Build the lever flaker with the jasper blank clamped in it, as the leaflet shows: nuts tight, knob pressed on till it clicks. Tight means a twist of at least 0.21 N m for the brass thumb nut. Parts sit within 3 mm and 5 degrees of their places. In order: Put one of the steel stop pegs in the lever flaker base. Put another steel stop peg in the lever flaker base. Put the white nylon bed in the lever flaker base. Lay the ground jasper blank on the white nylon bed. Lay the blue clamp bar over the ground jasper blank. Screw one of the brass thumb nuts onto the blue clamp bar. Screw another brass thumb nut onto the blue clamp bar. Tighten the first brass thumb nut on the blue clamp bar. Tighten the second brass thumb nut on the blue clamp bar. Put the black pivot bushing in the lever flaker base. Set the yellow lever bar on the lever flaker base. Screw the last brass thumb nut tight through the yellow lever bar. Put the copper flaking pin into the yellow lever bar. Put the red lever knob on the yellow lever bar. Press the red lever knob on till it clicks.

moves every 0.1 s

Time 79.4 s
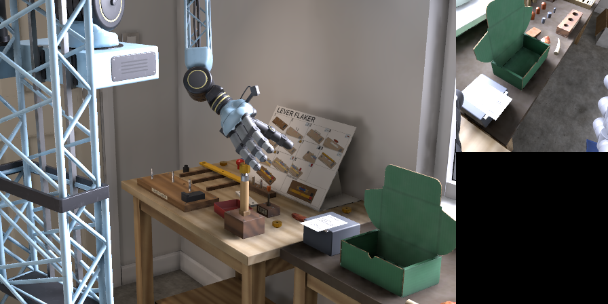C516 R529629681572556459455493411152t500408676i530590678m500590678r470590678e468485758

hold
hold
R500500499501501500500
R500499498501502499500
R501499497502504499500
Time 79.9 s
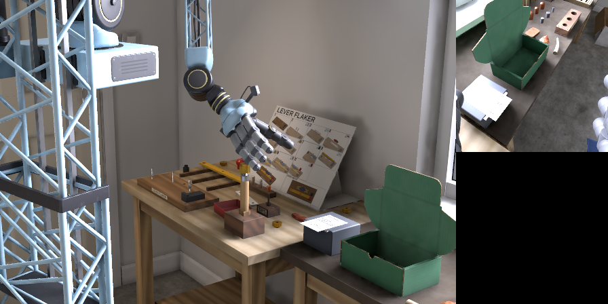C516 R529629681572555459454494412152t500408676i530590678m500590678r470590678e468485758

R501498496504505498500
R500498495505507497500
R500498493505509497500
R500497493506510497500
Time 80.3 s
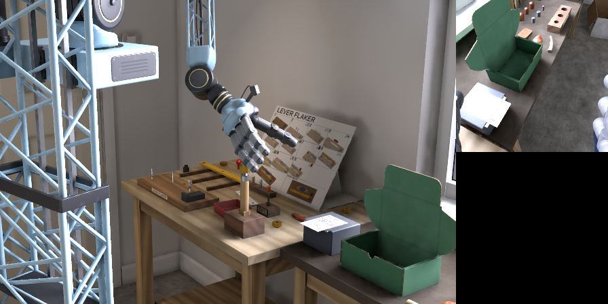C516 R529628678570556455444502417152t500408676i530590678m500590678r470590678e470483756

R500496492508511496500
R500496490509513495500e514488486
R500496489509515495500
R500496489510516494500
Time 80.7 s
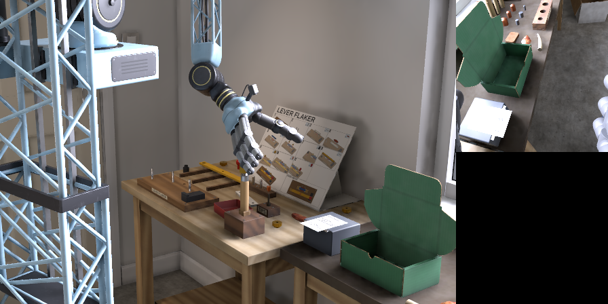C516 R529626674564557449430517431152t500408676i530590678m500590678r470590678e475479751

R499496488511518493500
R498496488511519493500e515486482
R498495488512520493500e516484478
R498495487513521492500e515483478
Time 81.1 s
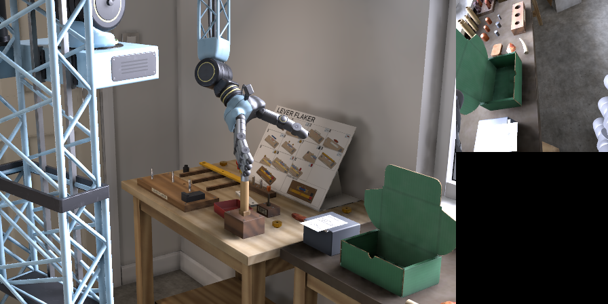C516 R528624669556560442417535457152t500408676i530590678m500590678r470590678e481473743

R497495488513523491500e514484478
R497495489513524490500e514483476
R497495489514526489500e514482474
R497495489514527489500e513482473
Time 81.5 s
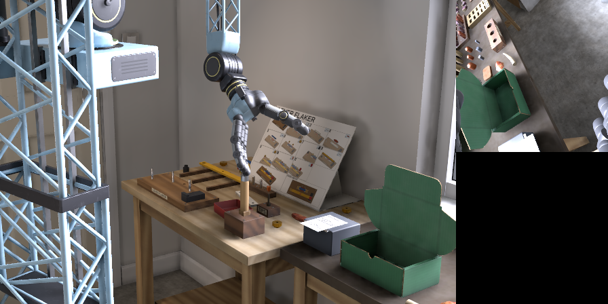C516 R526623664543564437416553496152t500408676i530590678m500590678r470590678e486466734

R496495490515527488500e512481472
R496495491515528488500e512481470
R496494492515530488500e511480468
R497494494514531487500e509480468
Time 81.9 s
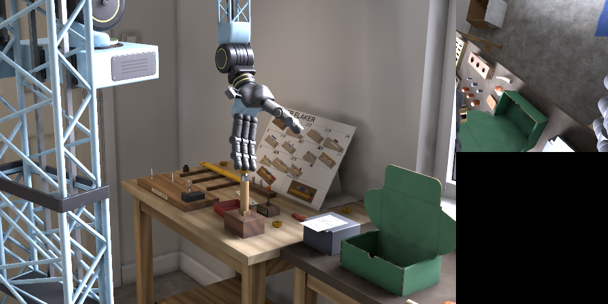C516 R524621661529571436435564541152t500408676i530590678m500590678r470590678e491458722

R498494496514531486500e508480467
R499493497514532486500e507480465
R499492498515533486500e505479465
R501492499515534486500e503479464
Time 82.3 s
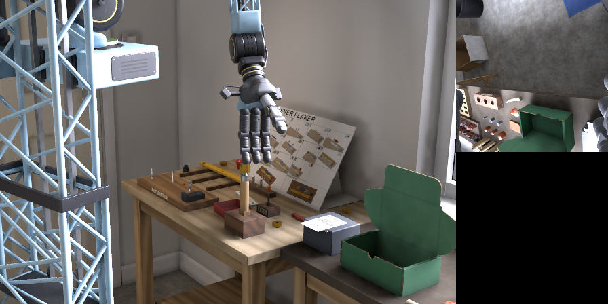C516 R523618660517578440470562572152t500408676i530590678m500590678r470590678e494450708

R503491500514534486500e501480464
R505490501514534486500e499480464
R506488502514535486500e497480464
R508487503514536486500e496480464
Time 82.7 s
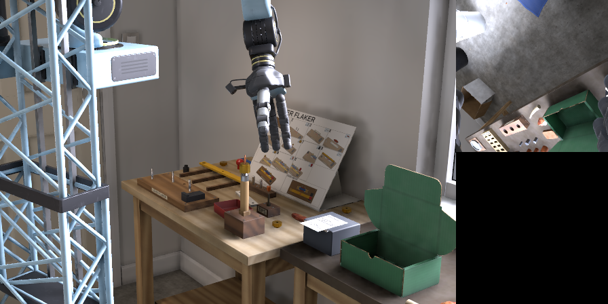C516 R525614661506588452530544585152t500408676i530590678m500590678r470590678e493441694

R510486503513536486500e494482465
R513485503513535486500e493482465
R514483502513535487500e491482466
R516481502513535487500e489483467
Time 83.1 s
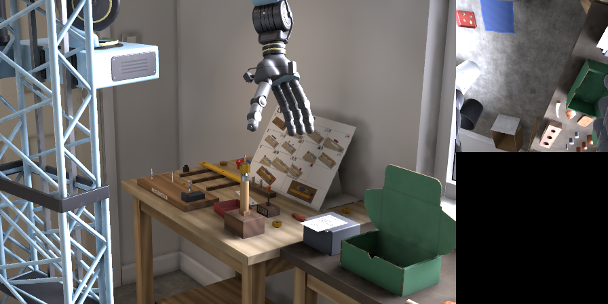C516 R530607663504594466576519562152t500408676i530590678m500590678r470590678e490434681

R518480502513535487500e487484469
R519479501513534488500e486484471
R520478499513534488500e485485472
R521476497513533488500e483486473
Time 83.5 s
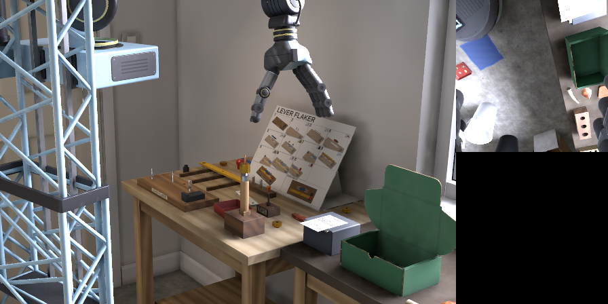C516 R538599664508598481598496518152t500408676i530590678m500590678r470590678e484427669

R522475497513533489500e482487475
R522474496512532489500e482487478
R523473494512531490500
R522473492512529490500
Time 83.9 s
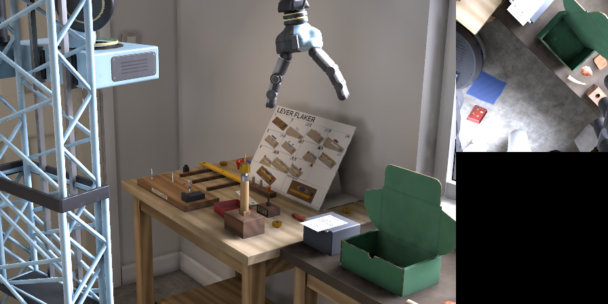C516 R548588662517598492594482471152t500408676i530590678m500590678r470590678e476422660

R521472491512528490500
R520472491512527490500
R520472490511526491500e481491484
R520472488511525492500
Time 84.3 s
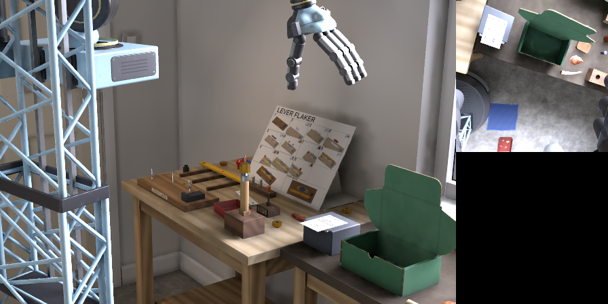C516 R557576658528596499572478434152t500408676i530590678m500590678r470590678e468417654

R518473487511524492500
R516474488510522492500
R514475488510521492500
R514475488509519493500
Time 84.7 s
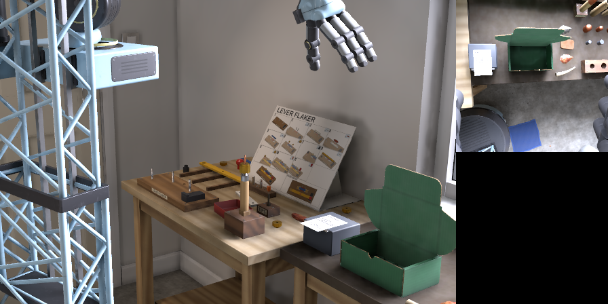C516 R564565653538592502544483412152t500408676i530590678m500590678r470590678e461415650

R513477487509518494500
R511478488508516494500e487495493
R509480489507515494500e487495493
R508481489507513495500e488496495
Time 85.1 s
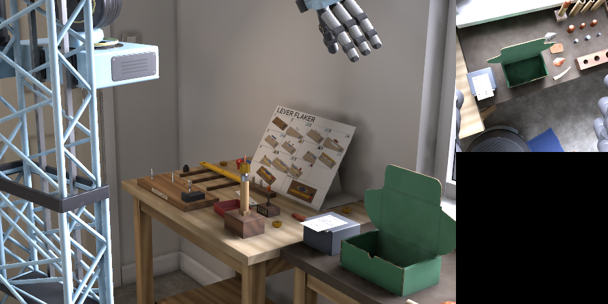C516 R568556648546589502522491403152t500408676i530590678m500590678r470590678e455412648

R508483491506511495500e490497497
R507486492505510496500
R505488493504508497500
R504490494504507497500
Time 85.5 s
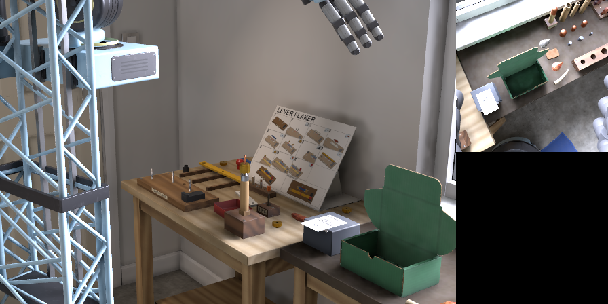C516 R571551645551586502508497400152t500408676i530590678m500590678r470590678e452411647

R503492495503505498500
R502495497502504498500
R501497499
hold
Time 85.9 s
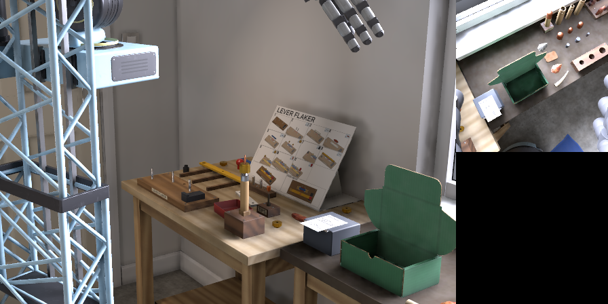C516 R572549644553585502503500400152t500408676i530590678m500590678r470590678e450411647

hold
hold
hold
R500500500 B500500503
B500500508
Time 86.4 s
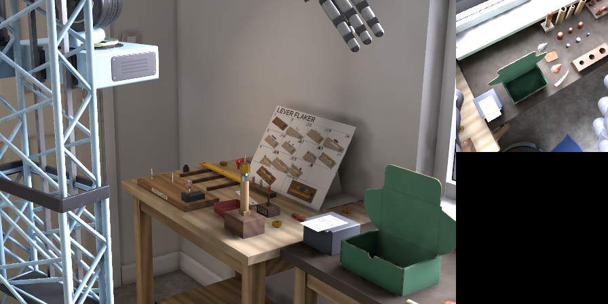C516 R572549645553585502503500400152t500408676i530590678m500590678r470590678e450411647

B500500515
B500500521
B500500528
R500500501 B500500534
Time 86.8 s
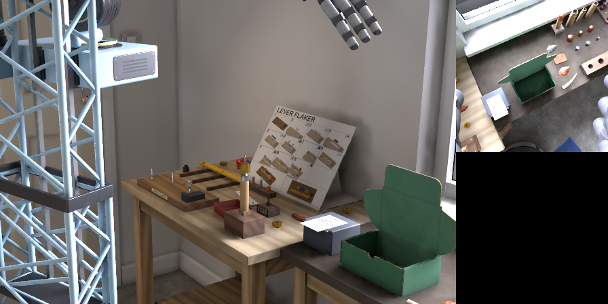C516 R572549656553585505510500401152t500408676i530590678m500590678r470590678e450411649

B500500540
B500500545
B500500551
B500500556
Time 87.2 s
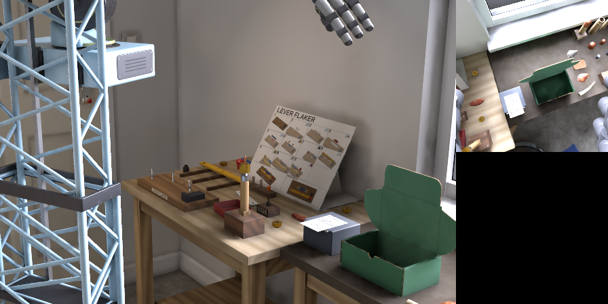C516 R568549678552585512523500403152t500408676i530590678m500590678r470590678e449411655

R499499501 B500500561
B500500565
B500500570
R500500500 B500500573
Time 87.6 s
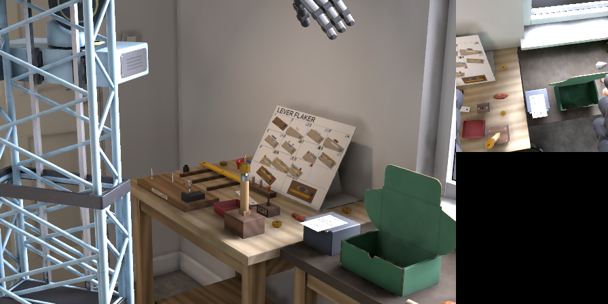C516 R558548709548585522542500409152t500408676i530590678m500590678r470590678e445411663

B500500576
B500500579
B500500581
R499500500 B500500583
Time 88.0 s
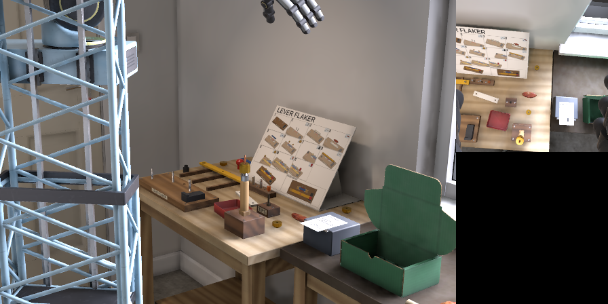C516 R539549742542585532561500421152t500408676i530590678m500590678r470590678e440411671

B500500584
B500500584
B500500584
B500500584
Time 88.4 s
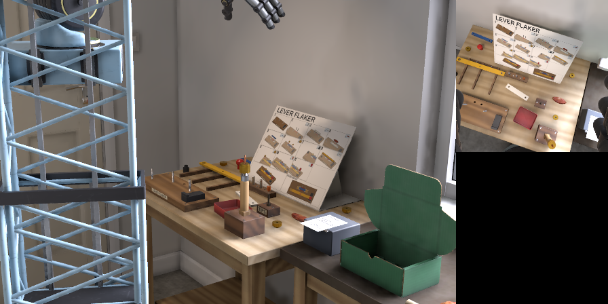C516 R511549771533585542578500438152t500408676i530590678m500590678r470590678e432411679

B500500584
B500500582
B500500580
B500500578
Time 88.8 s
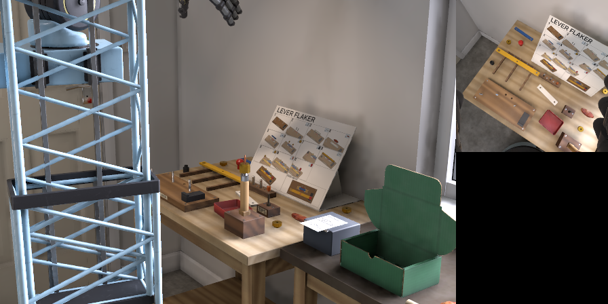C516 R482549790524585547590500456152t500408676i530590678m500590678r470590678e422411684

B500500575
B500500572
B500500568
B500500563
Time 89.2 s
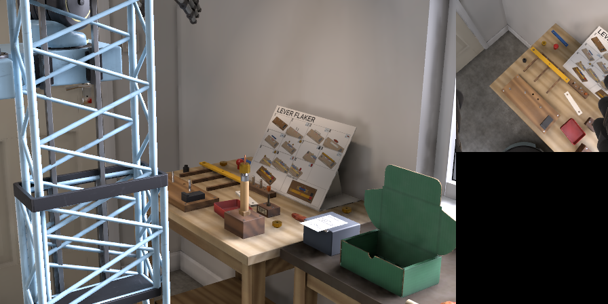C516 R446549803512585552597500477152t500408676i530590678m500590678r470590678e413411686

R501500500 B500500559
B500500554
B500500549
B500500543
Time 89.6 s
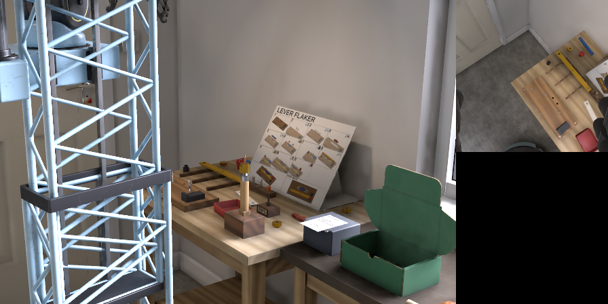C516 R421549808504585553600500492152t500408676i530590678m500590678r470590678e406411687

B500500538
R501500500 B500500532
B500500525
B500500518
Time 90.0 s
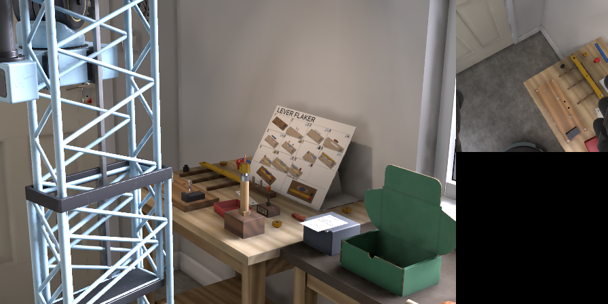C516 R408549808500585553600500500152t500408676i530590678m500590678r470590678e402411687

B500500512
R501500500
B502500498
B507500488
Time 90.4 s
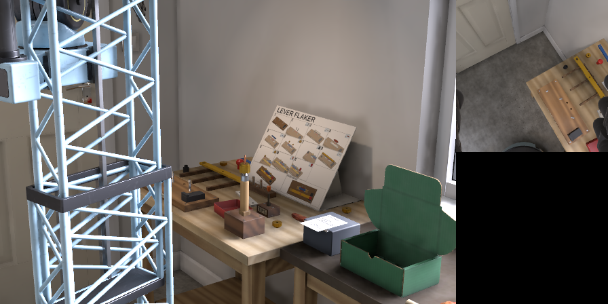C516 R406549809499585553600500502152t500408676i530590678m500590678r470590678e401411687

B513500477
R499500501 B519499467
R500500500 B525499458
R501500500 B530499450
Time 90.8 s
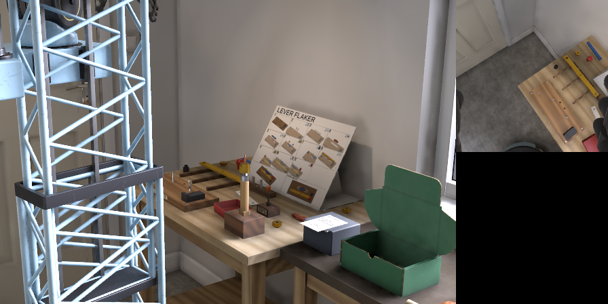C516 R416548813504585553600500492152t500408676i530590678m500590678r470590678e400411692

B534498442
R500500501 B538498434
B541497430
R501500500 B544497426
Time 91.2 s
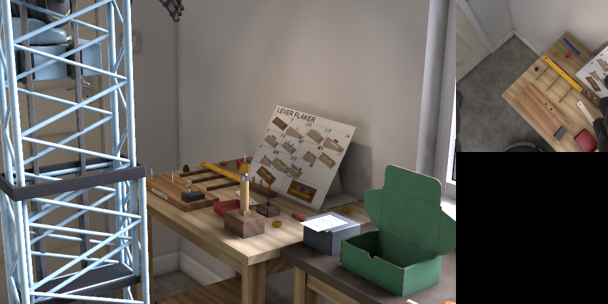C516 R438548820515585551596500473152t500408676i530590678m500590678r470590678e398411703

B545497422
B546497422
B546496421
B546496422
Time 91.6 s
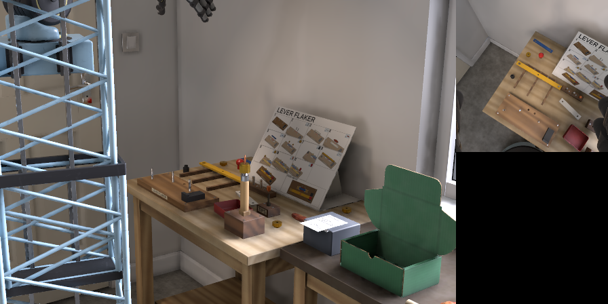C516 R465548822526585546588500452152t500408676i530590678m500590678r470590678e399411717

R501500500 B545497425
B542497431
B539497434
R500500499 B535498440
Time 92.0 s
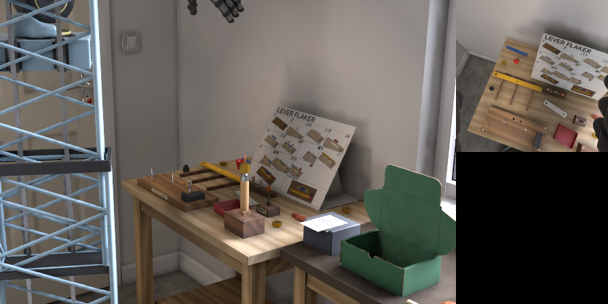C516 R488548819535585540576500435152t500408676i530590678m500590678r470590678e403411729

B531498449
B525498457
R499499500 B520499466
B514499477
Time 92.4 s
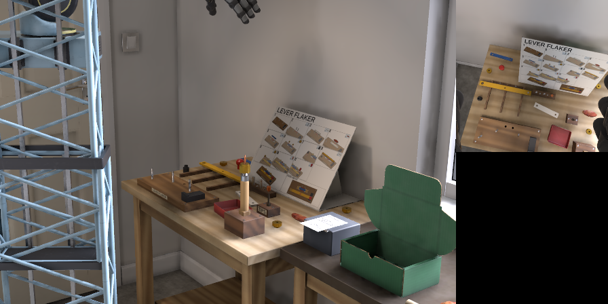C516 R500549815539585536569500427152t500408676i530590678m500590678r470590678e406411737

B509499485
R499500501
R499500500
hold
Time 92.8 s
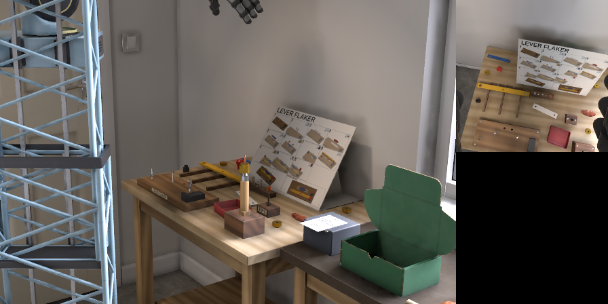C516 R502549815540585535567500426152t500408676i530590678m500590678r470590678e407411739

hold
hold
B500500500
R500502500
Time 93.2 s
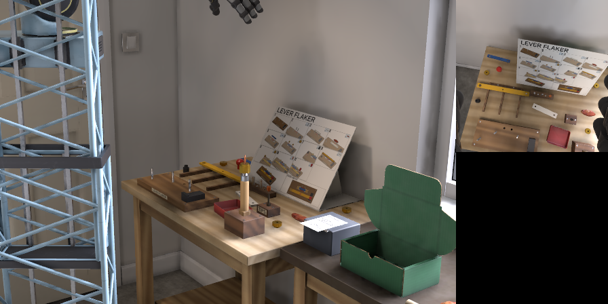C516 R502549815540585535567500426152t500408676i530590678m500590678r470590678e407411739

R500505500e500505500
R500510500e499511500
R500515500e499516499
R500518500e499519499
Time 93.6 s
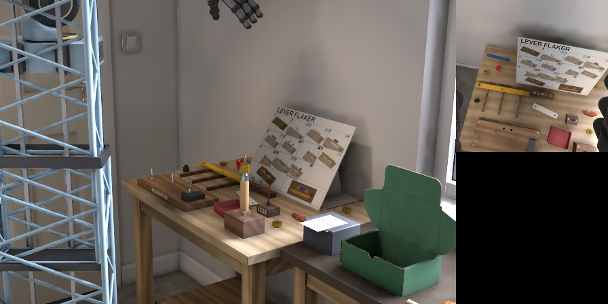C516 R502554815540585535567500426152t500408676i530590678m500590678r470590678e407415739

R500522500e500522500
R500526500e502523501
R500527500e503523502
R500524500e502522501
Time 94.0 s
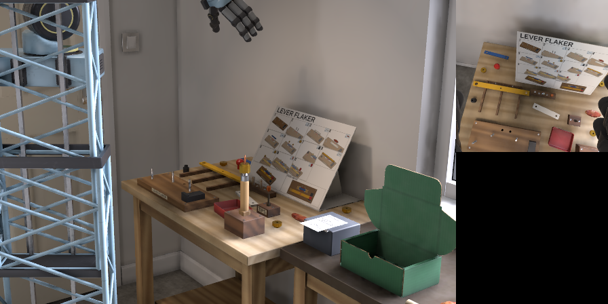C516 R502563815540585535567500426152t500408676i530590678m500590678r470590678e408424739

R499522500e500521500
R499521499e500521499
R500522500e500522500
R500522500e500522500
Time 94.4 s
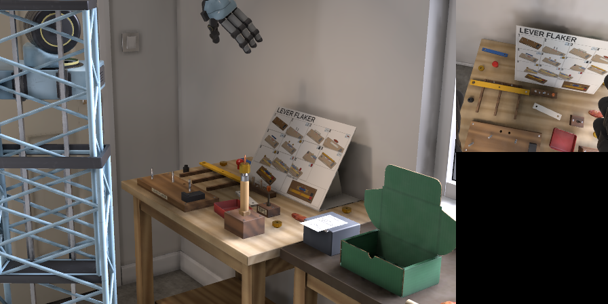C516 R502573815540585535567500426152t500408676i530590678m500590678r470590678e408433739

R500521500e500522500
R500519500e499521499
R500521500e500522500
R500521500e499522500
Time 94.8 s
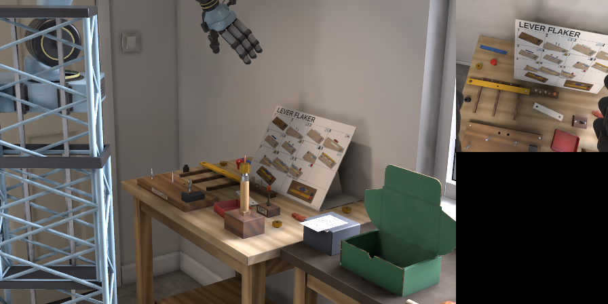C516 R502582815540585535567500426152t500408676i530590678m500590678r470590678e408442739

R500522500e500522500
R500521500e500521500
R500522500e501521500
R500521500e500521500
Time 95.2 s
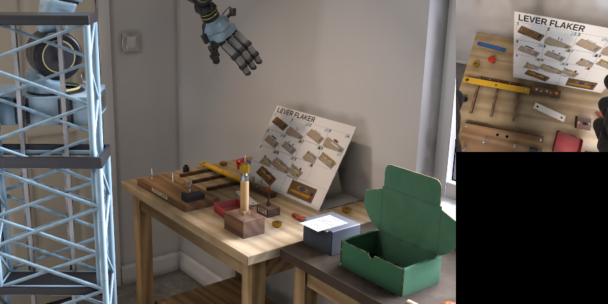C516 R502591815540585535567500426152t500408676i530590678m500590678r470590678e408451739

R500521500e499521500
R499521500e499521500
R499521500e500521500
R500520500e500521500
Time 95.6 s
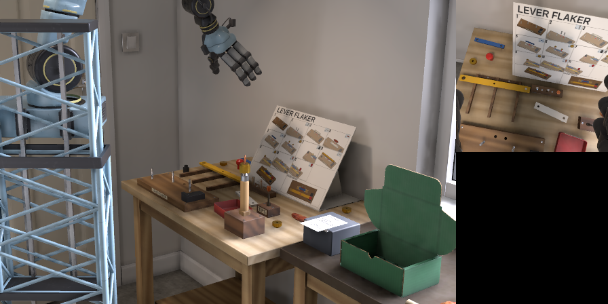C516 R502600815540585535567500426152t500408676i530590678m500590678r470590678e408460739

R500521500e500521500
R500521500e500522500
R500521500e499522500
R500521500e499522500
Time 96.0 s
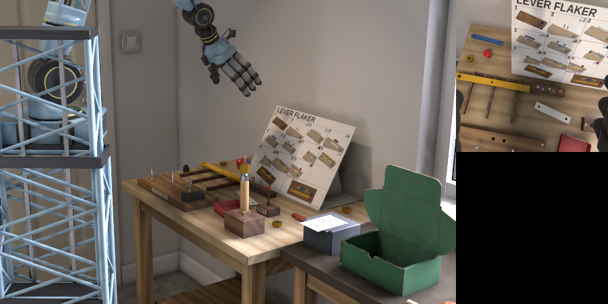C516 R502609815540585535567500426152t500408676i530590678m500590678r470590678e408469739

R500521500e499522499
R500518500e497521498
R500513500e496517498
R500507500e497511499
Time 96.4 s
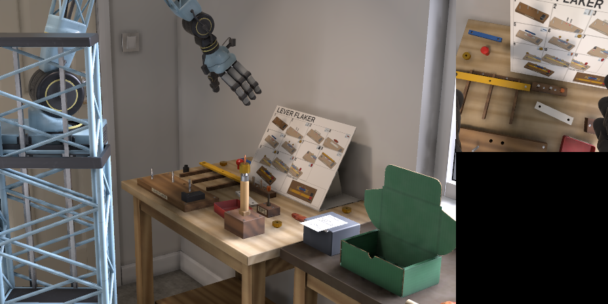C516 R502615815540585535567500426152t500408676i530590678m500590678r470590678e407477739

R500503500
hold
hold
Ri500502499r500502499
Ri500511495r500511495
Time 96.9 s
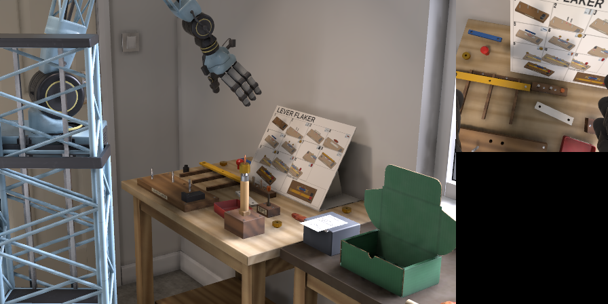C516 R502616815540585535567500426152t500408676i530590678m500590678r470590678e407478738

Ri500517491r500517491
Ri500523487r500523487
Ri500521487r500521487
Ri500519487r500519487
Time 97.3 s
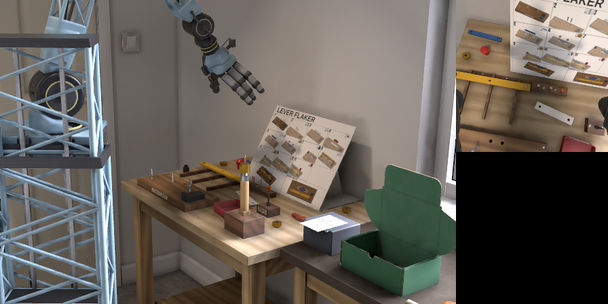C516 R502616815540585535567500426152t500407676i530613666m500590678r470613666e407478738

Ri500512491r500512491
hold
hold
R501503499t500504500m500497500
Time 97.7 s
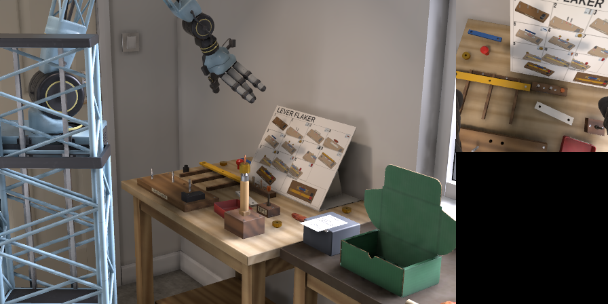C516 R502616815540585535567500426152t500407676i530624658m500590678r470624658e407478738

R502505499t500507500m500493500
R503508499t500510500m500490500
R504509499499500500500t500510500m500490500
R504512499t500510499m500490499
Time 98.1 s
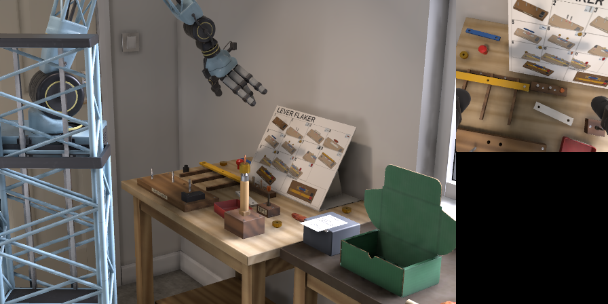C516 R503618814540585535567500426143t500416676i530624658m500582679r470624658e409479740

R504513499499499501500t500508499m500490499
R505516498498499501500t500507500m500489500
R506517498t500506500m500489500
R505519499497500500500t500507500m500489500
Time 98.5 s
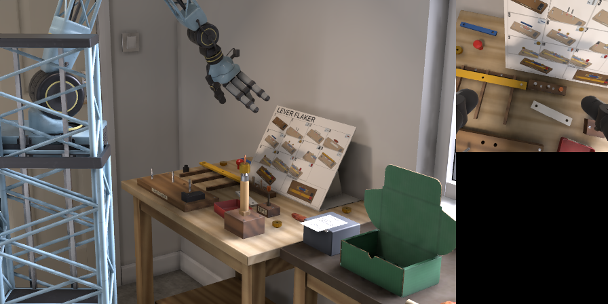C516 R505625814538586534568499426118t500426676i530624658m500567678r470624658e415481742

R506521497497500501500t500507500m500488500
R507522499497499501500t500508500m500488500
R508524498496499501500t500508499m500488500
R507524498496499500500t500509500m500488500
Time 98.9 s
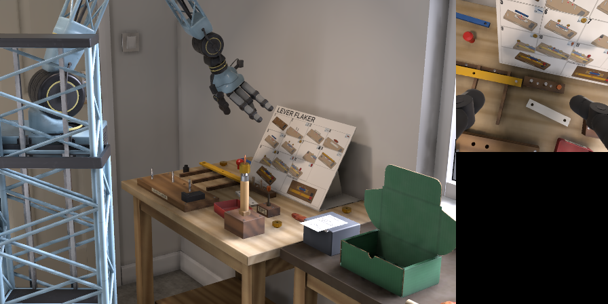C516 R508634813537588530569496427096t500434676i530624658m500553678r470624658e422485748

R506524498497499500500t500509500m500488500
R507525497497499500500t500509500m500488500
R508525497497499499500t500510500m500488500
R507525498498499499500t500510500m500488500
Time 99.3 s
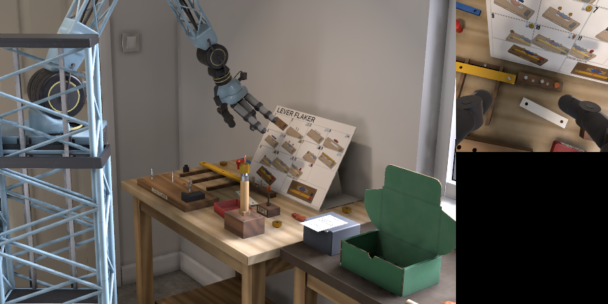C516 R511645812536589526570493429073t500443676i530624658m500540678r470624658e428490754

R507524497499499499500t500509500m500488500
R508524496499499500500t500510500m500488500
R507525498499499500500t500511500m500489500
R507526498499498500500t500512500m500495500
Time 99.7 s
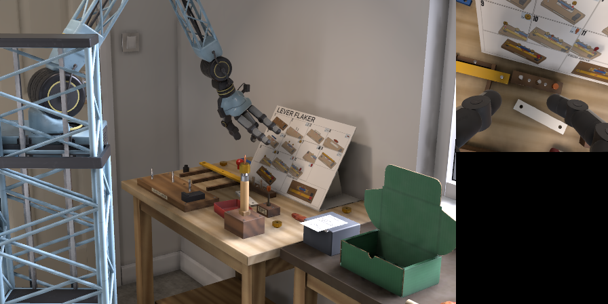C516 R514655811536590525571491430049t500454676i530624658m500526678r470624658e437495758

R507525497t500512500m500496500
R507525497500498500500t500512500m500498500
R507524498500498501500t500513500
R507523498t500513500
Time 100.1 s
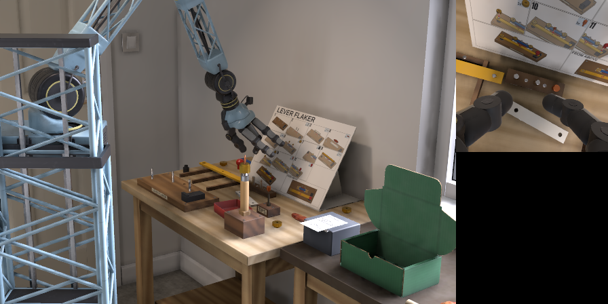C516 R517666810535590526573491432032t500467676i530624658m500522678r470624658e447502758

R507521498500499501500t500509497i500499500m500485495r500499500
R505520498499499501500t500501500i500501499m500499500r500501499
R505518498499499501500t500502500m500502501
R505517498
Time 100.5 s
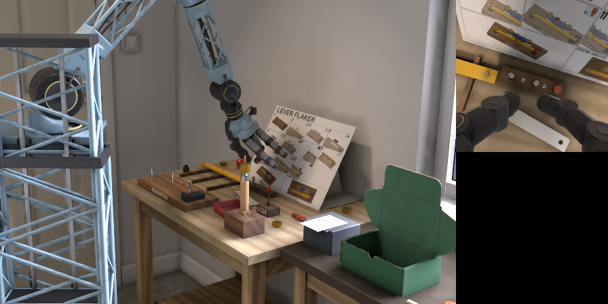C516 R519673809533591525574492433018t500474675i530621660m500516676r470621660e454508759

R504515498500499501500i500504496m500504501r500504496
R503513499r500503497
R503512499499500501500t500501500
R503511499i500504496r500504497
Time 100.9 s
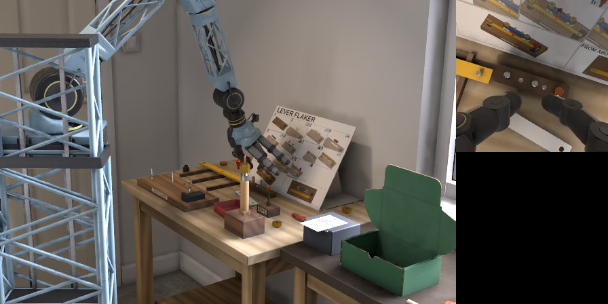C516 R521680808532591525575492434022t500476676i530622660m500522678r470622659e459512760

R503509500
R502507500r500502498
R501505500
hold
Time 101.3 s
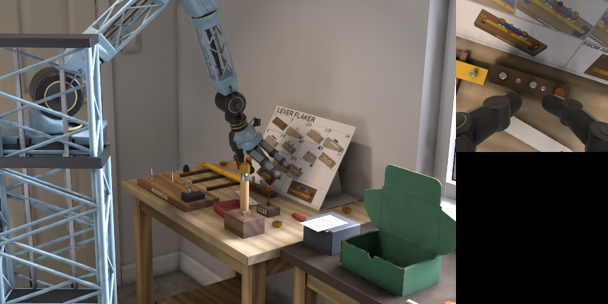C516 R522683808532592525575492434022t500476676i530622660m500522678r470625657e461515761

R500500500
R500500500
hold
R500501500500499500500
R502505502
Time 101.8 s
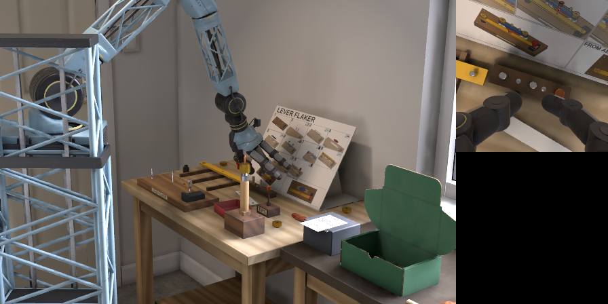C516 R522684808531592525575492434022t500476676i530622660m500522678r470625657e461515761

R504510503
R505512504
R505512503
R504511503
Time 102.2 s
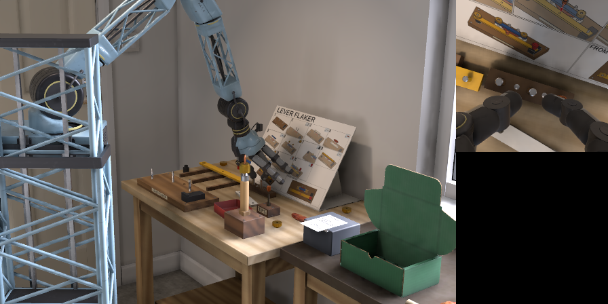C516 R524689810531592525575492435022t500476676i530622660m500522678r470625657e464519762

R504512503
R504512504
R504511503
R502508502
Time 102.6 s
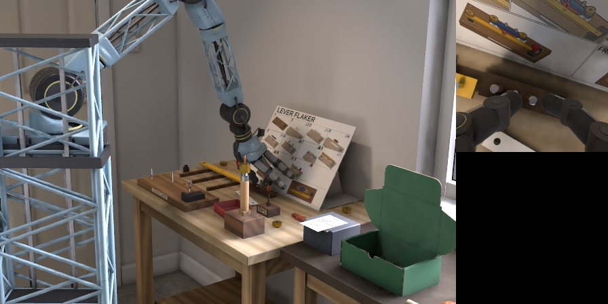C516 R526694811531592525575492435022t500476676i530622660m500522678r470625657e467523764

R501505501
R501501501
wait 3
Rt500503500i500503497m500496500
Rt500505500m500495500
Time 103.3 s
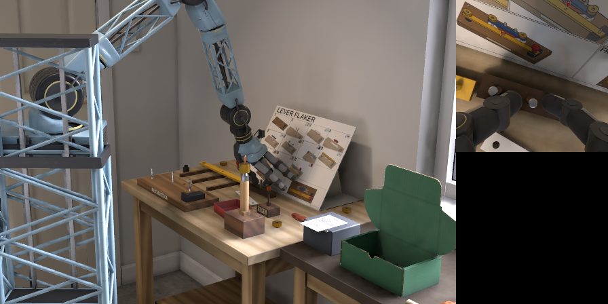C516 R526694811531592525575492435021t500476676i530622660m500521678r470625657e468524764

Rm500495500
Rt500505500m500495500
Rt500505500m500495500
Rt500505500m500495500
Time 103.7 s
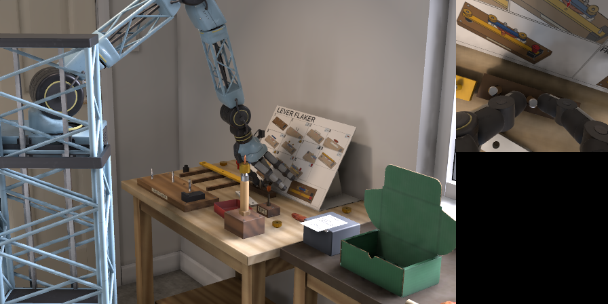C516 R526694811531592525575492435010t500482676i530621660m500515678r470625657e468524764

Rt500505500m500495500
Rt500502499m500496498
Rt500507497i500501499m500487494r500495504
Rt500511494i500497502m500480490r500493506
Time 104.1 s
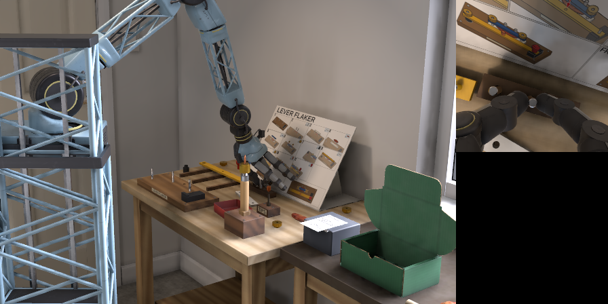C516 R526694811531592525575492435006t500484676i530621661m500513678r470624657e468524764

R500499500t500513494i500493505m500479490r500493506
R500495500t500514494i500493506m500479490r500492506
R500492500i500495503r500492506
R500490500t500513495i500498501r500492506
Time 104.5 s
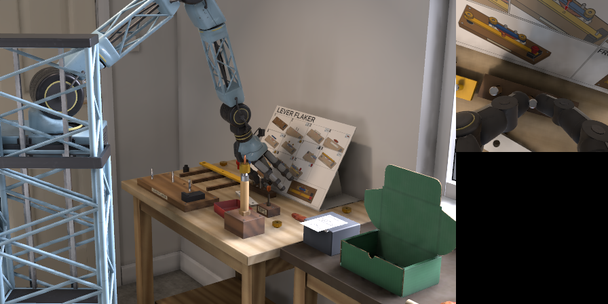C516 R526693811531592525575492435004t500485675i530610669m500512678r470615665e467523764

R499489500i500497502r500492505
R499487500i500493504r500492505
R496484500500501500500r500492505
R490482501500502500500i500496502r500492505
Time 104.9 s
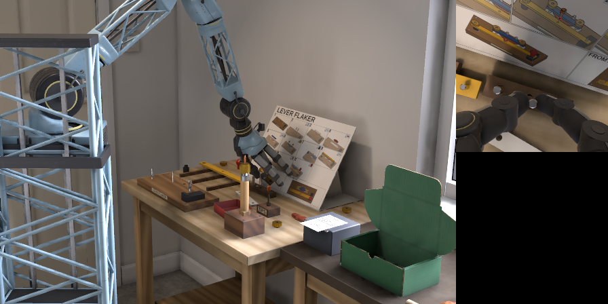C516 R526687811532592525575492434004t500485675i530604672m500512678r470605671e464519763

R478483502499504501500i500496502r500492504
R465485503499507501500i500496502r500495502
R455488504500510501500
R450491504500512501500i500496502r500496501
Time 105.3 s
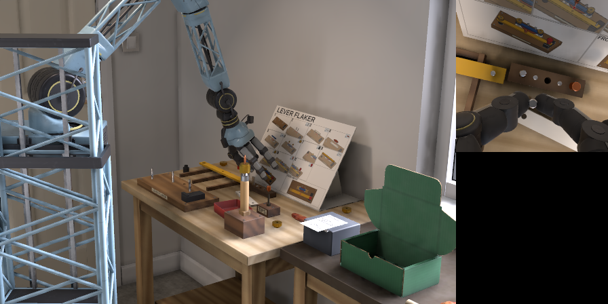C516 R513681812533592522569493428004t500485675i530600674m500512678r470598675e452511770

R449494504499513501500e455485534
R448496505499514500500e455488534
R448497505499514500500e456490531
R447498505499514500500e457492528
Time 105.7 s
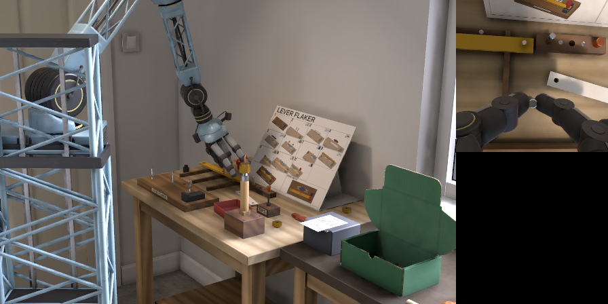C516 R492679814536592515553493416004t500485675i530598675m500512678r470594676e434505782

R446499505500515500500e458493524
R445501505500514500500e459496524
R445503505500513500500e458498525
R450506504499511500500e464501523
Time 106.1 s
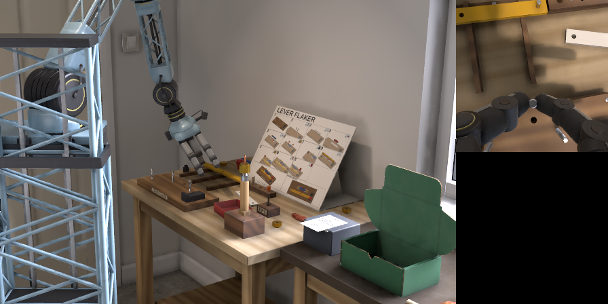C516 R469679816539592508535493407004t500485675i530597676m500512678r470594676e418503791

R458508503499509500500e473504519
R471511502500506500500e486507516
R483513502500503500500e498510513
R492511501500501500500
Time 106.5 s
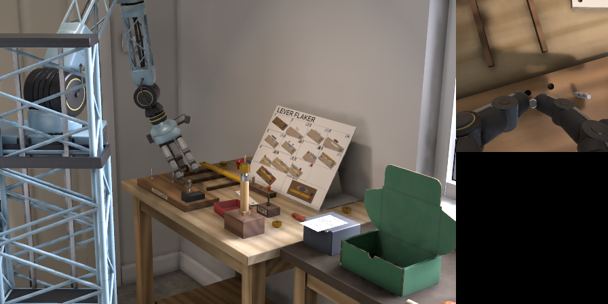C516 R456683816540592503526492404004t500485675i530597676m500512678r470594676e412506798

hold
hold
hold
R503505501
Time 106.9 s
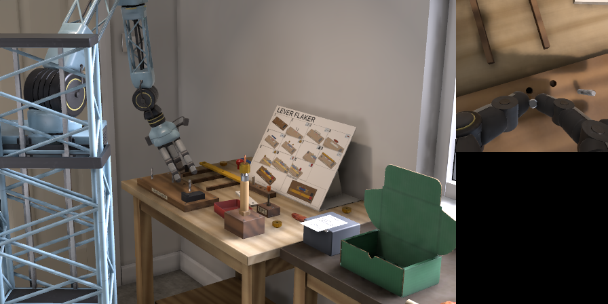C516 R456684817540592503526492404004t500485675i530597676m500512678r470594676e413506798

R506509501
R506510501
R503507501
hold
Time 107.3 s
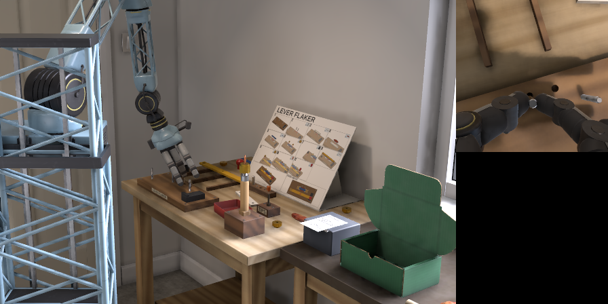C516 R457688817540592503526492404004t500485675i530597676m500512678r470594676e416510800

hold
hold
R501500500
R503501500
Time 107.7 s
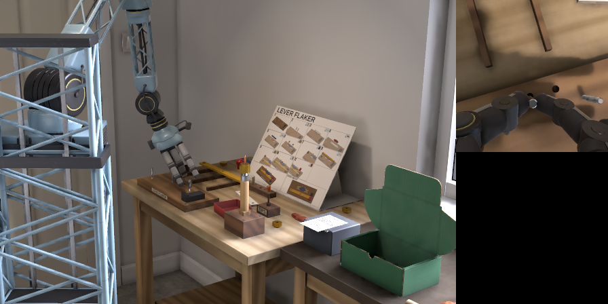C516 R458688817540592503526492404004t500485675i530597676m500512678r470594676e417510800

R503503500501500499500
R501504500
R499504500500500500500
R499504500
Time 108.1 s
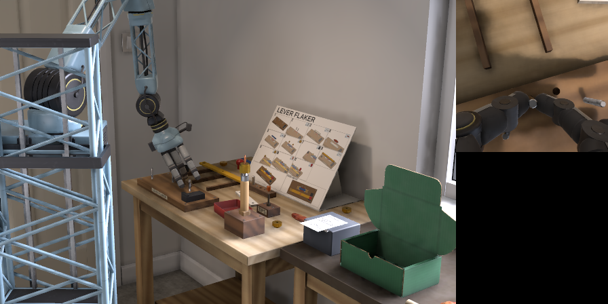C516 R458689817540591504526493404004t500485675i530597676m500512678r470594676e419511800

R500506500
R500508500
R500508500
R500506500
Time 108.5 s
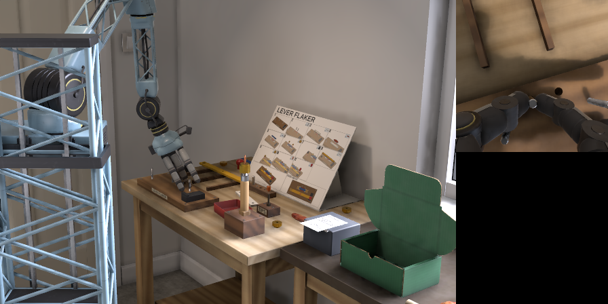C516 R458692817540591504526492404004t500485675i530597676m500512678r470594676e421514802

R500505500
R500503500
hold
R500501500
hold
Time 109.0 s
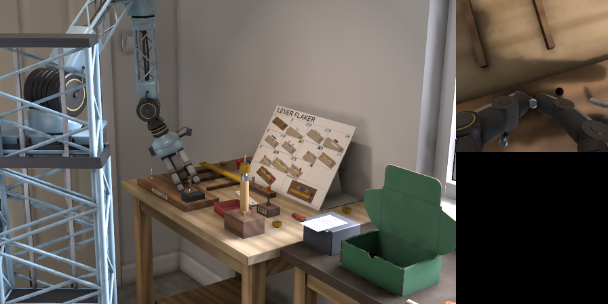C516 R458693817540591504526493404004t500485675i530597676m500512678r470594676e422515803

hold
Rt500506498m500489496
Rt500499500m500499500
Rm500501500
Rt500499500
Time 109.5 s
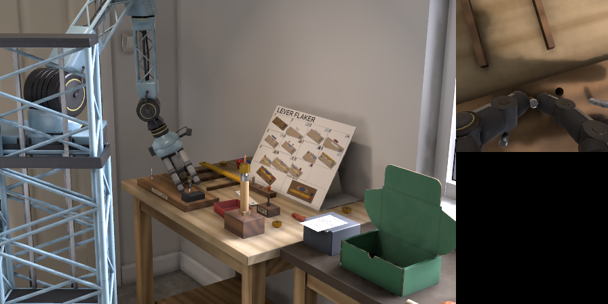C516 R458693817540591504526493404006t500484675i530597676m500514678r470594676e422515802

Rt500499500m500500499
Rt500498500i500502499m500501499r500502499
Rt500494500i500503498m500505499r500504498
Rt500490501i500515491m500507500r500517491
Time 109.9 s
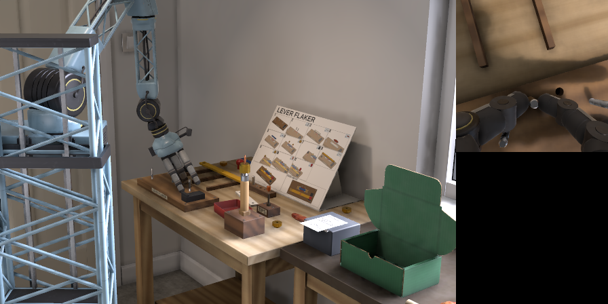C516 R458694817540591504526493404011t500483675i530599674m500517677r470596675e422515802

Rt500488501i500516490r500520489
Rt500489502i500518488m500503501r500517490
Rt500490501i500514489r500515489
Ri500511492r500511492
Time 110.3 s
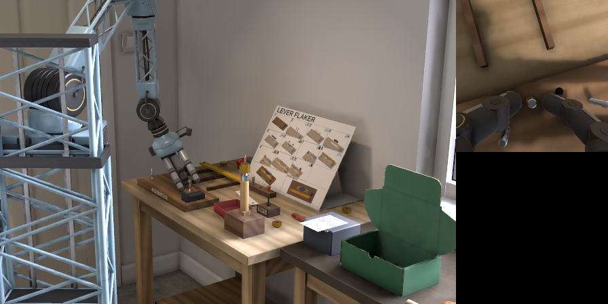C516 R458693817540591504526493404023t500476675i530617663m500522678r470616664e422515802

Rt500493502
Ri500504497r500504497
Rt500496502r500501499
R503497501
R508491501500499500500t500497502
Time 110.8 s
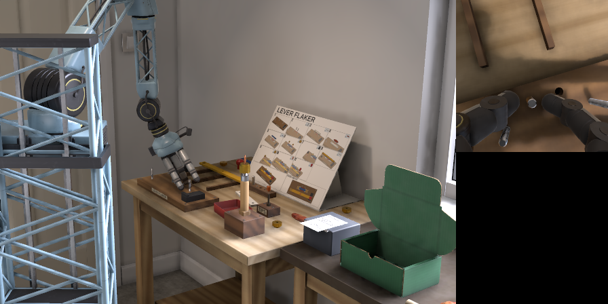C516 R458693817540591504526493404025t500473675i530625657m500522678r470624658e422514802

R518485500502499501500t500501501r500502498
R529483500505498502500t500505500
R540484500507497503500t500505499e532488464
R545487501508497503500t500504499e535492463
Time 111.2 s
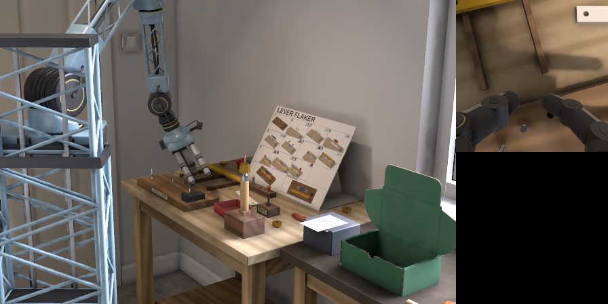C516 R469687818538592510529499404024t500474677i530625657m500522678r470622659e429509792

R546489501508497502500e533495465
R551489501504497500500e521499479
R555490502499498499500
R549492504495499498500
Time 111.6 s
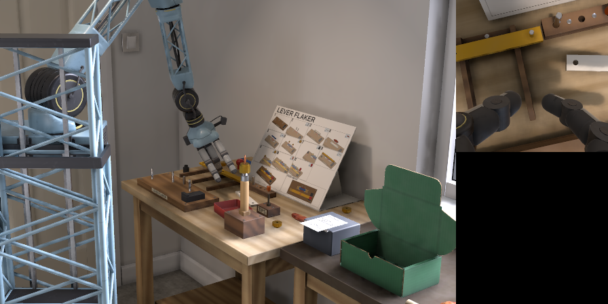C516 R490682819536592517532504405023t500476676i530625657m500522678r470622659e437509784

R541495503494500497500e485510526
R535496503493501497500e479513533
R535498503494501498500
R535501505495500498500
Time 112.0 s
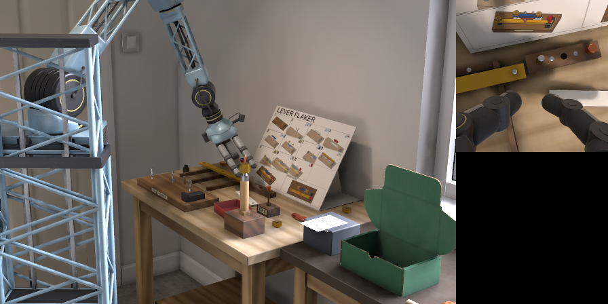C516 R506681819538592509532496405023t500476676i530625657m500522678r470622659e431513795

R528505503496500498500
R518508502
R509506501499500499500
hold
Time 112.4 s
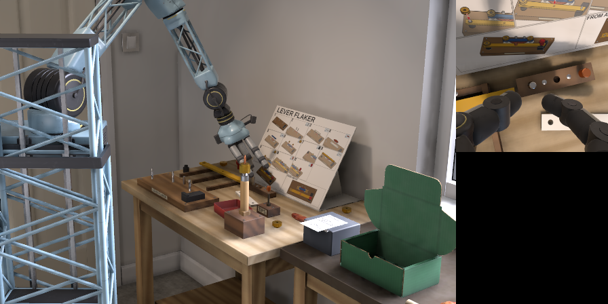C516 R515683820539592505532492406023t500476676i530625657m500522678r470622659e430520803

hold
hold
hold
hold
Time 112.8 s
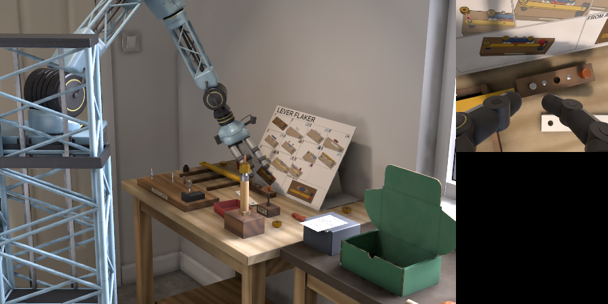C516 R515684820540592505532492406023t500476676i530625657m500522678r470622659e430520803

R502505500
R504510500
R505512500
R505511500
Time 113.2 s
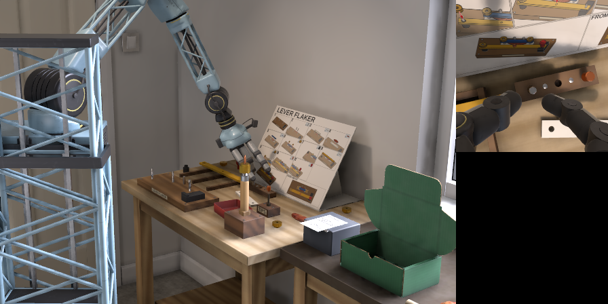C516 R517687820540592505532491406023t500476676i530625657m500522678r470622659e433522803

R505511500
R505512501
R506512501
R505511500
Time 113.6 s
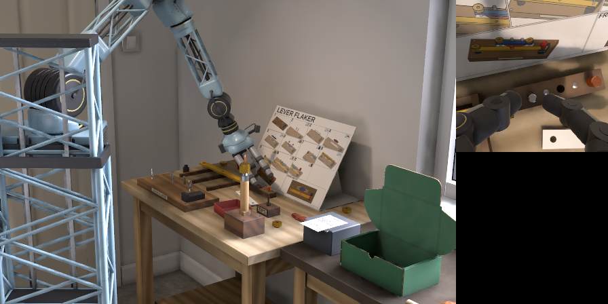C516 R519692821540592505532491406023t500476676i530625657m500522678r470622659e437526803

R503508500
R502504500
R501502500
hold
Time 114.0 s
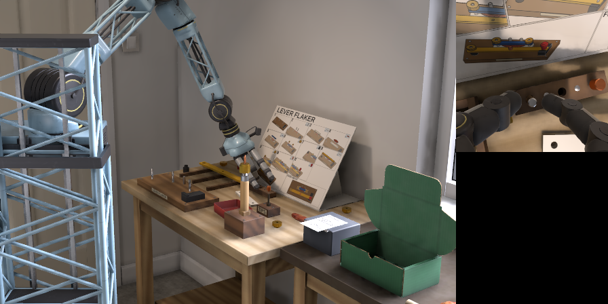C516 R520694821540592505532492406023t500476676i530625657m500522678r470622659e440528803

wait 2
Rt500502500m500498500
Rt500505500m500495500
Rt500505500m500495500
Rt500505500m500494500
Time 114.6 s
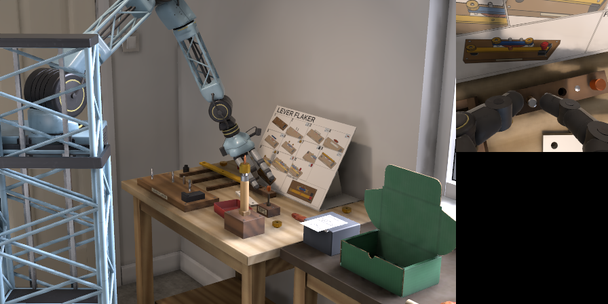C516 R520694821540592505532492406016t500479676i530625657m500518678r470622659e440528803

Rt500505500m500494500
Rt500505500m500494500
Rt500505500m500494500
Rt500501499m500498499r500502498
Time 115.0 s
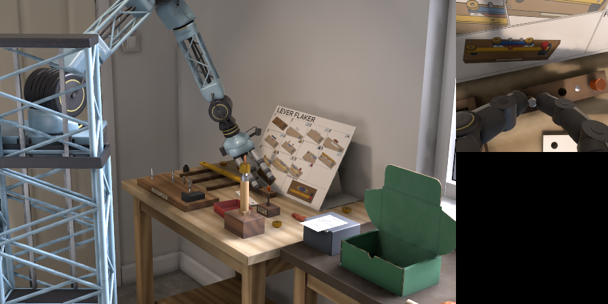C516 R520694821540592505532492406007t500483676i530625657m500513679r470622659e440528803

Rt500506497i500498502m500490495r500501499
Rt500511495i500494505m500482491r500497503
R500499500t500514494i500492507m500478489r500493505
R500496500i500492507r500491507
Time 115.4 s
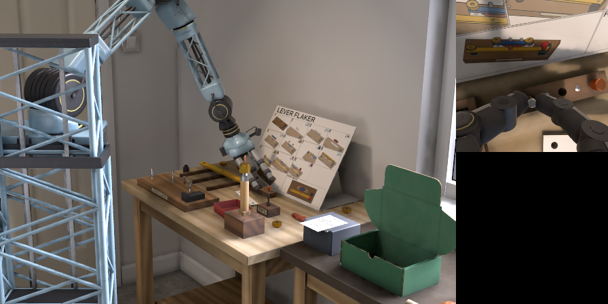C516 R520694821540592505532492406004t500484675i530620661m500512678r470619662e440528803

R500494500i500492506r500492506
R500491500i500492506r500492505
R500489500i500493505r500492505
R500487500i500492505r500493505
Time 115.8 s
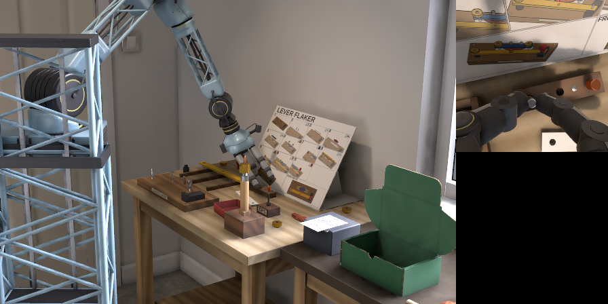C516 R520691821540592506532492406004t500484675i530611668m500512677r470608670e437526803

R498486500i500495503r500492505
R493484498500499500500i500496503r500494503
R485483495500496501500i500495503r500500499
R472485492500493501500i500496502r500499500
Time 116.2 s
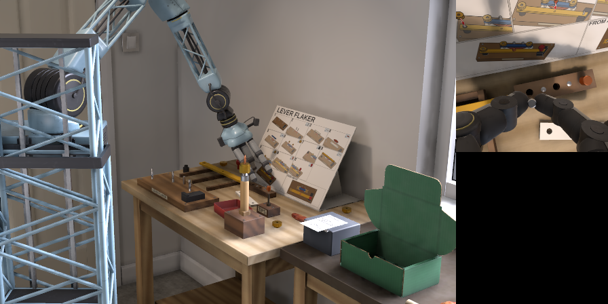C516 R517684820539592507534492406004t500484675i530606672m500512677r470601674e434520800

R461488489499491501500i500500499r500496502
R451491487499487501500i500500499e506471461
R446493485500484501500i500497501r500495502e511472455
R444495484500483500500i500494503e513477456
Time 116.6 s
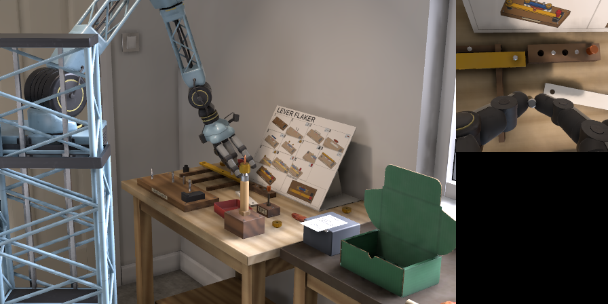C516 R498680815537592512550491414004t500484675i530602673m500512677r470598675e435508785

R443497486500482500500i500493503r500498501e511482461
R444499486500483501500e509488469
R448502486501485501500e508492477
R454504488501488500500
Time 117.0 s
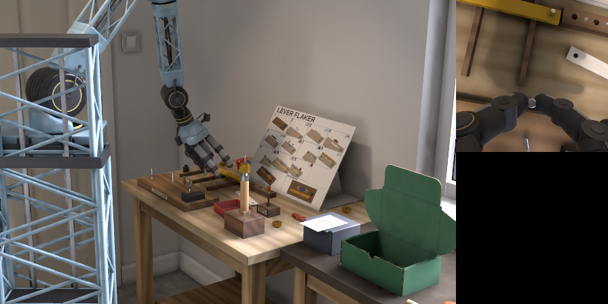C516 R475679809534592521569491428004t500484675i530596676m500511677r470596676e438503773

R462507490501491500500
R474511493500494501500
R485513496500496501500
R493509499
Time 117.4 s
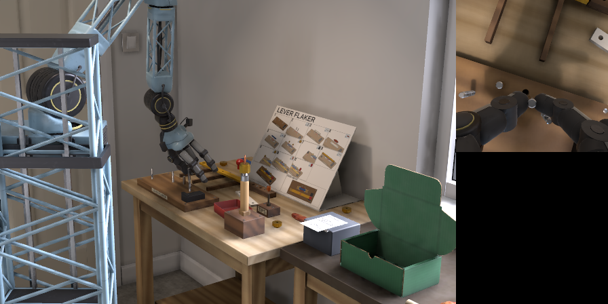C516 R463683806532592525576491436004t500484675i530595676m500511677r470596676e442505773

hold
hold
hold
R502505502
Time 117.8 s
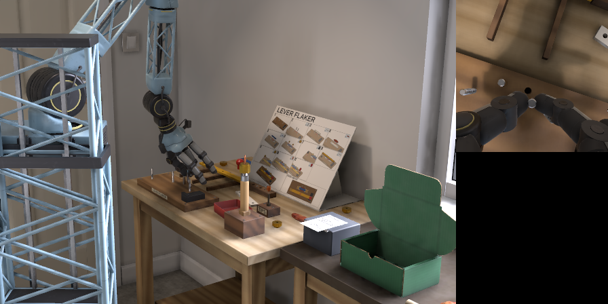C516 R462684806531592525576492436004t500484675i530595676m500511677r470596676e443506773

R503509504
R503509504
R502506502
R500503500
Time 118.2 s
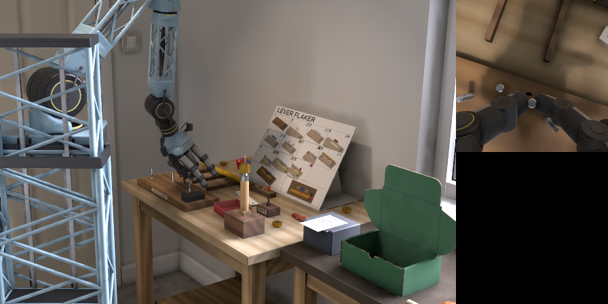C516 R464687808531592525576492436004t500484675i530595676m500511677r470596676e445509775

hold
hold
hold
R501500501501500500500
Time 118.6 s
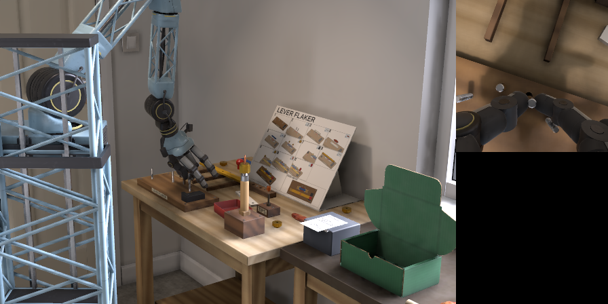C516 R464688808531592525576492436004t500484675i530595676m500511677r470596676e446509775

R502501502502500501500
R502502502
R501504501
R500505501
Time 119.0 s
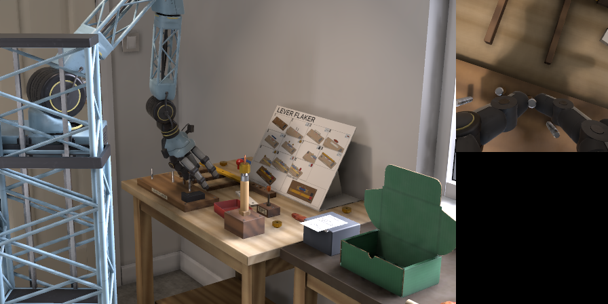C516 R464689808530592526576493436004t500484675i530595676m500511677r470596676e448510774

R500505500
R500506499
R499507500
R500507500
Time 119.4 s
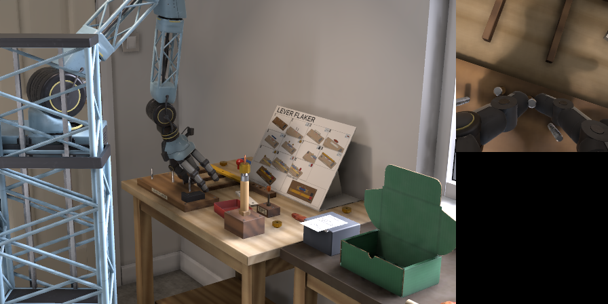C516 R464692808530592527576493436004t500484675i530595676m500511677r470596676e450513775

R500506500
R500505500
R500504500
hold
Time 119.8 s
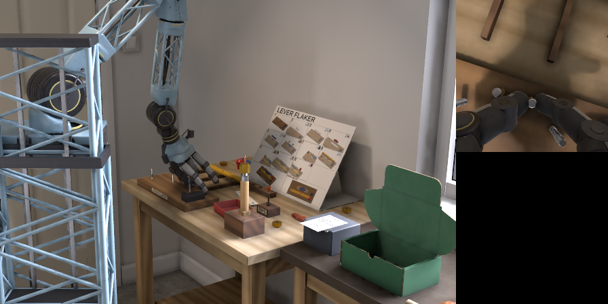C516 R464693808530592527576493436004t500484675i530595676m500512677r470596676e452515776

hold
Rt500510496i500499500m500485494r500499500
Rt500503499i500499500m500495498r500499500
Rt500499500i500501500m500501500r500501500
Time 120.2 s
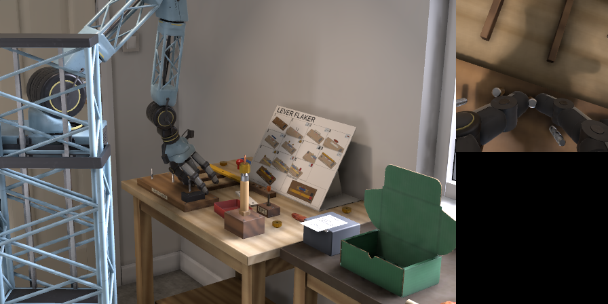C516 R464693808530591527576494436005t500484675i530594676m500513678r470595676e452515776

Ri500501500r500501500
Rt500499500
Rt500498500m500500499
Rt500496500m500502499
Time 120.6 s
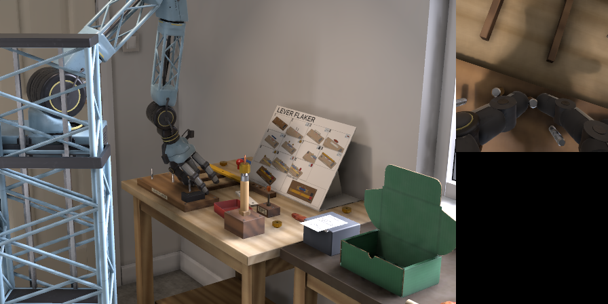C516 R464693808530591527576494436008t500483675i530596676m500514678r470596676e452515776

Rt500491500i500509495m500507499r500509495
Rt500489501i500517491m500509500r500516491
Rt500489501i500517490m500506500r500521487
R499500500t500491502i500516489m500502501r500519487
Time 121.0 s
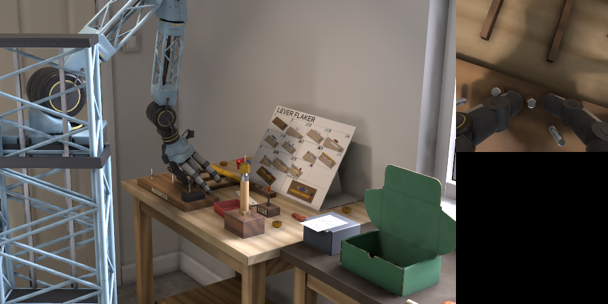C516 R464693808530591527576493436023t500476675i530611667m500522677r470613667e452515776

R499497500t500492502i500514490
R499492500r500508493
R500482500t500499501i500507495
R500473500t500501500i500502498r500503497
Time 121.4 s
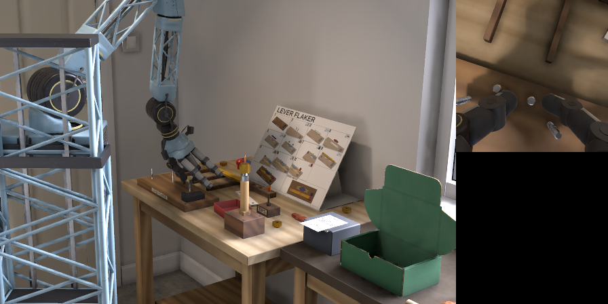C516 R464688808530591527576493436028t500470677i530623658m500521678r470621661e449512774

R500468500t500504500r500505496
R500470500t500505499
R500481500r500504496
Rr500501499
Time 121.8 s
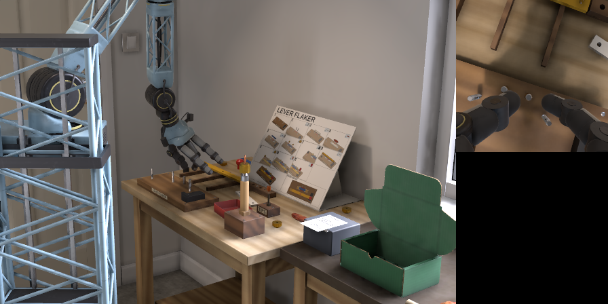C516 R464678808530591527576493436023t500475676i530624657m500521678r470625657e440501769

Rt500502500
hold
hold
hold
hold
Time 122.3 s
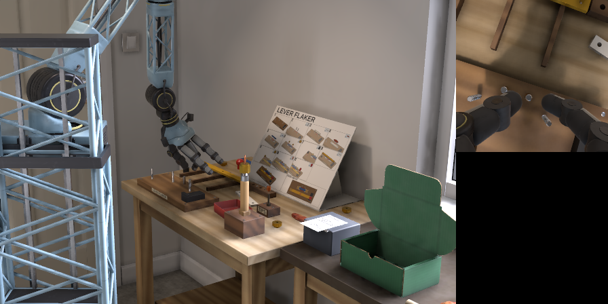C516 R464679808530592527576493436022t500476676i530624657m500521678r470625657e439501769

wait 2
Rt500496502i500498502m500505502r500498502
Rt500478506i500490508m500522505r500489508
Rt500457507i500478516m500547505r500477516
Rt500441500i500473517m500554500r500470518
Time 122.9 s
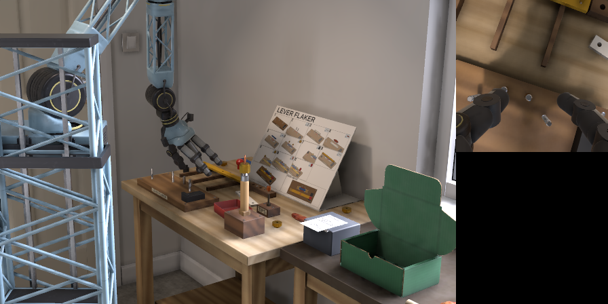C516 R464679808530592527576493436076t500452683i530611668m500551684r470610668e439501769

Rt500447495i500475514m500549495r500476514
Rm500530494
Rt500482494
Rr500497501
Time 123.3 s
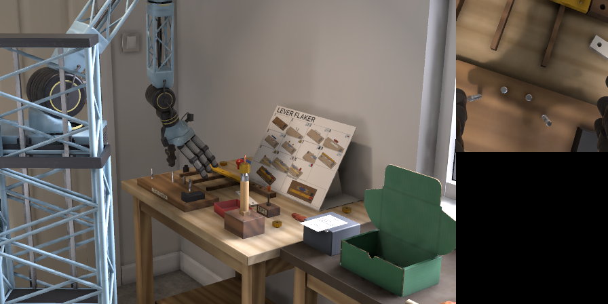C516 R464679808530592527576493436152t500410677i530592678m500589679r470592678e439501769

hold
R506497498500501501500
R514492496500503502500
R528494492499506504500
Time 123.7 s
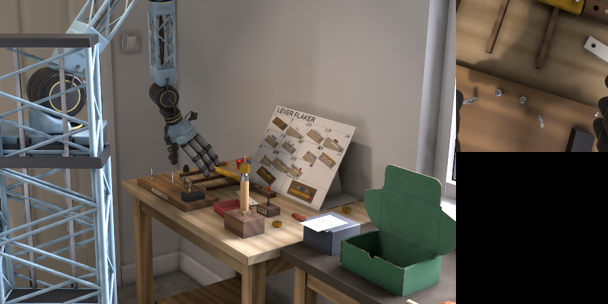C516 R468677807529592526574495433152t500407676i530591678m500590678r470590678e439500766

R541501487499510506500
R553508484499515507500
R560512482500518507500
R559515483498519509500
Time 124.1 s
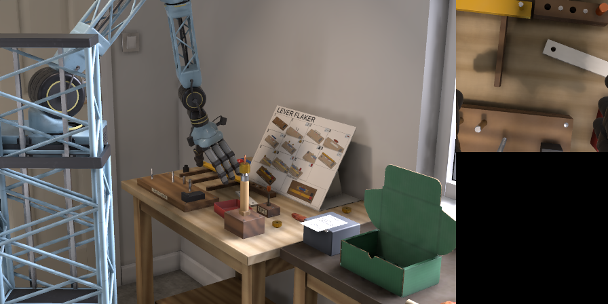C516 R487680802525595520561500421152t500407676i530591678m500590678r470590678e447503762

R556517484494519514500
R551516487492516516500
R545516490491513515500
R535516490491510512500
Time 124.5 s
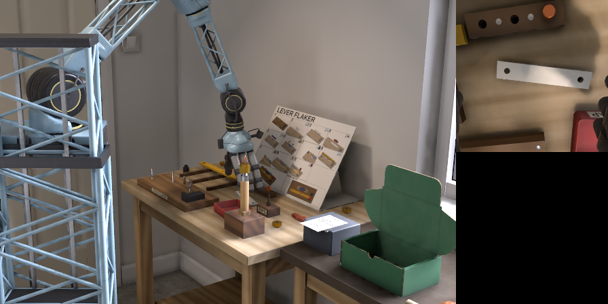C516 R510688795505600505539503408152t500407676i530591678m500590678r470590678e452514775

R523517494493506508500
R512514497496503504500
hold
hold
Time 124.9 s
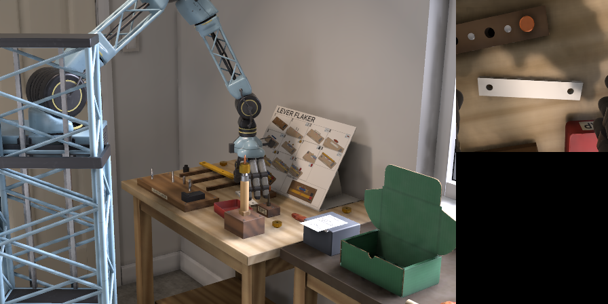C516 R514692793499600500534500406152t500407676i530591678m500590678r470590678e456523782

hold
hold
R499506500e504502497
R499511501
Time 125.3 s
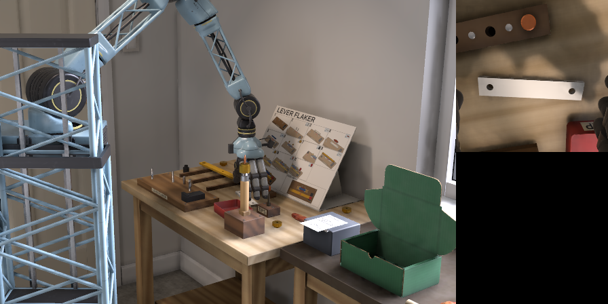C516 R514694793500600500535500406152t500407676i530591678m500590678r470590678e456523782

R499513501
R499512501
R499513500
R500513499
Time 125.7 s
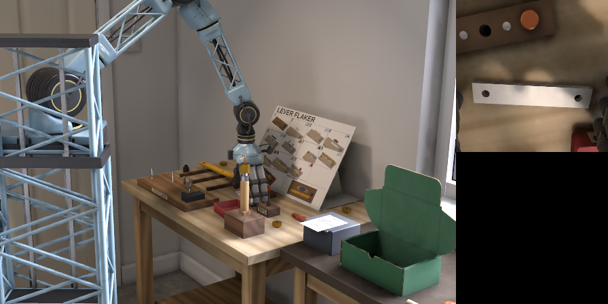C516 R513698794500600500535500406152t500407676i530591678m500590678r470590678e459527783

R500509500
R500505500
hold
hold
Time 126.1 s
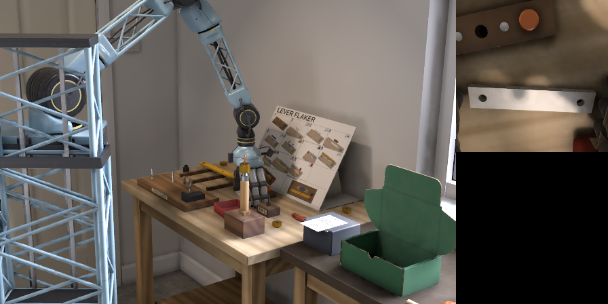C516 R514701794500600500535500406152t500407676i530591678m500591678r470591678e460529783

Ri500499500
hold
Rt500502501i500498500m500498500r500498500
Rt500506500i500495500m500495500r500495500
Rt500509500i500491500m500491500r500491500
Rt500512500i500489500m500489500r500489500
Rt500511500i500489500m500488500r500488500
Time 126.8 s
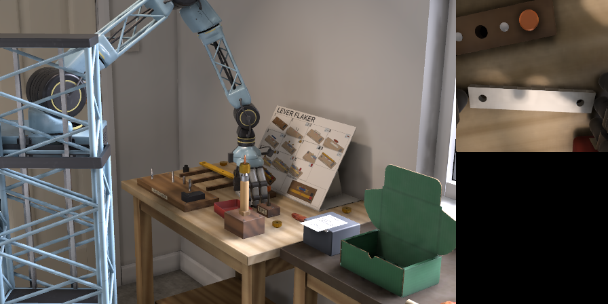C516 R514701794500600500535500406146t500414676i530582678m500583678r470584678e460529783

Rt500511500i500495500m500490500r500489500
R499502500t500498501i500495500m500501501r500494501
Rt500500502i500499501m500496502r500498501
Rt500503502i500498500m500493502
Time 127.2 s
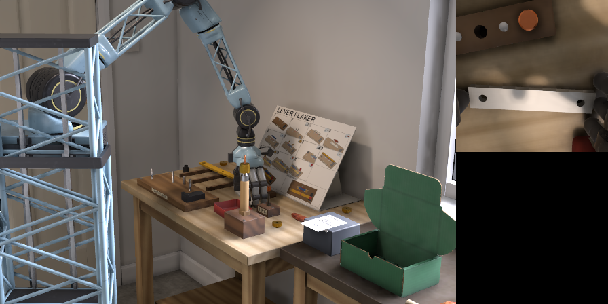C516 R514701794500600499535499406145t500414675i530577678m500583678r470578677e460529784

Rt500506502i500498501r500497501
Ri500497501m500495501r500496501
R499500500t500507502i500497501r500495501
R499497500m500495501
R500494500m500494501
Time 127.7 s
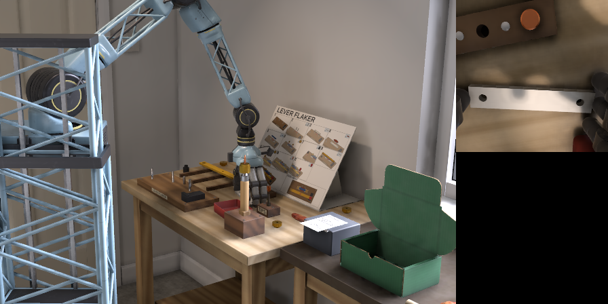C516 R513700794500600499535500406143t500416676i530575679m500582677r470575678e459528784

R500490499
R497483500t500505501i500499500m500491502
R492476502500499500500
R480472505500497500500
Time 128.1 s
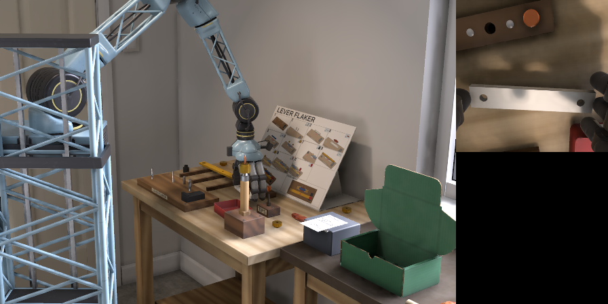C516 R512694794500600500535500406143t500416676i530574679m500582677r470574679e456523782

R467472508500496500500
R457476511500495500500
R453479512500494500500
R452483512500494500500
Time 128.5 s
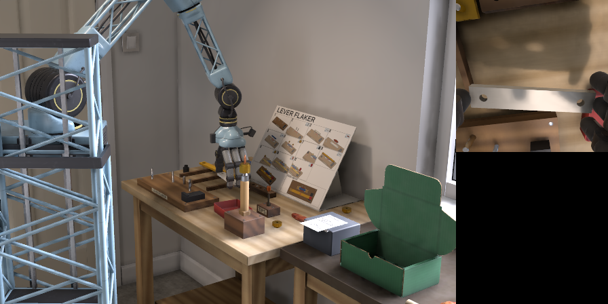C516 R499684797501600500541500409143t500416676i530574679m500582677r470574679e443512782

R451484512500494501500
R450486512500494501500
R450487513499493501500
R450489513499494500500
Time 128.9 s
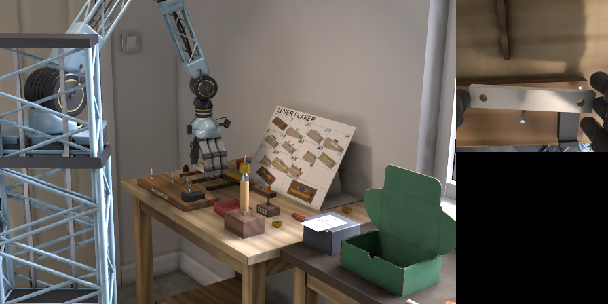C516 R476677803501600500550500413143t500416676i530574679m500582677r470574679e429503783

R451491513500495500500
R456499510500496501500
R464507509500496501500
R477514506
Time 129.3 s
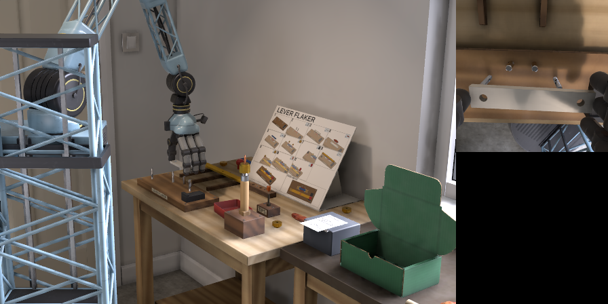C516 R458676807501600500555500417143t500416676i530574679m500582677r470574679e419500786

R489516503
R497511500500499501500
hold
hold
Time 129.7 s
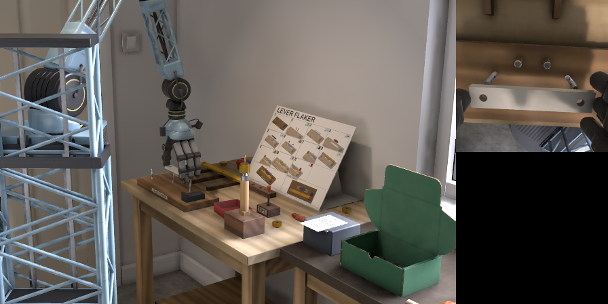C516 R455681808500600500557500418143t500416676i530574679m500582677r470574679e421502788

hold
R502501501
R503502503
R504503503e508503499
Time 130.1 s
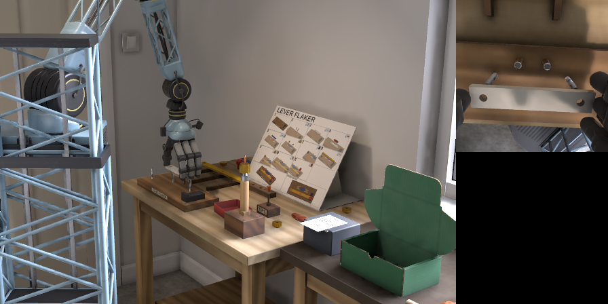C516 R455681808500600500557500418143t500416676i530574679m500582677r470574679e421503788

R504503503501500500500e509503498
R503503503e507503499
R502502502
R501501501
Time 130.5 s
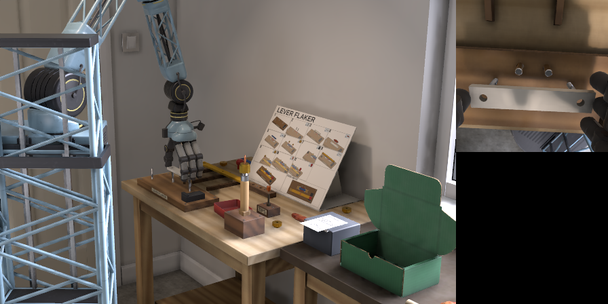C516 R457683810500600501557501418143t500416676i530574679m500582677r470574679e424504788

hold
hold
R500501500
R501502500500501501500
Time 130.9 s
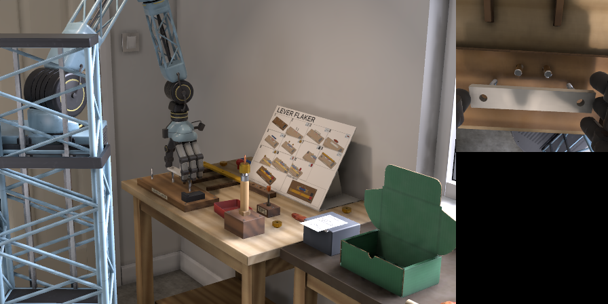C516 R457683810500600501557501418143t500416676i530574679m500582677r470574679e424504788

R501503500
R500505500
R499508500
R499511500
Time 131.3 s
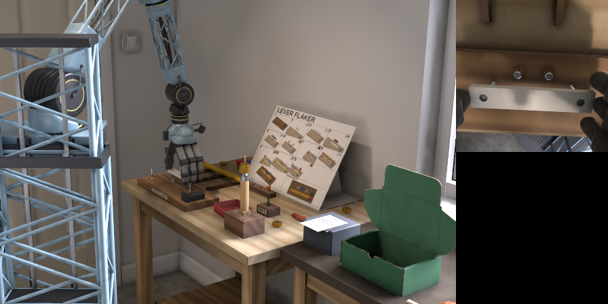C516 R457686810499600501556501417143t500416676i530574679m500582677r470574679e427506789

R500513500
R500514500
R500514500
R500513500
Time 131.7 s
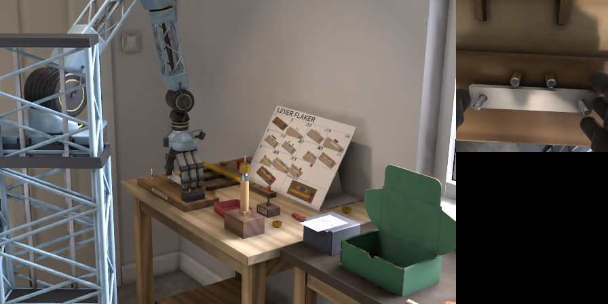C516 R457691810499600501556501417143t500416676i530574679m500582677r470574679e431510791

R500510500
R500507500
R501504500
R500503500
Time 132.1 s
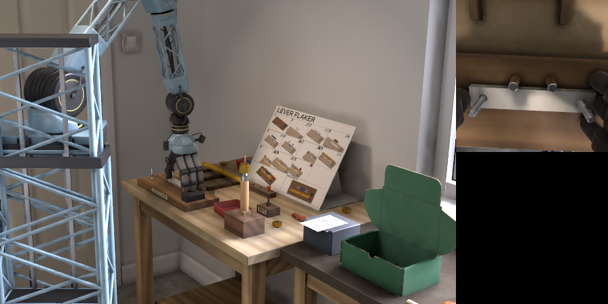C516 R457694810499600500556501417143t500416676i530574679m500582677r470574679e432512793

R500503500501500500500
hold
hold
Rt500503501m500492502
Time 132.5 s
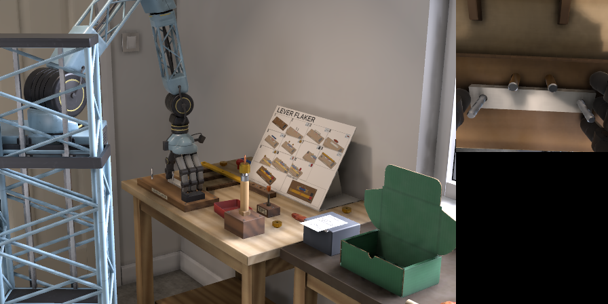C516 R457694810500600500556500417143t500416676i530574679m500582677r470574678e432512794

Rt500501500m500497501
Rt500499500m500501500
Ri500501500r500501500
Rt500499500i500502500m500502500r500502500
Rt500499500m500502500
Rt500497500i500505500m500503500r500505500
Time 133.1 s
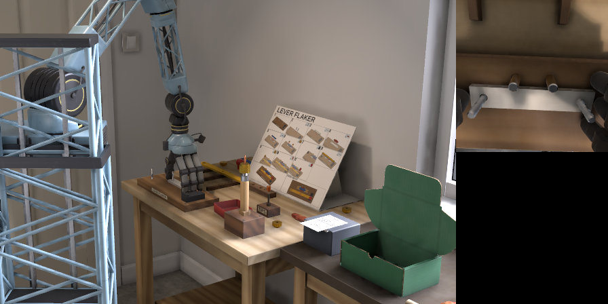C516 R457694810500600500556500417147t500414676i530575679m500585677r470574678e431513794

Rt500494500i500512500m500505500r500512500
Rt500494500i500515499m500506501r500514500
Rt500497500i500509499m500503501r500514499
Ri500504499m500500501r500512498
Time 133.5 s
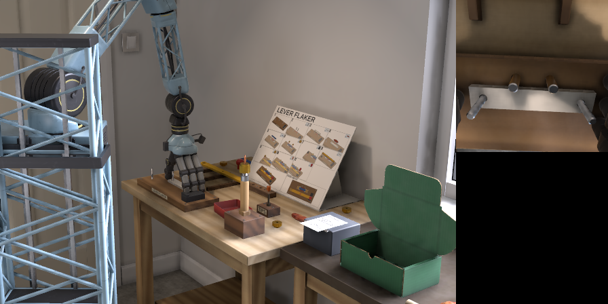C516 R457694810499600500556500417152t500409676i530589678m500591678r470590678e432513793

Rm500498501
R501500500m500497501r500504499
R500497500r500497501
R500491500r500493501
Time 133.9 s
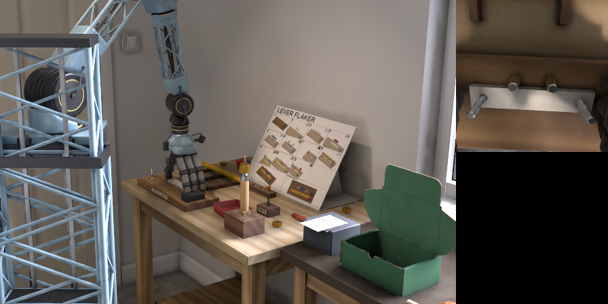C516 R457694810499600501556501417152t500409676i530589678m500589678r470594677e433512793

R500482500i500499500r500493501
R500473500
R499469499r500499500
R499470500m500500499
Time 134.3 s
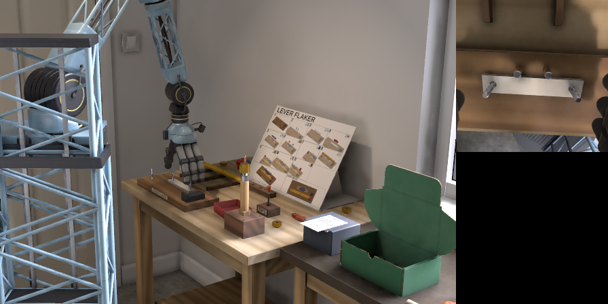C516 R457683809499600501556502417152t500409676i530588678m500588678r470588678e426505788

R500481500
hold
Rm500501500
hold
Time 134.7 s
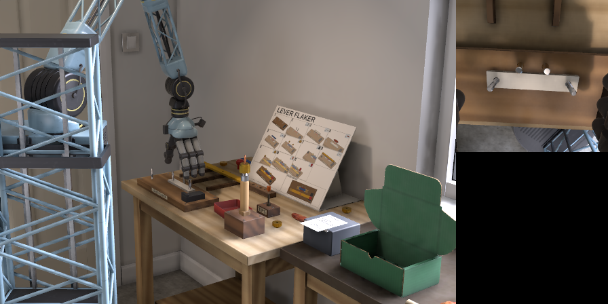C516 R457680810499600501556502417152t500409676i530588678m500589678r470588678e422502786

Ri500501500
Ri500506498r500506498
Rt500499500i500514494m500501500r500514494
Ri500522489r500527487
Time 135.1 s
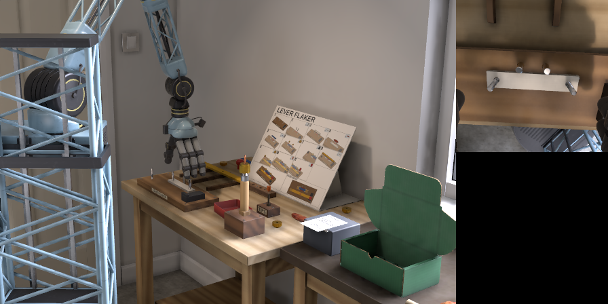C516 R457680810499600501556501417152t500409676i530597675m500589678r470597675e422502786

Rt500498500i500525486m500502500r500524487
Ri500519488r500516489
Ri500513490r500509493
Ri500509492
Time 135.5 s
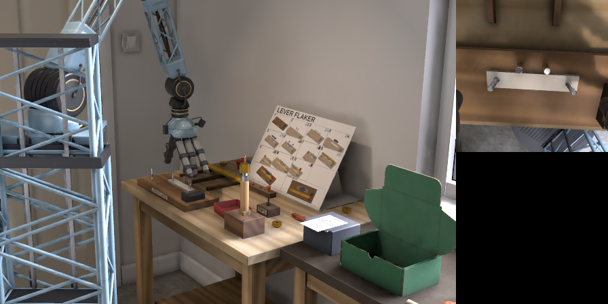C516 R457680810499600501556501417152t500407676i530619661m500591678r470616664e422502786

hold
R501499500t500502500i500504497m500497500r500507494
R503492498500498499500t500506500m500494500
R508485495500497499500t500509500m500491500r500503497
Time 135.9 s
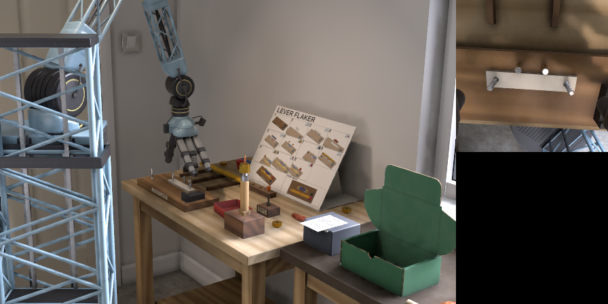C516 R458678809500600501557501418152t500411676i530625656m500586678r470624658e422501786

R517482488501495498500t500510500m500490500
R527484482502493497500t500511500m500490500
R533489478503491496500t500509500m500489500
R535493476504491494500t500508500m500489500
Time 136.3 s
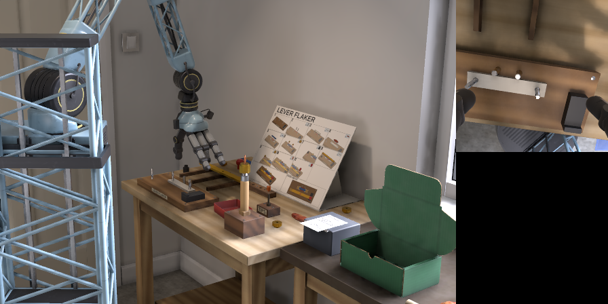C516 R469672802504600505566501425127t500423676i530625657m500573678r470621660e424497777

R533496477504491492500t500506500m500489500
R530497479503491490500t500506499m500489500
R527499481503491490500t500506499m500489500
R528500481503490489500t500507499m500488500
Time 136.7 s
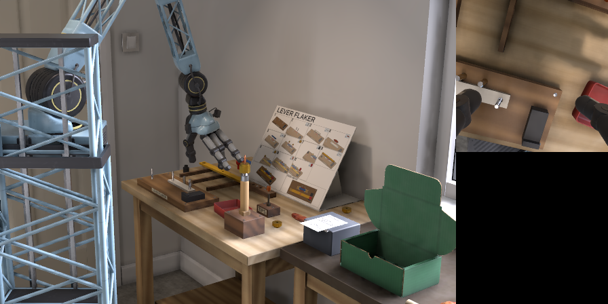C516 R482671794516598511575495434108t500429676i530625657m500560678r470621660e432495765

R531500478502489488500t500508500m500488500
R533500477502488487500t500509500m500488500
R536501475500487486500t500509500m500488495
R541502472498486485500t500509500m500488490
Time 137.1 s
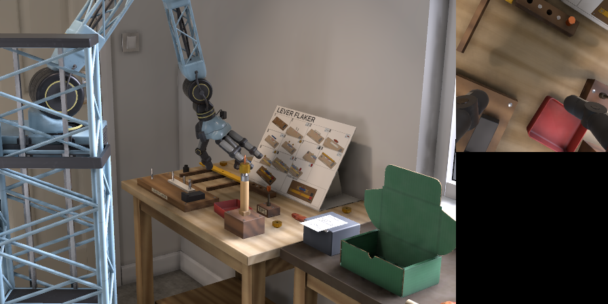C516 R497671784531594517584481449084t500438676i530625657m500545676r470621660e441496753

R543503472495485487500t500510500m500488485
R544503471492484490500t500510500m500495492
R545504471490484495500t500510500m500497493
R546504471488484499500t500510495m500498495
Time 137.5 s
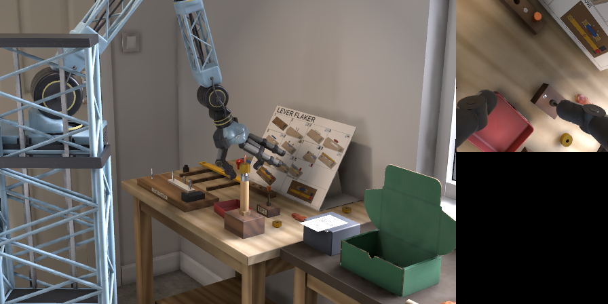C516 R515673772538591515590467473064t500449676i530625657m500536664r470621660e449500748

R546505472488484504500t500511490
R546505472488485508500t500511485
R546506471489486511500t500510487m500499499
R545507472490486513500t500510497i500497503m500490497r500502498
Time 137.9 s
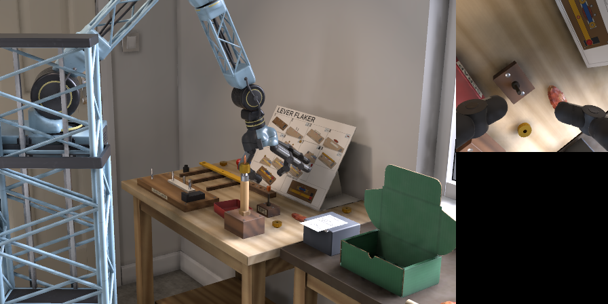C516 R532675762526596507597474496049t500461663i530625657m500534660r470621660e460507739

R544511472492486513500t500496505i500500501m500499500r500503497e536531469
R544515473494486513500t500497501m500501501e537537473
R538522477496488511500t500499496i500501499r500505496e536541477
R531528481497489508500
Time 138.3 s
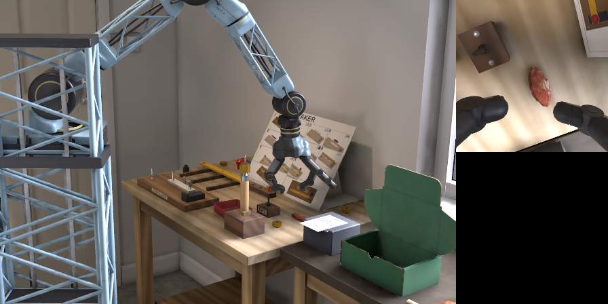C516 R550683750505600501598495519047t500463661i530623658m500533660r470622659e475522727

R520531487498492505500m500501500
R512530493499494503500t500500498i500502498
R506524497500496501500
R502517498500497500500i500503497
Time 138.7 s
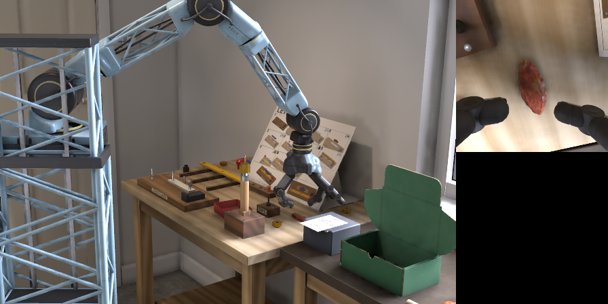C516 R555694747500600500596500528047t500464658i530622659m500534660r470625657e484535724

R500509500
hold
hold
R500499499500500500500
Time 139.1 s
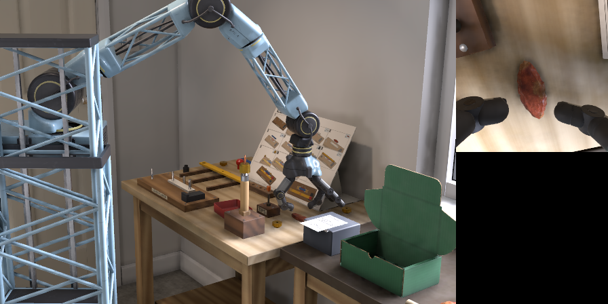C516 R555696747500600500596500528047t500464658i530622659m500534660r470625657e485537724

hold
R500500500
R500505500
R500512500
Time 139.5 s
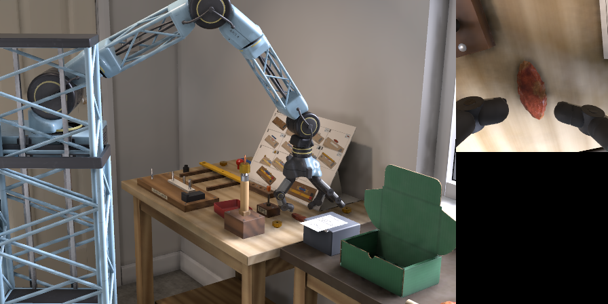C516 R555697747500600500596500528047t500464658i530622659m500534660r470625656e485537724

R501515500
R501514500
R500512500
R500511500
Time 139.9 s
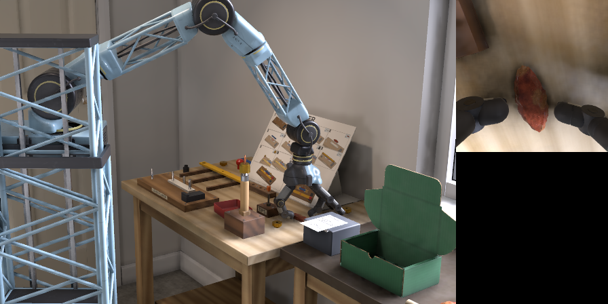C516 R556703747500600500596500528047t500463658i530622659m500534660r470625656e488541725

R500508500500499500500
R500505500
R500502500
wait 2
Rt500502500i500502498m500497500
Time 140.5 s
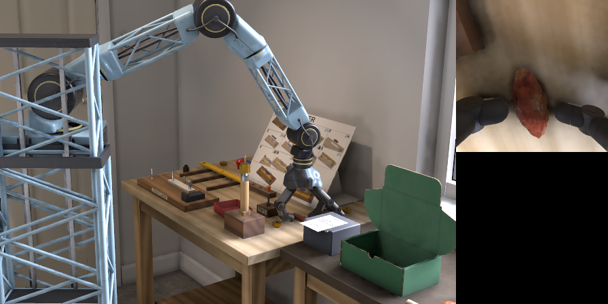C516 R556705747500600500596500529047t500463658i530622659m500534660r470625656e489543725

Rt500506500m500493500
Rt500509500m500490500
Rt500510500i500503497m500488500
Rt500511500m500495500
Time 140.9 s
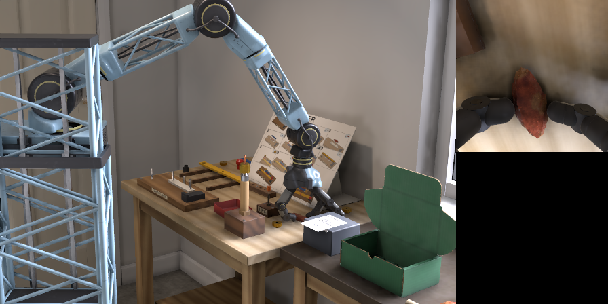C516 R556705747500600500596500529033t500470658i530621660m500526661r470625656e489543725

Rt500500499m500498499r500499501
Rt500501498i500502498m500495497r500496503
Ri500499501m500494496r500494505
Rt500503498i500497502m500493497r500493506
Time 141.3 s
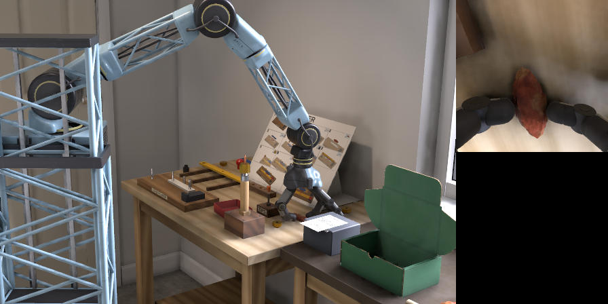C516 R556705747500600500596500529032t500470658i530619662m500525659r470621660e489543725

Ri500497502m500494498r500492506
R499500500i500497502m500495499r500492506
R499499500i500494504r500493505
R499496500i500493505r500493505
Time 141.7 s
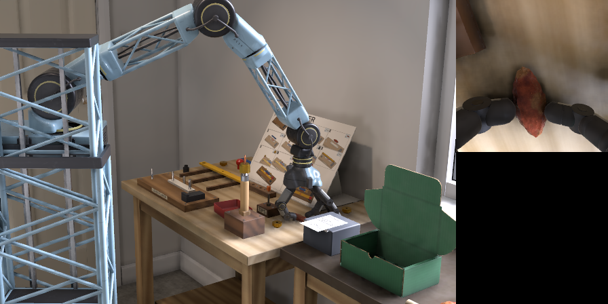C516 R556704747500600500596500529029t500471657i530615665m500523659r470614665e488543725

R499493500
R499487500t500504499i500493504m500495499r500494504
R498478501i500494504m500494498r500495503
R493468504t500505498i500493504m500493497r500494503
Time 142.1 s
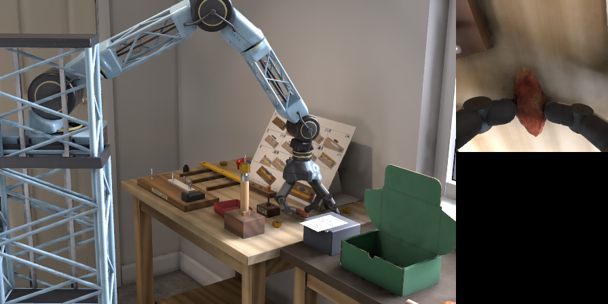C516 R555698747500600500596500529029t500471658i530607670m500523660r470607670e486539725

R484462510t500506498i500492505m500492497r500493504e481468501
R474463517i500493504r500493504e478465505
R464471523i500494503r500493504e477466512
R458480527e477470517
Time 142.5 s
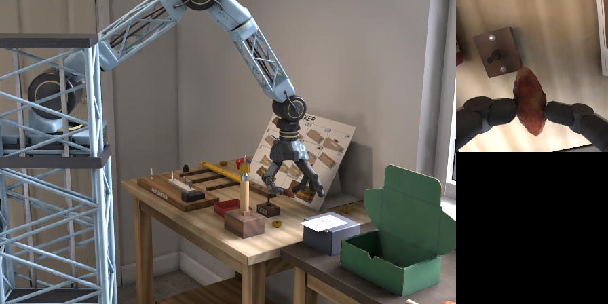C516 R543684755500600500596499529028t500472658i530599675m500523660r470599675e478525727

R455488529i500496501r500496502e479475519
R454492529500499501500i500496501e480479520
R453494530e480481521
R453494530e480482521
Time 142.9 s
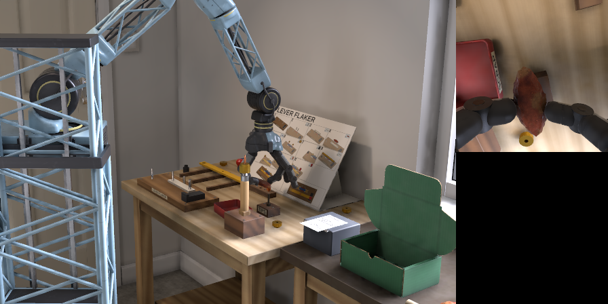C516 R524681767500600500595500530028t500472658i530594676m500523660r470596676e469515736

R453495529
R454496529
R454497530500499501500
R453498530
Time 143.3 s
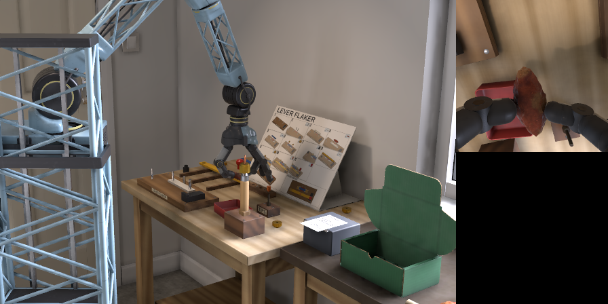C516 R505679779500600500595500531028t500472658i530594676m500523660r470596676e460508746

R453499530
R453500529
R453500529501499500500
R453501530
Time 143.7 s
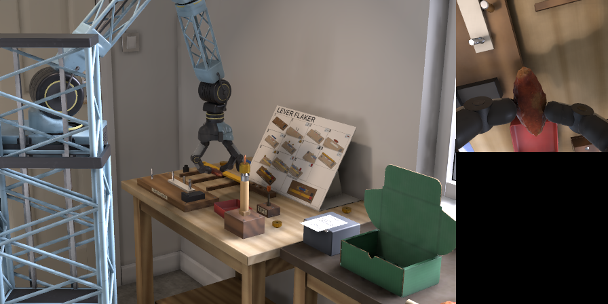C516 R485679791500600500595499531028t500472658i530594676m500523660r470596676e451504757

R453502530
R454503530
R454506529500499501500
R457509527
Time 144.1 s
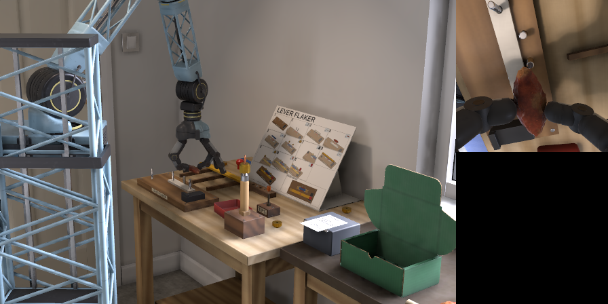C516 R466681803500600500595500532028t500472658i530594676m500523660r470596676e441503770

R464514523
R473517517
R483517510
R492513504
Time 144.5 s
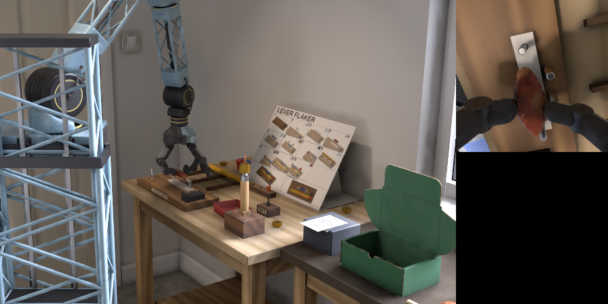C516 R456688809500600500595500532028t500472658i530594676m500523660r470596676e437507781

R498506501
R500502500
hold
hold
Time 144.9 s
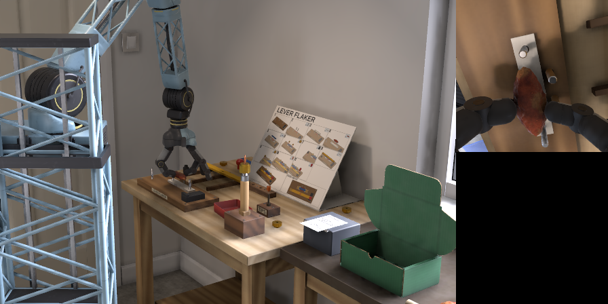C516 R456689809500600500595500532028t500472658i530594676m500523660r470596676e438508783

R501502501500499500500
R502505501500498500500
R503508501
R502509501500499500500
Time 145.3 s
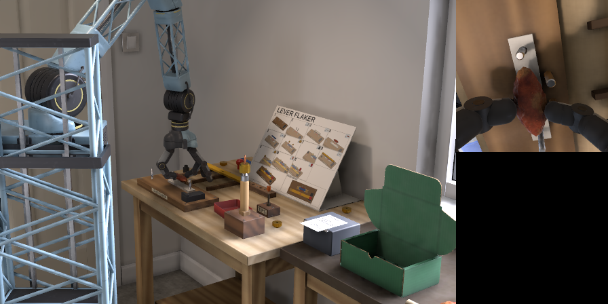C516 R457691809500600500594500534028t500472658i530594676m500523660r470596676e439510784

R501509500
R500509500
R500508500
R500506500
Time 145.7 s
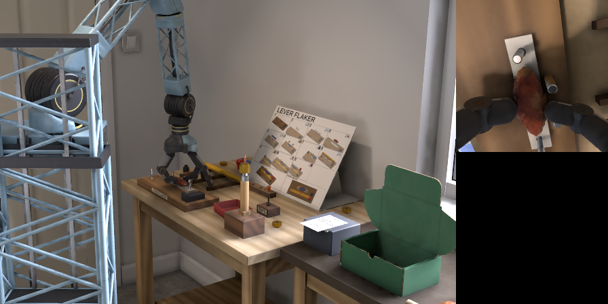C516 R457695810500600500594500534028t500472658i530594676m500523660r470596676e441513786

R500504500
R500503500
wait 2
Rt500504499m500493498r500499500
Rt500501499m500498499
Rt500499500m500501500r500501500
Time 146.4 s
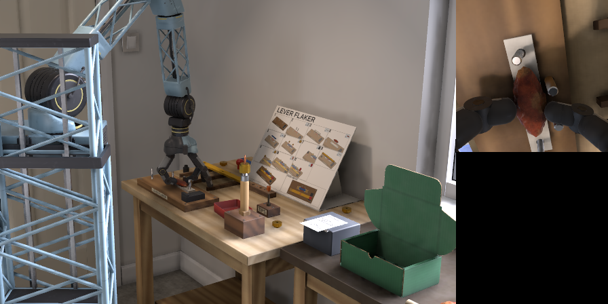C516 R457696810500600500594500534028t500472658i530594676m500523660r470595676e441514787

Rr500501500
Rt500499500
Rt500498500m500502500
Rt500496500i500504498m500505500r500503498
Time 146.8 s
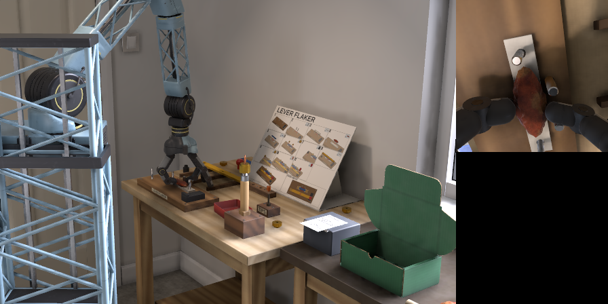C516 R457696810500600500594500534031t500470658i530594676m500524659r470597676e441514787

Rt500494500i500512494m500509501r500511494
Rt500496500i500516491m500509501r500517490
Rt500498500i500521488m500508501r500521486
hold
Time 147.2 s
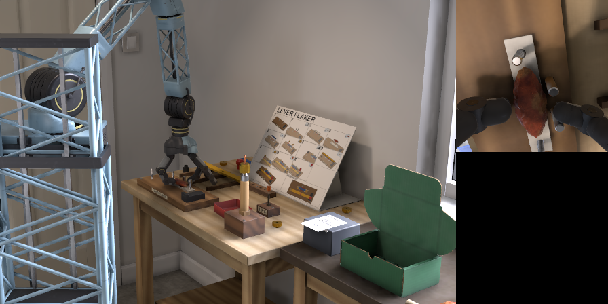C516 R457696810500600500594500534044t500466658i530614666m500534660r470614665e441514787

Ri500511492r500512491
R500499500i500508494m500501500r500507494
R500496500m500498499
R500491500m500497499r500502498
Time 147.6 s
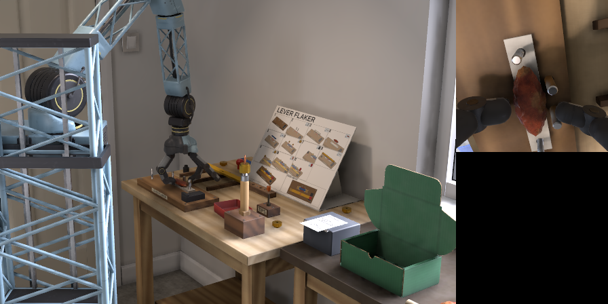C516 R457695810500600500594500534045t500466658i530623658m500534660r470623658e441513787

R500484500i500502498m500496500
R500478500e494483483
R500475500
R500476499
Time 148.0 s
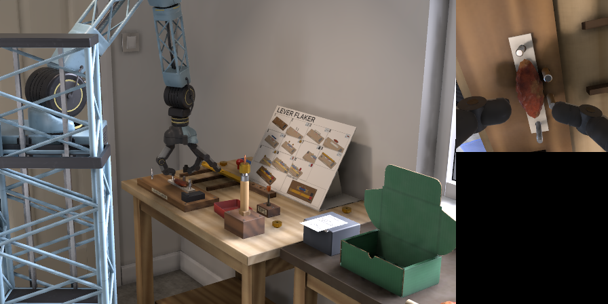C516 R457686810500600500594500534041t500466658i530624657m500531660r470625657e438507781

R499485500
hold
hold
hold
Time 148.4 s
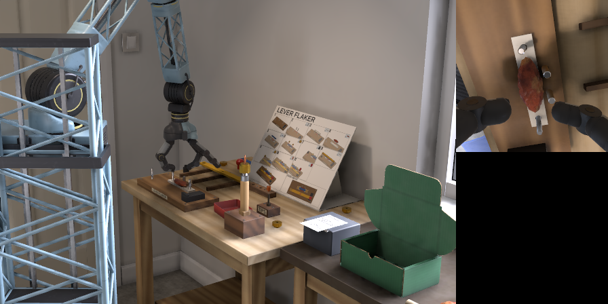C516 R457684810500600500594500534041t500466658i530624657m500531660r470625657e436504778

R503491504500495500500t500503500m500498500
R508483510501490499500t500506500m500495500
R516482520503484497500m500495500
R521488529504479495500m500496500
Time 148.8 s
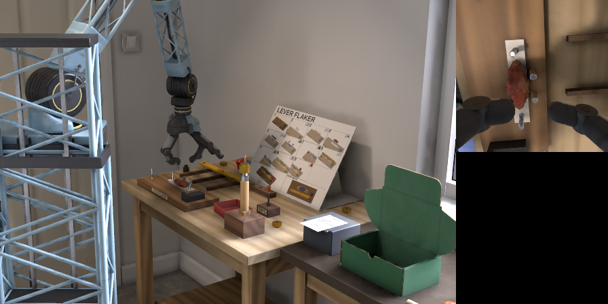C516 R460679814501600502589498546034t500470658i530624657m500527660r470625657e436502775

R526493537505473492500t500505498i500498502m500491496r500497502
R528497539507469489500t500499500i500501500m500499500r500501500
R527499538508466486500m500499500
R527501537508465483500t500500501m500503502
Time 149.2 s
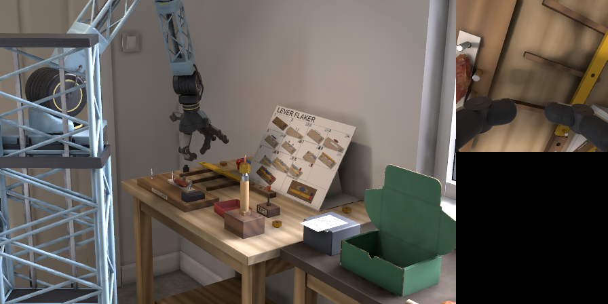C516 R473677831514598516554479581029t500471658i530625657m500524659r470625657e437504777

R524502536506465482500
R522503534504466482500
R523503533502466482500
R525503535499464481500e475518541
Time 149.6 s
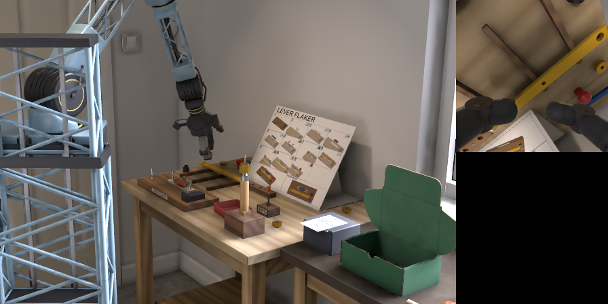C516 R483678846525592531502468595029t500473658i530623658m500525660r470625656e430508790

R527504537495463481500e487521533
R528505538491462483500e505520519
R524505530490469488500
R517504520492480494500
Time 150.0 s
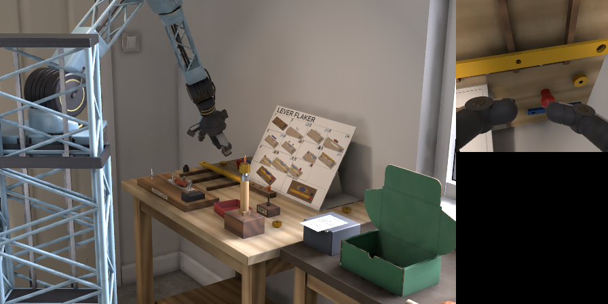C516 R494681860528590533452484586029t500473658i530623658m500525660r470625656e433516797

R511502514494487497500
R510500512495488498500e535509478
R510500513495488498500e533511480
R509501513495488498500
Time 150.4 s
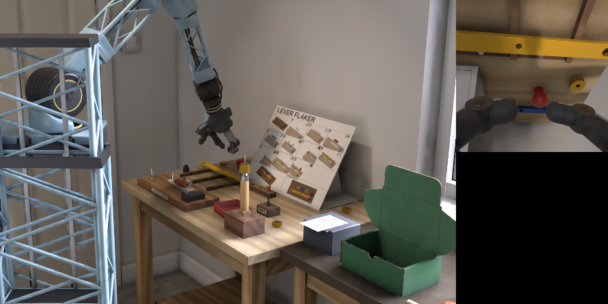C516 R497681865525592530438491578029t500473658i530623658m500525660r470625656e448520788

R512503514493486498500e534518482
R514503517492484499500e537525482
R515504518490483501500e538531483
R515504519490482501500e535534488
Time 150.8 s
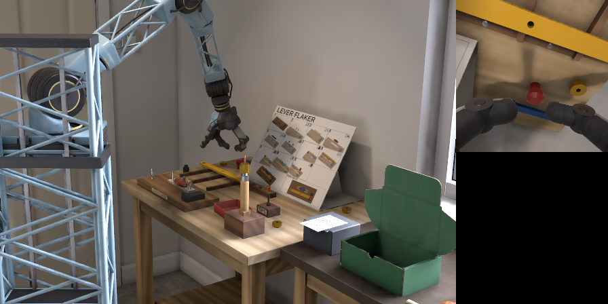C516 R502682871520595524423501563029t500473658i530623658m500525660r470625656e462530781

R516504522489479502500
R519506526488477503500
R521507528488476504500
R520509528490477504500
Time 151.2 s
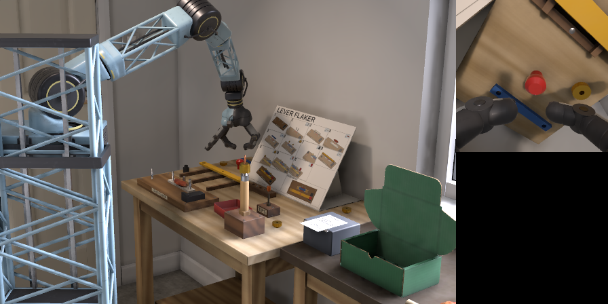C516 R510685883508599511405505530029t500473658i530623658m500525660r470625656e475549781

R519509527491478503500
R519511527492480503500
R519514526494481503500
R518517524495483502500
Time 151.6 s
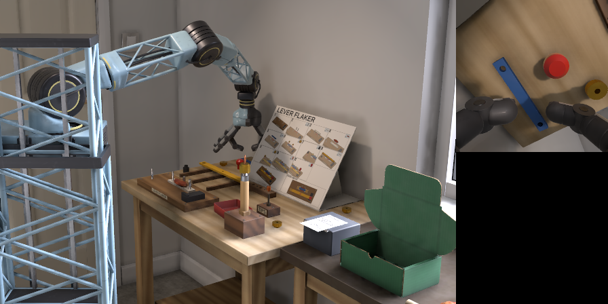C516 R518690893500600502400500501029t500473658i530623658m500525660r470625656e476572792

R513518517497486501500
R506517510499491500500
R503510503500495499500
R502503501
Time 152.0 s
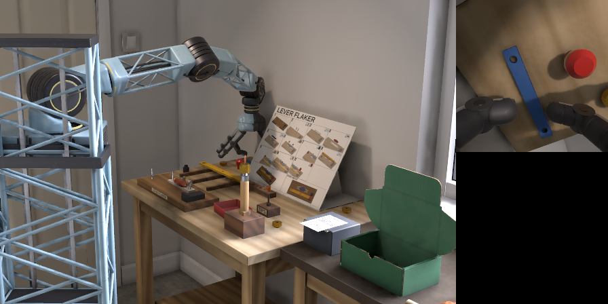C516 R521696897499600500401499489029t500473658i530623658m500525660r470625656e474585799

hold
hold
R500503502500499500500
R499508504500497500500
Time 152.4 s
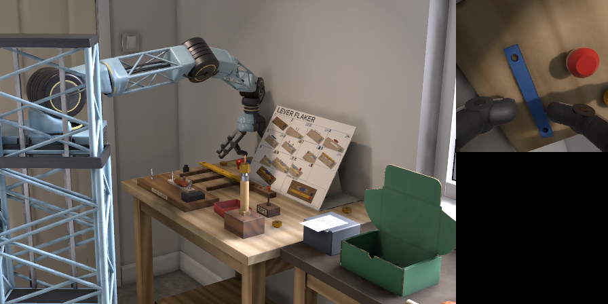C516 R521697897499600500401499488029t500473658i530623658m500525660r470625656e473586800

R498512506500497499500
R499512505500497499500
R500511502
R500511501
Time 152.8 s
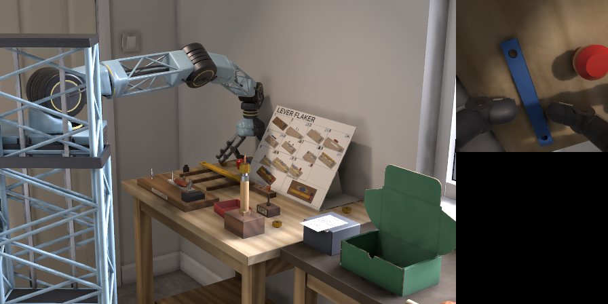C516 R520701899500600499401500484029t500473658i530623658m500525660r470625656e472591802

R501507501
R500505500
R500505500
R499504500
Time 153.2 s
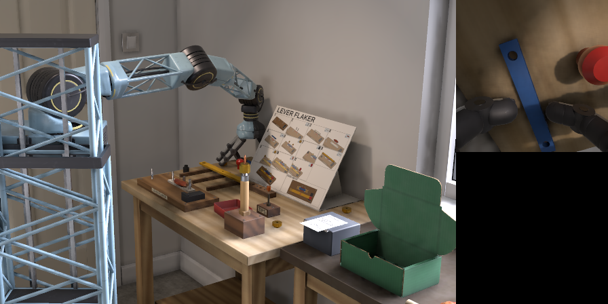C516 R521704899500600500401500485029t500473658i530623658m500525660r470625656e471593803

R499502500
hold
R500500500
hold
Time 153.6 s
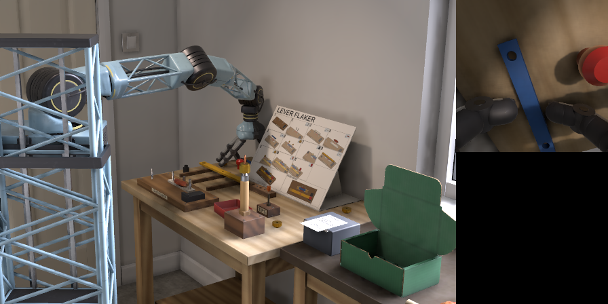C516 R520705899500600500401500485029t500473658i530623658m500525660r470625656e471593803

Rt500503500m500498500
Rt500506500m500495500
hold
Rm500495500
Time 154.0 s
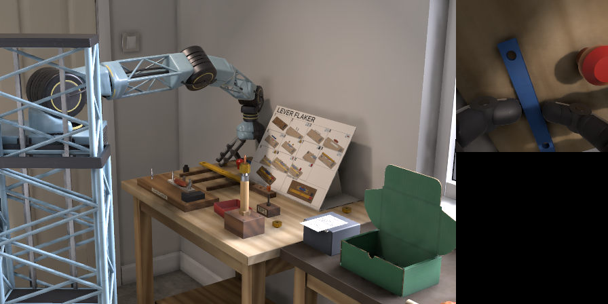C516 R520705899500600500401500485020t500477658i530623658m500521660r470625656e471593803

Rt500503500m500495500
Rt500498500m500495500
Rm500499500
Rt500500498i500501499m500498498r500498502
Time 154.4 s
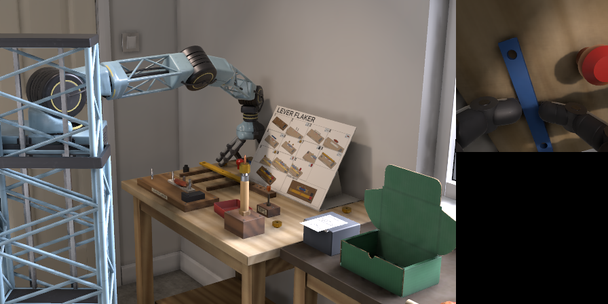C516 R520705899500600500401500485017t500477658i530623658m500517660r470625656e471593803

Rt500503498i500498502m500496497r500494505
Rt500506497i500493506m500492496r500493506
Rt500506498i500490508r500492506
Ri500490508r500492506
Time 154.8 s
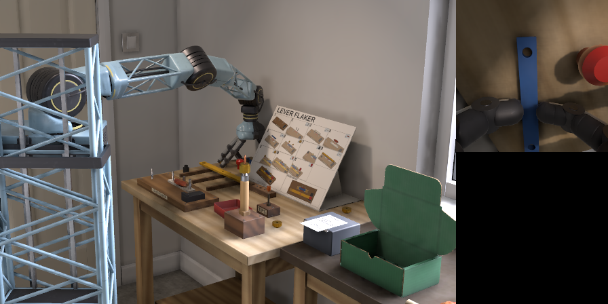C516 R520705899500600500401500485012t500479657i530618663m500515659r470619662e471593803

Ri500491506r500492506
Rt500505498i500492506m500495498r500492505
Rm500494498r500492505
Ri500492505r500492505
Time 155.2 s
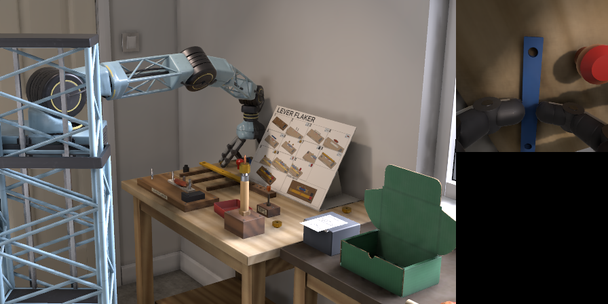C516 R520704899499600500401499485011t500480658i530614666m500514659r470612666e471594803

Rt500505498i500494504m500493497r500492505
hold
Ri500492505r500492505
R502501500
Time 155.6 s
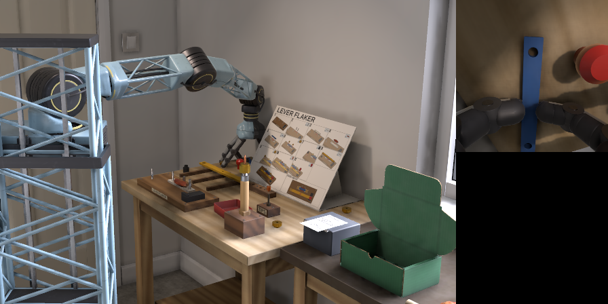C516 R520704899498600500401498485010t500480658i530612668m500514660r470610668e471594803

R502499500
R502498500i500492505m500492497r500492505
R501495500i500492505r500492505
R500491499t500506497r500492505
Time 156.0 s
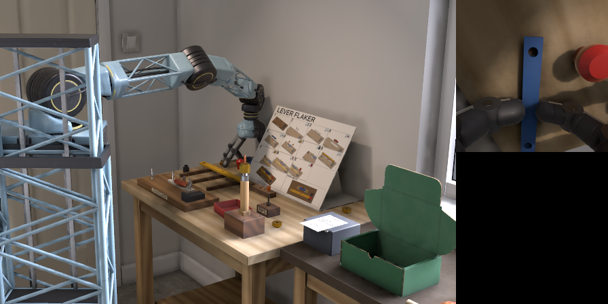C516 R520703899499600500401499485010t500480658i530605672m500514660r470604672e471593803

R497484495501505498500r500492504e508478489
R493478490501510499500i500497501r500493503
R487474480501516499500
R480476471500521500500
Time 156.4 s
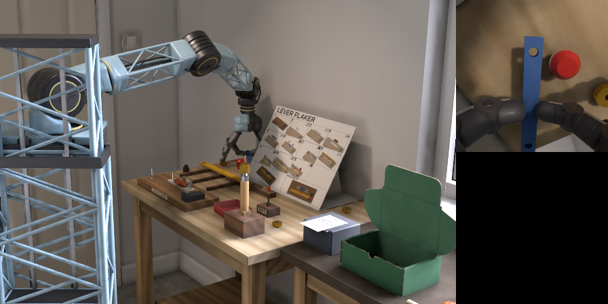C516 R516695893501600501400501502010t500481658i530601674m500514661r470596675e475580796

R476480465500526501500i500496502m500492495r500498501
R474484463500529501500
R473487463500532501500i500495502e499452476
R473487462500534501500
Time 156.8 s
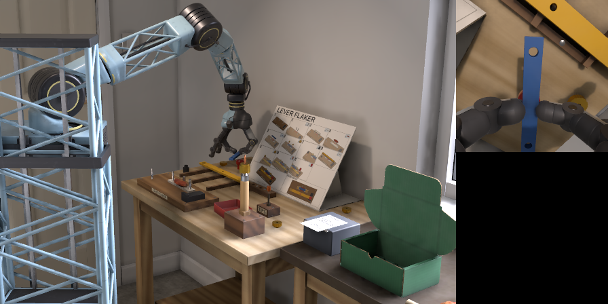C516 R507689880501600501407501538010t500481658i530597675m500514661r470595676e476558786

R474488463500535502500
R475490463500535502500
R475491465500536501500
R475491465500537501500
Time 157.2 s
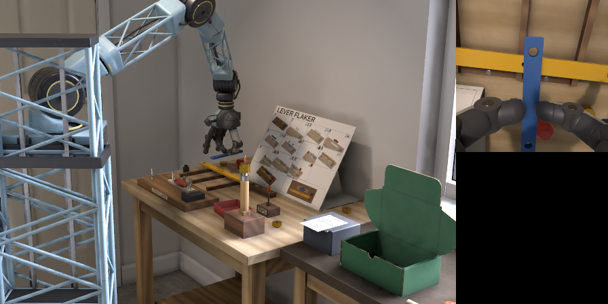C516 R495684863501600501443500582010t500481658i530595676m500514661r470594676e470539780

R474491465500537501500
R475492464500537501500
R474493464500537501500e477468494
R474493464500537501500
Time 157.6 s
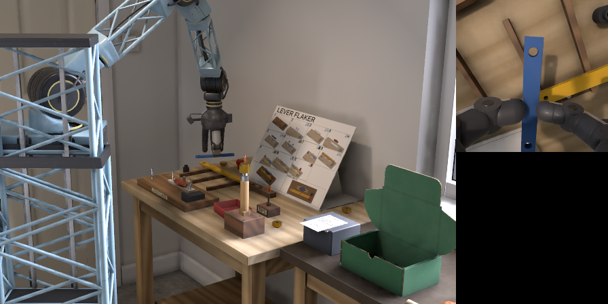C516 R485681848501600501494499600010t500481658i530595676m500514661r470594676e460524777

R475494463500537501500
R474494464500536501500
R473496463499534501500
R473496462499533501500
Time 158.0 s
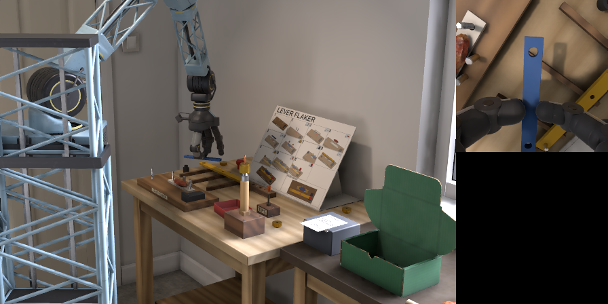C516 R474679832501600500544499590010t500481658i530595676m500514661r470594676e449512776

R473498461500531501500
R473499461500529501500
R475504464500525501500
R478508469500520501500
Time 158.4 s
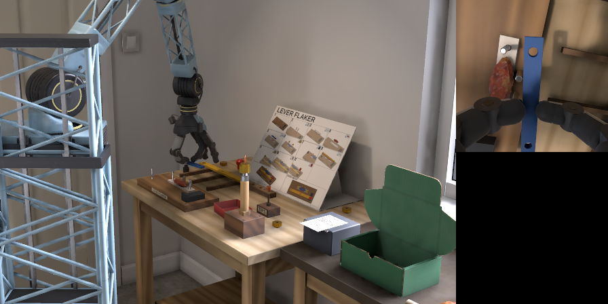C516 R465679818501600501573499568010t500481658i530595676m500514661r470594676e439505776

R484513479499514501500
R492514488499509500500
R497510496
R499504498500501500500
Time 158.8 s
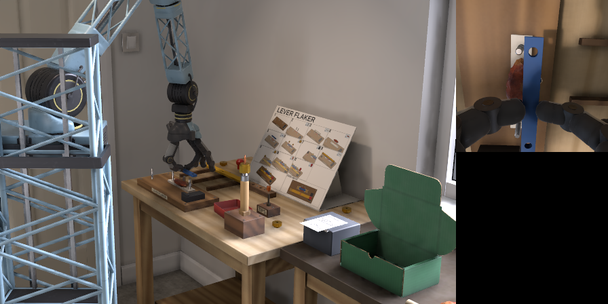C516 R460685812501600500583499556010t500481658i530595676m500514661r470594676e438506779

hold
hold
R497499499t500505498i500499500m500491495
R495500496500500499500
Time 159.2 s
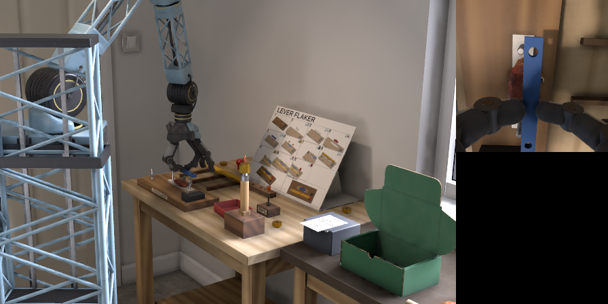C516 R459685812500600500583499556010t500481658i530595676m500514661r470594676e438506779

R494501494
R494503495500500499500
R496503496
R497503497
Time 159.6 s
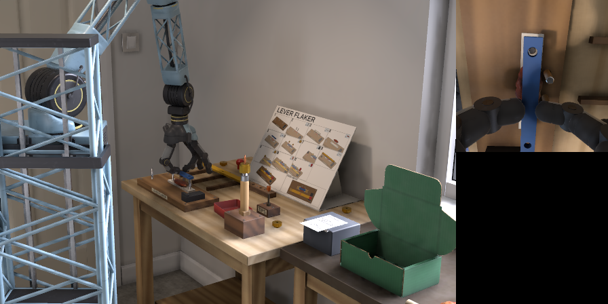C516 R458686810502600500583498556010t500480659i530594676m500514660r470594676e436506781

hold
hold
R500499500
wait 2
R500500501
R501501501
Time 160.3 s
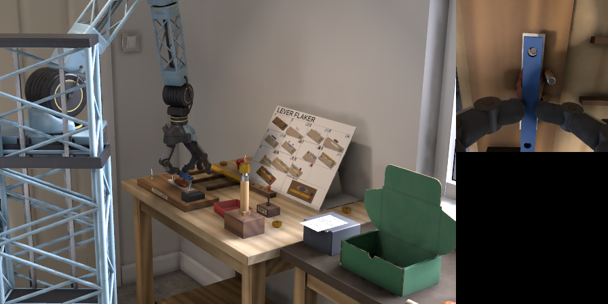C516 R457686810502600500583498556010t500480659i530594676m500514660r470594676e436506781

R501502501
R501504500
R500506500
R499508500
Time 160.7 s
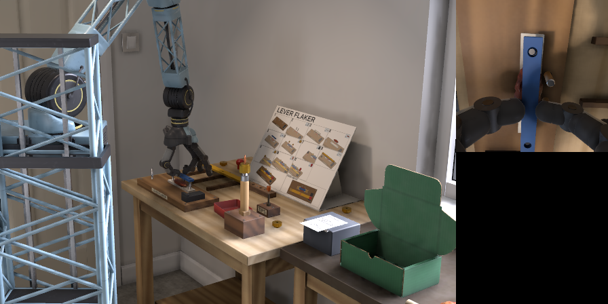C516 R458688810502600500583498556010t500480659i530594676m500514660r470594676e437507782

R500509500
R500509500
R500507500
R500504500
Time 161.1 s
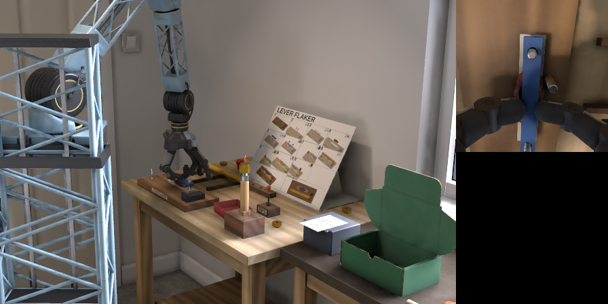C516 R458692810502600500583499556010t500480659i530594676m500514660r470594676e439510785

R500502499
R500502499
hold
hold
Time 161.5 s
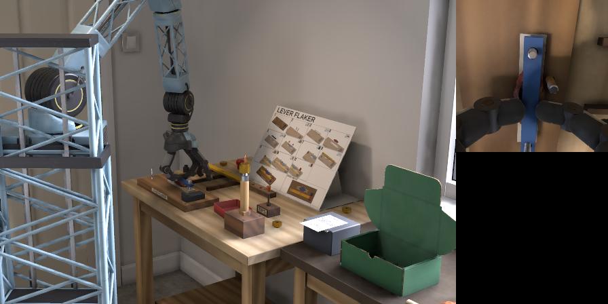C516 R458692810502600500583498556010t500481658i530594676m500514660r470594676e439511785

hold
Rt500503499m500496498
Rt500499500m500499500
Rm500501500
hold
Rt500498500m500502500
Rt500498500i500502499m500503500r500502499
Rt500495500i500504498m500507500r500504498
Ri500517491r500515492
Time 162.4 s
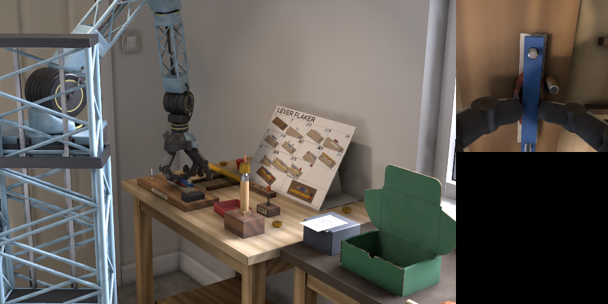C516 R458693810502600500583498556018t500477658i530597675m500519660r470597675e439511785

Rt500498500i500520489r500520488
Ri500517490r500520488
Ri500515489r500516489
Ri500511492r500510493
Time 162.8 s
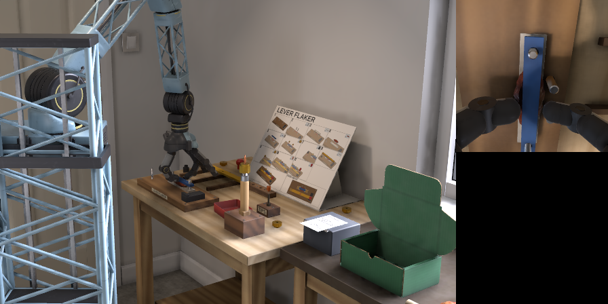C516 R458693810502600500583498556023t500476658i530616664m500522660r470618663e439511785

R500498500r500506495
R500494500i500504497r500504497
R500489500i500501499
R500484500r500502498
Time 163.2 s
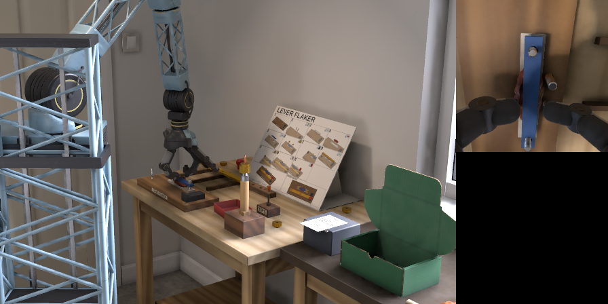C516 R458690810502600500583498556023t500476658i530624658m500522660r470624658e438509784

R500482500
R500481500t500500499i500501499
R500485500
R500492500
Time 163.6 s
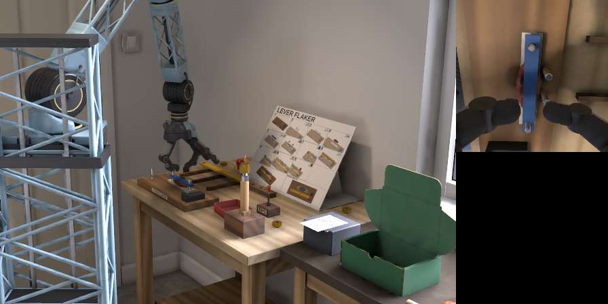C516 R458683810502600500583498556022t500476658i530624657m500522660r470625657e435504779

hold
hold
Rt500500501
Rt500492508i500495504m500508507r500495504
Rt500474519i500485512m500529518r500485512
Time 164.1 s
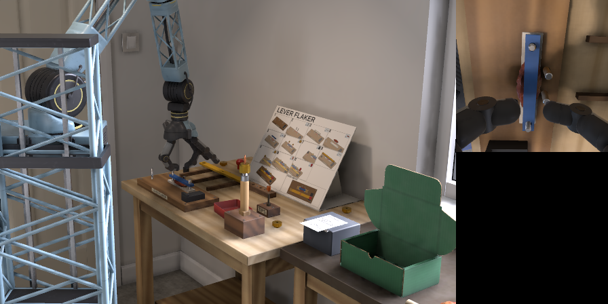C516 R458683810502600500583498556025t500475659i530624658m500523662r470624657e435504778

Rt500448520i500474517m500547519r500473517
Rt500445513i500471517m500555511r500471517
Rt500453501i500478511r500478511
Rt500472496
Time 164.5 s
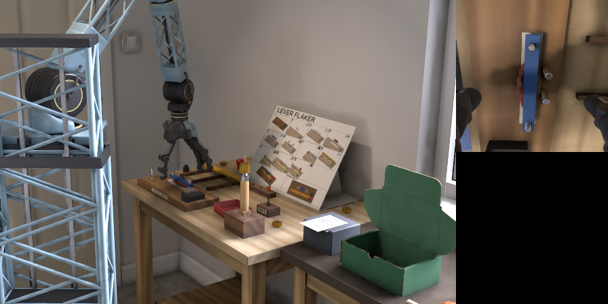C516 R458683810502600500583498556123t500427680i530598675m500573681r470598675e435504778

Rm500512497
Rm500507498
R500499500t500501500i500497501m500501499r500497501
R500494501t500505500i500494501m500494500r500494501
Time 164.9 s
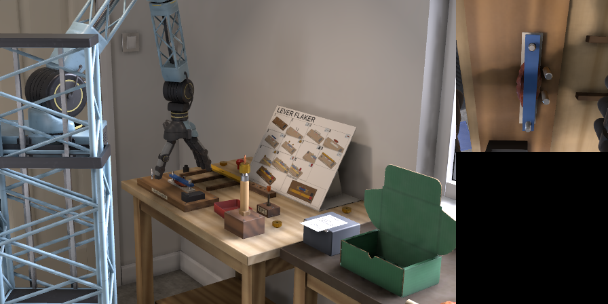C516 R458683810502600500583498556152t500408676i530590678m500589678r470590678e435504778

R500488503t500509500i500491500m500490500r500490500e498493489
R502483507501499499500t500510500i500489500m500489500r500489500e496490487
R505482511502499499500t500510499i500489499m500489499r500489499e493490490
R508484519503499497500t500509500i500490500m500489500r500490500e492493496
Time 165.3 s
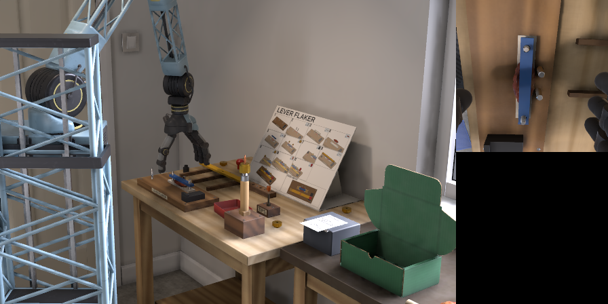C516 R459677813503600502582497557133t500419676i530578678m500576678r470577678e433500774

R511489526505500496500t500507500i500490500m500489500r500490500e492497501
R513494531508499494500t500506500i500489500m500489500r500489500e492500507
R514497534510499493500t500506499i500488500m500489500r500489500
R513500534511499492500t500507499i500488500m500489500r500488500
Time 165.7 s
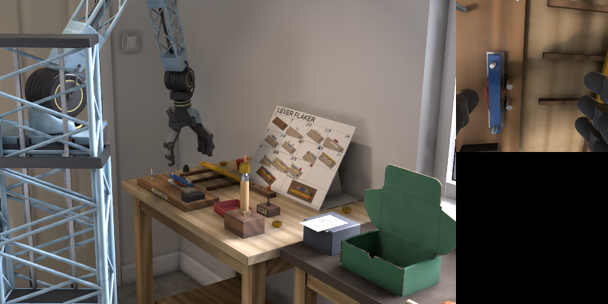C516 R463674823509599510581487557115t500426677i530567678m500564678r470566678e430500776

R513501534512498491500t500508499i500489500m500489500r500488500
R513502534512498490500t500509500i500489500m500488500r500488500
R514503534512498491500t500510500i500488500m500488500r500488500
R514504535510499492500t500511500i500488500m500488500r500488500
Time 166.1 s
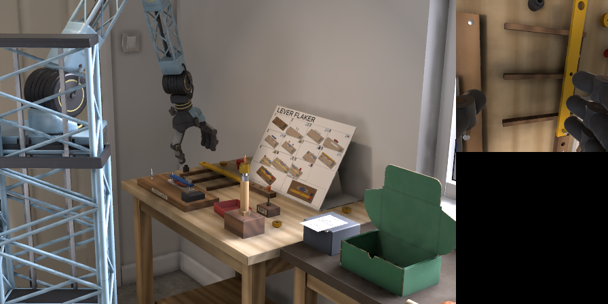C516 R470674839522594528577466555090t500436676i530552678m500549678r470551678e426503785

R516505536508499494500t500511500i500488500m500488500r500488500
R516505538504498496500t500511500i500488500m500488500r500488500
R517505539501498499500t500510500i500488500m500489500r500488500
R517505539496498503500t500510500i500490500m500495500r500495500
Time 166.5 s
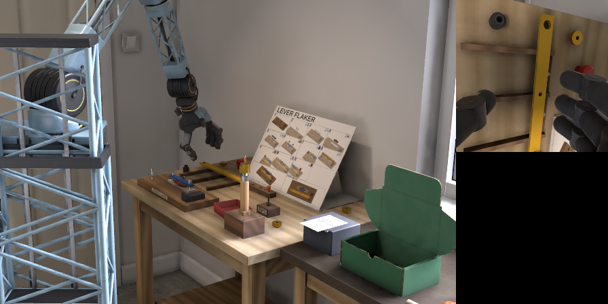C516 R477676855526591534573459554065t500447676i530538678m500536678r470537678e427509793

R517506538493499505500t500511500i500495500m500495500r500495500
R517506537490499507500t500512500i500496500r500496500
R516506536489499508500t500512500i500498500
R516506535488498509500t500501500i500499500r500499500
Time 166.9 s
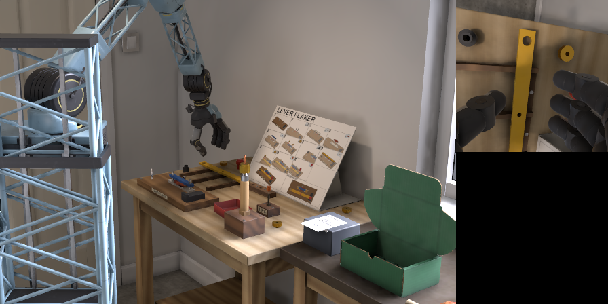C516 R483679871516596521576474560049t500459676i530531678m500531678r470532678e438519796

R516507534488499509500t500510498i500494499m500494499r500494499
R515508533489499508500t500502500i500499500m500500499r500499500e524541517
R514510532491499506500t500505500i500501500m500501500r500501500
R513511528493499505500t500505500i500499500m500499500r500499500
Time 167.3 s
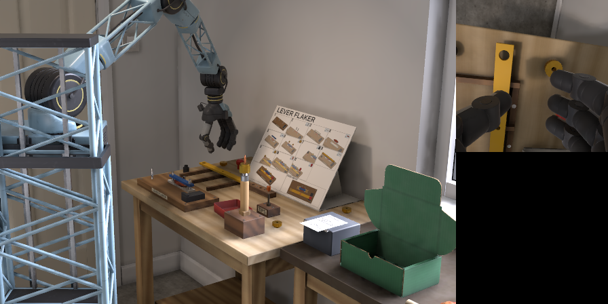C516 R489683884504600506576493564042t500464676i530529678m500529677r470529678e447535803

R510512525495499504500t500516496i500493498m500493499r500493498
R508512519497499502500t500502500i500501500m500501500r500501500
R506513514
R504512509500500500500t500494502m500505501
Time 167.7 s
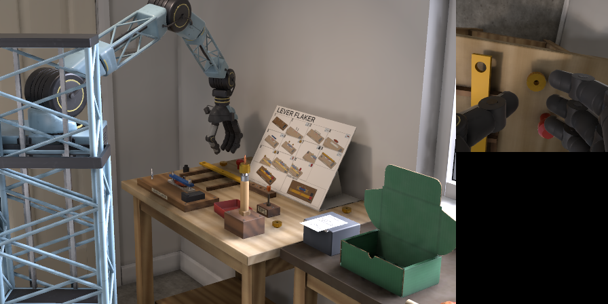C516 R493688892500600500576500565034t500471675i530528677m500528677r470529677e450549809

R502510504500500500500
hold
R500501500
hold
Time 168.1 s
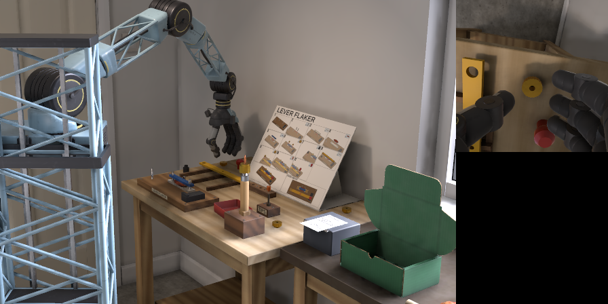C516 R493690893500600500576500565040t500468676i530531678m500531678r470531678e451552811

hold
R500506500
R500511500
R500514500
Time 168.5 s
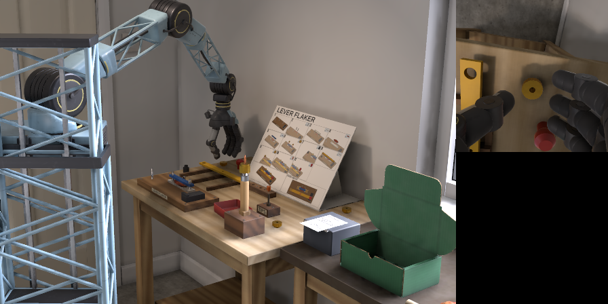C516 R493693893500600500576500565040t500468676i530531678m500531678r470531678e451553811

R500513500
R500511500
R500509500
R500508500
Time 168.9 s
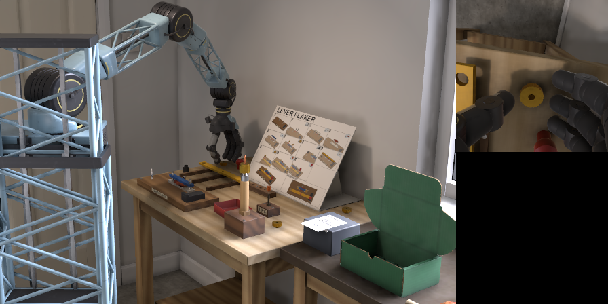C516 R493698894500600500576500565040t500468676i530531678m500531678r470531678e451556812

R499508500
R499507500
R500504500
R500501500
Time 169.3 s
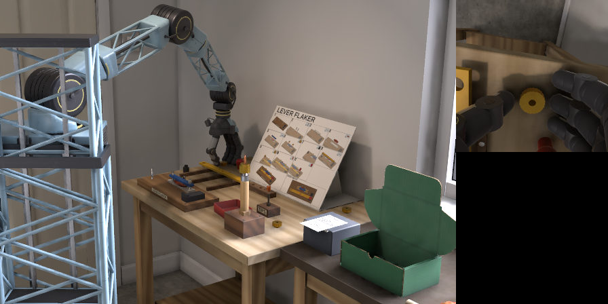C516 R493700893500600500576500565040t500468676i530531678m500531678r470531678e452558813

hold
Rt500499500
hold
Rt500502500i500499500m500498500r500499500
Rt500505500i500496500m500495500r500496500
hold
Rt500505500i500496500m500495500r500496500
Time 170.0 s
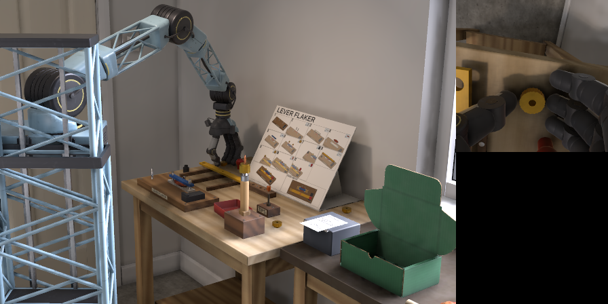C516 R493700893500600500576500565034t500470676i530528678m500527678r470528678e452558813

Rt500505500i500496500m500495500r500496500
Ri500496500r500496500
Rt500501500i500500501m500499500r500499500
Rt500509497i500496499m500495498r500497499
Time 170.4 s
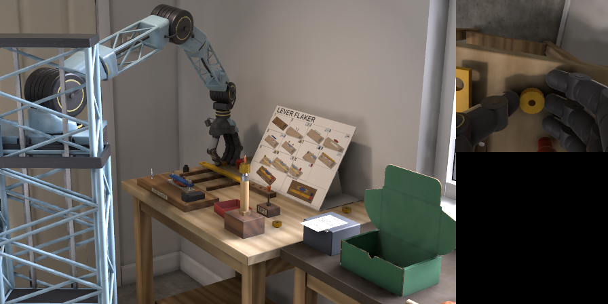C516 R493700894500600500576500565027t500474676i530525678m500524678r470524678e452558813

Rt500520492i500491497m500489496r500491497
Rt500528488i500486495m500485495r500487496
Rt500522490i500490496
R500497500t500517493i500494498m500480494
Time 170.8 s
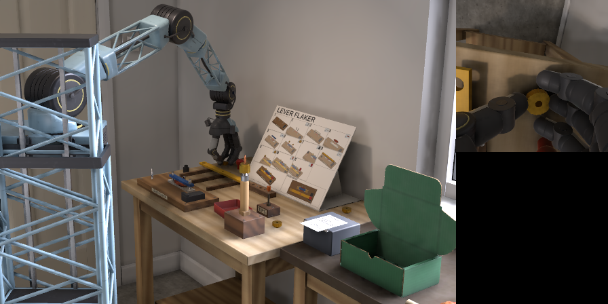C516 R493700893500600500576500565022t500484672i530513674m500530679r470513674e452558813

R500493499t500509498i500500501m500481495r500499501
R497485494501498499500t500503500i500503502m500483496r500503502
R492478486502495498500t500500501i500505503m500485496r500506502
R487476477505492496500t500499501i500506502m500487497r500506502
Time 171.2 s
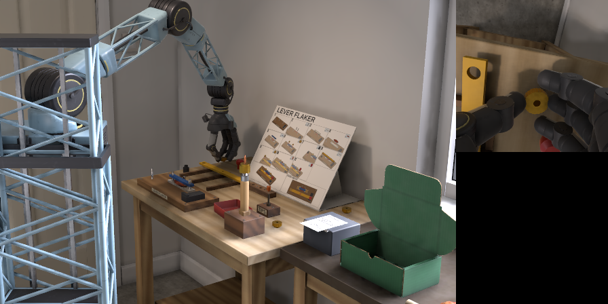C516 R491694890502600502573497569024t500480675i530515676m500527679r470516676e450551810

R484479471508491494500t500499500i500505502m500489497r500506502
R482482467510490492500t500499500i500505501m500491497r500505501
R480484466511489490500m500493498r500504501
R479486466512488489500t500501500i500503501
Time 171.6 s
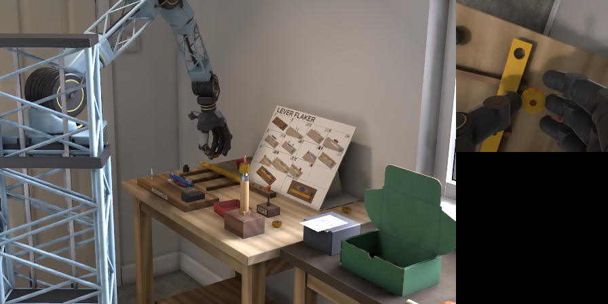C516 R484687877513597519560477577025t500476676i530521677m500524678r470521677e444530801

R479487466511488488500
R480489464509487488500t500504499i500499500m500493498r500499500
R478489465507486489500i500499500r500499500
R477488460502485491500m500494499
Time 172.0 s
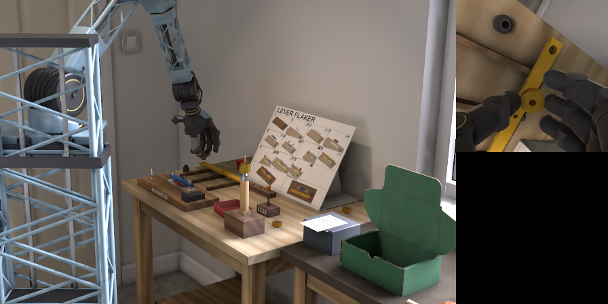C516 R476681862524591535539458582025t500475676i530521678m500524678r470521677e429515798

R474485453494482493500t500503499m500495499
R475487455489483497500i500501500r500501500
R481490465487487502500t500502499
R487493473486489505500m500496498
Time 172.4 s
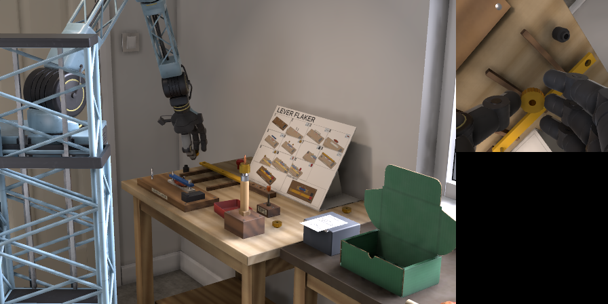C516 R466676845519594527519470593025t500475676i530521678m500524679r470522678e424506791

R489493474486490505500i500501500m500496499r500501500e528491465
R485493470485489507500m500495499e524493469
R480493466484488509500t500505499i500499500m500494499r500499500e521495471
R480498464485488509500t500508498i500498499m500493498r500498499e521498476
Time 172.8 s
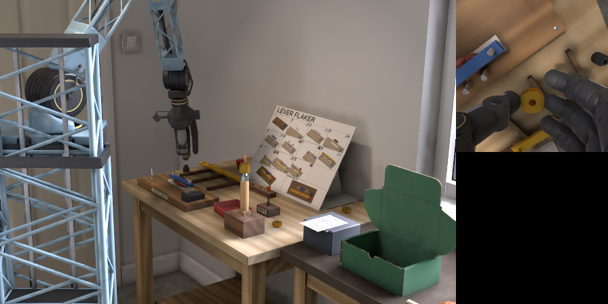C516 R460674834509599511506488599025t500475676i530522678m500524679r470522678e432502778

R481507465488489508500e519503485
R485514474492491506500t500506499r500499500e516508496
R492519485495494504500t500503499m500494498e513511505
R497515494498497502500t500502499i500501500m500494498r500501500e510510507
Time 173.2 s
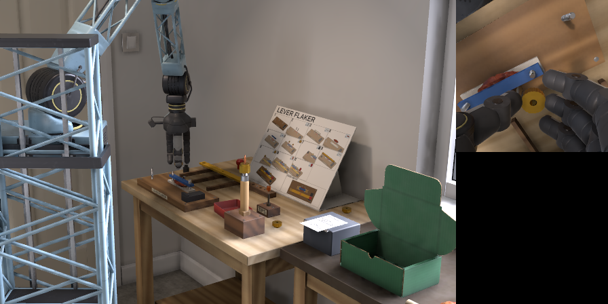C516 R454680822500600500493500600025t500476676i530520677m500524679r470521677e438504776

R499508499t500502499r500501500e505506504
Rt500502500i500502501m500495499e502502501
Rr500501501
Rt500504499i500500501m500494498
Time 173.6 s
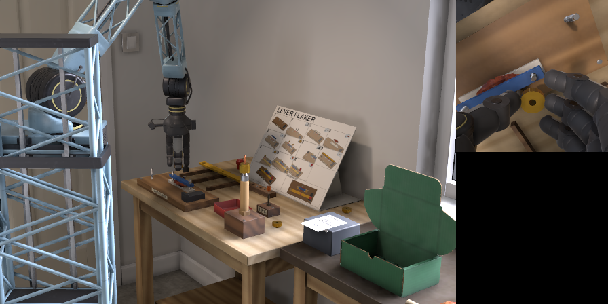C516 R454681822499600500493500600026t500475677i530522678m500524679r470522678e440505777

R497501500m500495498
R492502499501500499500t500503499
R489503499502500499500t500502499i500501500
R488502499502500499500m500496499
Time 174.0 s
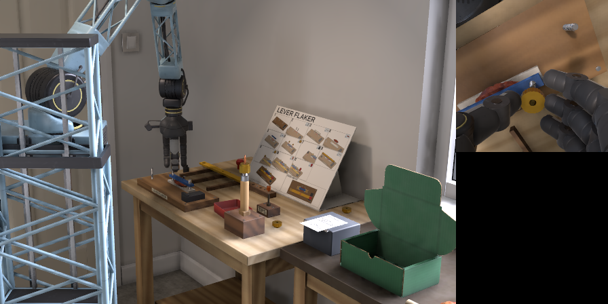C516 R450682822500600501493499600025t500475676i530521678m500524679r470522678e438505778

R491502499501500499500
R494501499t500502499
Rr500501500
R500500500
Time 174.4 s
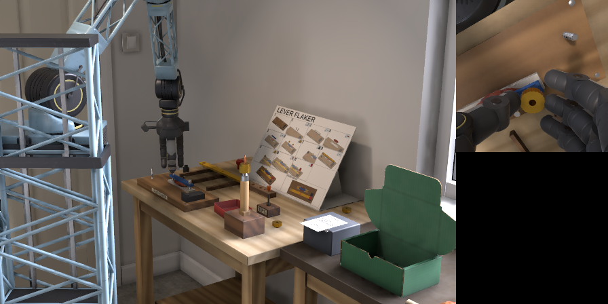C516 R448682821501600502492498600026t500475676i530522678m500524679r470522678e435505780

Rm500495499
Rt500504499i500499500r500499500
Rt500505498m500494498r500498499
Ri500498499
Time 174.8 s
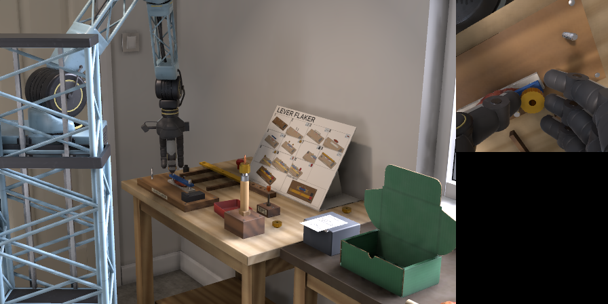C516 R448682821501600502492498600025t500475676i530522678m500524679r470522678e435505780

R501501500t500504499i500499500
R501502500500501500500
R501502500500503500500t500505499i500499500m500493498r500499500
R500502500500507500500t500506498
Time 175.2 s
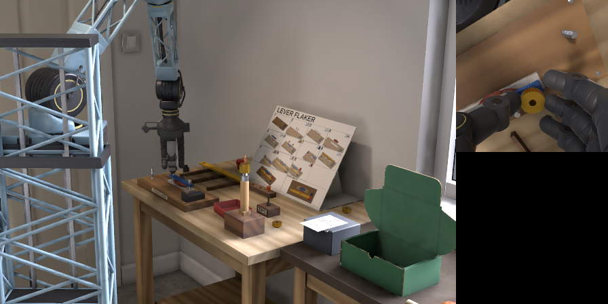C516 R449683821501600502496498600025t500476676i530521678m500524679r470521677e435505781

R499503500500511500500m500494498
R499503500500515500500t500504499r500501500
R499503501500518500500t500503500i500501500m500495499
R500503501501519500500t500502500
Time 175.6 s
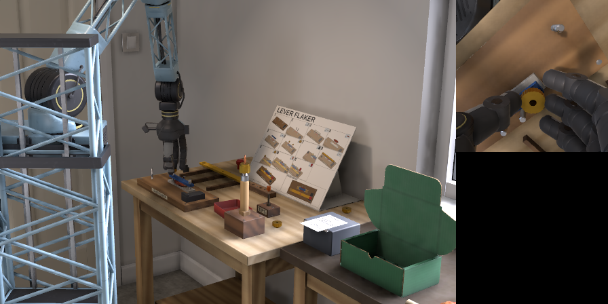C516 R448685822502600501518498598025t500476676i530521678m500524679r470521677e433506784

R500503500501518500500
R500502500500515500500t500502499i500501500
R500501500500512500500m500496499r500501501
R500501500500509500500
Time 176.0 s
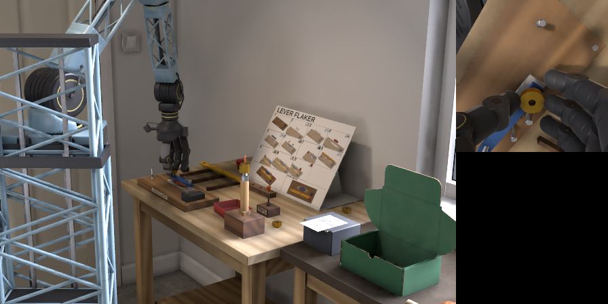C516 R449685822502600502538498593025t500475676i530522678m500523679r470522678e431506786

R500501500
Rt500503499
hold
Rt500504499m500495499
R498501502t500502500m500498500
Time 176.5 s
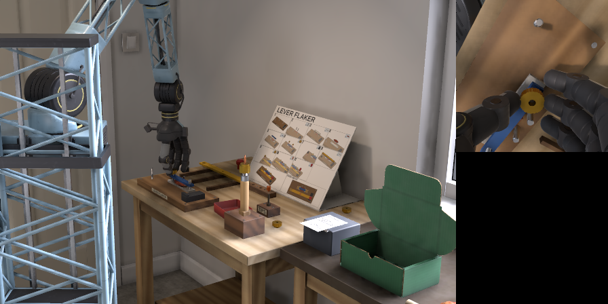C516 R449685822502600501540498592025t500475676i530522678m500523679r470523678e430506787

R495501506t500499500m500499500
R494501512499500501500i500501500m500501500r500501500
R495501518
R500501521t500501499i500502500m500503500r500502500
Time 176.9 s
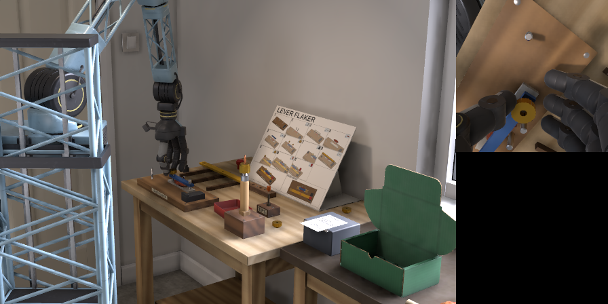C516 R446686826501600500540500592032t500469677i530522678m500524679r470523678e430507789

R504501523500500501500t500502499i500502500r500502500
R508501522t500502499i500505500m500506500r500505500
R513500518t500501498i500508500m500507500r500508500
R516499511
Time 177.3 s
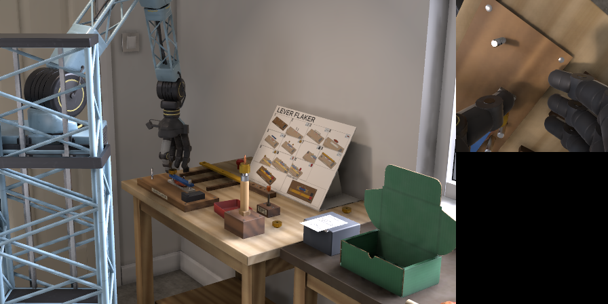C516 R448686834500600500541500591040t500467677i530528678m500530679r470529678e431510791

R517500505m500503499r500504500
R520500500
R517500495
R513501491t500496500
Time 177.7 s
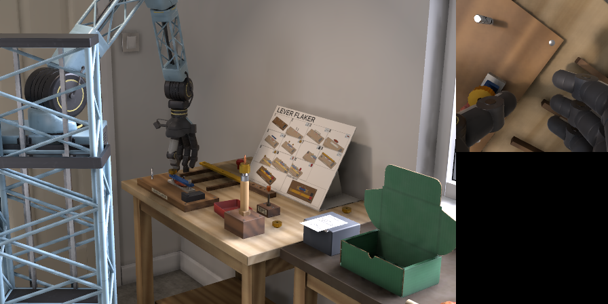C516 R455686835500600500541500591038t500470675i530531678m500531678r470531678e435511790

R511501487t500495501
R507501485t500494501e508499491
R502501483t500493502e505497491
R497501483t500492502e501496494
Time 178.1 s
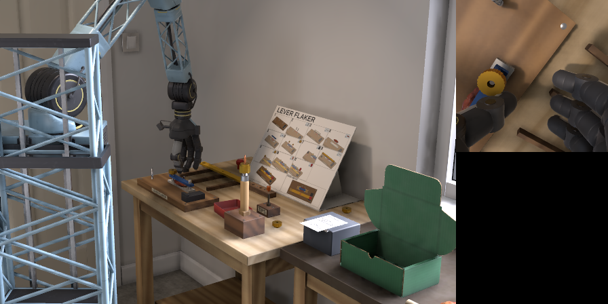C516 R458686830500600500540500592038t500470674i530531678m500532678r470531678e438511786

R492501484t500491502e497496497
R487501488t500491502e494496499
R483501491t500492502e492496502
R482500497e491496504
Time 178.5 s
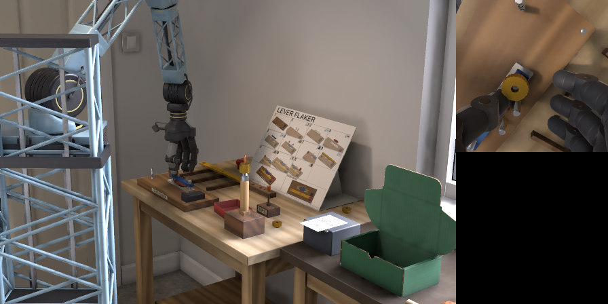C516 R455686824500600500540500592046t500462676i530531678m500532678r470531678e436509785

R483500502t500499500e490497506
R485500507t500502500e490499507
R488500510t500504499e492501507
R491500513t500505499e494502507
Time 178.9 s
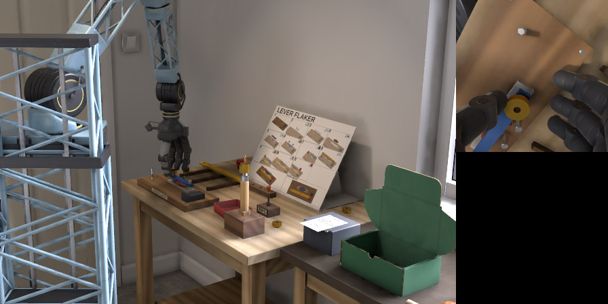C516 R448686827500600500540500592049t500459677i530531678m500532678r470531678e432508788

R496500515t500507499
R501500516t500508499
R506500516t500510498
R512500514t500511498
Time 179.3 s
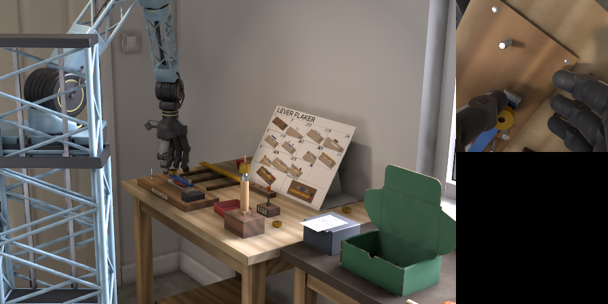C516 R447686833500600500541500591048t500460677i530531678m500532678r470531678e431510791

R517500510t500512498
R518500504t500507499
R520500499
R516500494
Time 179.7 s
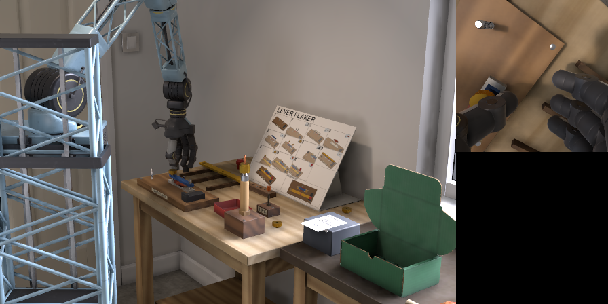C516 R454686835500600500541500591037t500471675i530531678m500532678r470531678e434511790

R513501490t500498500
R510500488t500497501
R506500485t500495501
R501500484t500494501
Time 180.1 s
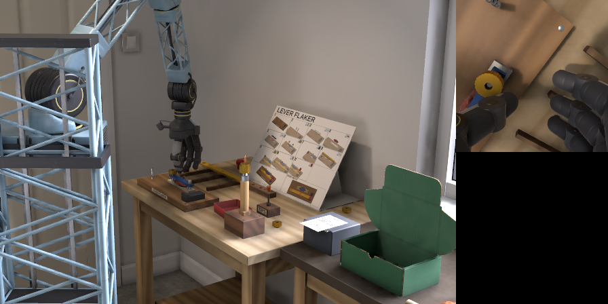C516 R458686830500600500540500592036t500472675i530531678m500532678r470531678e437511787

R496501484t500493501
R491501486t500492502
R487501489t500491502
R483501493t500491502
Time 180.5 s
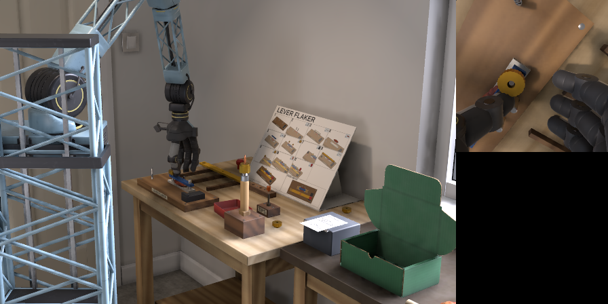C516 R456686824500600500540500592042t500466676i530531678m500532678r470531678e437509785

R481500499t500493501
R482500504
R485500508t500501500
R488500511
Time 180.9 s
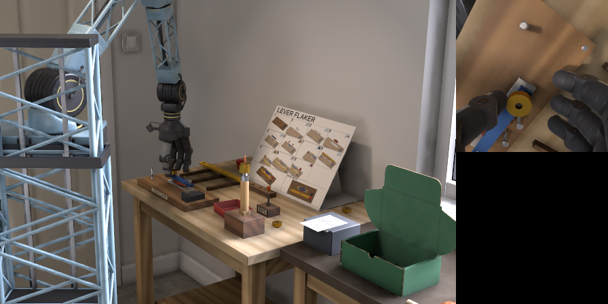C516 R449687825500600500540500592049t500460677i530531678m500532678r470531678e433509788

R492500514t500504500
R497500516t500506499
R502500517t500508499
R507499516t500510498
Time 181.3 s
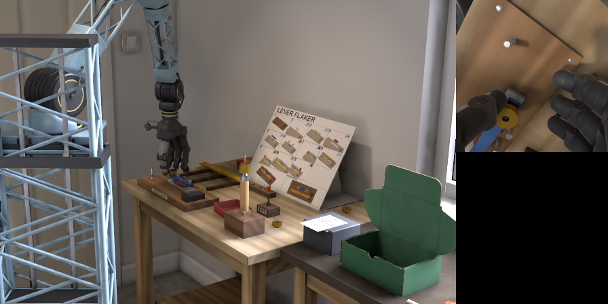C516 R447687831500600500540500592050t500458677i530531678m500532678r470531678e431510791

R513499514t500511498
R517499509t500513498
R518500503t500508498
R521500497
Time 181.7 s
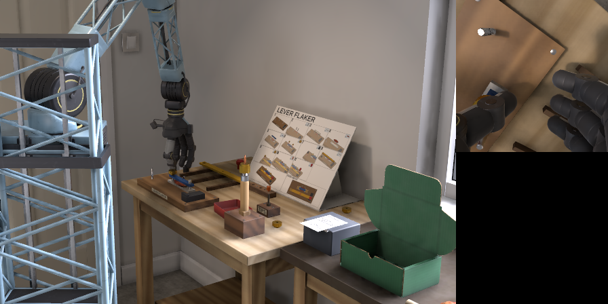C516 R453686835500600500541500591037t500471675i530531678m500532678r470531678e433511791

R517501493
R512500490t500498501
R508500488t500497501
R504500486t500495502
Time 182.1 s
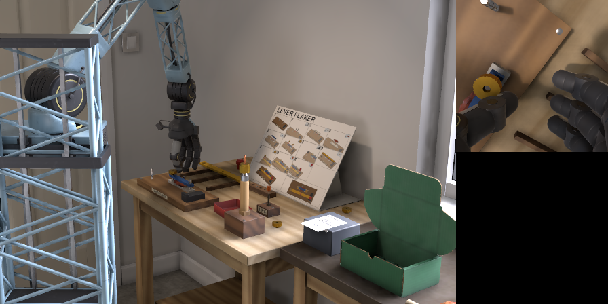C516 R458686831500600500540500592036t500472674i530531678m500532678r470531678e437511788

R500500485t500494502
R495500485t500493502
R490501486t500492502
R489501490t500491502
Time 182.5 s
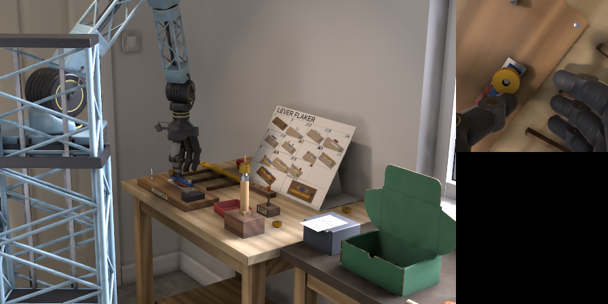C516 R457686825500600500540500592038t500470675i530531678m500532678r470531678e437510786

Rt500490502
R495500500t500493501
hold
hold
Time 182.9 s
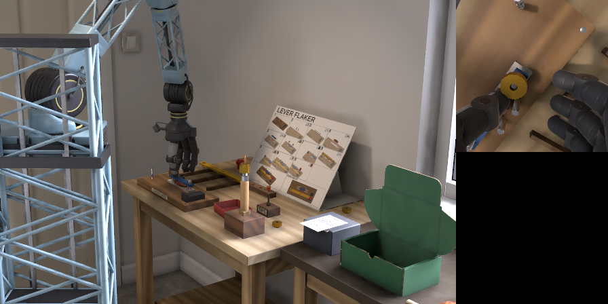C516 R455686825500600500540500592047t500462677i530531678m500532678r470531678e436509786

R493500500t500501500
R487500499
R484500502t500503499
R485500506t500504499
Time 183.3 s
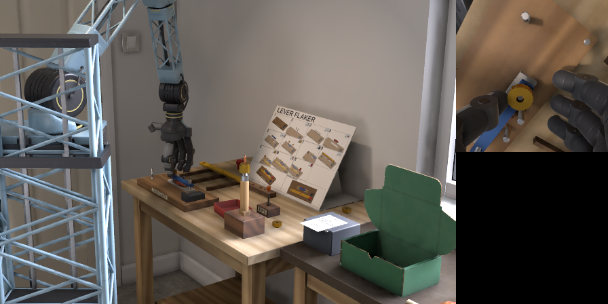C516 R450686825500600500540500592047t500461677i530531678m500532678r470531678e434509787

R488500510t500505499
R491500512t500506499
R495499515t500508498
R499499517
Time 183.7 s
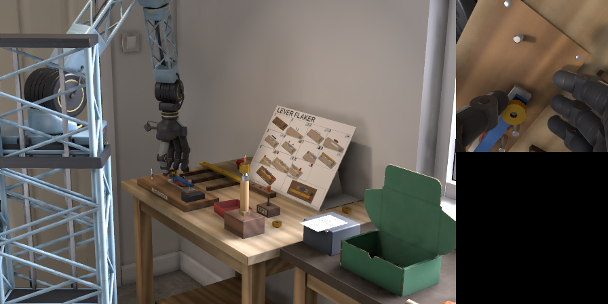C516 R447686829500600500540500592048t500460677i530531678m500532678r470531678e431509790

R504499517t500510498
R509500515t500511498
R514500512t500512498
R517500507t500510498
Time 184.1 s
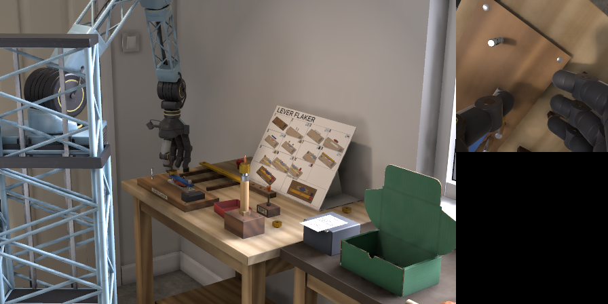C516 R449687835500600500541500591039t500470675i530531678m500532678r470531678e431511792

R518500502t500504499
R517500499e512503494
R514500495t500497501e511502493
R512500492t500496501e509500493
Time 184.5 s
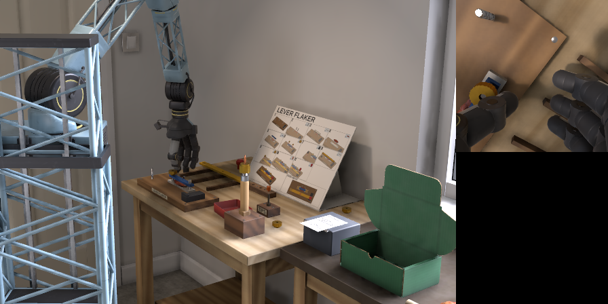C516 R456687834500600500540500592036t500472675i530531678m500532678r470531678e436512789

R508499489t500495501e506498493
R505500487t500494501e504497493
R501500485t500493502e501497494
R496500485t500493502e499496495
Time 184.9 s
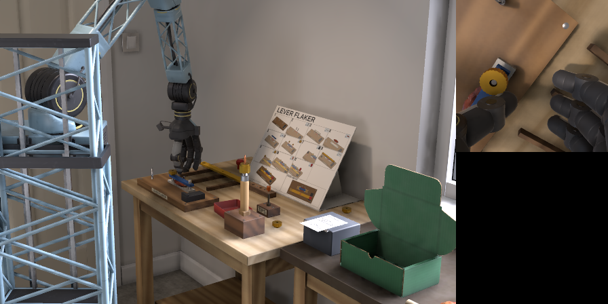C516 R458686829500600500540500592038t500471675i530531678m500532678r470531678e438511786

R491500486t500492502e497496498
R488501489t500492502e495496500
R484501493t500492501e492497502
R482501498t500494501e490497504
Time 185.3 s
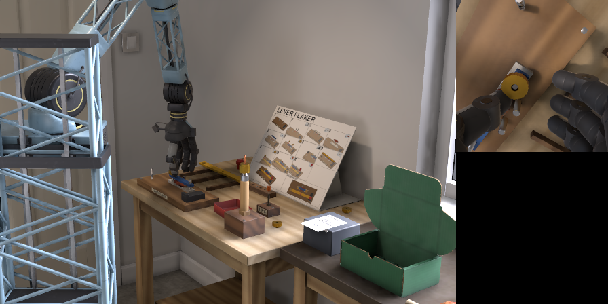C516 R454686824500600500540500592046t500462677i530531678m500532678r470531678e436509786

R482500502e490498506
R485500506t500501500
R488500510
R491500511t500504499
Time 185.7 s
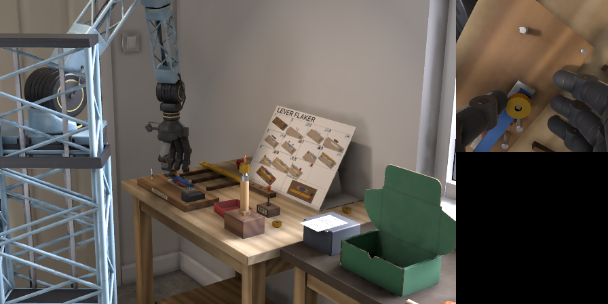C516 R449687826500600500540500592049t500460677i530531678m500532678r470531678e432509788

R495500509t500506499
Rt500507499
Rt500508499
R501499501t500509498
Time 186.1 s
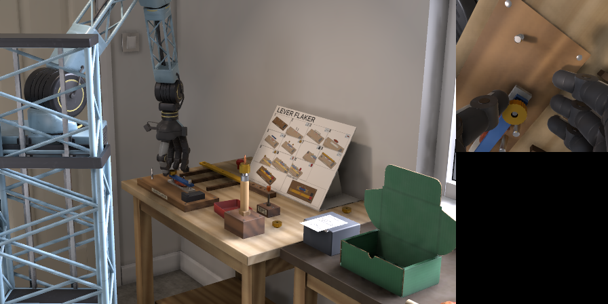C516 R447687828500600500540500592047t500461677i530531678m500532678r470531678e431509790

Rt500509498
Rt500510498
Rt500510498
Rt500510498
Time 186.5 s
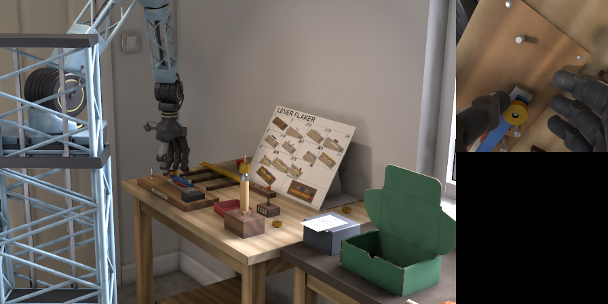C516 R447687828500600500540500592045t500463676i530531678m500532678r470531678e431509789

Rt500510498
Rt500511497
hold
Rt500511497
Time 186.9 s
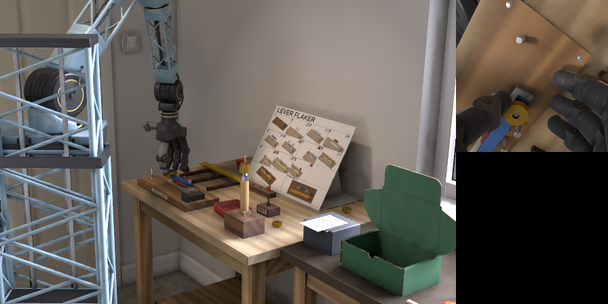C516 R447687828500600500540500591044t500465676i530531678m500532678r470531678e431509789

hold
hold
R503499503t500511497
R503499508
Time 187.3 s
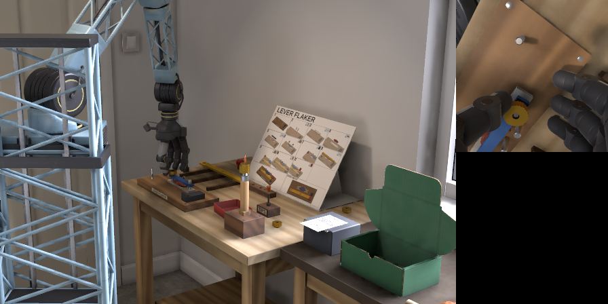C516 R446687828500600500540500591043t500465676i530531678m500532678r470531678e431509790

R504498514
R507498517
R511499515t500511498
R514500510t500505499
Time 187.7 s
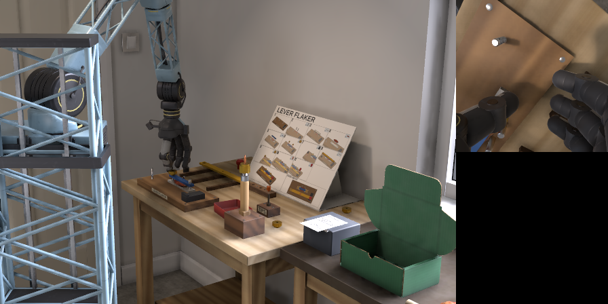C516 R449686834500600500540500591034t500474674i530531678m500532678r470531678e431510791

R514500506t500500501
R514500502t500494502
R514500499t500492502
R513500495
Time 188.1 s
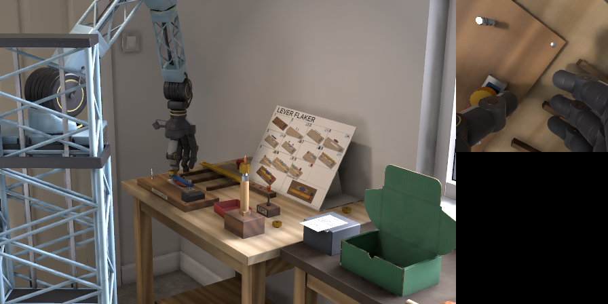C516 R455686835500600500540500592037t500471675i530531678m500532678r470531678e435512790

R512500491t500494501
R508500488t500494501
R504500486t500493501
R500500485t500492501
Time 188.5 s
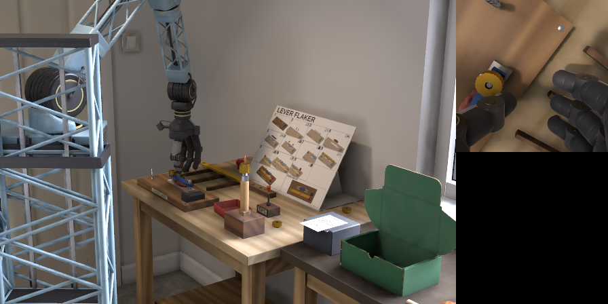C516 R458686831500600500540500592038t500470675i530531678m500532678r470531678e437511787

R496500484
R491501485t500491502
R487501488t500491502
R484501493
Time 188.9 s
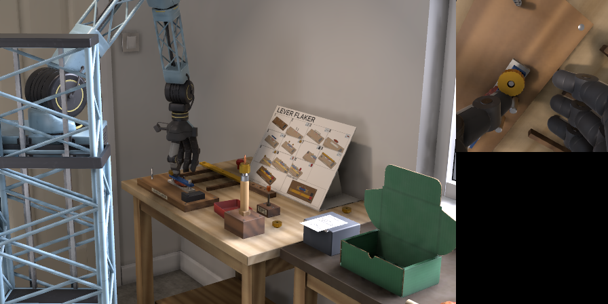C516 R455686825500600500540500592045t500463676i530531678m500532678r470531678e437509786

R483500498
R483500502
R485500505t500502500
R488500509t500503499
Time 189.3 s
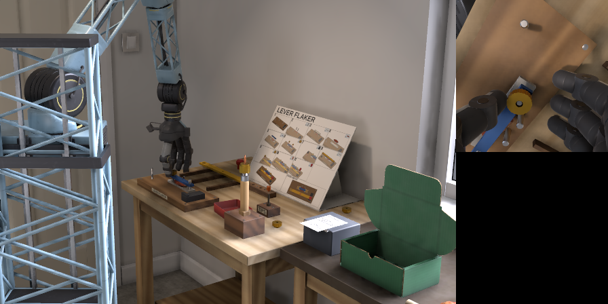C516 R450687825500600500540500592049t500459677i530531678m500532678r470531678e433509788

R491499511t500505499
R495499508t500506499
Rt500508499
Rt500509499
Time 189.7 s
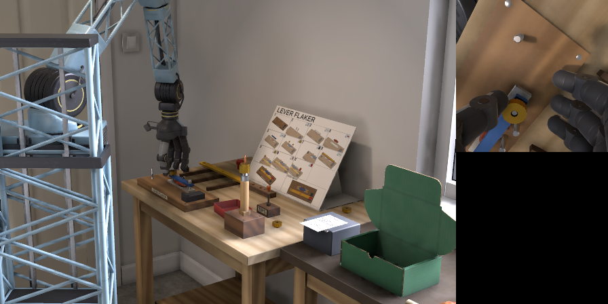C516 R447686828500600500540500592048t500460677i530531678m500532678r470531678e431509790

R501500501t500510498
Rt500510498
Rt500510498
Rt500510498
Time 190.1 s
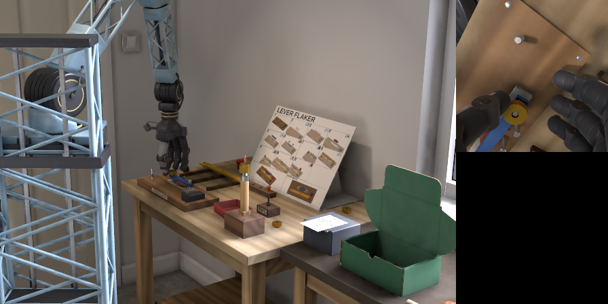C516 R447687828500600500540500592045t500463676i530531678m500532678r470531678e431509790

Rt500510498
Rt500511498
hold
Rt500511497
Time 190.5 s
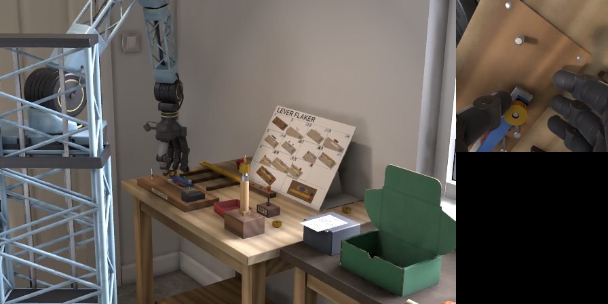C516 R446687828500600500540500591043t500465676i530531678m500532678r470531678e431509790

hold
hold
Rt500510497
Rt500510497
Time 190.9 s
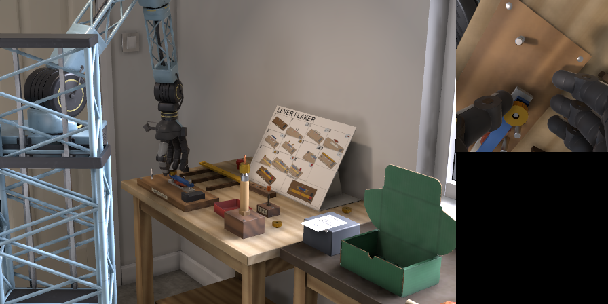C516 R446687828500600500541500591042t500466676i530531678m500532678r470531678e431509790

R504499507
R504499513
R507499516
R511499514t500510498
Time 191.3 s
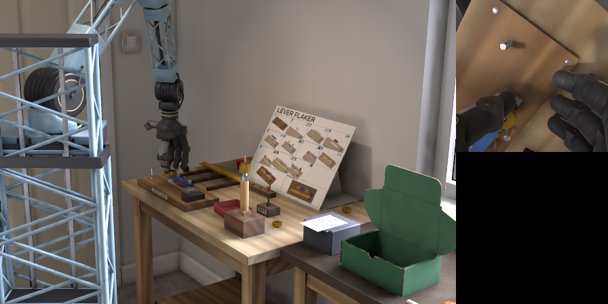C516 R447687833500600500541500591037t500472674i530531678m500532678r470531678e430510791

R514499510
R514500506t500499501
R515500503t500494502
R515500499t500492502
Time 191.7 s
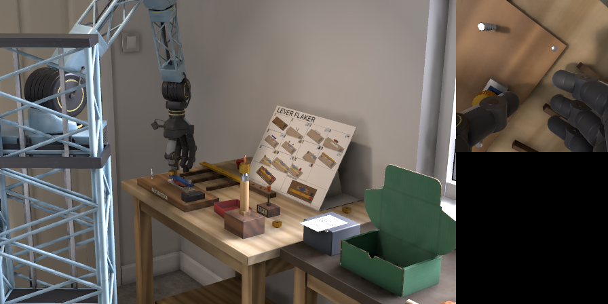C516 R454687835500600500540500592036t500472675i530531678m500532678r470531678e434511791

R513500495
R511500491t500495501
R510500493t500495501
R510499498t500494501
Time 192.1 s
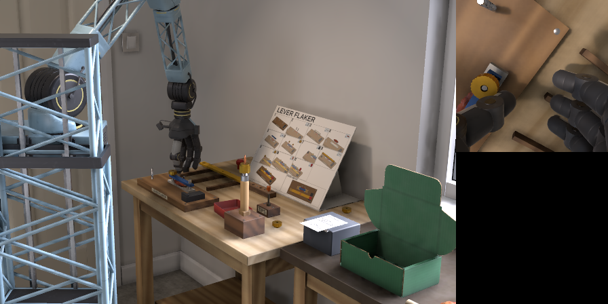C516 R458686833500600500540500592040t500468676i530531678m500532678r470531678e437512788

R507494501
R502488500t500499500
R494486494
R487489487
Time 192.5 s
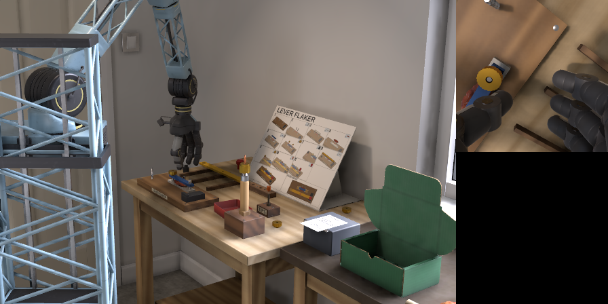C516 R459683832500600500540500592043t500465676i530531678m500532678r470531678e436509786

R484493483
R483496482
R483498482
R484499483
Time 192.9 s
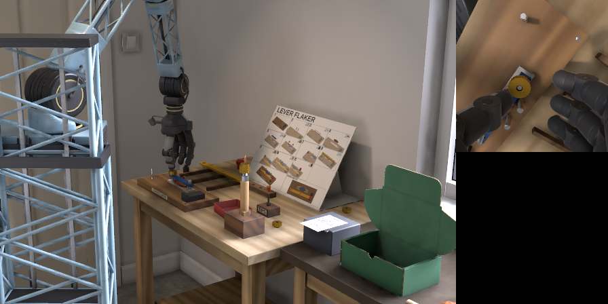C516 R451681824500600500540499592043t500465676i530531678m500532678r470531678e432505783

R489499488
R495499495
hold
hold
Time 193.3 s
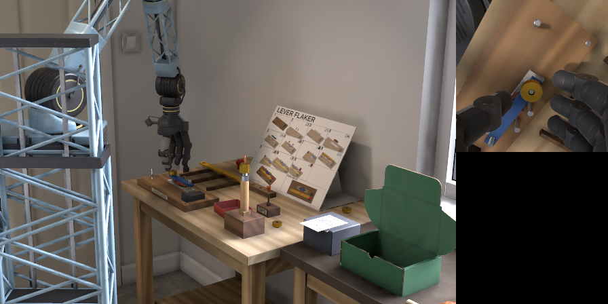C516 R449680822500600500540500592043t500465676i530531678m500532678r470531678e430503782

R506491497t500501500
R513482493501500499500m500499500
R527479487503500497500
R539483481504499496500
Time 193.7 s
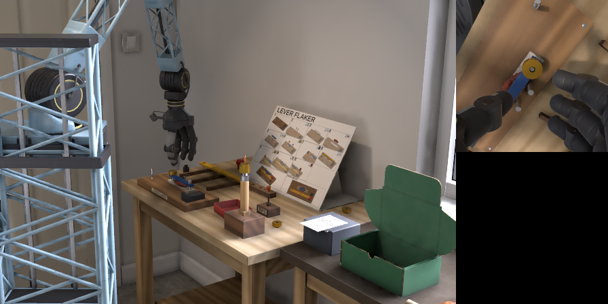C516 R456674818503600503540496592042t500466676i530531678m500531678r470531678e430499776

R551489476506499493500
R557494472508499490500
R555497468509499487500
R553500465509500485500
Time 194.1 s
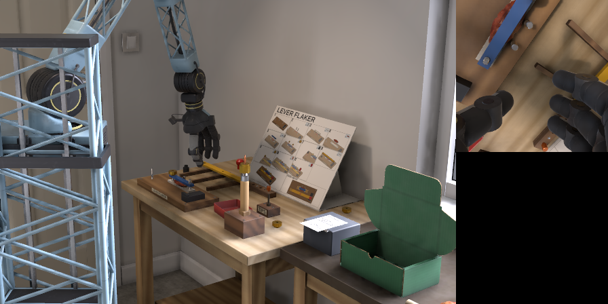C516 R479672807517598514536480591041t500466676i530531678m500531678r470531678e435497766

R550501462508500484500
R548502459505500484500
R548503456501500486500
R547505455498500490500e513511507
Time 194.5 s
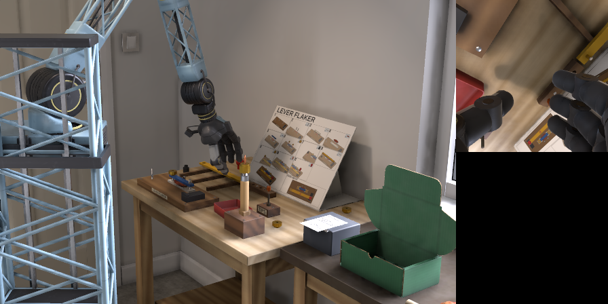C516 R500672790535591520531469590041t500466676i530531678m500531678r470531678e437499767

R541505459496500496500e518509495
R533504463495500501500e521506483
R528503467494500503500e522504473
R523503472494500504500e522504467
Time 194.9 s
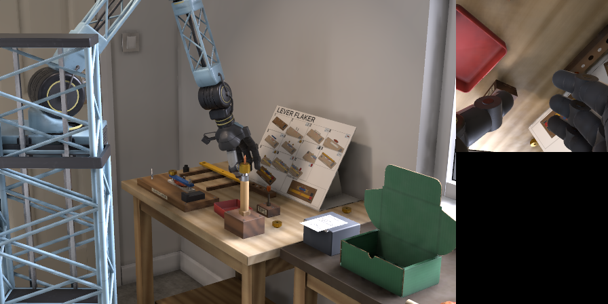C516 R514674775534593514531475592041t500466676i530531678m500531678r470531678e446502759

R518503478496500504500
R514503481497500504500
R512503482497500505500
R513502482496500505500e517506464
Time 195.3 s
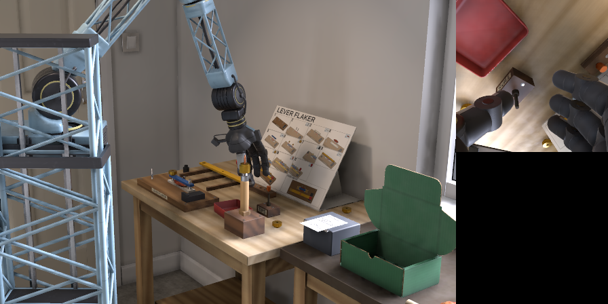C516 R518676768528595509532481593041t500466676i530531678m500531678r470531678e455503744

R514502480497500506500e516507467
R514503477497500507500e517509465
R516505472497500508500e518512463
R517506469496499509500e518514468
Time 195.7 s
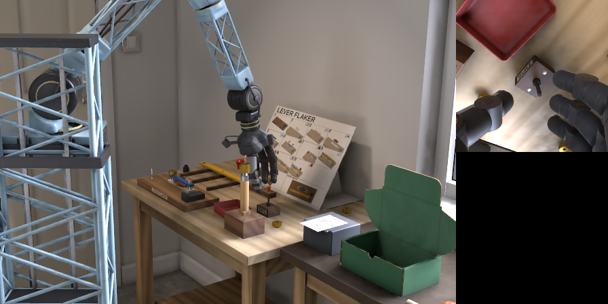C516 R525677756517598504534490594041t500466676i530531678m500531678r470531678e461507730

R518507465497499510500e518516473
R521511457497500510500e521520469
R522516452498500510500e523525464
R518520457498500508500e522526468
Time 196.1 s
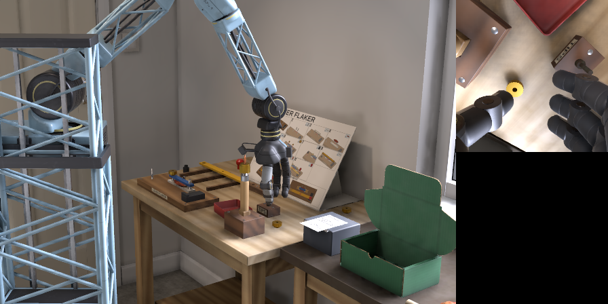C516 R533683739503600501533499594041t500466676i530531678m500531678r470531678e470515717

R513521469499500504500e517522479
R507519483500499501500
R503514492
R501507498500500500500
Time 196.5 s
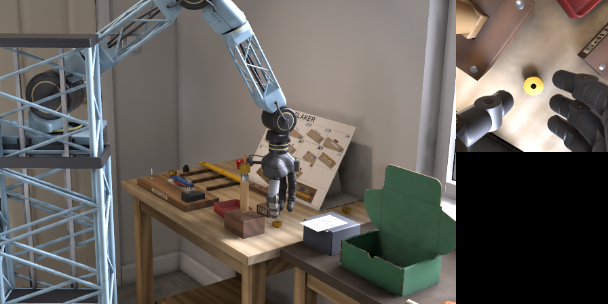C516 R536690732500600501533499595041t500466676i530531678m500531678r470531678e476523710

hold
hold
hold
R499506501
R500512502499500500500
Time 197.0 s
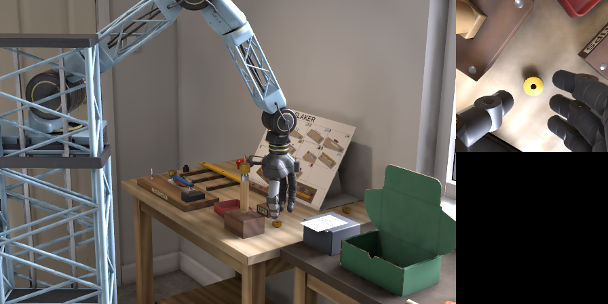C516 R536691732500600500533500594041t500466676i530531678m500531678r470531678e476524711

R500515502
R500513502
R499511500
R500509500
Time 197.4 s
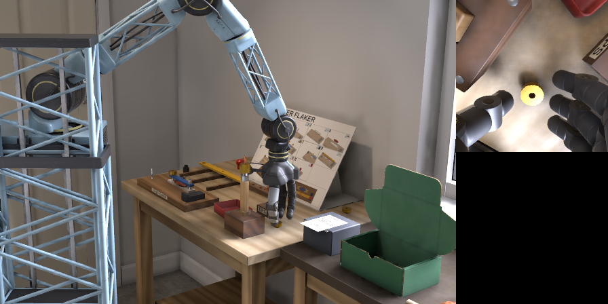C516 R536696733500600499533501594041t500466676i530531678m500531678r470531678e479527713

R501508501
R500507500
R500506500
R499504500
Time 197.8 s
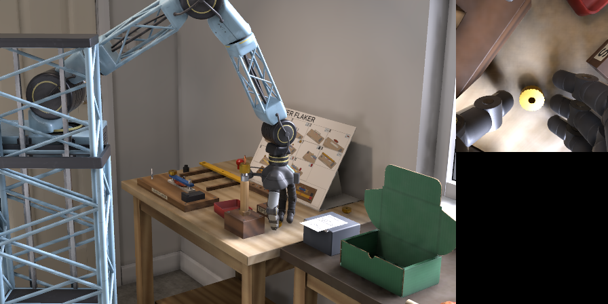C516 R536699733500600499533500594041t500466676i530531678m500531678r470531678e481530713

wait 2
R500500500
hold
Rt500502500i500499500m500499500r500498500
Rt500505500i500496500m500496500r500495500
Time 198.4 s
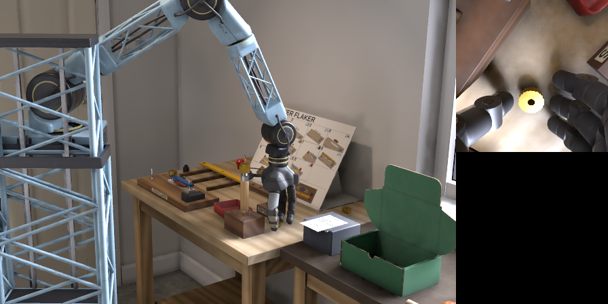C516 R536700733500600499533500594040t500467676i530531678m500530678r470531678e481530714

hold
Rt500505500i500496500m500496500r500495500
Rt500505500i500496500m500496500r500495500
Rt500505500i500496500m500496500r500495500
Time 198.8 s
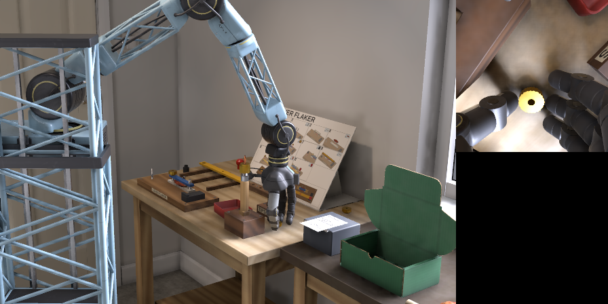C516 R536700733500600499533500594030t500472676i530526678m500526678r470525678e481530714

Ri500496500m500496500
Rt500507498i500497499m500497499r500496499
Rt500517494i500492498m500492498r500491497
Rt500524490i500489497m500488496r500488496
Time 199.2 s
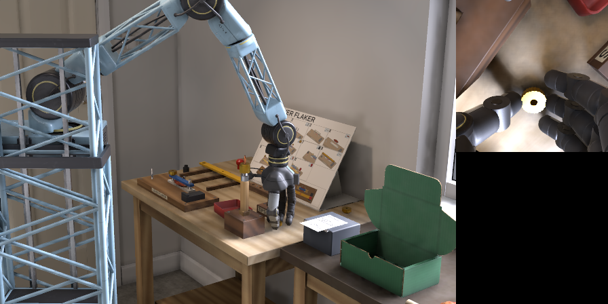C516 R536700733500600499533501594025t500477675i530522677m500525678r470520677e481530714

R500499500t500518492i500492497r500492497
R500496500t500513495i500495499m500486496r500495499
R500492500t500504499i500501501m500486497r500501501
R499483502500500499500t500501501i500504502m500487497r500503502
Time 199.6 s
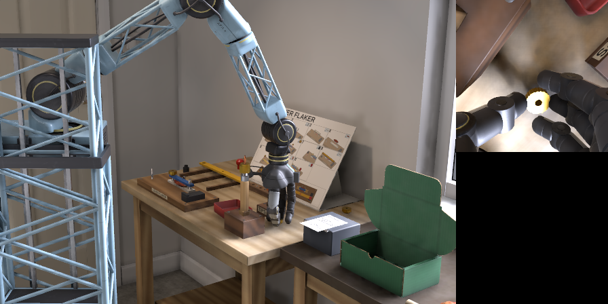C516 R536698733500600499533500594024t500482674i530515675m500529679r470512675e480529713

R498474505500501498500t500499501i500505502m500489497r500505502
R494465515501501495500t500499501i500505502m500490498r500505502
R490462524501501492500t500499500i500504501m500492498r500504501
R488468532502501490500r500503501
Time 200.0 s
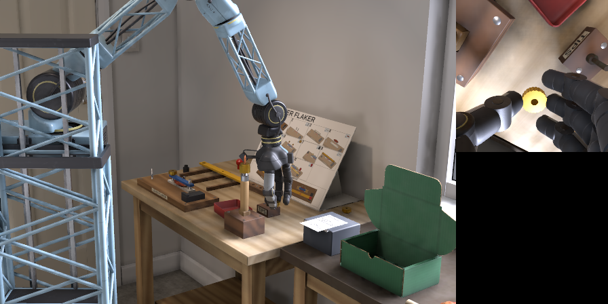C516 R533684740509600501534496594025t500477676i530520677m500526679r470517677e472517718

R487478536503502489500t500501500i500502501m500495499e476474529
R486485536504502489500t500501500r500502501
R485488532504501489500t500501500i500502500
R485491528504501490500m500496499
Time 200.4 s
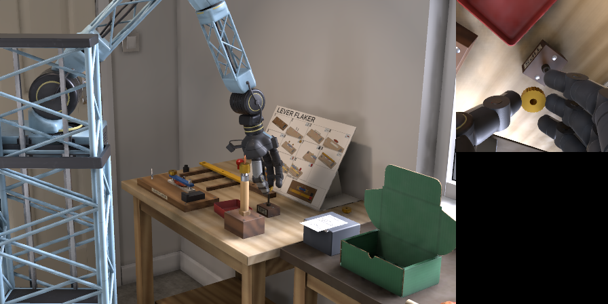C516 R528678754525597505535486593026t500476676i530522678m500525679r470519678e462508731

R485493526504501491500r500501500
R483493527505501491500m500497499
R474490536506501491500e475488539
R464488543507502492500e471487535
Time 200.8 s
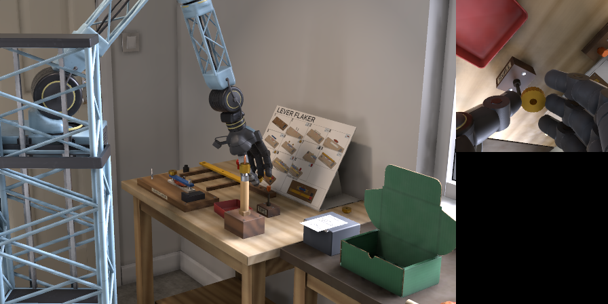C516 R520674767537592512534474590026t500476676i530522678m500525679r470520678e453503747

R458487544506503497500t500501499
R454488542504503505500
R453489538501502512500
R452490534497502516500
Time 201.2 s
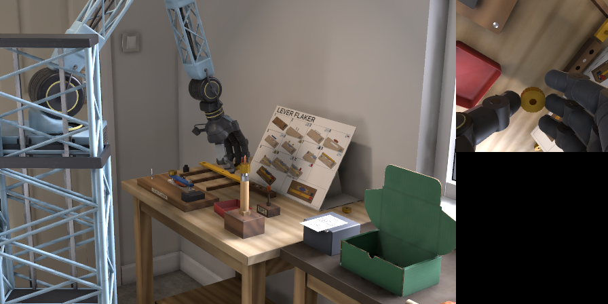C516 R500669784530594514540474588026t500475676i530523678m500525679r470520678e441497755

R449492529494502518500t500504499i500499500m500495499r500499500
R448496525493502519500t500506498i500498500m500494498r500498499
R448503519492503517500t500507498i500497500
R452511515493503514500
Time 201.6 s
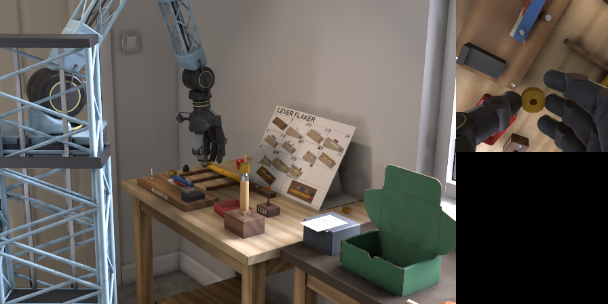C516 R479669793508600504548493588025t500476675i530521677m500525678r470518677e433494761

R463522511495502510500t500504499i500499500m500495499
R477528506497501506500t500502500i500501500m500495499
R489527502498500503500r500501500
R495520501499500502500t500501500m500496499
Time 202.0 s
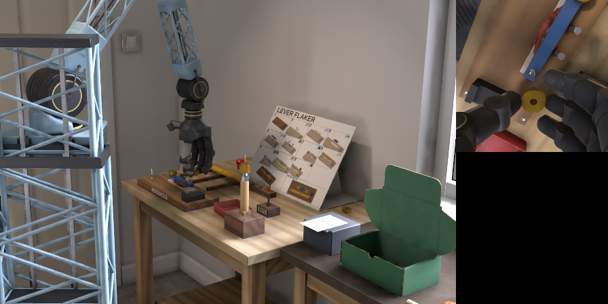C516 R470679795501600499549500587026t500476676i530521678m500525679r470518677e437500770

R499510500i500502501
hold
Ri500501500
Rt500501500r500501501
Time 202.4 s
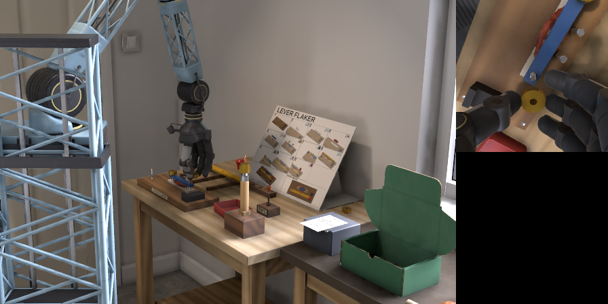C516 R470681795500600499549501587026t500476676i530522678m500525679r470519677e439502771

R499500500m500497499
R495501502501500500500i500501500
R491502504
R489502505502500499500
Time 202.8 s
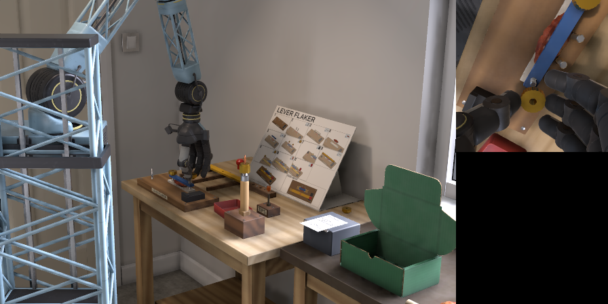C516 R467681796500600500549500587026t500475676i530522678m500525679r470520678e439502771

R490502505
R493502503501500500500
R497501502
hold
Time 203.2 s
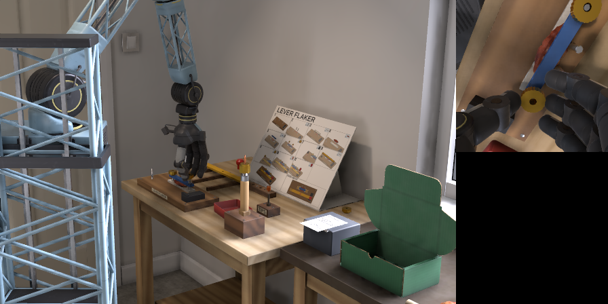C516 R465682798500600502549498587026t500475676i530523678m500525679r470520678e438502772

hold
hold
R500500499500500501500
R501501499
R501502499500502501500
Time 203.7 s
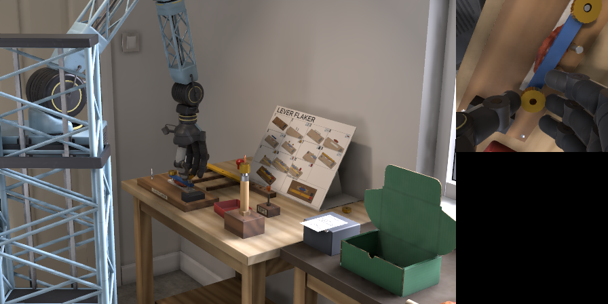C516 R465682797500600502549499587026t500475676i530523678m500525679r470520678e439503772

R500502500500505500500
R500503500500509500500
R499503500500513500500
R500503500500517500500
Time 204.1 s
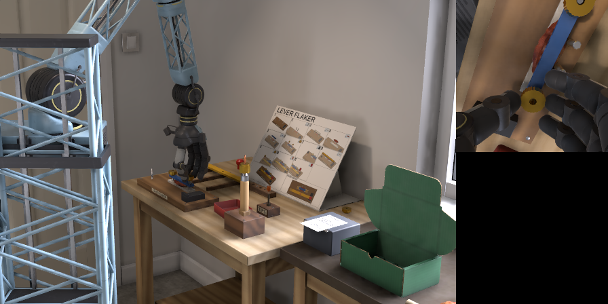C516 R465683797500600502557499582026t500475676i530523678m500525679r470520678e439503773

R500503500500519500500
R500503500500519500500
R500503500500517500500
R499502500500514500500
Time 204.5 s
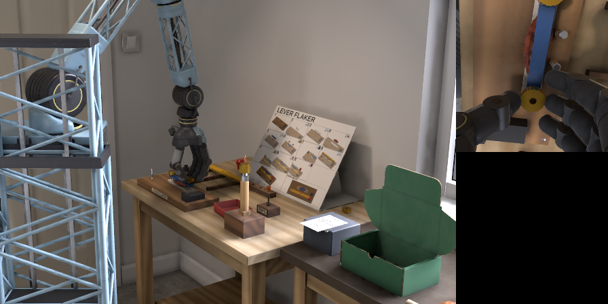C516 R465685797500600501578499562026t500475677i530523678m500525679r470520678e438504776

R499501500500511500500
R500501500500506500500
R500501500500502500500
hold
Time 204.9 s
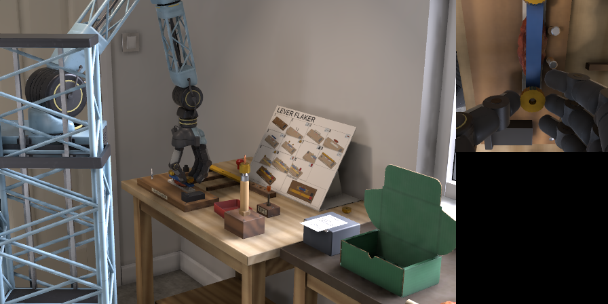C516 R465685797500600501584499554026t500475677i530523678m500524678r470520678e438505777

hold
R499500505t500501500m500499500
R500501510t500499500m500499500
R503501516m500501500r500501500
R509501519499500500500i500501500m500502500
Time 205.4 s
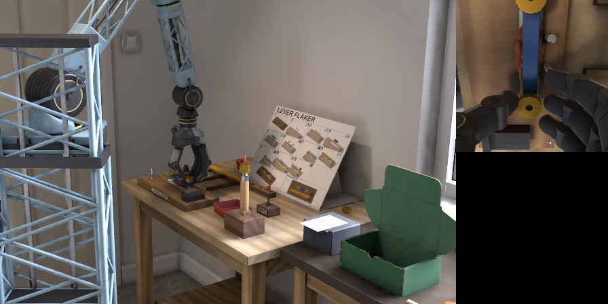C516 R465686801500600501584499554029t500471677i530523678m500524678r470520678e437506779

R514501519t500501499i500502500m500503500r500502500
R518501516i500503500r500502500
R521500510500500499500t500503498i500506500m500505500r500506500
R522500504t500502497i500509500m500508500r500510500
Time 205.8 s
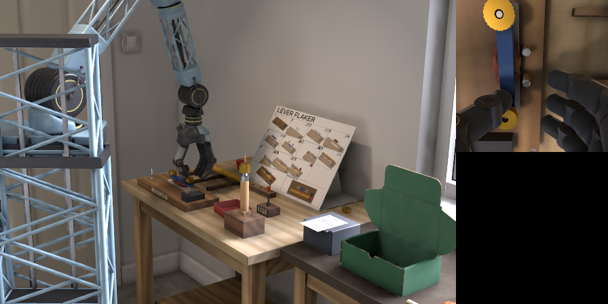C516 R469686808500600500585500553039t500465678i530525678m500527678r470523678e436508784

R521500496t500502497i500507500m500506500
R519500491i500503500m500503500
R517500484
R510500484m500499500
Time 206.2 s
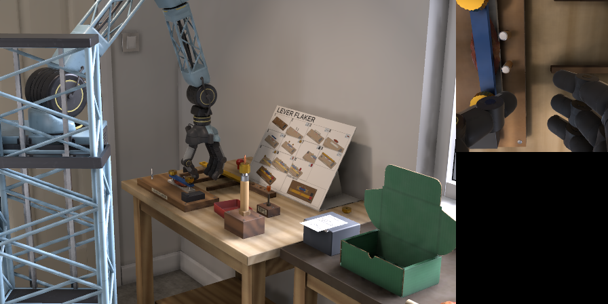C516 R477686806500600500585500552038t500471674i530532678m500533678r470531678e440509782

R504501484
R500501484t500495501
R496500484t500494502
R491500486t500493502
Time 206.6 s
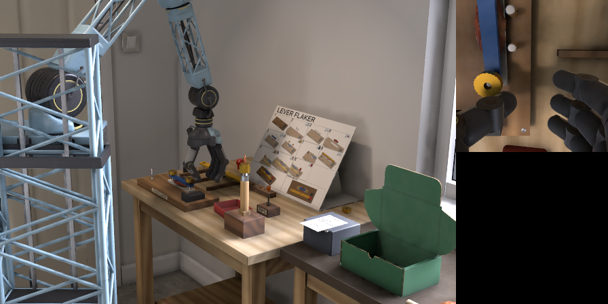C516 R478686800500600500585500553039t500470674i530531678m500532678r470532678e442508778

R487500490t500493502
R484501494t500493502
R484501499t500493502
R484501504
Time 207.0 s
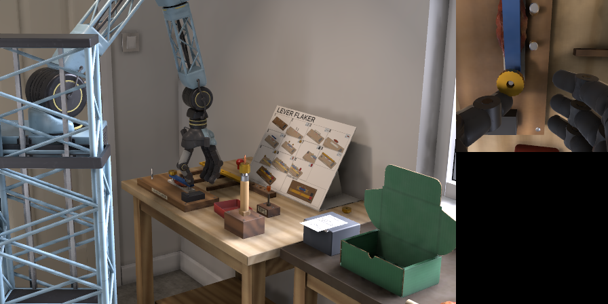C516 R472686796500600500584500554044t500464676i530531678m500532678r470532678e440507777

R486500509
R489500512t500501500
R493500514
R498500515t500504499
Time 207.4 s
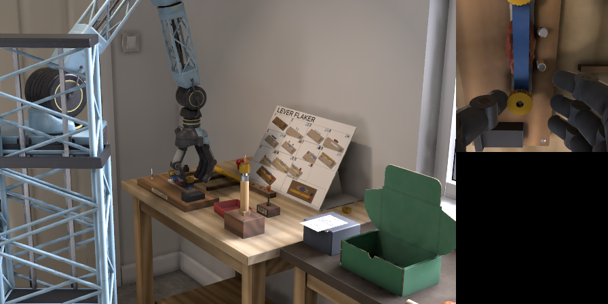C516 R468686801500600500584500554048t500460677i530531678m500532678r470532678e437507781

R503499516t500505499
R508499515t500507499
R512500512t500509499
R517500508t500511498
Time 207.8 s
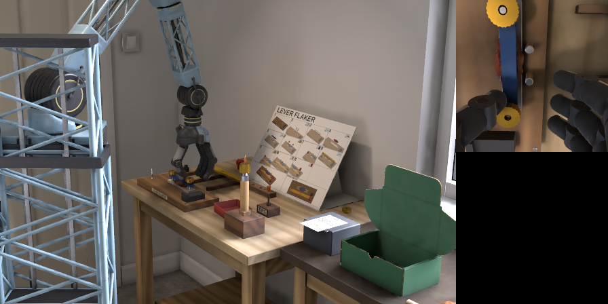C516 R468686806500600500585500553050t500458677i530531678m500532678r470532678e436508784

R520500502t500513498
R521500496t500514497
R518500489t500511498
R517500483t500508498
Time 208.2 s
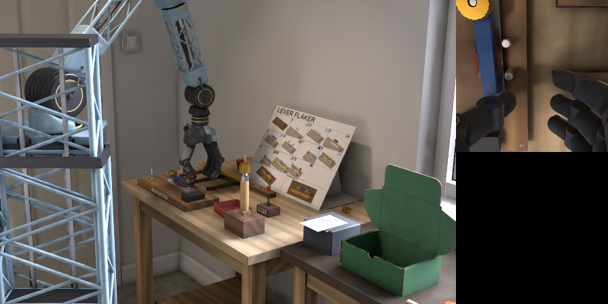C516 R475686807500600500585500552036t500472674i530531678m500532678r470532678e439509783

R510500484t500502500
R504500485t500497501
R499500485t500494502
R495500486t500493502
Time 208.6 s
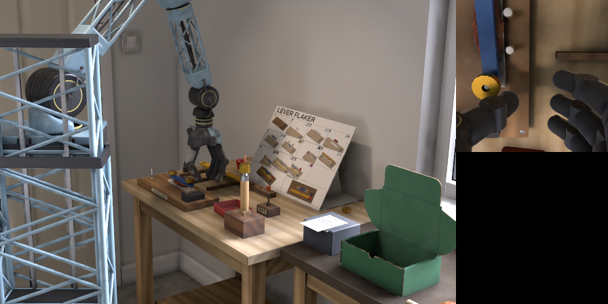C516 R478686800500600500585500553036t500472675i530531678m500532678r470532678e442509779

R491500489t500494501
R487500491t500494501
R484500495t500494501
R483500500t500494501
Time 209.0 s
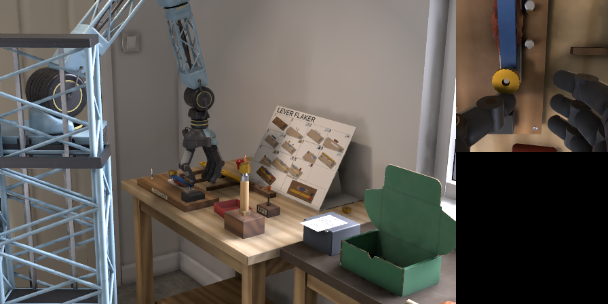C516 R474686796500600500584500554040t500469676i530531678m500532678r470532678e441507777

R484501506t500494501
R486500511
R490500514
R494500516t500502499
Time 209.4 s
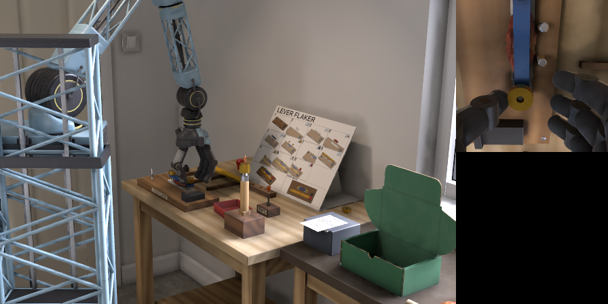C516 R468686799500600500584500554047t500461677i530531678m500532678r470532678e438507780

R499500516t500504499
R504500516t500505499
R509499515t500507499
R513499512t500509498
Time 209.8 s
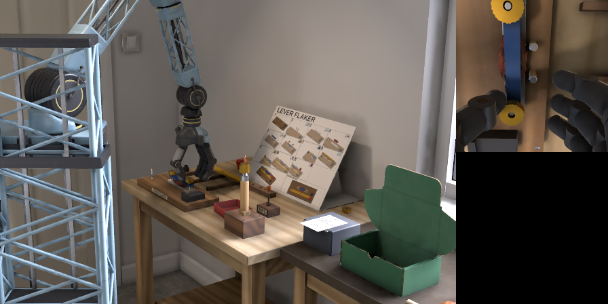C516 R468686805500600500584500554051t500458677i530531678m500532678r470532678e436508784

R518499507t500512498
R521500502t500514498
R522500495t500515497
R519500488t500511498
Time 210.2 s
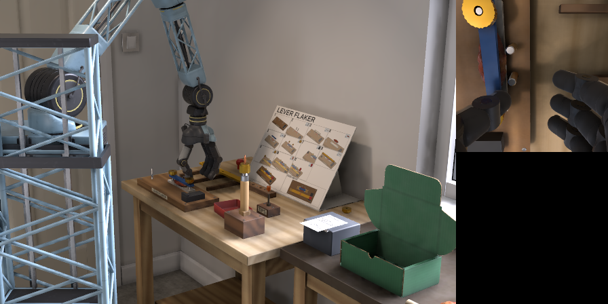C516 R474686809500600500585500552041t500467676i530531678m500532678r470532678e438509784

R515500482t500506499
R509500485t500501500
R503500487t500496501
R498500486t500494502
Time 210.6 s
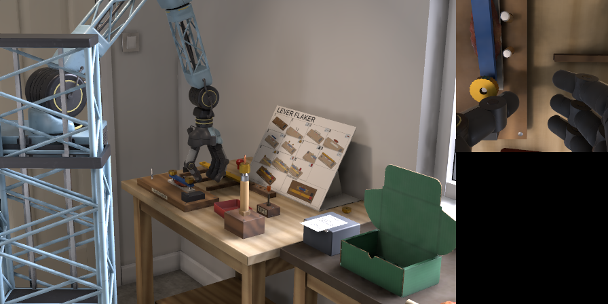C516 R478687802500600500585500553036t500473674i530531678m500532678r470532678e442509780

R493499487
R490500489t500495501
R486501492t500494501
R484501495t500493501
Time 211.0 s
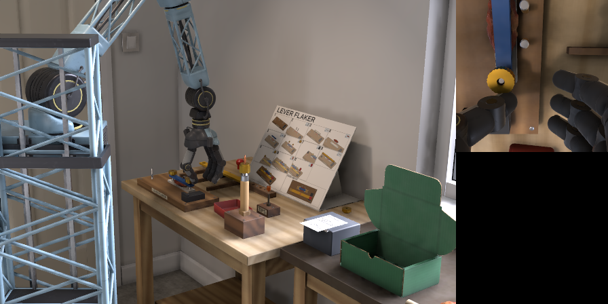C516 R475686797500600500584500554038t500470675i530531678m500532678r470532678e441507777

R489500498t500493501
Rt500494501
R499500502t500496501
hold
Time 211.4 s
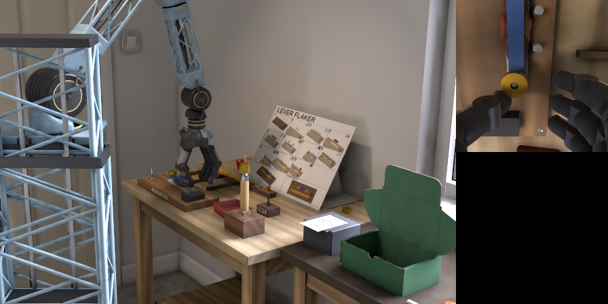C516 R472686796500600500584500554045t500464676i530531678m500532678r470532678e440507777

R499500502t500499500
R494500503t500501500
R490500506
R489500509t500503499
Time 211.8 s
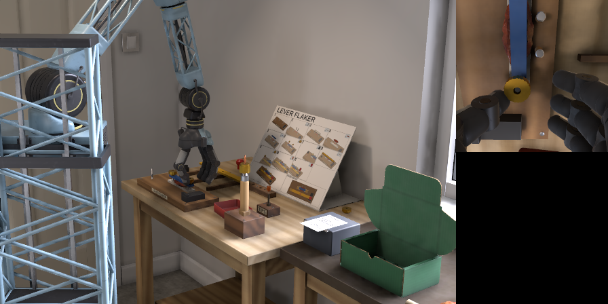C516 R470686797500600500584500554046t500462677i530531678m500532678r470532678e439507779

R491500512t500504499
R495500515t500505499
R499499516t500506499
R504499516t500507499
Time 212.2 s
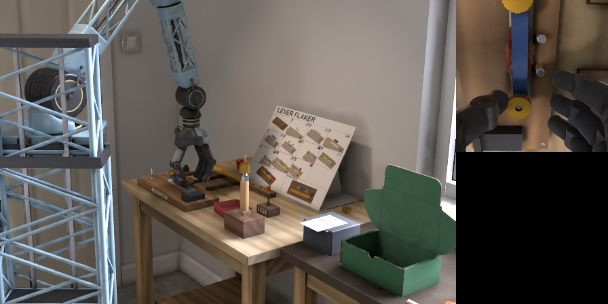C516 R467686802500600500584500554048t500461677i530531678m500532678r470532678e436507782

R509500515t500509499
R513500512t500511498
R517500507t500513498
R519500501t500514497
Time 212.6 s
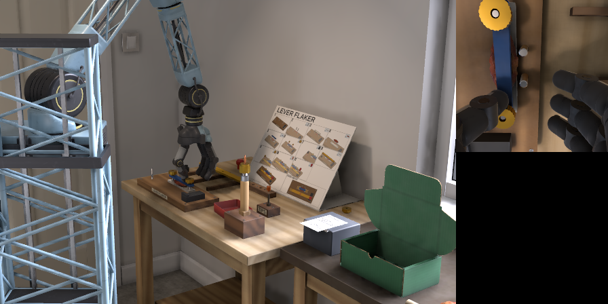C516 R469686807500600500585500553048t500460677i530531678m500532678r470532678e436508784

R520500495t500513497
R518500491t500507498
R514500488
R509500487t500497501
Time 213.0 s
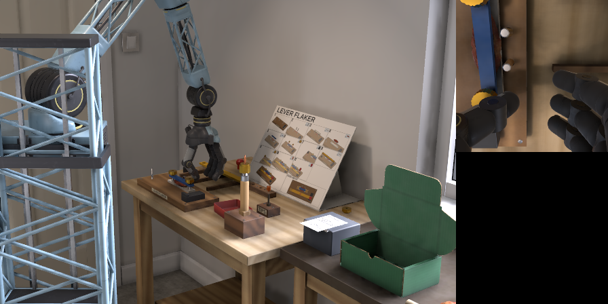C516 R477687805500600500585500553035t500473674i530531678m500532678r470532678e440509782

R505499487t500494502
R501499486t500494502
R497500486t500495501
R492501488t500496501
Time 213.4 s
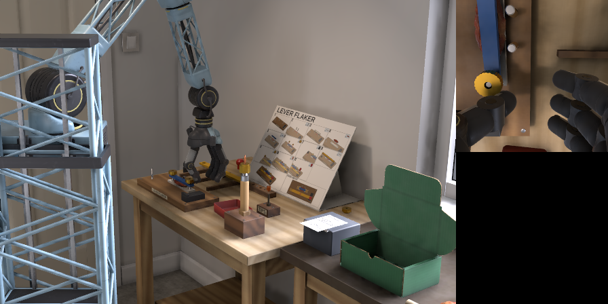C516 R478686800500600500585500553039t500470675i530531678m500532678r470532678e442508779

R489500490t500495501
R486500493t500494501
R484500497t500494501
R484501502t500494501
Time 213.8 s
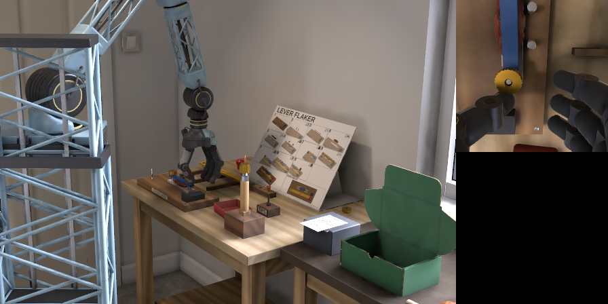C516 R474686797500600500584500554041t500468676i530531678m500532678r470532678e441507777

R485501507
R488500511t500498500
R491500513
R495500515t500503499
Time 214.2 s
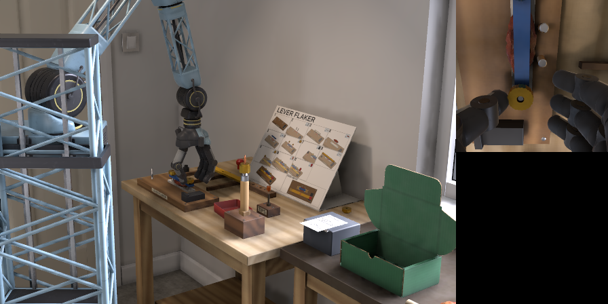C516 R468686800500600500584500554048t500461677i530531678m500532678r470532678e438507780

R498500515t500504499
R501499511t500506499
Rt500507499
Rt500509499
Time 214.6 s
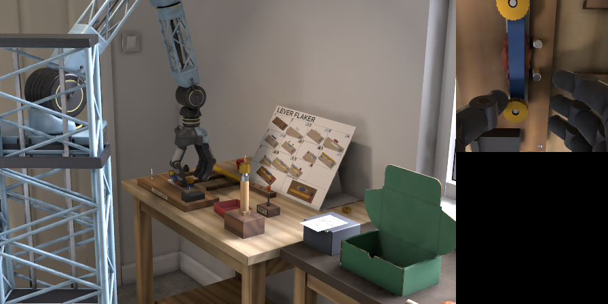C516 R467686803500600500584500554048t500460677i530531678m500532678r470532678e436507783

Rt500510498
R502500502t500511498
R505499506t500511498
R509499511t500512498
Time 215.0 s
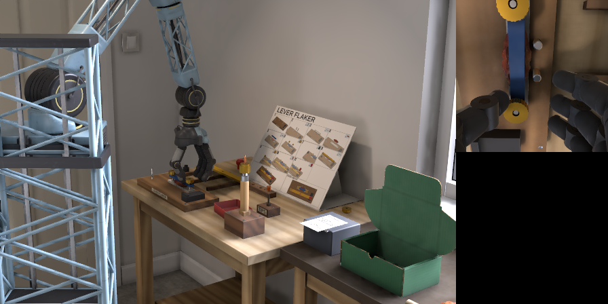C516 R467686804500600500585500553047t500461677i530531678m500532678r470532678e436507783

R514499511
R518500508t500514497
R520500501t500514497
R518500496t500506498
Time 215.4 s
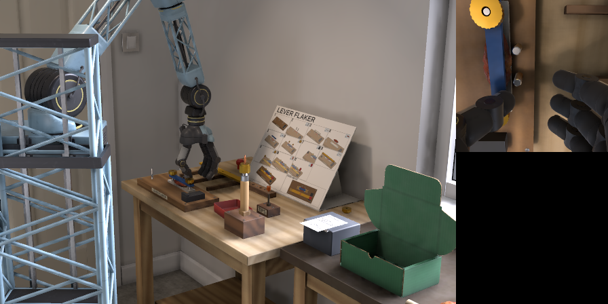C516 R472686808500600500585500553038t500471675i530531678m500532678r470532678e437509784

R516500491
R512500490t500497501
R509500489t500494502
R505499487t500493502
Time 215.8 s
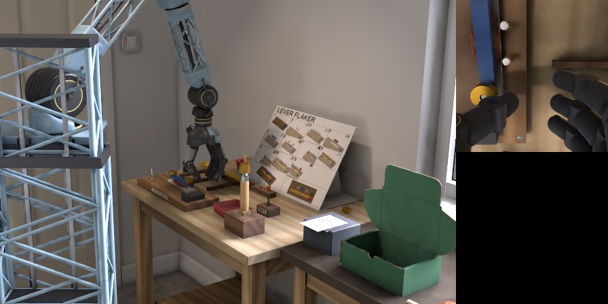C516 R477687805500600500585500553036t500473674i530531678m500532678r470532678e441509781

R501499486
R496500486t500495501
R492501488t500496501
R489501490t500495501
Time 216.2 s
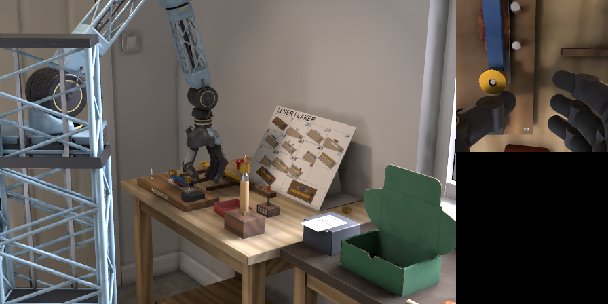C516 R477686799500600500584500554039t500469675i530531678m500532678r470532678e442508778

R486500493t500494501
R484500497
R484500503t500495501
R485501507
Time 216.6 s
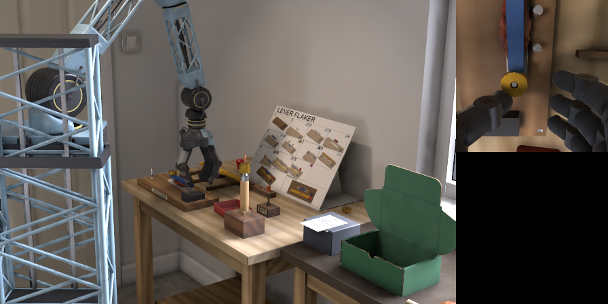C516 R471686797500600500584500554044t500464676i530531678m500532678r470532678e440507778

R488500511
R491500513t500501500
R495500515t500503499
R498500515t500504499
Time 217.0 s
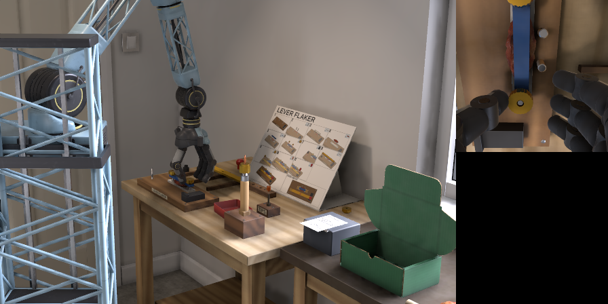C516 R467686801500600500584500554048t500461677i530531678m500532678r470532678e437507781

R501499511t500506499
R502499506
Rt500508498
R502500502t500509498
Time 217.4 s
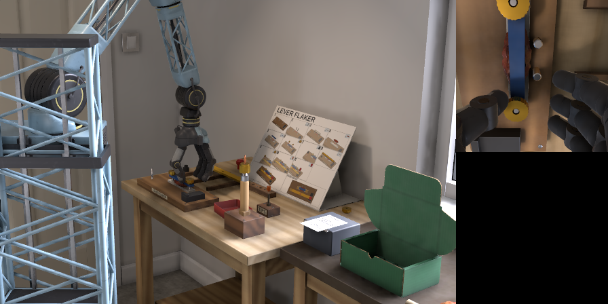C516 R467686803500600500584500554048t500460677i530531678m500532678r470532678e436507783

Rt500510498
Rt500511498
Rt500512498
R504499504
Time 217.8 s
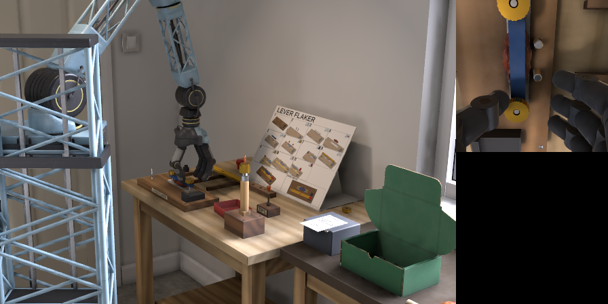C516 R467687803500600500585500553046t500462676i530531678m500532678r470532678e436507783

R507499508t500513497
R511499511t500513497
R516499510t500514497
R519500506t500514497
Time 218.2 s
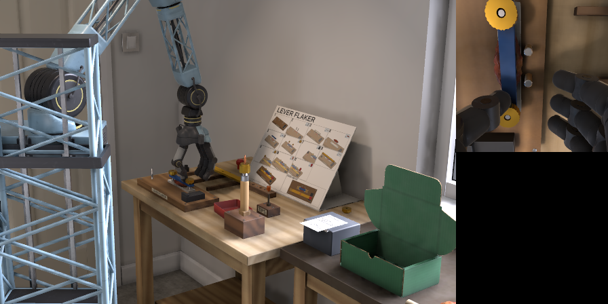C516 R469686807500600500585500553044t500465676i530531678m500532678r470532678e436508784

R520500499t500513497
R517501494
R514500492t500501500
R512500494t500493502
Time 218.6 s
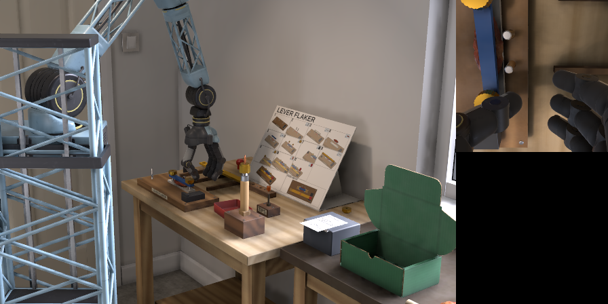C516 R475687806500600500585500553032t500476673i530531678m500532678r470532678e439509783

R511499498t500490502
R509497501t500491502
R504491502
R497487498
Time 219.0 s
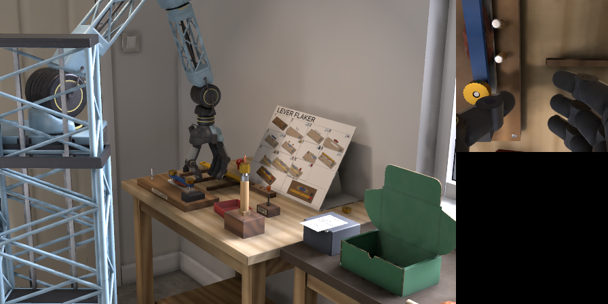C516 R480685806500600500584500554041t500468675i530531678m500532678r470532678e440509781

R488487493
R480491489
R477495487
R477497486
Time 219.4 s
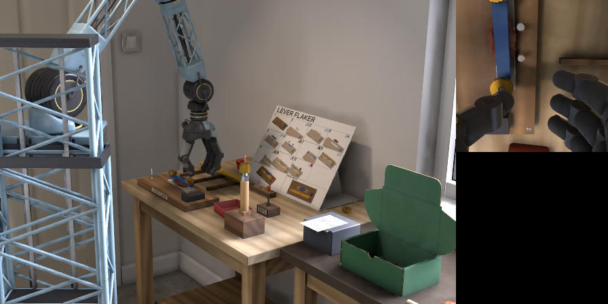C516 R473681802500600500584500554041t500467676i530531678m500532678r470532678e435504778

R478498487
R481499489
R488500494
hold
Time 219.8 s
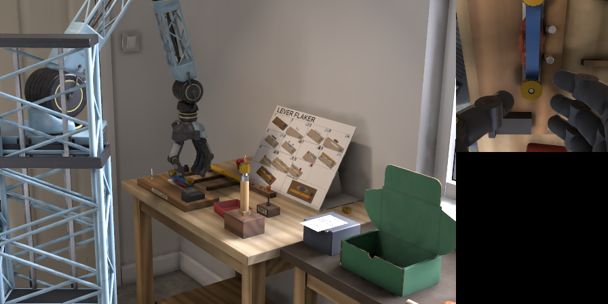C516 R465680797501600500584499554041t500467676i530531678m500532678r470532678e433501777

hold
hold
R495495507500496499500
R489492516500490498500
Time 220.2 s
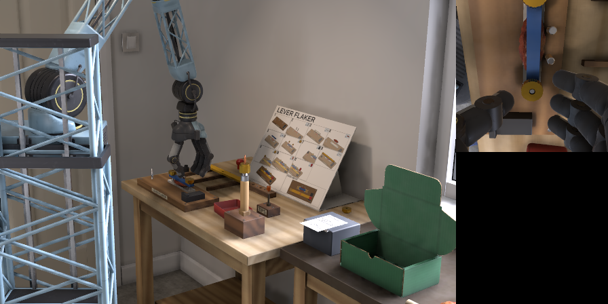C516 R465680798501600500583499555041t500467676i530531678m500532678r470532678e432501777

R481493528500482496500
R477497535500475495500
R475501538500473494500
R476503536500474494500
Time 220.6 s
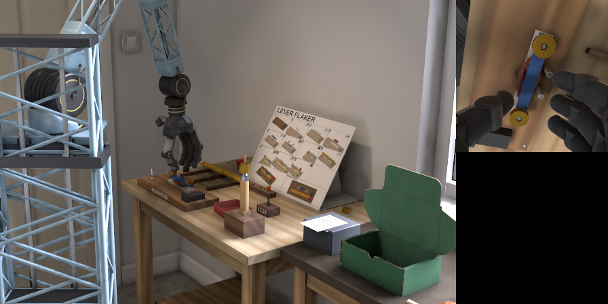C516 R456678811507600501562495578041t500467676i530531678m500532678r470532678e421500784

R480507529500480495500
R487509520500488497500
R494506510500495499500
R498502503500498500500
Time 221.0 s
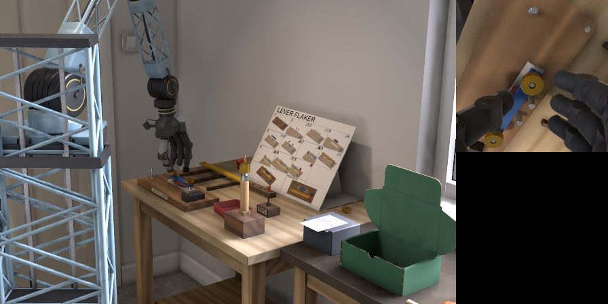C516 R451681820511599503545492589041t500467676i530531678m500532678r470532678e415503792

hold
hold
R507502502499499503500
R514504505498498506500
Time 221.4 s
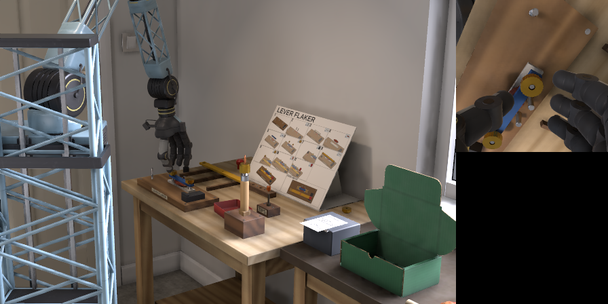C516 R451681821510599503543493590041t500467676i530531678m500532678r470532678e416503792

R519506506498497508500
R516506506498497508500
R509508503499498505500
R503511502
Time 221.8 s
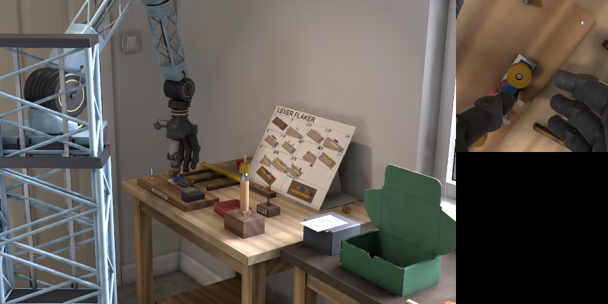C516 R457684823500600500540500592041t500467676i530531678m500532678r470532678e429507789

R496508504
R491503506
R488500504
R486500500
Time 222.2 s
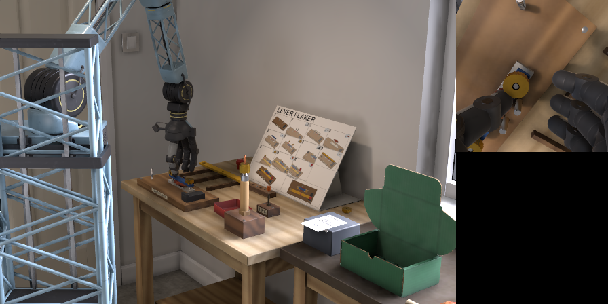C516 R454686824500600500540500592044t500464676i530531678m500532678r470532678e429509791

R485500502
R485500506
R488500509t500503500
R491500512t500505499
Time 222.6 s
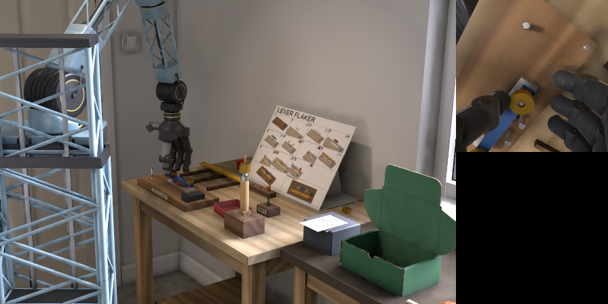C516 R449686825500600500540500592046t500463676i530531678m500532678r470532678e425508793

R494500514t500506499
R498500516t500507499
R502499516t500508499
R505499515t500509498
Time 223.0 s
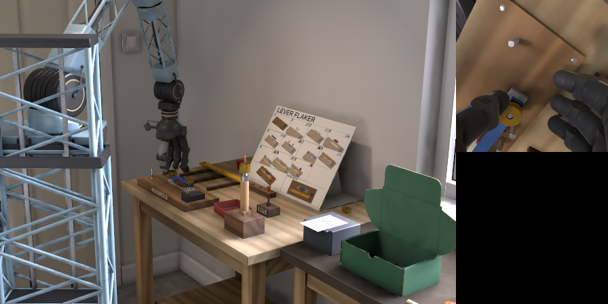C516 R447686831500600499541501591047t500462677i530531678m500532678r470532678e423509795

R504499513t500510498
R500500508t500510498
R494500494t500508498
R490500479t500499500
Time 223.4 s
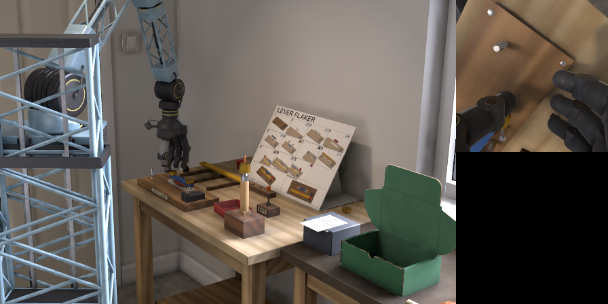C516 R446686833500600500541500591038t500471675i530531678m500532678r470532678e422509796

R498499472501501497500t500496501
R508500472502502494500t500495501
R513502478502503492500
R513503484502503492500
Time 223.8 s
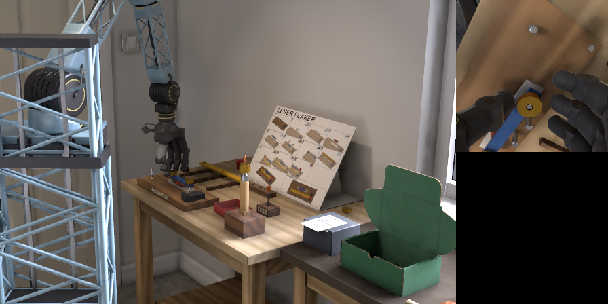C516 R448687822507600502543495590041t500467676i530531678m500532678r470532678e420507794

R508503492
hold
R501501500
hold
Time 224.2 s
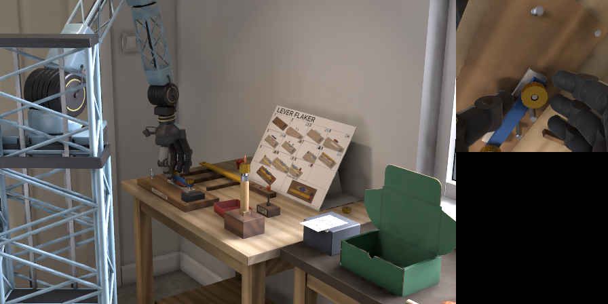C516 R450687820511599503544492590042t500467676i530531678m500532678r470532678e418507796

hold
hold
Rt500503500i500497500m500496500r500496500
Rt500506500i500493500m500492500r500492500
Rt500510500i500490500m500489500r500489500
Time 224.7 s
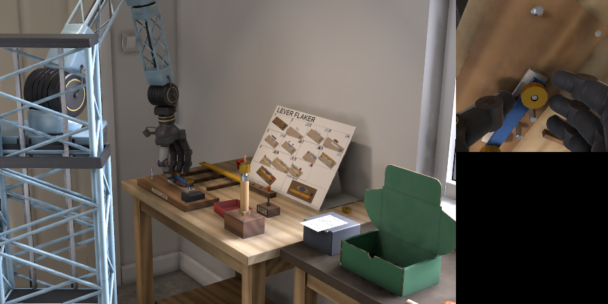C516 R450688820511599503544493590039t500468676i530530678m500530678r470530678e418507796

Rt500511500i500489500m500488500r500488500
Rt500503499i500498500m500497499r500497499
Rt500513495i500495498m500492497r500494497
Rt500525487i500489495m500485493r500488494
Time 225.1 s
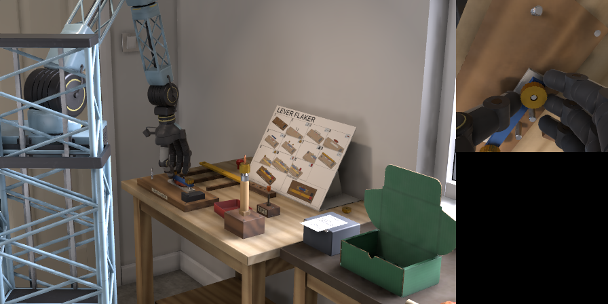C516 R450687820511599503544492590024t500476675i530521678m500523679r470520678e418507796

Rt500535480i500482492m500478491r500482492
R500499500500504500500t500531483r500486494
R500499501501512500500t500532483i500488496m500472489r500489497
R500499502501520500500m500471489
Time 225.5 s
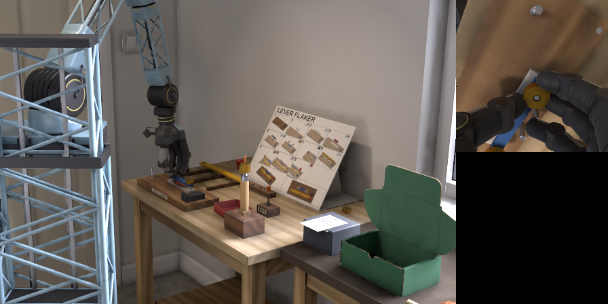C516 R450688819511599502550492586018t500483672i530513674m500524678r470503670e417508797

R500498502500526500500m500470489r500497500
R500499502500531500500m500470488
R500499502500534500500
R500499502500535500500
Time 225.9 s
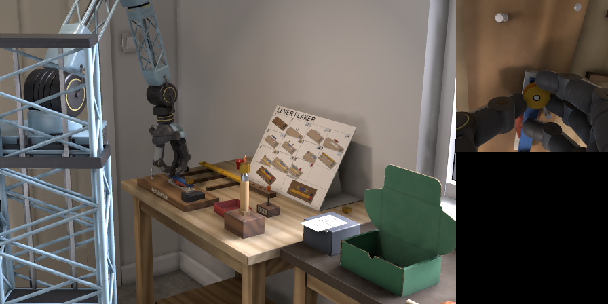C516 R449688819511599498580492559018t500483673i530512674m500524678r470500670e411509801

R500499502500536500500
R501499501500535500500
R501499501500532500500i500494498m500469488
R502499501500523500500
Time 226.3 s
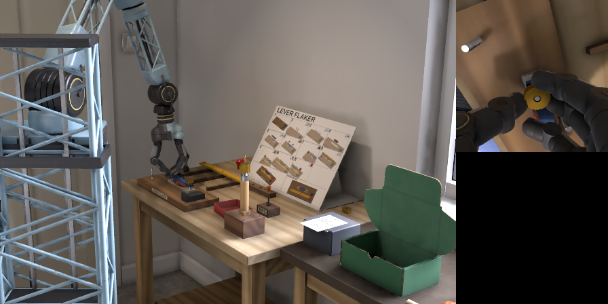C516 R448688819509599493598493517019t500483673i530507673m500525679r470500670e403511806

R503499500500512499500t500529484i500498499m500468487
Rt500528486r500501501
Rt500527487i500501501r500502501
Rt500526487i500502501m500468487
Rt500514494i500501500m500483495r500501500
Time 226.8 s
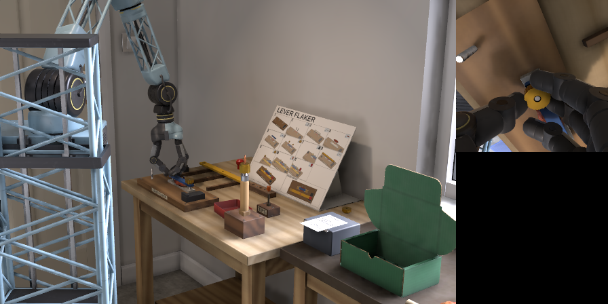C516 R448688820509599492599492508019t500483673i530506673m500526679r470501671e401512808

Rt500500499i500500499m500500501r500499499
Ri500501500m500501500r500499499
Rt500500499r500500499
R503499499t500501499i500502500m500501499r500501500
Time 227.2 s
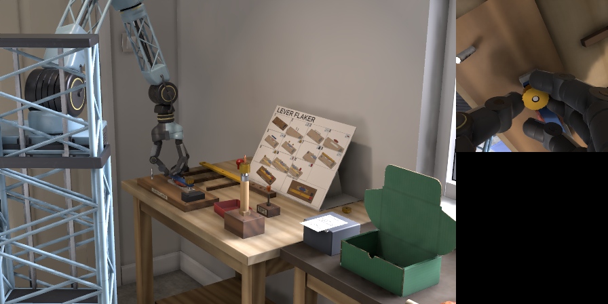C516 R448688820509599492599492508023t500480673i530506672m500527680r470501670e401512808

Ri500503501m500502500r500502501
Rt500498500i500509502m500505500r500506502
Rt500490501i500522504m500507499r500519505
Rt500486502i500530505m500505499r500524506
Rt500484502i500530504m500502499r500521505
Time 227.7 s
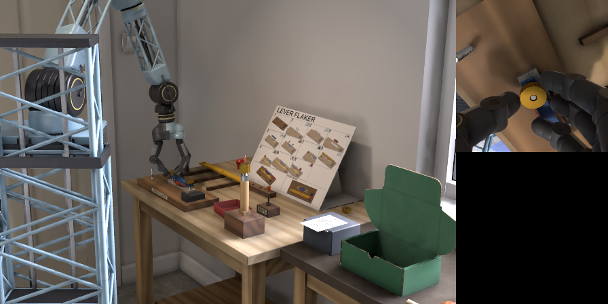C516 R449688819509599492599492507037t500472674i530522676m500532679r470516674e402512808

Rt500492501i500511502m500499499r500514503
Rt500499501i500500501m500498500
R500498500i500494500r500504501
R500493500
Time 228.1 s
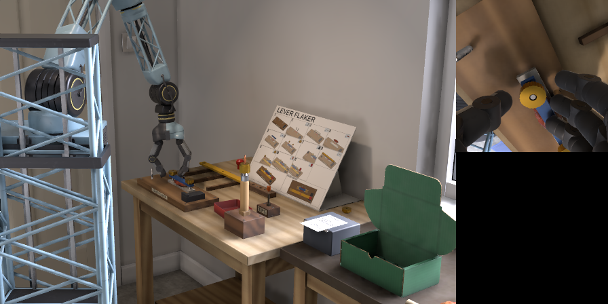C516 R449687819509599492599492507043t500465676i530533678m500531678r470529677e401511808

R500488500t500502500
R499484499i500499500
R499487500
R500493500
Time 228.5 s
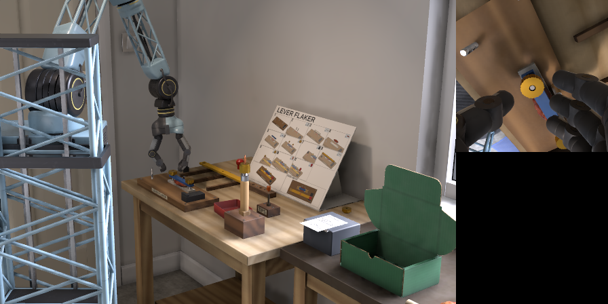C516 R449682819509599492599492507041t500467676i530531678m500531678r470530678e398508805

hold
hold
Rr500501500
R500500500500490501500t500499500i500501500m500501500r500502500
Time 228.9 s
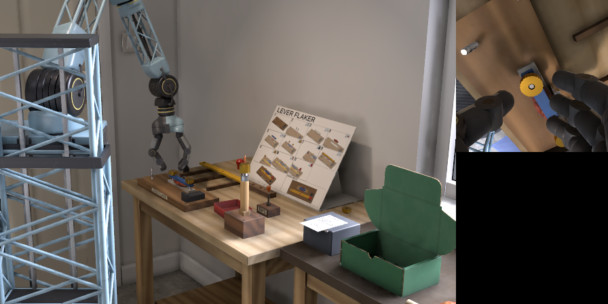C516 R449682819509599492599492507041t500467676i530531678m500531678r470530678e398508804

R502499501500471501500
R504498500500457501500
R503498501501452500500
R503499501501452500500
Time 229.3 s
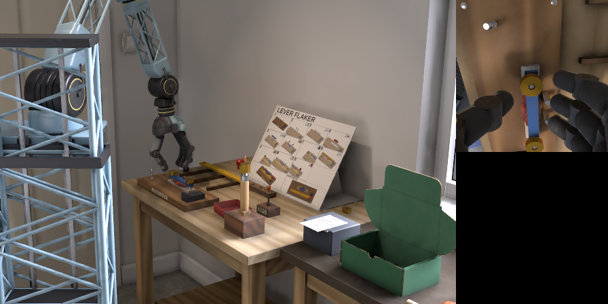C516 R450681820511599497583493556042t500466676i530532678m500532678r470532678e407504798

R503499500500452499500
R503499501500462499500
R501500501500481499500
hold
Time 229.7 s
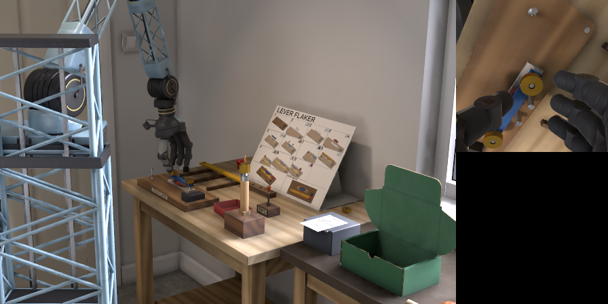C516 R451681820512599503544492590042t500466676i530532678m500532678r470532678e414503792

hold
hold
R500503499
R500507500
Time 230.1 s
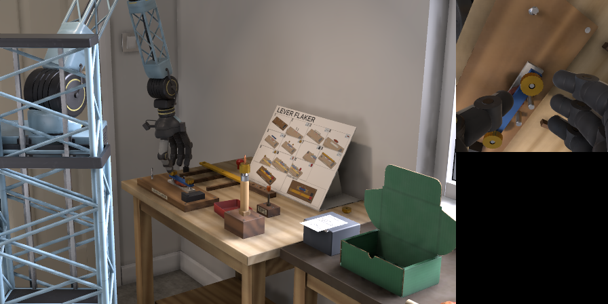C516 R451681820512599503544492589042t500466676i530532678m500532678r470532678e414503793

R500510500
R500510500
R500509500
R500508500
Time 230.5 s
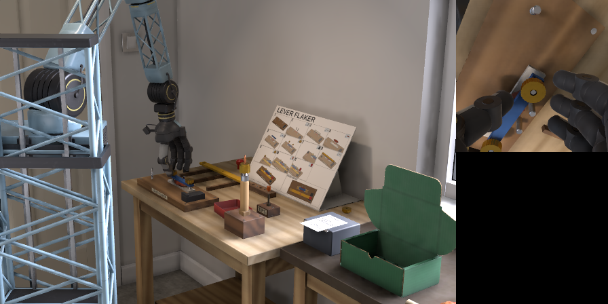C516 R451686820512599503544492589042t500466676i530532678m500532678r470532678e416506795

R500506500
R500504500
hold
hold
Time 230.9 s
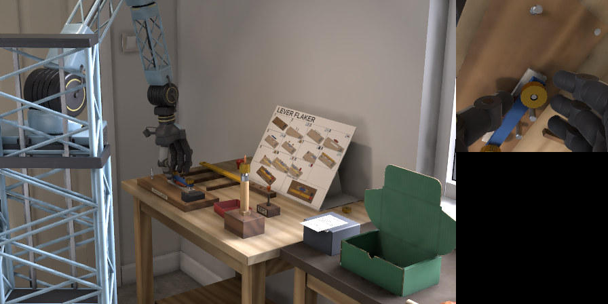C516 R451688820512599503544492589042t500466676i530532678m500532678r470532678e417507797

hold
Rt500503500i500497500m500496500r500497500
Rt500507500i500494500m500492500r500493500
Rt500510500i500491500m500489500r500490500
Rt500512500i500489500m500488500r500489500
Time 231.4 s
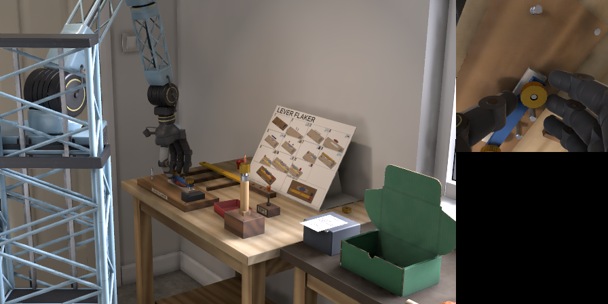C516 R451687820512599503544492589028t500473676i530525678m500524679r470525678e417507797

Rt500510500i500490500m500494499r500490500
Rt500505500i500496500m500500499r500495500
Rt500499500i500496500r500497500
Rt500514494i500495498m500488497r500495498
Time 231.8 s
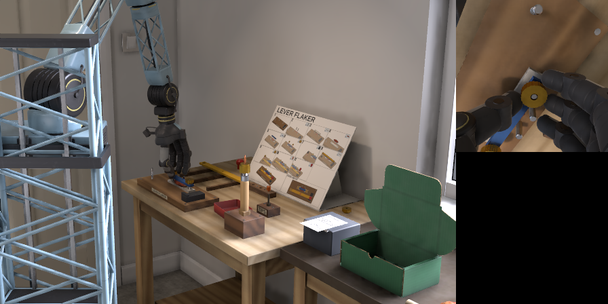C516 R451687820512599503544492589023t500477676i530518678m500524678r470518678e417507797

Rt500527487i500487495m500480494r500487495
Rt500536480i500483492m500475491r500483492
R499500501500504500500t500533482i500486494r500487494
R499499501500511500500t500530484r500493497
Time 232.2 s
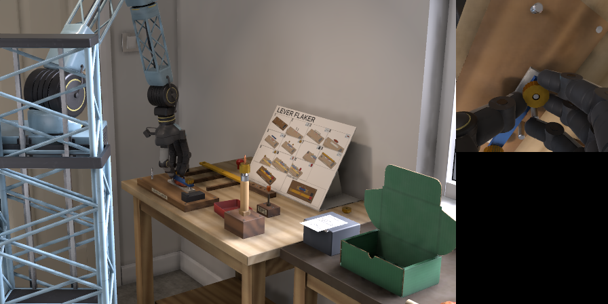C516 R451688819512599502548492587016t500483674i530514676m500522678r470502671e417508797

R499499501500519500500t500527487i500488496r500500501
R499499501500525500500t500525488i500489496m500477492r500502502
R498499501500530500500t500523489i500490496m500478492r500503502
R498499501500534500500t500521490i500492497m500478492r500503501
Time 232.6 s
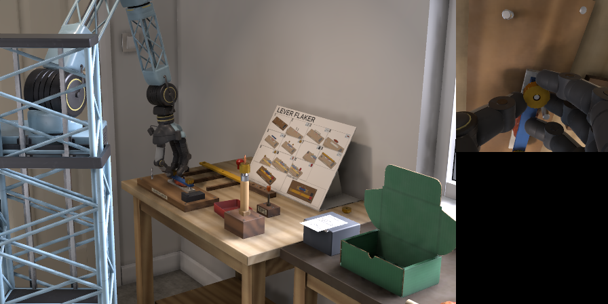C516 R449688819512599498576493565018t500483674i530512675m500524679r470503673e412508800

R499499502501536500500t500520491i500494498m500478492r500503501
R500499501501537500500t500518492i500498499r500503501
R501499501500535500500t500517493i500502501r500503501
R501499501500532500500t500516493i500505502r500503501
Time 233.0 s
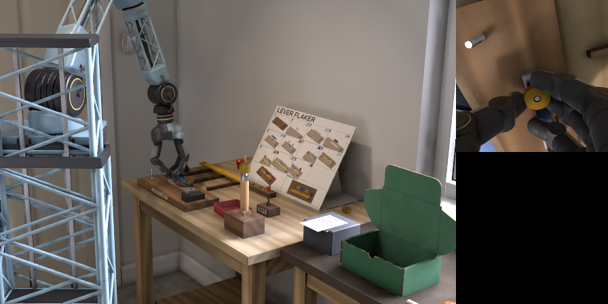C516 R448688819509599493597493523019t500482675i530506674m500525680r470506673e404511806

R502499500500524500500i500508503m500477492
Rt500515494r500502501
Ri500508503m500478492
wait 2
Rt500508497i500504502m500489497
Rt500501500i500499500m500499500
Rt500499500i500501500m500501500
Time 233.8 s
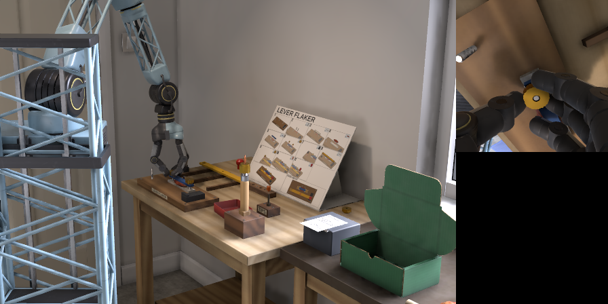C516 R448688820508599492599493508020t500481675i530508674m500525680r470508674e401512808

Rr500501500
Rt500500499i500503500m500501500r500502500
Rt500500499i500504501m500501500
Rt500496499i500509501m500505499r500506500
Rt500491500i500520504m500506499r500514502
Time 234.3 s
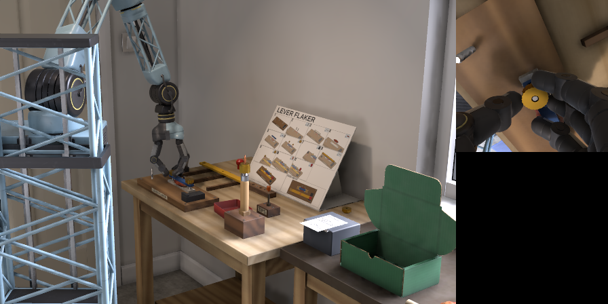C516 R448688820508599492599493508028t500477675i530510673m500529679r470512674e401512808

Rt500486500i500528505m500507499r500518503
Rt500489501i500528504m500503499r500515503
Rt500495501i500510502m500500499r500509502
Ri500499500m500498499r500505501
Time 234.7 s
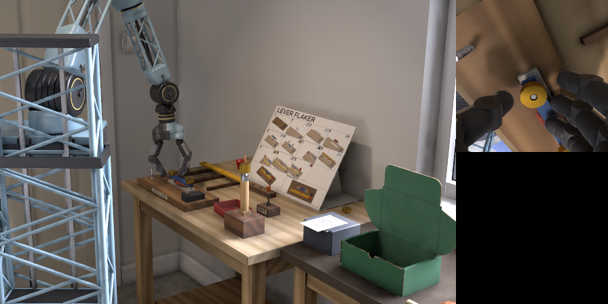C516 R449688819508599492599492507043t500466676i530536678m500532678r470528678e401512808

R500497500m500498500
R500493500t500501500i500496500
R500488500
R500485500
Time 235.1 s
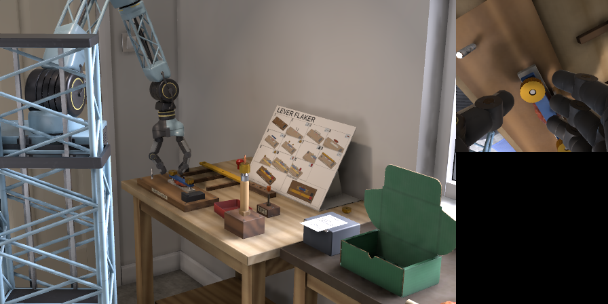C516 R449684819508599492599492507041t500467676i530531678m500531678r470530678e400510807

R500487499
R500493499
hold
hold
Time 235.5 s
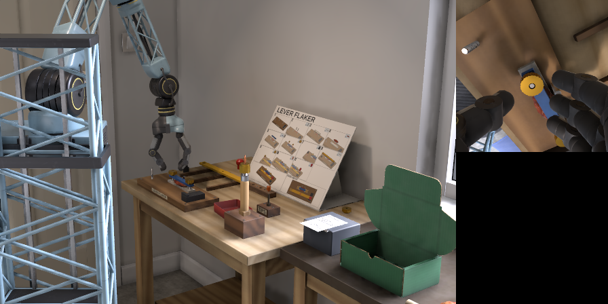C516 R449682819508599492599492507040t500467676i530531678m500531678r470530678e398508805

R504496495500498500500t500499500i500501500m500501500r500501500
R508492489501495500500
R515492480502490501500e521487480
R519494474503487501500r500501500e529488476
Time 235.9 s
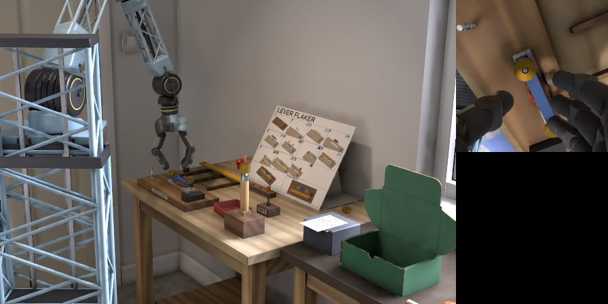C516 R453679814508600494598493517042t500466676i530531678m500532678r470531678e402505800

R521497471503485501500e533490474
R520499473503484501500e535491473
R519500474503484501500e536493472
R519501474503486501500e535495472
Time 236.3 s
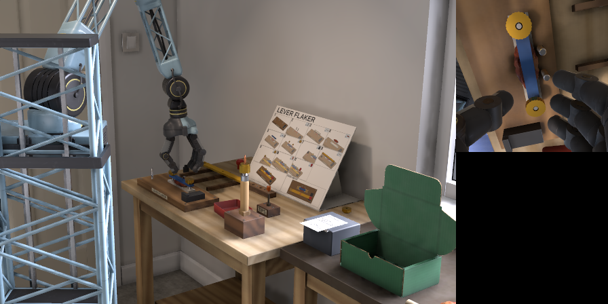C516 R461679803507600501592493538042t500466676i530531678m500532678r470531678e416501789

R517503474502488500500e533497474
R514506480502491500500e530501479
R510508488501494500500e525503485
R505505494500497500500e514503492
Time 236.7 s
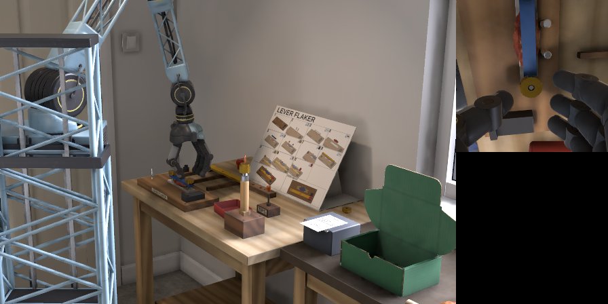C516 R466681796507600504587492549042t500466676i530531678m500532678r470532678e428501780

R501501498e505501497
Re500500499
hold
hold
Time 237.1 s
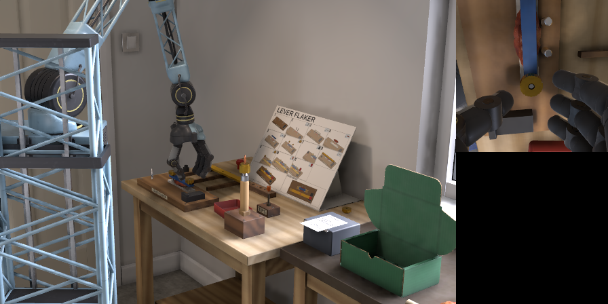C516 R466681795507600503587492549042t500466676i530531678m500532678r470532678e430501779

R499503500
R499507500
R500510500
R500511500
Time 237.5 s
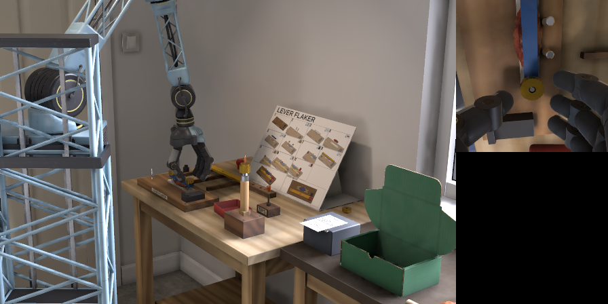C516 R466684795507600503587492549042t500466676i530531678m500532678r470532678e432503780

R499510500
R500509500
R500506500
R500504500
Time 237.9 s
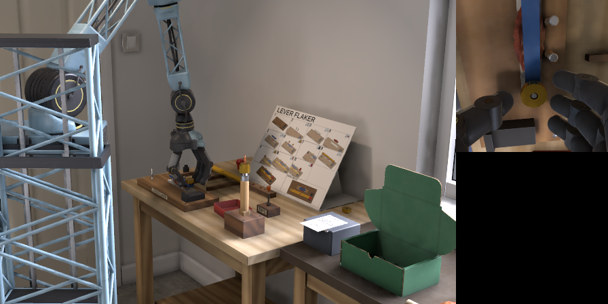C516 R466688795507600503587492549042t500466676i530531678m500532678r470532678e436506781

hold
hold
hold
Rt500504500i500496500m500496500r500497500
Rt500507500i500493500m500493500r500493500
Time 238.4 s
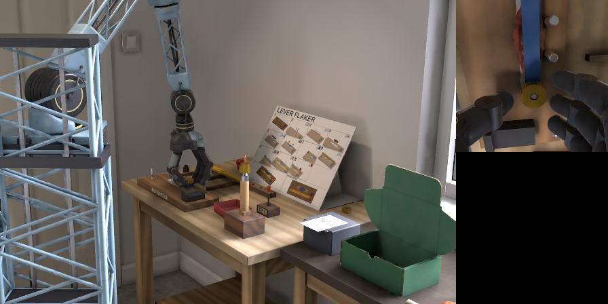C516 R466688795507600503587492549039t500467676i530530678m500530678r470530678e436506780

Rt500511500i500490500m500490500r500490500
Rt500512500i500489500m500488500r500489500
Rt500505498i500498499m500497499r500498499
Rt500516494i500492497m500491497r500492497
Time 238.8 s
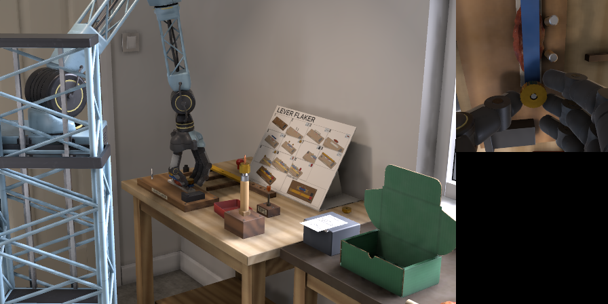C516 R466688795507600503587492549022t500477676i530521678m500522678r470521678e436506780

Rt500526487i500488495m500486494r500488495
Rt500526487i500486495m500484494r500487495
R500499501501504500500t500525487i500489496m500482493r500490496
R500499502501512500500t500527486i500487495m500479492r500493498
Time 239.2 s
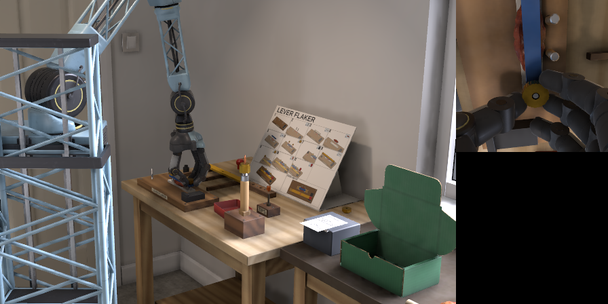C516 R466688795507600504589492545016t500482673i530516676m500522678r470508672e437506780

R499499502500520500500t500530484i500485494m500477491r500494498
R498499502500527500500t500530483m500477491
R498499502500532500500t500532482i500482493m500474490r500495498
R499499503501535500500e475504526
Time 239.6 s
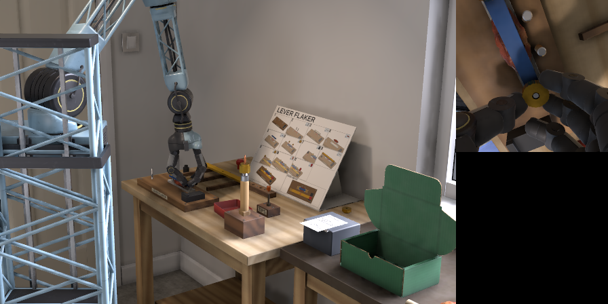C516 R464688795507600501599492508015t500483673i530516676m500522678r470503671e432506786

R499499503500536500500t500531483r500497500e471505530
R499499503500537500500
R500499503500535500500
R500499503500532500500
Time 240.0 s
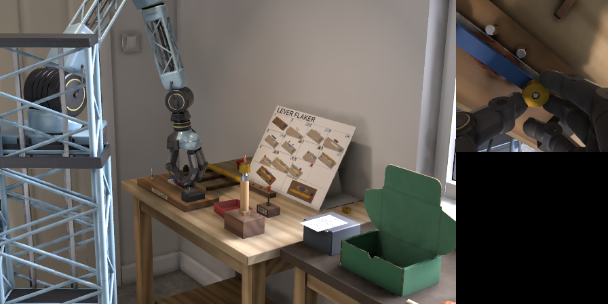C516 R463688795507600497594492466015t500483673i530516676m500522678r470501671e421509797

R501499503500524500500t500530484r500501500
R502499502500513500500
Rt500528485m500476490r500502500
Rt500527487i500482493m500479492r500502501
Rt500526487i500483493
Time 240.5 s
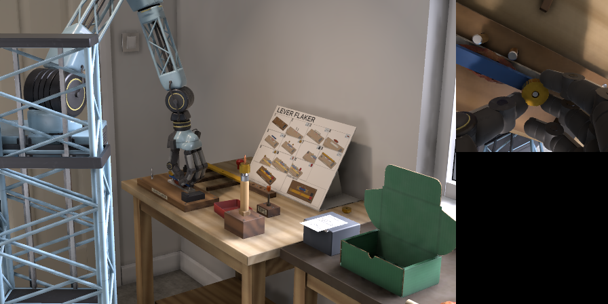C516 R463688795506600495584492447013t500483673i530517676m500520678r470503671e416511802

Rt500514495i500491497m500489497
Rt500500499i500499500m500499500r500499500
Rt500500499i500501500m500501500r500499499
Rt500500499r500500499
Rt500501499i500501499r500501499
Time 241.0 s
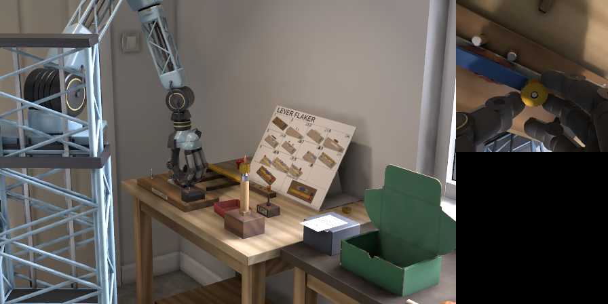C516 R463688796506600495584492446019t500479674i530518677m500522678r470502671e416511802

Rt500501499i500501499m500500499r500502500
Rt500497499i500505500m500504499r500507501
Rt500490500i500510501m500509499r500519505
Rt500486501i500510502m500511500r500522506
Rt500486502i500508502m500507501r500520506
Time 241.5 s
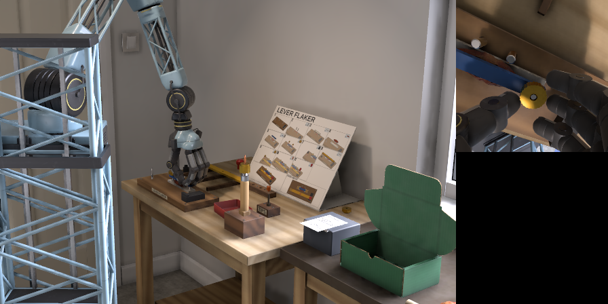C516 R464688796506600496584492446034t500472674i530526677m500529677r470517674e416511802

Rt500494502m500502501r500512503
Rt500499501i500502500m500499500r500507501
R500497500m500498500r500503501
R500493500t500502500i500501500r500502501
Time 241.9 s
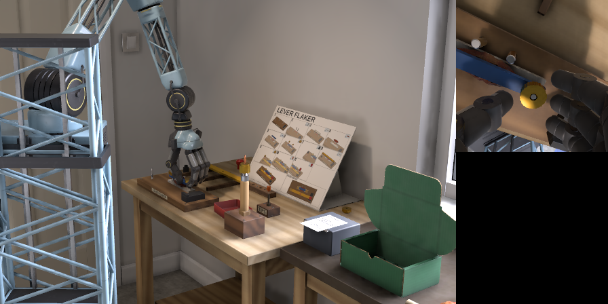C516 R464688796506600496584492446042t500466676i530530678m500532678r470529677e415511802

R499489500
R499485500
R500487499
R500493499
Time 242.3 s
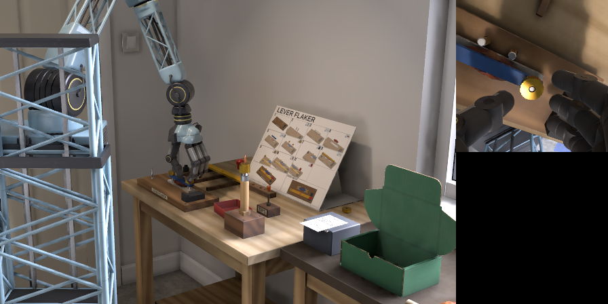C516 R463682796506600496584492446040t500467676i530530678m500531678r470530678e410508801

hold
hold
R499492507500496500500t500501500i500498500m500498500r500498500
R498486516501491499500t500502500
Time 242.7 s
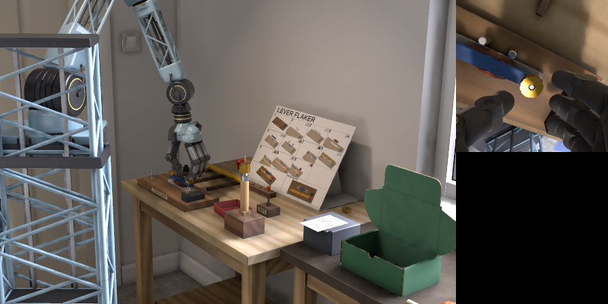C516 R463681797506600496585492448040t500467676i530530678m500530678r470530678e409507801

R497486529504485497500t500509498i500495499m500495499r500494499
R497492535507482495500t500501500i500499500m500499500r500499500
R498496529507485495500e511489481
R498498516504491497500e510493487
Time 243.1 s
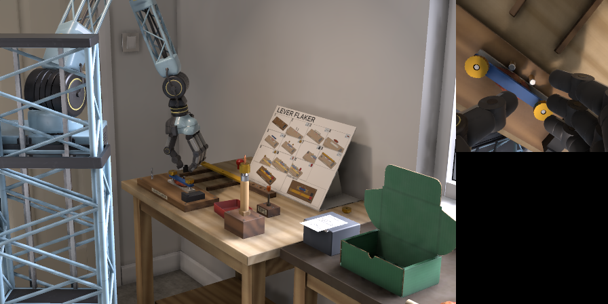C516 R463677809512599505594491467033t500471675i530527678m500528678r470527678e408502795

R498499509503494498500e511495488
R500500507503495498500e516495485
R500501506503496497500
R499500508503496497500
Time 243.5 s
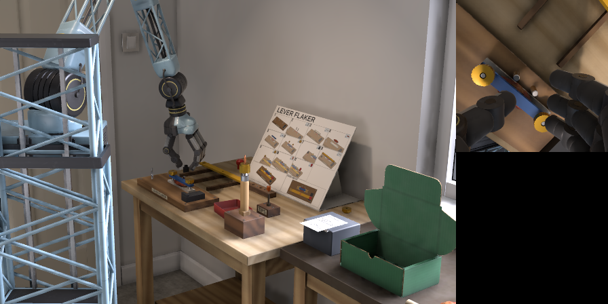C516 R462677812515598509596488474035t500469675i530528678m500528678r470528678e414500790

R499500507503495498500
R499500506503495498500
R500499507503495498500
R500498508503495498500
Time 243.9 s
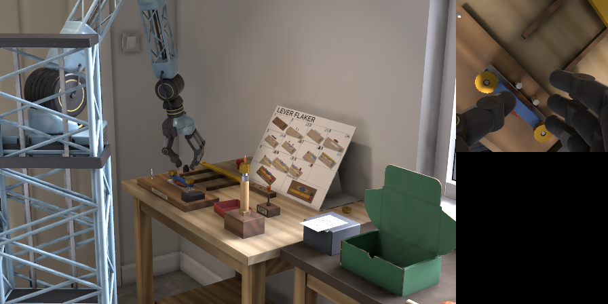C516 R462677815517597514597486480035t500469675i530528678m500528678r470528678e425499780

R499499508502495498500
R499500507503495498500
R499500511503493496500
R500500518505487494500
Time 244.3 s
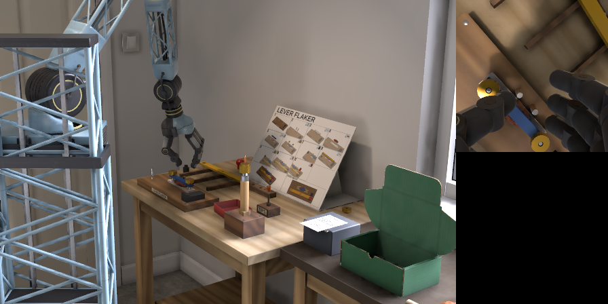C516 R461677818519596518598483486035t500469675i530528678m500528678r470528678e434500772

R497501527505482492500
R497502530506480491500
R497502533502477491500
R497503536498475493500
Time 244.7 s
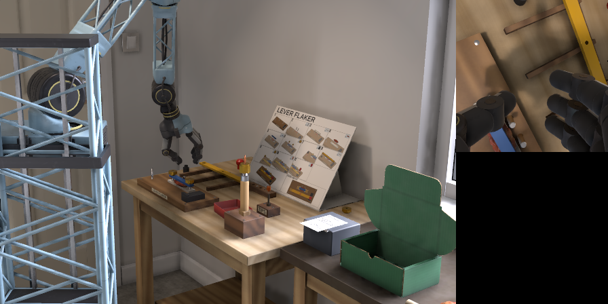C516 R461678831524592530595471514035t500469675i530528678m500528678r470528678e444505770

R496504537494476494500
R497503527494482497500
R498501518494488500500
R499501513494491501500
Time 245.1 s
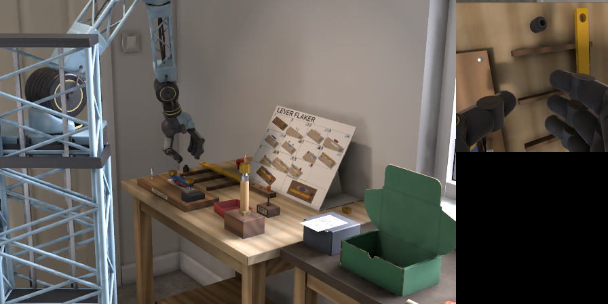C516 R460679842520594529586469541035t500469675i530528678m500528678r470528678e433506783

R499501515494491501500
R499502515494492500500
R499501514494492500500
R498501514494492501500
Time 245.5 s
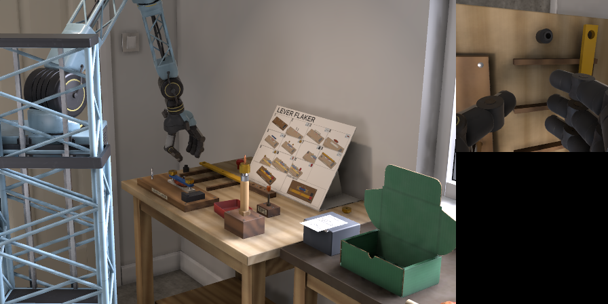C516 R459680848516596523580474554035t500469675i530528678m500528678r470528678e420507795

R499502518493489502500e474511526
R499505525490485503500e478518530
R499506531487482504500e484523531
R498508534486482504500e491527530
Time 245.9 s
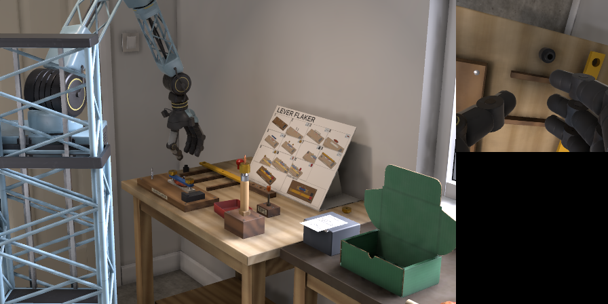C516 R458682858507599512568486572035t500469675i530528678m500528678r470528678e411514807

R499511535488482504500e498531529
R499515531492484504500e503530525
R499517522496489503500e506524517
R499513511499494501500
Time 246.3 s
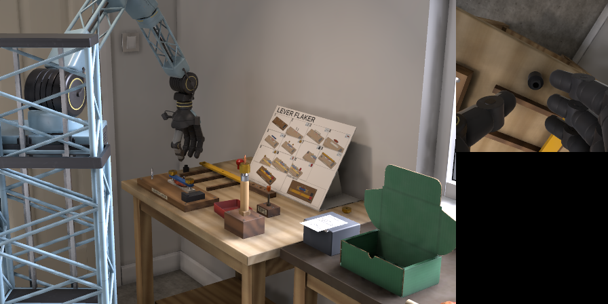C516 R458686869501600500552499585035t500469675i530528678m500528678r470528678e411525817

R499506504500497500500
hold
hold
hold
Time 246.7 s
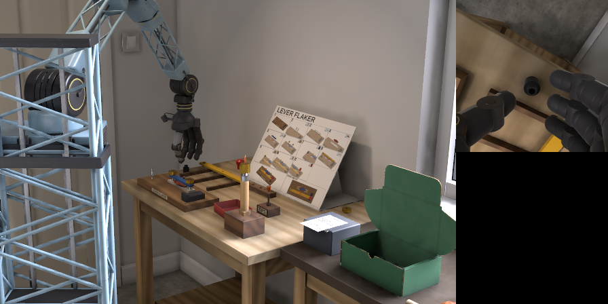C516 R457689871500600500549500587035t500469675i530528678m500528678r470528678e411527818

R500505500
R500511500
R500514500
R501513500
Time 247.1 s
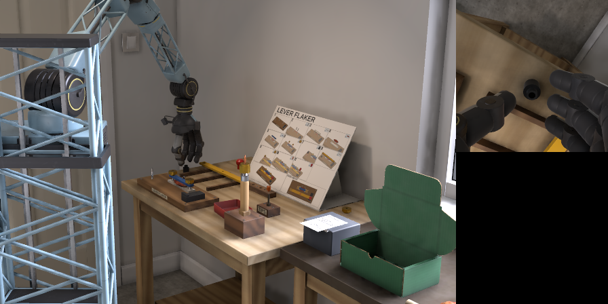C516 R457692871500600500549500587035t500469675i530528678m500528678r470528678e412529819

R500512499
R500511500
R500510500
R500509500
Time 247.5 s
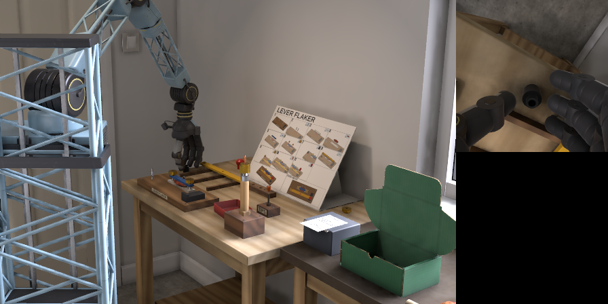C516 R457697871500600500549500587035t500469675i530528678m500528678r470528678e414532821

R500507500
R500505500
hold
hold
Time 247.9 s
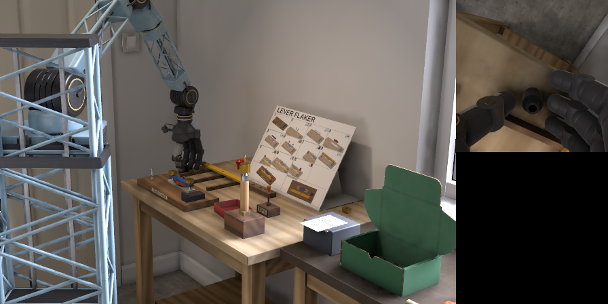C516 R457700871500600500549500587035t500469675i530528678m500528678r470528678e415534822

hold
Rt500503500i500496500m500497500r500496500
Rt500506500i500495500m500495500r500495500
Rt500509500i500495500r500495500
Rt500504500i500495500m500495500r500495500
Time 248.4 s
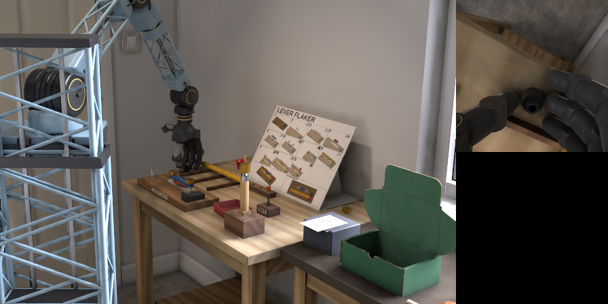C516 R457699871500600500549500587027t500474675i530524678m500524678r470524678e415534822

Rt500504500i500495500m500495500r500495500
Rt500501500i500499500m500499500r500499500
Rt500510497i500495498m500496498r500495498
Rt500523491i500489496m500489496r500489496
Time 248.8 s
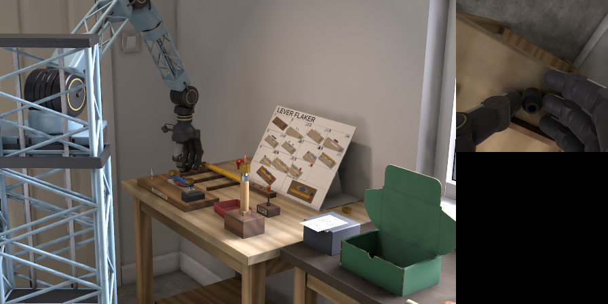C516 R457699871500600500549500587021t500477675i530520678m500522678r470520678e415534822

Rt500533483i500482493m500482493r500482493
Rt500528486i500486495m500480493
R500498500t500520490m500474491r500492497
R500495500t500511496i500500501m500476493r500500501
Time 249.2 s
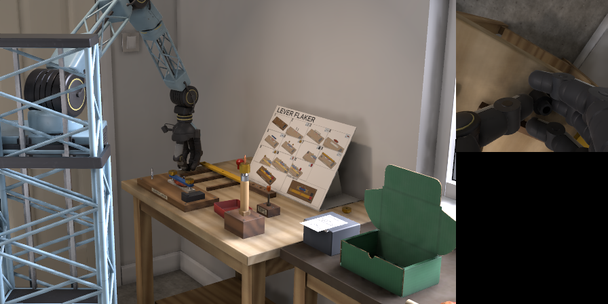C516 R457699871500600500549500587016t500491670i530504672m500530680r470504672e414534821

R498490497501498500500t500504500i500504503m500478494r500505503
R495484492501492500500t500499502i500507504m500481495r500507504
R490481484503485498500t500497502i500508503m500484495r500508503
R484480477505477496500t500497501i500507502m500486496r500507502
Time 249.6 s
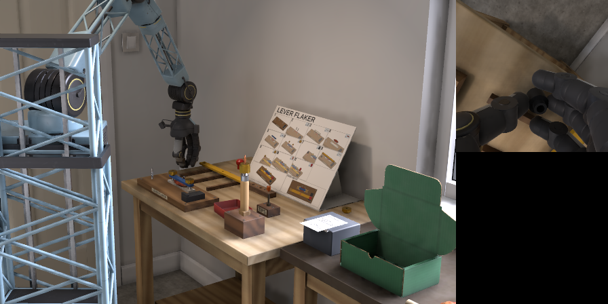C516 R456694868501600502539497592018t500484674i530510675m500526679r470510675e414527817

R480481471507470494500t500498501i500506502m500489497r500506502
R479482468507465492500t500499500m500492498
R477483467504462493500i500503501r500503501
R476484468499459495500i500503501m500495499
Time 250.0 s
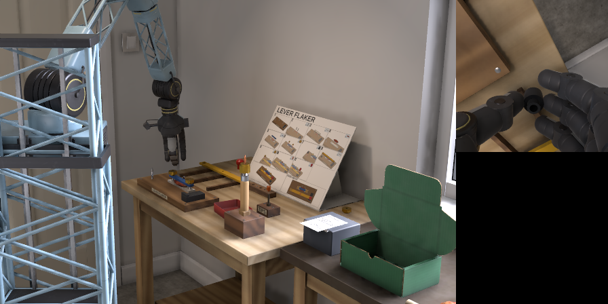C516 R447686855507599514491487599020t500479676i530515677m500522679r470515677e417513803

R477485468494460497500t500501500r500502501
R479487469490462500500m500496499
R479488471489466502500
R482491472491472502500
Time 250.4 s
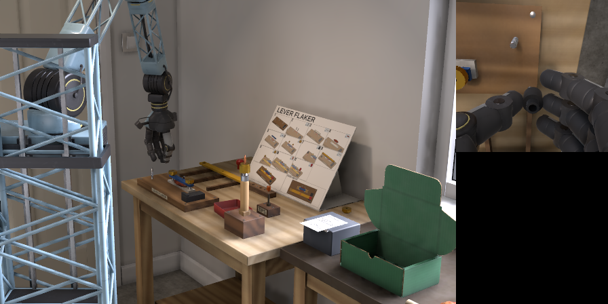C516 R437680843503600507440496580020t500478676i530517678m500522679r470517678e417505794

R484496476493479502500t500502499m500497499
R487502482496486502500
R493505490498492501500i500501500
R498504495
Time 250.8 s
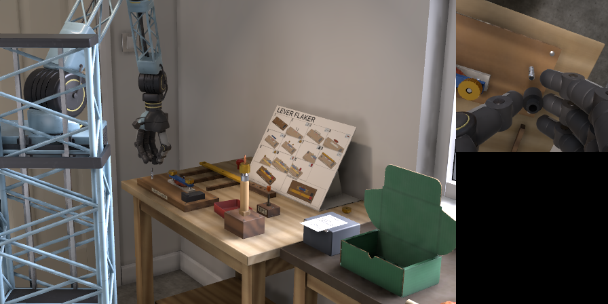C516 R432680834500600501423499564020t500478676i530518678m500522679r470517678e418503791

Rr500501500
hold
Ri500499500m500496499r500500499
R498500498t500503499m500495499
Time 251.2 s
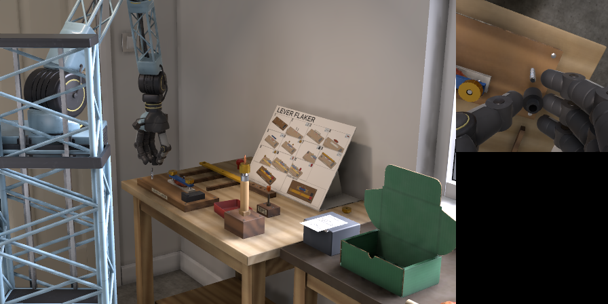C516 R432680834500600501423499564020t500478676i530518678m500522679r470518678e419504791

R496501495t500504499r500499500
R494502493t500505498i500499499m500494498r500499500
R494503492
R495502493t500504499i500499500m500495498
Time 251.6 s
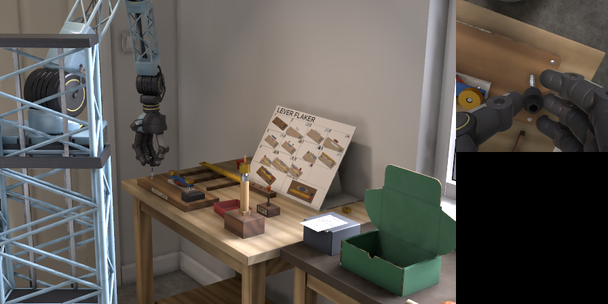C516 R430681832500600501423499564019t500479676i530517677m500522679r470517678e418503791

R497501496t500503499
Rt500504499m500494498r500499500
hold
Rm500495499
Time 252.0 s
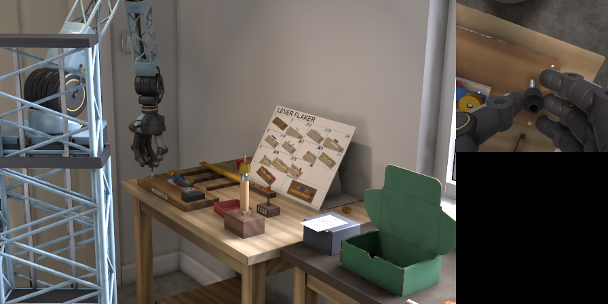C516 R429681831500600501423499564019t500479676i530516678m500522679r470516677e417503791

Rt500503499
Rt500502499i500501500r500501500
R500501500m500496498
R501502500501500501500t500501499
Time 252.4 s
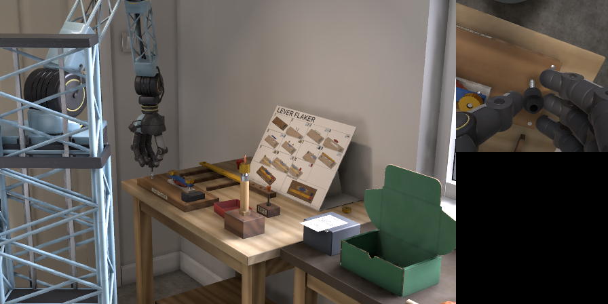C516 R429681831500600501423499564020t500479676i530517678m500522679r470517677e417503791

R501503499t500501500m500496499
R501503499t500503499i500499500m500494498r500499500
R500504500t500507498i500498499m500493498r500498499
R500506500t500509497i500497499m500492498r500497499
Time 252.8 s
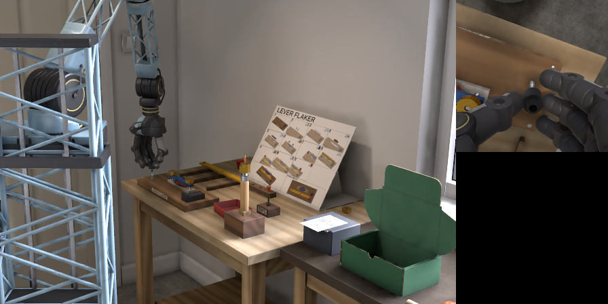C516 R429683831499600502423498564019t500479676i530517678m500521678r470516677e419504792

R500508500
R500511500t500506498m500493498r500499500
R500513500t500503499i500501500m500493498
R500515500t500502500m500494498r500501501
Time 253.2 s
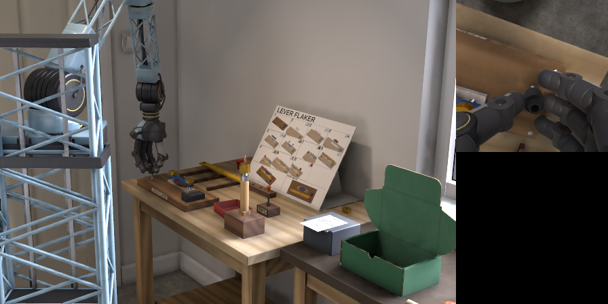C516 R430687830499600501423498564019t500480675i530515677m500522679r470515677e420507795

R500514500t500501500i500502501r500502501
R500512500t500501500m500495498
R500509500r500502500
R500506500t500501499i500501500
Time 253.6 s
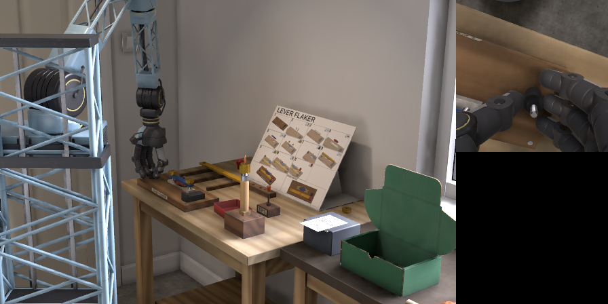C516 R430693830499600501423498564020t500479676i530517678m500522679r470516678e422511799

R500504500m500496499r500501500
R500501500
Rt500502500m500495499
Rt500505499i500499500m500493499r500498500
Rt500509497i500497499m500492497r500497499
Rt500504499i500498500m500496499r500498500
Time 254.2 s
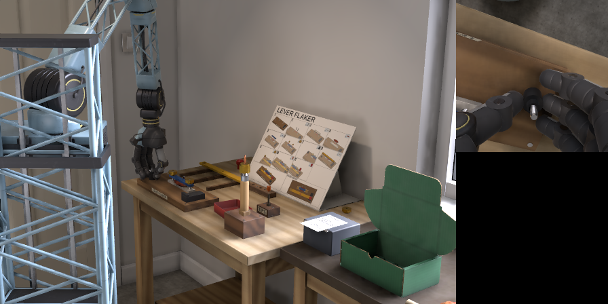C516 R430693830499600502423498564019t500479676i530517678m500521679r470516678e422512799

Rt500499500i500501500m500501500r500501500
Rt500498500r500503500
Rt500498500i500503500m500501500r500503500
Rt500498500i500503500r500503500
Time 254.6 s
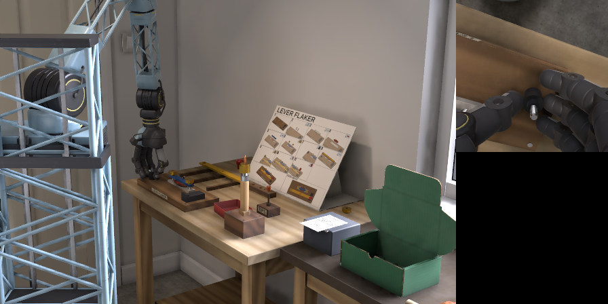C516 R430693830499600502423498564021t500478676i530517677m500523679r470517677e422512799

Rt500498500i500503500m500502500r500503500
Rt500495500i500506500m500505499r500506500
Rt500492500i500509501m500507500r500509501
Rm500504500r500508501
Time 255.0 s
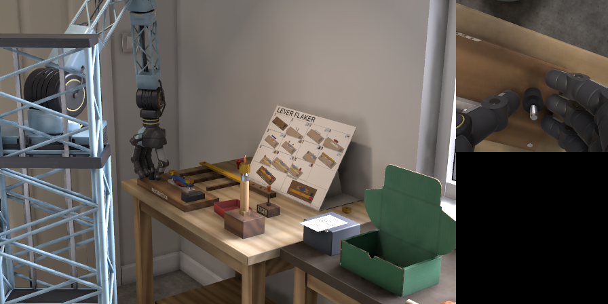C516 R430693830499600502423498564032t500472676i530524678m500528678r470524678e422512799

Rt500496500m500502500
Rt500498500i500503500r500503500
hold
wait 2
R500489500501497500500t500499500i500501500m500501500r500501500
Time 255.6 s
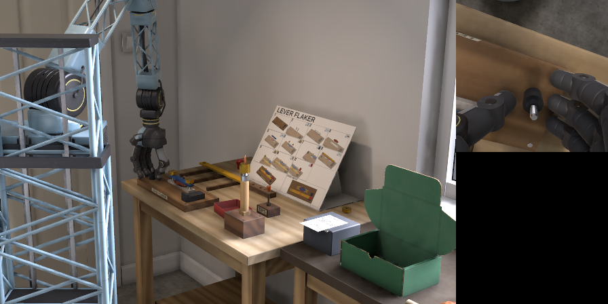C516 R430693830499600502423498564036t500469676i530529678m500529678r470528678e422512799

R502476500502494499500
R506463501505489496500
R512459503509484493500
R526466507513480488500
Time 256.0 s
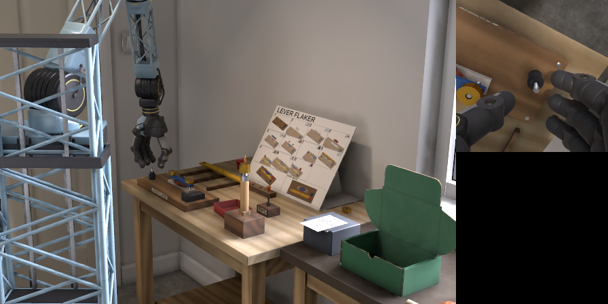C516 R432680832503600509414498551037t500469676i530529678m500529678r470529678e418502789

R539479510515478484500
R546493515513475481500e478501515
R550501516510474480500e483512527
R555505517502473482500e498518526
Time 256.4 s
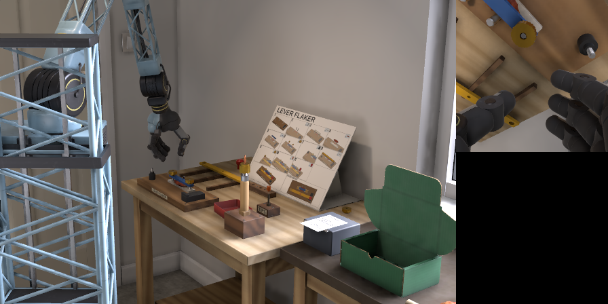C516 R450675837520593531403514520038t500468676i530529678m500529678r470529678e411500791

R554507517495473486500e517517515
R542506514492480492500
R527505508492488498500
R517503506493492500500
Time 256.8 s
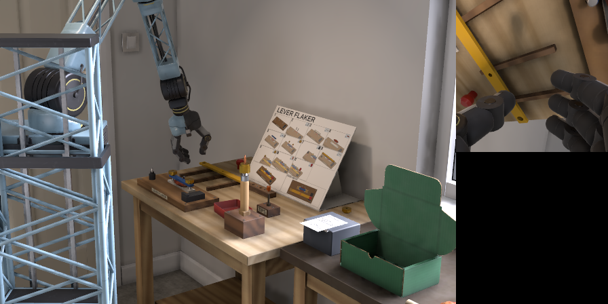C516 R467678843521593529404525489038t500468676i530529678m500529678r470529678e422505792

R517502505493493501500
R517502505493493501500
R518502505493493501500
R518503506493492502500e538514481
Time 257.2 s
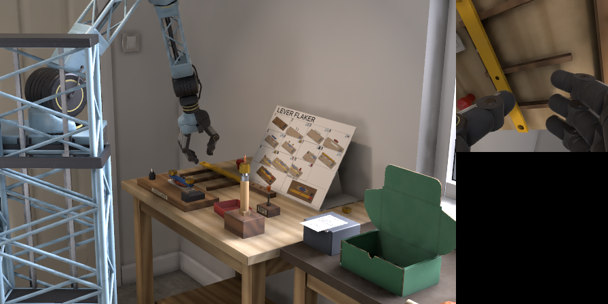C516 R474679845517596521405522476038t500468676i530529678m500529678r470529678e437508784

R521505508492491504500e541519482
R524505508491490505500e542523484
R525506508491489505500
R525507509491489505500
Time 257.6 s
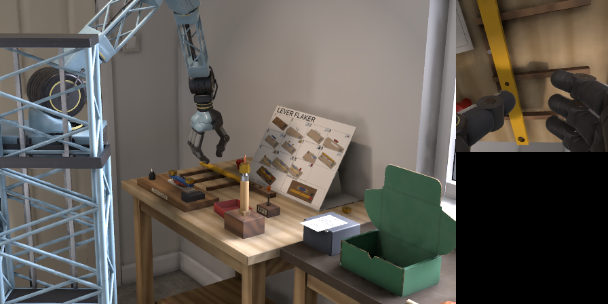C516 R483681848509599511409512460038t500468676i530529678m500529678r470529678e454517777

R530511510491488506500e542539491
R533514511492488505500e540543494
R527517508495491504500e528536499
R514516506498494502500e514523504
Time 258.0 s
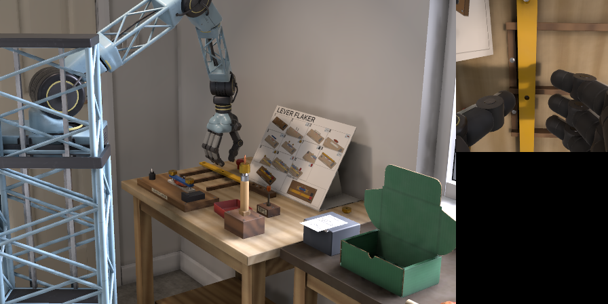C516 R494685852501600501415501447038t500468676i530529678m500529678r470529678e469533775

R505509502e505511504
R502503500500499499500e501502501
hold
hold
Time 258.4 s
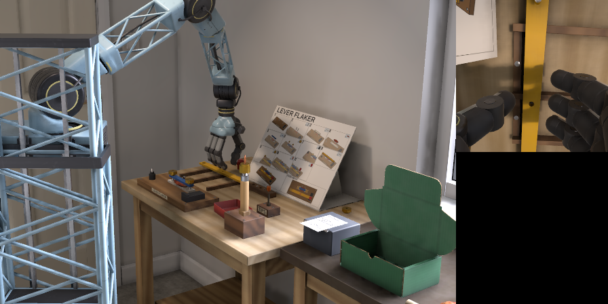C516 R496689852500600500418500443038t500468676i530529678m500529678r470529678e470536776

R499506501
R499511501
R498514501
R499513501
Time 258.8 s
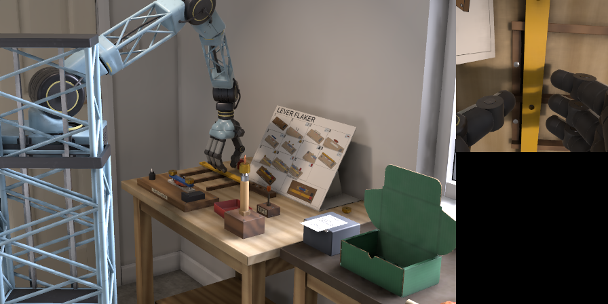C516 R496692853500600500418500443038t500468676i530529678m500529678r470529678e471538777

R499512501
R499511501
R499509500
R500509500
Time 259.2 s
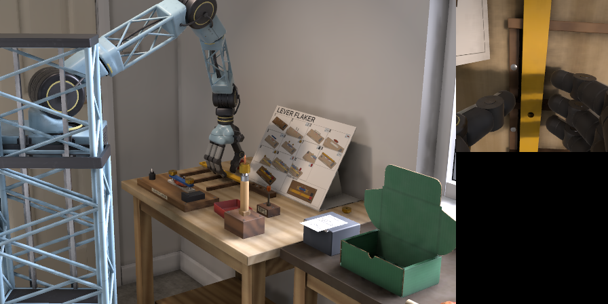C516 R496697853500600500418500443038t500468676i530529678m500529678r470529678e472541779

R500507500
R500505500
hold
hold
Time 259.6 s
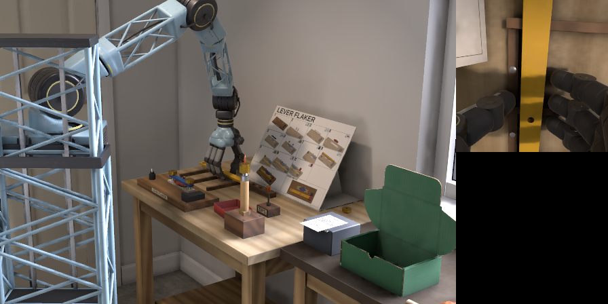C516 R496699853500600500418500443037t500469676i530529678m500529678r470529678e472542780

R500501500
hold
Rt500502500i500498500m500497500r500498500
Rt500506500i500494500m500494500r500495500
Rt500509500i500491500m500491500r500491500
Rt500512500i500489500m500489500r500489500
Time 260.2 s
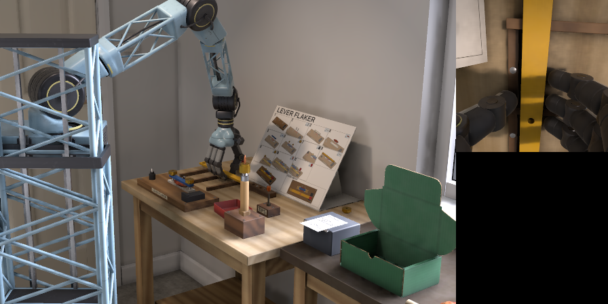C516 R496699853500600500418500443029t500472676i530525678m500525679r470525678e472543780

Rt500506500i500495500m500494500r500494500
Rt500502499i500499499m500498499r500500499
Rt500517493i500494497m500493496r500494497
Rt500531485i500485494m500485493r500485494
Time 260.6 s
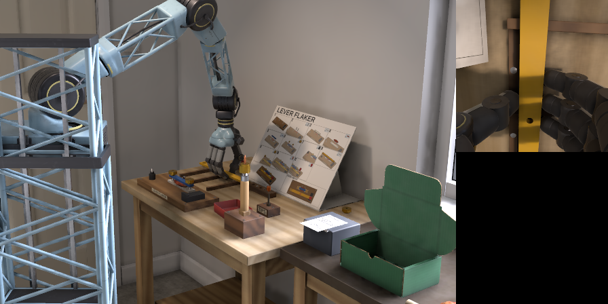C516 R496699853500600500418500443022t500475676i530520677m500520678r470520677e472542780

Rt500542477i500479492m500479491r500479492
R498498499i500481492
R497495499m500480492
R497492499
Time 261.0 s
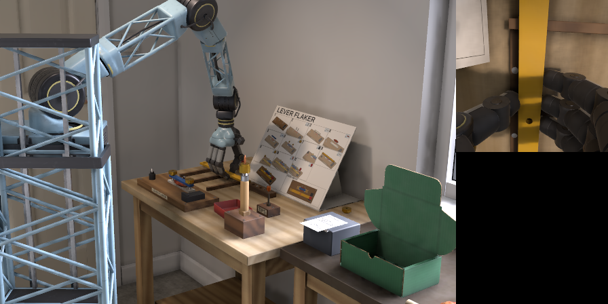C516 R496699853500600500418500443019t500475676i530518677m500518677r470519677e472542780

R497488498i500482493
R494482494
R490478487
R482475477
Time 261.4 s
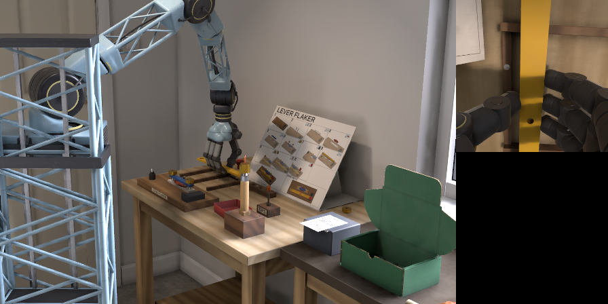C516 R493692849500600500418500443019t500477675i530519677m500519678r470520678e470537777

R474477469
R471481464
R470484462
R469486461
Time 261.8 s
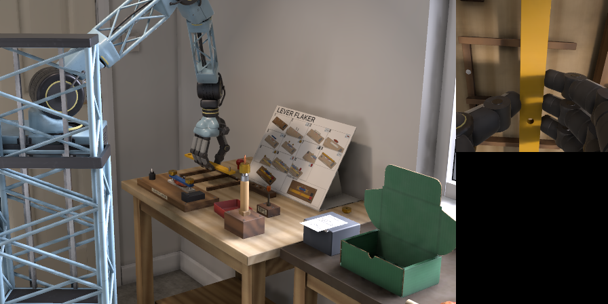C516 R481685835501600500418501443019t500477675i530519677m500519678r470520678e463522770

R469487461
R469488461i500480492m500479491r500479491
R469489461
R468490461
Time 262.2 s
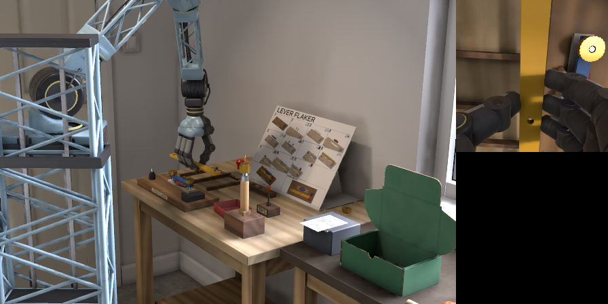C516 R468680818501600500418501443019t500477675i530519677m500519678r470520678e455511764

R469492461
R471495463
R473499467
R481505477
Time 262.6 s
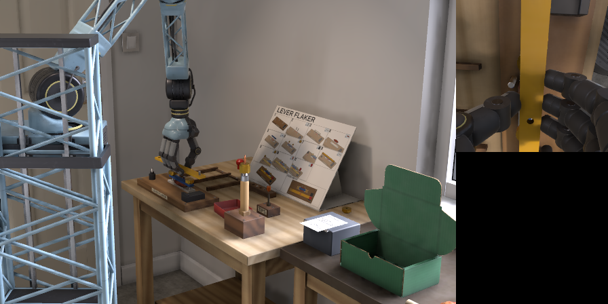C516 R457679804501600500418501443019t500477675i530519677m500519678r470520678e447503761

R488509486
R495507494
R498502498
hold
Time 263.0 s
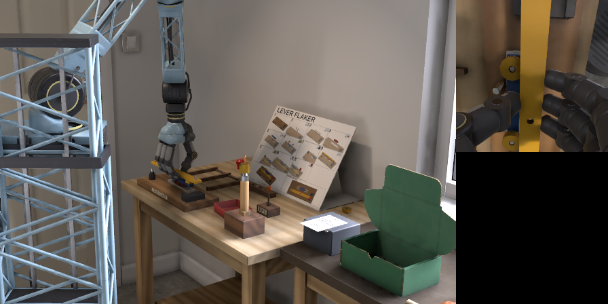C516 R455682801500600500418500443019t500477675i530519677m500519678r470520678e446503763

hold
R497500499500500501500
R494501496
R492503494500500502500
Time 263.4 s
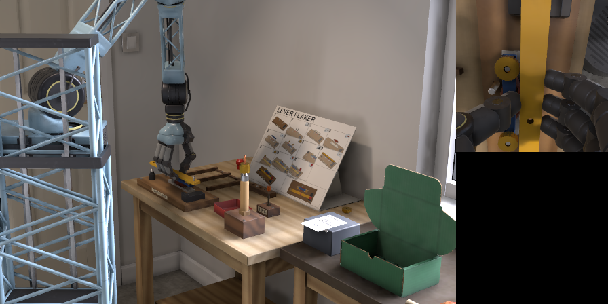C516 R453683800500600499418499443019t500477675i530519677m500519678r470520678e446503764

R492504495
R494504496
R496504497500501501500
R498505498
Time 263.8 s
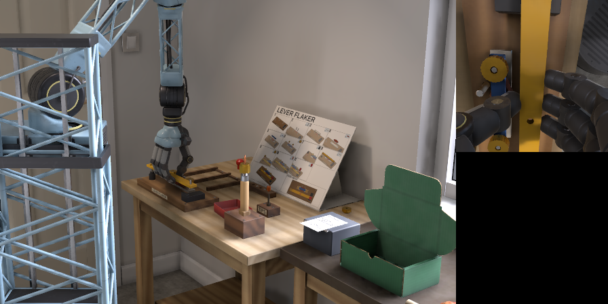C516 R451685799498600499417498444019t500477675i530519677m500519678r470520678e447504765

R500506499
R500506500
R499505501
hold
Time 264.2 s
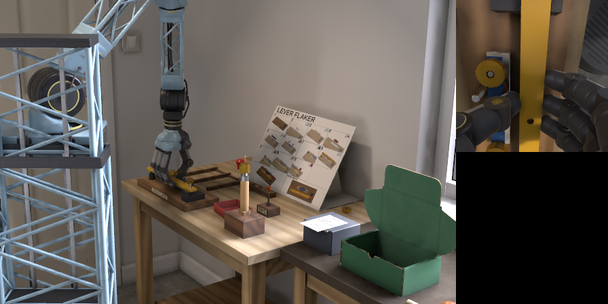C516 R451688799498600499417498444019t500477675i530519677m500519678r470520678e448507768

hold
R500498499
hold
Rt500538479
R500499500
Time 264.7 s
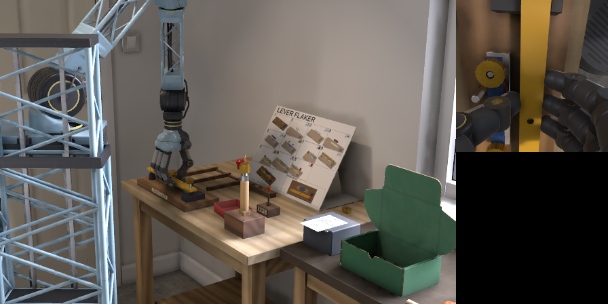C516 R451688799498600499417498444019t500477675i530519677m500519678r470520678e448507768

R501500501500499499500
hold
R500500501
hold
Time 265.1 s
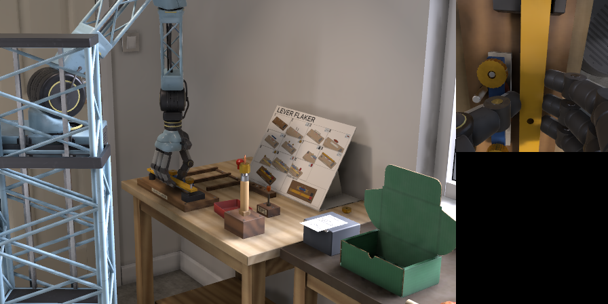C516 R451688799499600499418498443019t500477675i530519677m500519678r470520678e447507770

R499500499
hold
R498499499
R499499499
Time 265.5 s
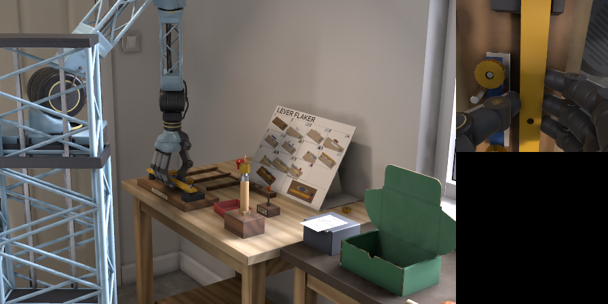C516 R451689799499600499418498444019t500477675i530519677m500519678r470520678e447507770

R499500499
R500501500
R500502500
R501502500
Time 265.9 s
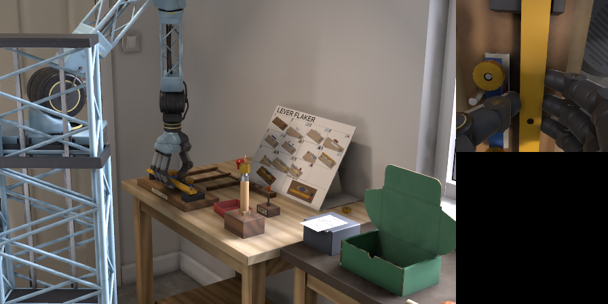C516 R451690799499600499418498444019t500477675i530519678m500519678r470520678e447508771

R500502500501500501500
hold
hold
hold
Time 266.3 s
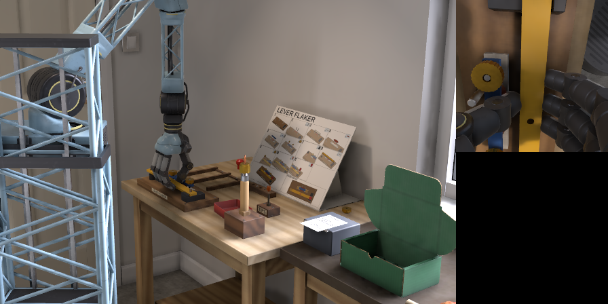C516 R451690799498600500418498443019t500477675i530520678m500520678r470520678e448508771

R500496501498500499500
R500493502496500498500
R500494502
R500497501
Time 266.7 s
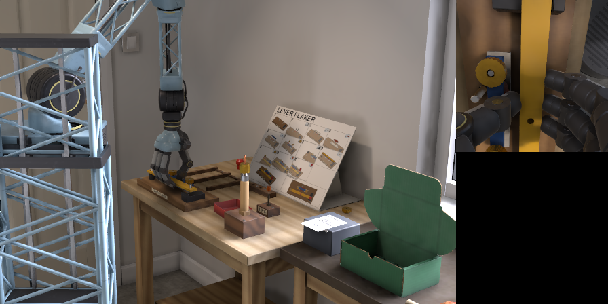C516 R451689799499600497417498444019t500477675i530520678m500520678r470520678e446507772

R501499499499500500500
R501498499
R500498499
R500498498t500537480i500479491m500478491r500478490
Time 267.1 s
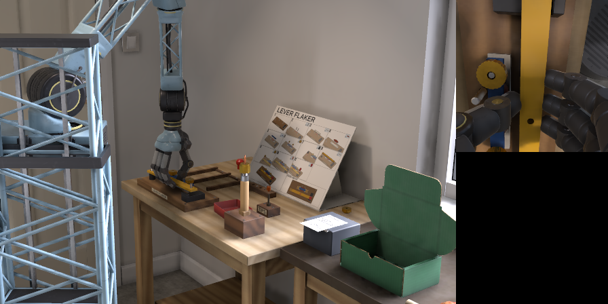C516 R451689799499600496418497444019t500477675i530520678m500520678r470520678e446507772

R499499498
R499499499
R499499500
hold
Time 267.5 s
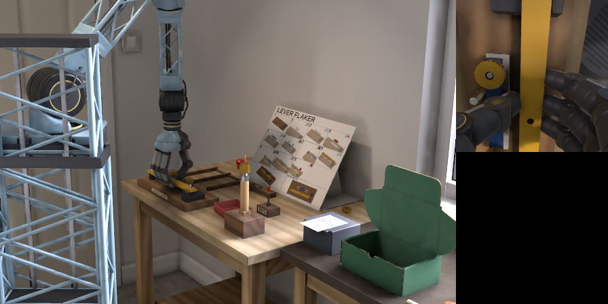C516 R451689799499600496417497444019t500477675i530519677m500520678r470520677e446507772

R499498501
hold
R500500500501500500500
R501503499
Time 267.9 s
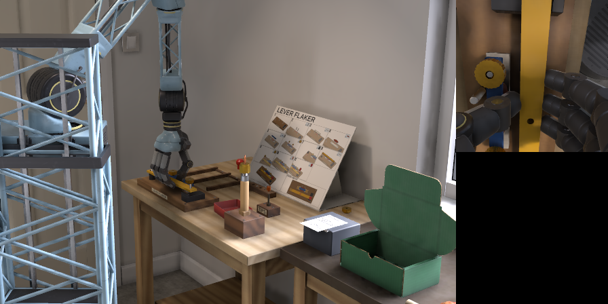C516 R451689799500600496417498444019t500477675i530519677m500520678r470520677e446507772

R500504499501500501500
R500502500501500501500
hold
hold
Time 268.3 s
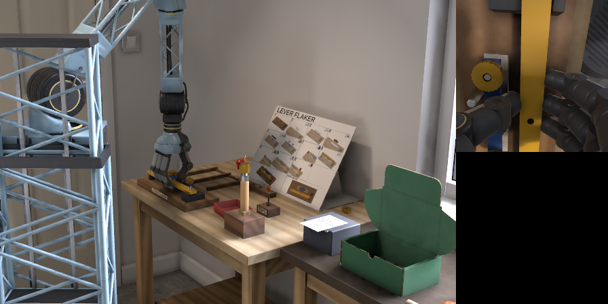C516 R451690799499600497418497444019t500477675i530519678m500520678r470520677e447508773

R501501500t500520492i500489496m500489496r500488496
Rt500501500i500499500m500499500r500499500
Rt500499500i500501500m500501500r500501500
R501500501
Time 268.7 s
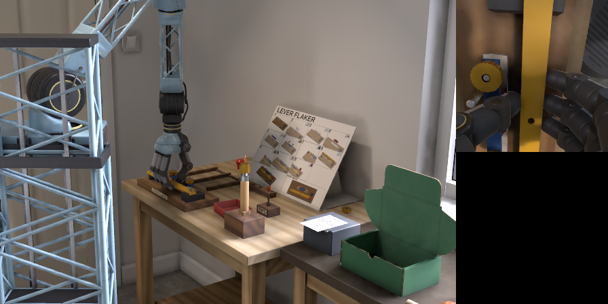C516 R451691798499600497417498444021t500477675i530522678m500522679r470522678e447509773

Rt500498500m500500499r500500499
Ri500500499m500500499r500500499
Rt500494500i500502499m500503499r500503499
Rt500493500i500503499
Rt500492501
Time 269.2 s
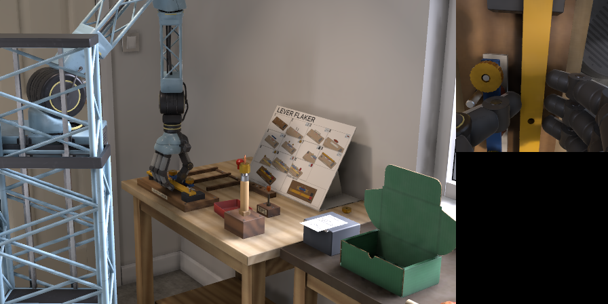C516 R451691798499600497417498444024t500477674i530524677m500524678r470524677e447509773

Rt500491501i500501500m500501500
R501498501
R502496501t500490501
R502493501t500490502
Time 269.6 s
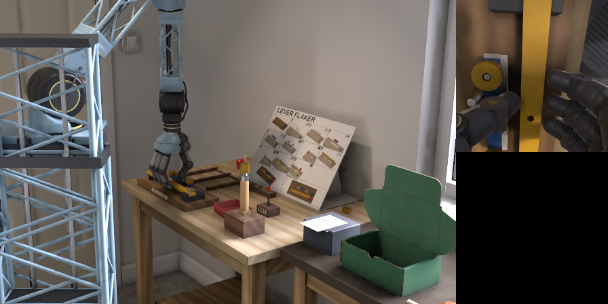C516 R451690798499600497417497444028t500474673i530525677m500525677r470525677e447508772

R502491501
R501491501t500492502
Rt500494502
Rt500497501
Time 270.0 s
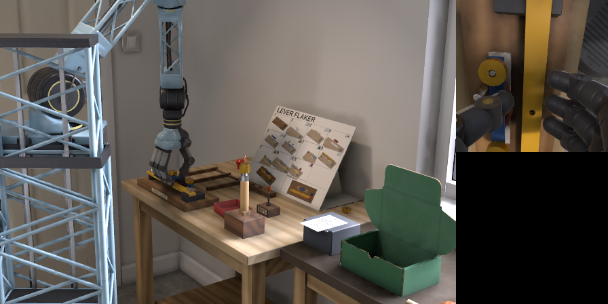C516 R451687799499600497418498444035t500467675i530525677m500525677r470525677e447506768

Rt500501500
Rt500502500
R500498500t500504500
R500495500t500504500
R500488499t500504500i500501501m500501501r500501501
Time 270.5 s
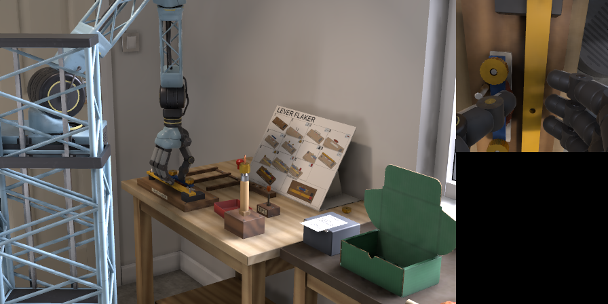C516 R451685799499600497417497444032t500470675i530525677m500525678r470525677e446505767

R499480499
R499480500t500501500i500502500m500501500
R500489500i500501500m500501500
hold
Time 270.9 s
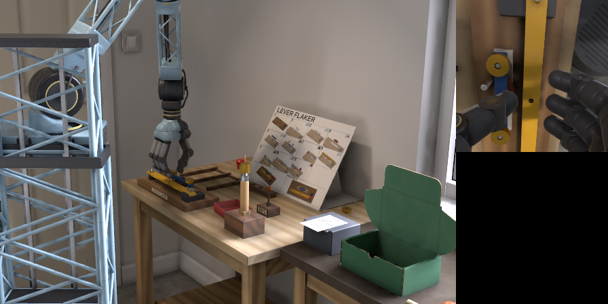C516 R451679799499600498418498443032t500471675i530527678m500526678r470527678e445501761

hold
hold
Rt500496502i500505502m500503501r500506502
Rt500481506i500523504m500518505r500523504
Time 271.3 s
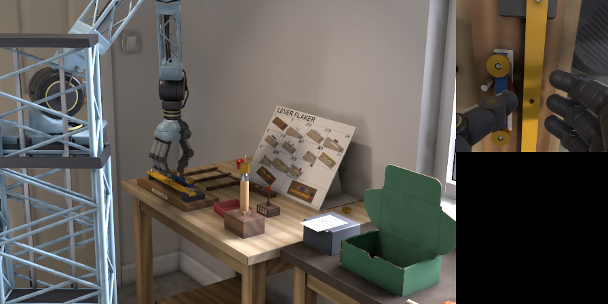C516 R451679799499600497418497444035t500470676i530529679m500528679r470529679e445501760

Rt500458506i500555502m500541505r500563499
Rt500444500i500582485m500555500r500577488
Ri500568481m500548495r500567481
Ri500540482r500538482
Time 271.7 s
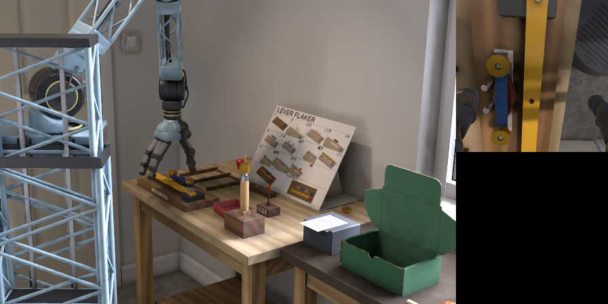C516 R451679799499600497418497444132t500423681i530602673m500579682r470601673e445501760

Rt500484495i500516490m500512496
Ri500512490r500513490
Ri500510492
R501494499500502500500t500500499m500497500
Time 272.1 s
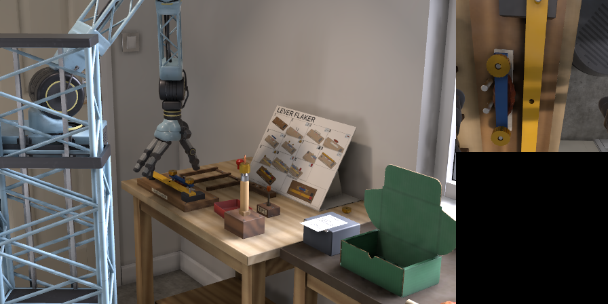C516 R451679799498600497417497444152t500408676i530623658m500590678r470623658e445501760

R502483498501505500500t500506499m500493500
R507471494502510499500t500509500m500490500
R514465488503515499500t500511500m500490500
R524466480504520499500t500510500m500490500
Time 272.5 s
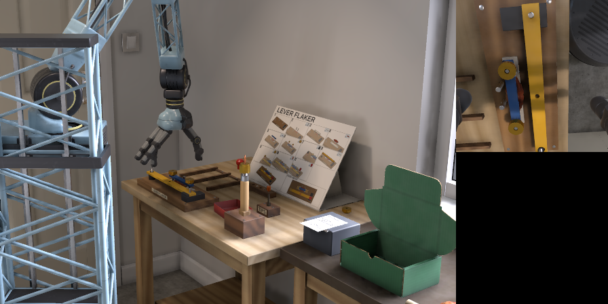C516 R455667796500600501409500458137t500419676i530625657m500579678r470624657e440494750

R535473471505525498500t500508500m500489500
R541482466506528497500t500507500m500489500
R543490465506530496500t500506500m500489500
R544495466507531495500t500506499m500489500
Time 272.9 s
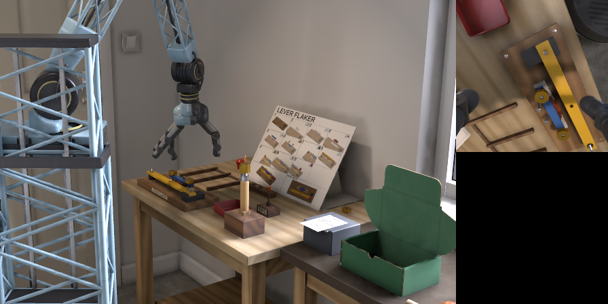C516 R472660782506600508400506499116t500427677i530625657m500566678r470624657e435489736

R544498468508532493500t500507499m500489500
R542499471509531491500t500507499m500489500
R539500476510530489500t500508500m500488500
R539500479510530489500t500509500m500488499
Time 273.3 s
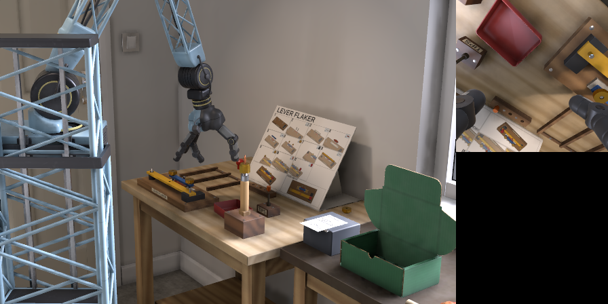C516 R490661771523596515411515544095t500434676i530625657m500552678r470624657e433488735

R541501479510532491500t500509500m500488494
R545501479510533494500t500509500m500489489
R547502479511535496500t500509500m500489485
R548503481511535497500t500509500m500490487
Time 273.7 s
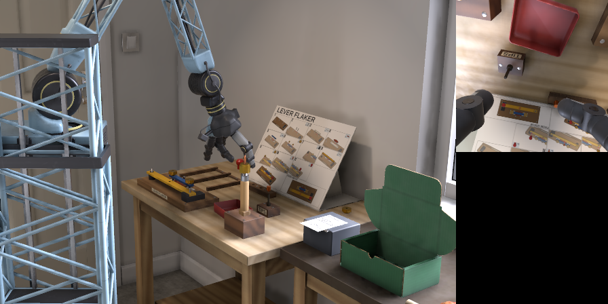C516 R509661762537592514444511582069t500444676i530625657m500537666r470624657e437491739

R549504482512535498500t500509498m500496492
R549505483513535501500t500510494m500496497
R550505484514535503500t500511488m500497499
R550505486515534505500t500512485
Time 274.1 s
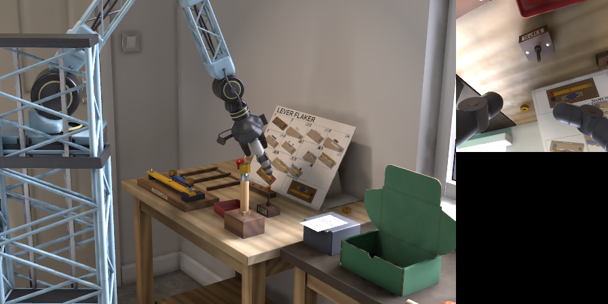C516 R527663756541590510485495599054t500455671i530625657m500532660r470624657e447496736

R551505488516533507500t500511487
R552506487517532509500t500508494m500498499
R552506488518532512500t500506502i500496504m500486495r500498502e532525472
R552507490518531513500t500495504i500499500m500499500r500500499e532529477
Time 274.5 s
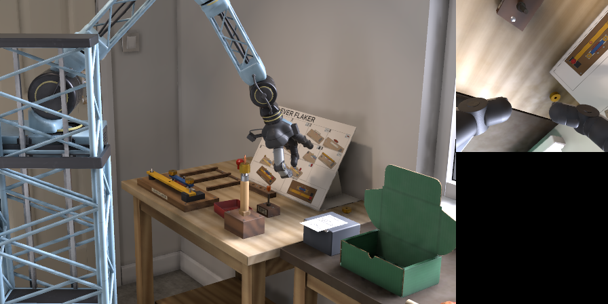C516 R551666751533593515541472587035t500467660i530624658m500525658r470624658e460505726

R552508493519530515500t500498498m500502501e534533481
R552509494519529516500t500500497i500502498
R553510496518528517500t500503496
R552514499516526517500
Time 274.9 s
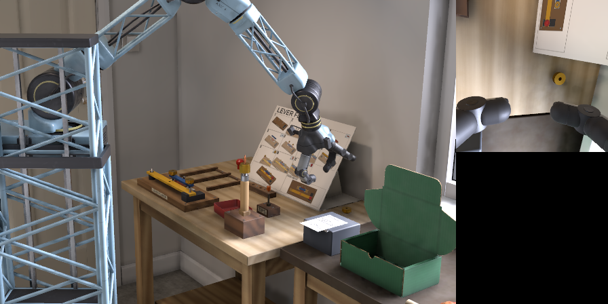C516 R572670749518594528579469554040t500466658i530625656m500530660r470619662e475521721

R548519503515524516500t500502499
R543524505513522514500r500503497
R537531510512520513500
R531537514510519513500r500503497
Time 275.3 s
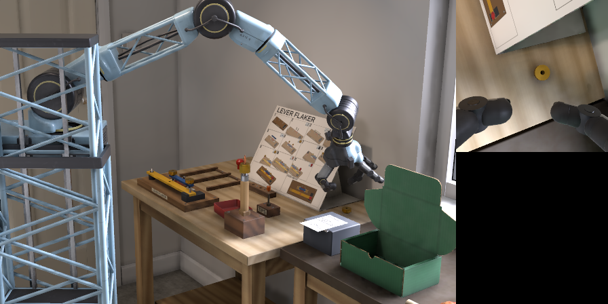C516 R589681752508591540596482521039t500467658i530625656m500530660r470618663e489544721

R522538517508517511500r500503497
R513534516506513507500r500503497
R506526513504509504500
R503519509502506502500r500505496
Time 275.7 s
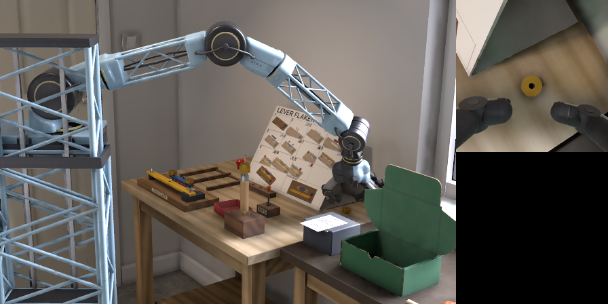C516 R594693758505589545600492504039t500467658i530625657m500530660r470616665e497563723

R501509505r500506495
R499503501500501500500
Rr500505496
Rr500505496
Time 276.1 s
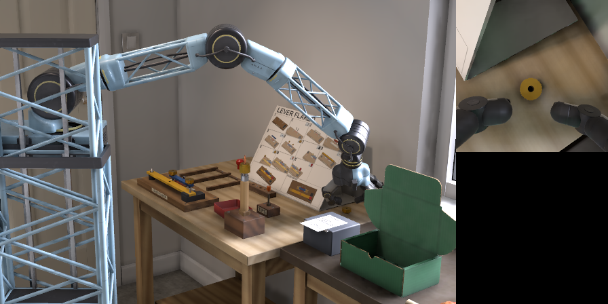C516 R595695759505589545600493501039t500467658i530625657m500530660r470620661e497565723

R500500501r500505496
R500505503r500503497
R501511506
R501514508r500502498
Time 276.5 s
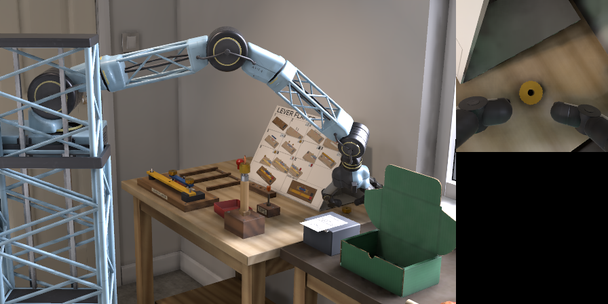C516 R595698761505589545600493502039t500467658i530625657m500530660r470624658e498567724

R502512508
R500512507
R500512506
R501508505
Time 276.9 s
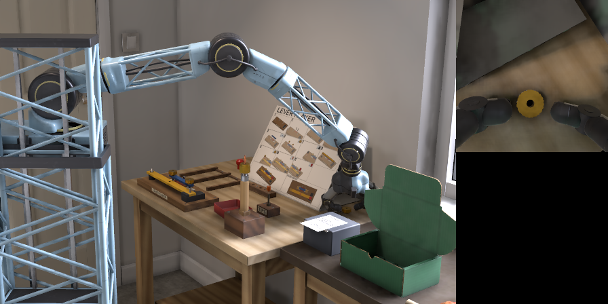C516 R595703763505589545600493502039t500467658i530625657m500530660r470625657e499572725

R501505503
hold
hold
hold
hold
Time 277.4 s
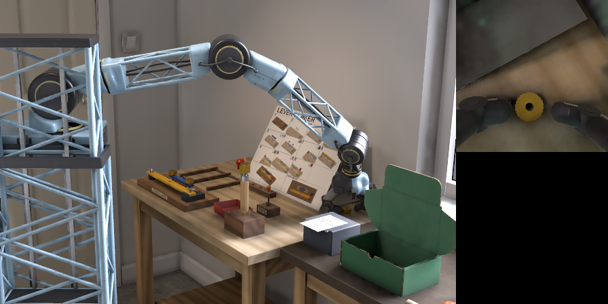C516 R596704764505589545600493502039t500467657i530625657m500530660r470625657e499573726

Rt500503500m500497500
Rt500507500m500494500
Rt500510500m500490500
Rt500511500m500489500
Rt500497500m500495500
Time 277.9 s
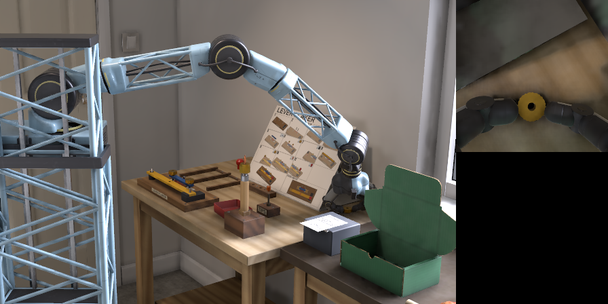C516 R596704764505589545600493502024t500475658i530625657m500523660r470625657e499573726

Rt500497500i500499501m500499499
Rt500498498i500496504m500496497r500496503
Rt500503498i500493506m500494497r500493506
Ri500493506m500494497r500493506
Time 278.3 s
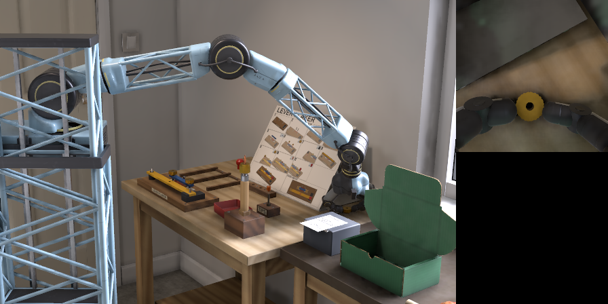C516 R596704764505589545600493502025t500472657i530622659m500521659r470622659e499573726

Rt500506498i500492506m500493497r500492506
R499499500i500492506r500492506
R499497500i500492506m500493498r500492506
R499495500i500492505r500492506
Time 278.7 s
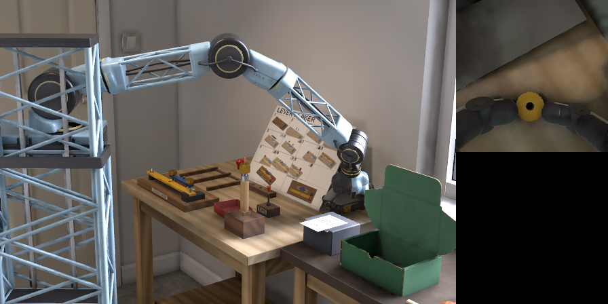C516 R595704764506589545600493502023t500474657i530613667m500520659r470616664e499572726

R500492500i500492505r500492505
R500486500i500492505r500492505
R499476500500499500500i500492505r500492505
R498464500500498500500i500493504r500492505
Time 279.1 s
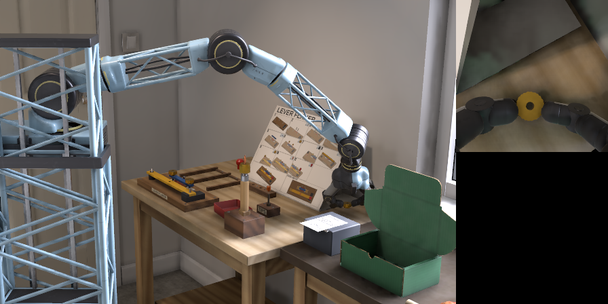C516 R595698764506589545600493502023t500474658i530604672m500520660r470607670e498568726

R495454499499497500500r500492505
R491448499499496500500r500493504
R486446498499495500500
R480448497499494500500i500498501
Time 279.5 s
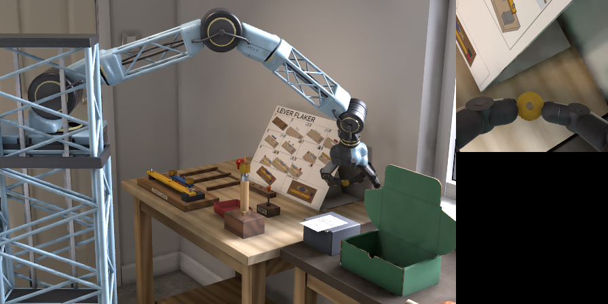C516 R592678764504589545599492507023t500474658i530599675m500520660r470598675e493552726

R473452496499494500500
R465459495499493501500
R458467494499493501500
R452477493499493501500
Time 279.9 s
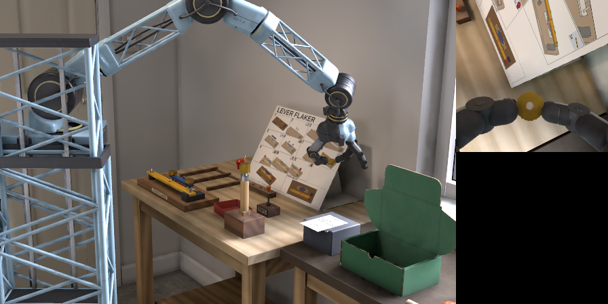C516 R579661761500590544598492516023t500474658i530598675m500520660r470598675e483532724

R447486494499493501500
R445494494499492501500
R445498495499492501500
R444500498499492501500
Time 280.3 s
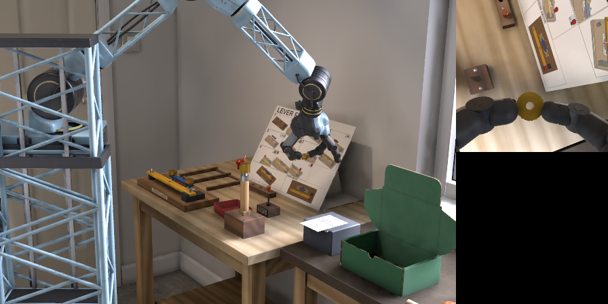C516 R557657759496590542596492526023t500474658i530598676m500520660r470598675e472517721

R444500502499491501500
R445502504499491501500
R445503506499491501500
R445503509499491501500
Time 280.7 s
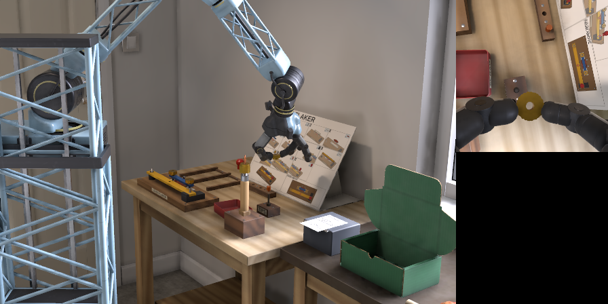C516 R533657760492591541592492537023t500474658i530598676m500520660r470598675e463508720

R446502512499491501500
R447503514499492502500
R448504516500492502500
R449505518500491501500
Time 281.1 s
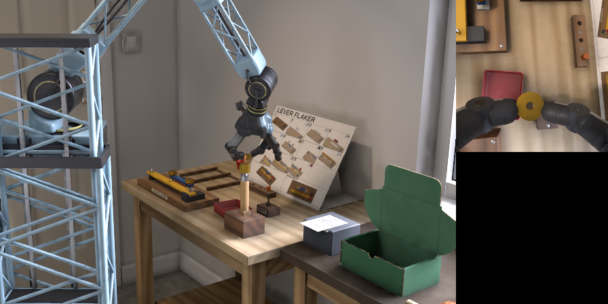C516 R511659766486591539588493548023t500474658i530598676m500520660r470598675e455501722

R449505520500491501500
R450506523500491501500
R451506525500492501500
R452506526500492501500
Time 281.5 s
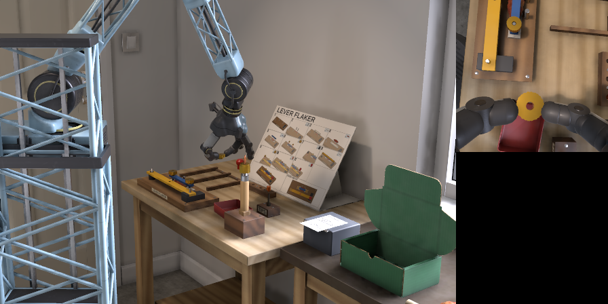C516 R493661773481591537582493557023t500474658i530598676m500520660r470598675e450497725

R453506528500492501500
R455507530501492501500
R456508532501492501500
R458508534501493501500
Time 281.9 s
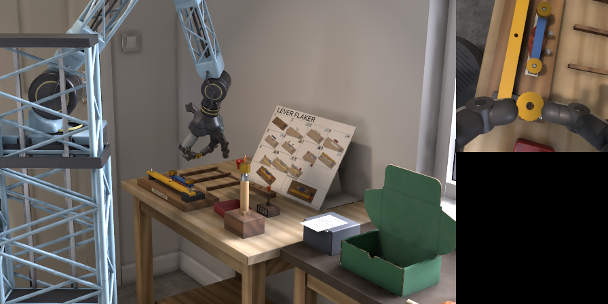C516 R473664785477591535575494566023t500474658i530598676m500520660r470598675e449497731

R459509537501493501500
R461509538501493501500
R463510540501493501500
R465510542501494501500
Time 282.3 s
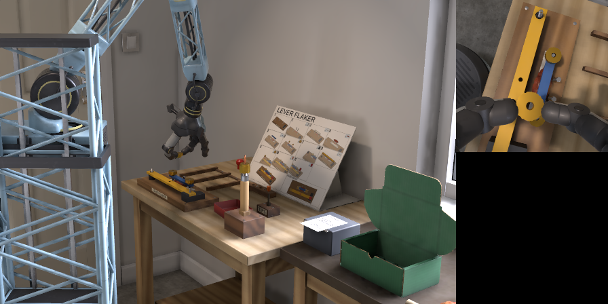C516 R455668802472590533567494574023t500474658i530598676m500520660r470598675e450499740

R466512542502494501500
R467514541502495500500
R468517541502495500500
R472521537501496500500
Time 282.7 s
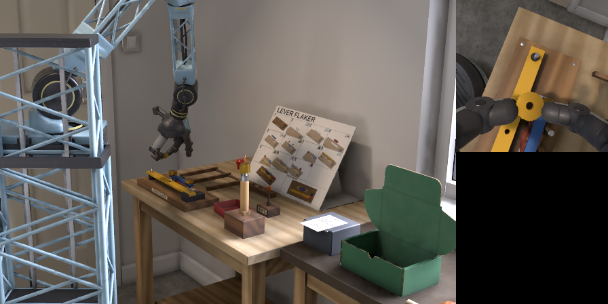C516 R441674819469590532561493579023t500474658i530598676m500520660r470598675e454505752

R478524529501497501500
R486523519501498501500
R492519510
R497513504501499500500
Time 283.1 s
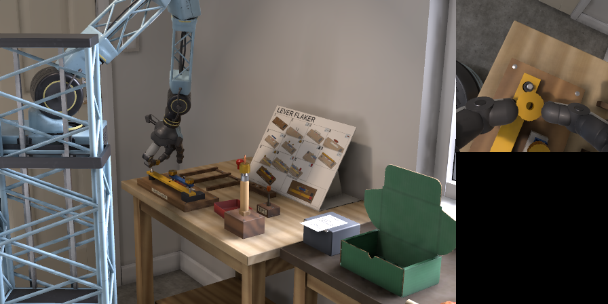C516 R434683828466589531558494581023t500474658i530598676m500520660r470598675e461515761

hold
hold
hold
hold
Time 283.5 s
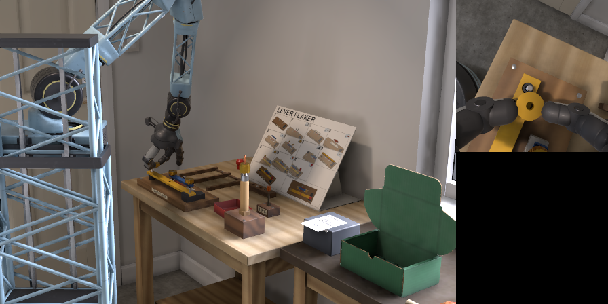C516 R434685829466589531557493582023t500474658i530598676m500520660r470598675e463517761

R496500503501500500500
R493500506501500501500
R491501507502500502500
R492502506
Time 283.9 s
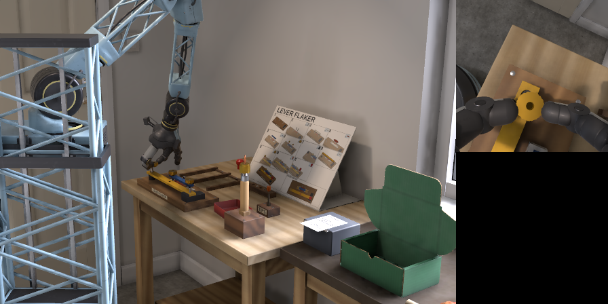C516 R431685831465588533557492582023t500474658i530598676m500520660r470598675e465518760

R495502503
R497501502501500501500
hold
hold
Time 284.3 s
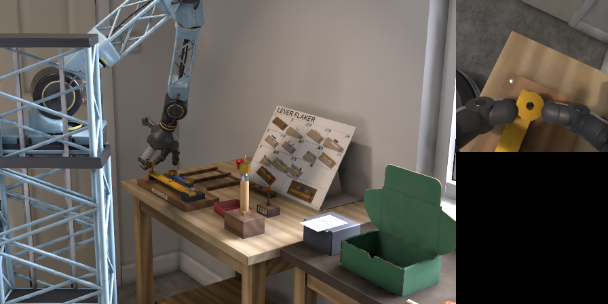C516 R429686832464587534557492581023t500474658i530598676m500520660r470598675e467521760

hold
hold
hold
R500501500
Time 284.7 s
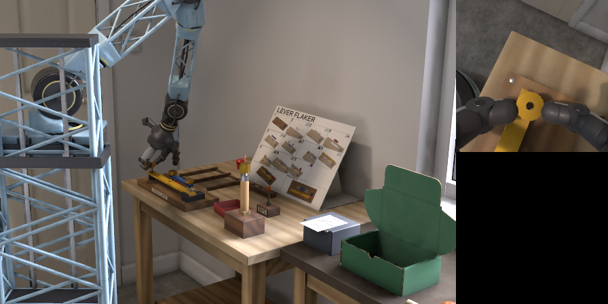C516 R430686832464587534558492581023t500474658i530598676m500520660r470598675e467521759

R500502500499501499500
R500503500499503499500
R500503499500505500500
R501503498500507500500
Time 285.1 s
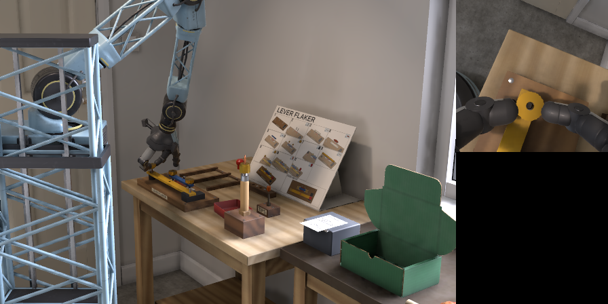C516 R430687832466587535561492579023t500474658i530598676m500520660r470598675e468522759

R501503499500508500500
R499503500501509500500t500505499i500499500m500492496r500499500
R499504499501509500500
R501503499500509500500
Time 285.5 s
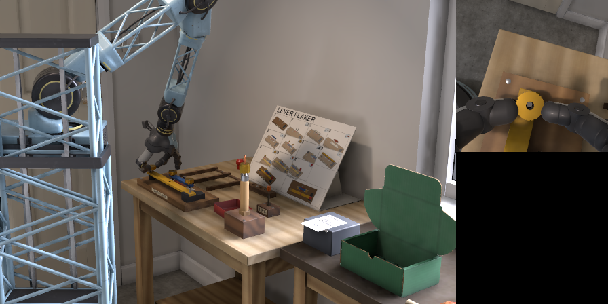C516 R430688831471587539570492571023t500474658i530596676m500520660r470597676e474527753

R500502500500507500500i500498501r500498501
R500501500500506500500
hold
hold
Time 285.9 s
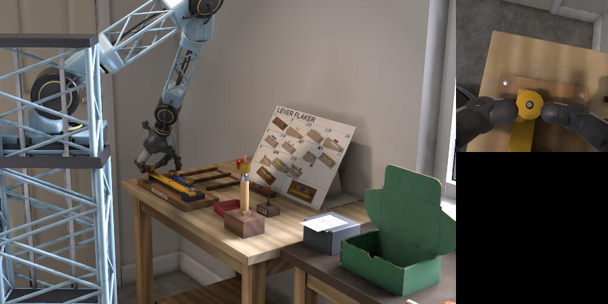C516 R430689831474587541576492565022t500474658i530595677m500519659r470595676e478530749

R500501500t500504499m500495498
Rt500501499m500498499
Rt500499500m500501500
hold
Rt500499500m500501500
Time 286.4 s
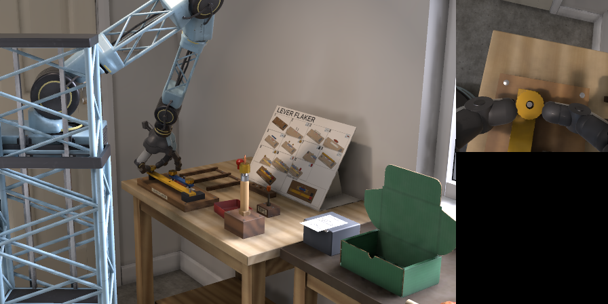C516 R430689831474587541575492565025t500472658i530595677m500521660r470595677e478530749

Rt500499500m500501500
Rt500496500m500503500
Rt500492501i500510495m500509500r500510495
Rt500491500i500517491m500510500r500517491
Rt500495500i500519489r500519489
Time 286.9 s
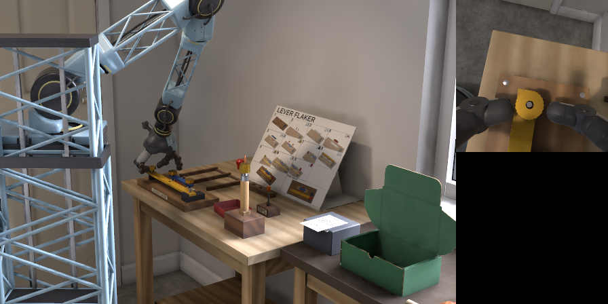C516 R430689831474587541576492565037t500467658i530602673m500528660r470603673e478530749

Rt500499499i500516490r500516490
Ri500511491r500511491
R500499500i500509493r500509493
R500496500i500508493r500508493
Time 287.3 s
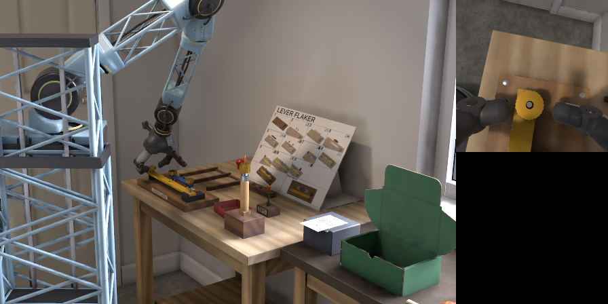C516 R430689831474587541575492565043t500465657i530617664m500531660r470617664e478530749

R499492500i500509492r500509492
R499487500i500505496r500505496
R499483500i500503497r500503497
R500481500
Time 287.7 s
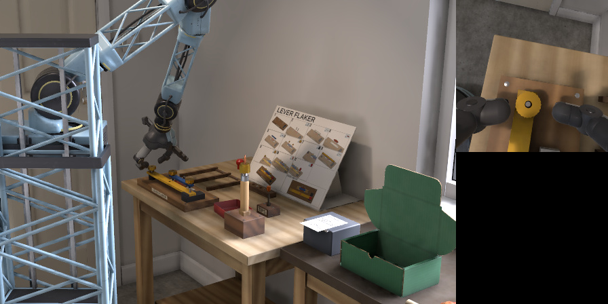C516 R430684831474587541576492565043t500466657i530623658m500532660r470623658e474524749

R500482500
R500488500
hold
hold
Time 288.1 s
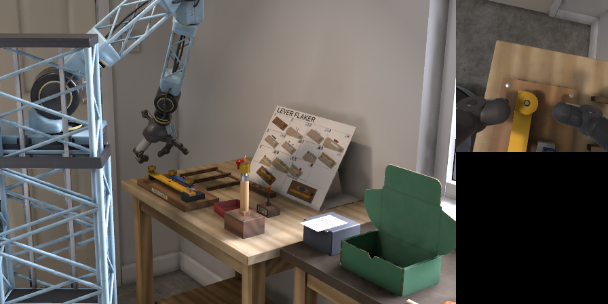C516 R430679831474587541576492565043t500466657i530625657m500532660r470625657e468518749

hold
Rt500498503i500498502m500502503r500498502
Rt500488513i500491508m500515513r500490508
Rt500468520i500479515m500536519r500478515
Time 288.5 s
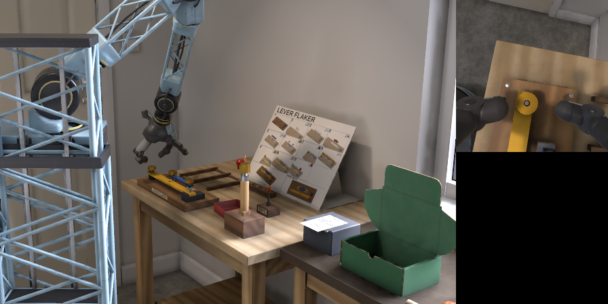C516 R430679831474587541576492565049t500463661i530623659m500535664r470623659e469518749

Rt500450517i500472518m500545516r500471518
Rt500454508i500476514m500539507r500475514
Rt500473501i500483508r500484508
Rt500486497m500514499
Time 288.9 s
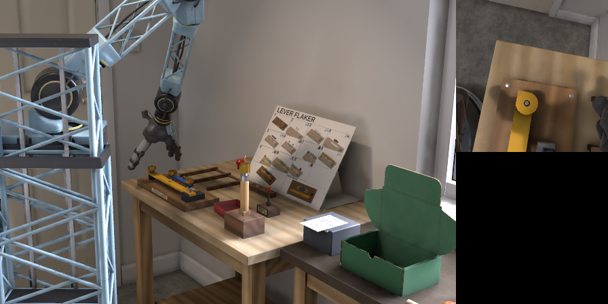C516 R430679831474587541576492565150t500412678i530593677m500585679r470592677e469518749

Rm500507499
hold
R499500500500500499500t500501499i500496500m500496499r500496500
R499500500498499498500t500506499i500493500m500492499r500492500
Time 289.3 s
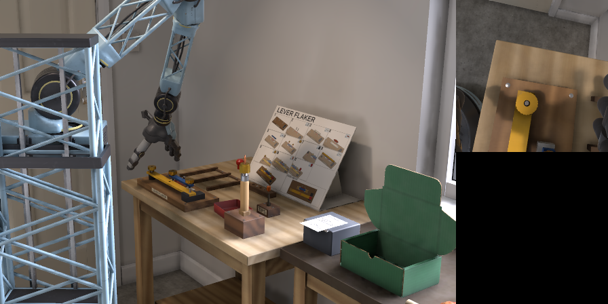C516 R430679831474588541575492565152t500409676i530590678m500589679r470590678e469518749

R499500500497498497500t500509499i500490500m500490499r500490500
R499499501497497496500t500510500i500490500m500490500r500490500
R500499500497497496500t500510500i500490500m500490500r500490500
R500499500496497496500t500508500i500490500m500489500r500489500
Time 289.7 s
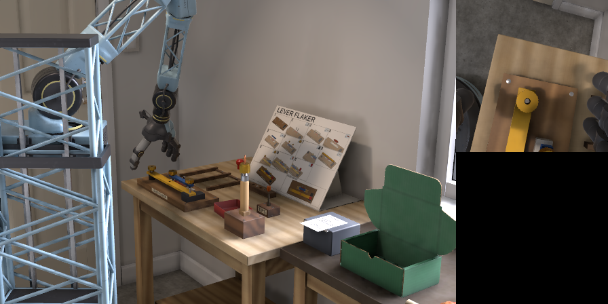C516 R430679831477591536572491568130t500421676i530575678m500575678r470575678e461513756

R499500501496497496500t500507500i500489500m500488500r500489500
R498500501496497496500t500506500i500489500m500488500r500488500
R499500500497497496500t500507500i500489500m500489500r500488500
R499499501497497497500t500507499i500489500m500489500r500488500
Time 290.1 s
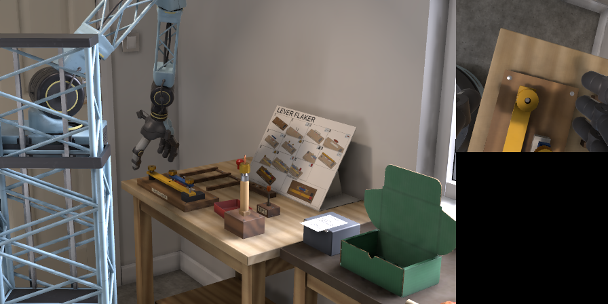C516 R429680831481593531569490572109t500428677i530563678m500561678r470561678e451508765

R499499500496497497500t500508499i500489500m500488500r500488500
R500500500496497496500t500509499i500489500m500488500r500489500
R499500501496498496500t500510500i500489500m500488500r500488500
R500500501496498496500t500510500i500488500m500488500r500488500
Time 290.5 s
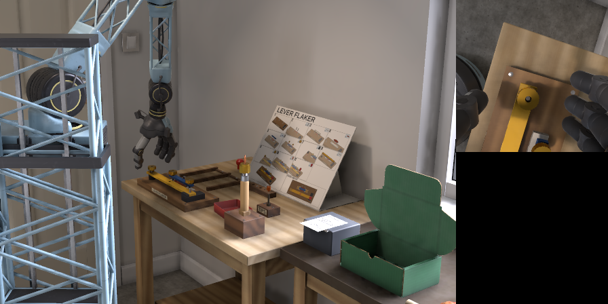C516 R430679831484595526566491575089t500436676i530551678m500549678r470550678e441504773

R499500501496497496500t500511500i500488500m500488500r500488500
R498500501496497496500t500511500i500488500m500488500r500488500
R499500500496497497500t500510500i500488500m500490500r500489500
R499500500496497497500t500510500i500495500m500495500r500495500
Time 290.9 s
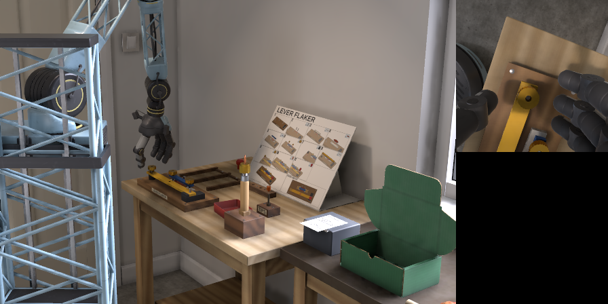C516 R429680831488597519562492578062t500449676i530536678m500534678r470535678e429502781

R499500500496497497500t500511500i500494500m500496500r500496500
R499500500496497496500t500512500r500498500
R500500501496497496500t500512500
R499500501496497497500t500504499i500497499m500497499r500497499
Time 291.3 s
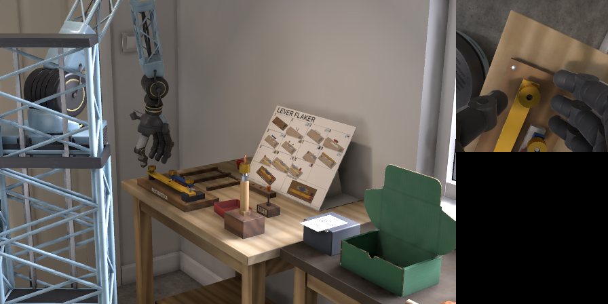C516 R429680831492599514558494581047t500461676i530532678m500532678r470532678e419501788

R499500501496497497500t500516496i500490498m500491498r500491498
R499500500496497497500t500502500i500499500m500501500r500499500
R499500500496497497500t500503500i500499500m500500501r500499500
R500500500496497497500t500498502i500505501m500505501r500504501
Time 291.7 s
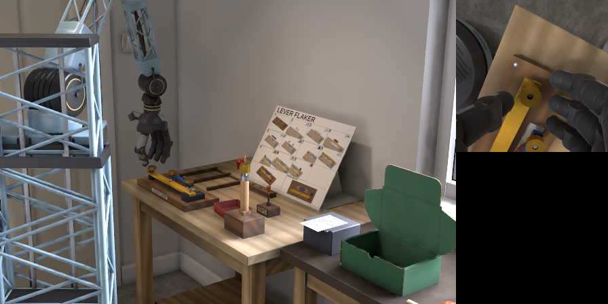C516 R429680831495600508554496584040t500467675i530529678m500530678r470529677e410501793

R500500500496497497500t500499501
R499500501496497497500
R499501500496497497500e473504514
R499501500496498497500r500501500
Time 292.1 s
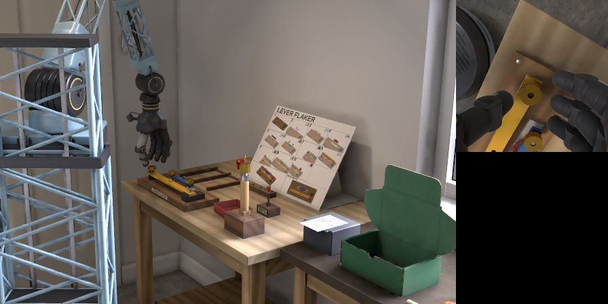C516 R429680831498600502551499586042t500466676i530531678m500532678r470531678e401503798

R499501500496498497500
hold
hold
hold
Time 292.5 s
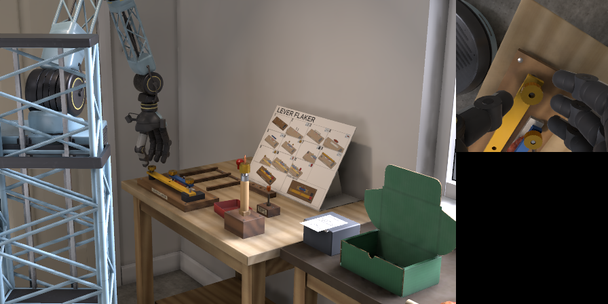C516 R429680831500600500550500587042t500466676i530531678m500532678r470531678e395504801

R505501500
R510504499
R513505499
R513505499
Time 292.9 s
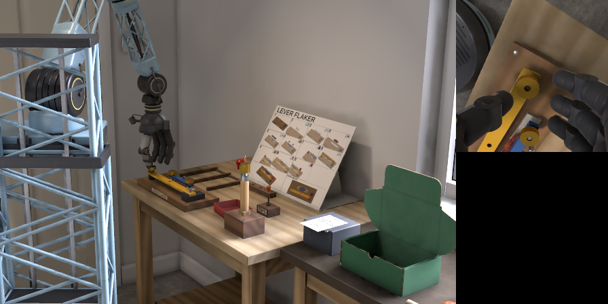C516 R433681831501600500549500587042t500466676i530531678m500532678r470531678e398505802

R513505499
R512506498
R508510499
R502512500
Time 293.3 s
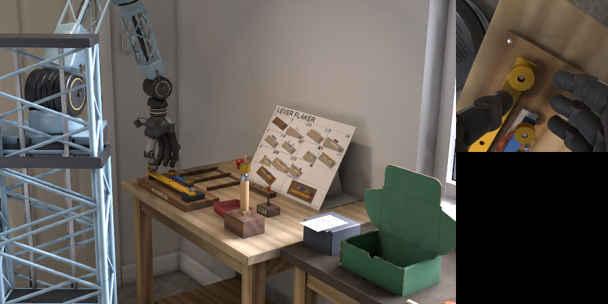C516 R437685831500600499549500587042t500466676i530531678m500532678r470531678e402507803

R500509501
R500504500
R500500500
hold
hold
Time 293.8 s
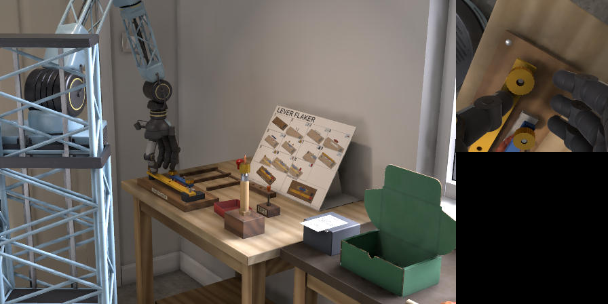C516 R437686831501600500549500587042t500466676i530531678m500532678r470531678e404509804

hold
R492499505
R484498509
R482498511
R485499510
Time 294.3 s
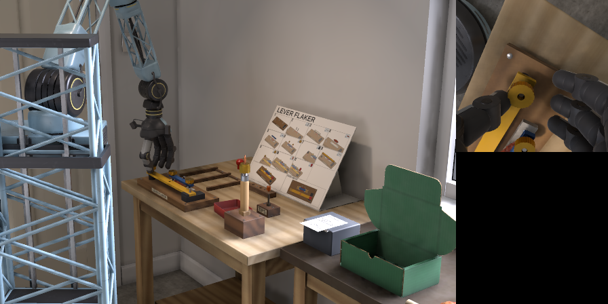C516 R432686833500600499549500587045t500463676i530531678m500532678r470531678e400509805

R490500512t500504499
R493500515
R498500516t500506499
R502500517t500508499
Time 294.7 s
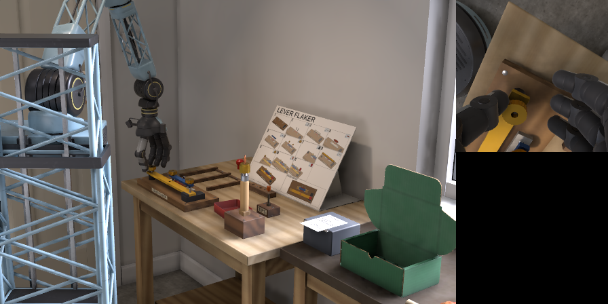C516 R428686838500600499549501587048t500461677i530531678m500532678r470531678e395510807

R508500516501500500500t500510498
R513500513t500511498
R517500508t500511498
R518500503t500506499
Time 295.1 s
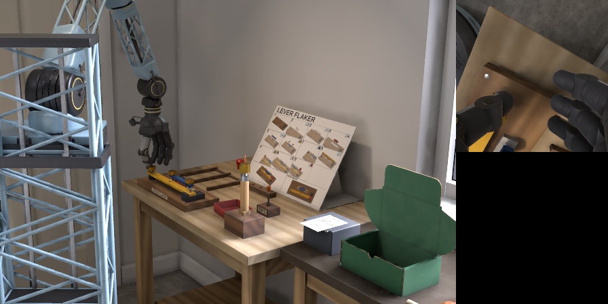C516 R431686844500600500550500587039t500469675i530531678m500532678r470531678e396512809

R519500498
R517500494t500498500
R513500490t500497501
R510500487t500495501
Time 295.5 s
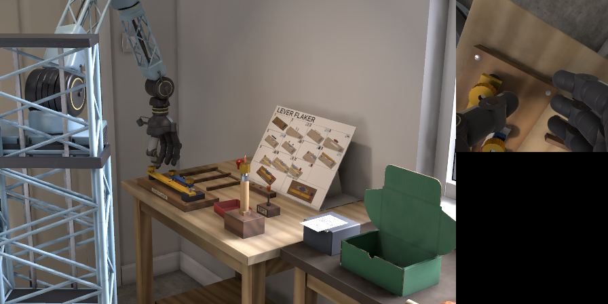C516 R438686842500600500550500587036t500472674i530531678m500532678r470531678e400512808

R505500486t500494501
R501501485t500493501
R495501485t500492502
R491501485t500491502
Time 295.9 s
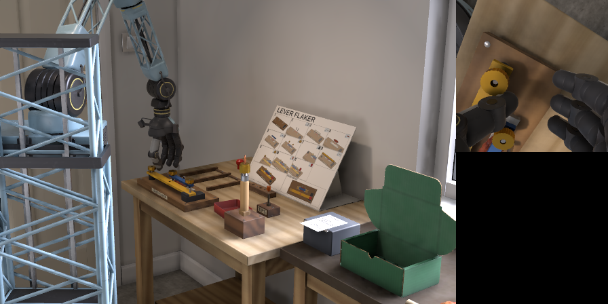C516 R440686837500600500549500587037t500472674i530531678m500532678r470531678e404510806

R487501489t500490502
R483501493t500490502
R482500499
R483500503
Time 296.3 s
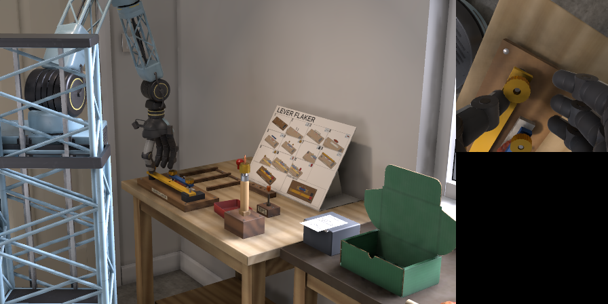C516 R434686833500600500549500587048t500461677i530531678m500532678r470531678e402509805

R486500507t500501500
R488500511t500502500
R492500514t500504499
R496500515t500505499
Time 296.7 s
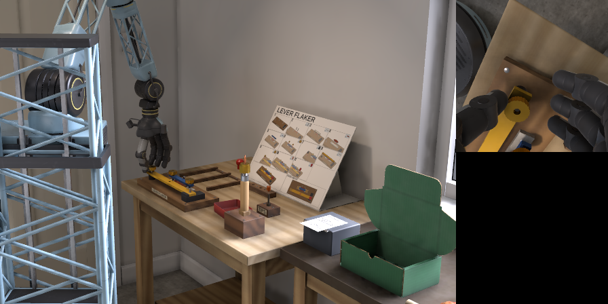C516 R429686837500600500549500587049t500460677i530531678m500532678r470531678e397509807

R502500515t500507499
R507500515t500508499
R512500513t500509498
R516500509t500510498
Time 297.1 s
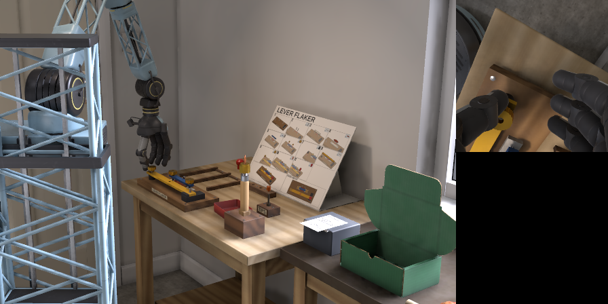C516 R429686843500600500550500587047t500461677i530531678m500532678r470531678e396511809

R520500503t500510498
R521500498
R519500493
R514501490
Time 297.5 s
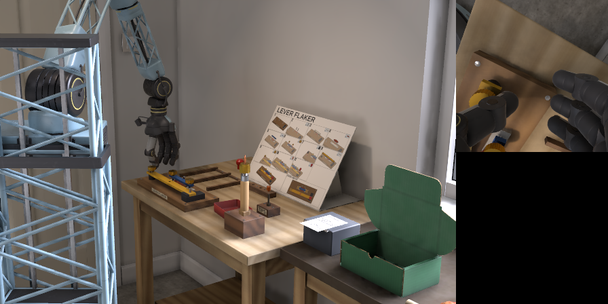C516 R437686843500600500550500587036t500472674i530531678m500532678r470531678e400512809

R509500487t500497501
R506500486t500496501
R501500485t500494501
R497501485t500493502
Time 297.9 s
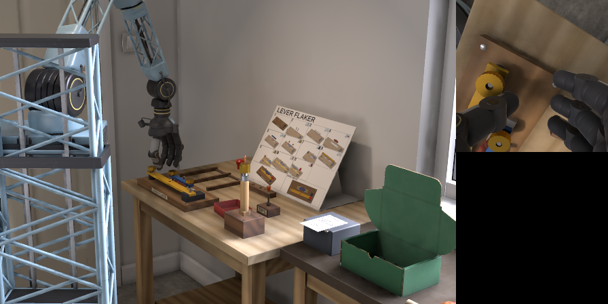C516 R439686838500600500549500587035t500473674i530531678m500532678r470531678e403511806

R492501485t500491502
R487501488t500490502
R484501492t500490502
R481500498t500491501
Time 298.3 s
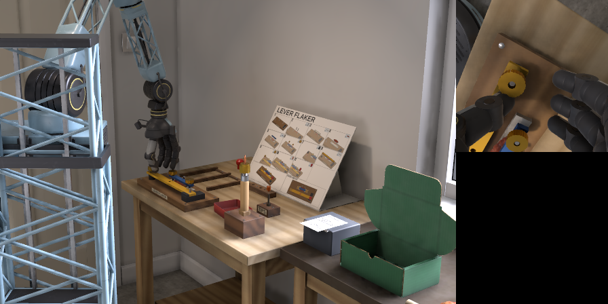C516 R436686833500600500549500587043t500465676i530531678m500532678r470531678e404509805

R482500504t500495501
R485500507
R489500510t500501500
R492500512t500503500
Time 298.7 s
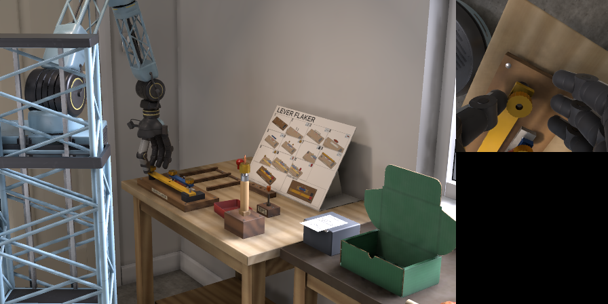C516 R430686835500600500549500587049t500459677i530531678m500532678r470531678e399509806

R495500509t500505499
Rt500507499
Rt500508499
Rt500508499
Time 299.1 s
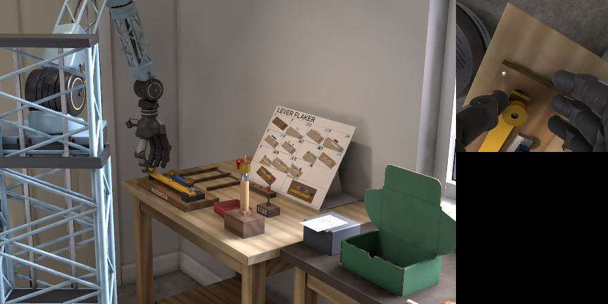C516 R428687837500600500549500587048t500461677i530531678m500532678r470531678e397509807

R502500502t500509498
R503499507t500509498
R504499513t500510498
R508499515t500510498e495505507
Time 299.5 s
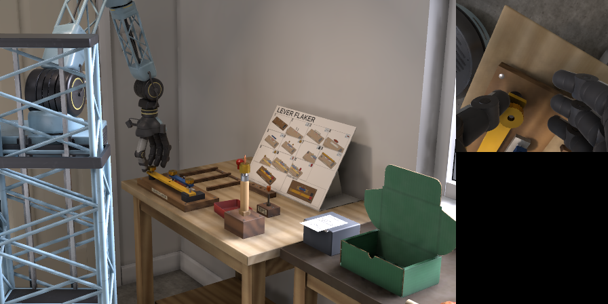C516 R428686839500600500550500587046t500462677i530531678m500532678r470531678e397510808

R512499513t500511497
R517499509t500510497
R517500504t500505499
R518500499t500501500
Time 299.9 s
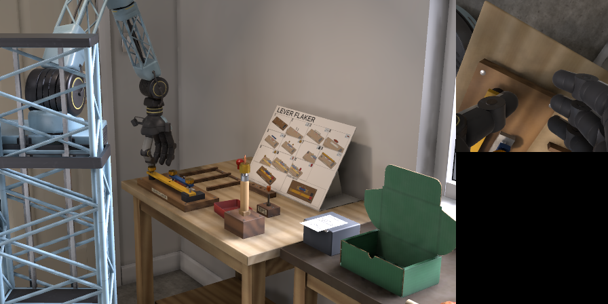C516 R433686844500600500550500587036t500473674i530531678m500532678r470531678e397512810

R516500495t500498501
R513500491t500496501
R510500488t500495501
R505500486t500494501
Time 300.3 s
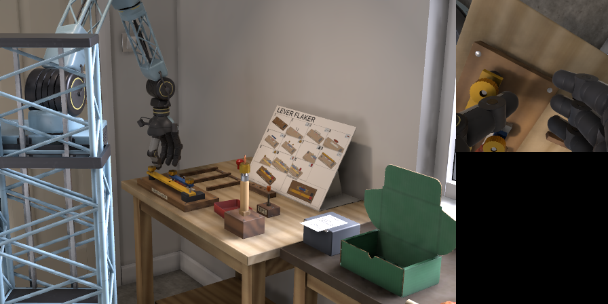C516 R438686842500600500550500587036t500472674i530531678m500532678r470531678e402512808

R501501484t500493502
R496501485t500493502
R491501486t500491502
R487500489t500491502
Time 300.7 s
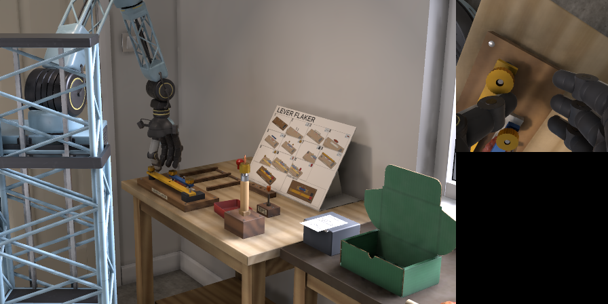C516 R439686835501600500549499587038t500470675i530531678m500532678r470531678e404510806

R484501492t500491502
R482500498t500493501
R482500503
R484500507
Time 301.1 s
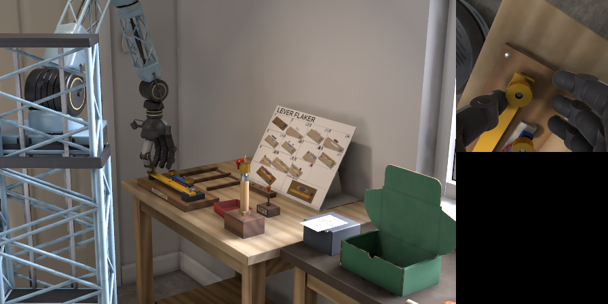C516 R432686833500600500549500587048t500460677i530531678m500532678r470531678e401509805

R487500511t500502500
R492500513t500504500
R496500515t500505499
R502500515t500507499
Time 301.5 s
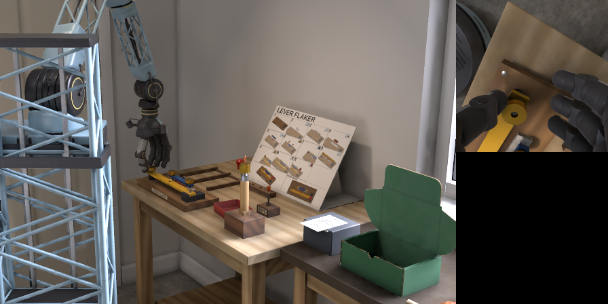C516 R428687838500600500549500587049t500459677i530531678m500532678r470531678e397510807

R507500515t500508498
R512500513t500510498
R516499510t500511498
R520499504t500511498
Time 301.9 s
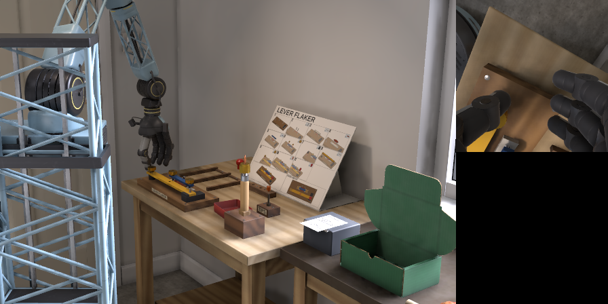C516 R430687844500600500550500586045t500464676i530531678m500532678r470531678e396512810

R520500499
R519500493
R514500490t500499500
R510500487t500497501
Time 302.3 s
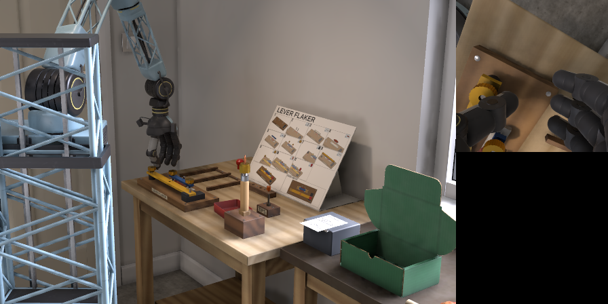C516 R438686842500600500550500587036t500472674i530531678m500532678r470531678e401512809

R506500486t500496501
R501500485t500495501
R497500485t500494502
R492501486t500492502
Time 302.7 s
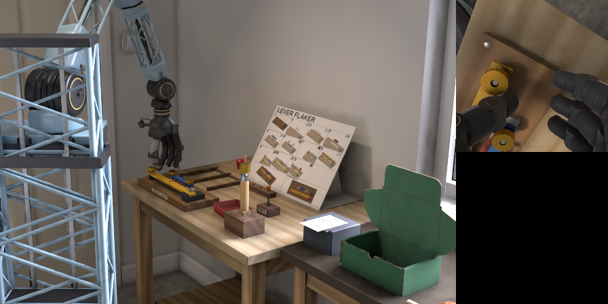C516 R439686836500600500549500587036t500472674i530531678m500532678r470531678e404510806

R487501489t500491502
R484501493t500491502
R481500498t500492502
R482500504
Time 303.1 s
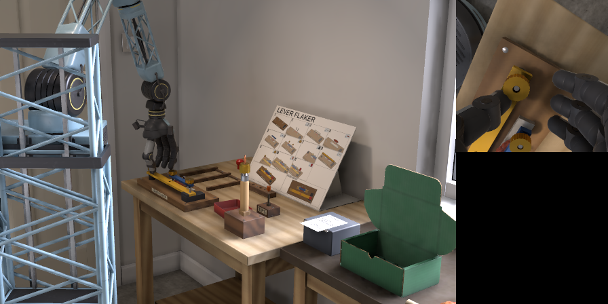C516 R434686833500600500549500587046t500462677i530531678m500532678r470531678e403509805

R485500507t500499500
R489500511t500502499
R491500512t500503499
R495500509t500505499
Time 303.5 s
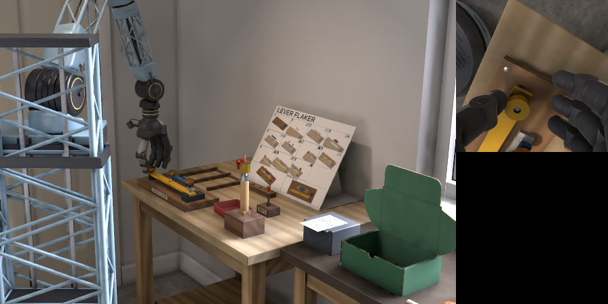C516 R429687836500600500549500587049t500459677i530531678m500532678r470531678e398509807

Rt500507499
Rt500507499
Rt500508498
R501499503t500509498e497501501
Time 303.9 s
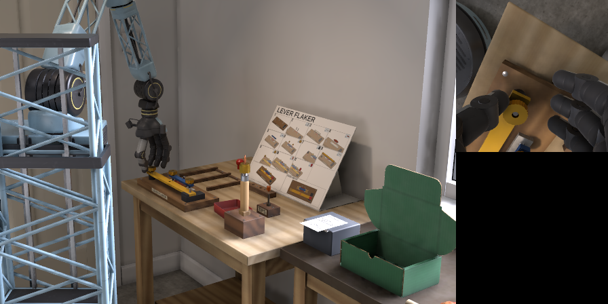C516 R428687837500600500550500587047t500461677i530531678m500532678r470531678e397509807

R502499507t500510498e495503503
R504499512t500510498
R507499514t500510498
R512499514t500511498
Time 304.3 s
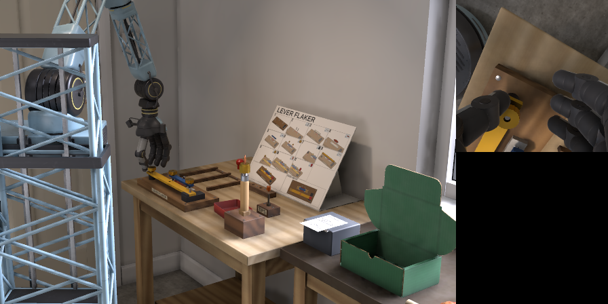C516 R428687840500600500550500587046t500462676i530531678m500532678r470531678e395511808

R516500510t500511498
R517500505t500506499
R518500500t500502499
R516500497t500498500
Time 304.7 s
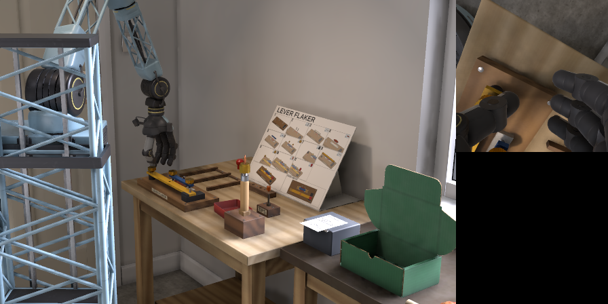C516 R434686844500600500550500587035t500473674i530531678m500532678r470531678e398512810

R513500493t500496501
R511500490t500495501
R507500487t500494502
R503500486t500493502
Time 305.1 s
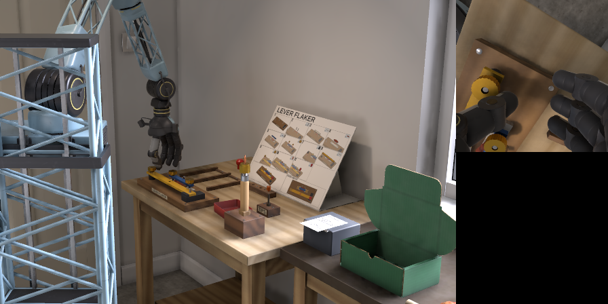C516 R439686840500600500550500587037t500472675i530531678m500532678r470531678e402512808

R498500485t500492502
R494500486t500492502
R490501487t500491502
R487501490t500491501
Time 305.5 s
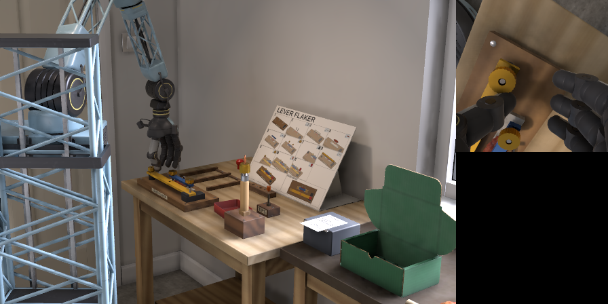C516 R438686835501600500549499587040t500468676i530531678m500532678r470531678e404510805

R483501494t500492501
R483500500
R484500504
R486500507t500501500
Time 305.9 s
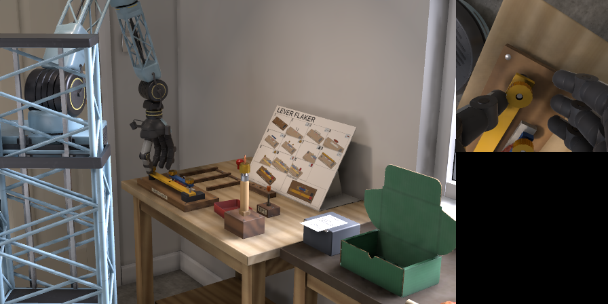C516 R432687833500600500549500587048t500460677i530531678m500532678r470531678e401509805

R489500510t500502499
R492499512t500504499
R496499509t500505499
R499500504t500507499
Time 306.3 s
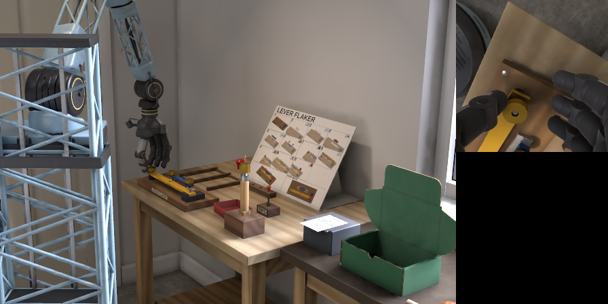C516 R428686837500600500549500587049t500460677i530531678m500532678r470531678e397509807

Rt500508499
Rt500508499
R502500502t500509499
R502500507
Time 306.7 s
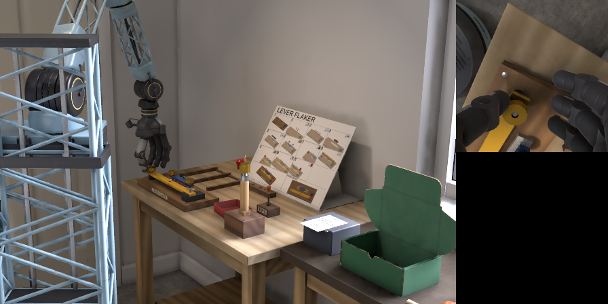C516 R428687837500600500550500587046t500462676i530531678m500532678r470531678e397510807

R504500512t500509498
R507499514t500510498
R512500513t500511498
R516500509
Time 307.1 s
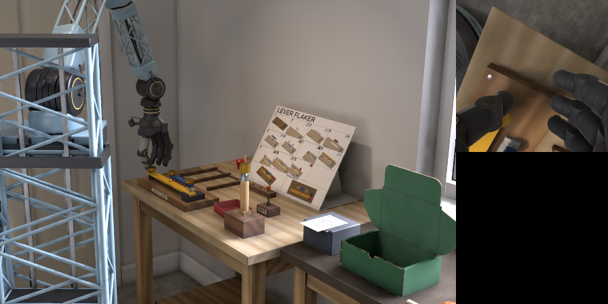C516 R430686843500600500550500587040t500469675i530531678m500532678r470531678e396511809

R516500505t500505499
R517500500t500501500
R516500496t500498500
R514500493t500496501
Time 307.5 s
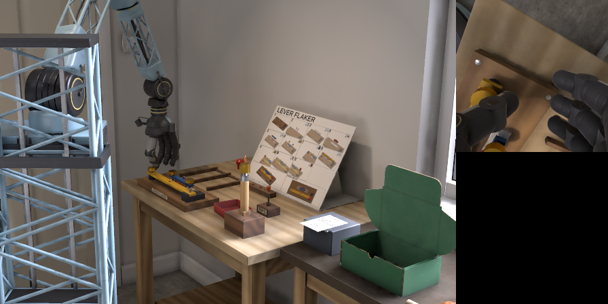C516 R437686843500600500550500587036t500472675i530531678m500532678r470531678e399512809

R511500490t500494501
R507500488t500494501
R503500486t500494501e504497496
R498500485t500493501
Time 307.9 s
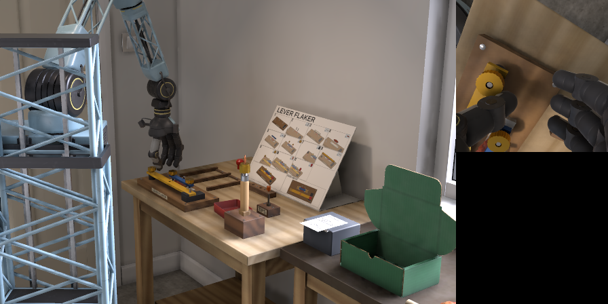C516 R440686838500600500550500587038t500471675i530531678m500532678r470531678e403511807

R494500485t500492501
R490501487t500491502
R487501490t500490502
R483501494t500491502
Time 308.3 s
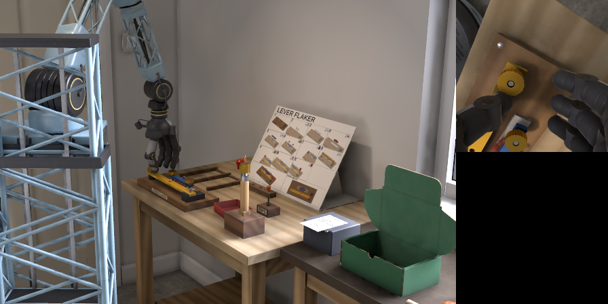C516 R436686833500600500549500587045t500464676i530531678m500532678r470531678e403510805

R482500499
R484500503
R486500507t500501500
R489500510t500502500
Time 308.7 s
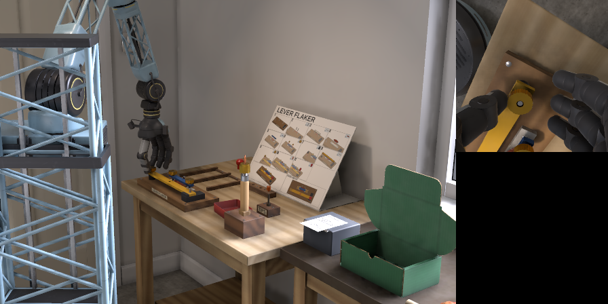C516 R430687835500600500549500587049t500460677i530531678m500532678r470531678e399509806

R492500512t500504500
R496500508t500505499
Rt500507499
R501499501t500507499
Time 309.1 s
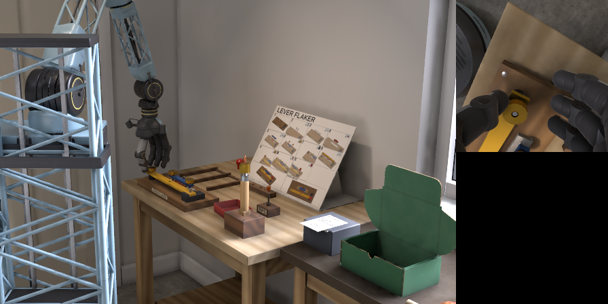C516 R428687837500600500549500587047t500461677i530531678m500532678r470531678e397510807

Rt500508499
R502500502t500509498
R503500507t500509498
R505500513t500509498
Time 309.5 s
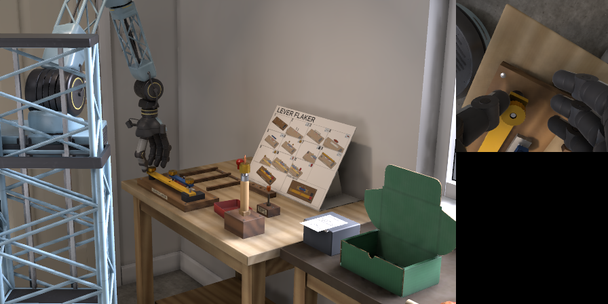C516 R428687838500600500550500587046t500462677i530531678m500532678r470531678e396510808

R509499516t500510498
R514500514t500511497
R518500508t500511497
R519500503t500505499
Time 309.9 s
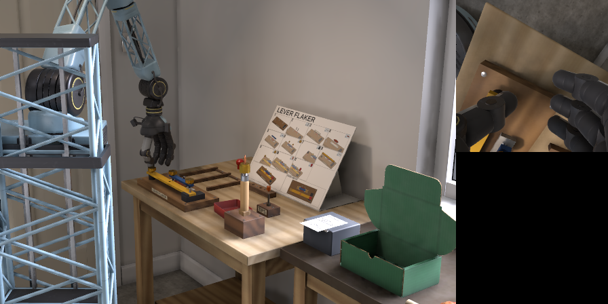C516 R432687844500600500550500586038t500471674i530531678m500532678r470531678e396512810

R517499503t500501500
R514500504t500497501
R514500497t500495501
R517500488t500494501
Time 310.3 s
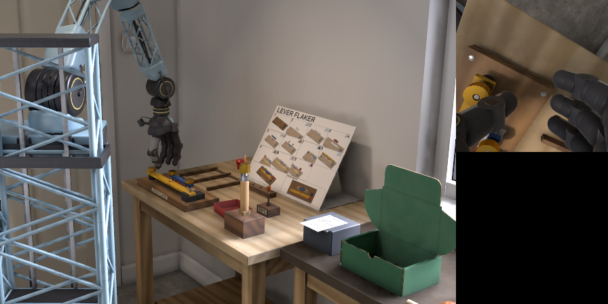C516 R438687844500600500549500587038t500471675i530531678m500532678r470531678e400513810

R513500480
R506500477t500497501
R496500476
R490499479
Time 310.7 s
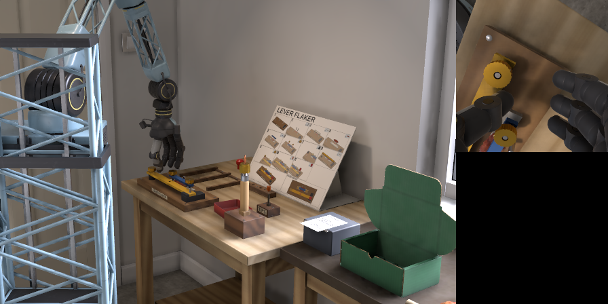C516 R440686834500600500549500587042t500466676i530531678m500532678r470531678e405511806

R486500489
R484500500
R485500503
R485500501
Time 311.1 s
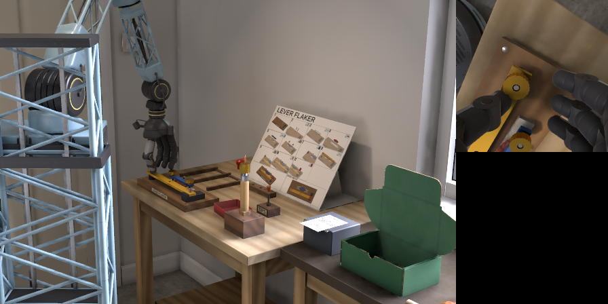C516 R435686833500600500549500587044t500464676i530531678m500532678r470531678e403509805

R484500504
R485500508t500503499
R488500512
R491500513t500506499
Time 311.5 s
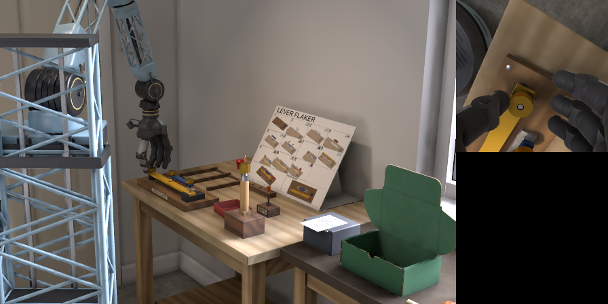C516 R429687835500600500549500587046t500462676i530531678m500532678r470531678e399509806

R492500510
R493500503t500508499
R498500491501502497500
R504500482501503494500
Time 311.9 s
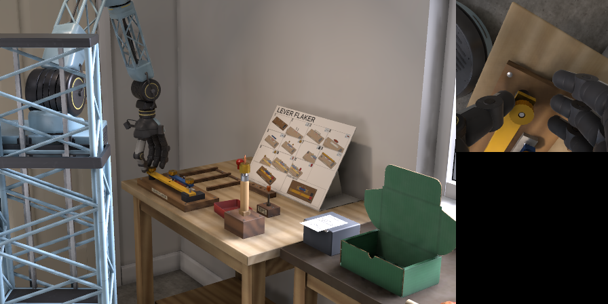C516 R427687834503600500551498586040t500468676i530531678m500532678r470531678e396509807

R509501481502503492500t500501500
R511502485502503492500t500499500
R508503491t500497500
hold
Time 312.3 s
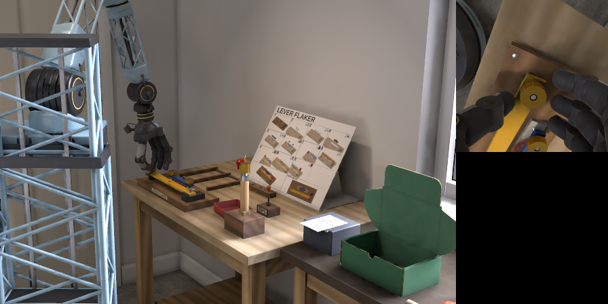C516 R431687829511599502553492584040t500468676i530531678m500532678r470531678e395508806

hold
hold
hold
Rt500503500i500496500m500497500r500497500
Rt500507500i500493500m500493500r500493500
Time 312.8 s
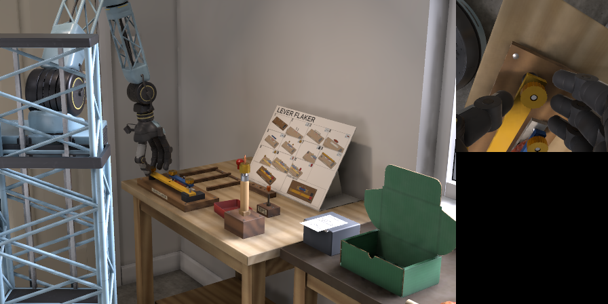C516 R431687829511599502553492584042t500466676i530531678m500532678r470531678e394508806

Rt500510500i500490500m500490500r500490500
Rt500512500i500489500m500488500r500489500
Rt500503499i500498499m500498499r500499499
Rt500515494i500492497m500493497r500493497
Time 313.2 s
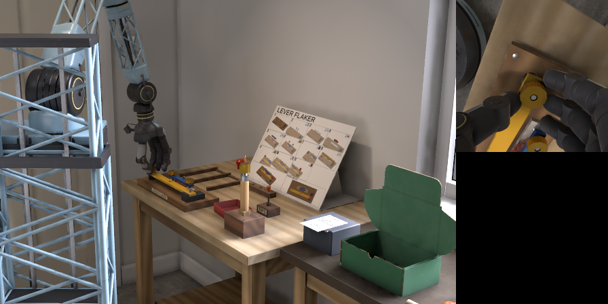C516 R431687829511599502553492584024t500476676i530521678m500523679r470521678e394508806

Rt500527487i500487494m500485494r500487495
Rt500536480i500480492m500478492r500481493
R500500501500503500500t500532482i500485494
R501499501500509500500t500533482i500484495m500474491r500490497
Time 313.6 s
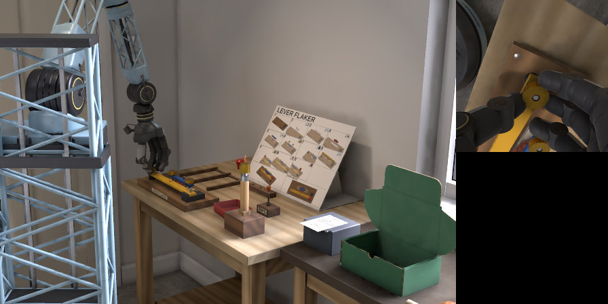C516 R431688829511599502555492583018t500482673i530515675m500524678r470506671e394508806

R501499501500515500500i500484494m500473490
R501499501500521500500
R501500501499525499500e468509513
R501499501499527499500
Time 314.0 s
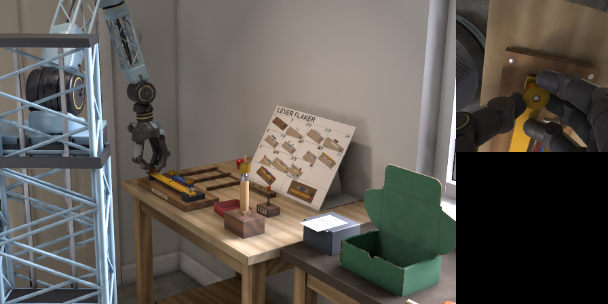C516 R430688829511599499574492567018t500482673i530512675m500524678r470501671e388510809

R501499501499529499500e465512515
R502499501499530500500i500489496m500471489
R502499500499528500500e469513513
R502500500500525499500t500531483i500495498m500470488
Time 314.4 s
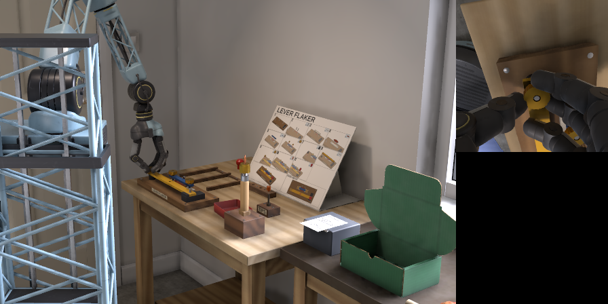C516 R429688828510599494594493533018t500483673i530507673m500525678r470501671e377514814

R503499501500519499500t500529484i500497498m500471488r500501500
Rt500528485i500498499
Rt500527486i500499500m500471489r500502501
hold
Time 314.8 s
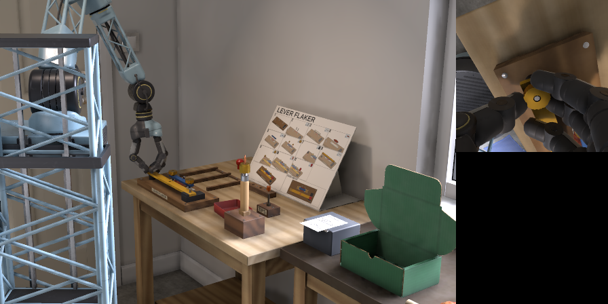C516 R429688829510599493598492519018t500483673i530507673m500525679r470502671e373516815

Rm500471488
Rt500514494i500499500m500485495
Rt500500499i500500499m500499500r500499499
Rt500499500i500501500m500501500r500500499
hold
R503500499500502500500t500501499i500503500m500502500r500502500
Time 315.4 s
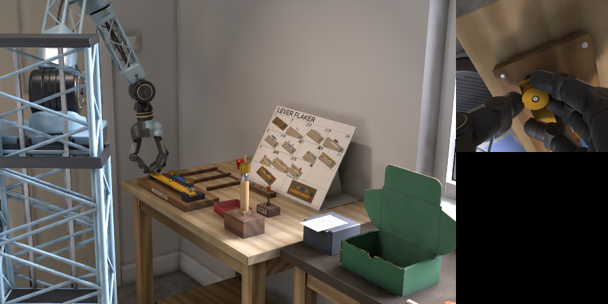C516 R429688829509599493598492519023t500479674i530506673m500526679r470502670e372516815

Ri500504501
Rt500497500i500509502m500505500r500507502
R503499499t500490501i500523504m500507499r500519505
Rt500486502i500530505r500522506
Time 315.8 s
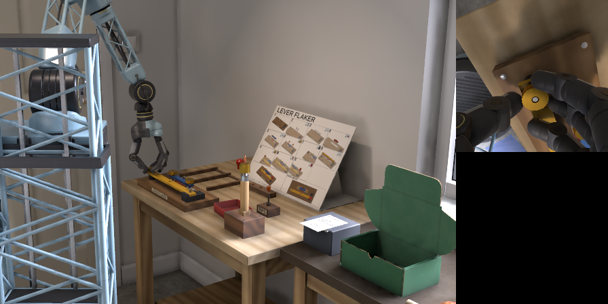C516 R429688829509599493598492518030t500476674i530512673m500530679r470509672e372516816

Rt500485502i500530505m500503500r500519505
Rt500493501i500510502m500499500r500512503
Rt500499501i500499501
R500497500i500494500m500498500r500504501
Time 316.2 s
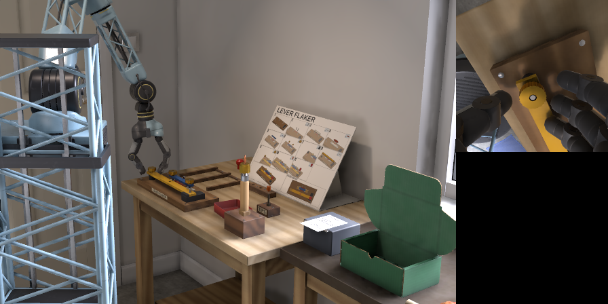C516 R430688829509599493598492517044t500465676i530535678m500532678r470528677e373516815

R500493500
R500489500i500498500m500499500
R500485500t500501500
R500486500
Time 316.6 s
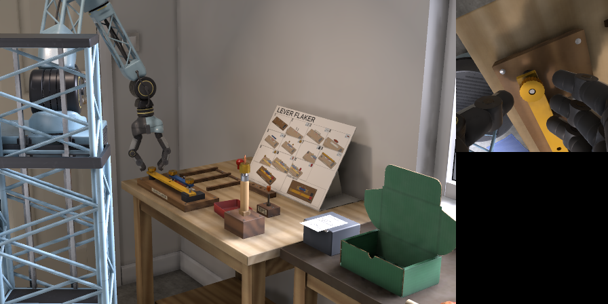C516 R430684829509599493598492517041t500467676i530531678m500531678r470530678e370513813

hold
hold
hold
hold
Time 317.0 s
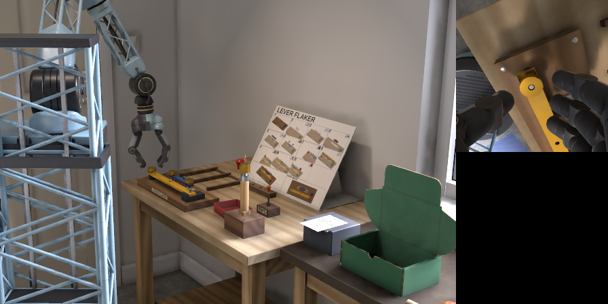C516 R430682829509599493598492517041t500467676i530531678m500531678r470530678e369512812

R505491498t500502500i500498500m500498500r500499500
R512483496501499500500t500505500i500495500m500495500r500495500
R525480493504497499500t500505500m500495500
R535484490506497499500t500505500i500495500m500495500r500495500
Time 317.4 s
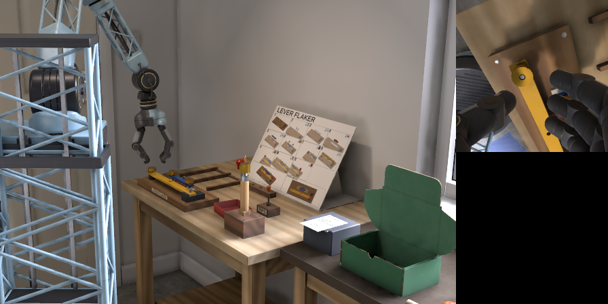C516 R433677828509599494598492518036t500469676i530528678m500528678r470528678e373508808

R533491491506497498500t500504499i500498500r500499500e535485484
R524495493506498498500t500516495i500492498m500492498r500493498e526490488
R516498496505498497500t500501500i500499500m500499500r500499500e524491488
R516498495505499497500t500510497i500494499m500494499r500494499e528491485
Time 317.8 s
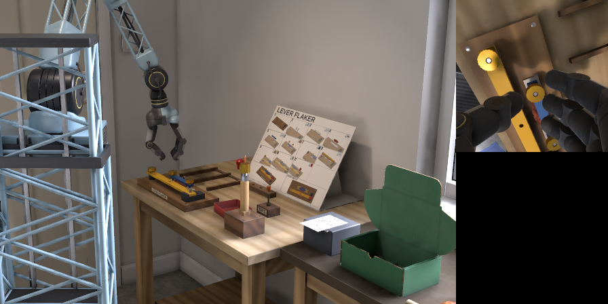C516 R445674825513599504597487521019t500480674i530522677m500522677r470522677e385503802

R517498495505498498500t500495502i500502501m500502501r500502501
R516498495505498498500
R515498495504498498500t500494502
R513499496504499498500
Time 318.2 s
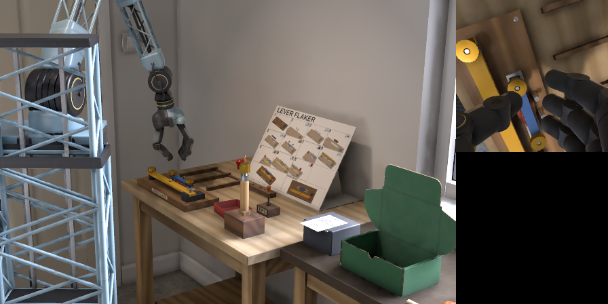C516 R452673823515598510596483523022t500477675i530523678m500522678r470523678e399499794

R510499497503499498500
R509499497503499498500
R509499497502499498500
R510500497502499498500
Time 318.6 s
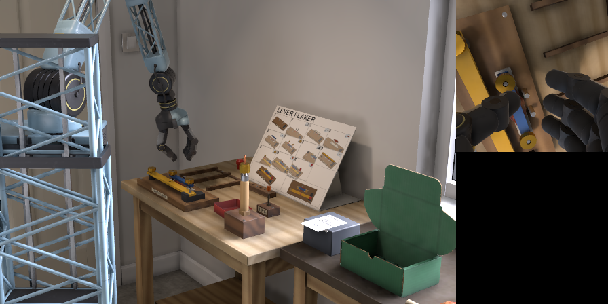C516 R456673821518597515595478523025t500475676i530523678m500523678r470524678e410497786

R509499498503499498500
R509499497503499498500
R510499496503499498500
R509499497503499498500
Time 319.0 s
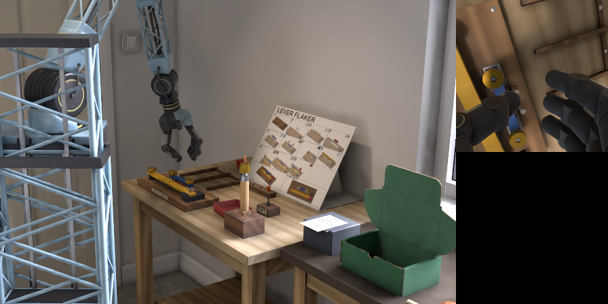C516 R460673820521596518594475524025t500475676i530523678m500523678r470524678e423497777

R509499498503499499500
R509499497503499499500
R511499497503499498500e518502483
R521499495503498496500e521504481
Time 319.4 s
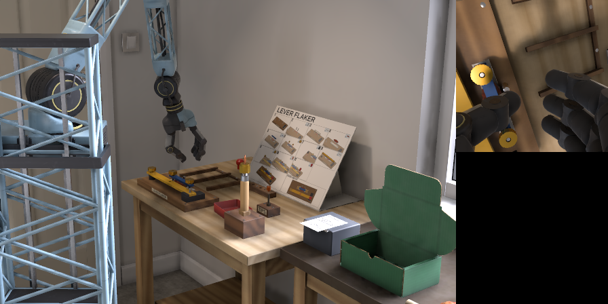C516 R464672819523595522593471524025t500475676i530523678m500523678r470524678e432497769

R531499492504496493500e526506479
R539500489504496492500e526507480
R547501488501495494500e518507490
R555502487496495496500
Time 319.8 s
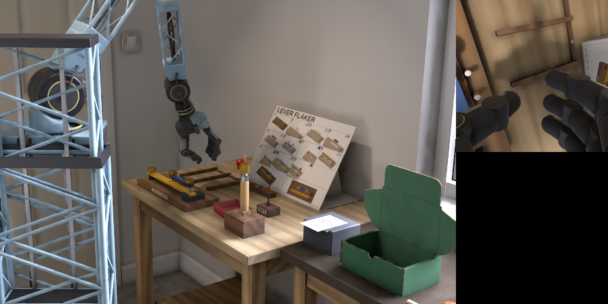C516 R480672816530591527588462529025t500475676i530523678m500523678r470524678e441500762

R558502486492495499500
R556503487489495503500
R556503488488495507500e497515535
R557504488487495510500e507523533
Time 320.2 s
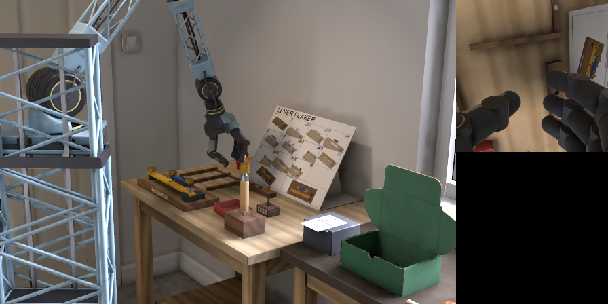C516 R503674810525595517587470540025t500474676i530523678m500523678r470524678e442504771

R559507486488495511500
R557509486490495510500
R548512488494496508500
R538515490496497505500
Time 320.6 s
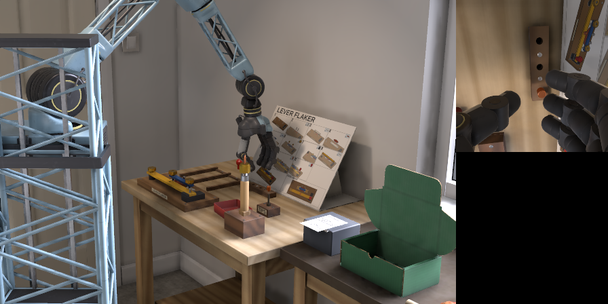C516 R524677805510599506587488549025t500474676i530523678m500523678r470524678e453517777

R526517493498498502500
R514517497500499501500
R506512499
hold
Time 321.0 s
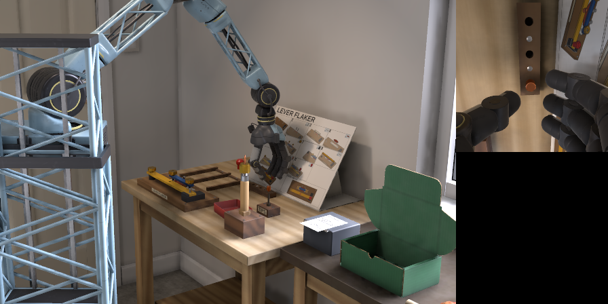C516 R533684802505600504586493551025t500474676i530523678m500523678r470524678e460524777

hold
hold
R500506500
R500512501
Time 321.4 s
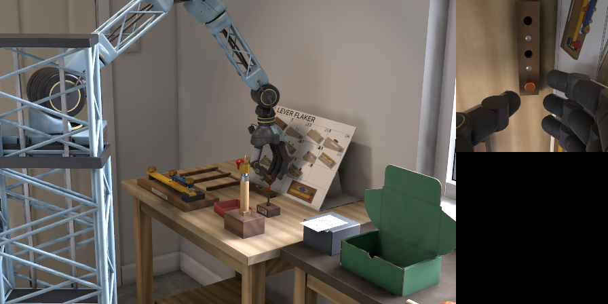C516 R533685803506600504586493551025t500474676i530523678m500523678r470524678e461525777

R500515501
R500513500
R499511500
R500511500
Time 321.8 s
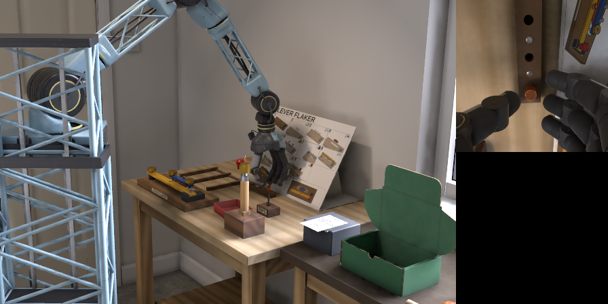C516 R533691803506600504586493551025t500474676i530523678m500523678r470524678e463528778

R500512500
R500511499
R499508500
R499504500
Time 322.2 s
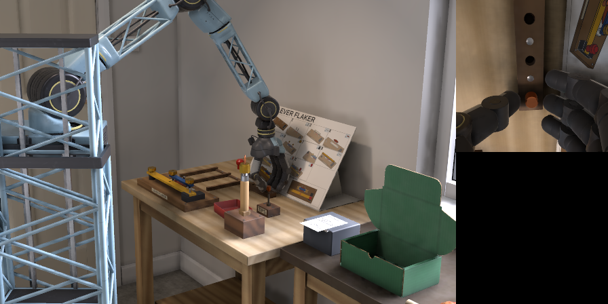C516 R533695803506600504586493551025t500474676i530523678m500523678r470524678e465531779

R500502500
hold
hold
R499500500499500500500
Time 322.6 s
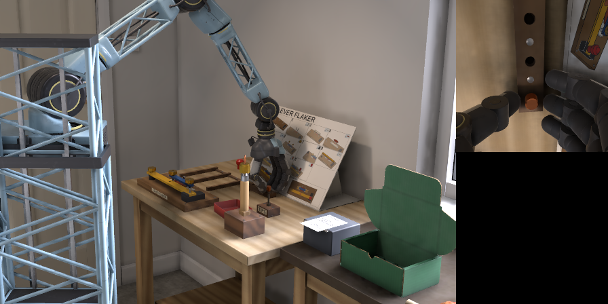C516 R533696803506600504586493551025t500474676i530523678m500523678r470524678e465532779

hold
hold
Rt500501500i500499500m500498500r500499500
Rt500505500i500495500m500495500r500495500
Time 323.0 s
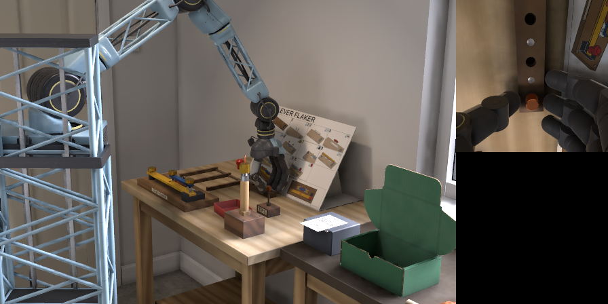C516 R533696803506600503586493551025t500475676i530523678m500523678r470524678e465532780

Rt500508500i500492500r500492500
Rt500505500i500495500m500495500r500495500
Rt500505500i500495500m500495500r500495500
Rt500502500i500499500m500498500r500499500
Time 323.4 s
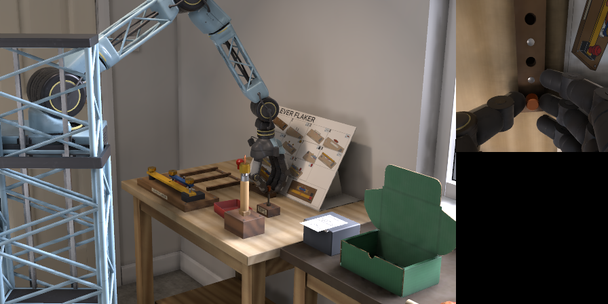C516 R533696803506600503586493551014t500480676i530517678m500518678r470517678e465532780

Rt500511496i500494498m500494498r500494498
Rt500525488i500487495m500487494r500487495
R500499500t500535479i500481492m500479491r500481492
R500497500t500530483i500486494r500486494
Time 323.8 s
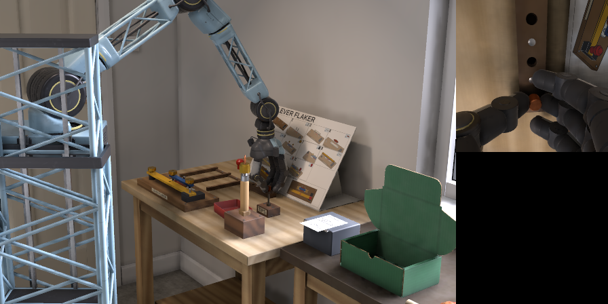C516 R533696802506600503586494551009t500486674i530506674m500519678r470506674e465532780

R502493501t500527485i500492497m500477491r500492497
R502489501t500519491i500499501m500474490r500499501
R500485501t500511495i500503502m500477491r500503502
R493481500501500499500t500505499i500505503m500478492r500505503
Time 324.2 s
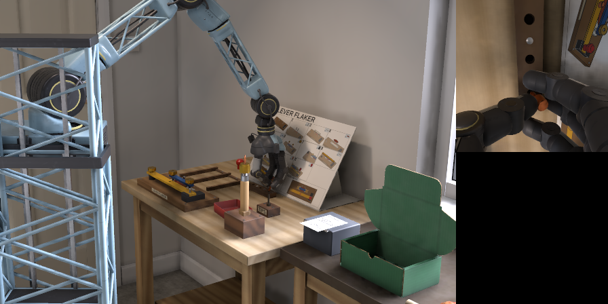C516 R533693803506600503586493551007t500494671i530499672m500525681r470499672e463529779

R484478500502500498500t500501500i500507503m500480493r500507503
R470478499503499494500t500498502i500507503m500483494r500508503
R458480499505499491500t500497502i500507503m500485495r500507503
R449483498507499488500t500497501i500506502m500488496r500506502
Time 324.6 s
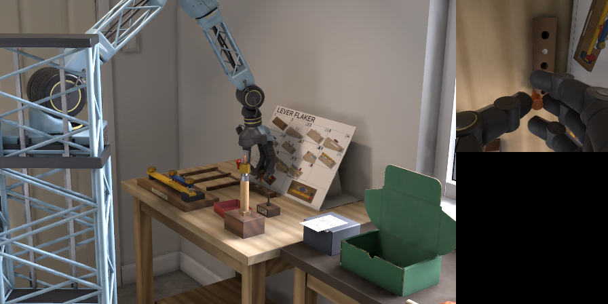C516 R522684803514599508584484551010t500487675i530507675m500520679r470508675e455517775

R447486497509499486500i500505502m500490497r500504502
R444488497509499486500t500500499m500492497r500503501
R440488497509498488500t500503499m500490496
R438489499507498494500t500507498i500499500m500489496r500499500
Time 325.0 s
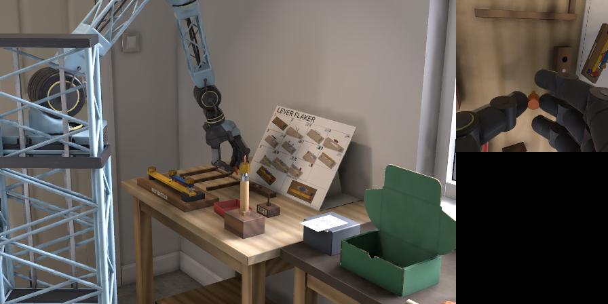C516 R499678802533592520578462549011t500483675i530511677m500518679r470512677e448504762

R438490499502498502500t500511496i500496498m500488495r500497498
R448493500498498507500t500512495m500487495r500496498e476484502
R461495501495498509500t500510496r500497499e476488510
R471497500494499510500e474491517
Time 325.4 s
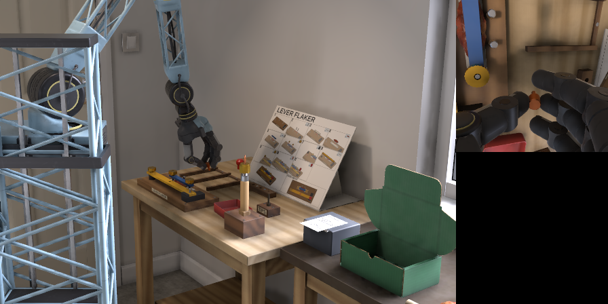C516 R477674801528594520579466551009t500486675i530508675m500518679r470508675e439498762

R474498501493499511500t500508497i500499500
R472498502493499510500
R472498502493500508500
R472499501493500508500t500507497
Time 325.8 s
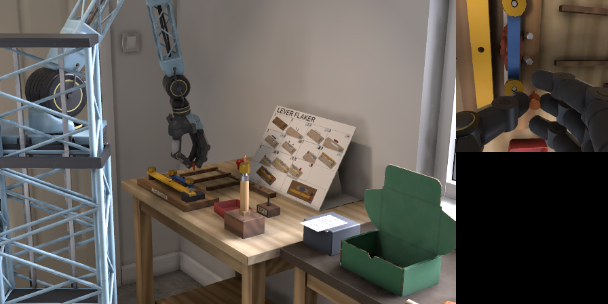C516 R466674801515598512582481555009t500486675i530507675m500518679r470508676e427495771

R471500501493499507500t500506498i500501501m500488496r500501501e476499520
R470507500495499506500e486503517
R469516499496500504500t500505499e495508518
R477520500t500504499i500501500m500489496r500501500
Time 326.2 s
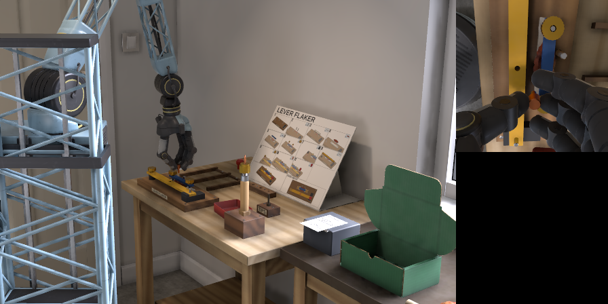C516 R453676801507600504582492556010t500485675i530508676m500518679r470509677e420496779

R489519500t500503499i500502500m500490496r500501500
R497512500t500502499m500491497r500502500
Ri500503501m500492498r500503501
Ri500502501m500491497r500502501
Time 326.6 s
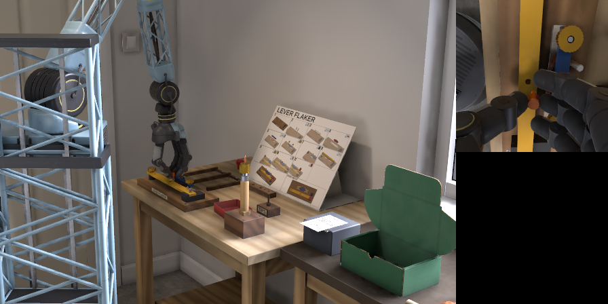C516 R450682801506600503582493556011t500484676i530510676m500518679r470510677e424500782

R500499499t500506498i500500501m500490496r500500501
Ri500499499r500499499
Ri500498499r500498499
R499500501499499501500m500491497
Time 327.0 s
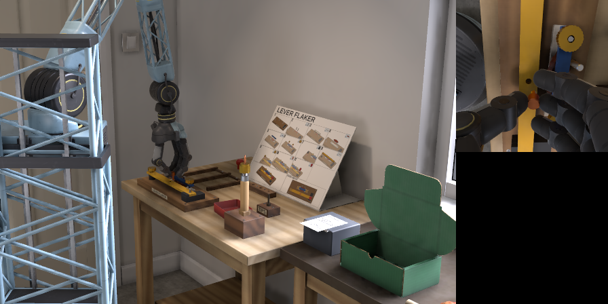C516 R450682801506600504582493556010t500484676i530510676m500517679r470510677e424500782

R497500504497500503500
R495501505496500505500m500490496
R494502506496500505500
R496503503497500504500
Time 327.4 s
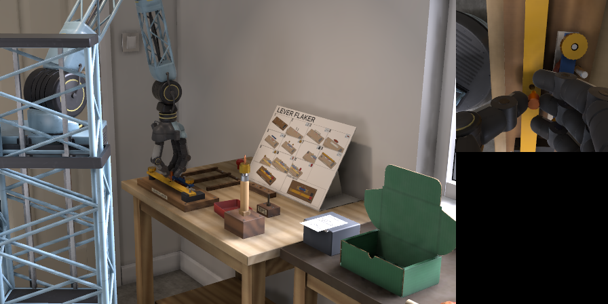C516 R448682802501600499583500556010t500484676i530509676m500517679r470510676e421501786

R498504502
R500506501
R500507500
R500508500
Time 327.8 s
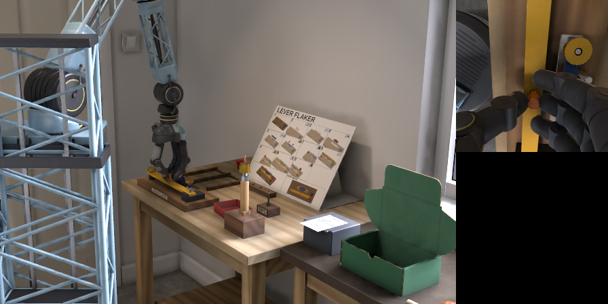C516 R448684803499600498582502556010t500484676i530509676m500517679r470510676e423503788

R500507500
R500505499
R500503500
R500502500
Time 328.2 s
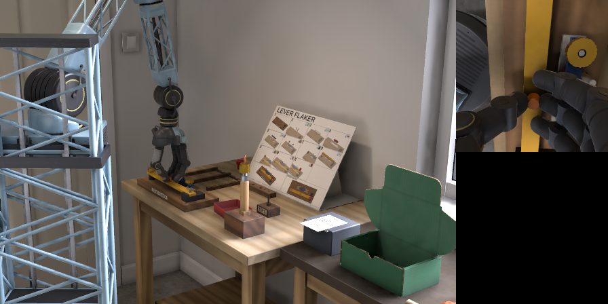C516 R448687803499600498582502557010t500484676i530509676m500517679r470510676e425505789

hold
hold
hold
Rt500502499m500495498
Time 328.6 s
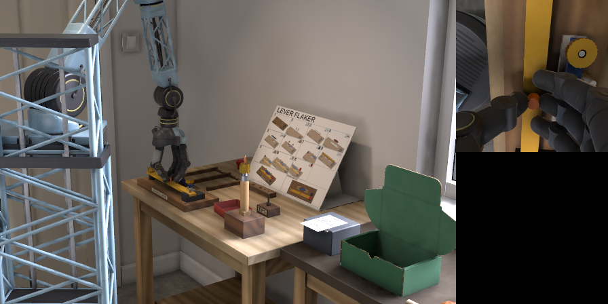C516 R448687803499600498582502556010t500484676i530509676m500517679r470510676e425505789

Rt500501500m500499500
Rt500499500i500501500m500501500r500501500
hold
Rt500499500i500502500m500501500r500502500
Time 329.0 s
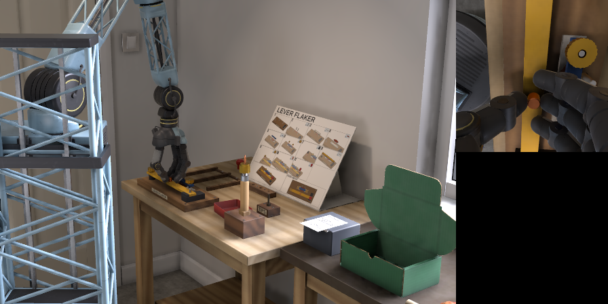C516 R448687803499600498582502556013t500483676i530510676m500519679r470510676e425505789

Rt500498500i500502500r500502500
Rt500495499i500505500m500504499r500505500
Rt500492500i500511501m500507499r500510501
Ri500511501m500505499r500510501
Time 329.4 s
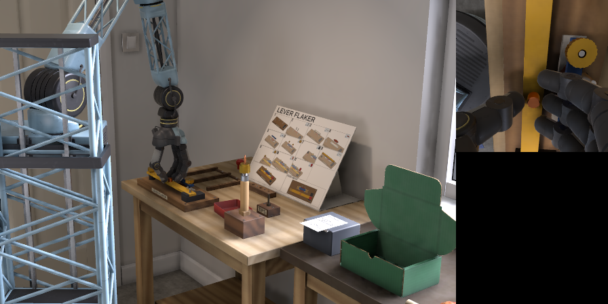C516 R448687803499600498582502556022t500478676i530517677m500524678r470517677e425505789

Rm500502499r500508501
Ri500504501m500499500
Ri500502501r500502501
hold
Rr500501500
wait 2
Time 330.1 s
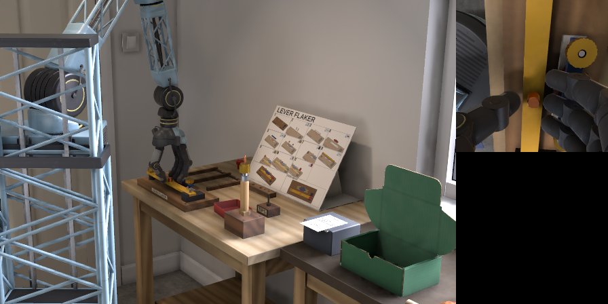C516 R448687803499600498582502556026t500474676i530523678m500524678r470523678e425505789

R503491505501503499500t500497500i500503500m500502500r500503500
R508482511502506498500t500494500i500506500m500506500r500506500
R516479522505510495500t500491500i500509500m500509500r500509500
R522482531508514493500
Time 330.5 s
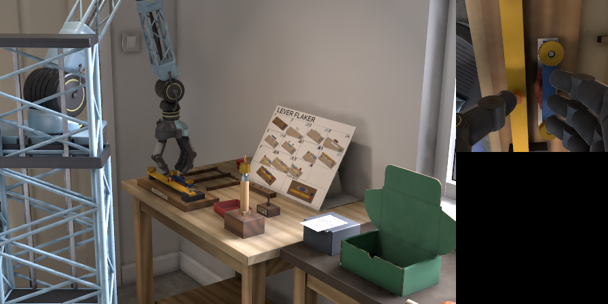C516 R451681807502600501587497550035t500470676i530528678m500528678r470528678e420501787

R526487536512517492500
R525491535514517491500
R524493532515517492500
R522495531515516494500
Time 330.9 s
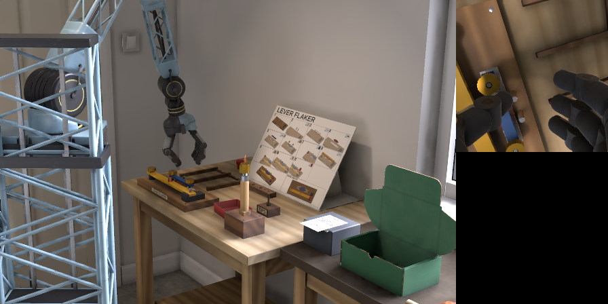C516 R463677824517597518595479522044t500465676i530532678m500533678r470532678e424500783

R522496528515516495500
R523496530515517497500e534509483
R527495538515521500500
R530496543514524504500
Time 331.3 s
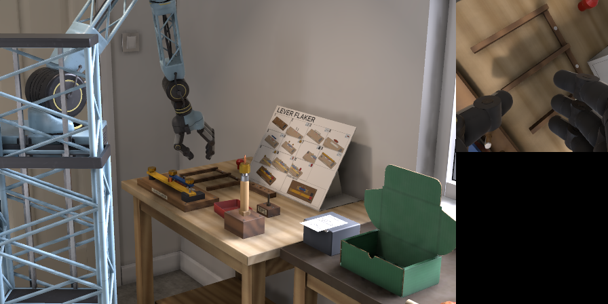C516 R473675838527591531596475491044t500465676i530532678m500533678r470532678e436503777

R529498539510522506500
R524498532506518506500
R520498529503516506500
R517499526502514505500
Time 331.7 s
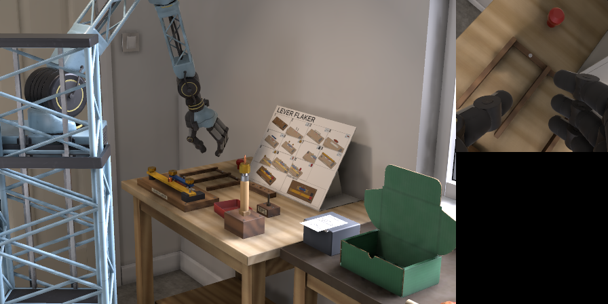C516 R483675852526591531592486463044t500465676i530532678m500533678r470532678e434508785

R515500522500511504500
R512500518499509503500e470511535
R511499519499509503500e473512531
R512500517499510503500e477514529
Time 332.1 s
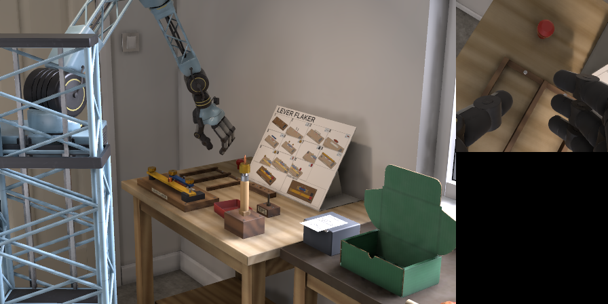C516 R489675860525593526587490451044t500465676i530532678m500533678r470532678e423512799

R514500518499510503500e480516527
R517502524499512503500e480523532
R524505533499515503500e476535541
R526509537499517502500e478543544
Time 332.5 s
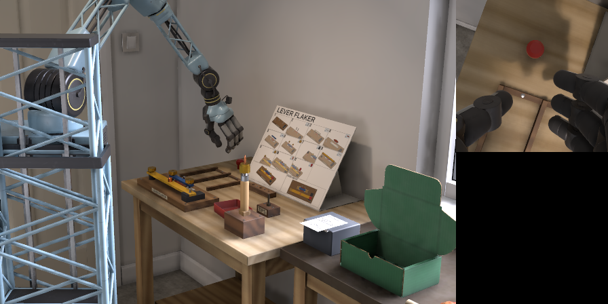C516 R497676871525595520576494435044t500465676i530532678m500533678r470532678e415522813

R525516534500515501500
R521520526501512500500
R516521516501508500500
R508516509501505499500
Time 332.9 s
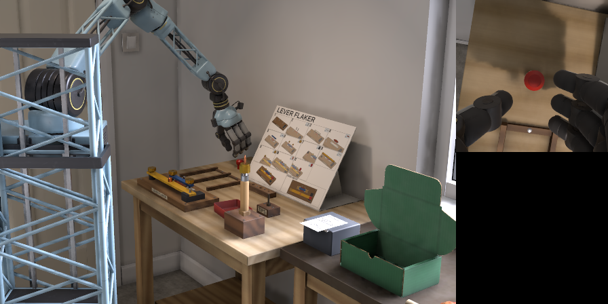C516 R505684880526595516565494424044t500465676i530532678m500533678r470532678e412539825

R504508502
R501502500
R500500499501500500500
hold
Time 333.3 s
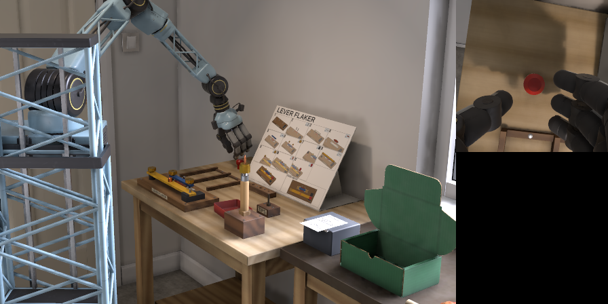C516 R505685881527595516564495423044t500465676i530532678m500533678r470532678e413541826

hold
R502506501
R504511501
R505514501
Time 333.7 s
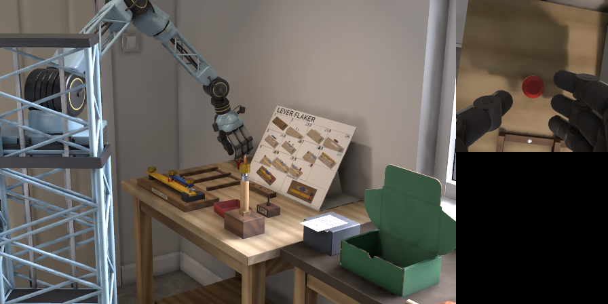C516 R506688881527595516564495423044t500465676i530532678m500533678r470532678e414542827

R505512502
R503511502
R503511502
R503510501
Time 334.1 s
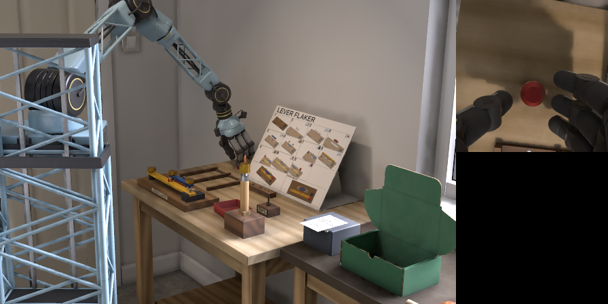C516 R508693882527595516564495423044t500465676i530532678m500533678r470532678e416547828

R503509501
R503509501
R502509502
R502507502
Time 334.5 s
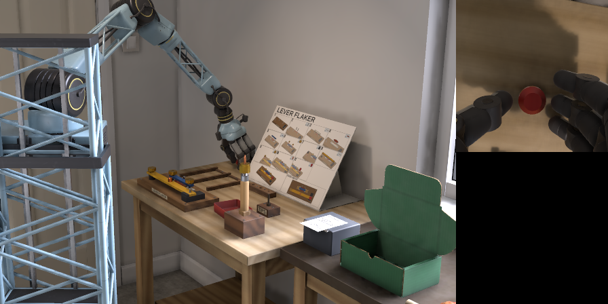C516 R509697882527595516564495423044t500465676i530532678m500533678r470532678e418550829

R501504501
R501502500
hold
R500500500
hold
Rt500503500i500498500m500498500r500499500
Rt500506500i500495500m500494500r500495500
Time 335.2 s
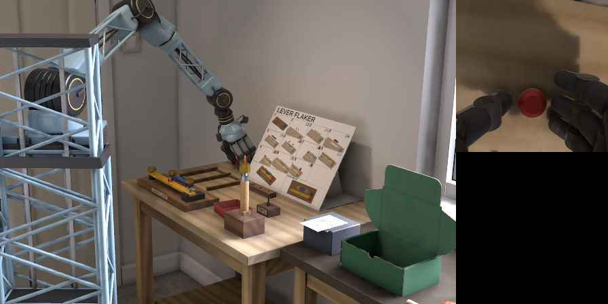C516 R509698882527595517564495423044t500465676i530532678m500533678r470532678e419551829

Rt500509500i500491500m500491500r500492500
Rt500506500i500494500m500495500r500490500
Rt500506500i500495500m500495500r500496500
Rt500502500i500495500m500495500r500496500
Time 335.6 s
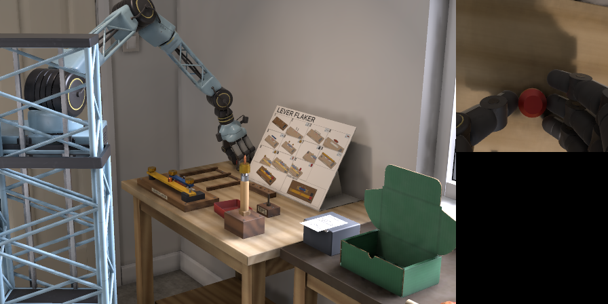C516 R509698882527595517564495423030t500473676i530525678m500526678r470524678e419551829

Rt500508497i500496499m500495499r500498499
Rt500523490i500489496m500487495r500490496
R500499500t500535483i500484494m500481493r500484494
R500496500t500530486i500487495m500479492r500487495
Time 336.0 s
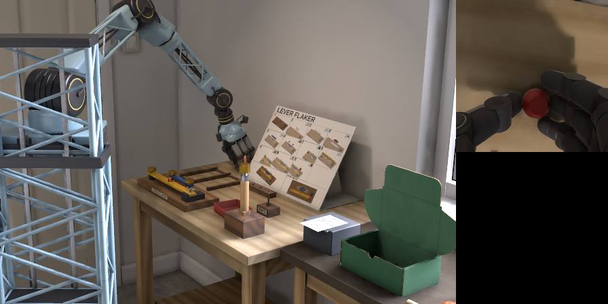C516 R509698882527595517564495423025t500481673i530515675m500530679r470516675e419551829

R499492499t500523490m500472491r500491498
R497484494500502500500t500514495i500498500m500472492r500498500
R494477487500505501500t500507498i500502502m500474493r500502502
R488473474500508502500t500502501i500505503m500476494r500506503
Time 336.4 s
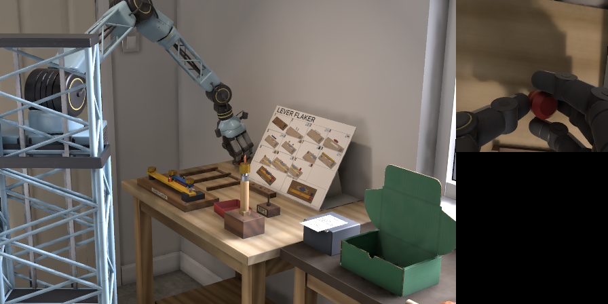C516 R508692880527595516562495421025t500486672i530508673m500535680r470508673e416546828

R482475461500511502500t500499501i500507503m500479495r500508503
R478478450499514502500t500498501i500508502m500482495r500507502
R475481445499517502500t500498501i500507502m500485496r500506502
R474484444499519503500m500488497r500505502
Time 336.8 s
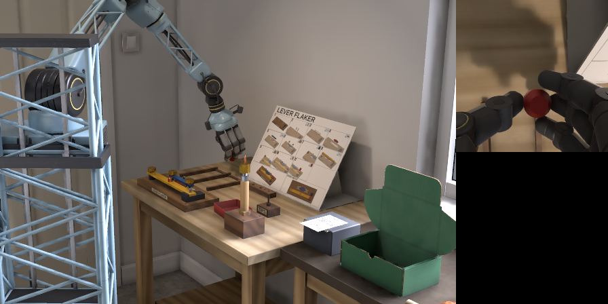C516 R500682861528596511546497411027t500478675i530516676m500528679r470516676e408531822

R474486443498521503500t500501499i500503501
R473488443498522502500t500502499i500502501m500491498
R473490443498522501500m500492498r500502500
R474490442498522501500t500505499m500491497r500501500
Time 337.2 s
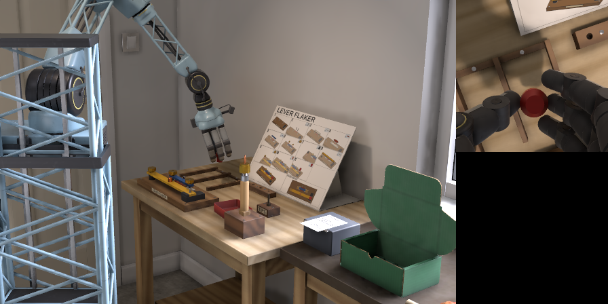C516 R489677838527596502518497402028t500475676i530519677m500526679r470520677e397522818

R474491442498523501500t500508498i500499500m500489497r500499500
R473492443498523500500t500510497i500498499r500497499
R473493443498522500500m500489497
R474495442498521499500t500508497m500490497
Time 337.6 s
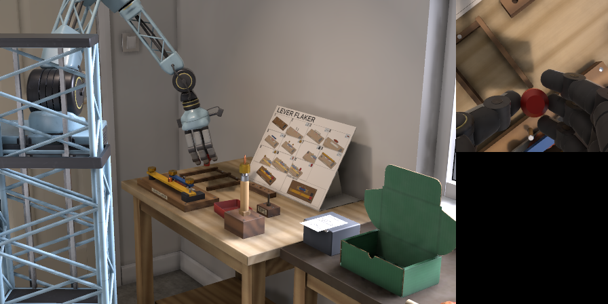C516 R478673814526596493486496401027t500476676i530518677m500526679r470518677e387516815

R474497441498520499500t500506498m500490497r500501500
R473498442498518498500t500505498i500501500m500491497
R475500444498516498500t500504499
R479506452498513499500t500505499m500489497
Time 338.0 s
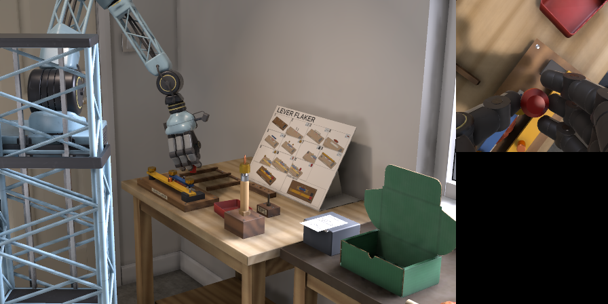C516 R467672790526595485461496408027t500476676i530518677m500526679r470519677e383511811

R483512462498510499500t500508498i500499500m500488497r500499500
R489516475498507499500t500509497i500498500m500488496r500498500
R494515486499504499500
R498510495500502500500t500508497i500499500m500489497r500499500
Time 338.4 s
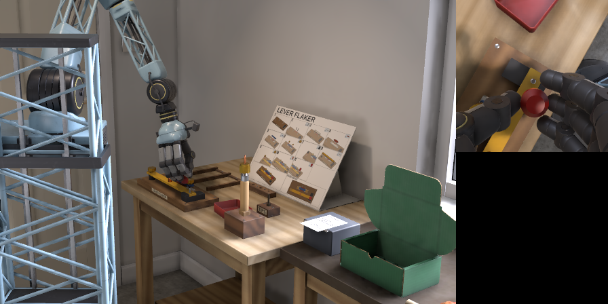C516 R462676779526595480451495413027t500476676i530517677m500526679r470518677e390511810

Rt500506498i500501500m500490497r500501500
Rt500505499
Rt500504499i500502501m500491498r500502501
R501500499
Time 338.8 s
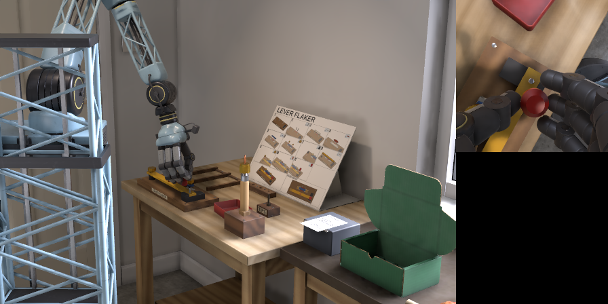C516 R462678778525595480451495413027t500476676i530518677m500526679r470518677e392511809

R505501498499500500500
R508502497498500500500t500504499m500492498r500501500
R510503496498500500500t500503499i500501500
R510503496m500493498r500501500
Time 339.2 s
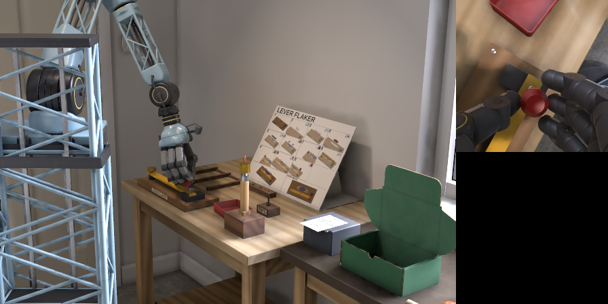C516 R464679777525594478451493413027t500476676i530519678m500526679r470519677e392513812

R507502496499500500500r500501500
R504502499
R501501500t500505499m500491498
Rt500506498i500499500m500490497r500499500
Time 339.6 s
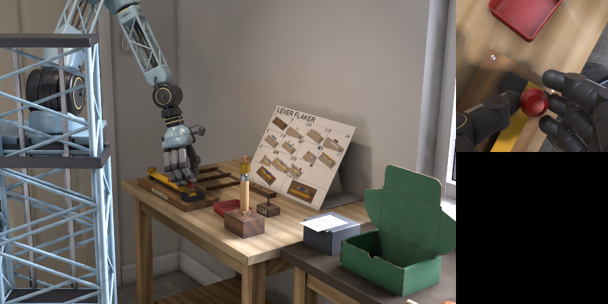C516 R467680776525594477451492413028t500475676i530520678m500526679r470520678e394515813

hold
Rm500491498
Rm500492498
R500501499
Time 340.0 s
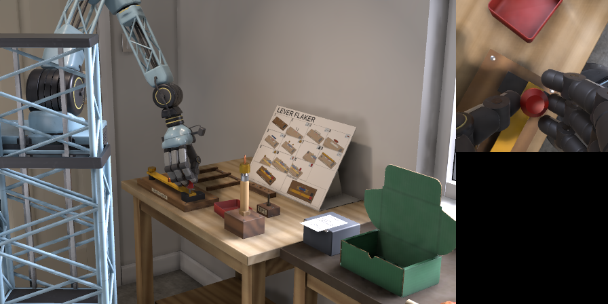C516 R467680776525594478451493413027t500476676i530519678m500526679r470519677e394515813

R500501499501500499500t500504499
R500502499i500501500m500492498r500501500
R500502499
R500504500
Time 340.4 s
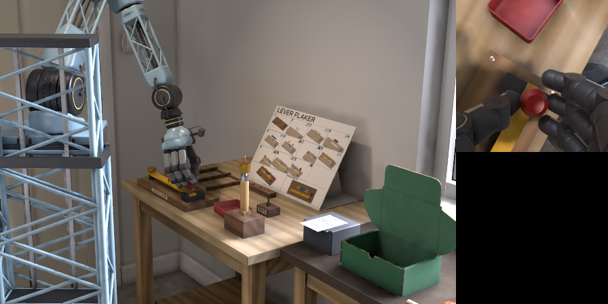C516 R467681776526594478451494413027t500475676i530519678m500526679r470520677e397513811

R500505500
R500506500
R500505500t500505498m500491497r500499500
R500503500i500499500
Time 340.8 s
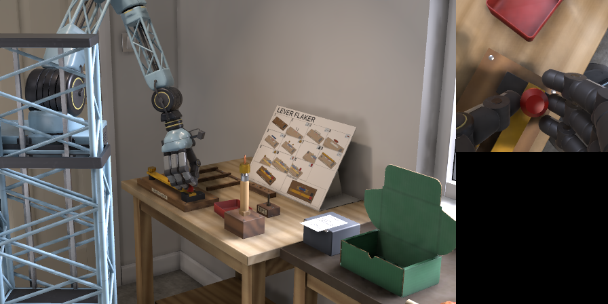C516 R466683776526594478451494413027t500475676i530520678m500526679r470520678e401514810

R500502500
R500501500t500506498m500490497
Rt500508498i500498499r500499499
hold
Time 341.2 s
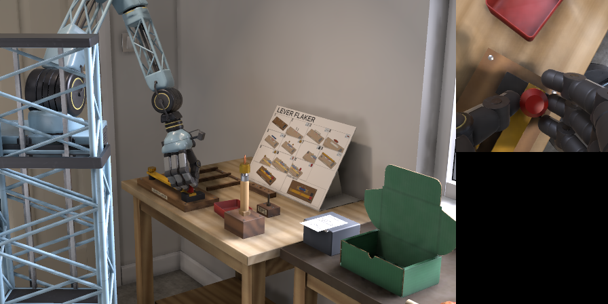C516 R467684776526594478451494413027t500475676i530519678m500526679r470519677e402514810

hold
Rt500504499i500500501m500495499
Rt500499500i500501501m500499500r500501501
Ri500502501m500501500
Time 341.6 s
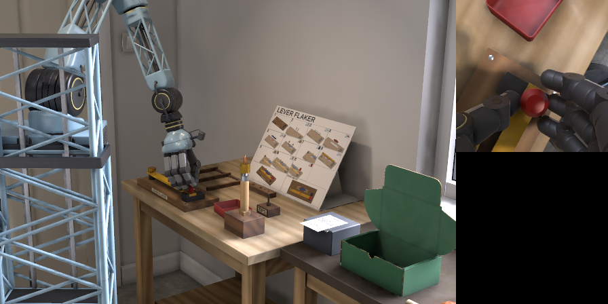C516 R467683776526594478451494413028t500475676i530518678m500527679r470518677e402514810

Rt500499500i500502500r500502501
Rt500499500i500502500m500501500r500502500
Rt500498500i500502500r500502500
Rt500494500i500506500m500505500r500506500
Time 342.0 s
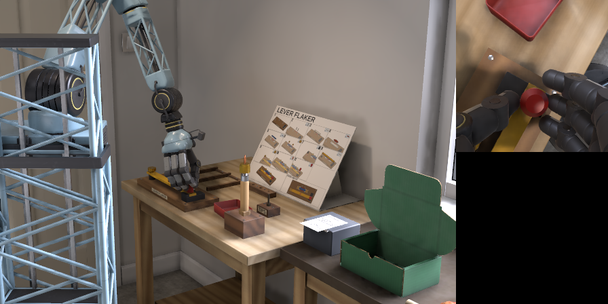C516 R467683776526594478451494413031t500474676i530520678m500528679r470521677e402514810

Rt500491499i500511500m500507499r500510500
Rt500493499m500505499
Rm500501499r500507500
Rt500499500
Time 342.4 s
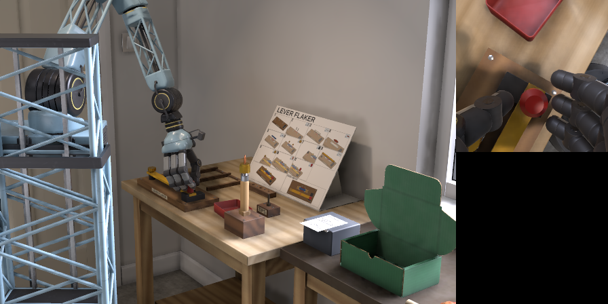C516 R467683776526594478451494413044t500466676i530530678m500533678r470530677e402514810

hold
R500497500i500501500
R500492500m500499500
R500486500
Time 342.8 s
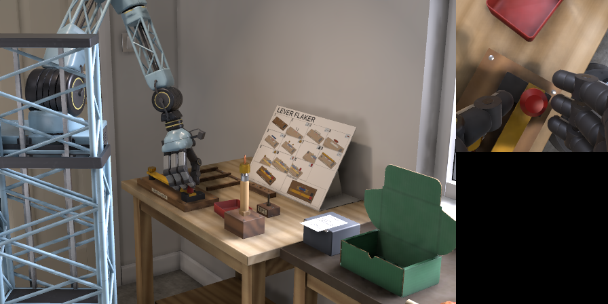C516 R467682776526594478451494413043t500466676i530531678m500532678r470531678e400514810

R499482500
R499482500
R500485500500500500500
R500491500
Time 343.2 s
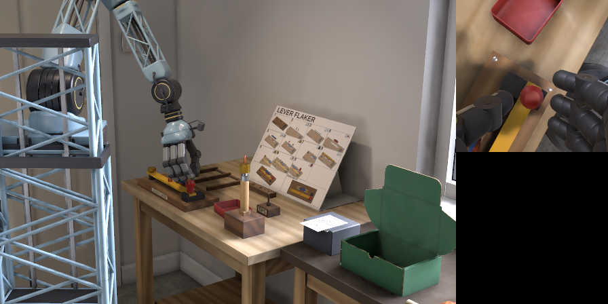C516 R466675776526594479451494413042t500466676i530531678m500532678r470531678e390512811

R500496500
hold
hold
hold
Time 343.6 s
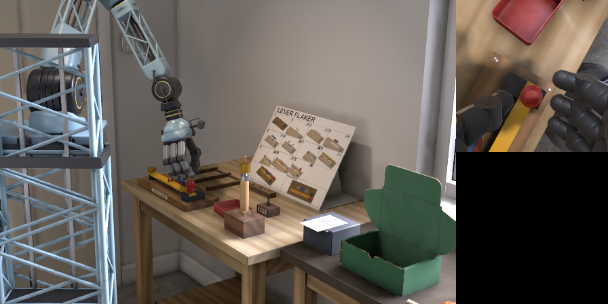C516 R466674776526594479451494413042t500466676i530531678m500532678r470531678e388512811

R501500499502500503500t500503500i500497500m500496500r500498500
R501500498504500505500t500505500i500496500m500495500r500496500
R502500497505500506500i500496500m500495500
R501500498505500506500t500505500i500496500m500495500r500496500
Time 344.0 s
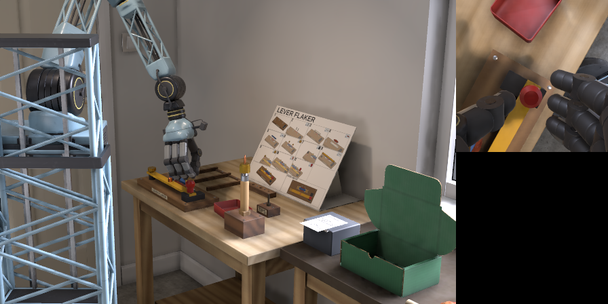C516 R467674775521596483451495413035t500470676i530528678m500528678r470529678e395508806

R501499499505500506500t500505500i500496500m500495500r500496500
R501499499505500506500t500505500i500496500m500495500
R501500498505500507500t500505500i500496500m500495500r500496501
R501500498505500507500t500505500i500496500m500495500r500496501
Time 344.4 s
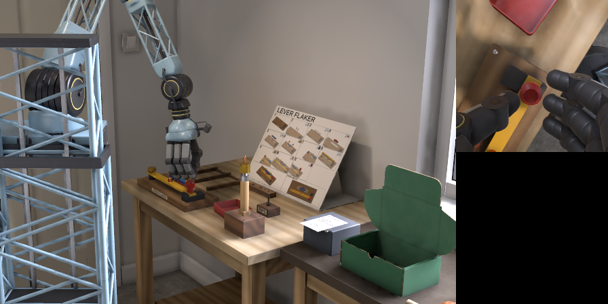C516 R467674775512599489451497413024t500475676i530524678m500522678r470525678e404505800

R502500499506500506500t500505500i500496500m500495500r500496500
R502500499506500506500t500505500i500496500m500495500r500495500
R501500498505500506500t500505500i500496500m500495500r500494500
R501500498504500506500t500505500i500496500m500495500
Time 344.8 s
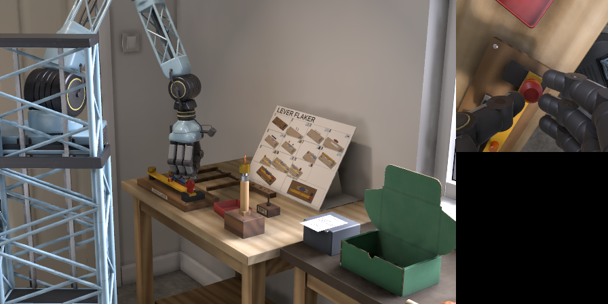C516 R467674775503600497452499413013t500480676i530520678m500517678r470520678e412503794

R500500499503500504500t500505500i500496500m500495500r500495500
Rt500505500i500496500m500495500r500494500
Rt500505500i500496500m500494500r500494500
Rt500505500i500496500m500494500r500494500
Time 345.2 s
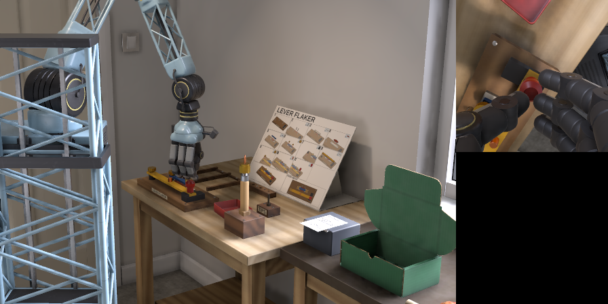C516 R467674775500600500452500413002t500486676i530515678m500511678r470513678e415503792

Rt500505500i500496500r500494499
R500502500t500504500i500496500
R500505500i500496500r500497500
R500507500t500503500i500496500r500498500
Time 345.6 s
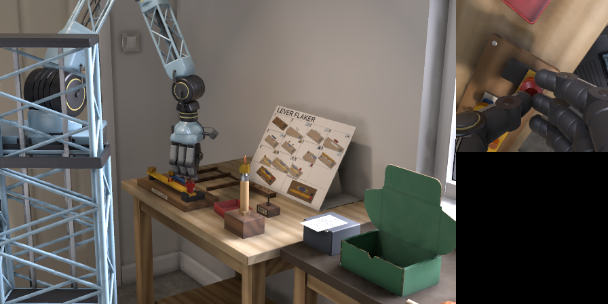C516 R467675775500600500452500412000t500489676i530511678m500509679r470508678e416504793

R500506500t500502499i500501500m500497499r500501500
R500505500t500504498i500500499m500496498r500499499
R500506500
R500508500i500499500
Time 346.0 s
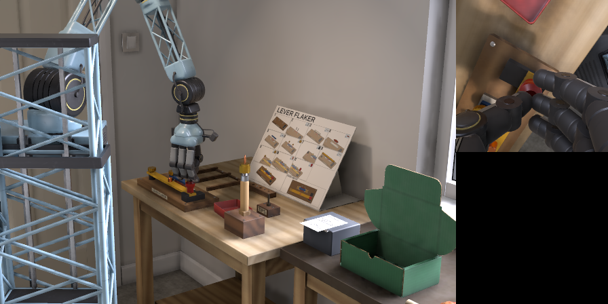C516 R467677774500600500452500413000t500489676i530510677m500508678r470507677e417504793

R500509501t500506498i500498500m500494499r500498500
R500511501
R500512500
R500513500
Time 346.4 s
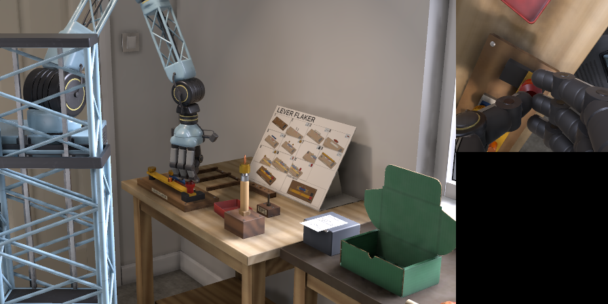C516 R467677774500600500452500413000t500489676i530508677m500509677r470506677e418504793

R500515501
hold
hold
hold
R500508500t500504498i500502500m500497500r500502500
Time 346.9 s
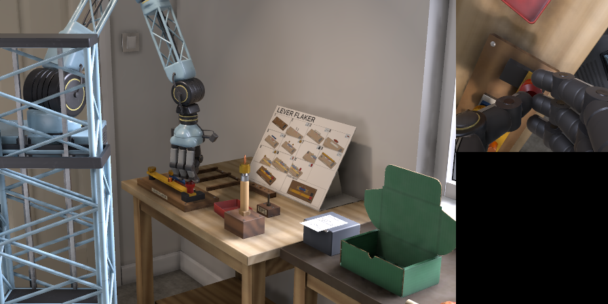C516 R467677774500600500452500413000t500489676i530508677m500509677r470505677e418504793

R500502500t500493500i500511501m500508501r500512501
R500498500t500481500i500521501m500517501r500523501
R500495500t500477501i500522501m500522501r500524501
R500494500t500481500m500519500r500518500
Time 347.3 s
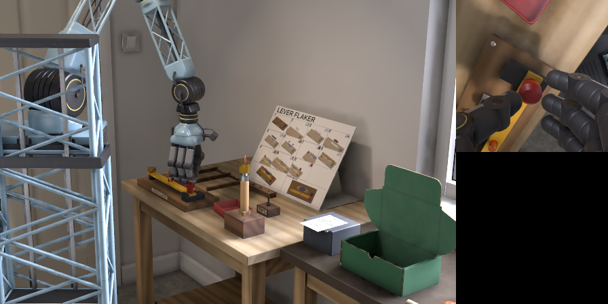C516 R467676774500600500452500412028t500473676i530527678m500525678r470526678e417504793

R500495500m500511500
hold
R500498500
hold
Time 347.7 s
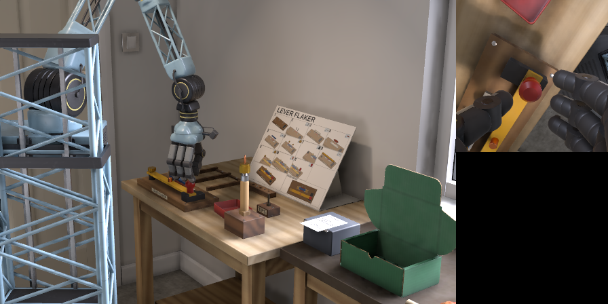C516 R467675774500600500452500413043t500466676i530532678m500532678r470532678e416503792

hold
hold
R500504502498500501500
R499509503496500502500
R499513504496500502500
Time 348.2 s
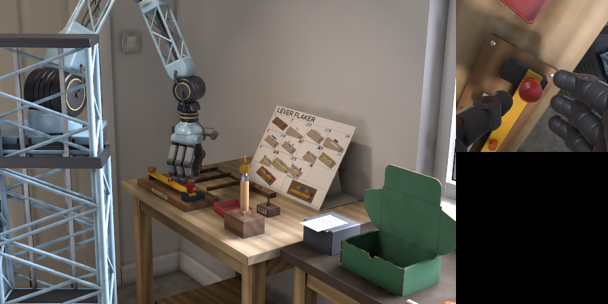C516 R467676775499600497452497413043t500465676i530532678m500532678r470532678e415506796

R500514501
R500514499
R500512500
R500509500
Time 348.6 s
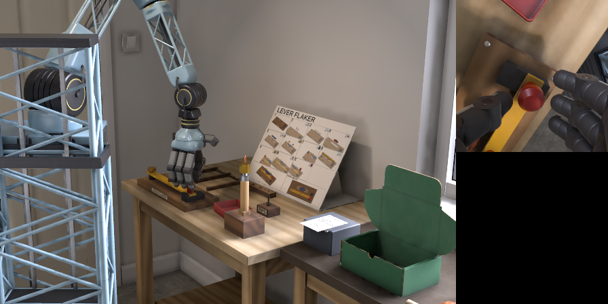C516 R467682775497600495451495413043t500465676i530532678m500532678r470532678e419510799

R500506500
hold
hold
hold
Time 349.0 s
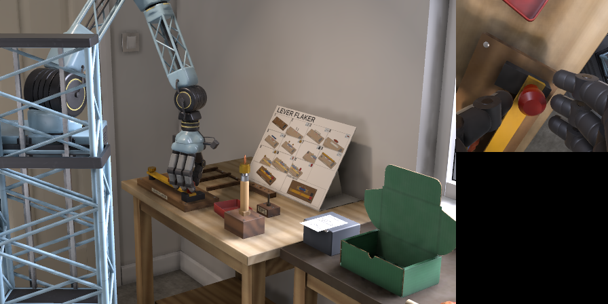C516 R467683775498600495452495413043t500465676i530532678m500532678r470532678e420511800

Rt500501500i500498500m500498500r500498500
Rt500505500i500495500m500495500r500495500
hold
Ri500495500m500495500r500495500
Rt500504500i500495500m500495500r500495500
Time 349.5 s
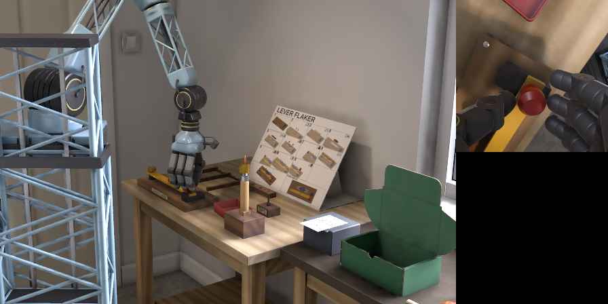C516 R467683775498600495452495413034t500470676i530527678m500527678r470528678e420511800

Rt500504500r500495500
Rt500504500i500497500m500497500
Rt500507498i500496499m500496499r500497499
Rt500517494i500491497m500490497r500492497
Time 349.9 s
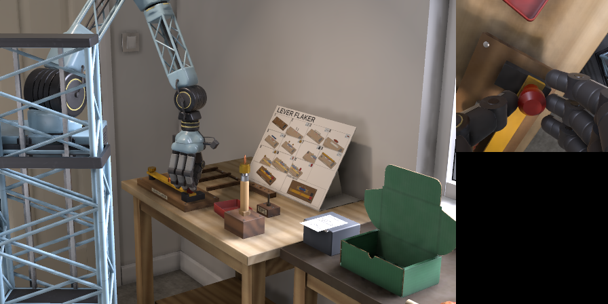C516 R467683775498600495452495413029t500472676i530524678m500525678r470523678e420511799

Rt500524490i500488495m500486495r500489496
R500500500t500520492i500492497m500487496r500492497
R500499499t500517494i500495499m500485496r500495499
R500497499t500512496i500500501m500487497r500500501
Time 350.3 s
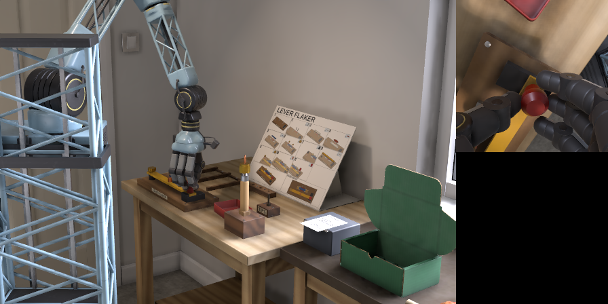C516 R467684776498600495452495413026t500477674i530513674m500526678r470514674e420511800

R500496499t500509497i500502501m500489497r500502501
R500496499t500506499i500504502m500490498r500504502
Rt500503499i500505502m500492498r500505502
Rt500502500i500505502m500493498r500505502
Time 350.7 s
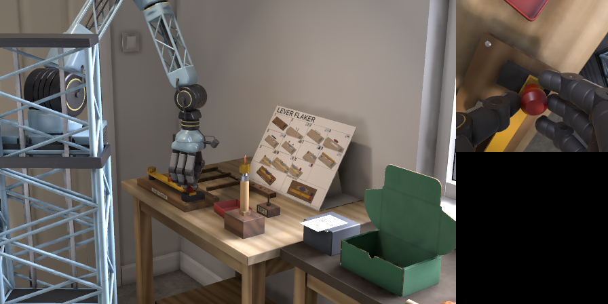C516 R467683776497600495452495413027t500476675i530516676m500526679r470517676e419511800

Rt500501499i500504501m500494498r500504501
Rt500501500i500503501r500503501
Rt500501500m500495499
Rt500501500i500502501m500496499r500502501
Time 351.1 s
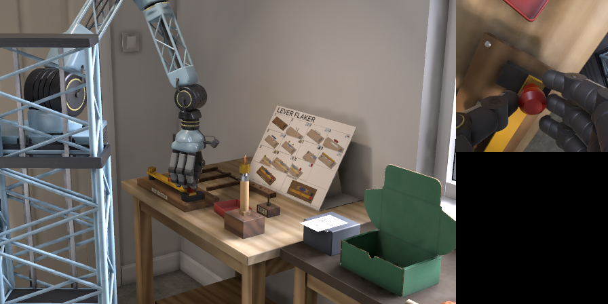C516 R467683775498600495452495413028t500473676i530520677m500525679r470520678e419511800

R501501501
R502502502
R502503501t500501499r500501500
Ri500501500
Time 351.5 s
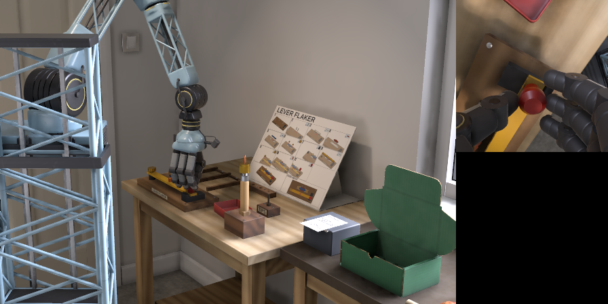C516 R467683776498600495452495413028t500473676i530521678m500525679r470522678e420511800

R500502500
Rt500502500m500496499
Rt500504499i500498499m500495499r500499499
Rt500507498i500497499m500493498r500497499
Rt500506498m500494498
Rt500501499i500501500m500498499r500500501
Rt500499500m500501500r500502501
Rt500498501i500503501r500503501
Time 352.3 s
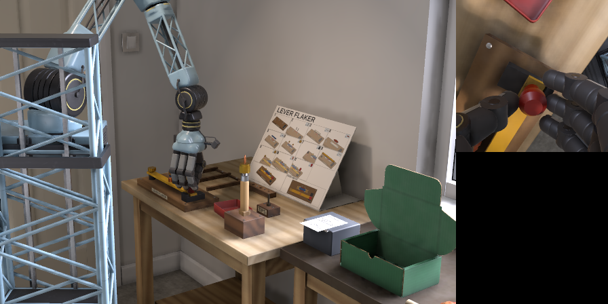C516 R468683776498600495452495413030t500473676i530521678m500526678r470522678e420511800

Rt500498500i500503500m500501500r500503500
Rt500498500i500503500m500501500r500503500
Rt500496500i500504500m500503500r500504500
Rt500493500i500509500m500506500r500509500
Rt500490500i500512500m500509500r500511500
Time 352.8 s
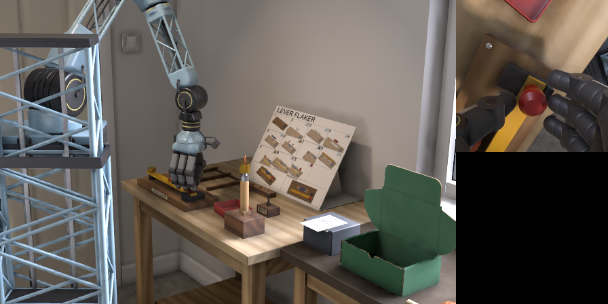C516 R468684776498600495452495413038t500468676i530527678m500530678r470528678e420511800

Rt500493500m500507500
hold
hold
R500499500r500501500
R500494500
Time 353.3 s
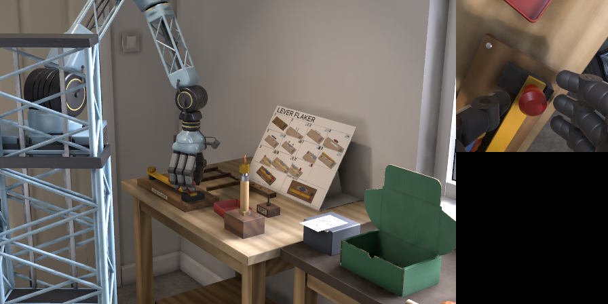C516 R468683776498600495452495413049t500463676i530535678m500536678r470535678e420511800

R499488500
R499481500
R499474499
R496465497502500498500
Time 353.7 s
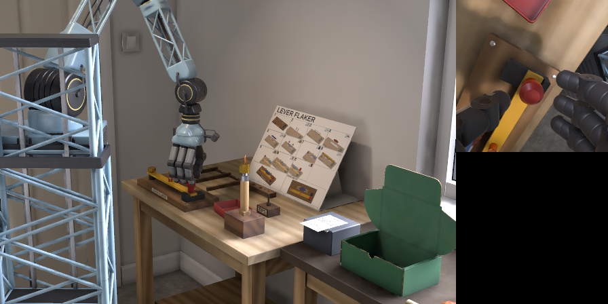C516 R467676776498600496452495413050t500463676i530535678m500536678r470535678e414507798

R493458496503500497500
R491455494504500496500
R492457495504500496500
R493464495503500497500
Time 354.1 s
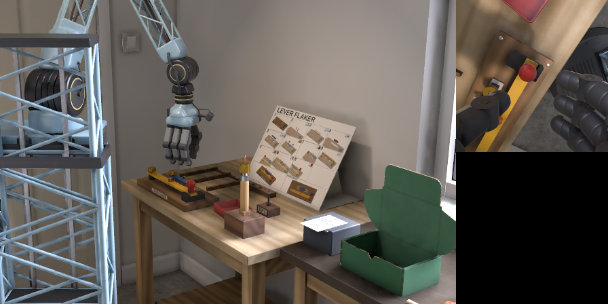C516 R464658774503600501452503413050t500463676i530535678m500536678r470535678e400492783

R495474496502500498500
R497486499
hold
hold
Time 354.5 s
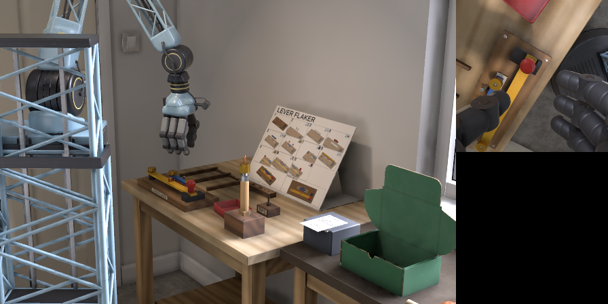C516 R463651773505600504452506413050t500463676i530535678m500536678r470535678e393487775

hold
hold
hold
hold
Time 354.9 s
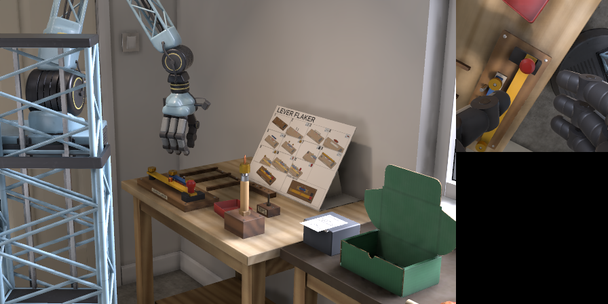C516 R463651773505600503452505413050t500463676i530535678m500536678r470535678e393487776

hold
hold
hold
hold
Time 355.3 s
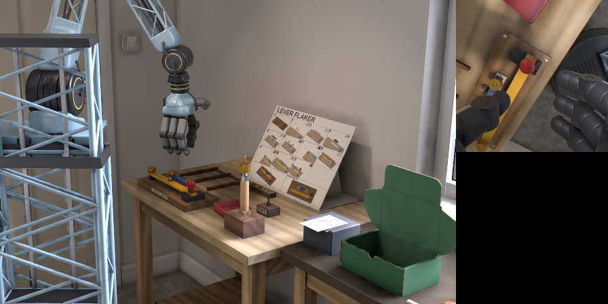C516 R463651773505600503452505413050t500463676i530535678m500536678r470535678e393487776

done
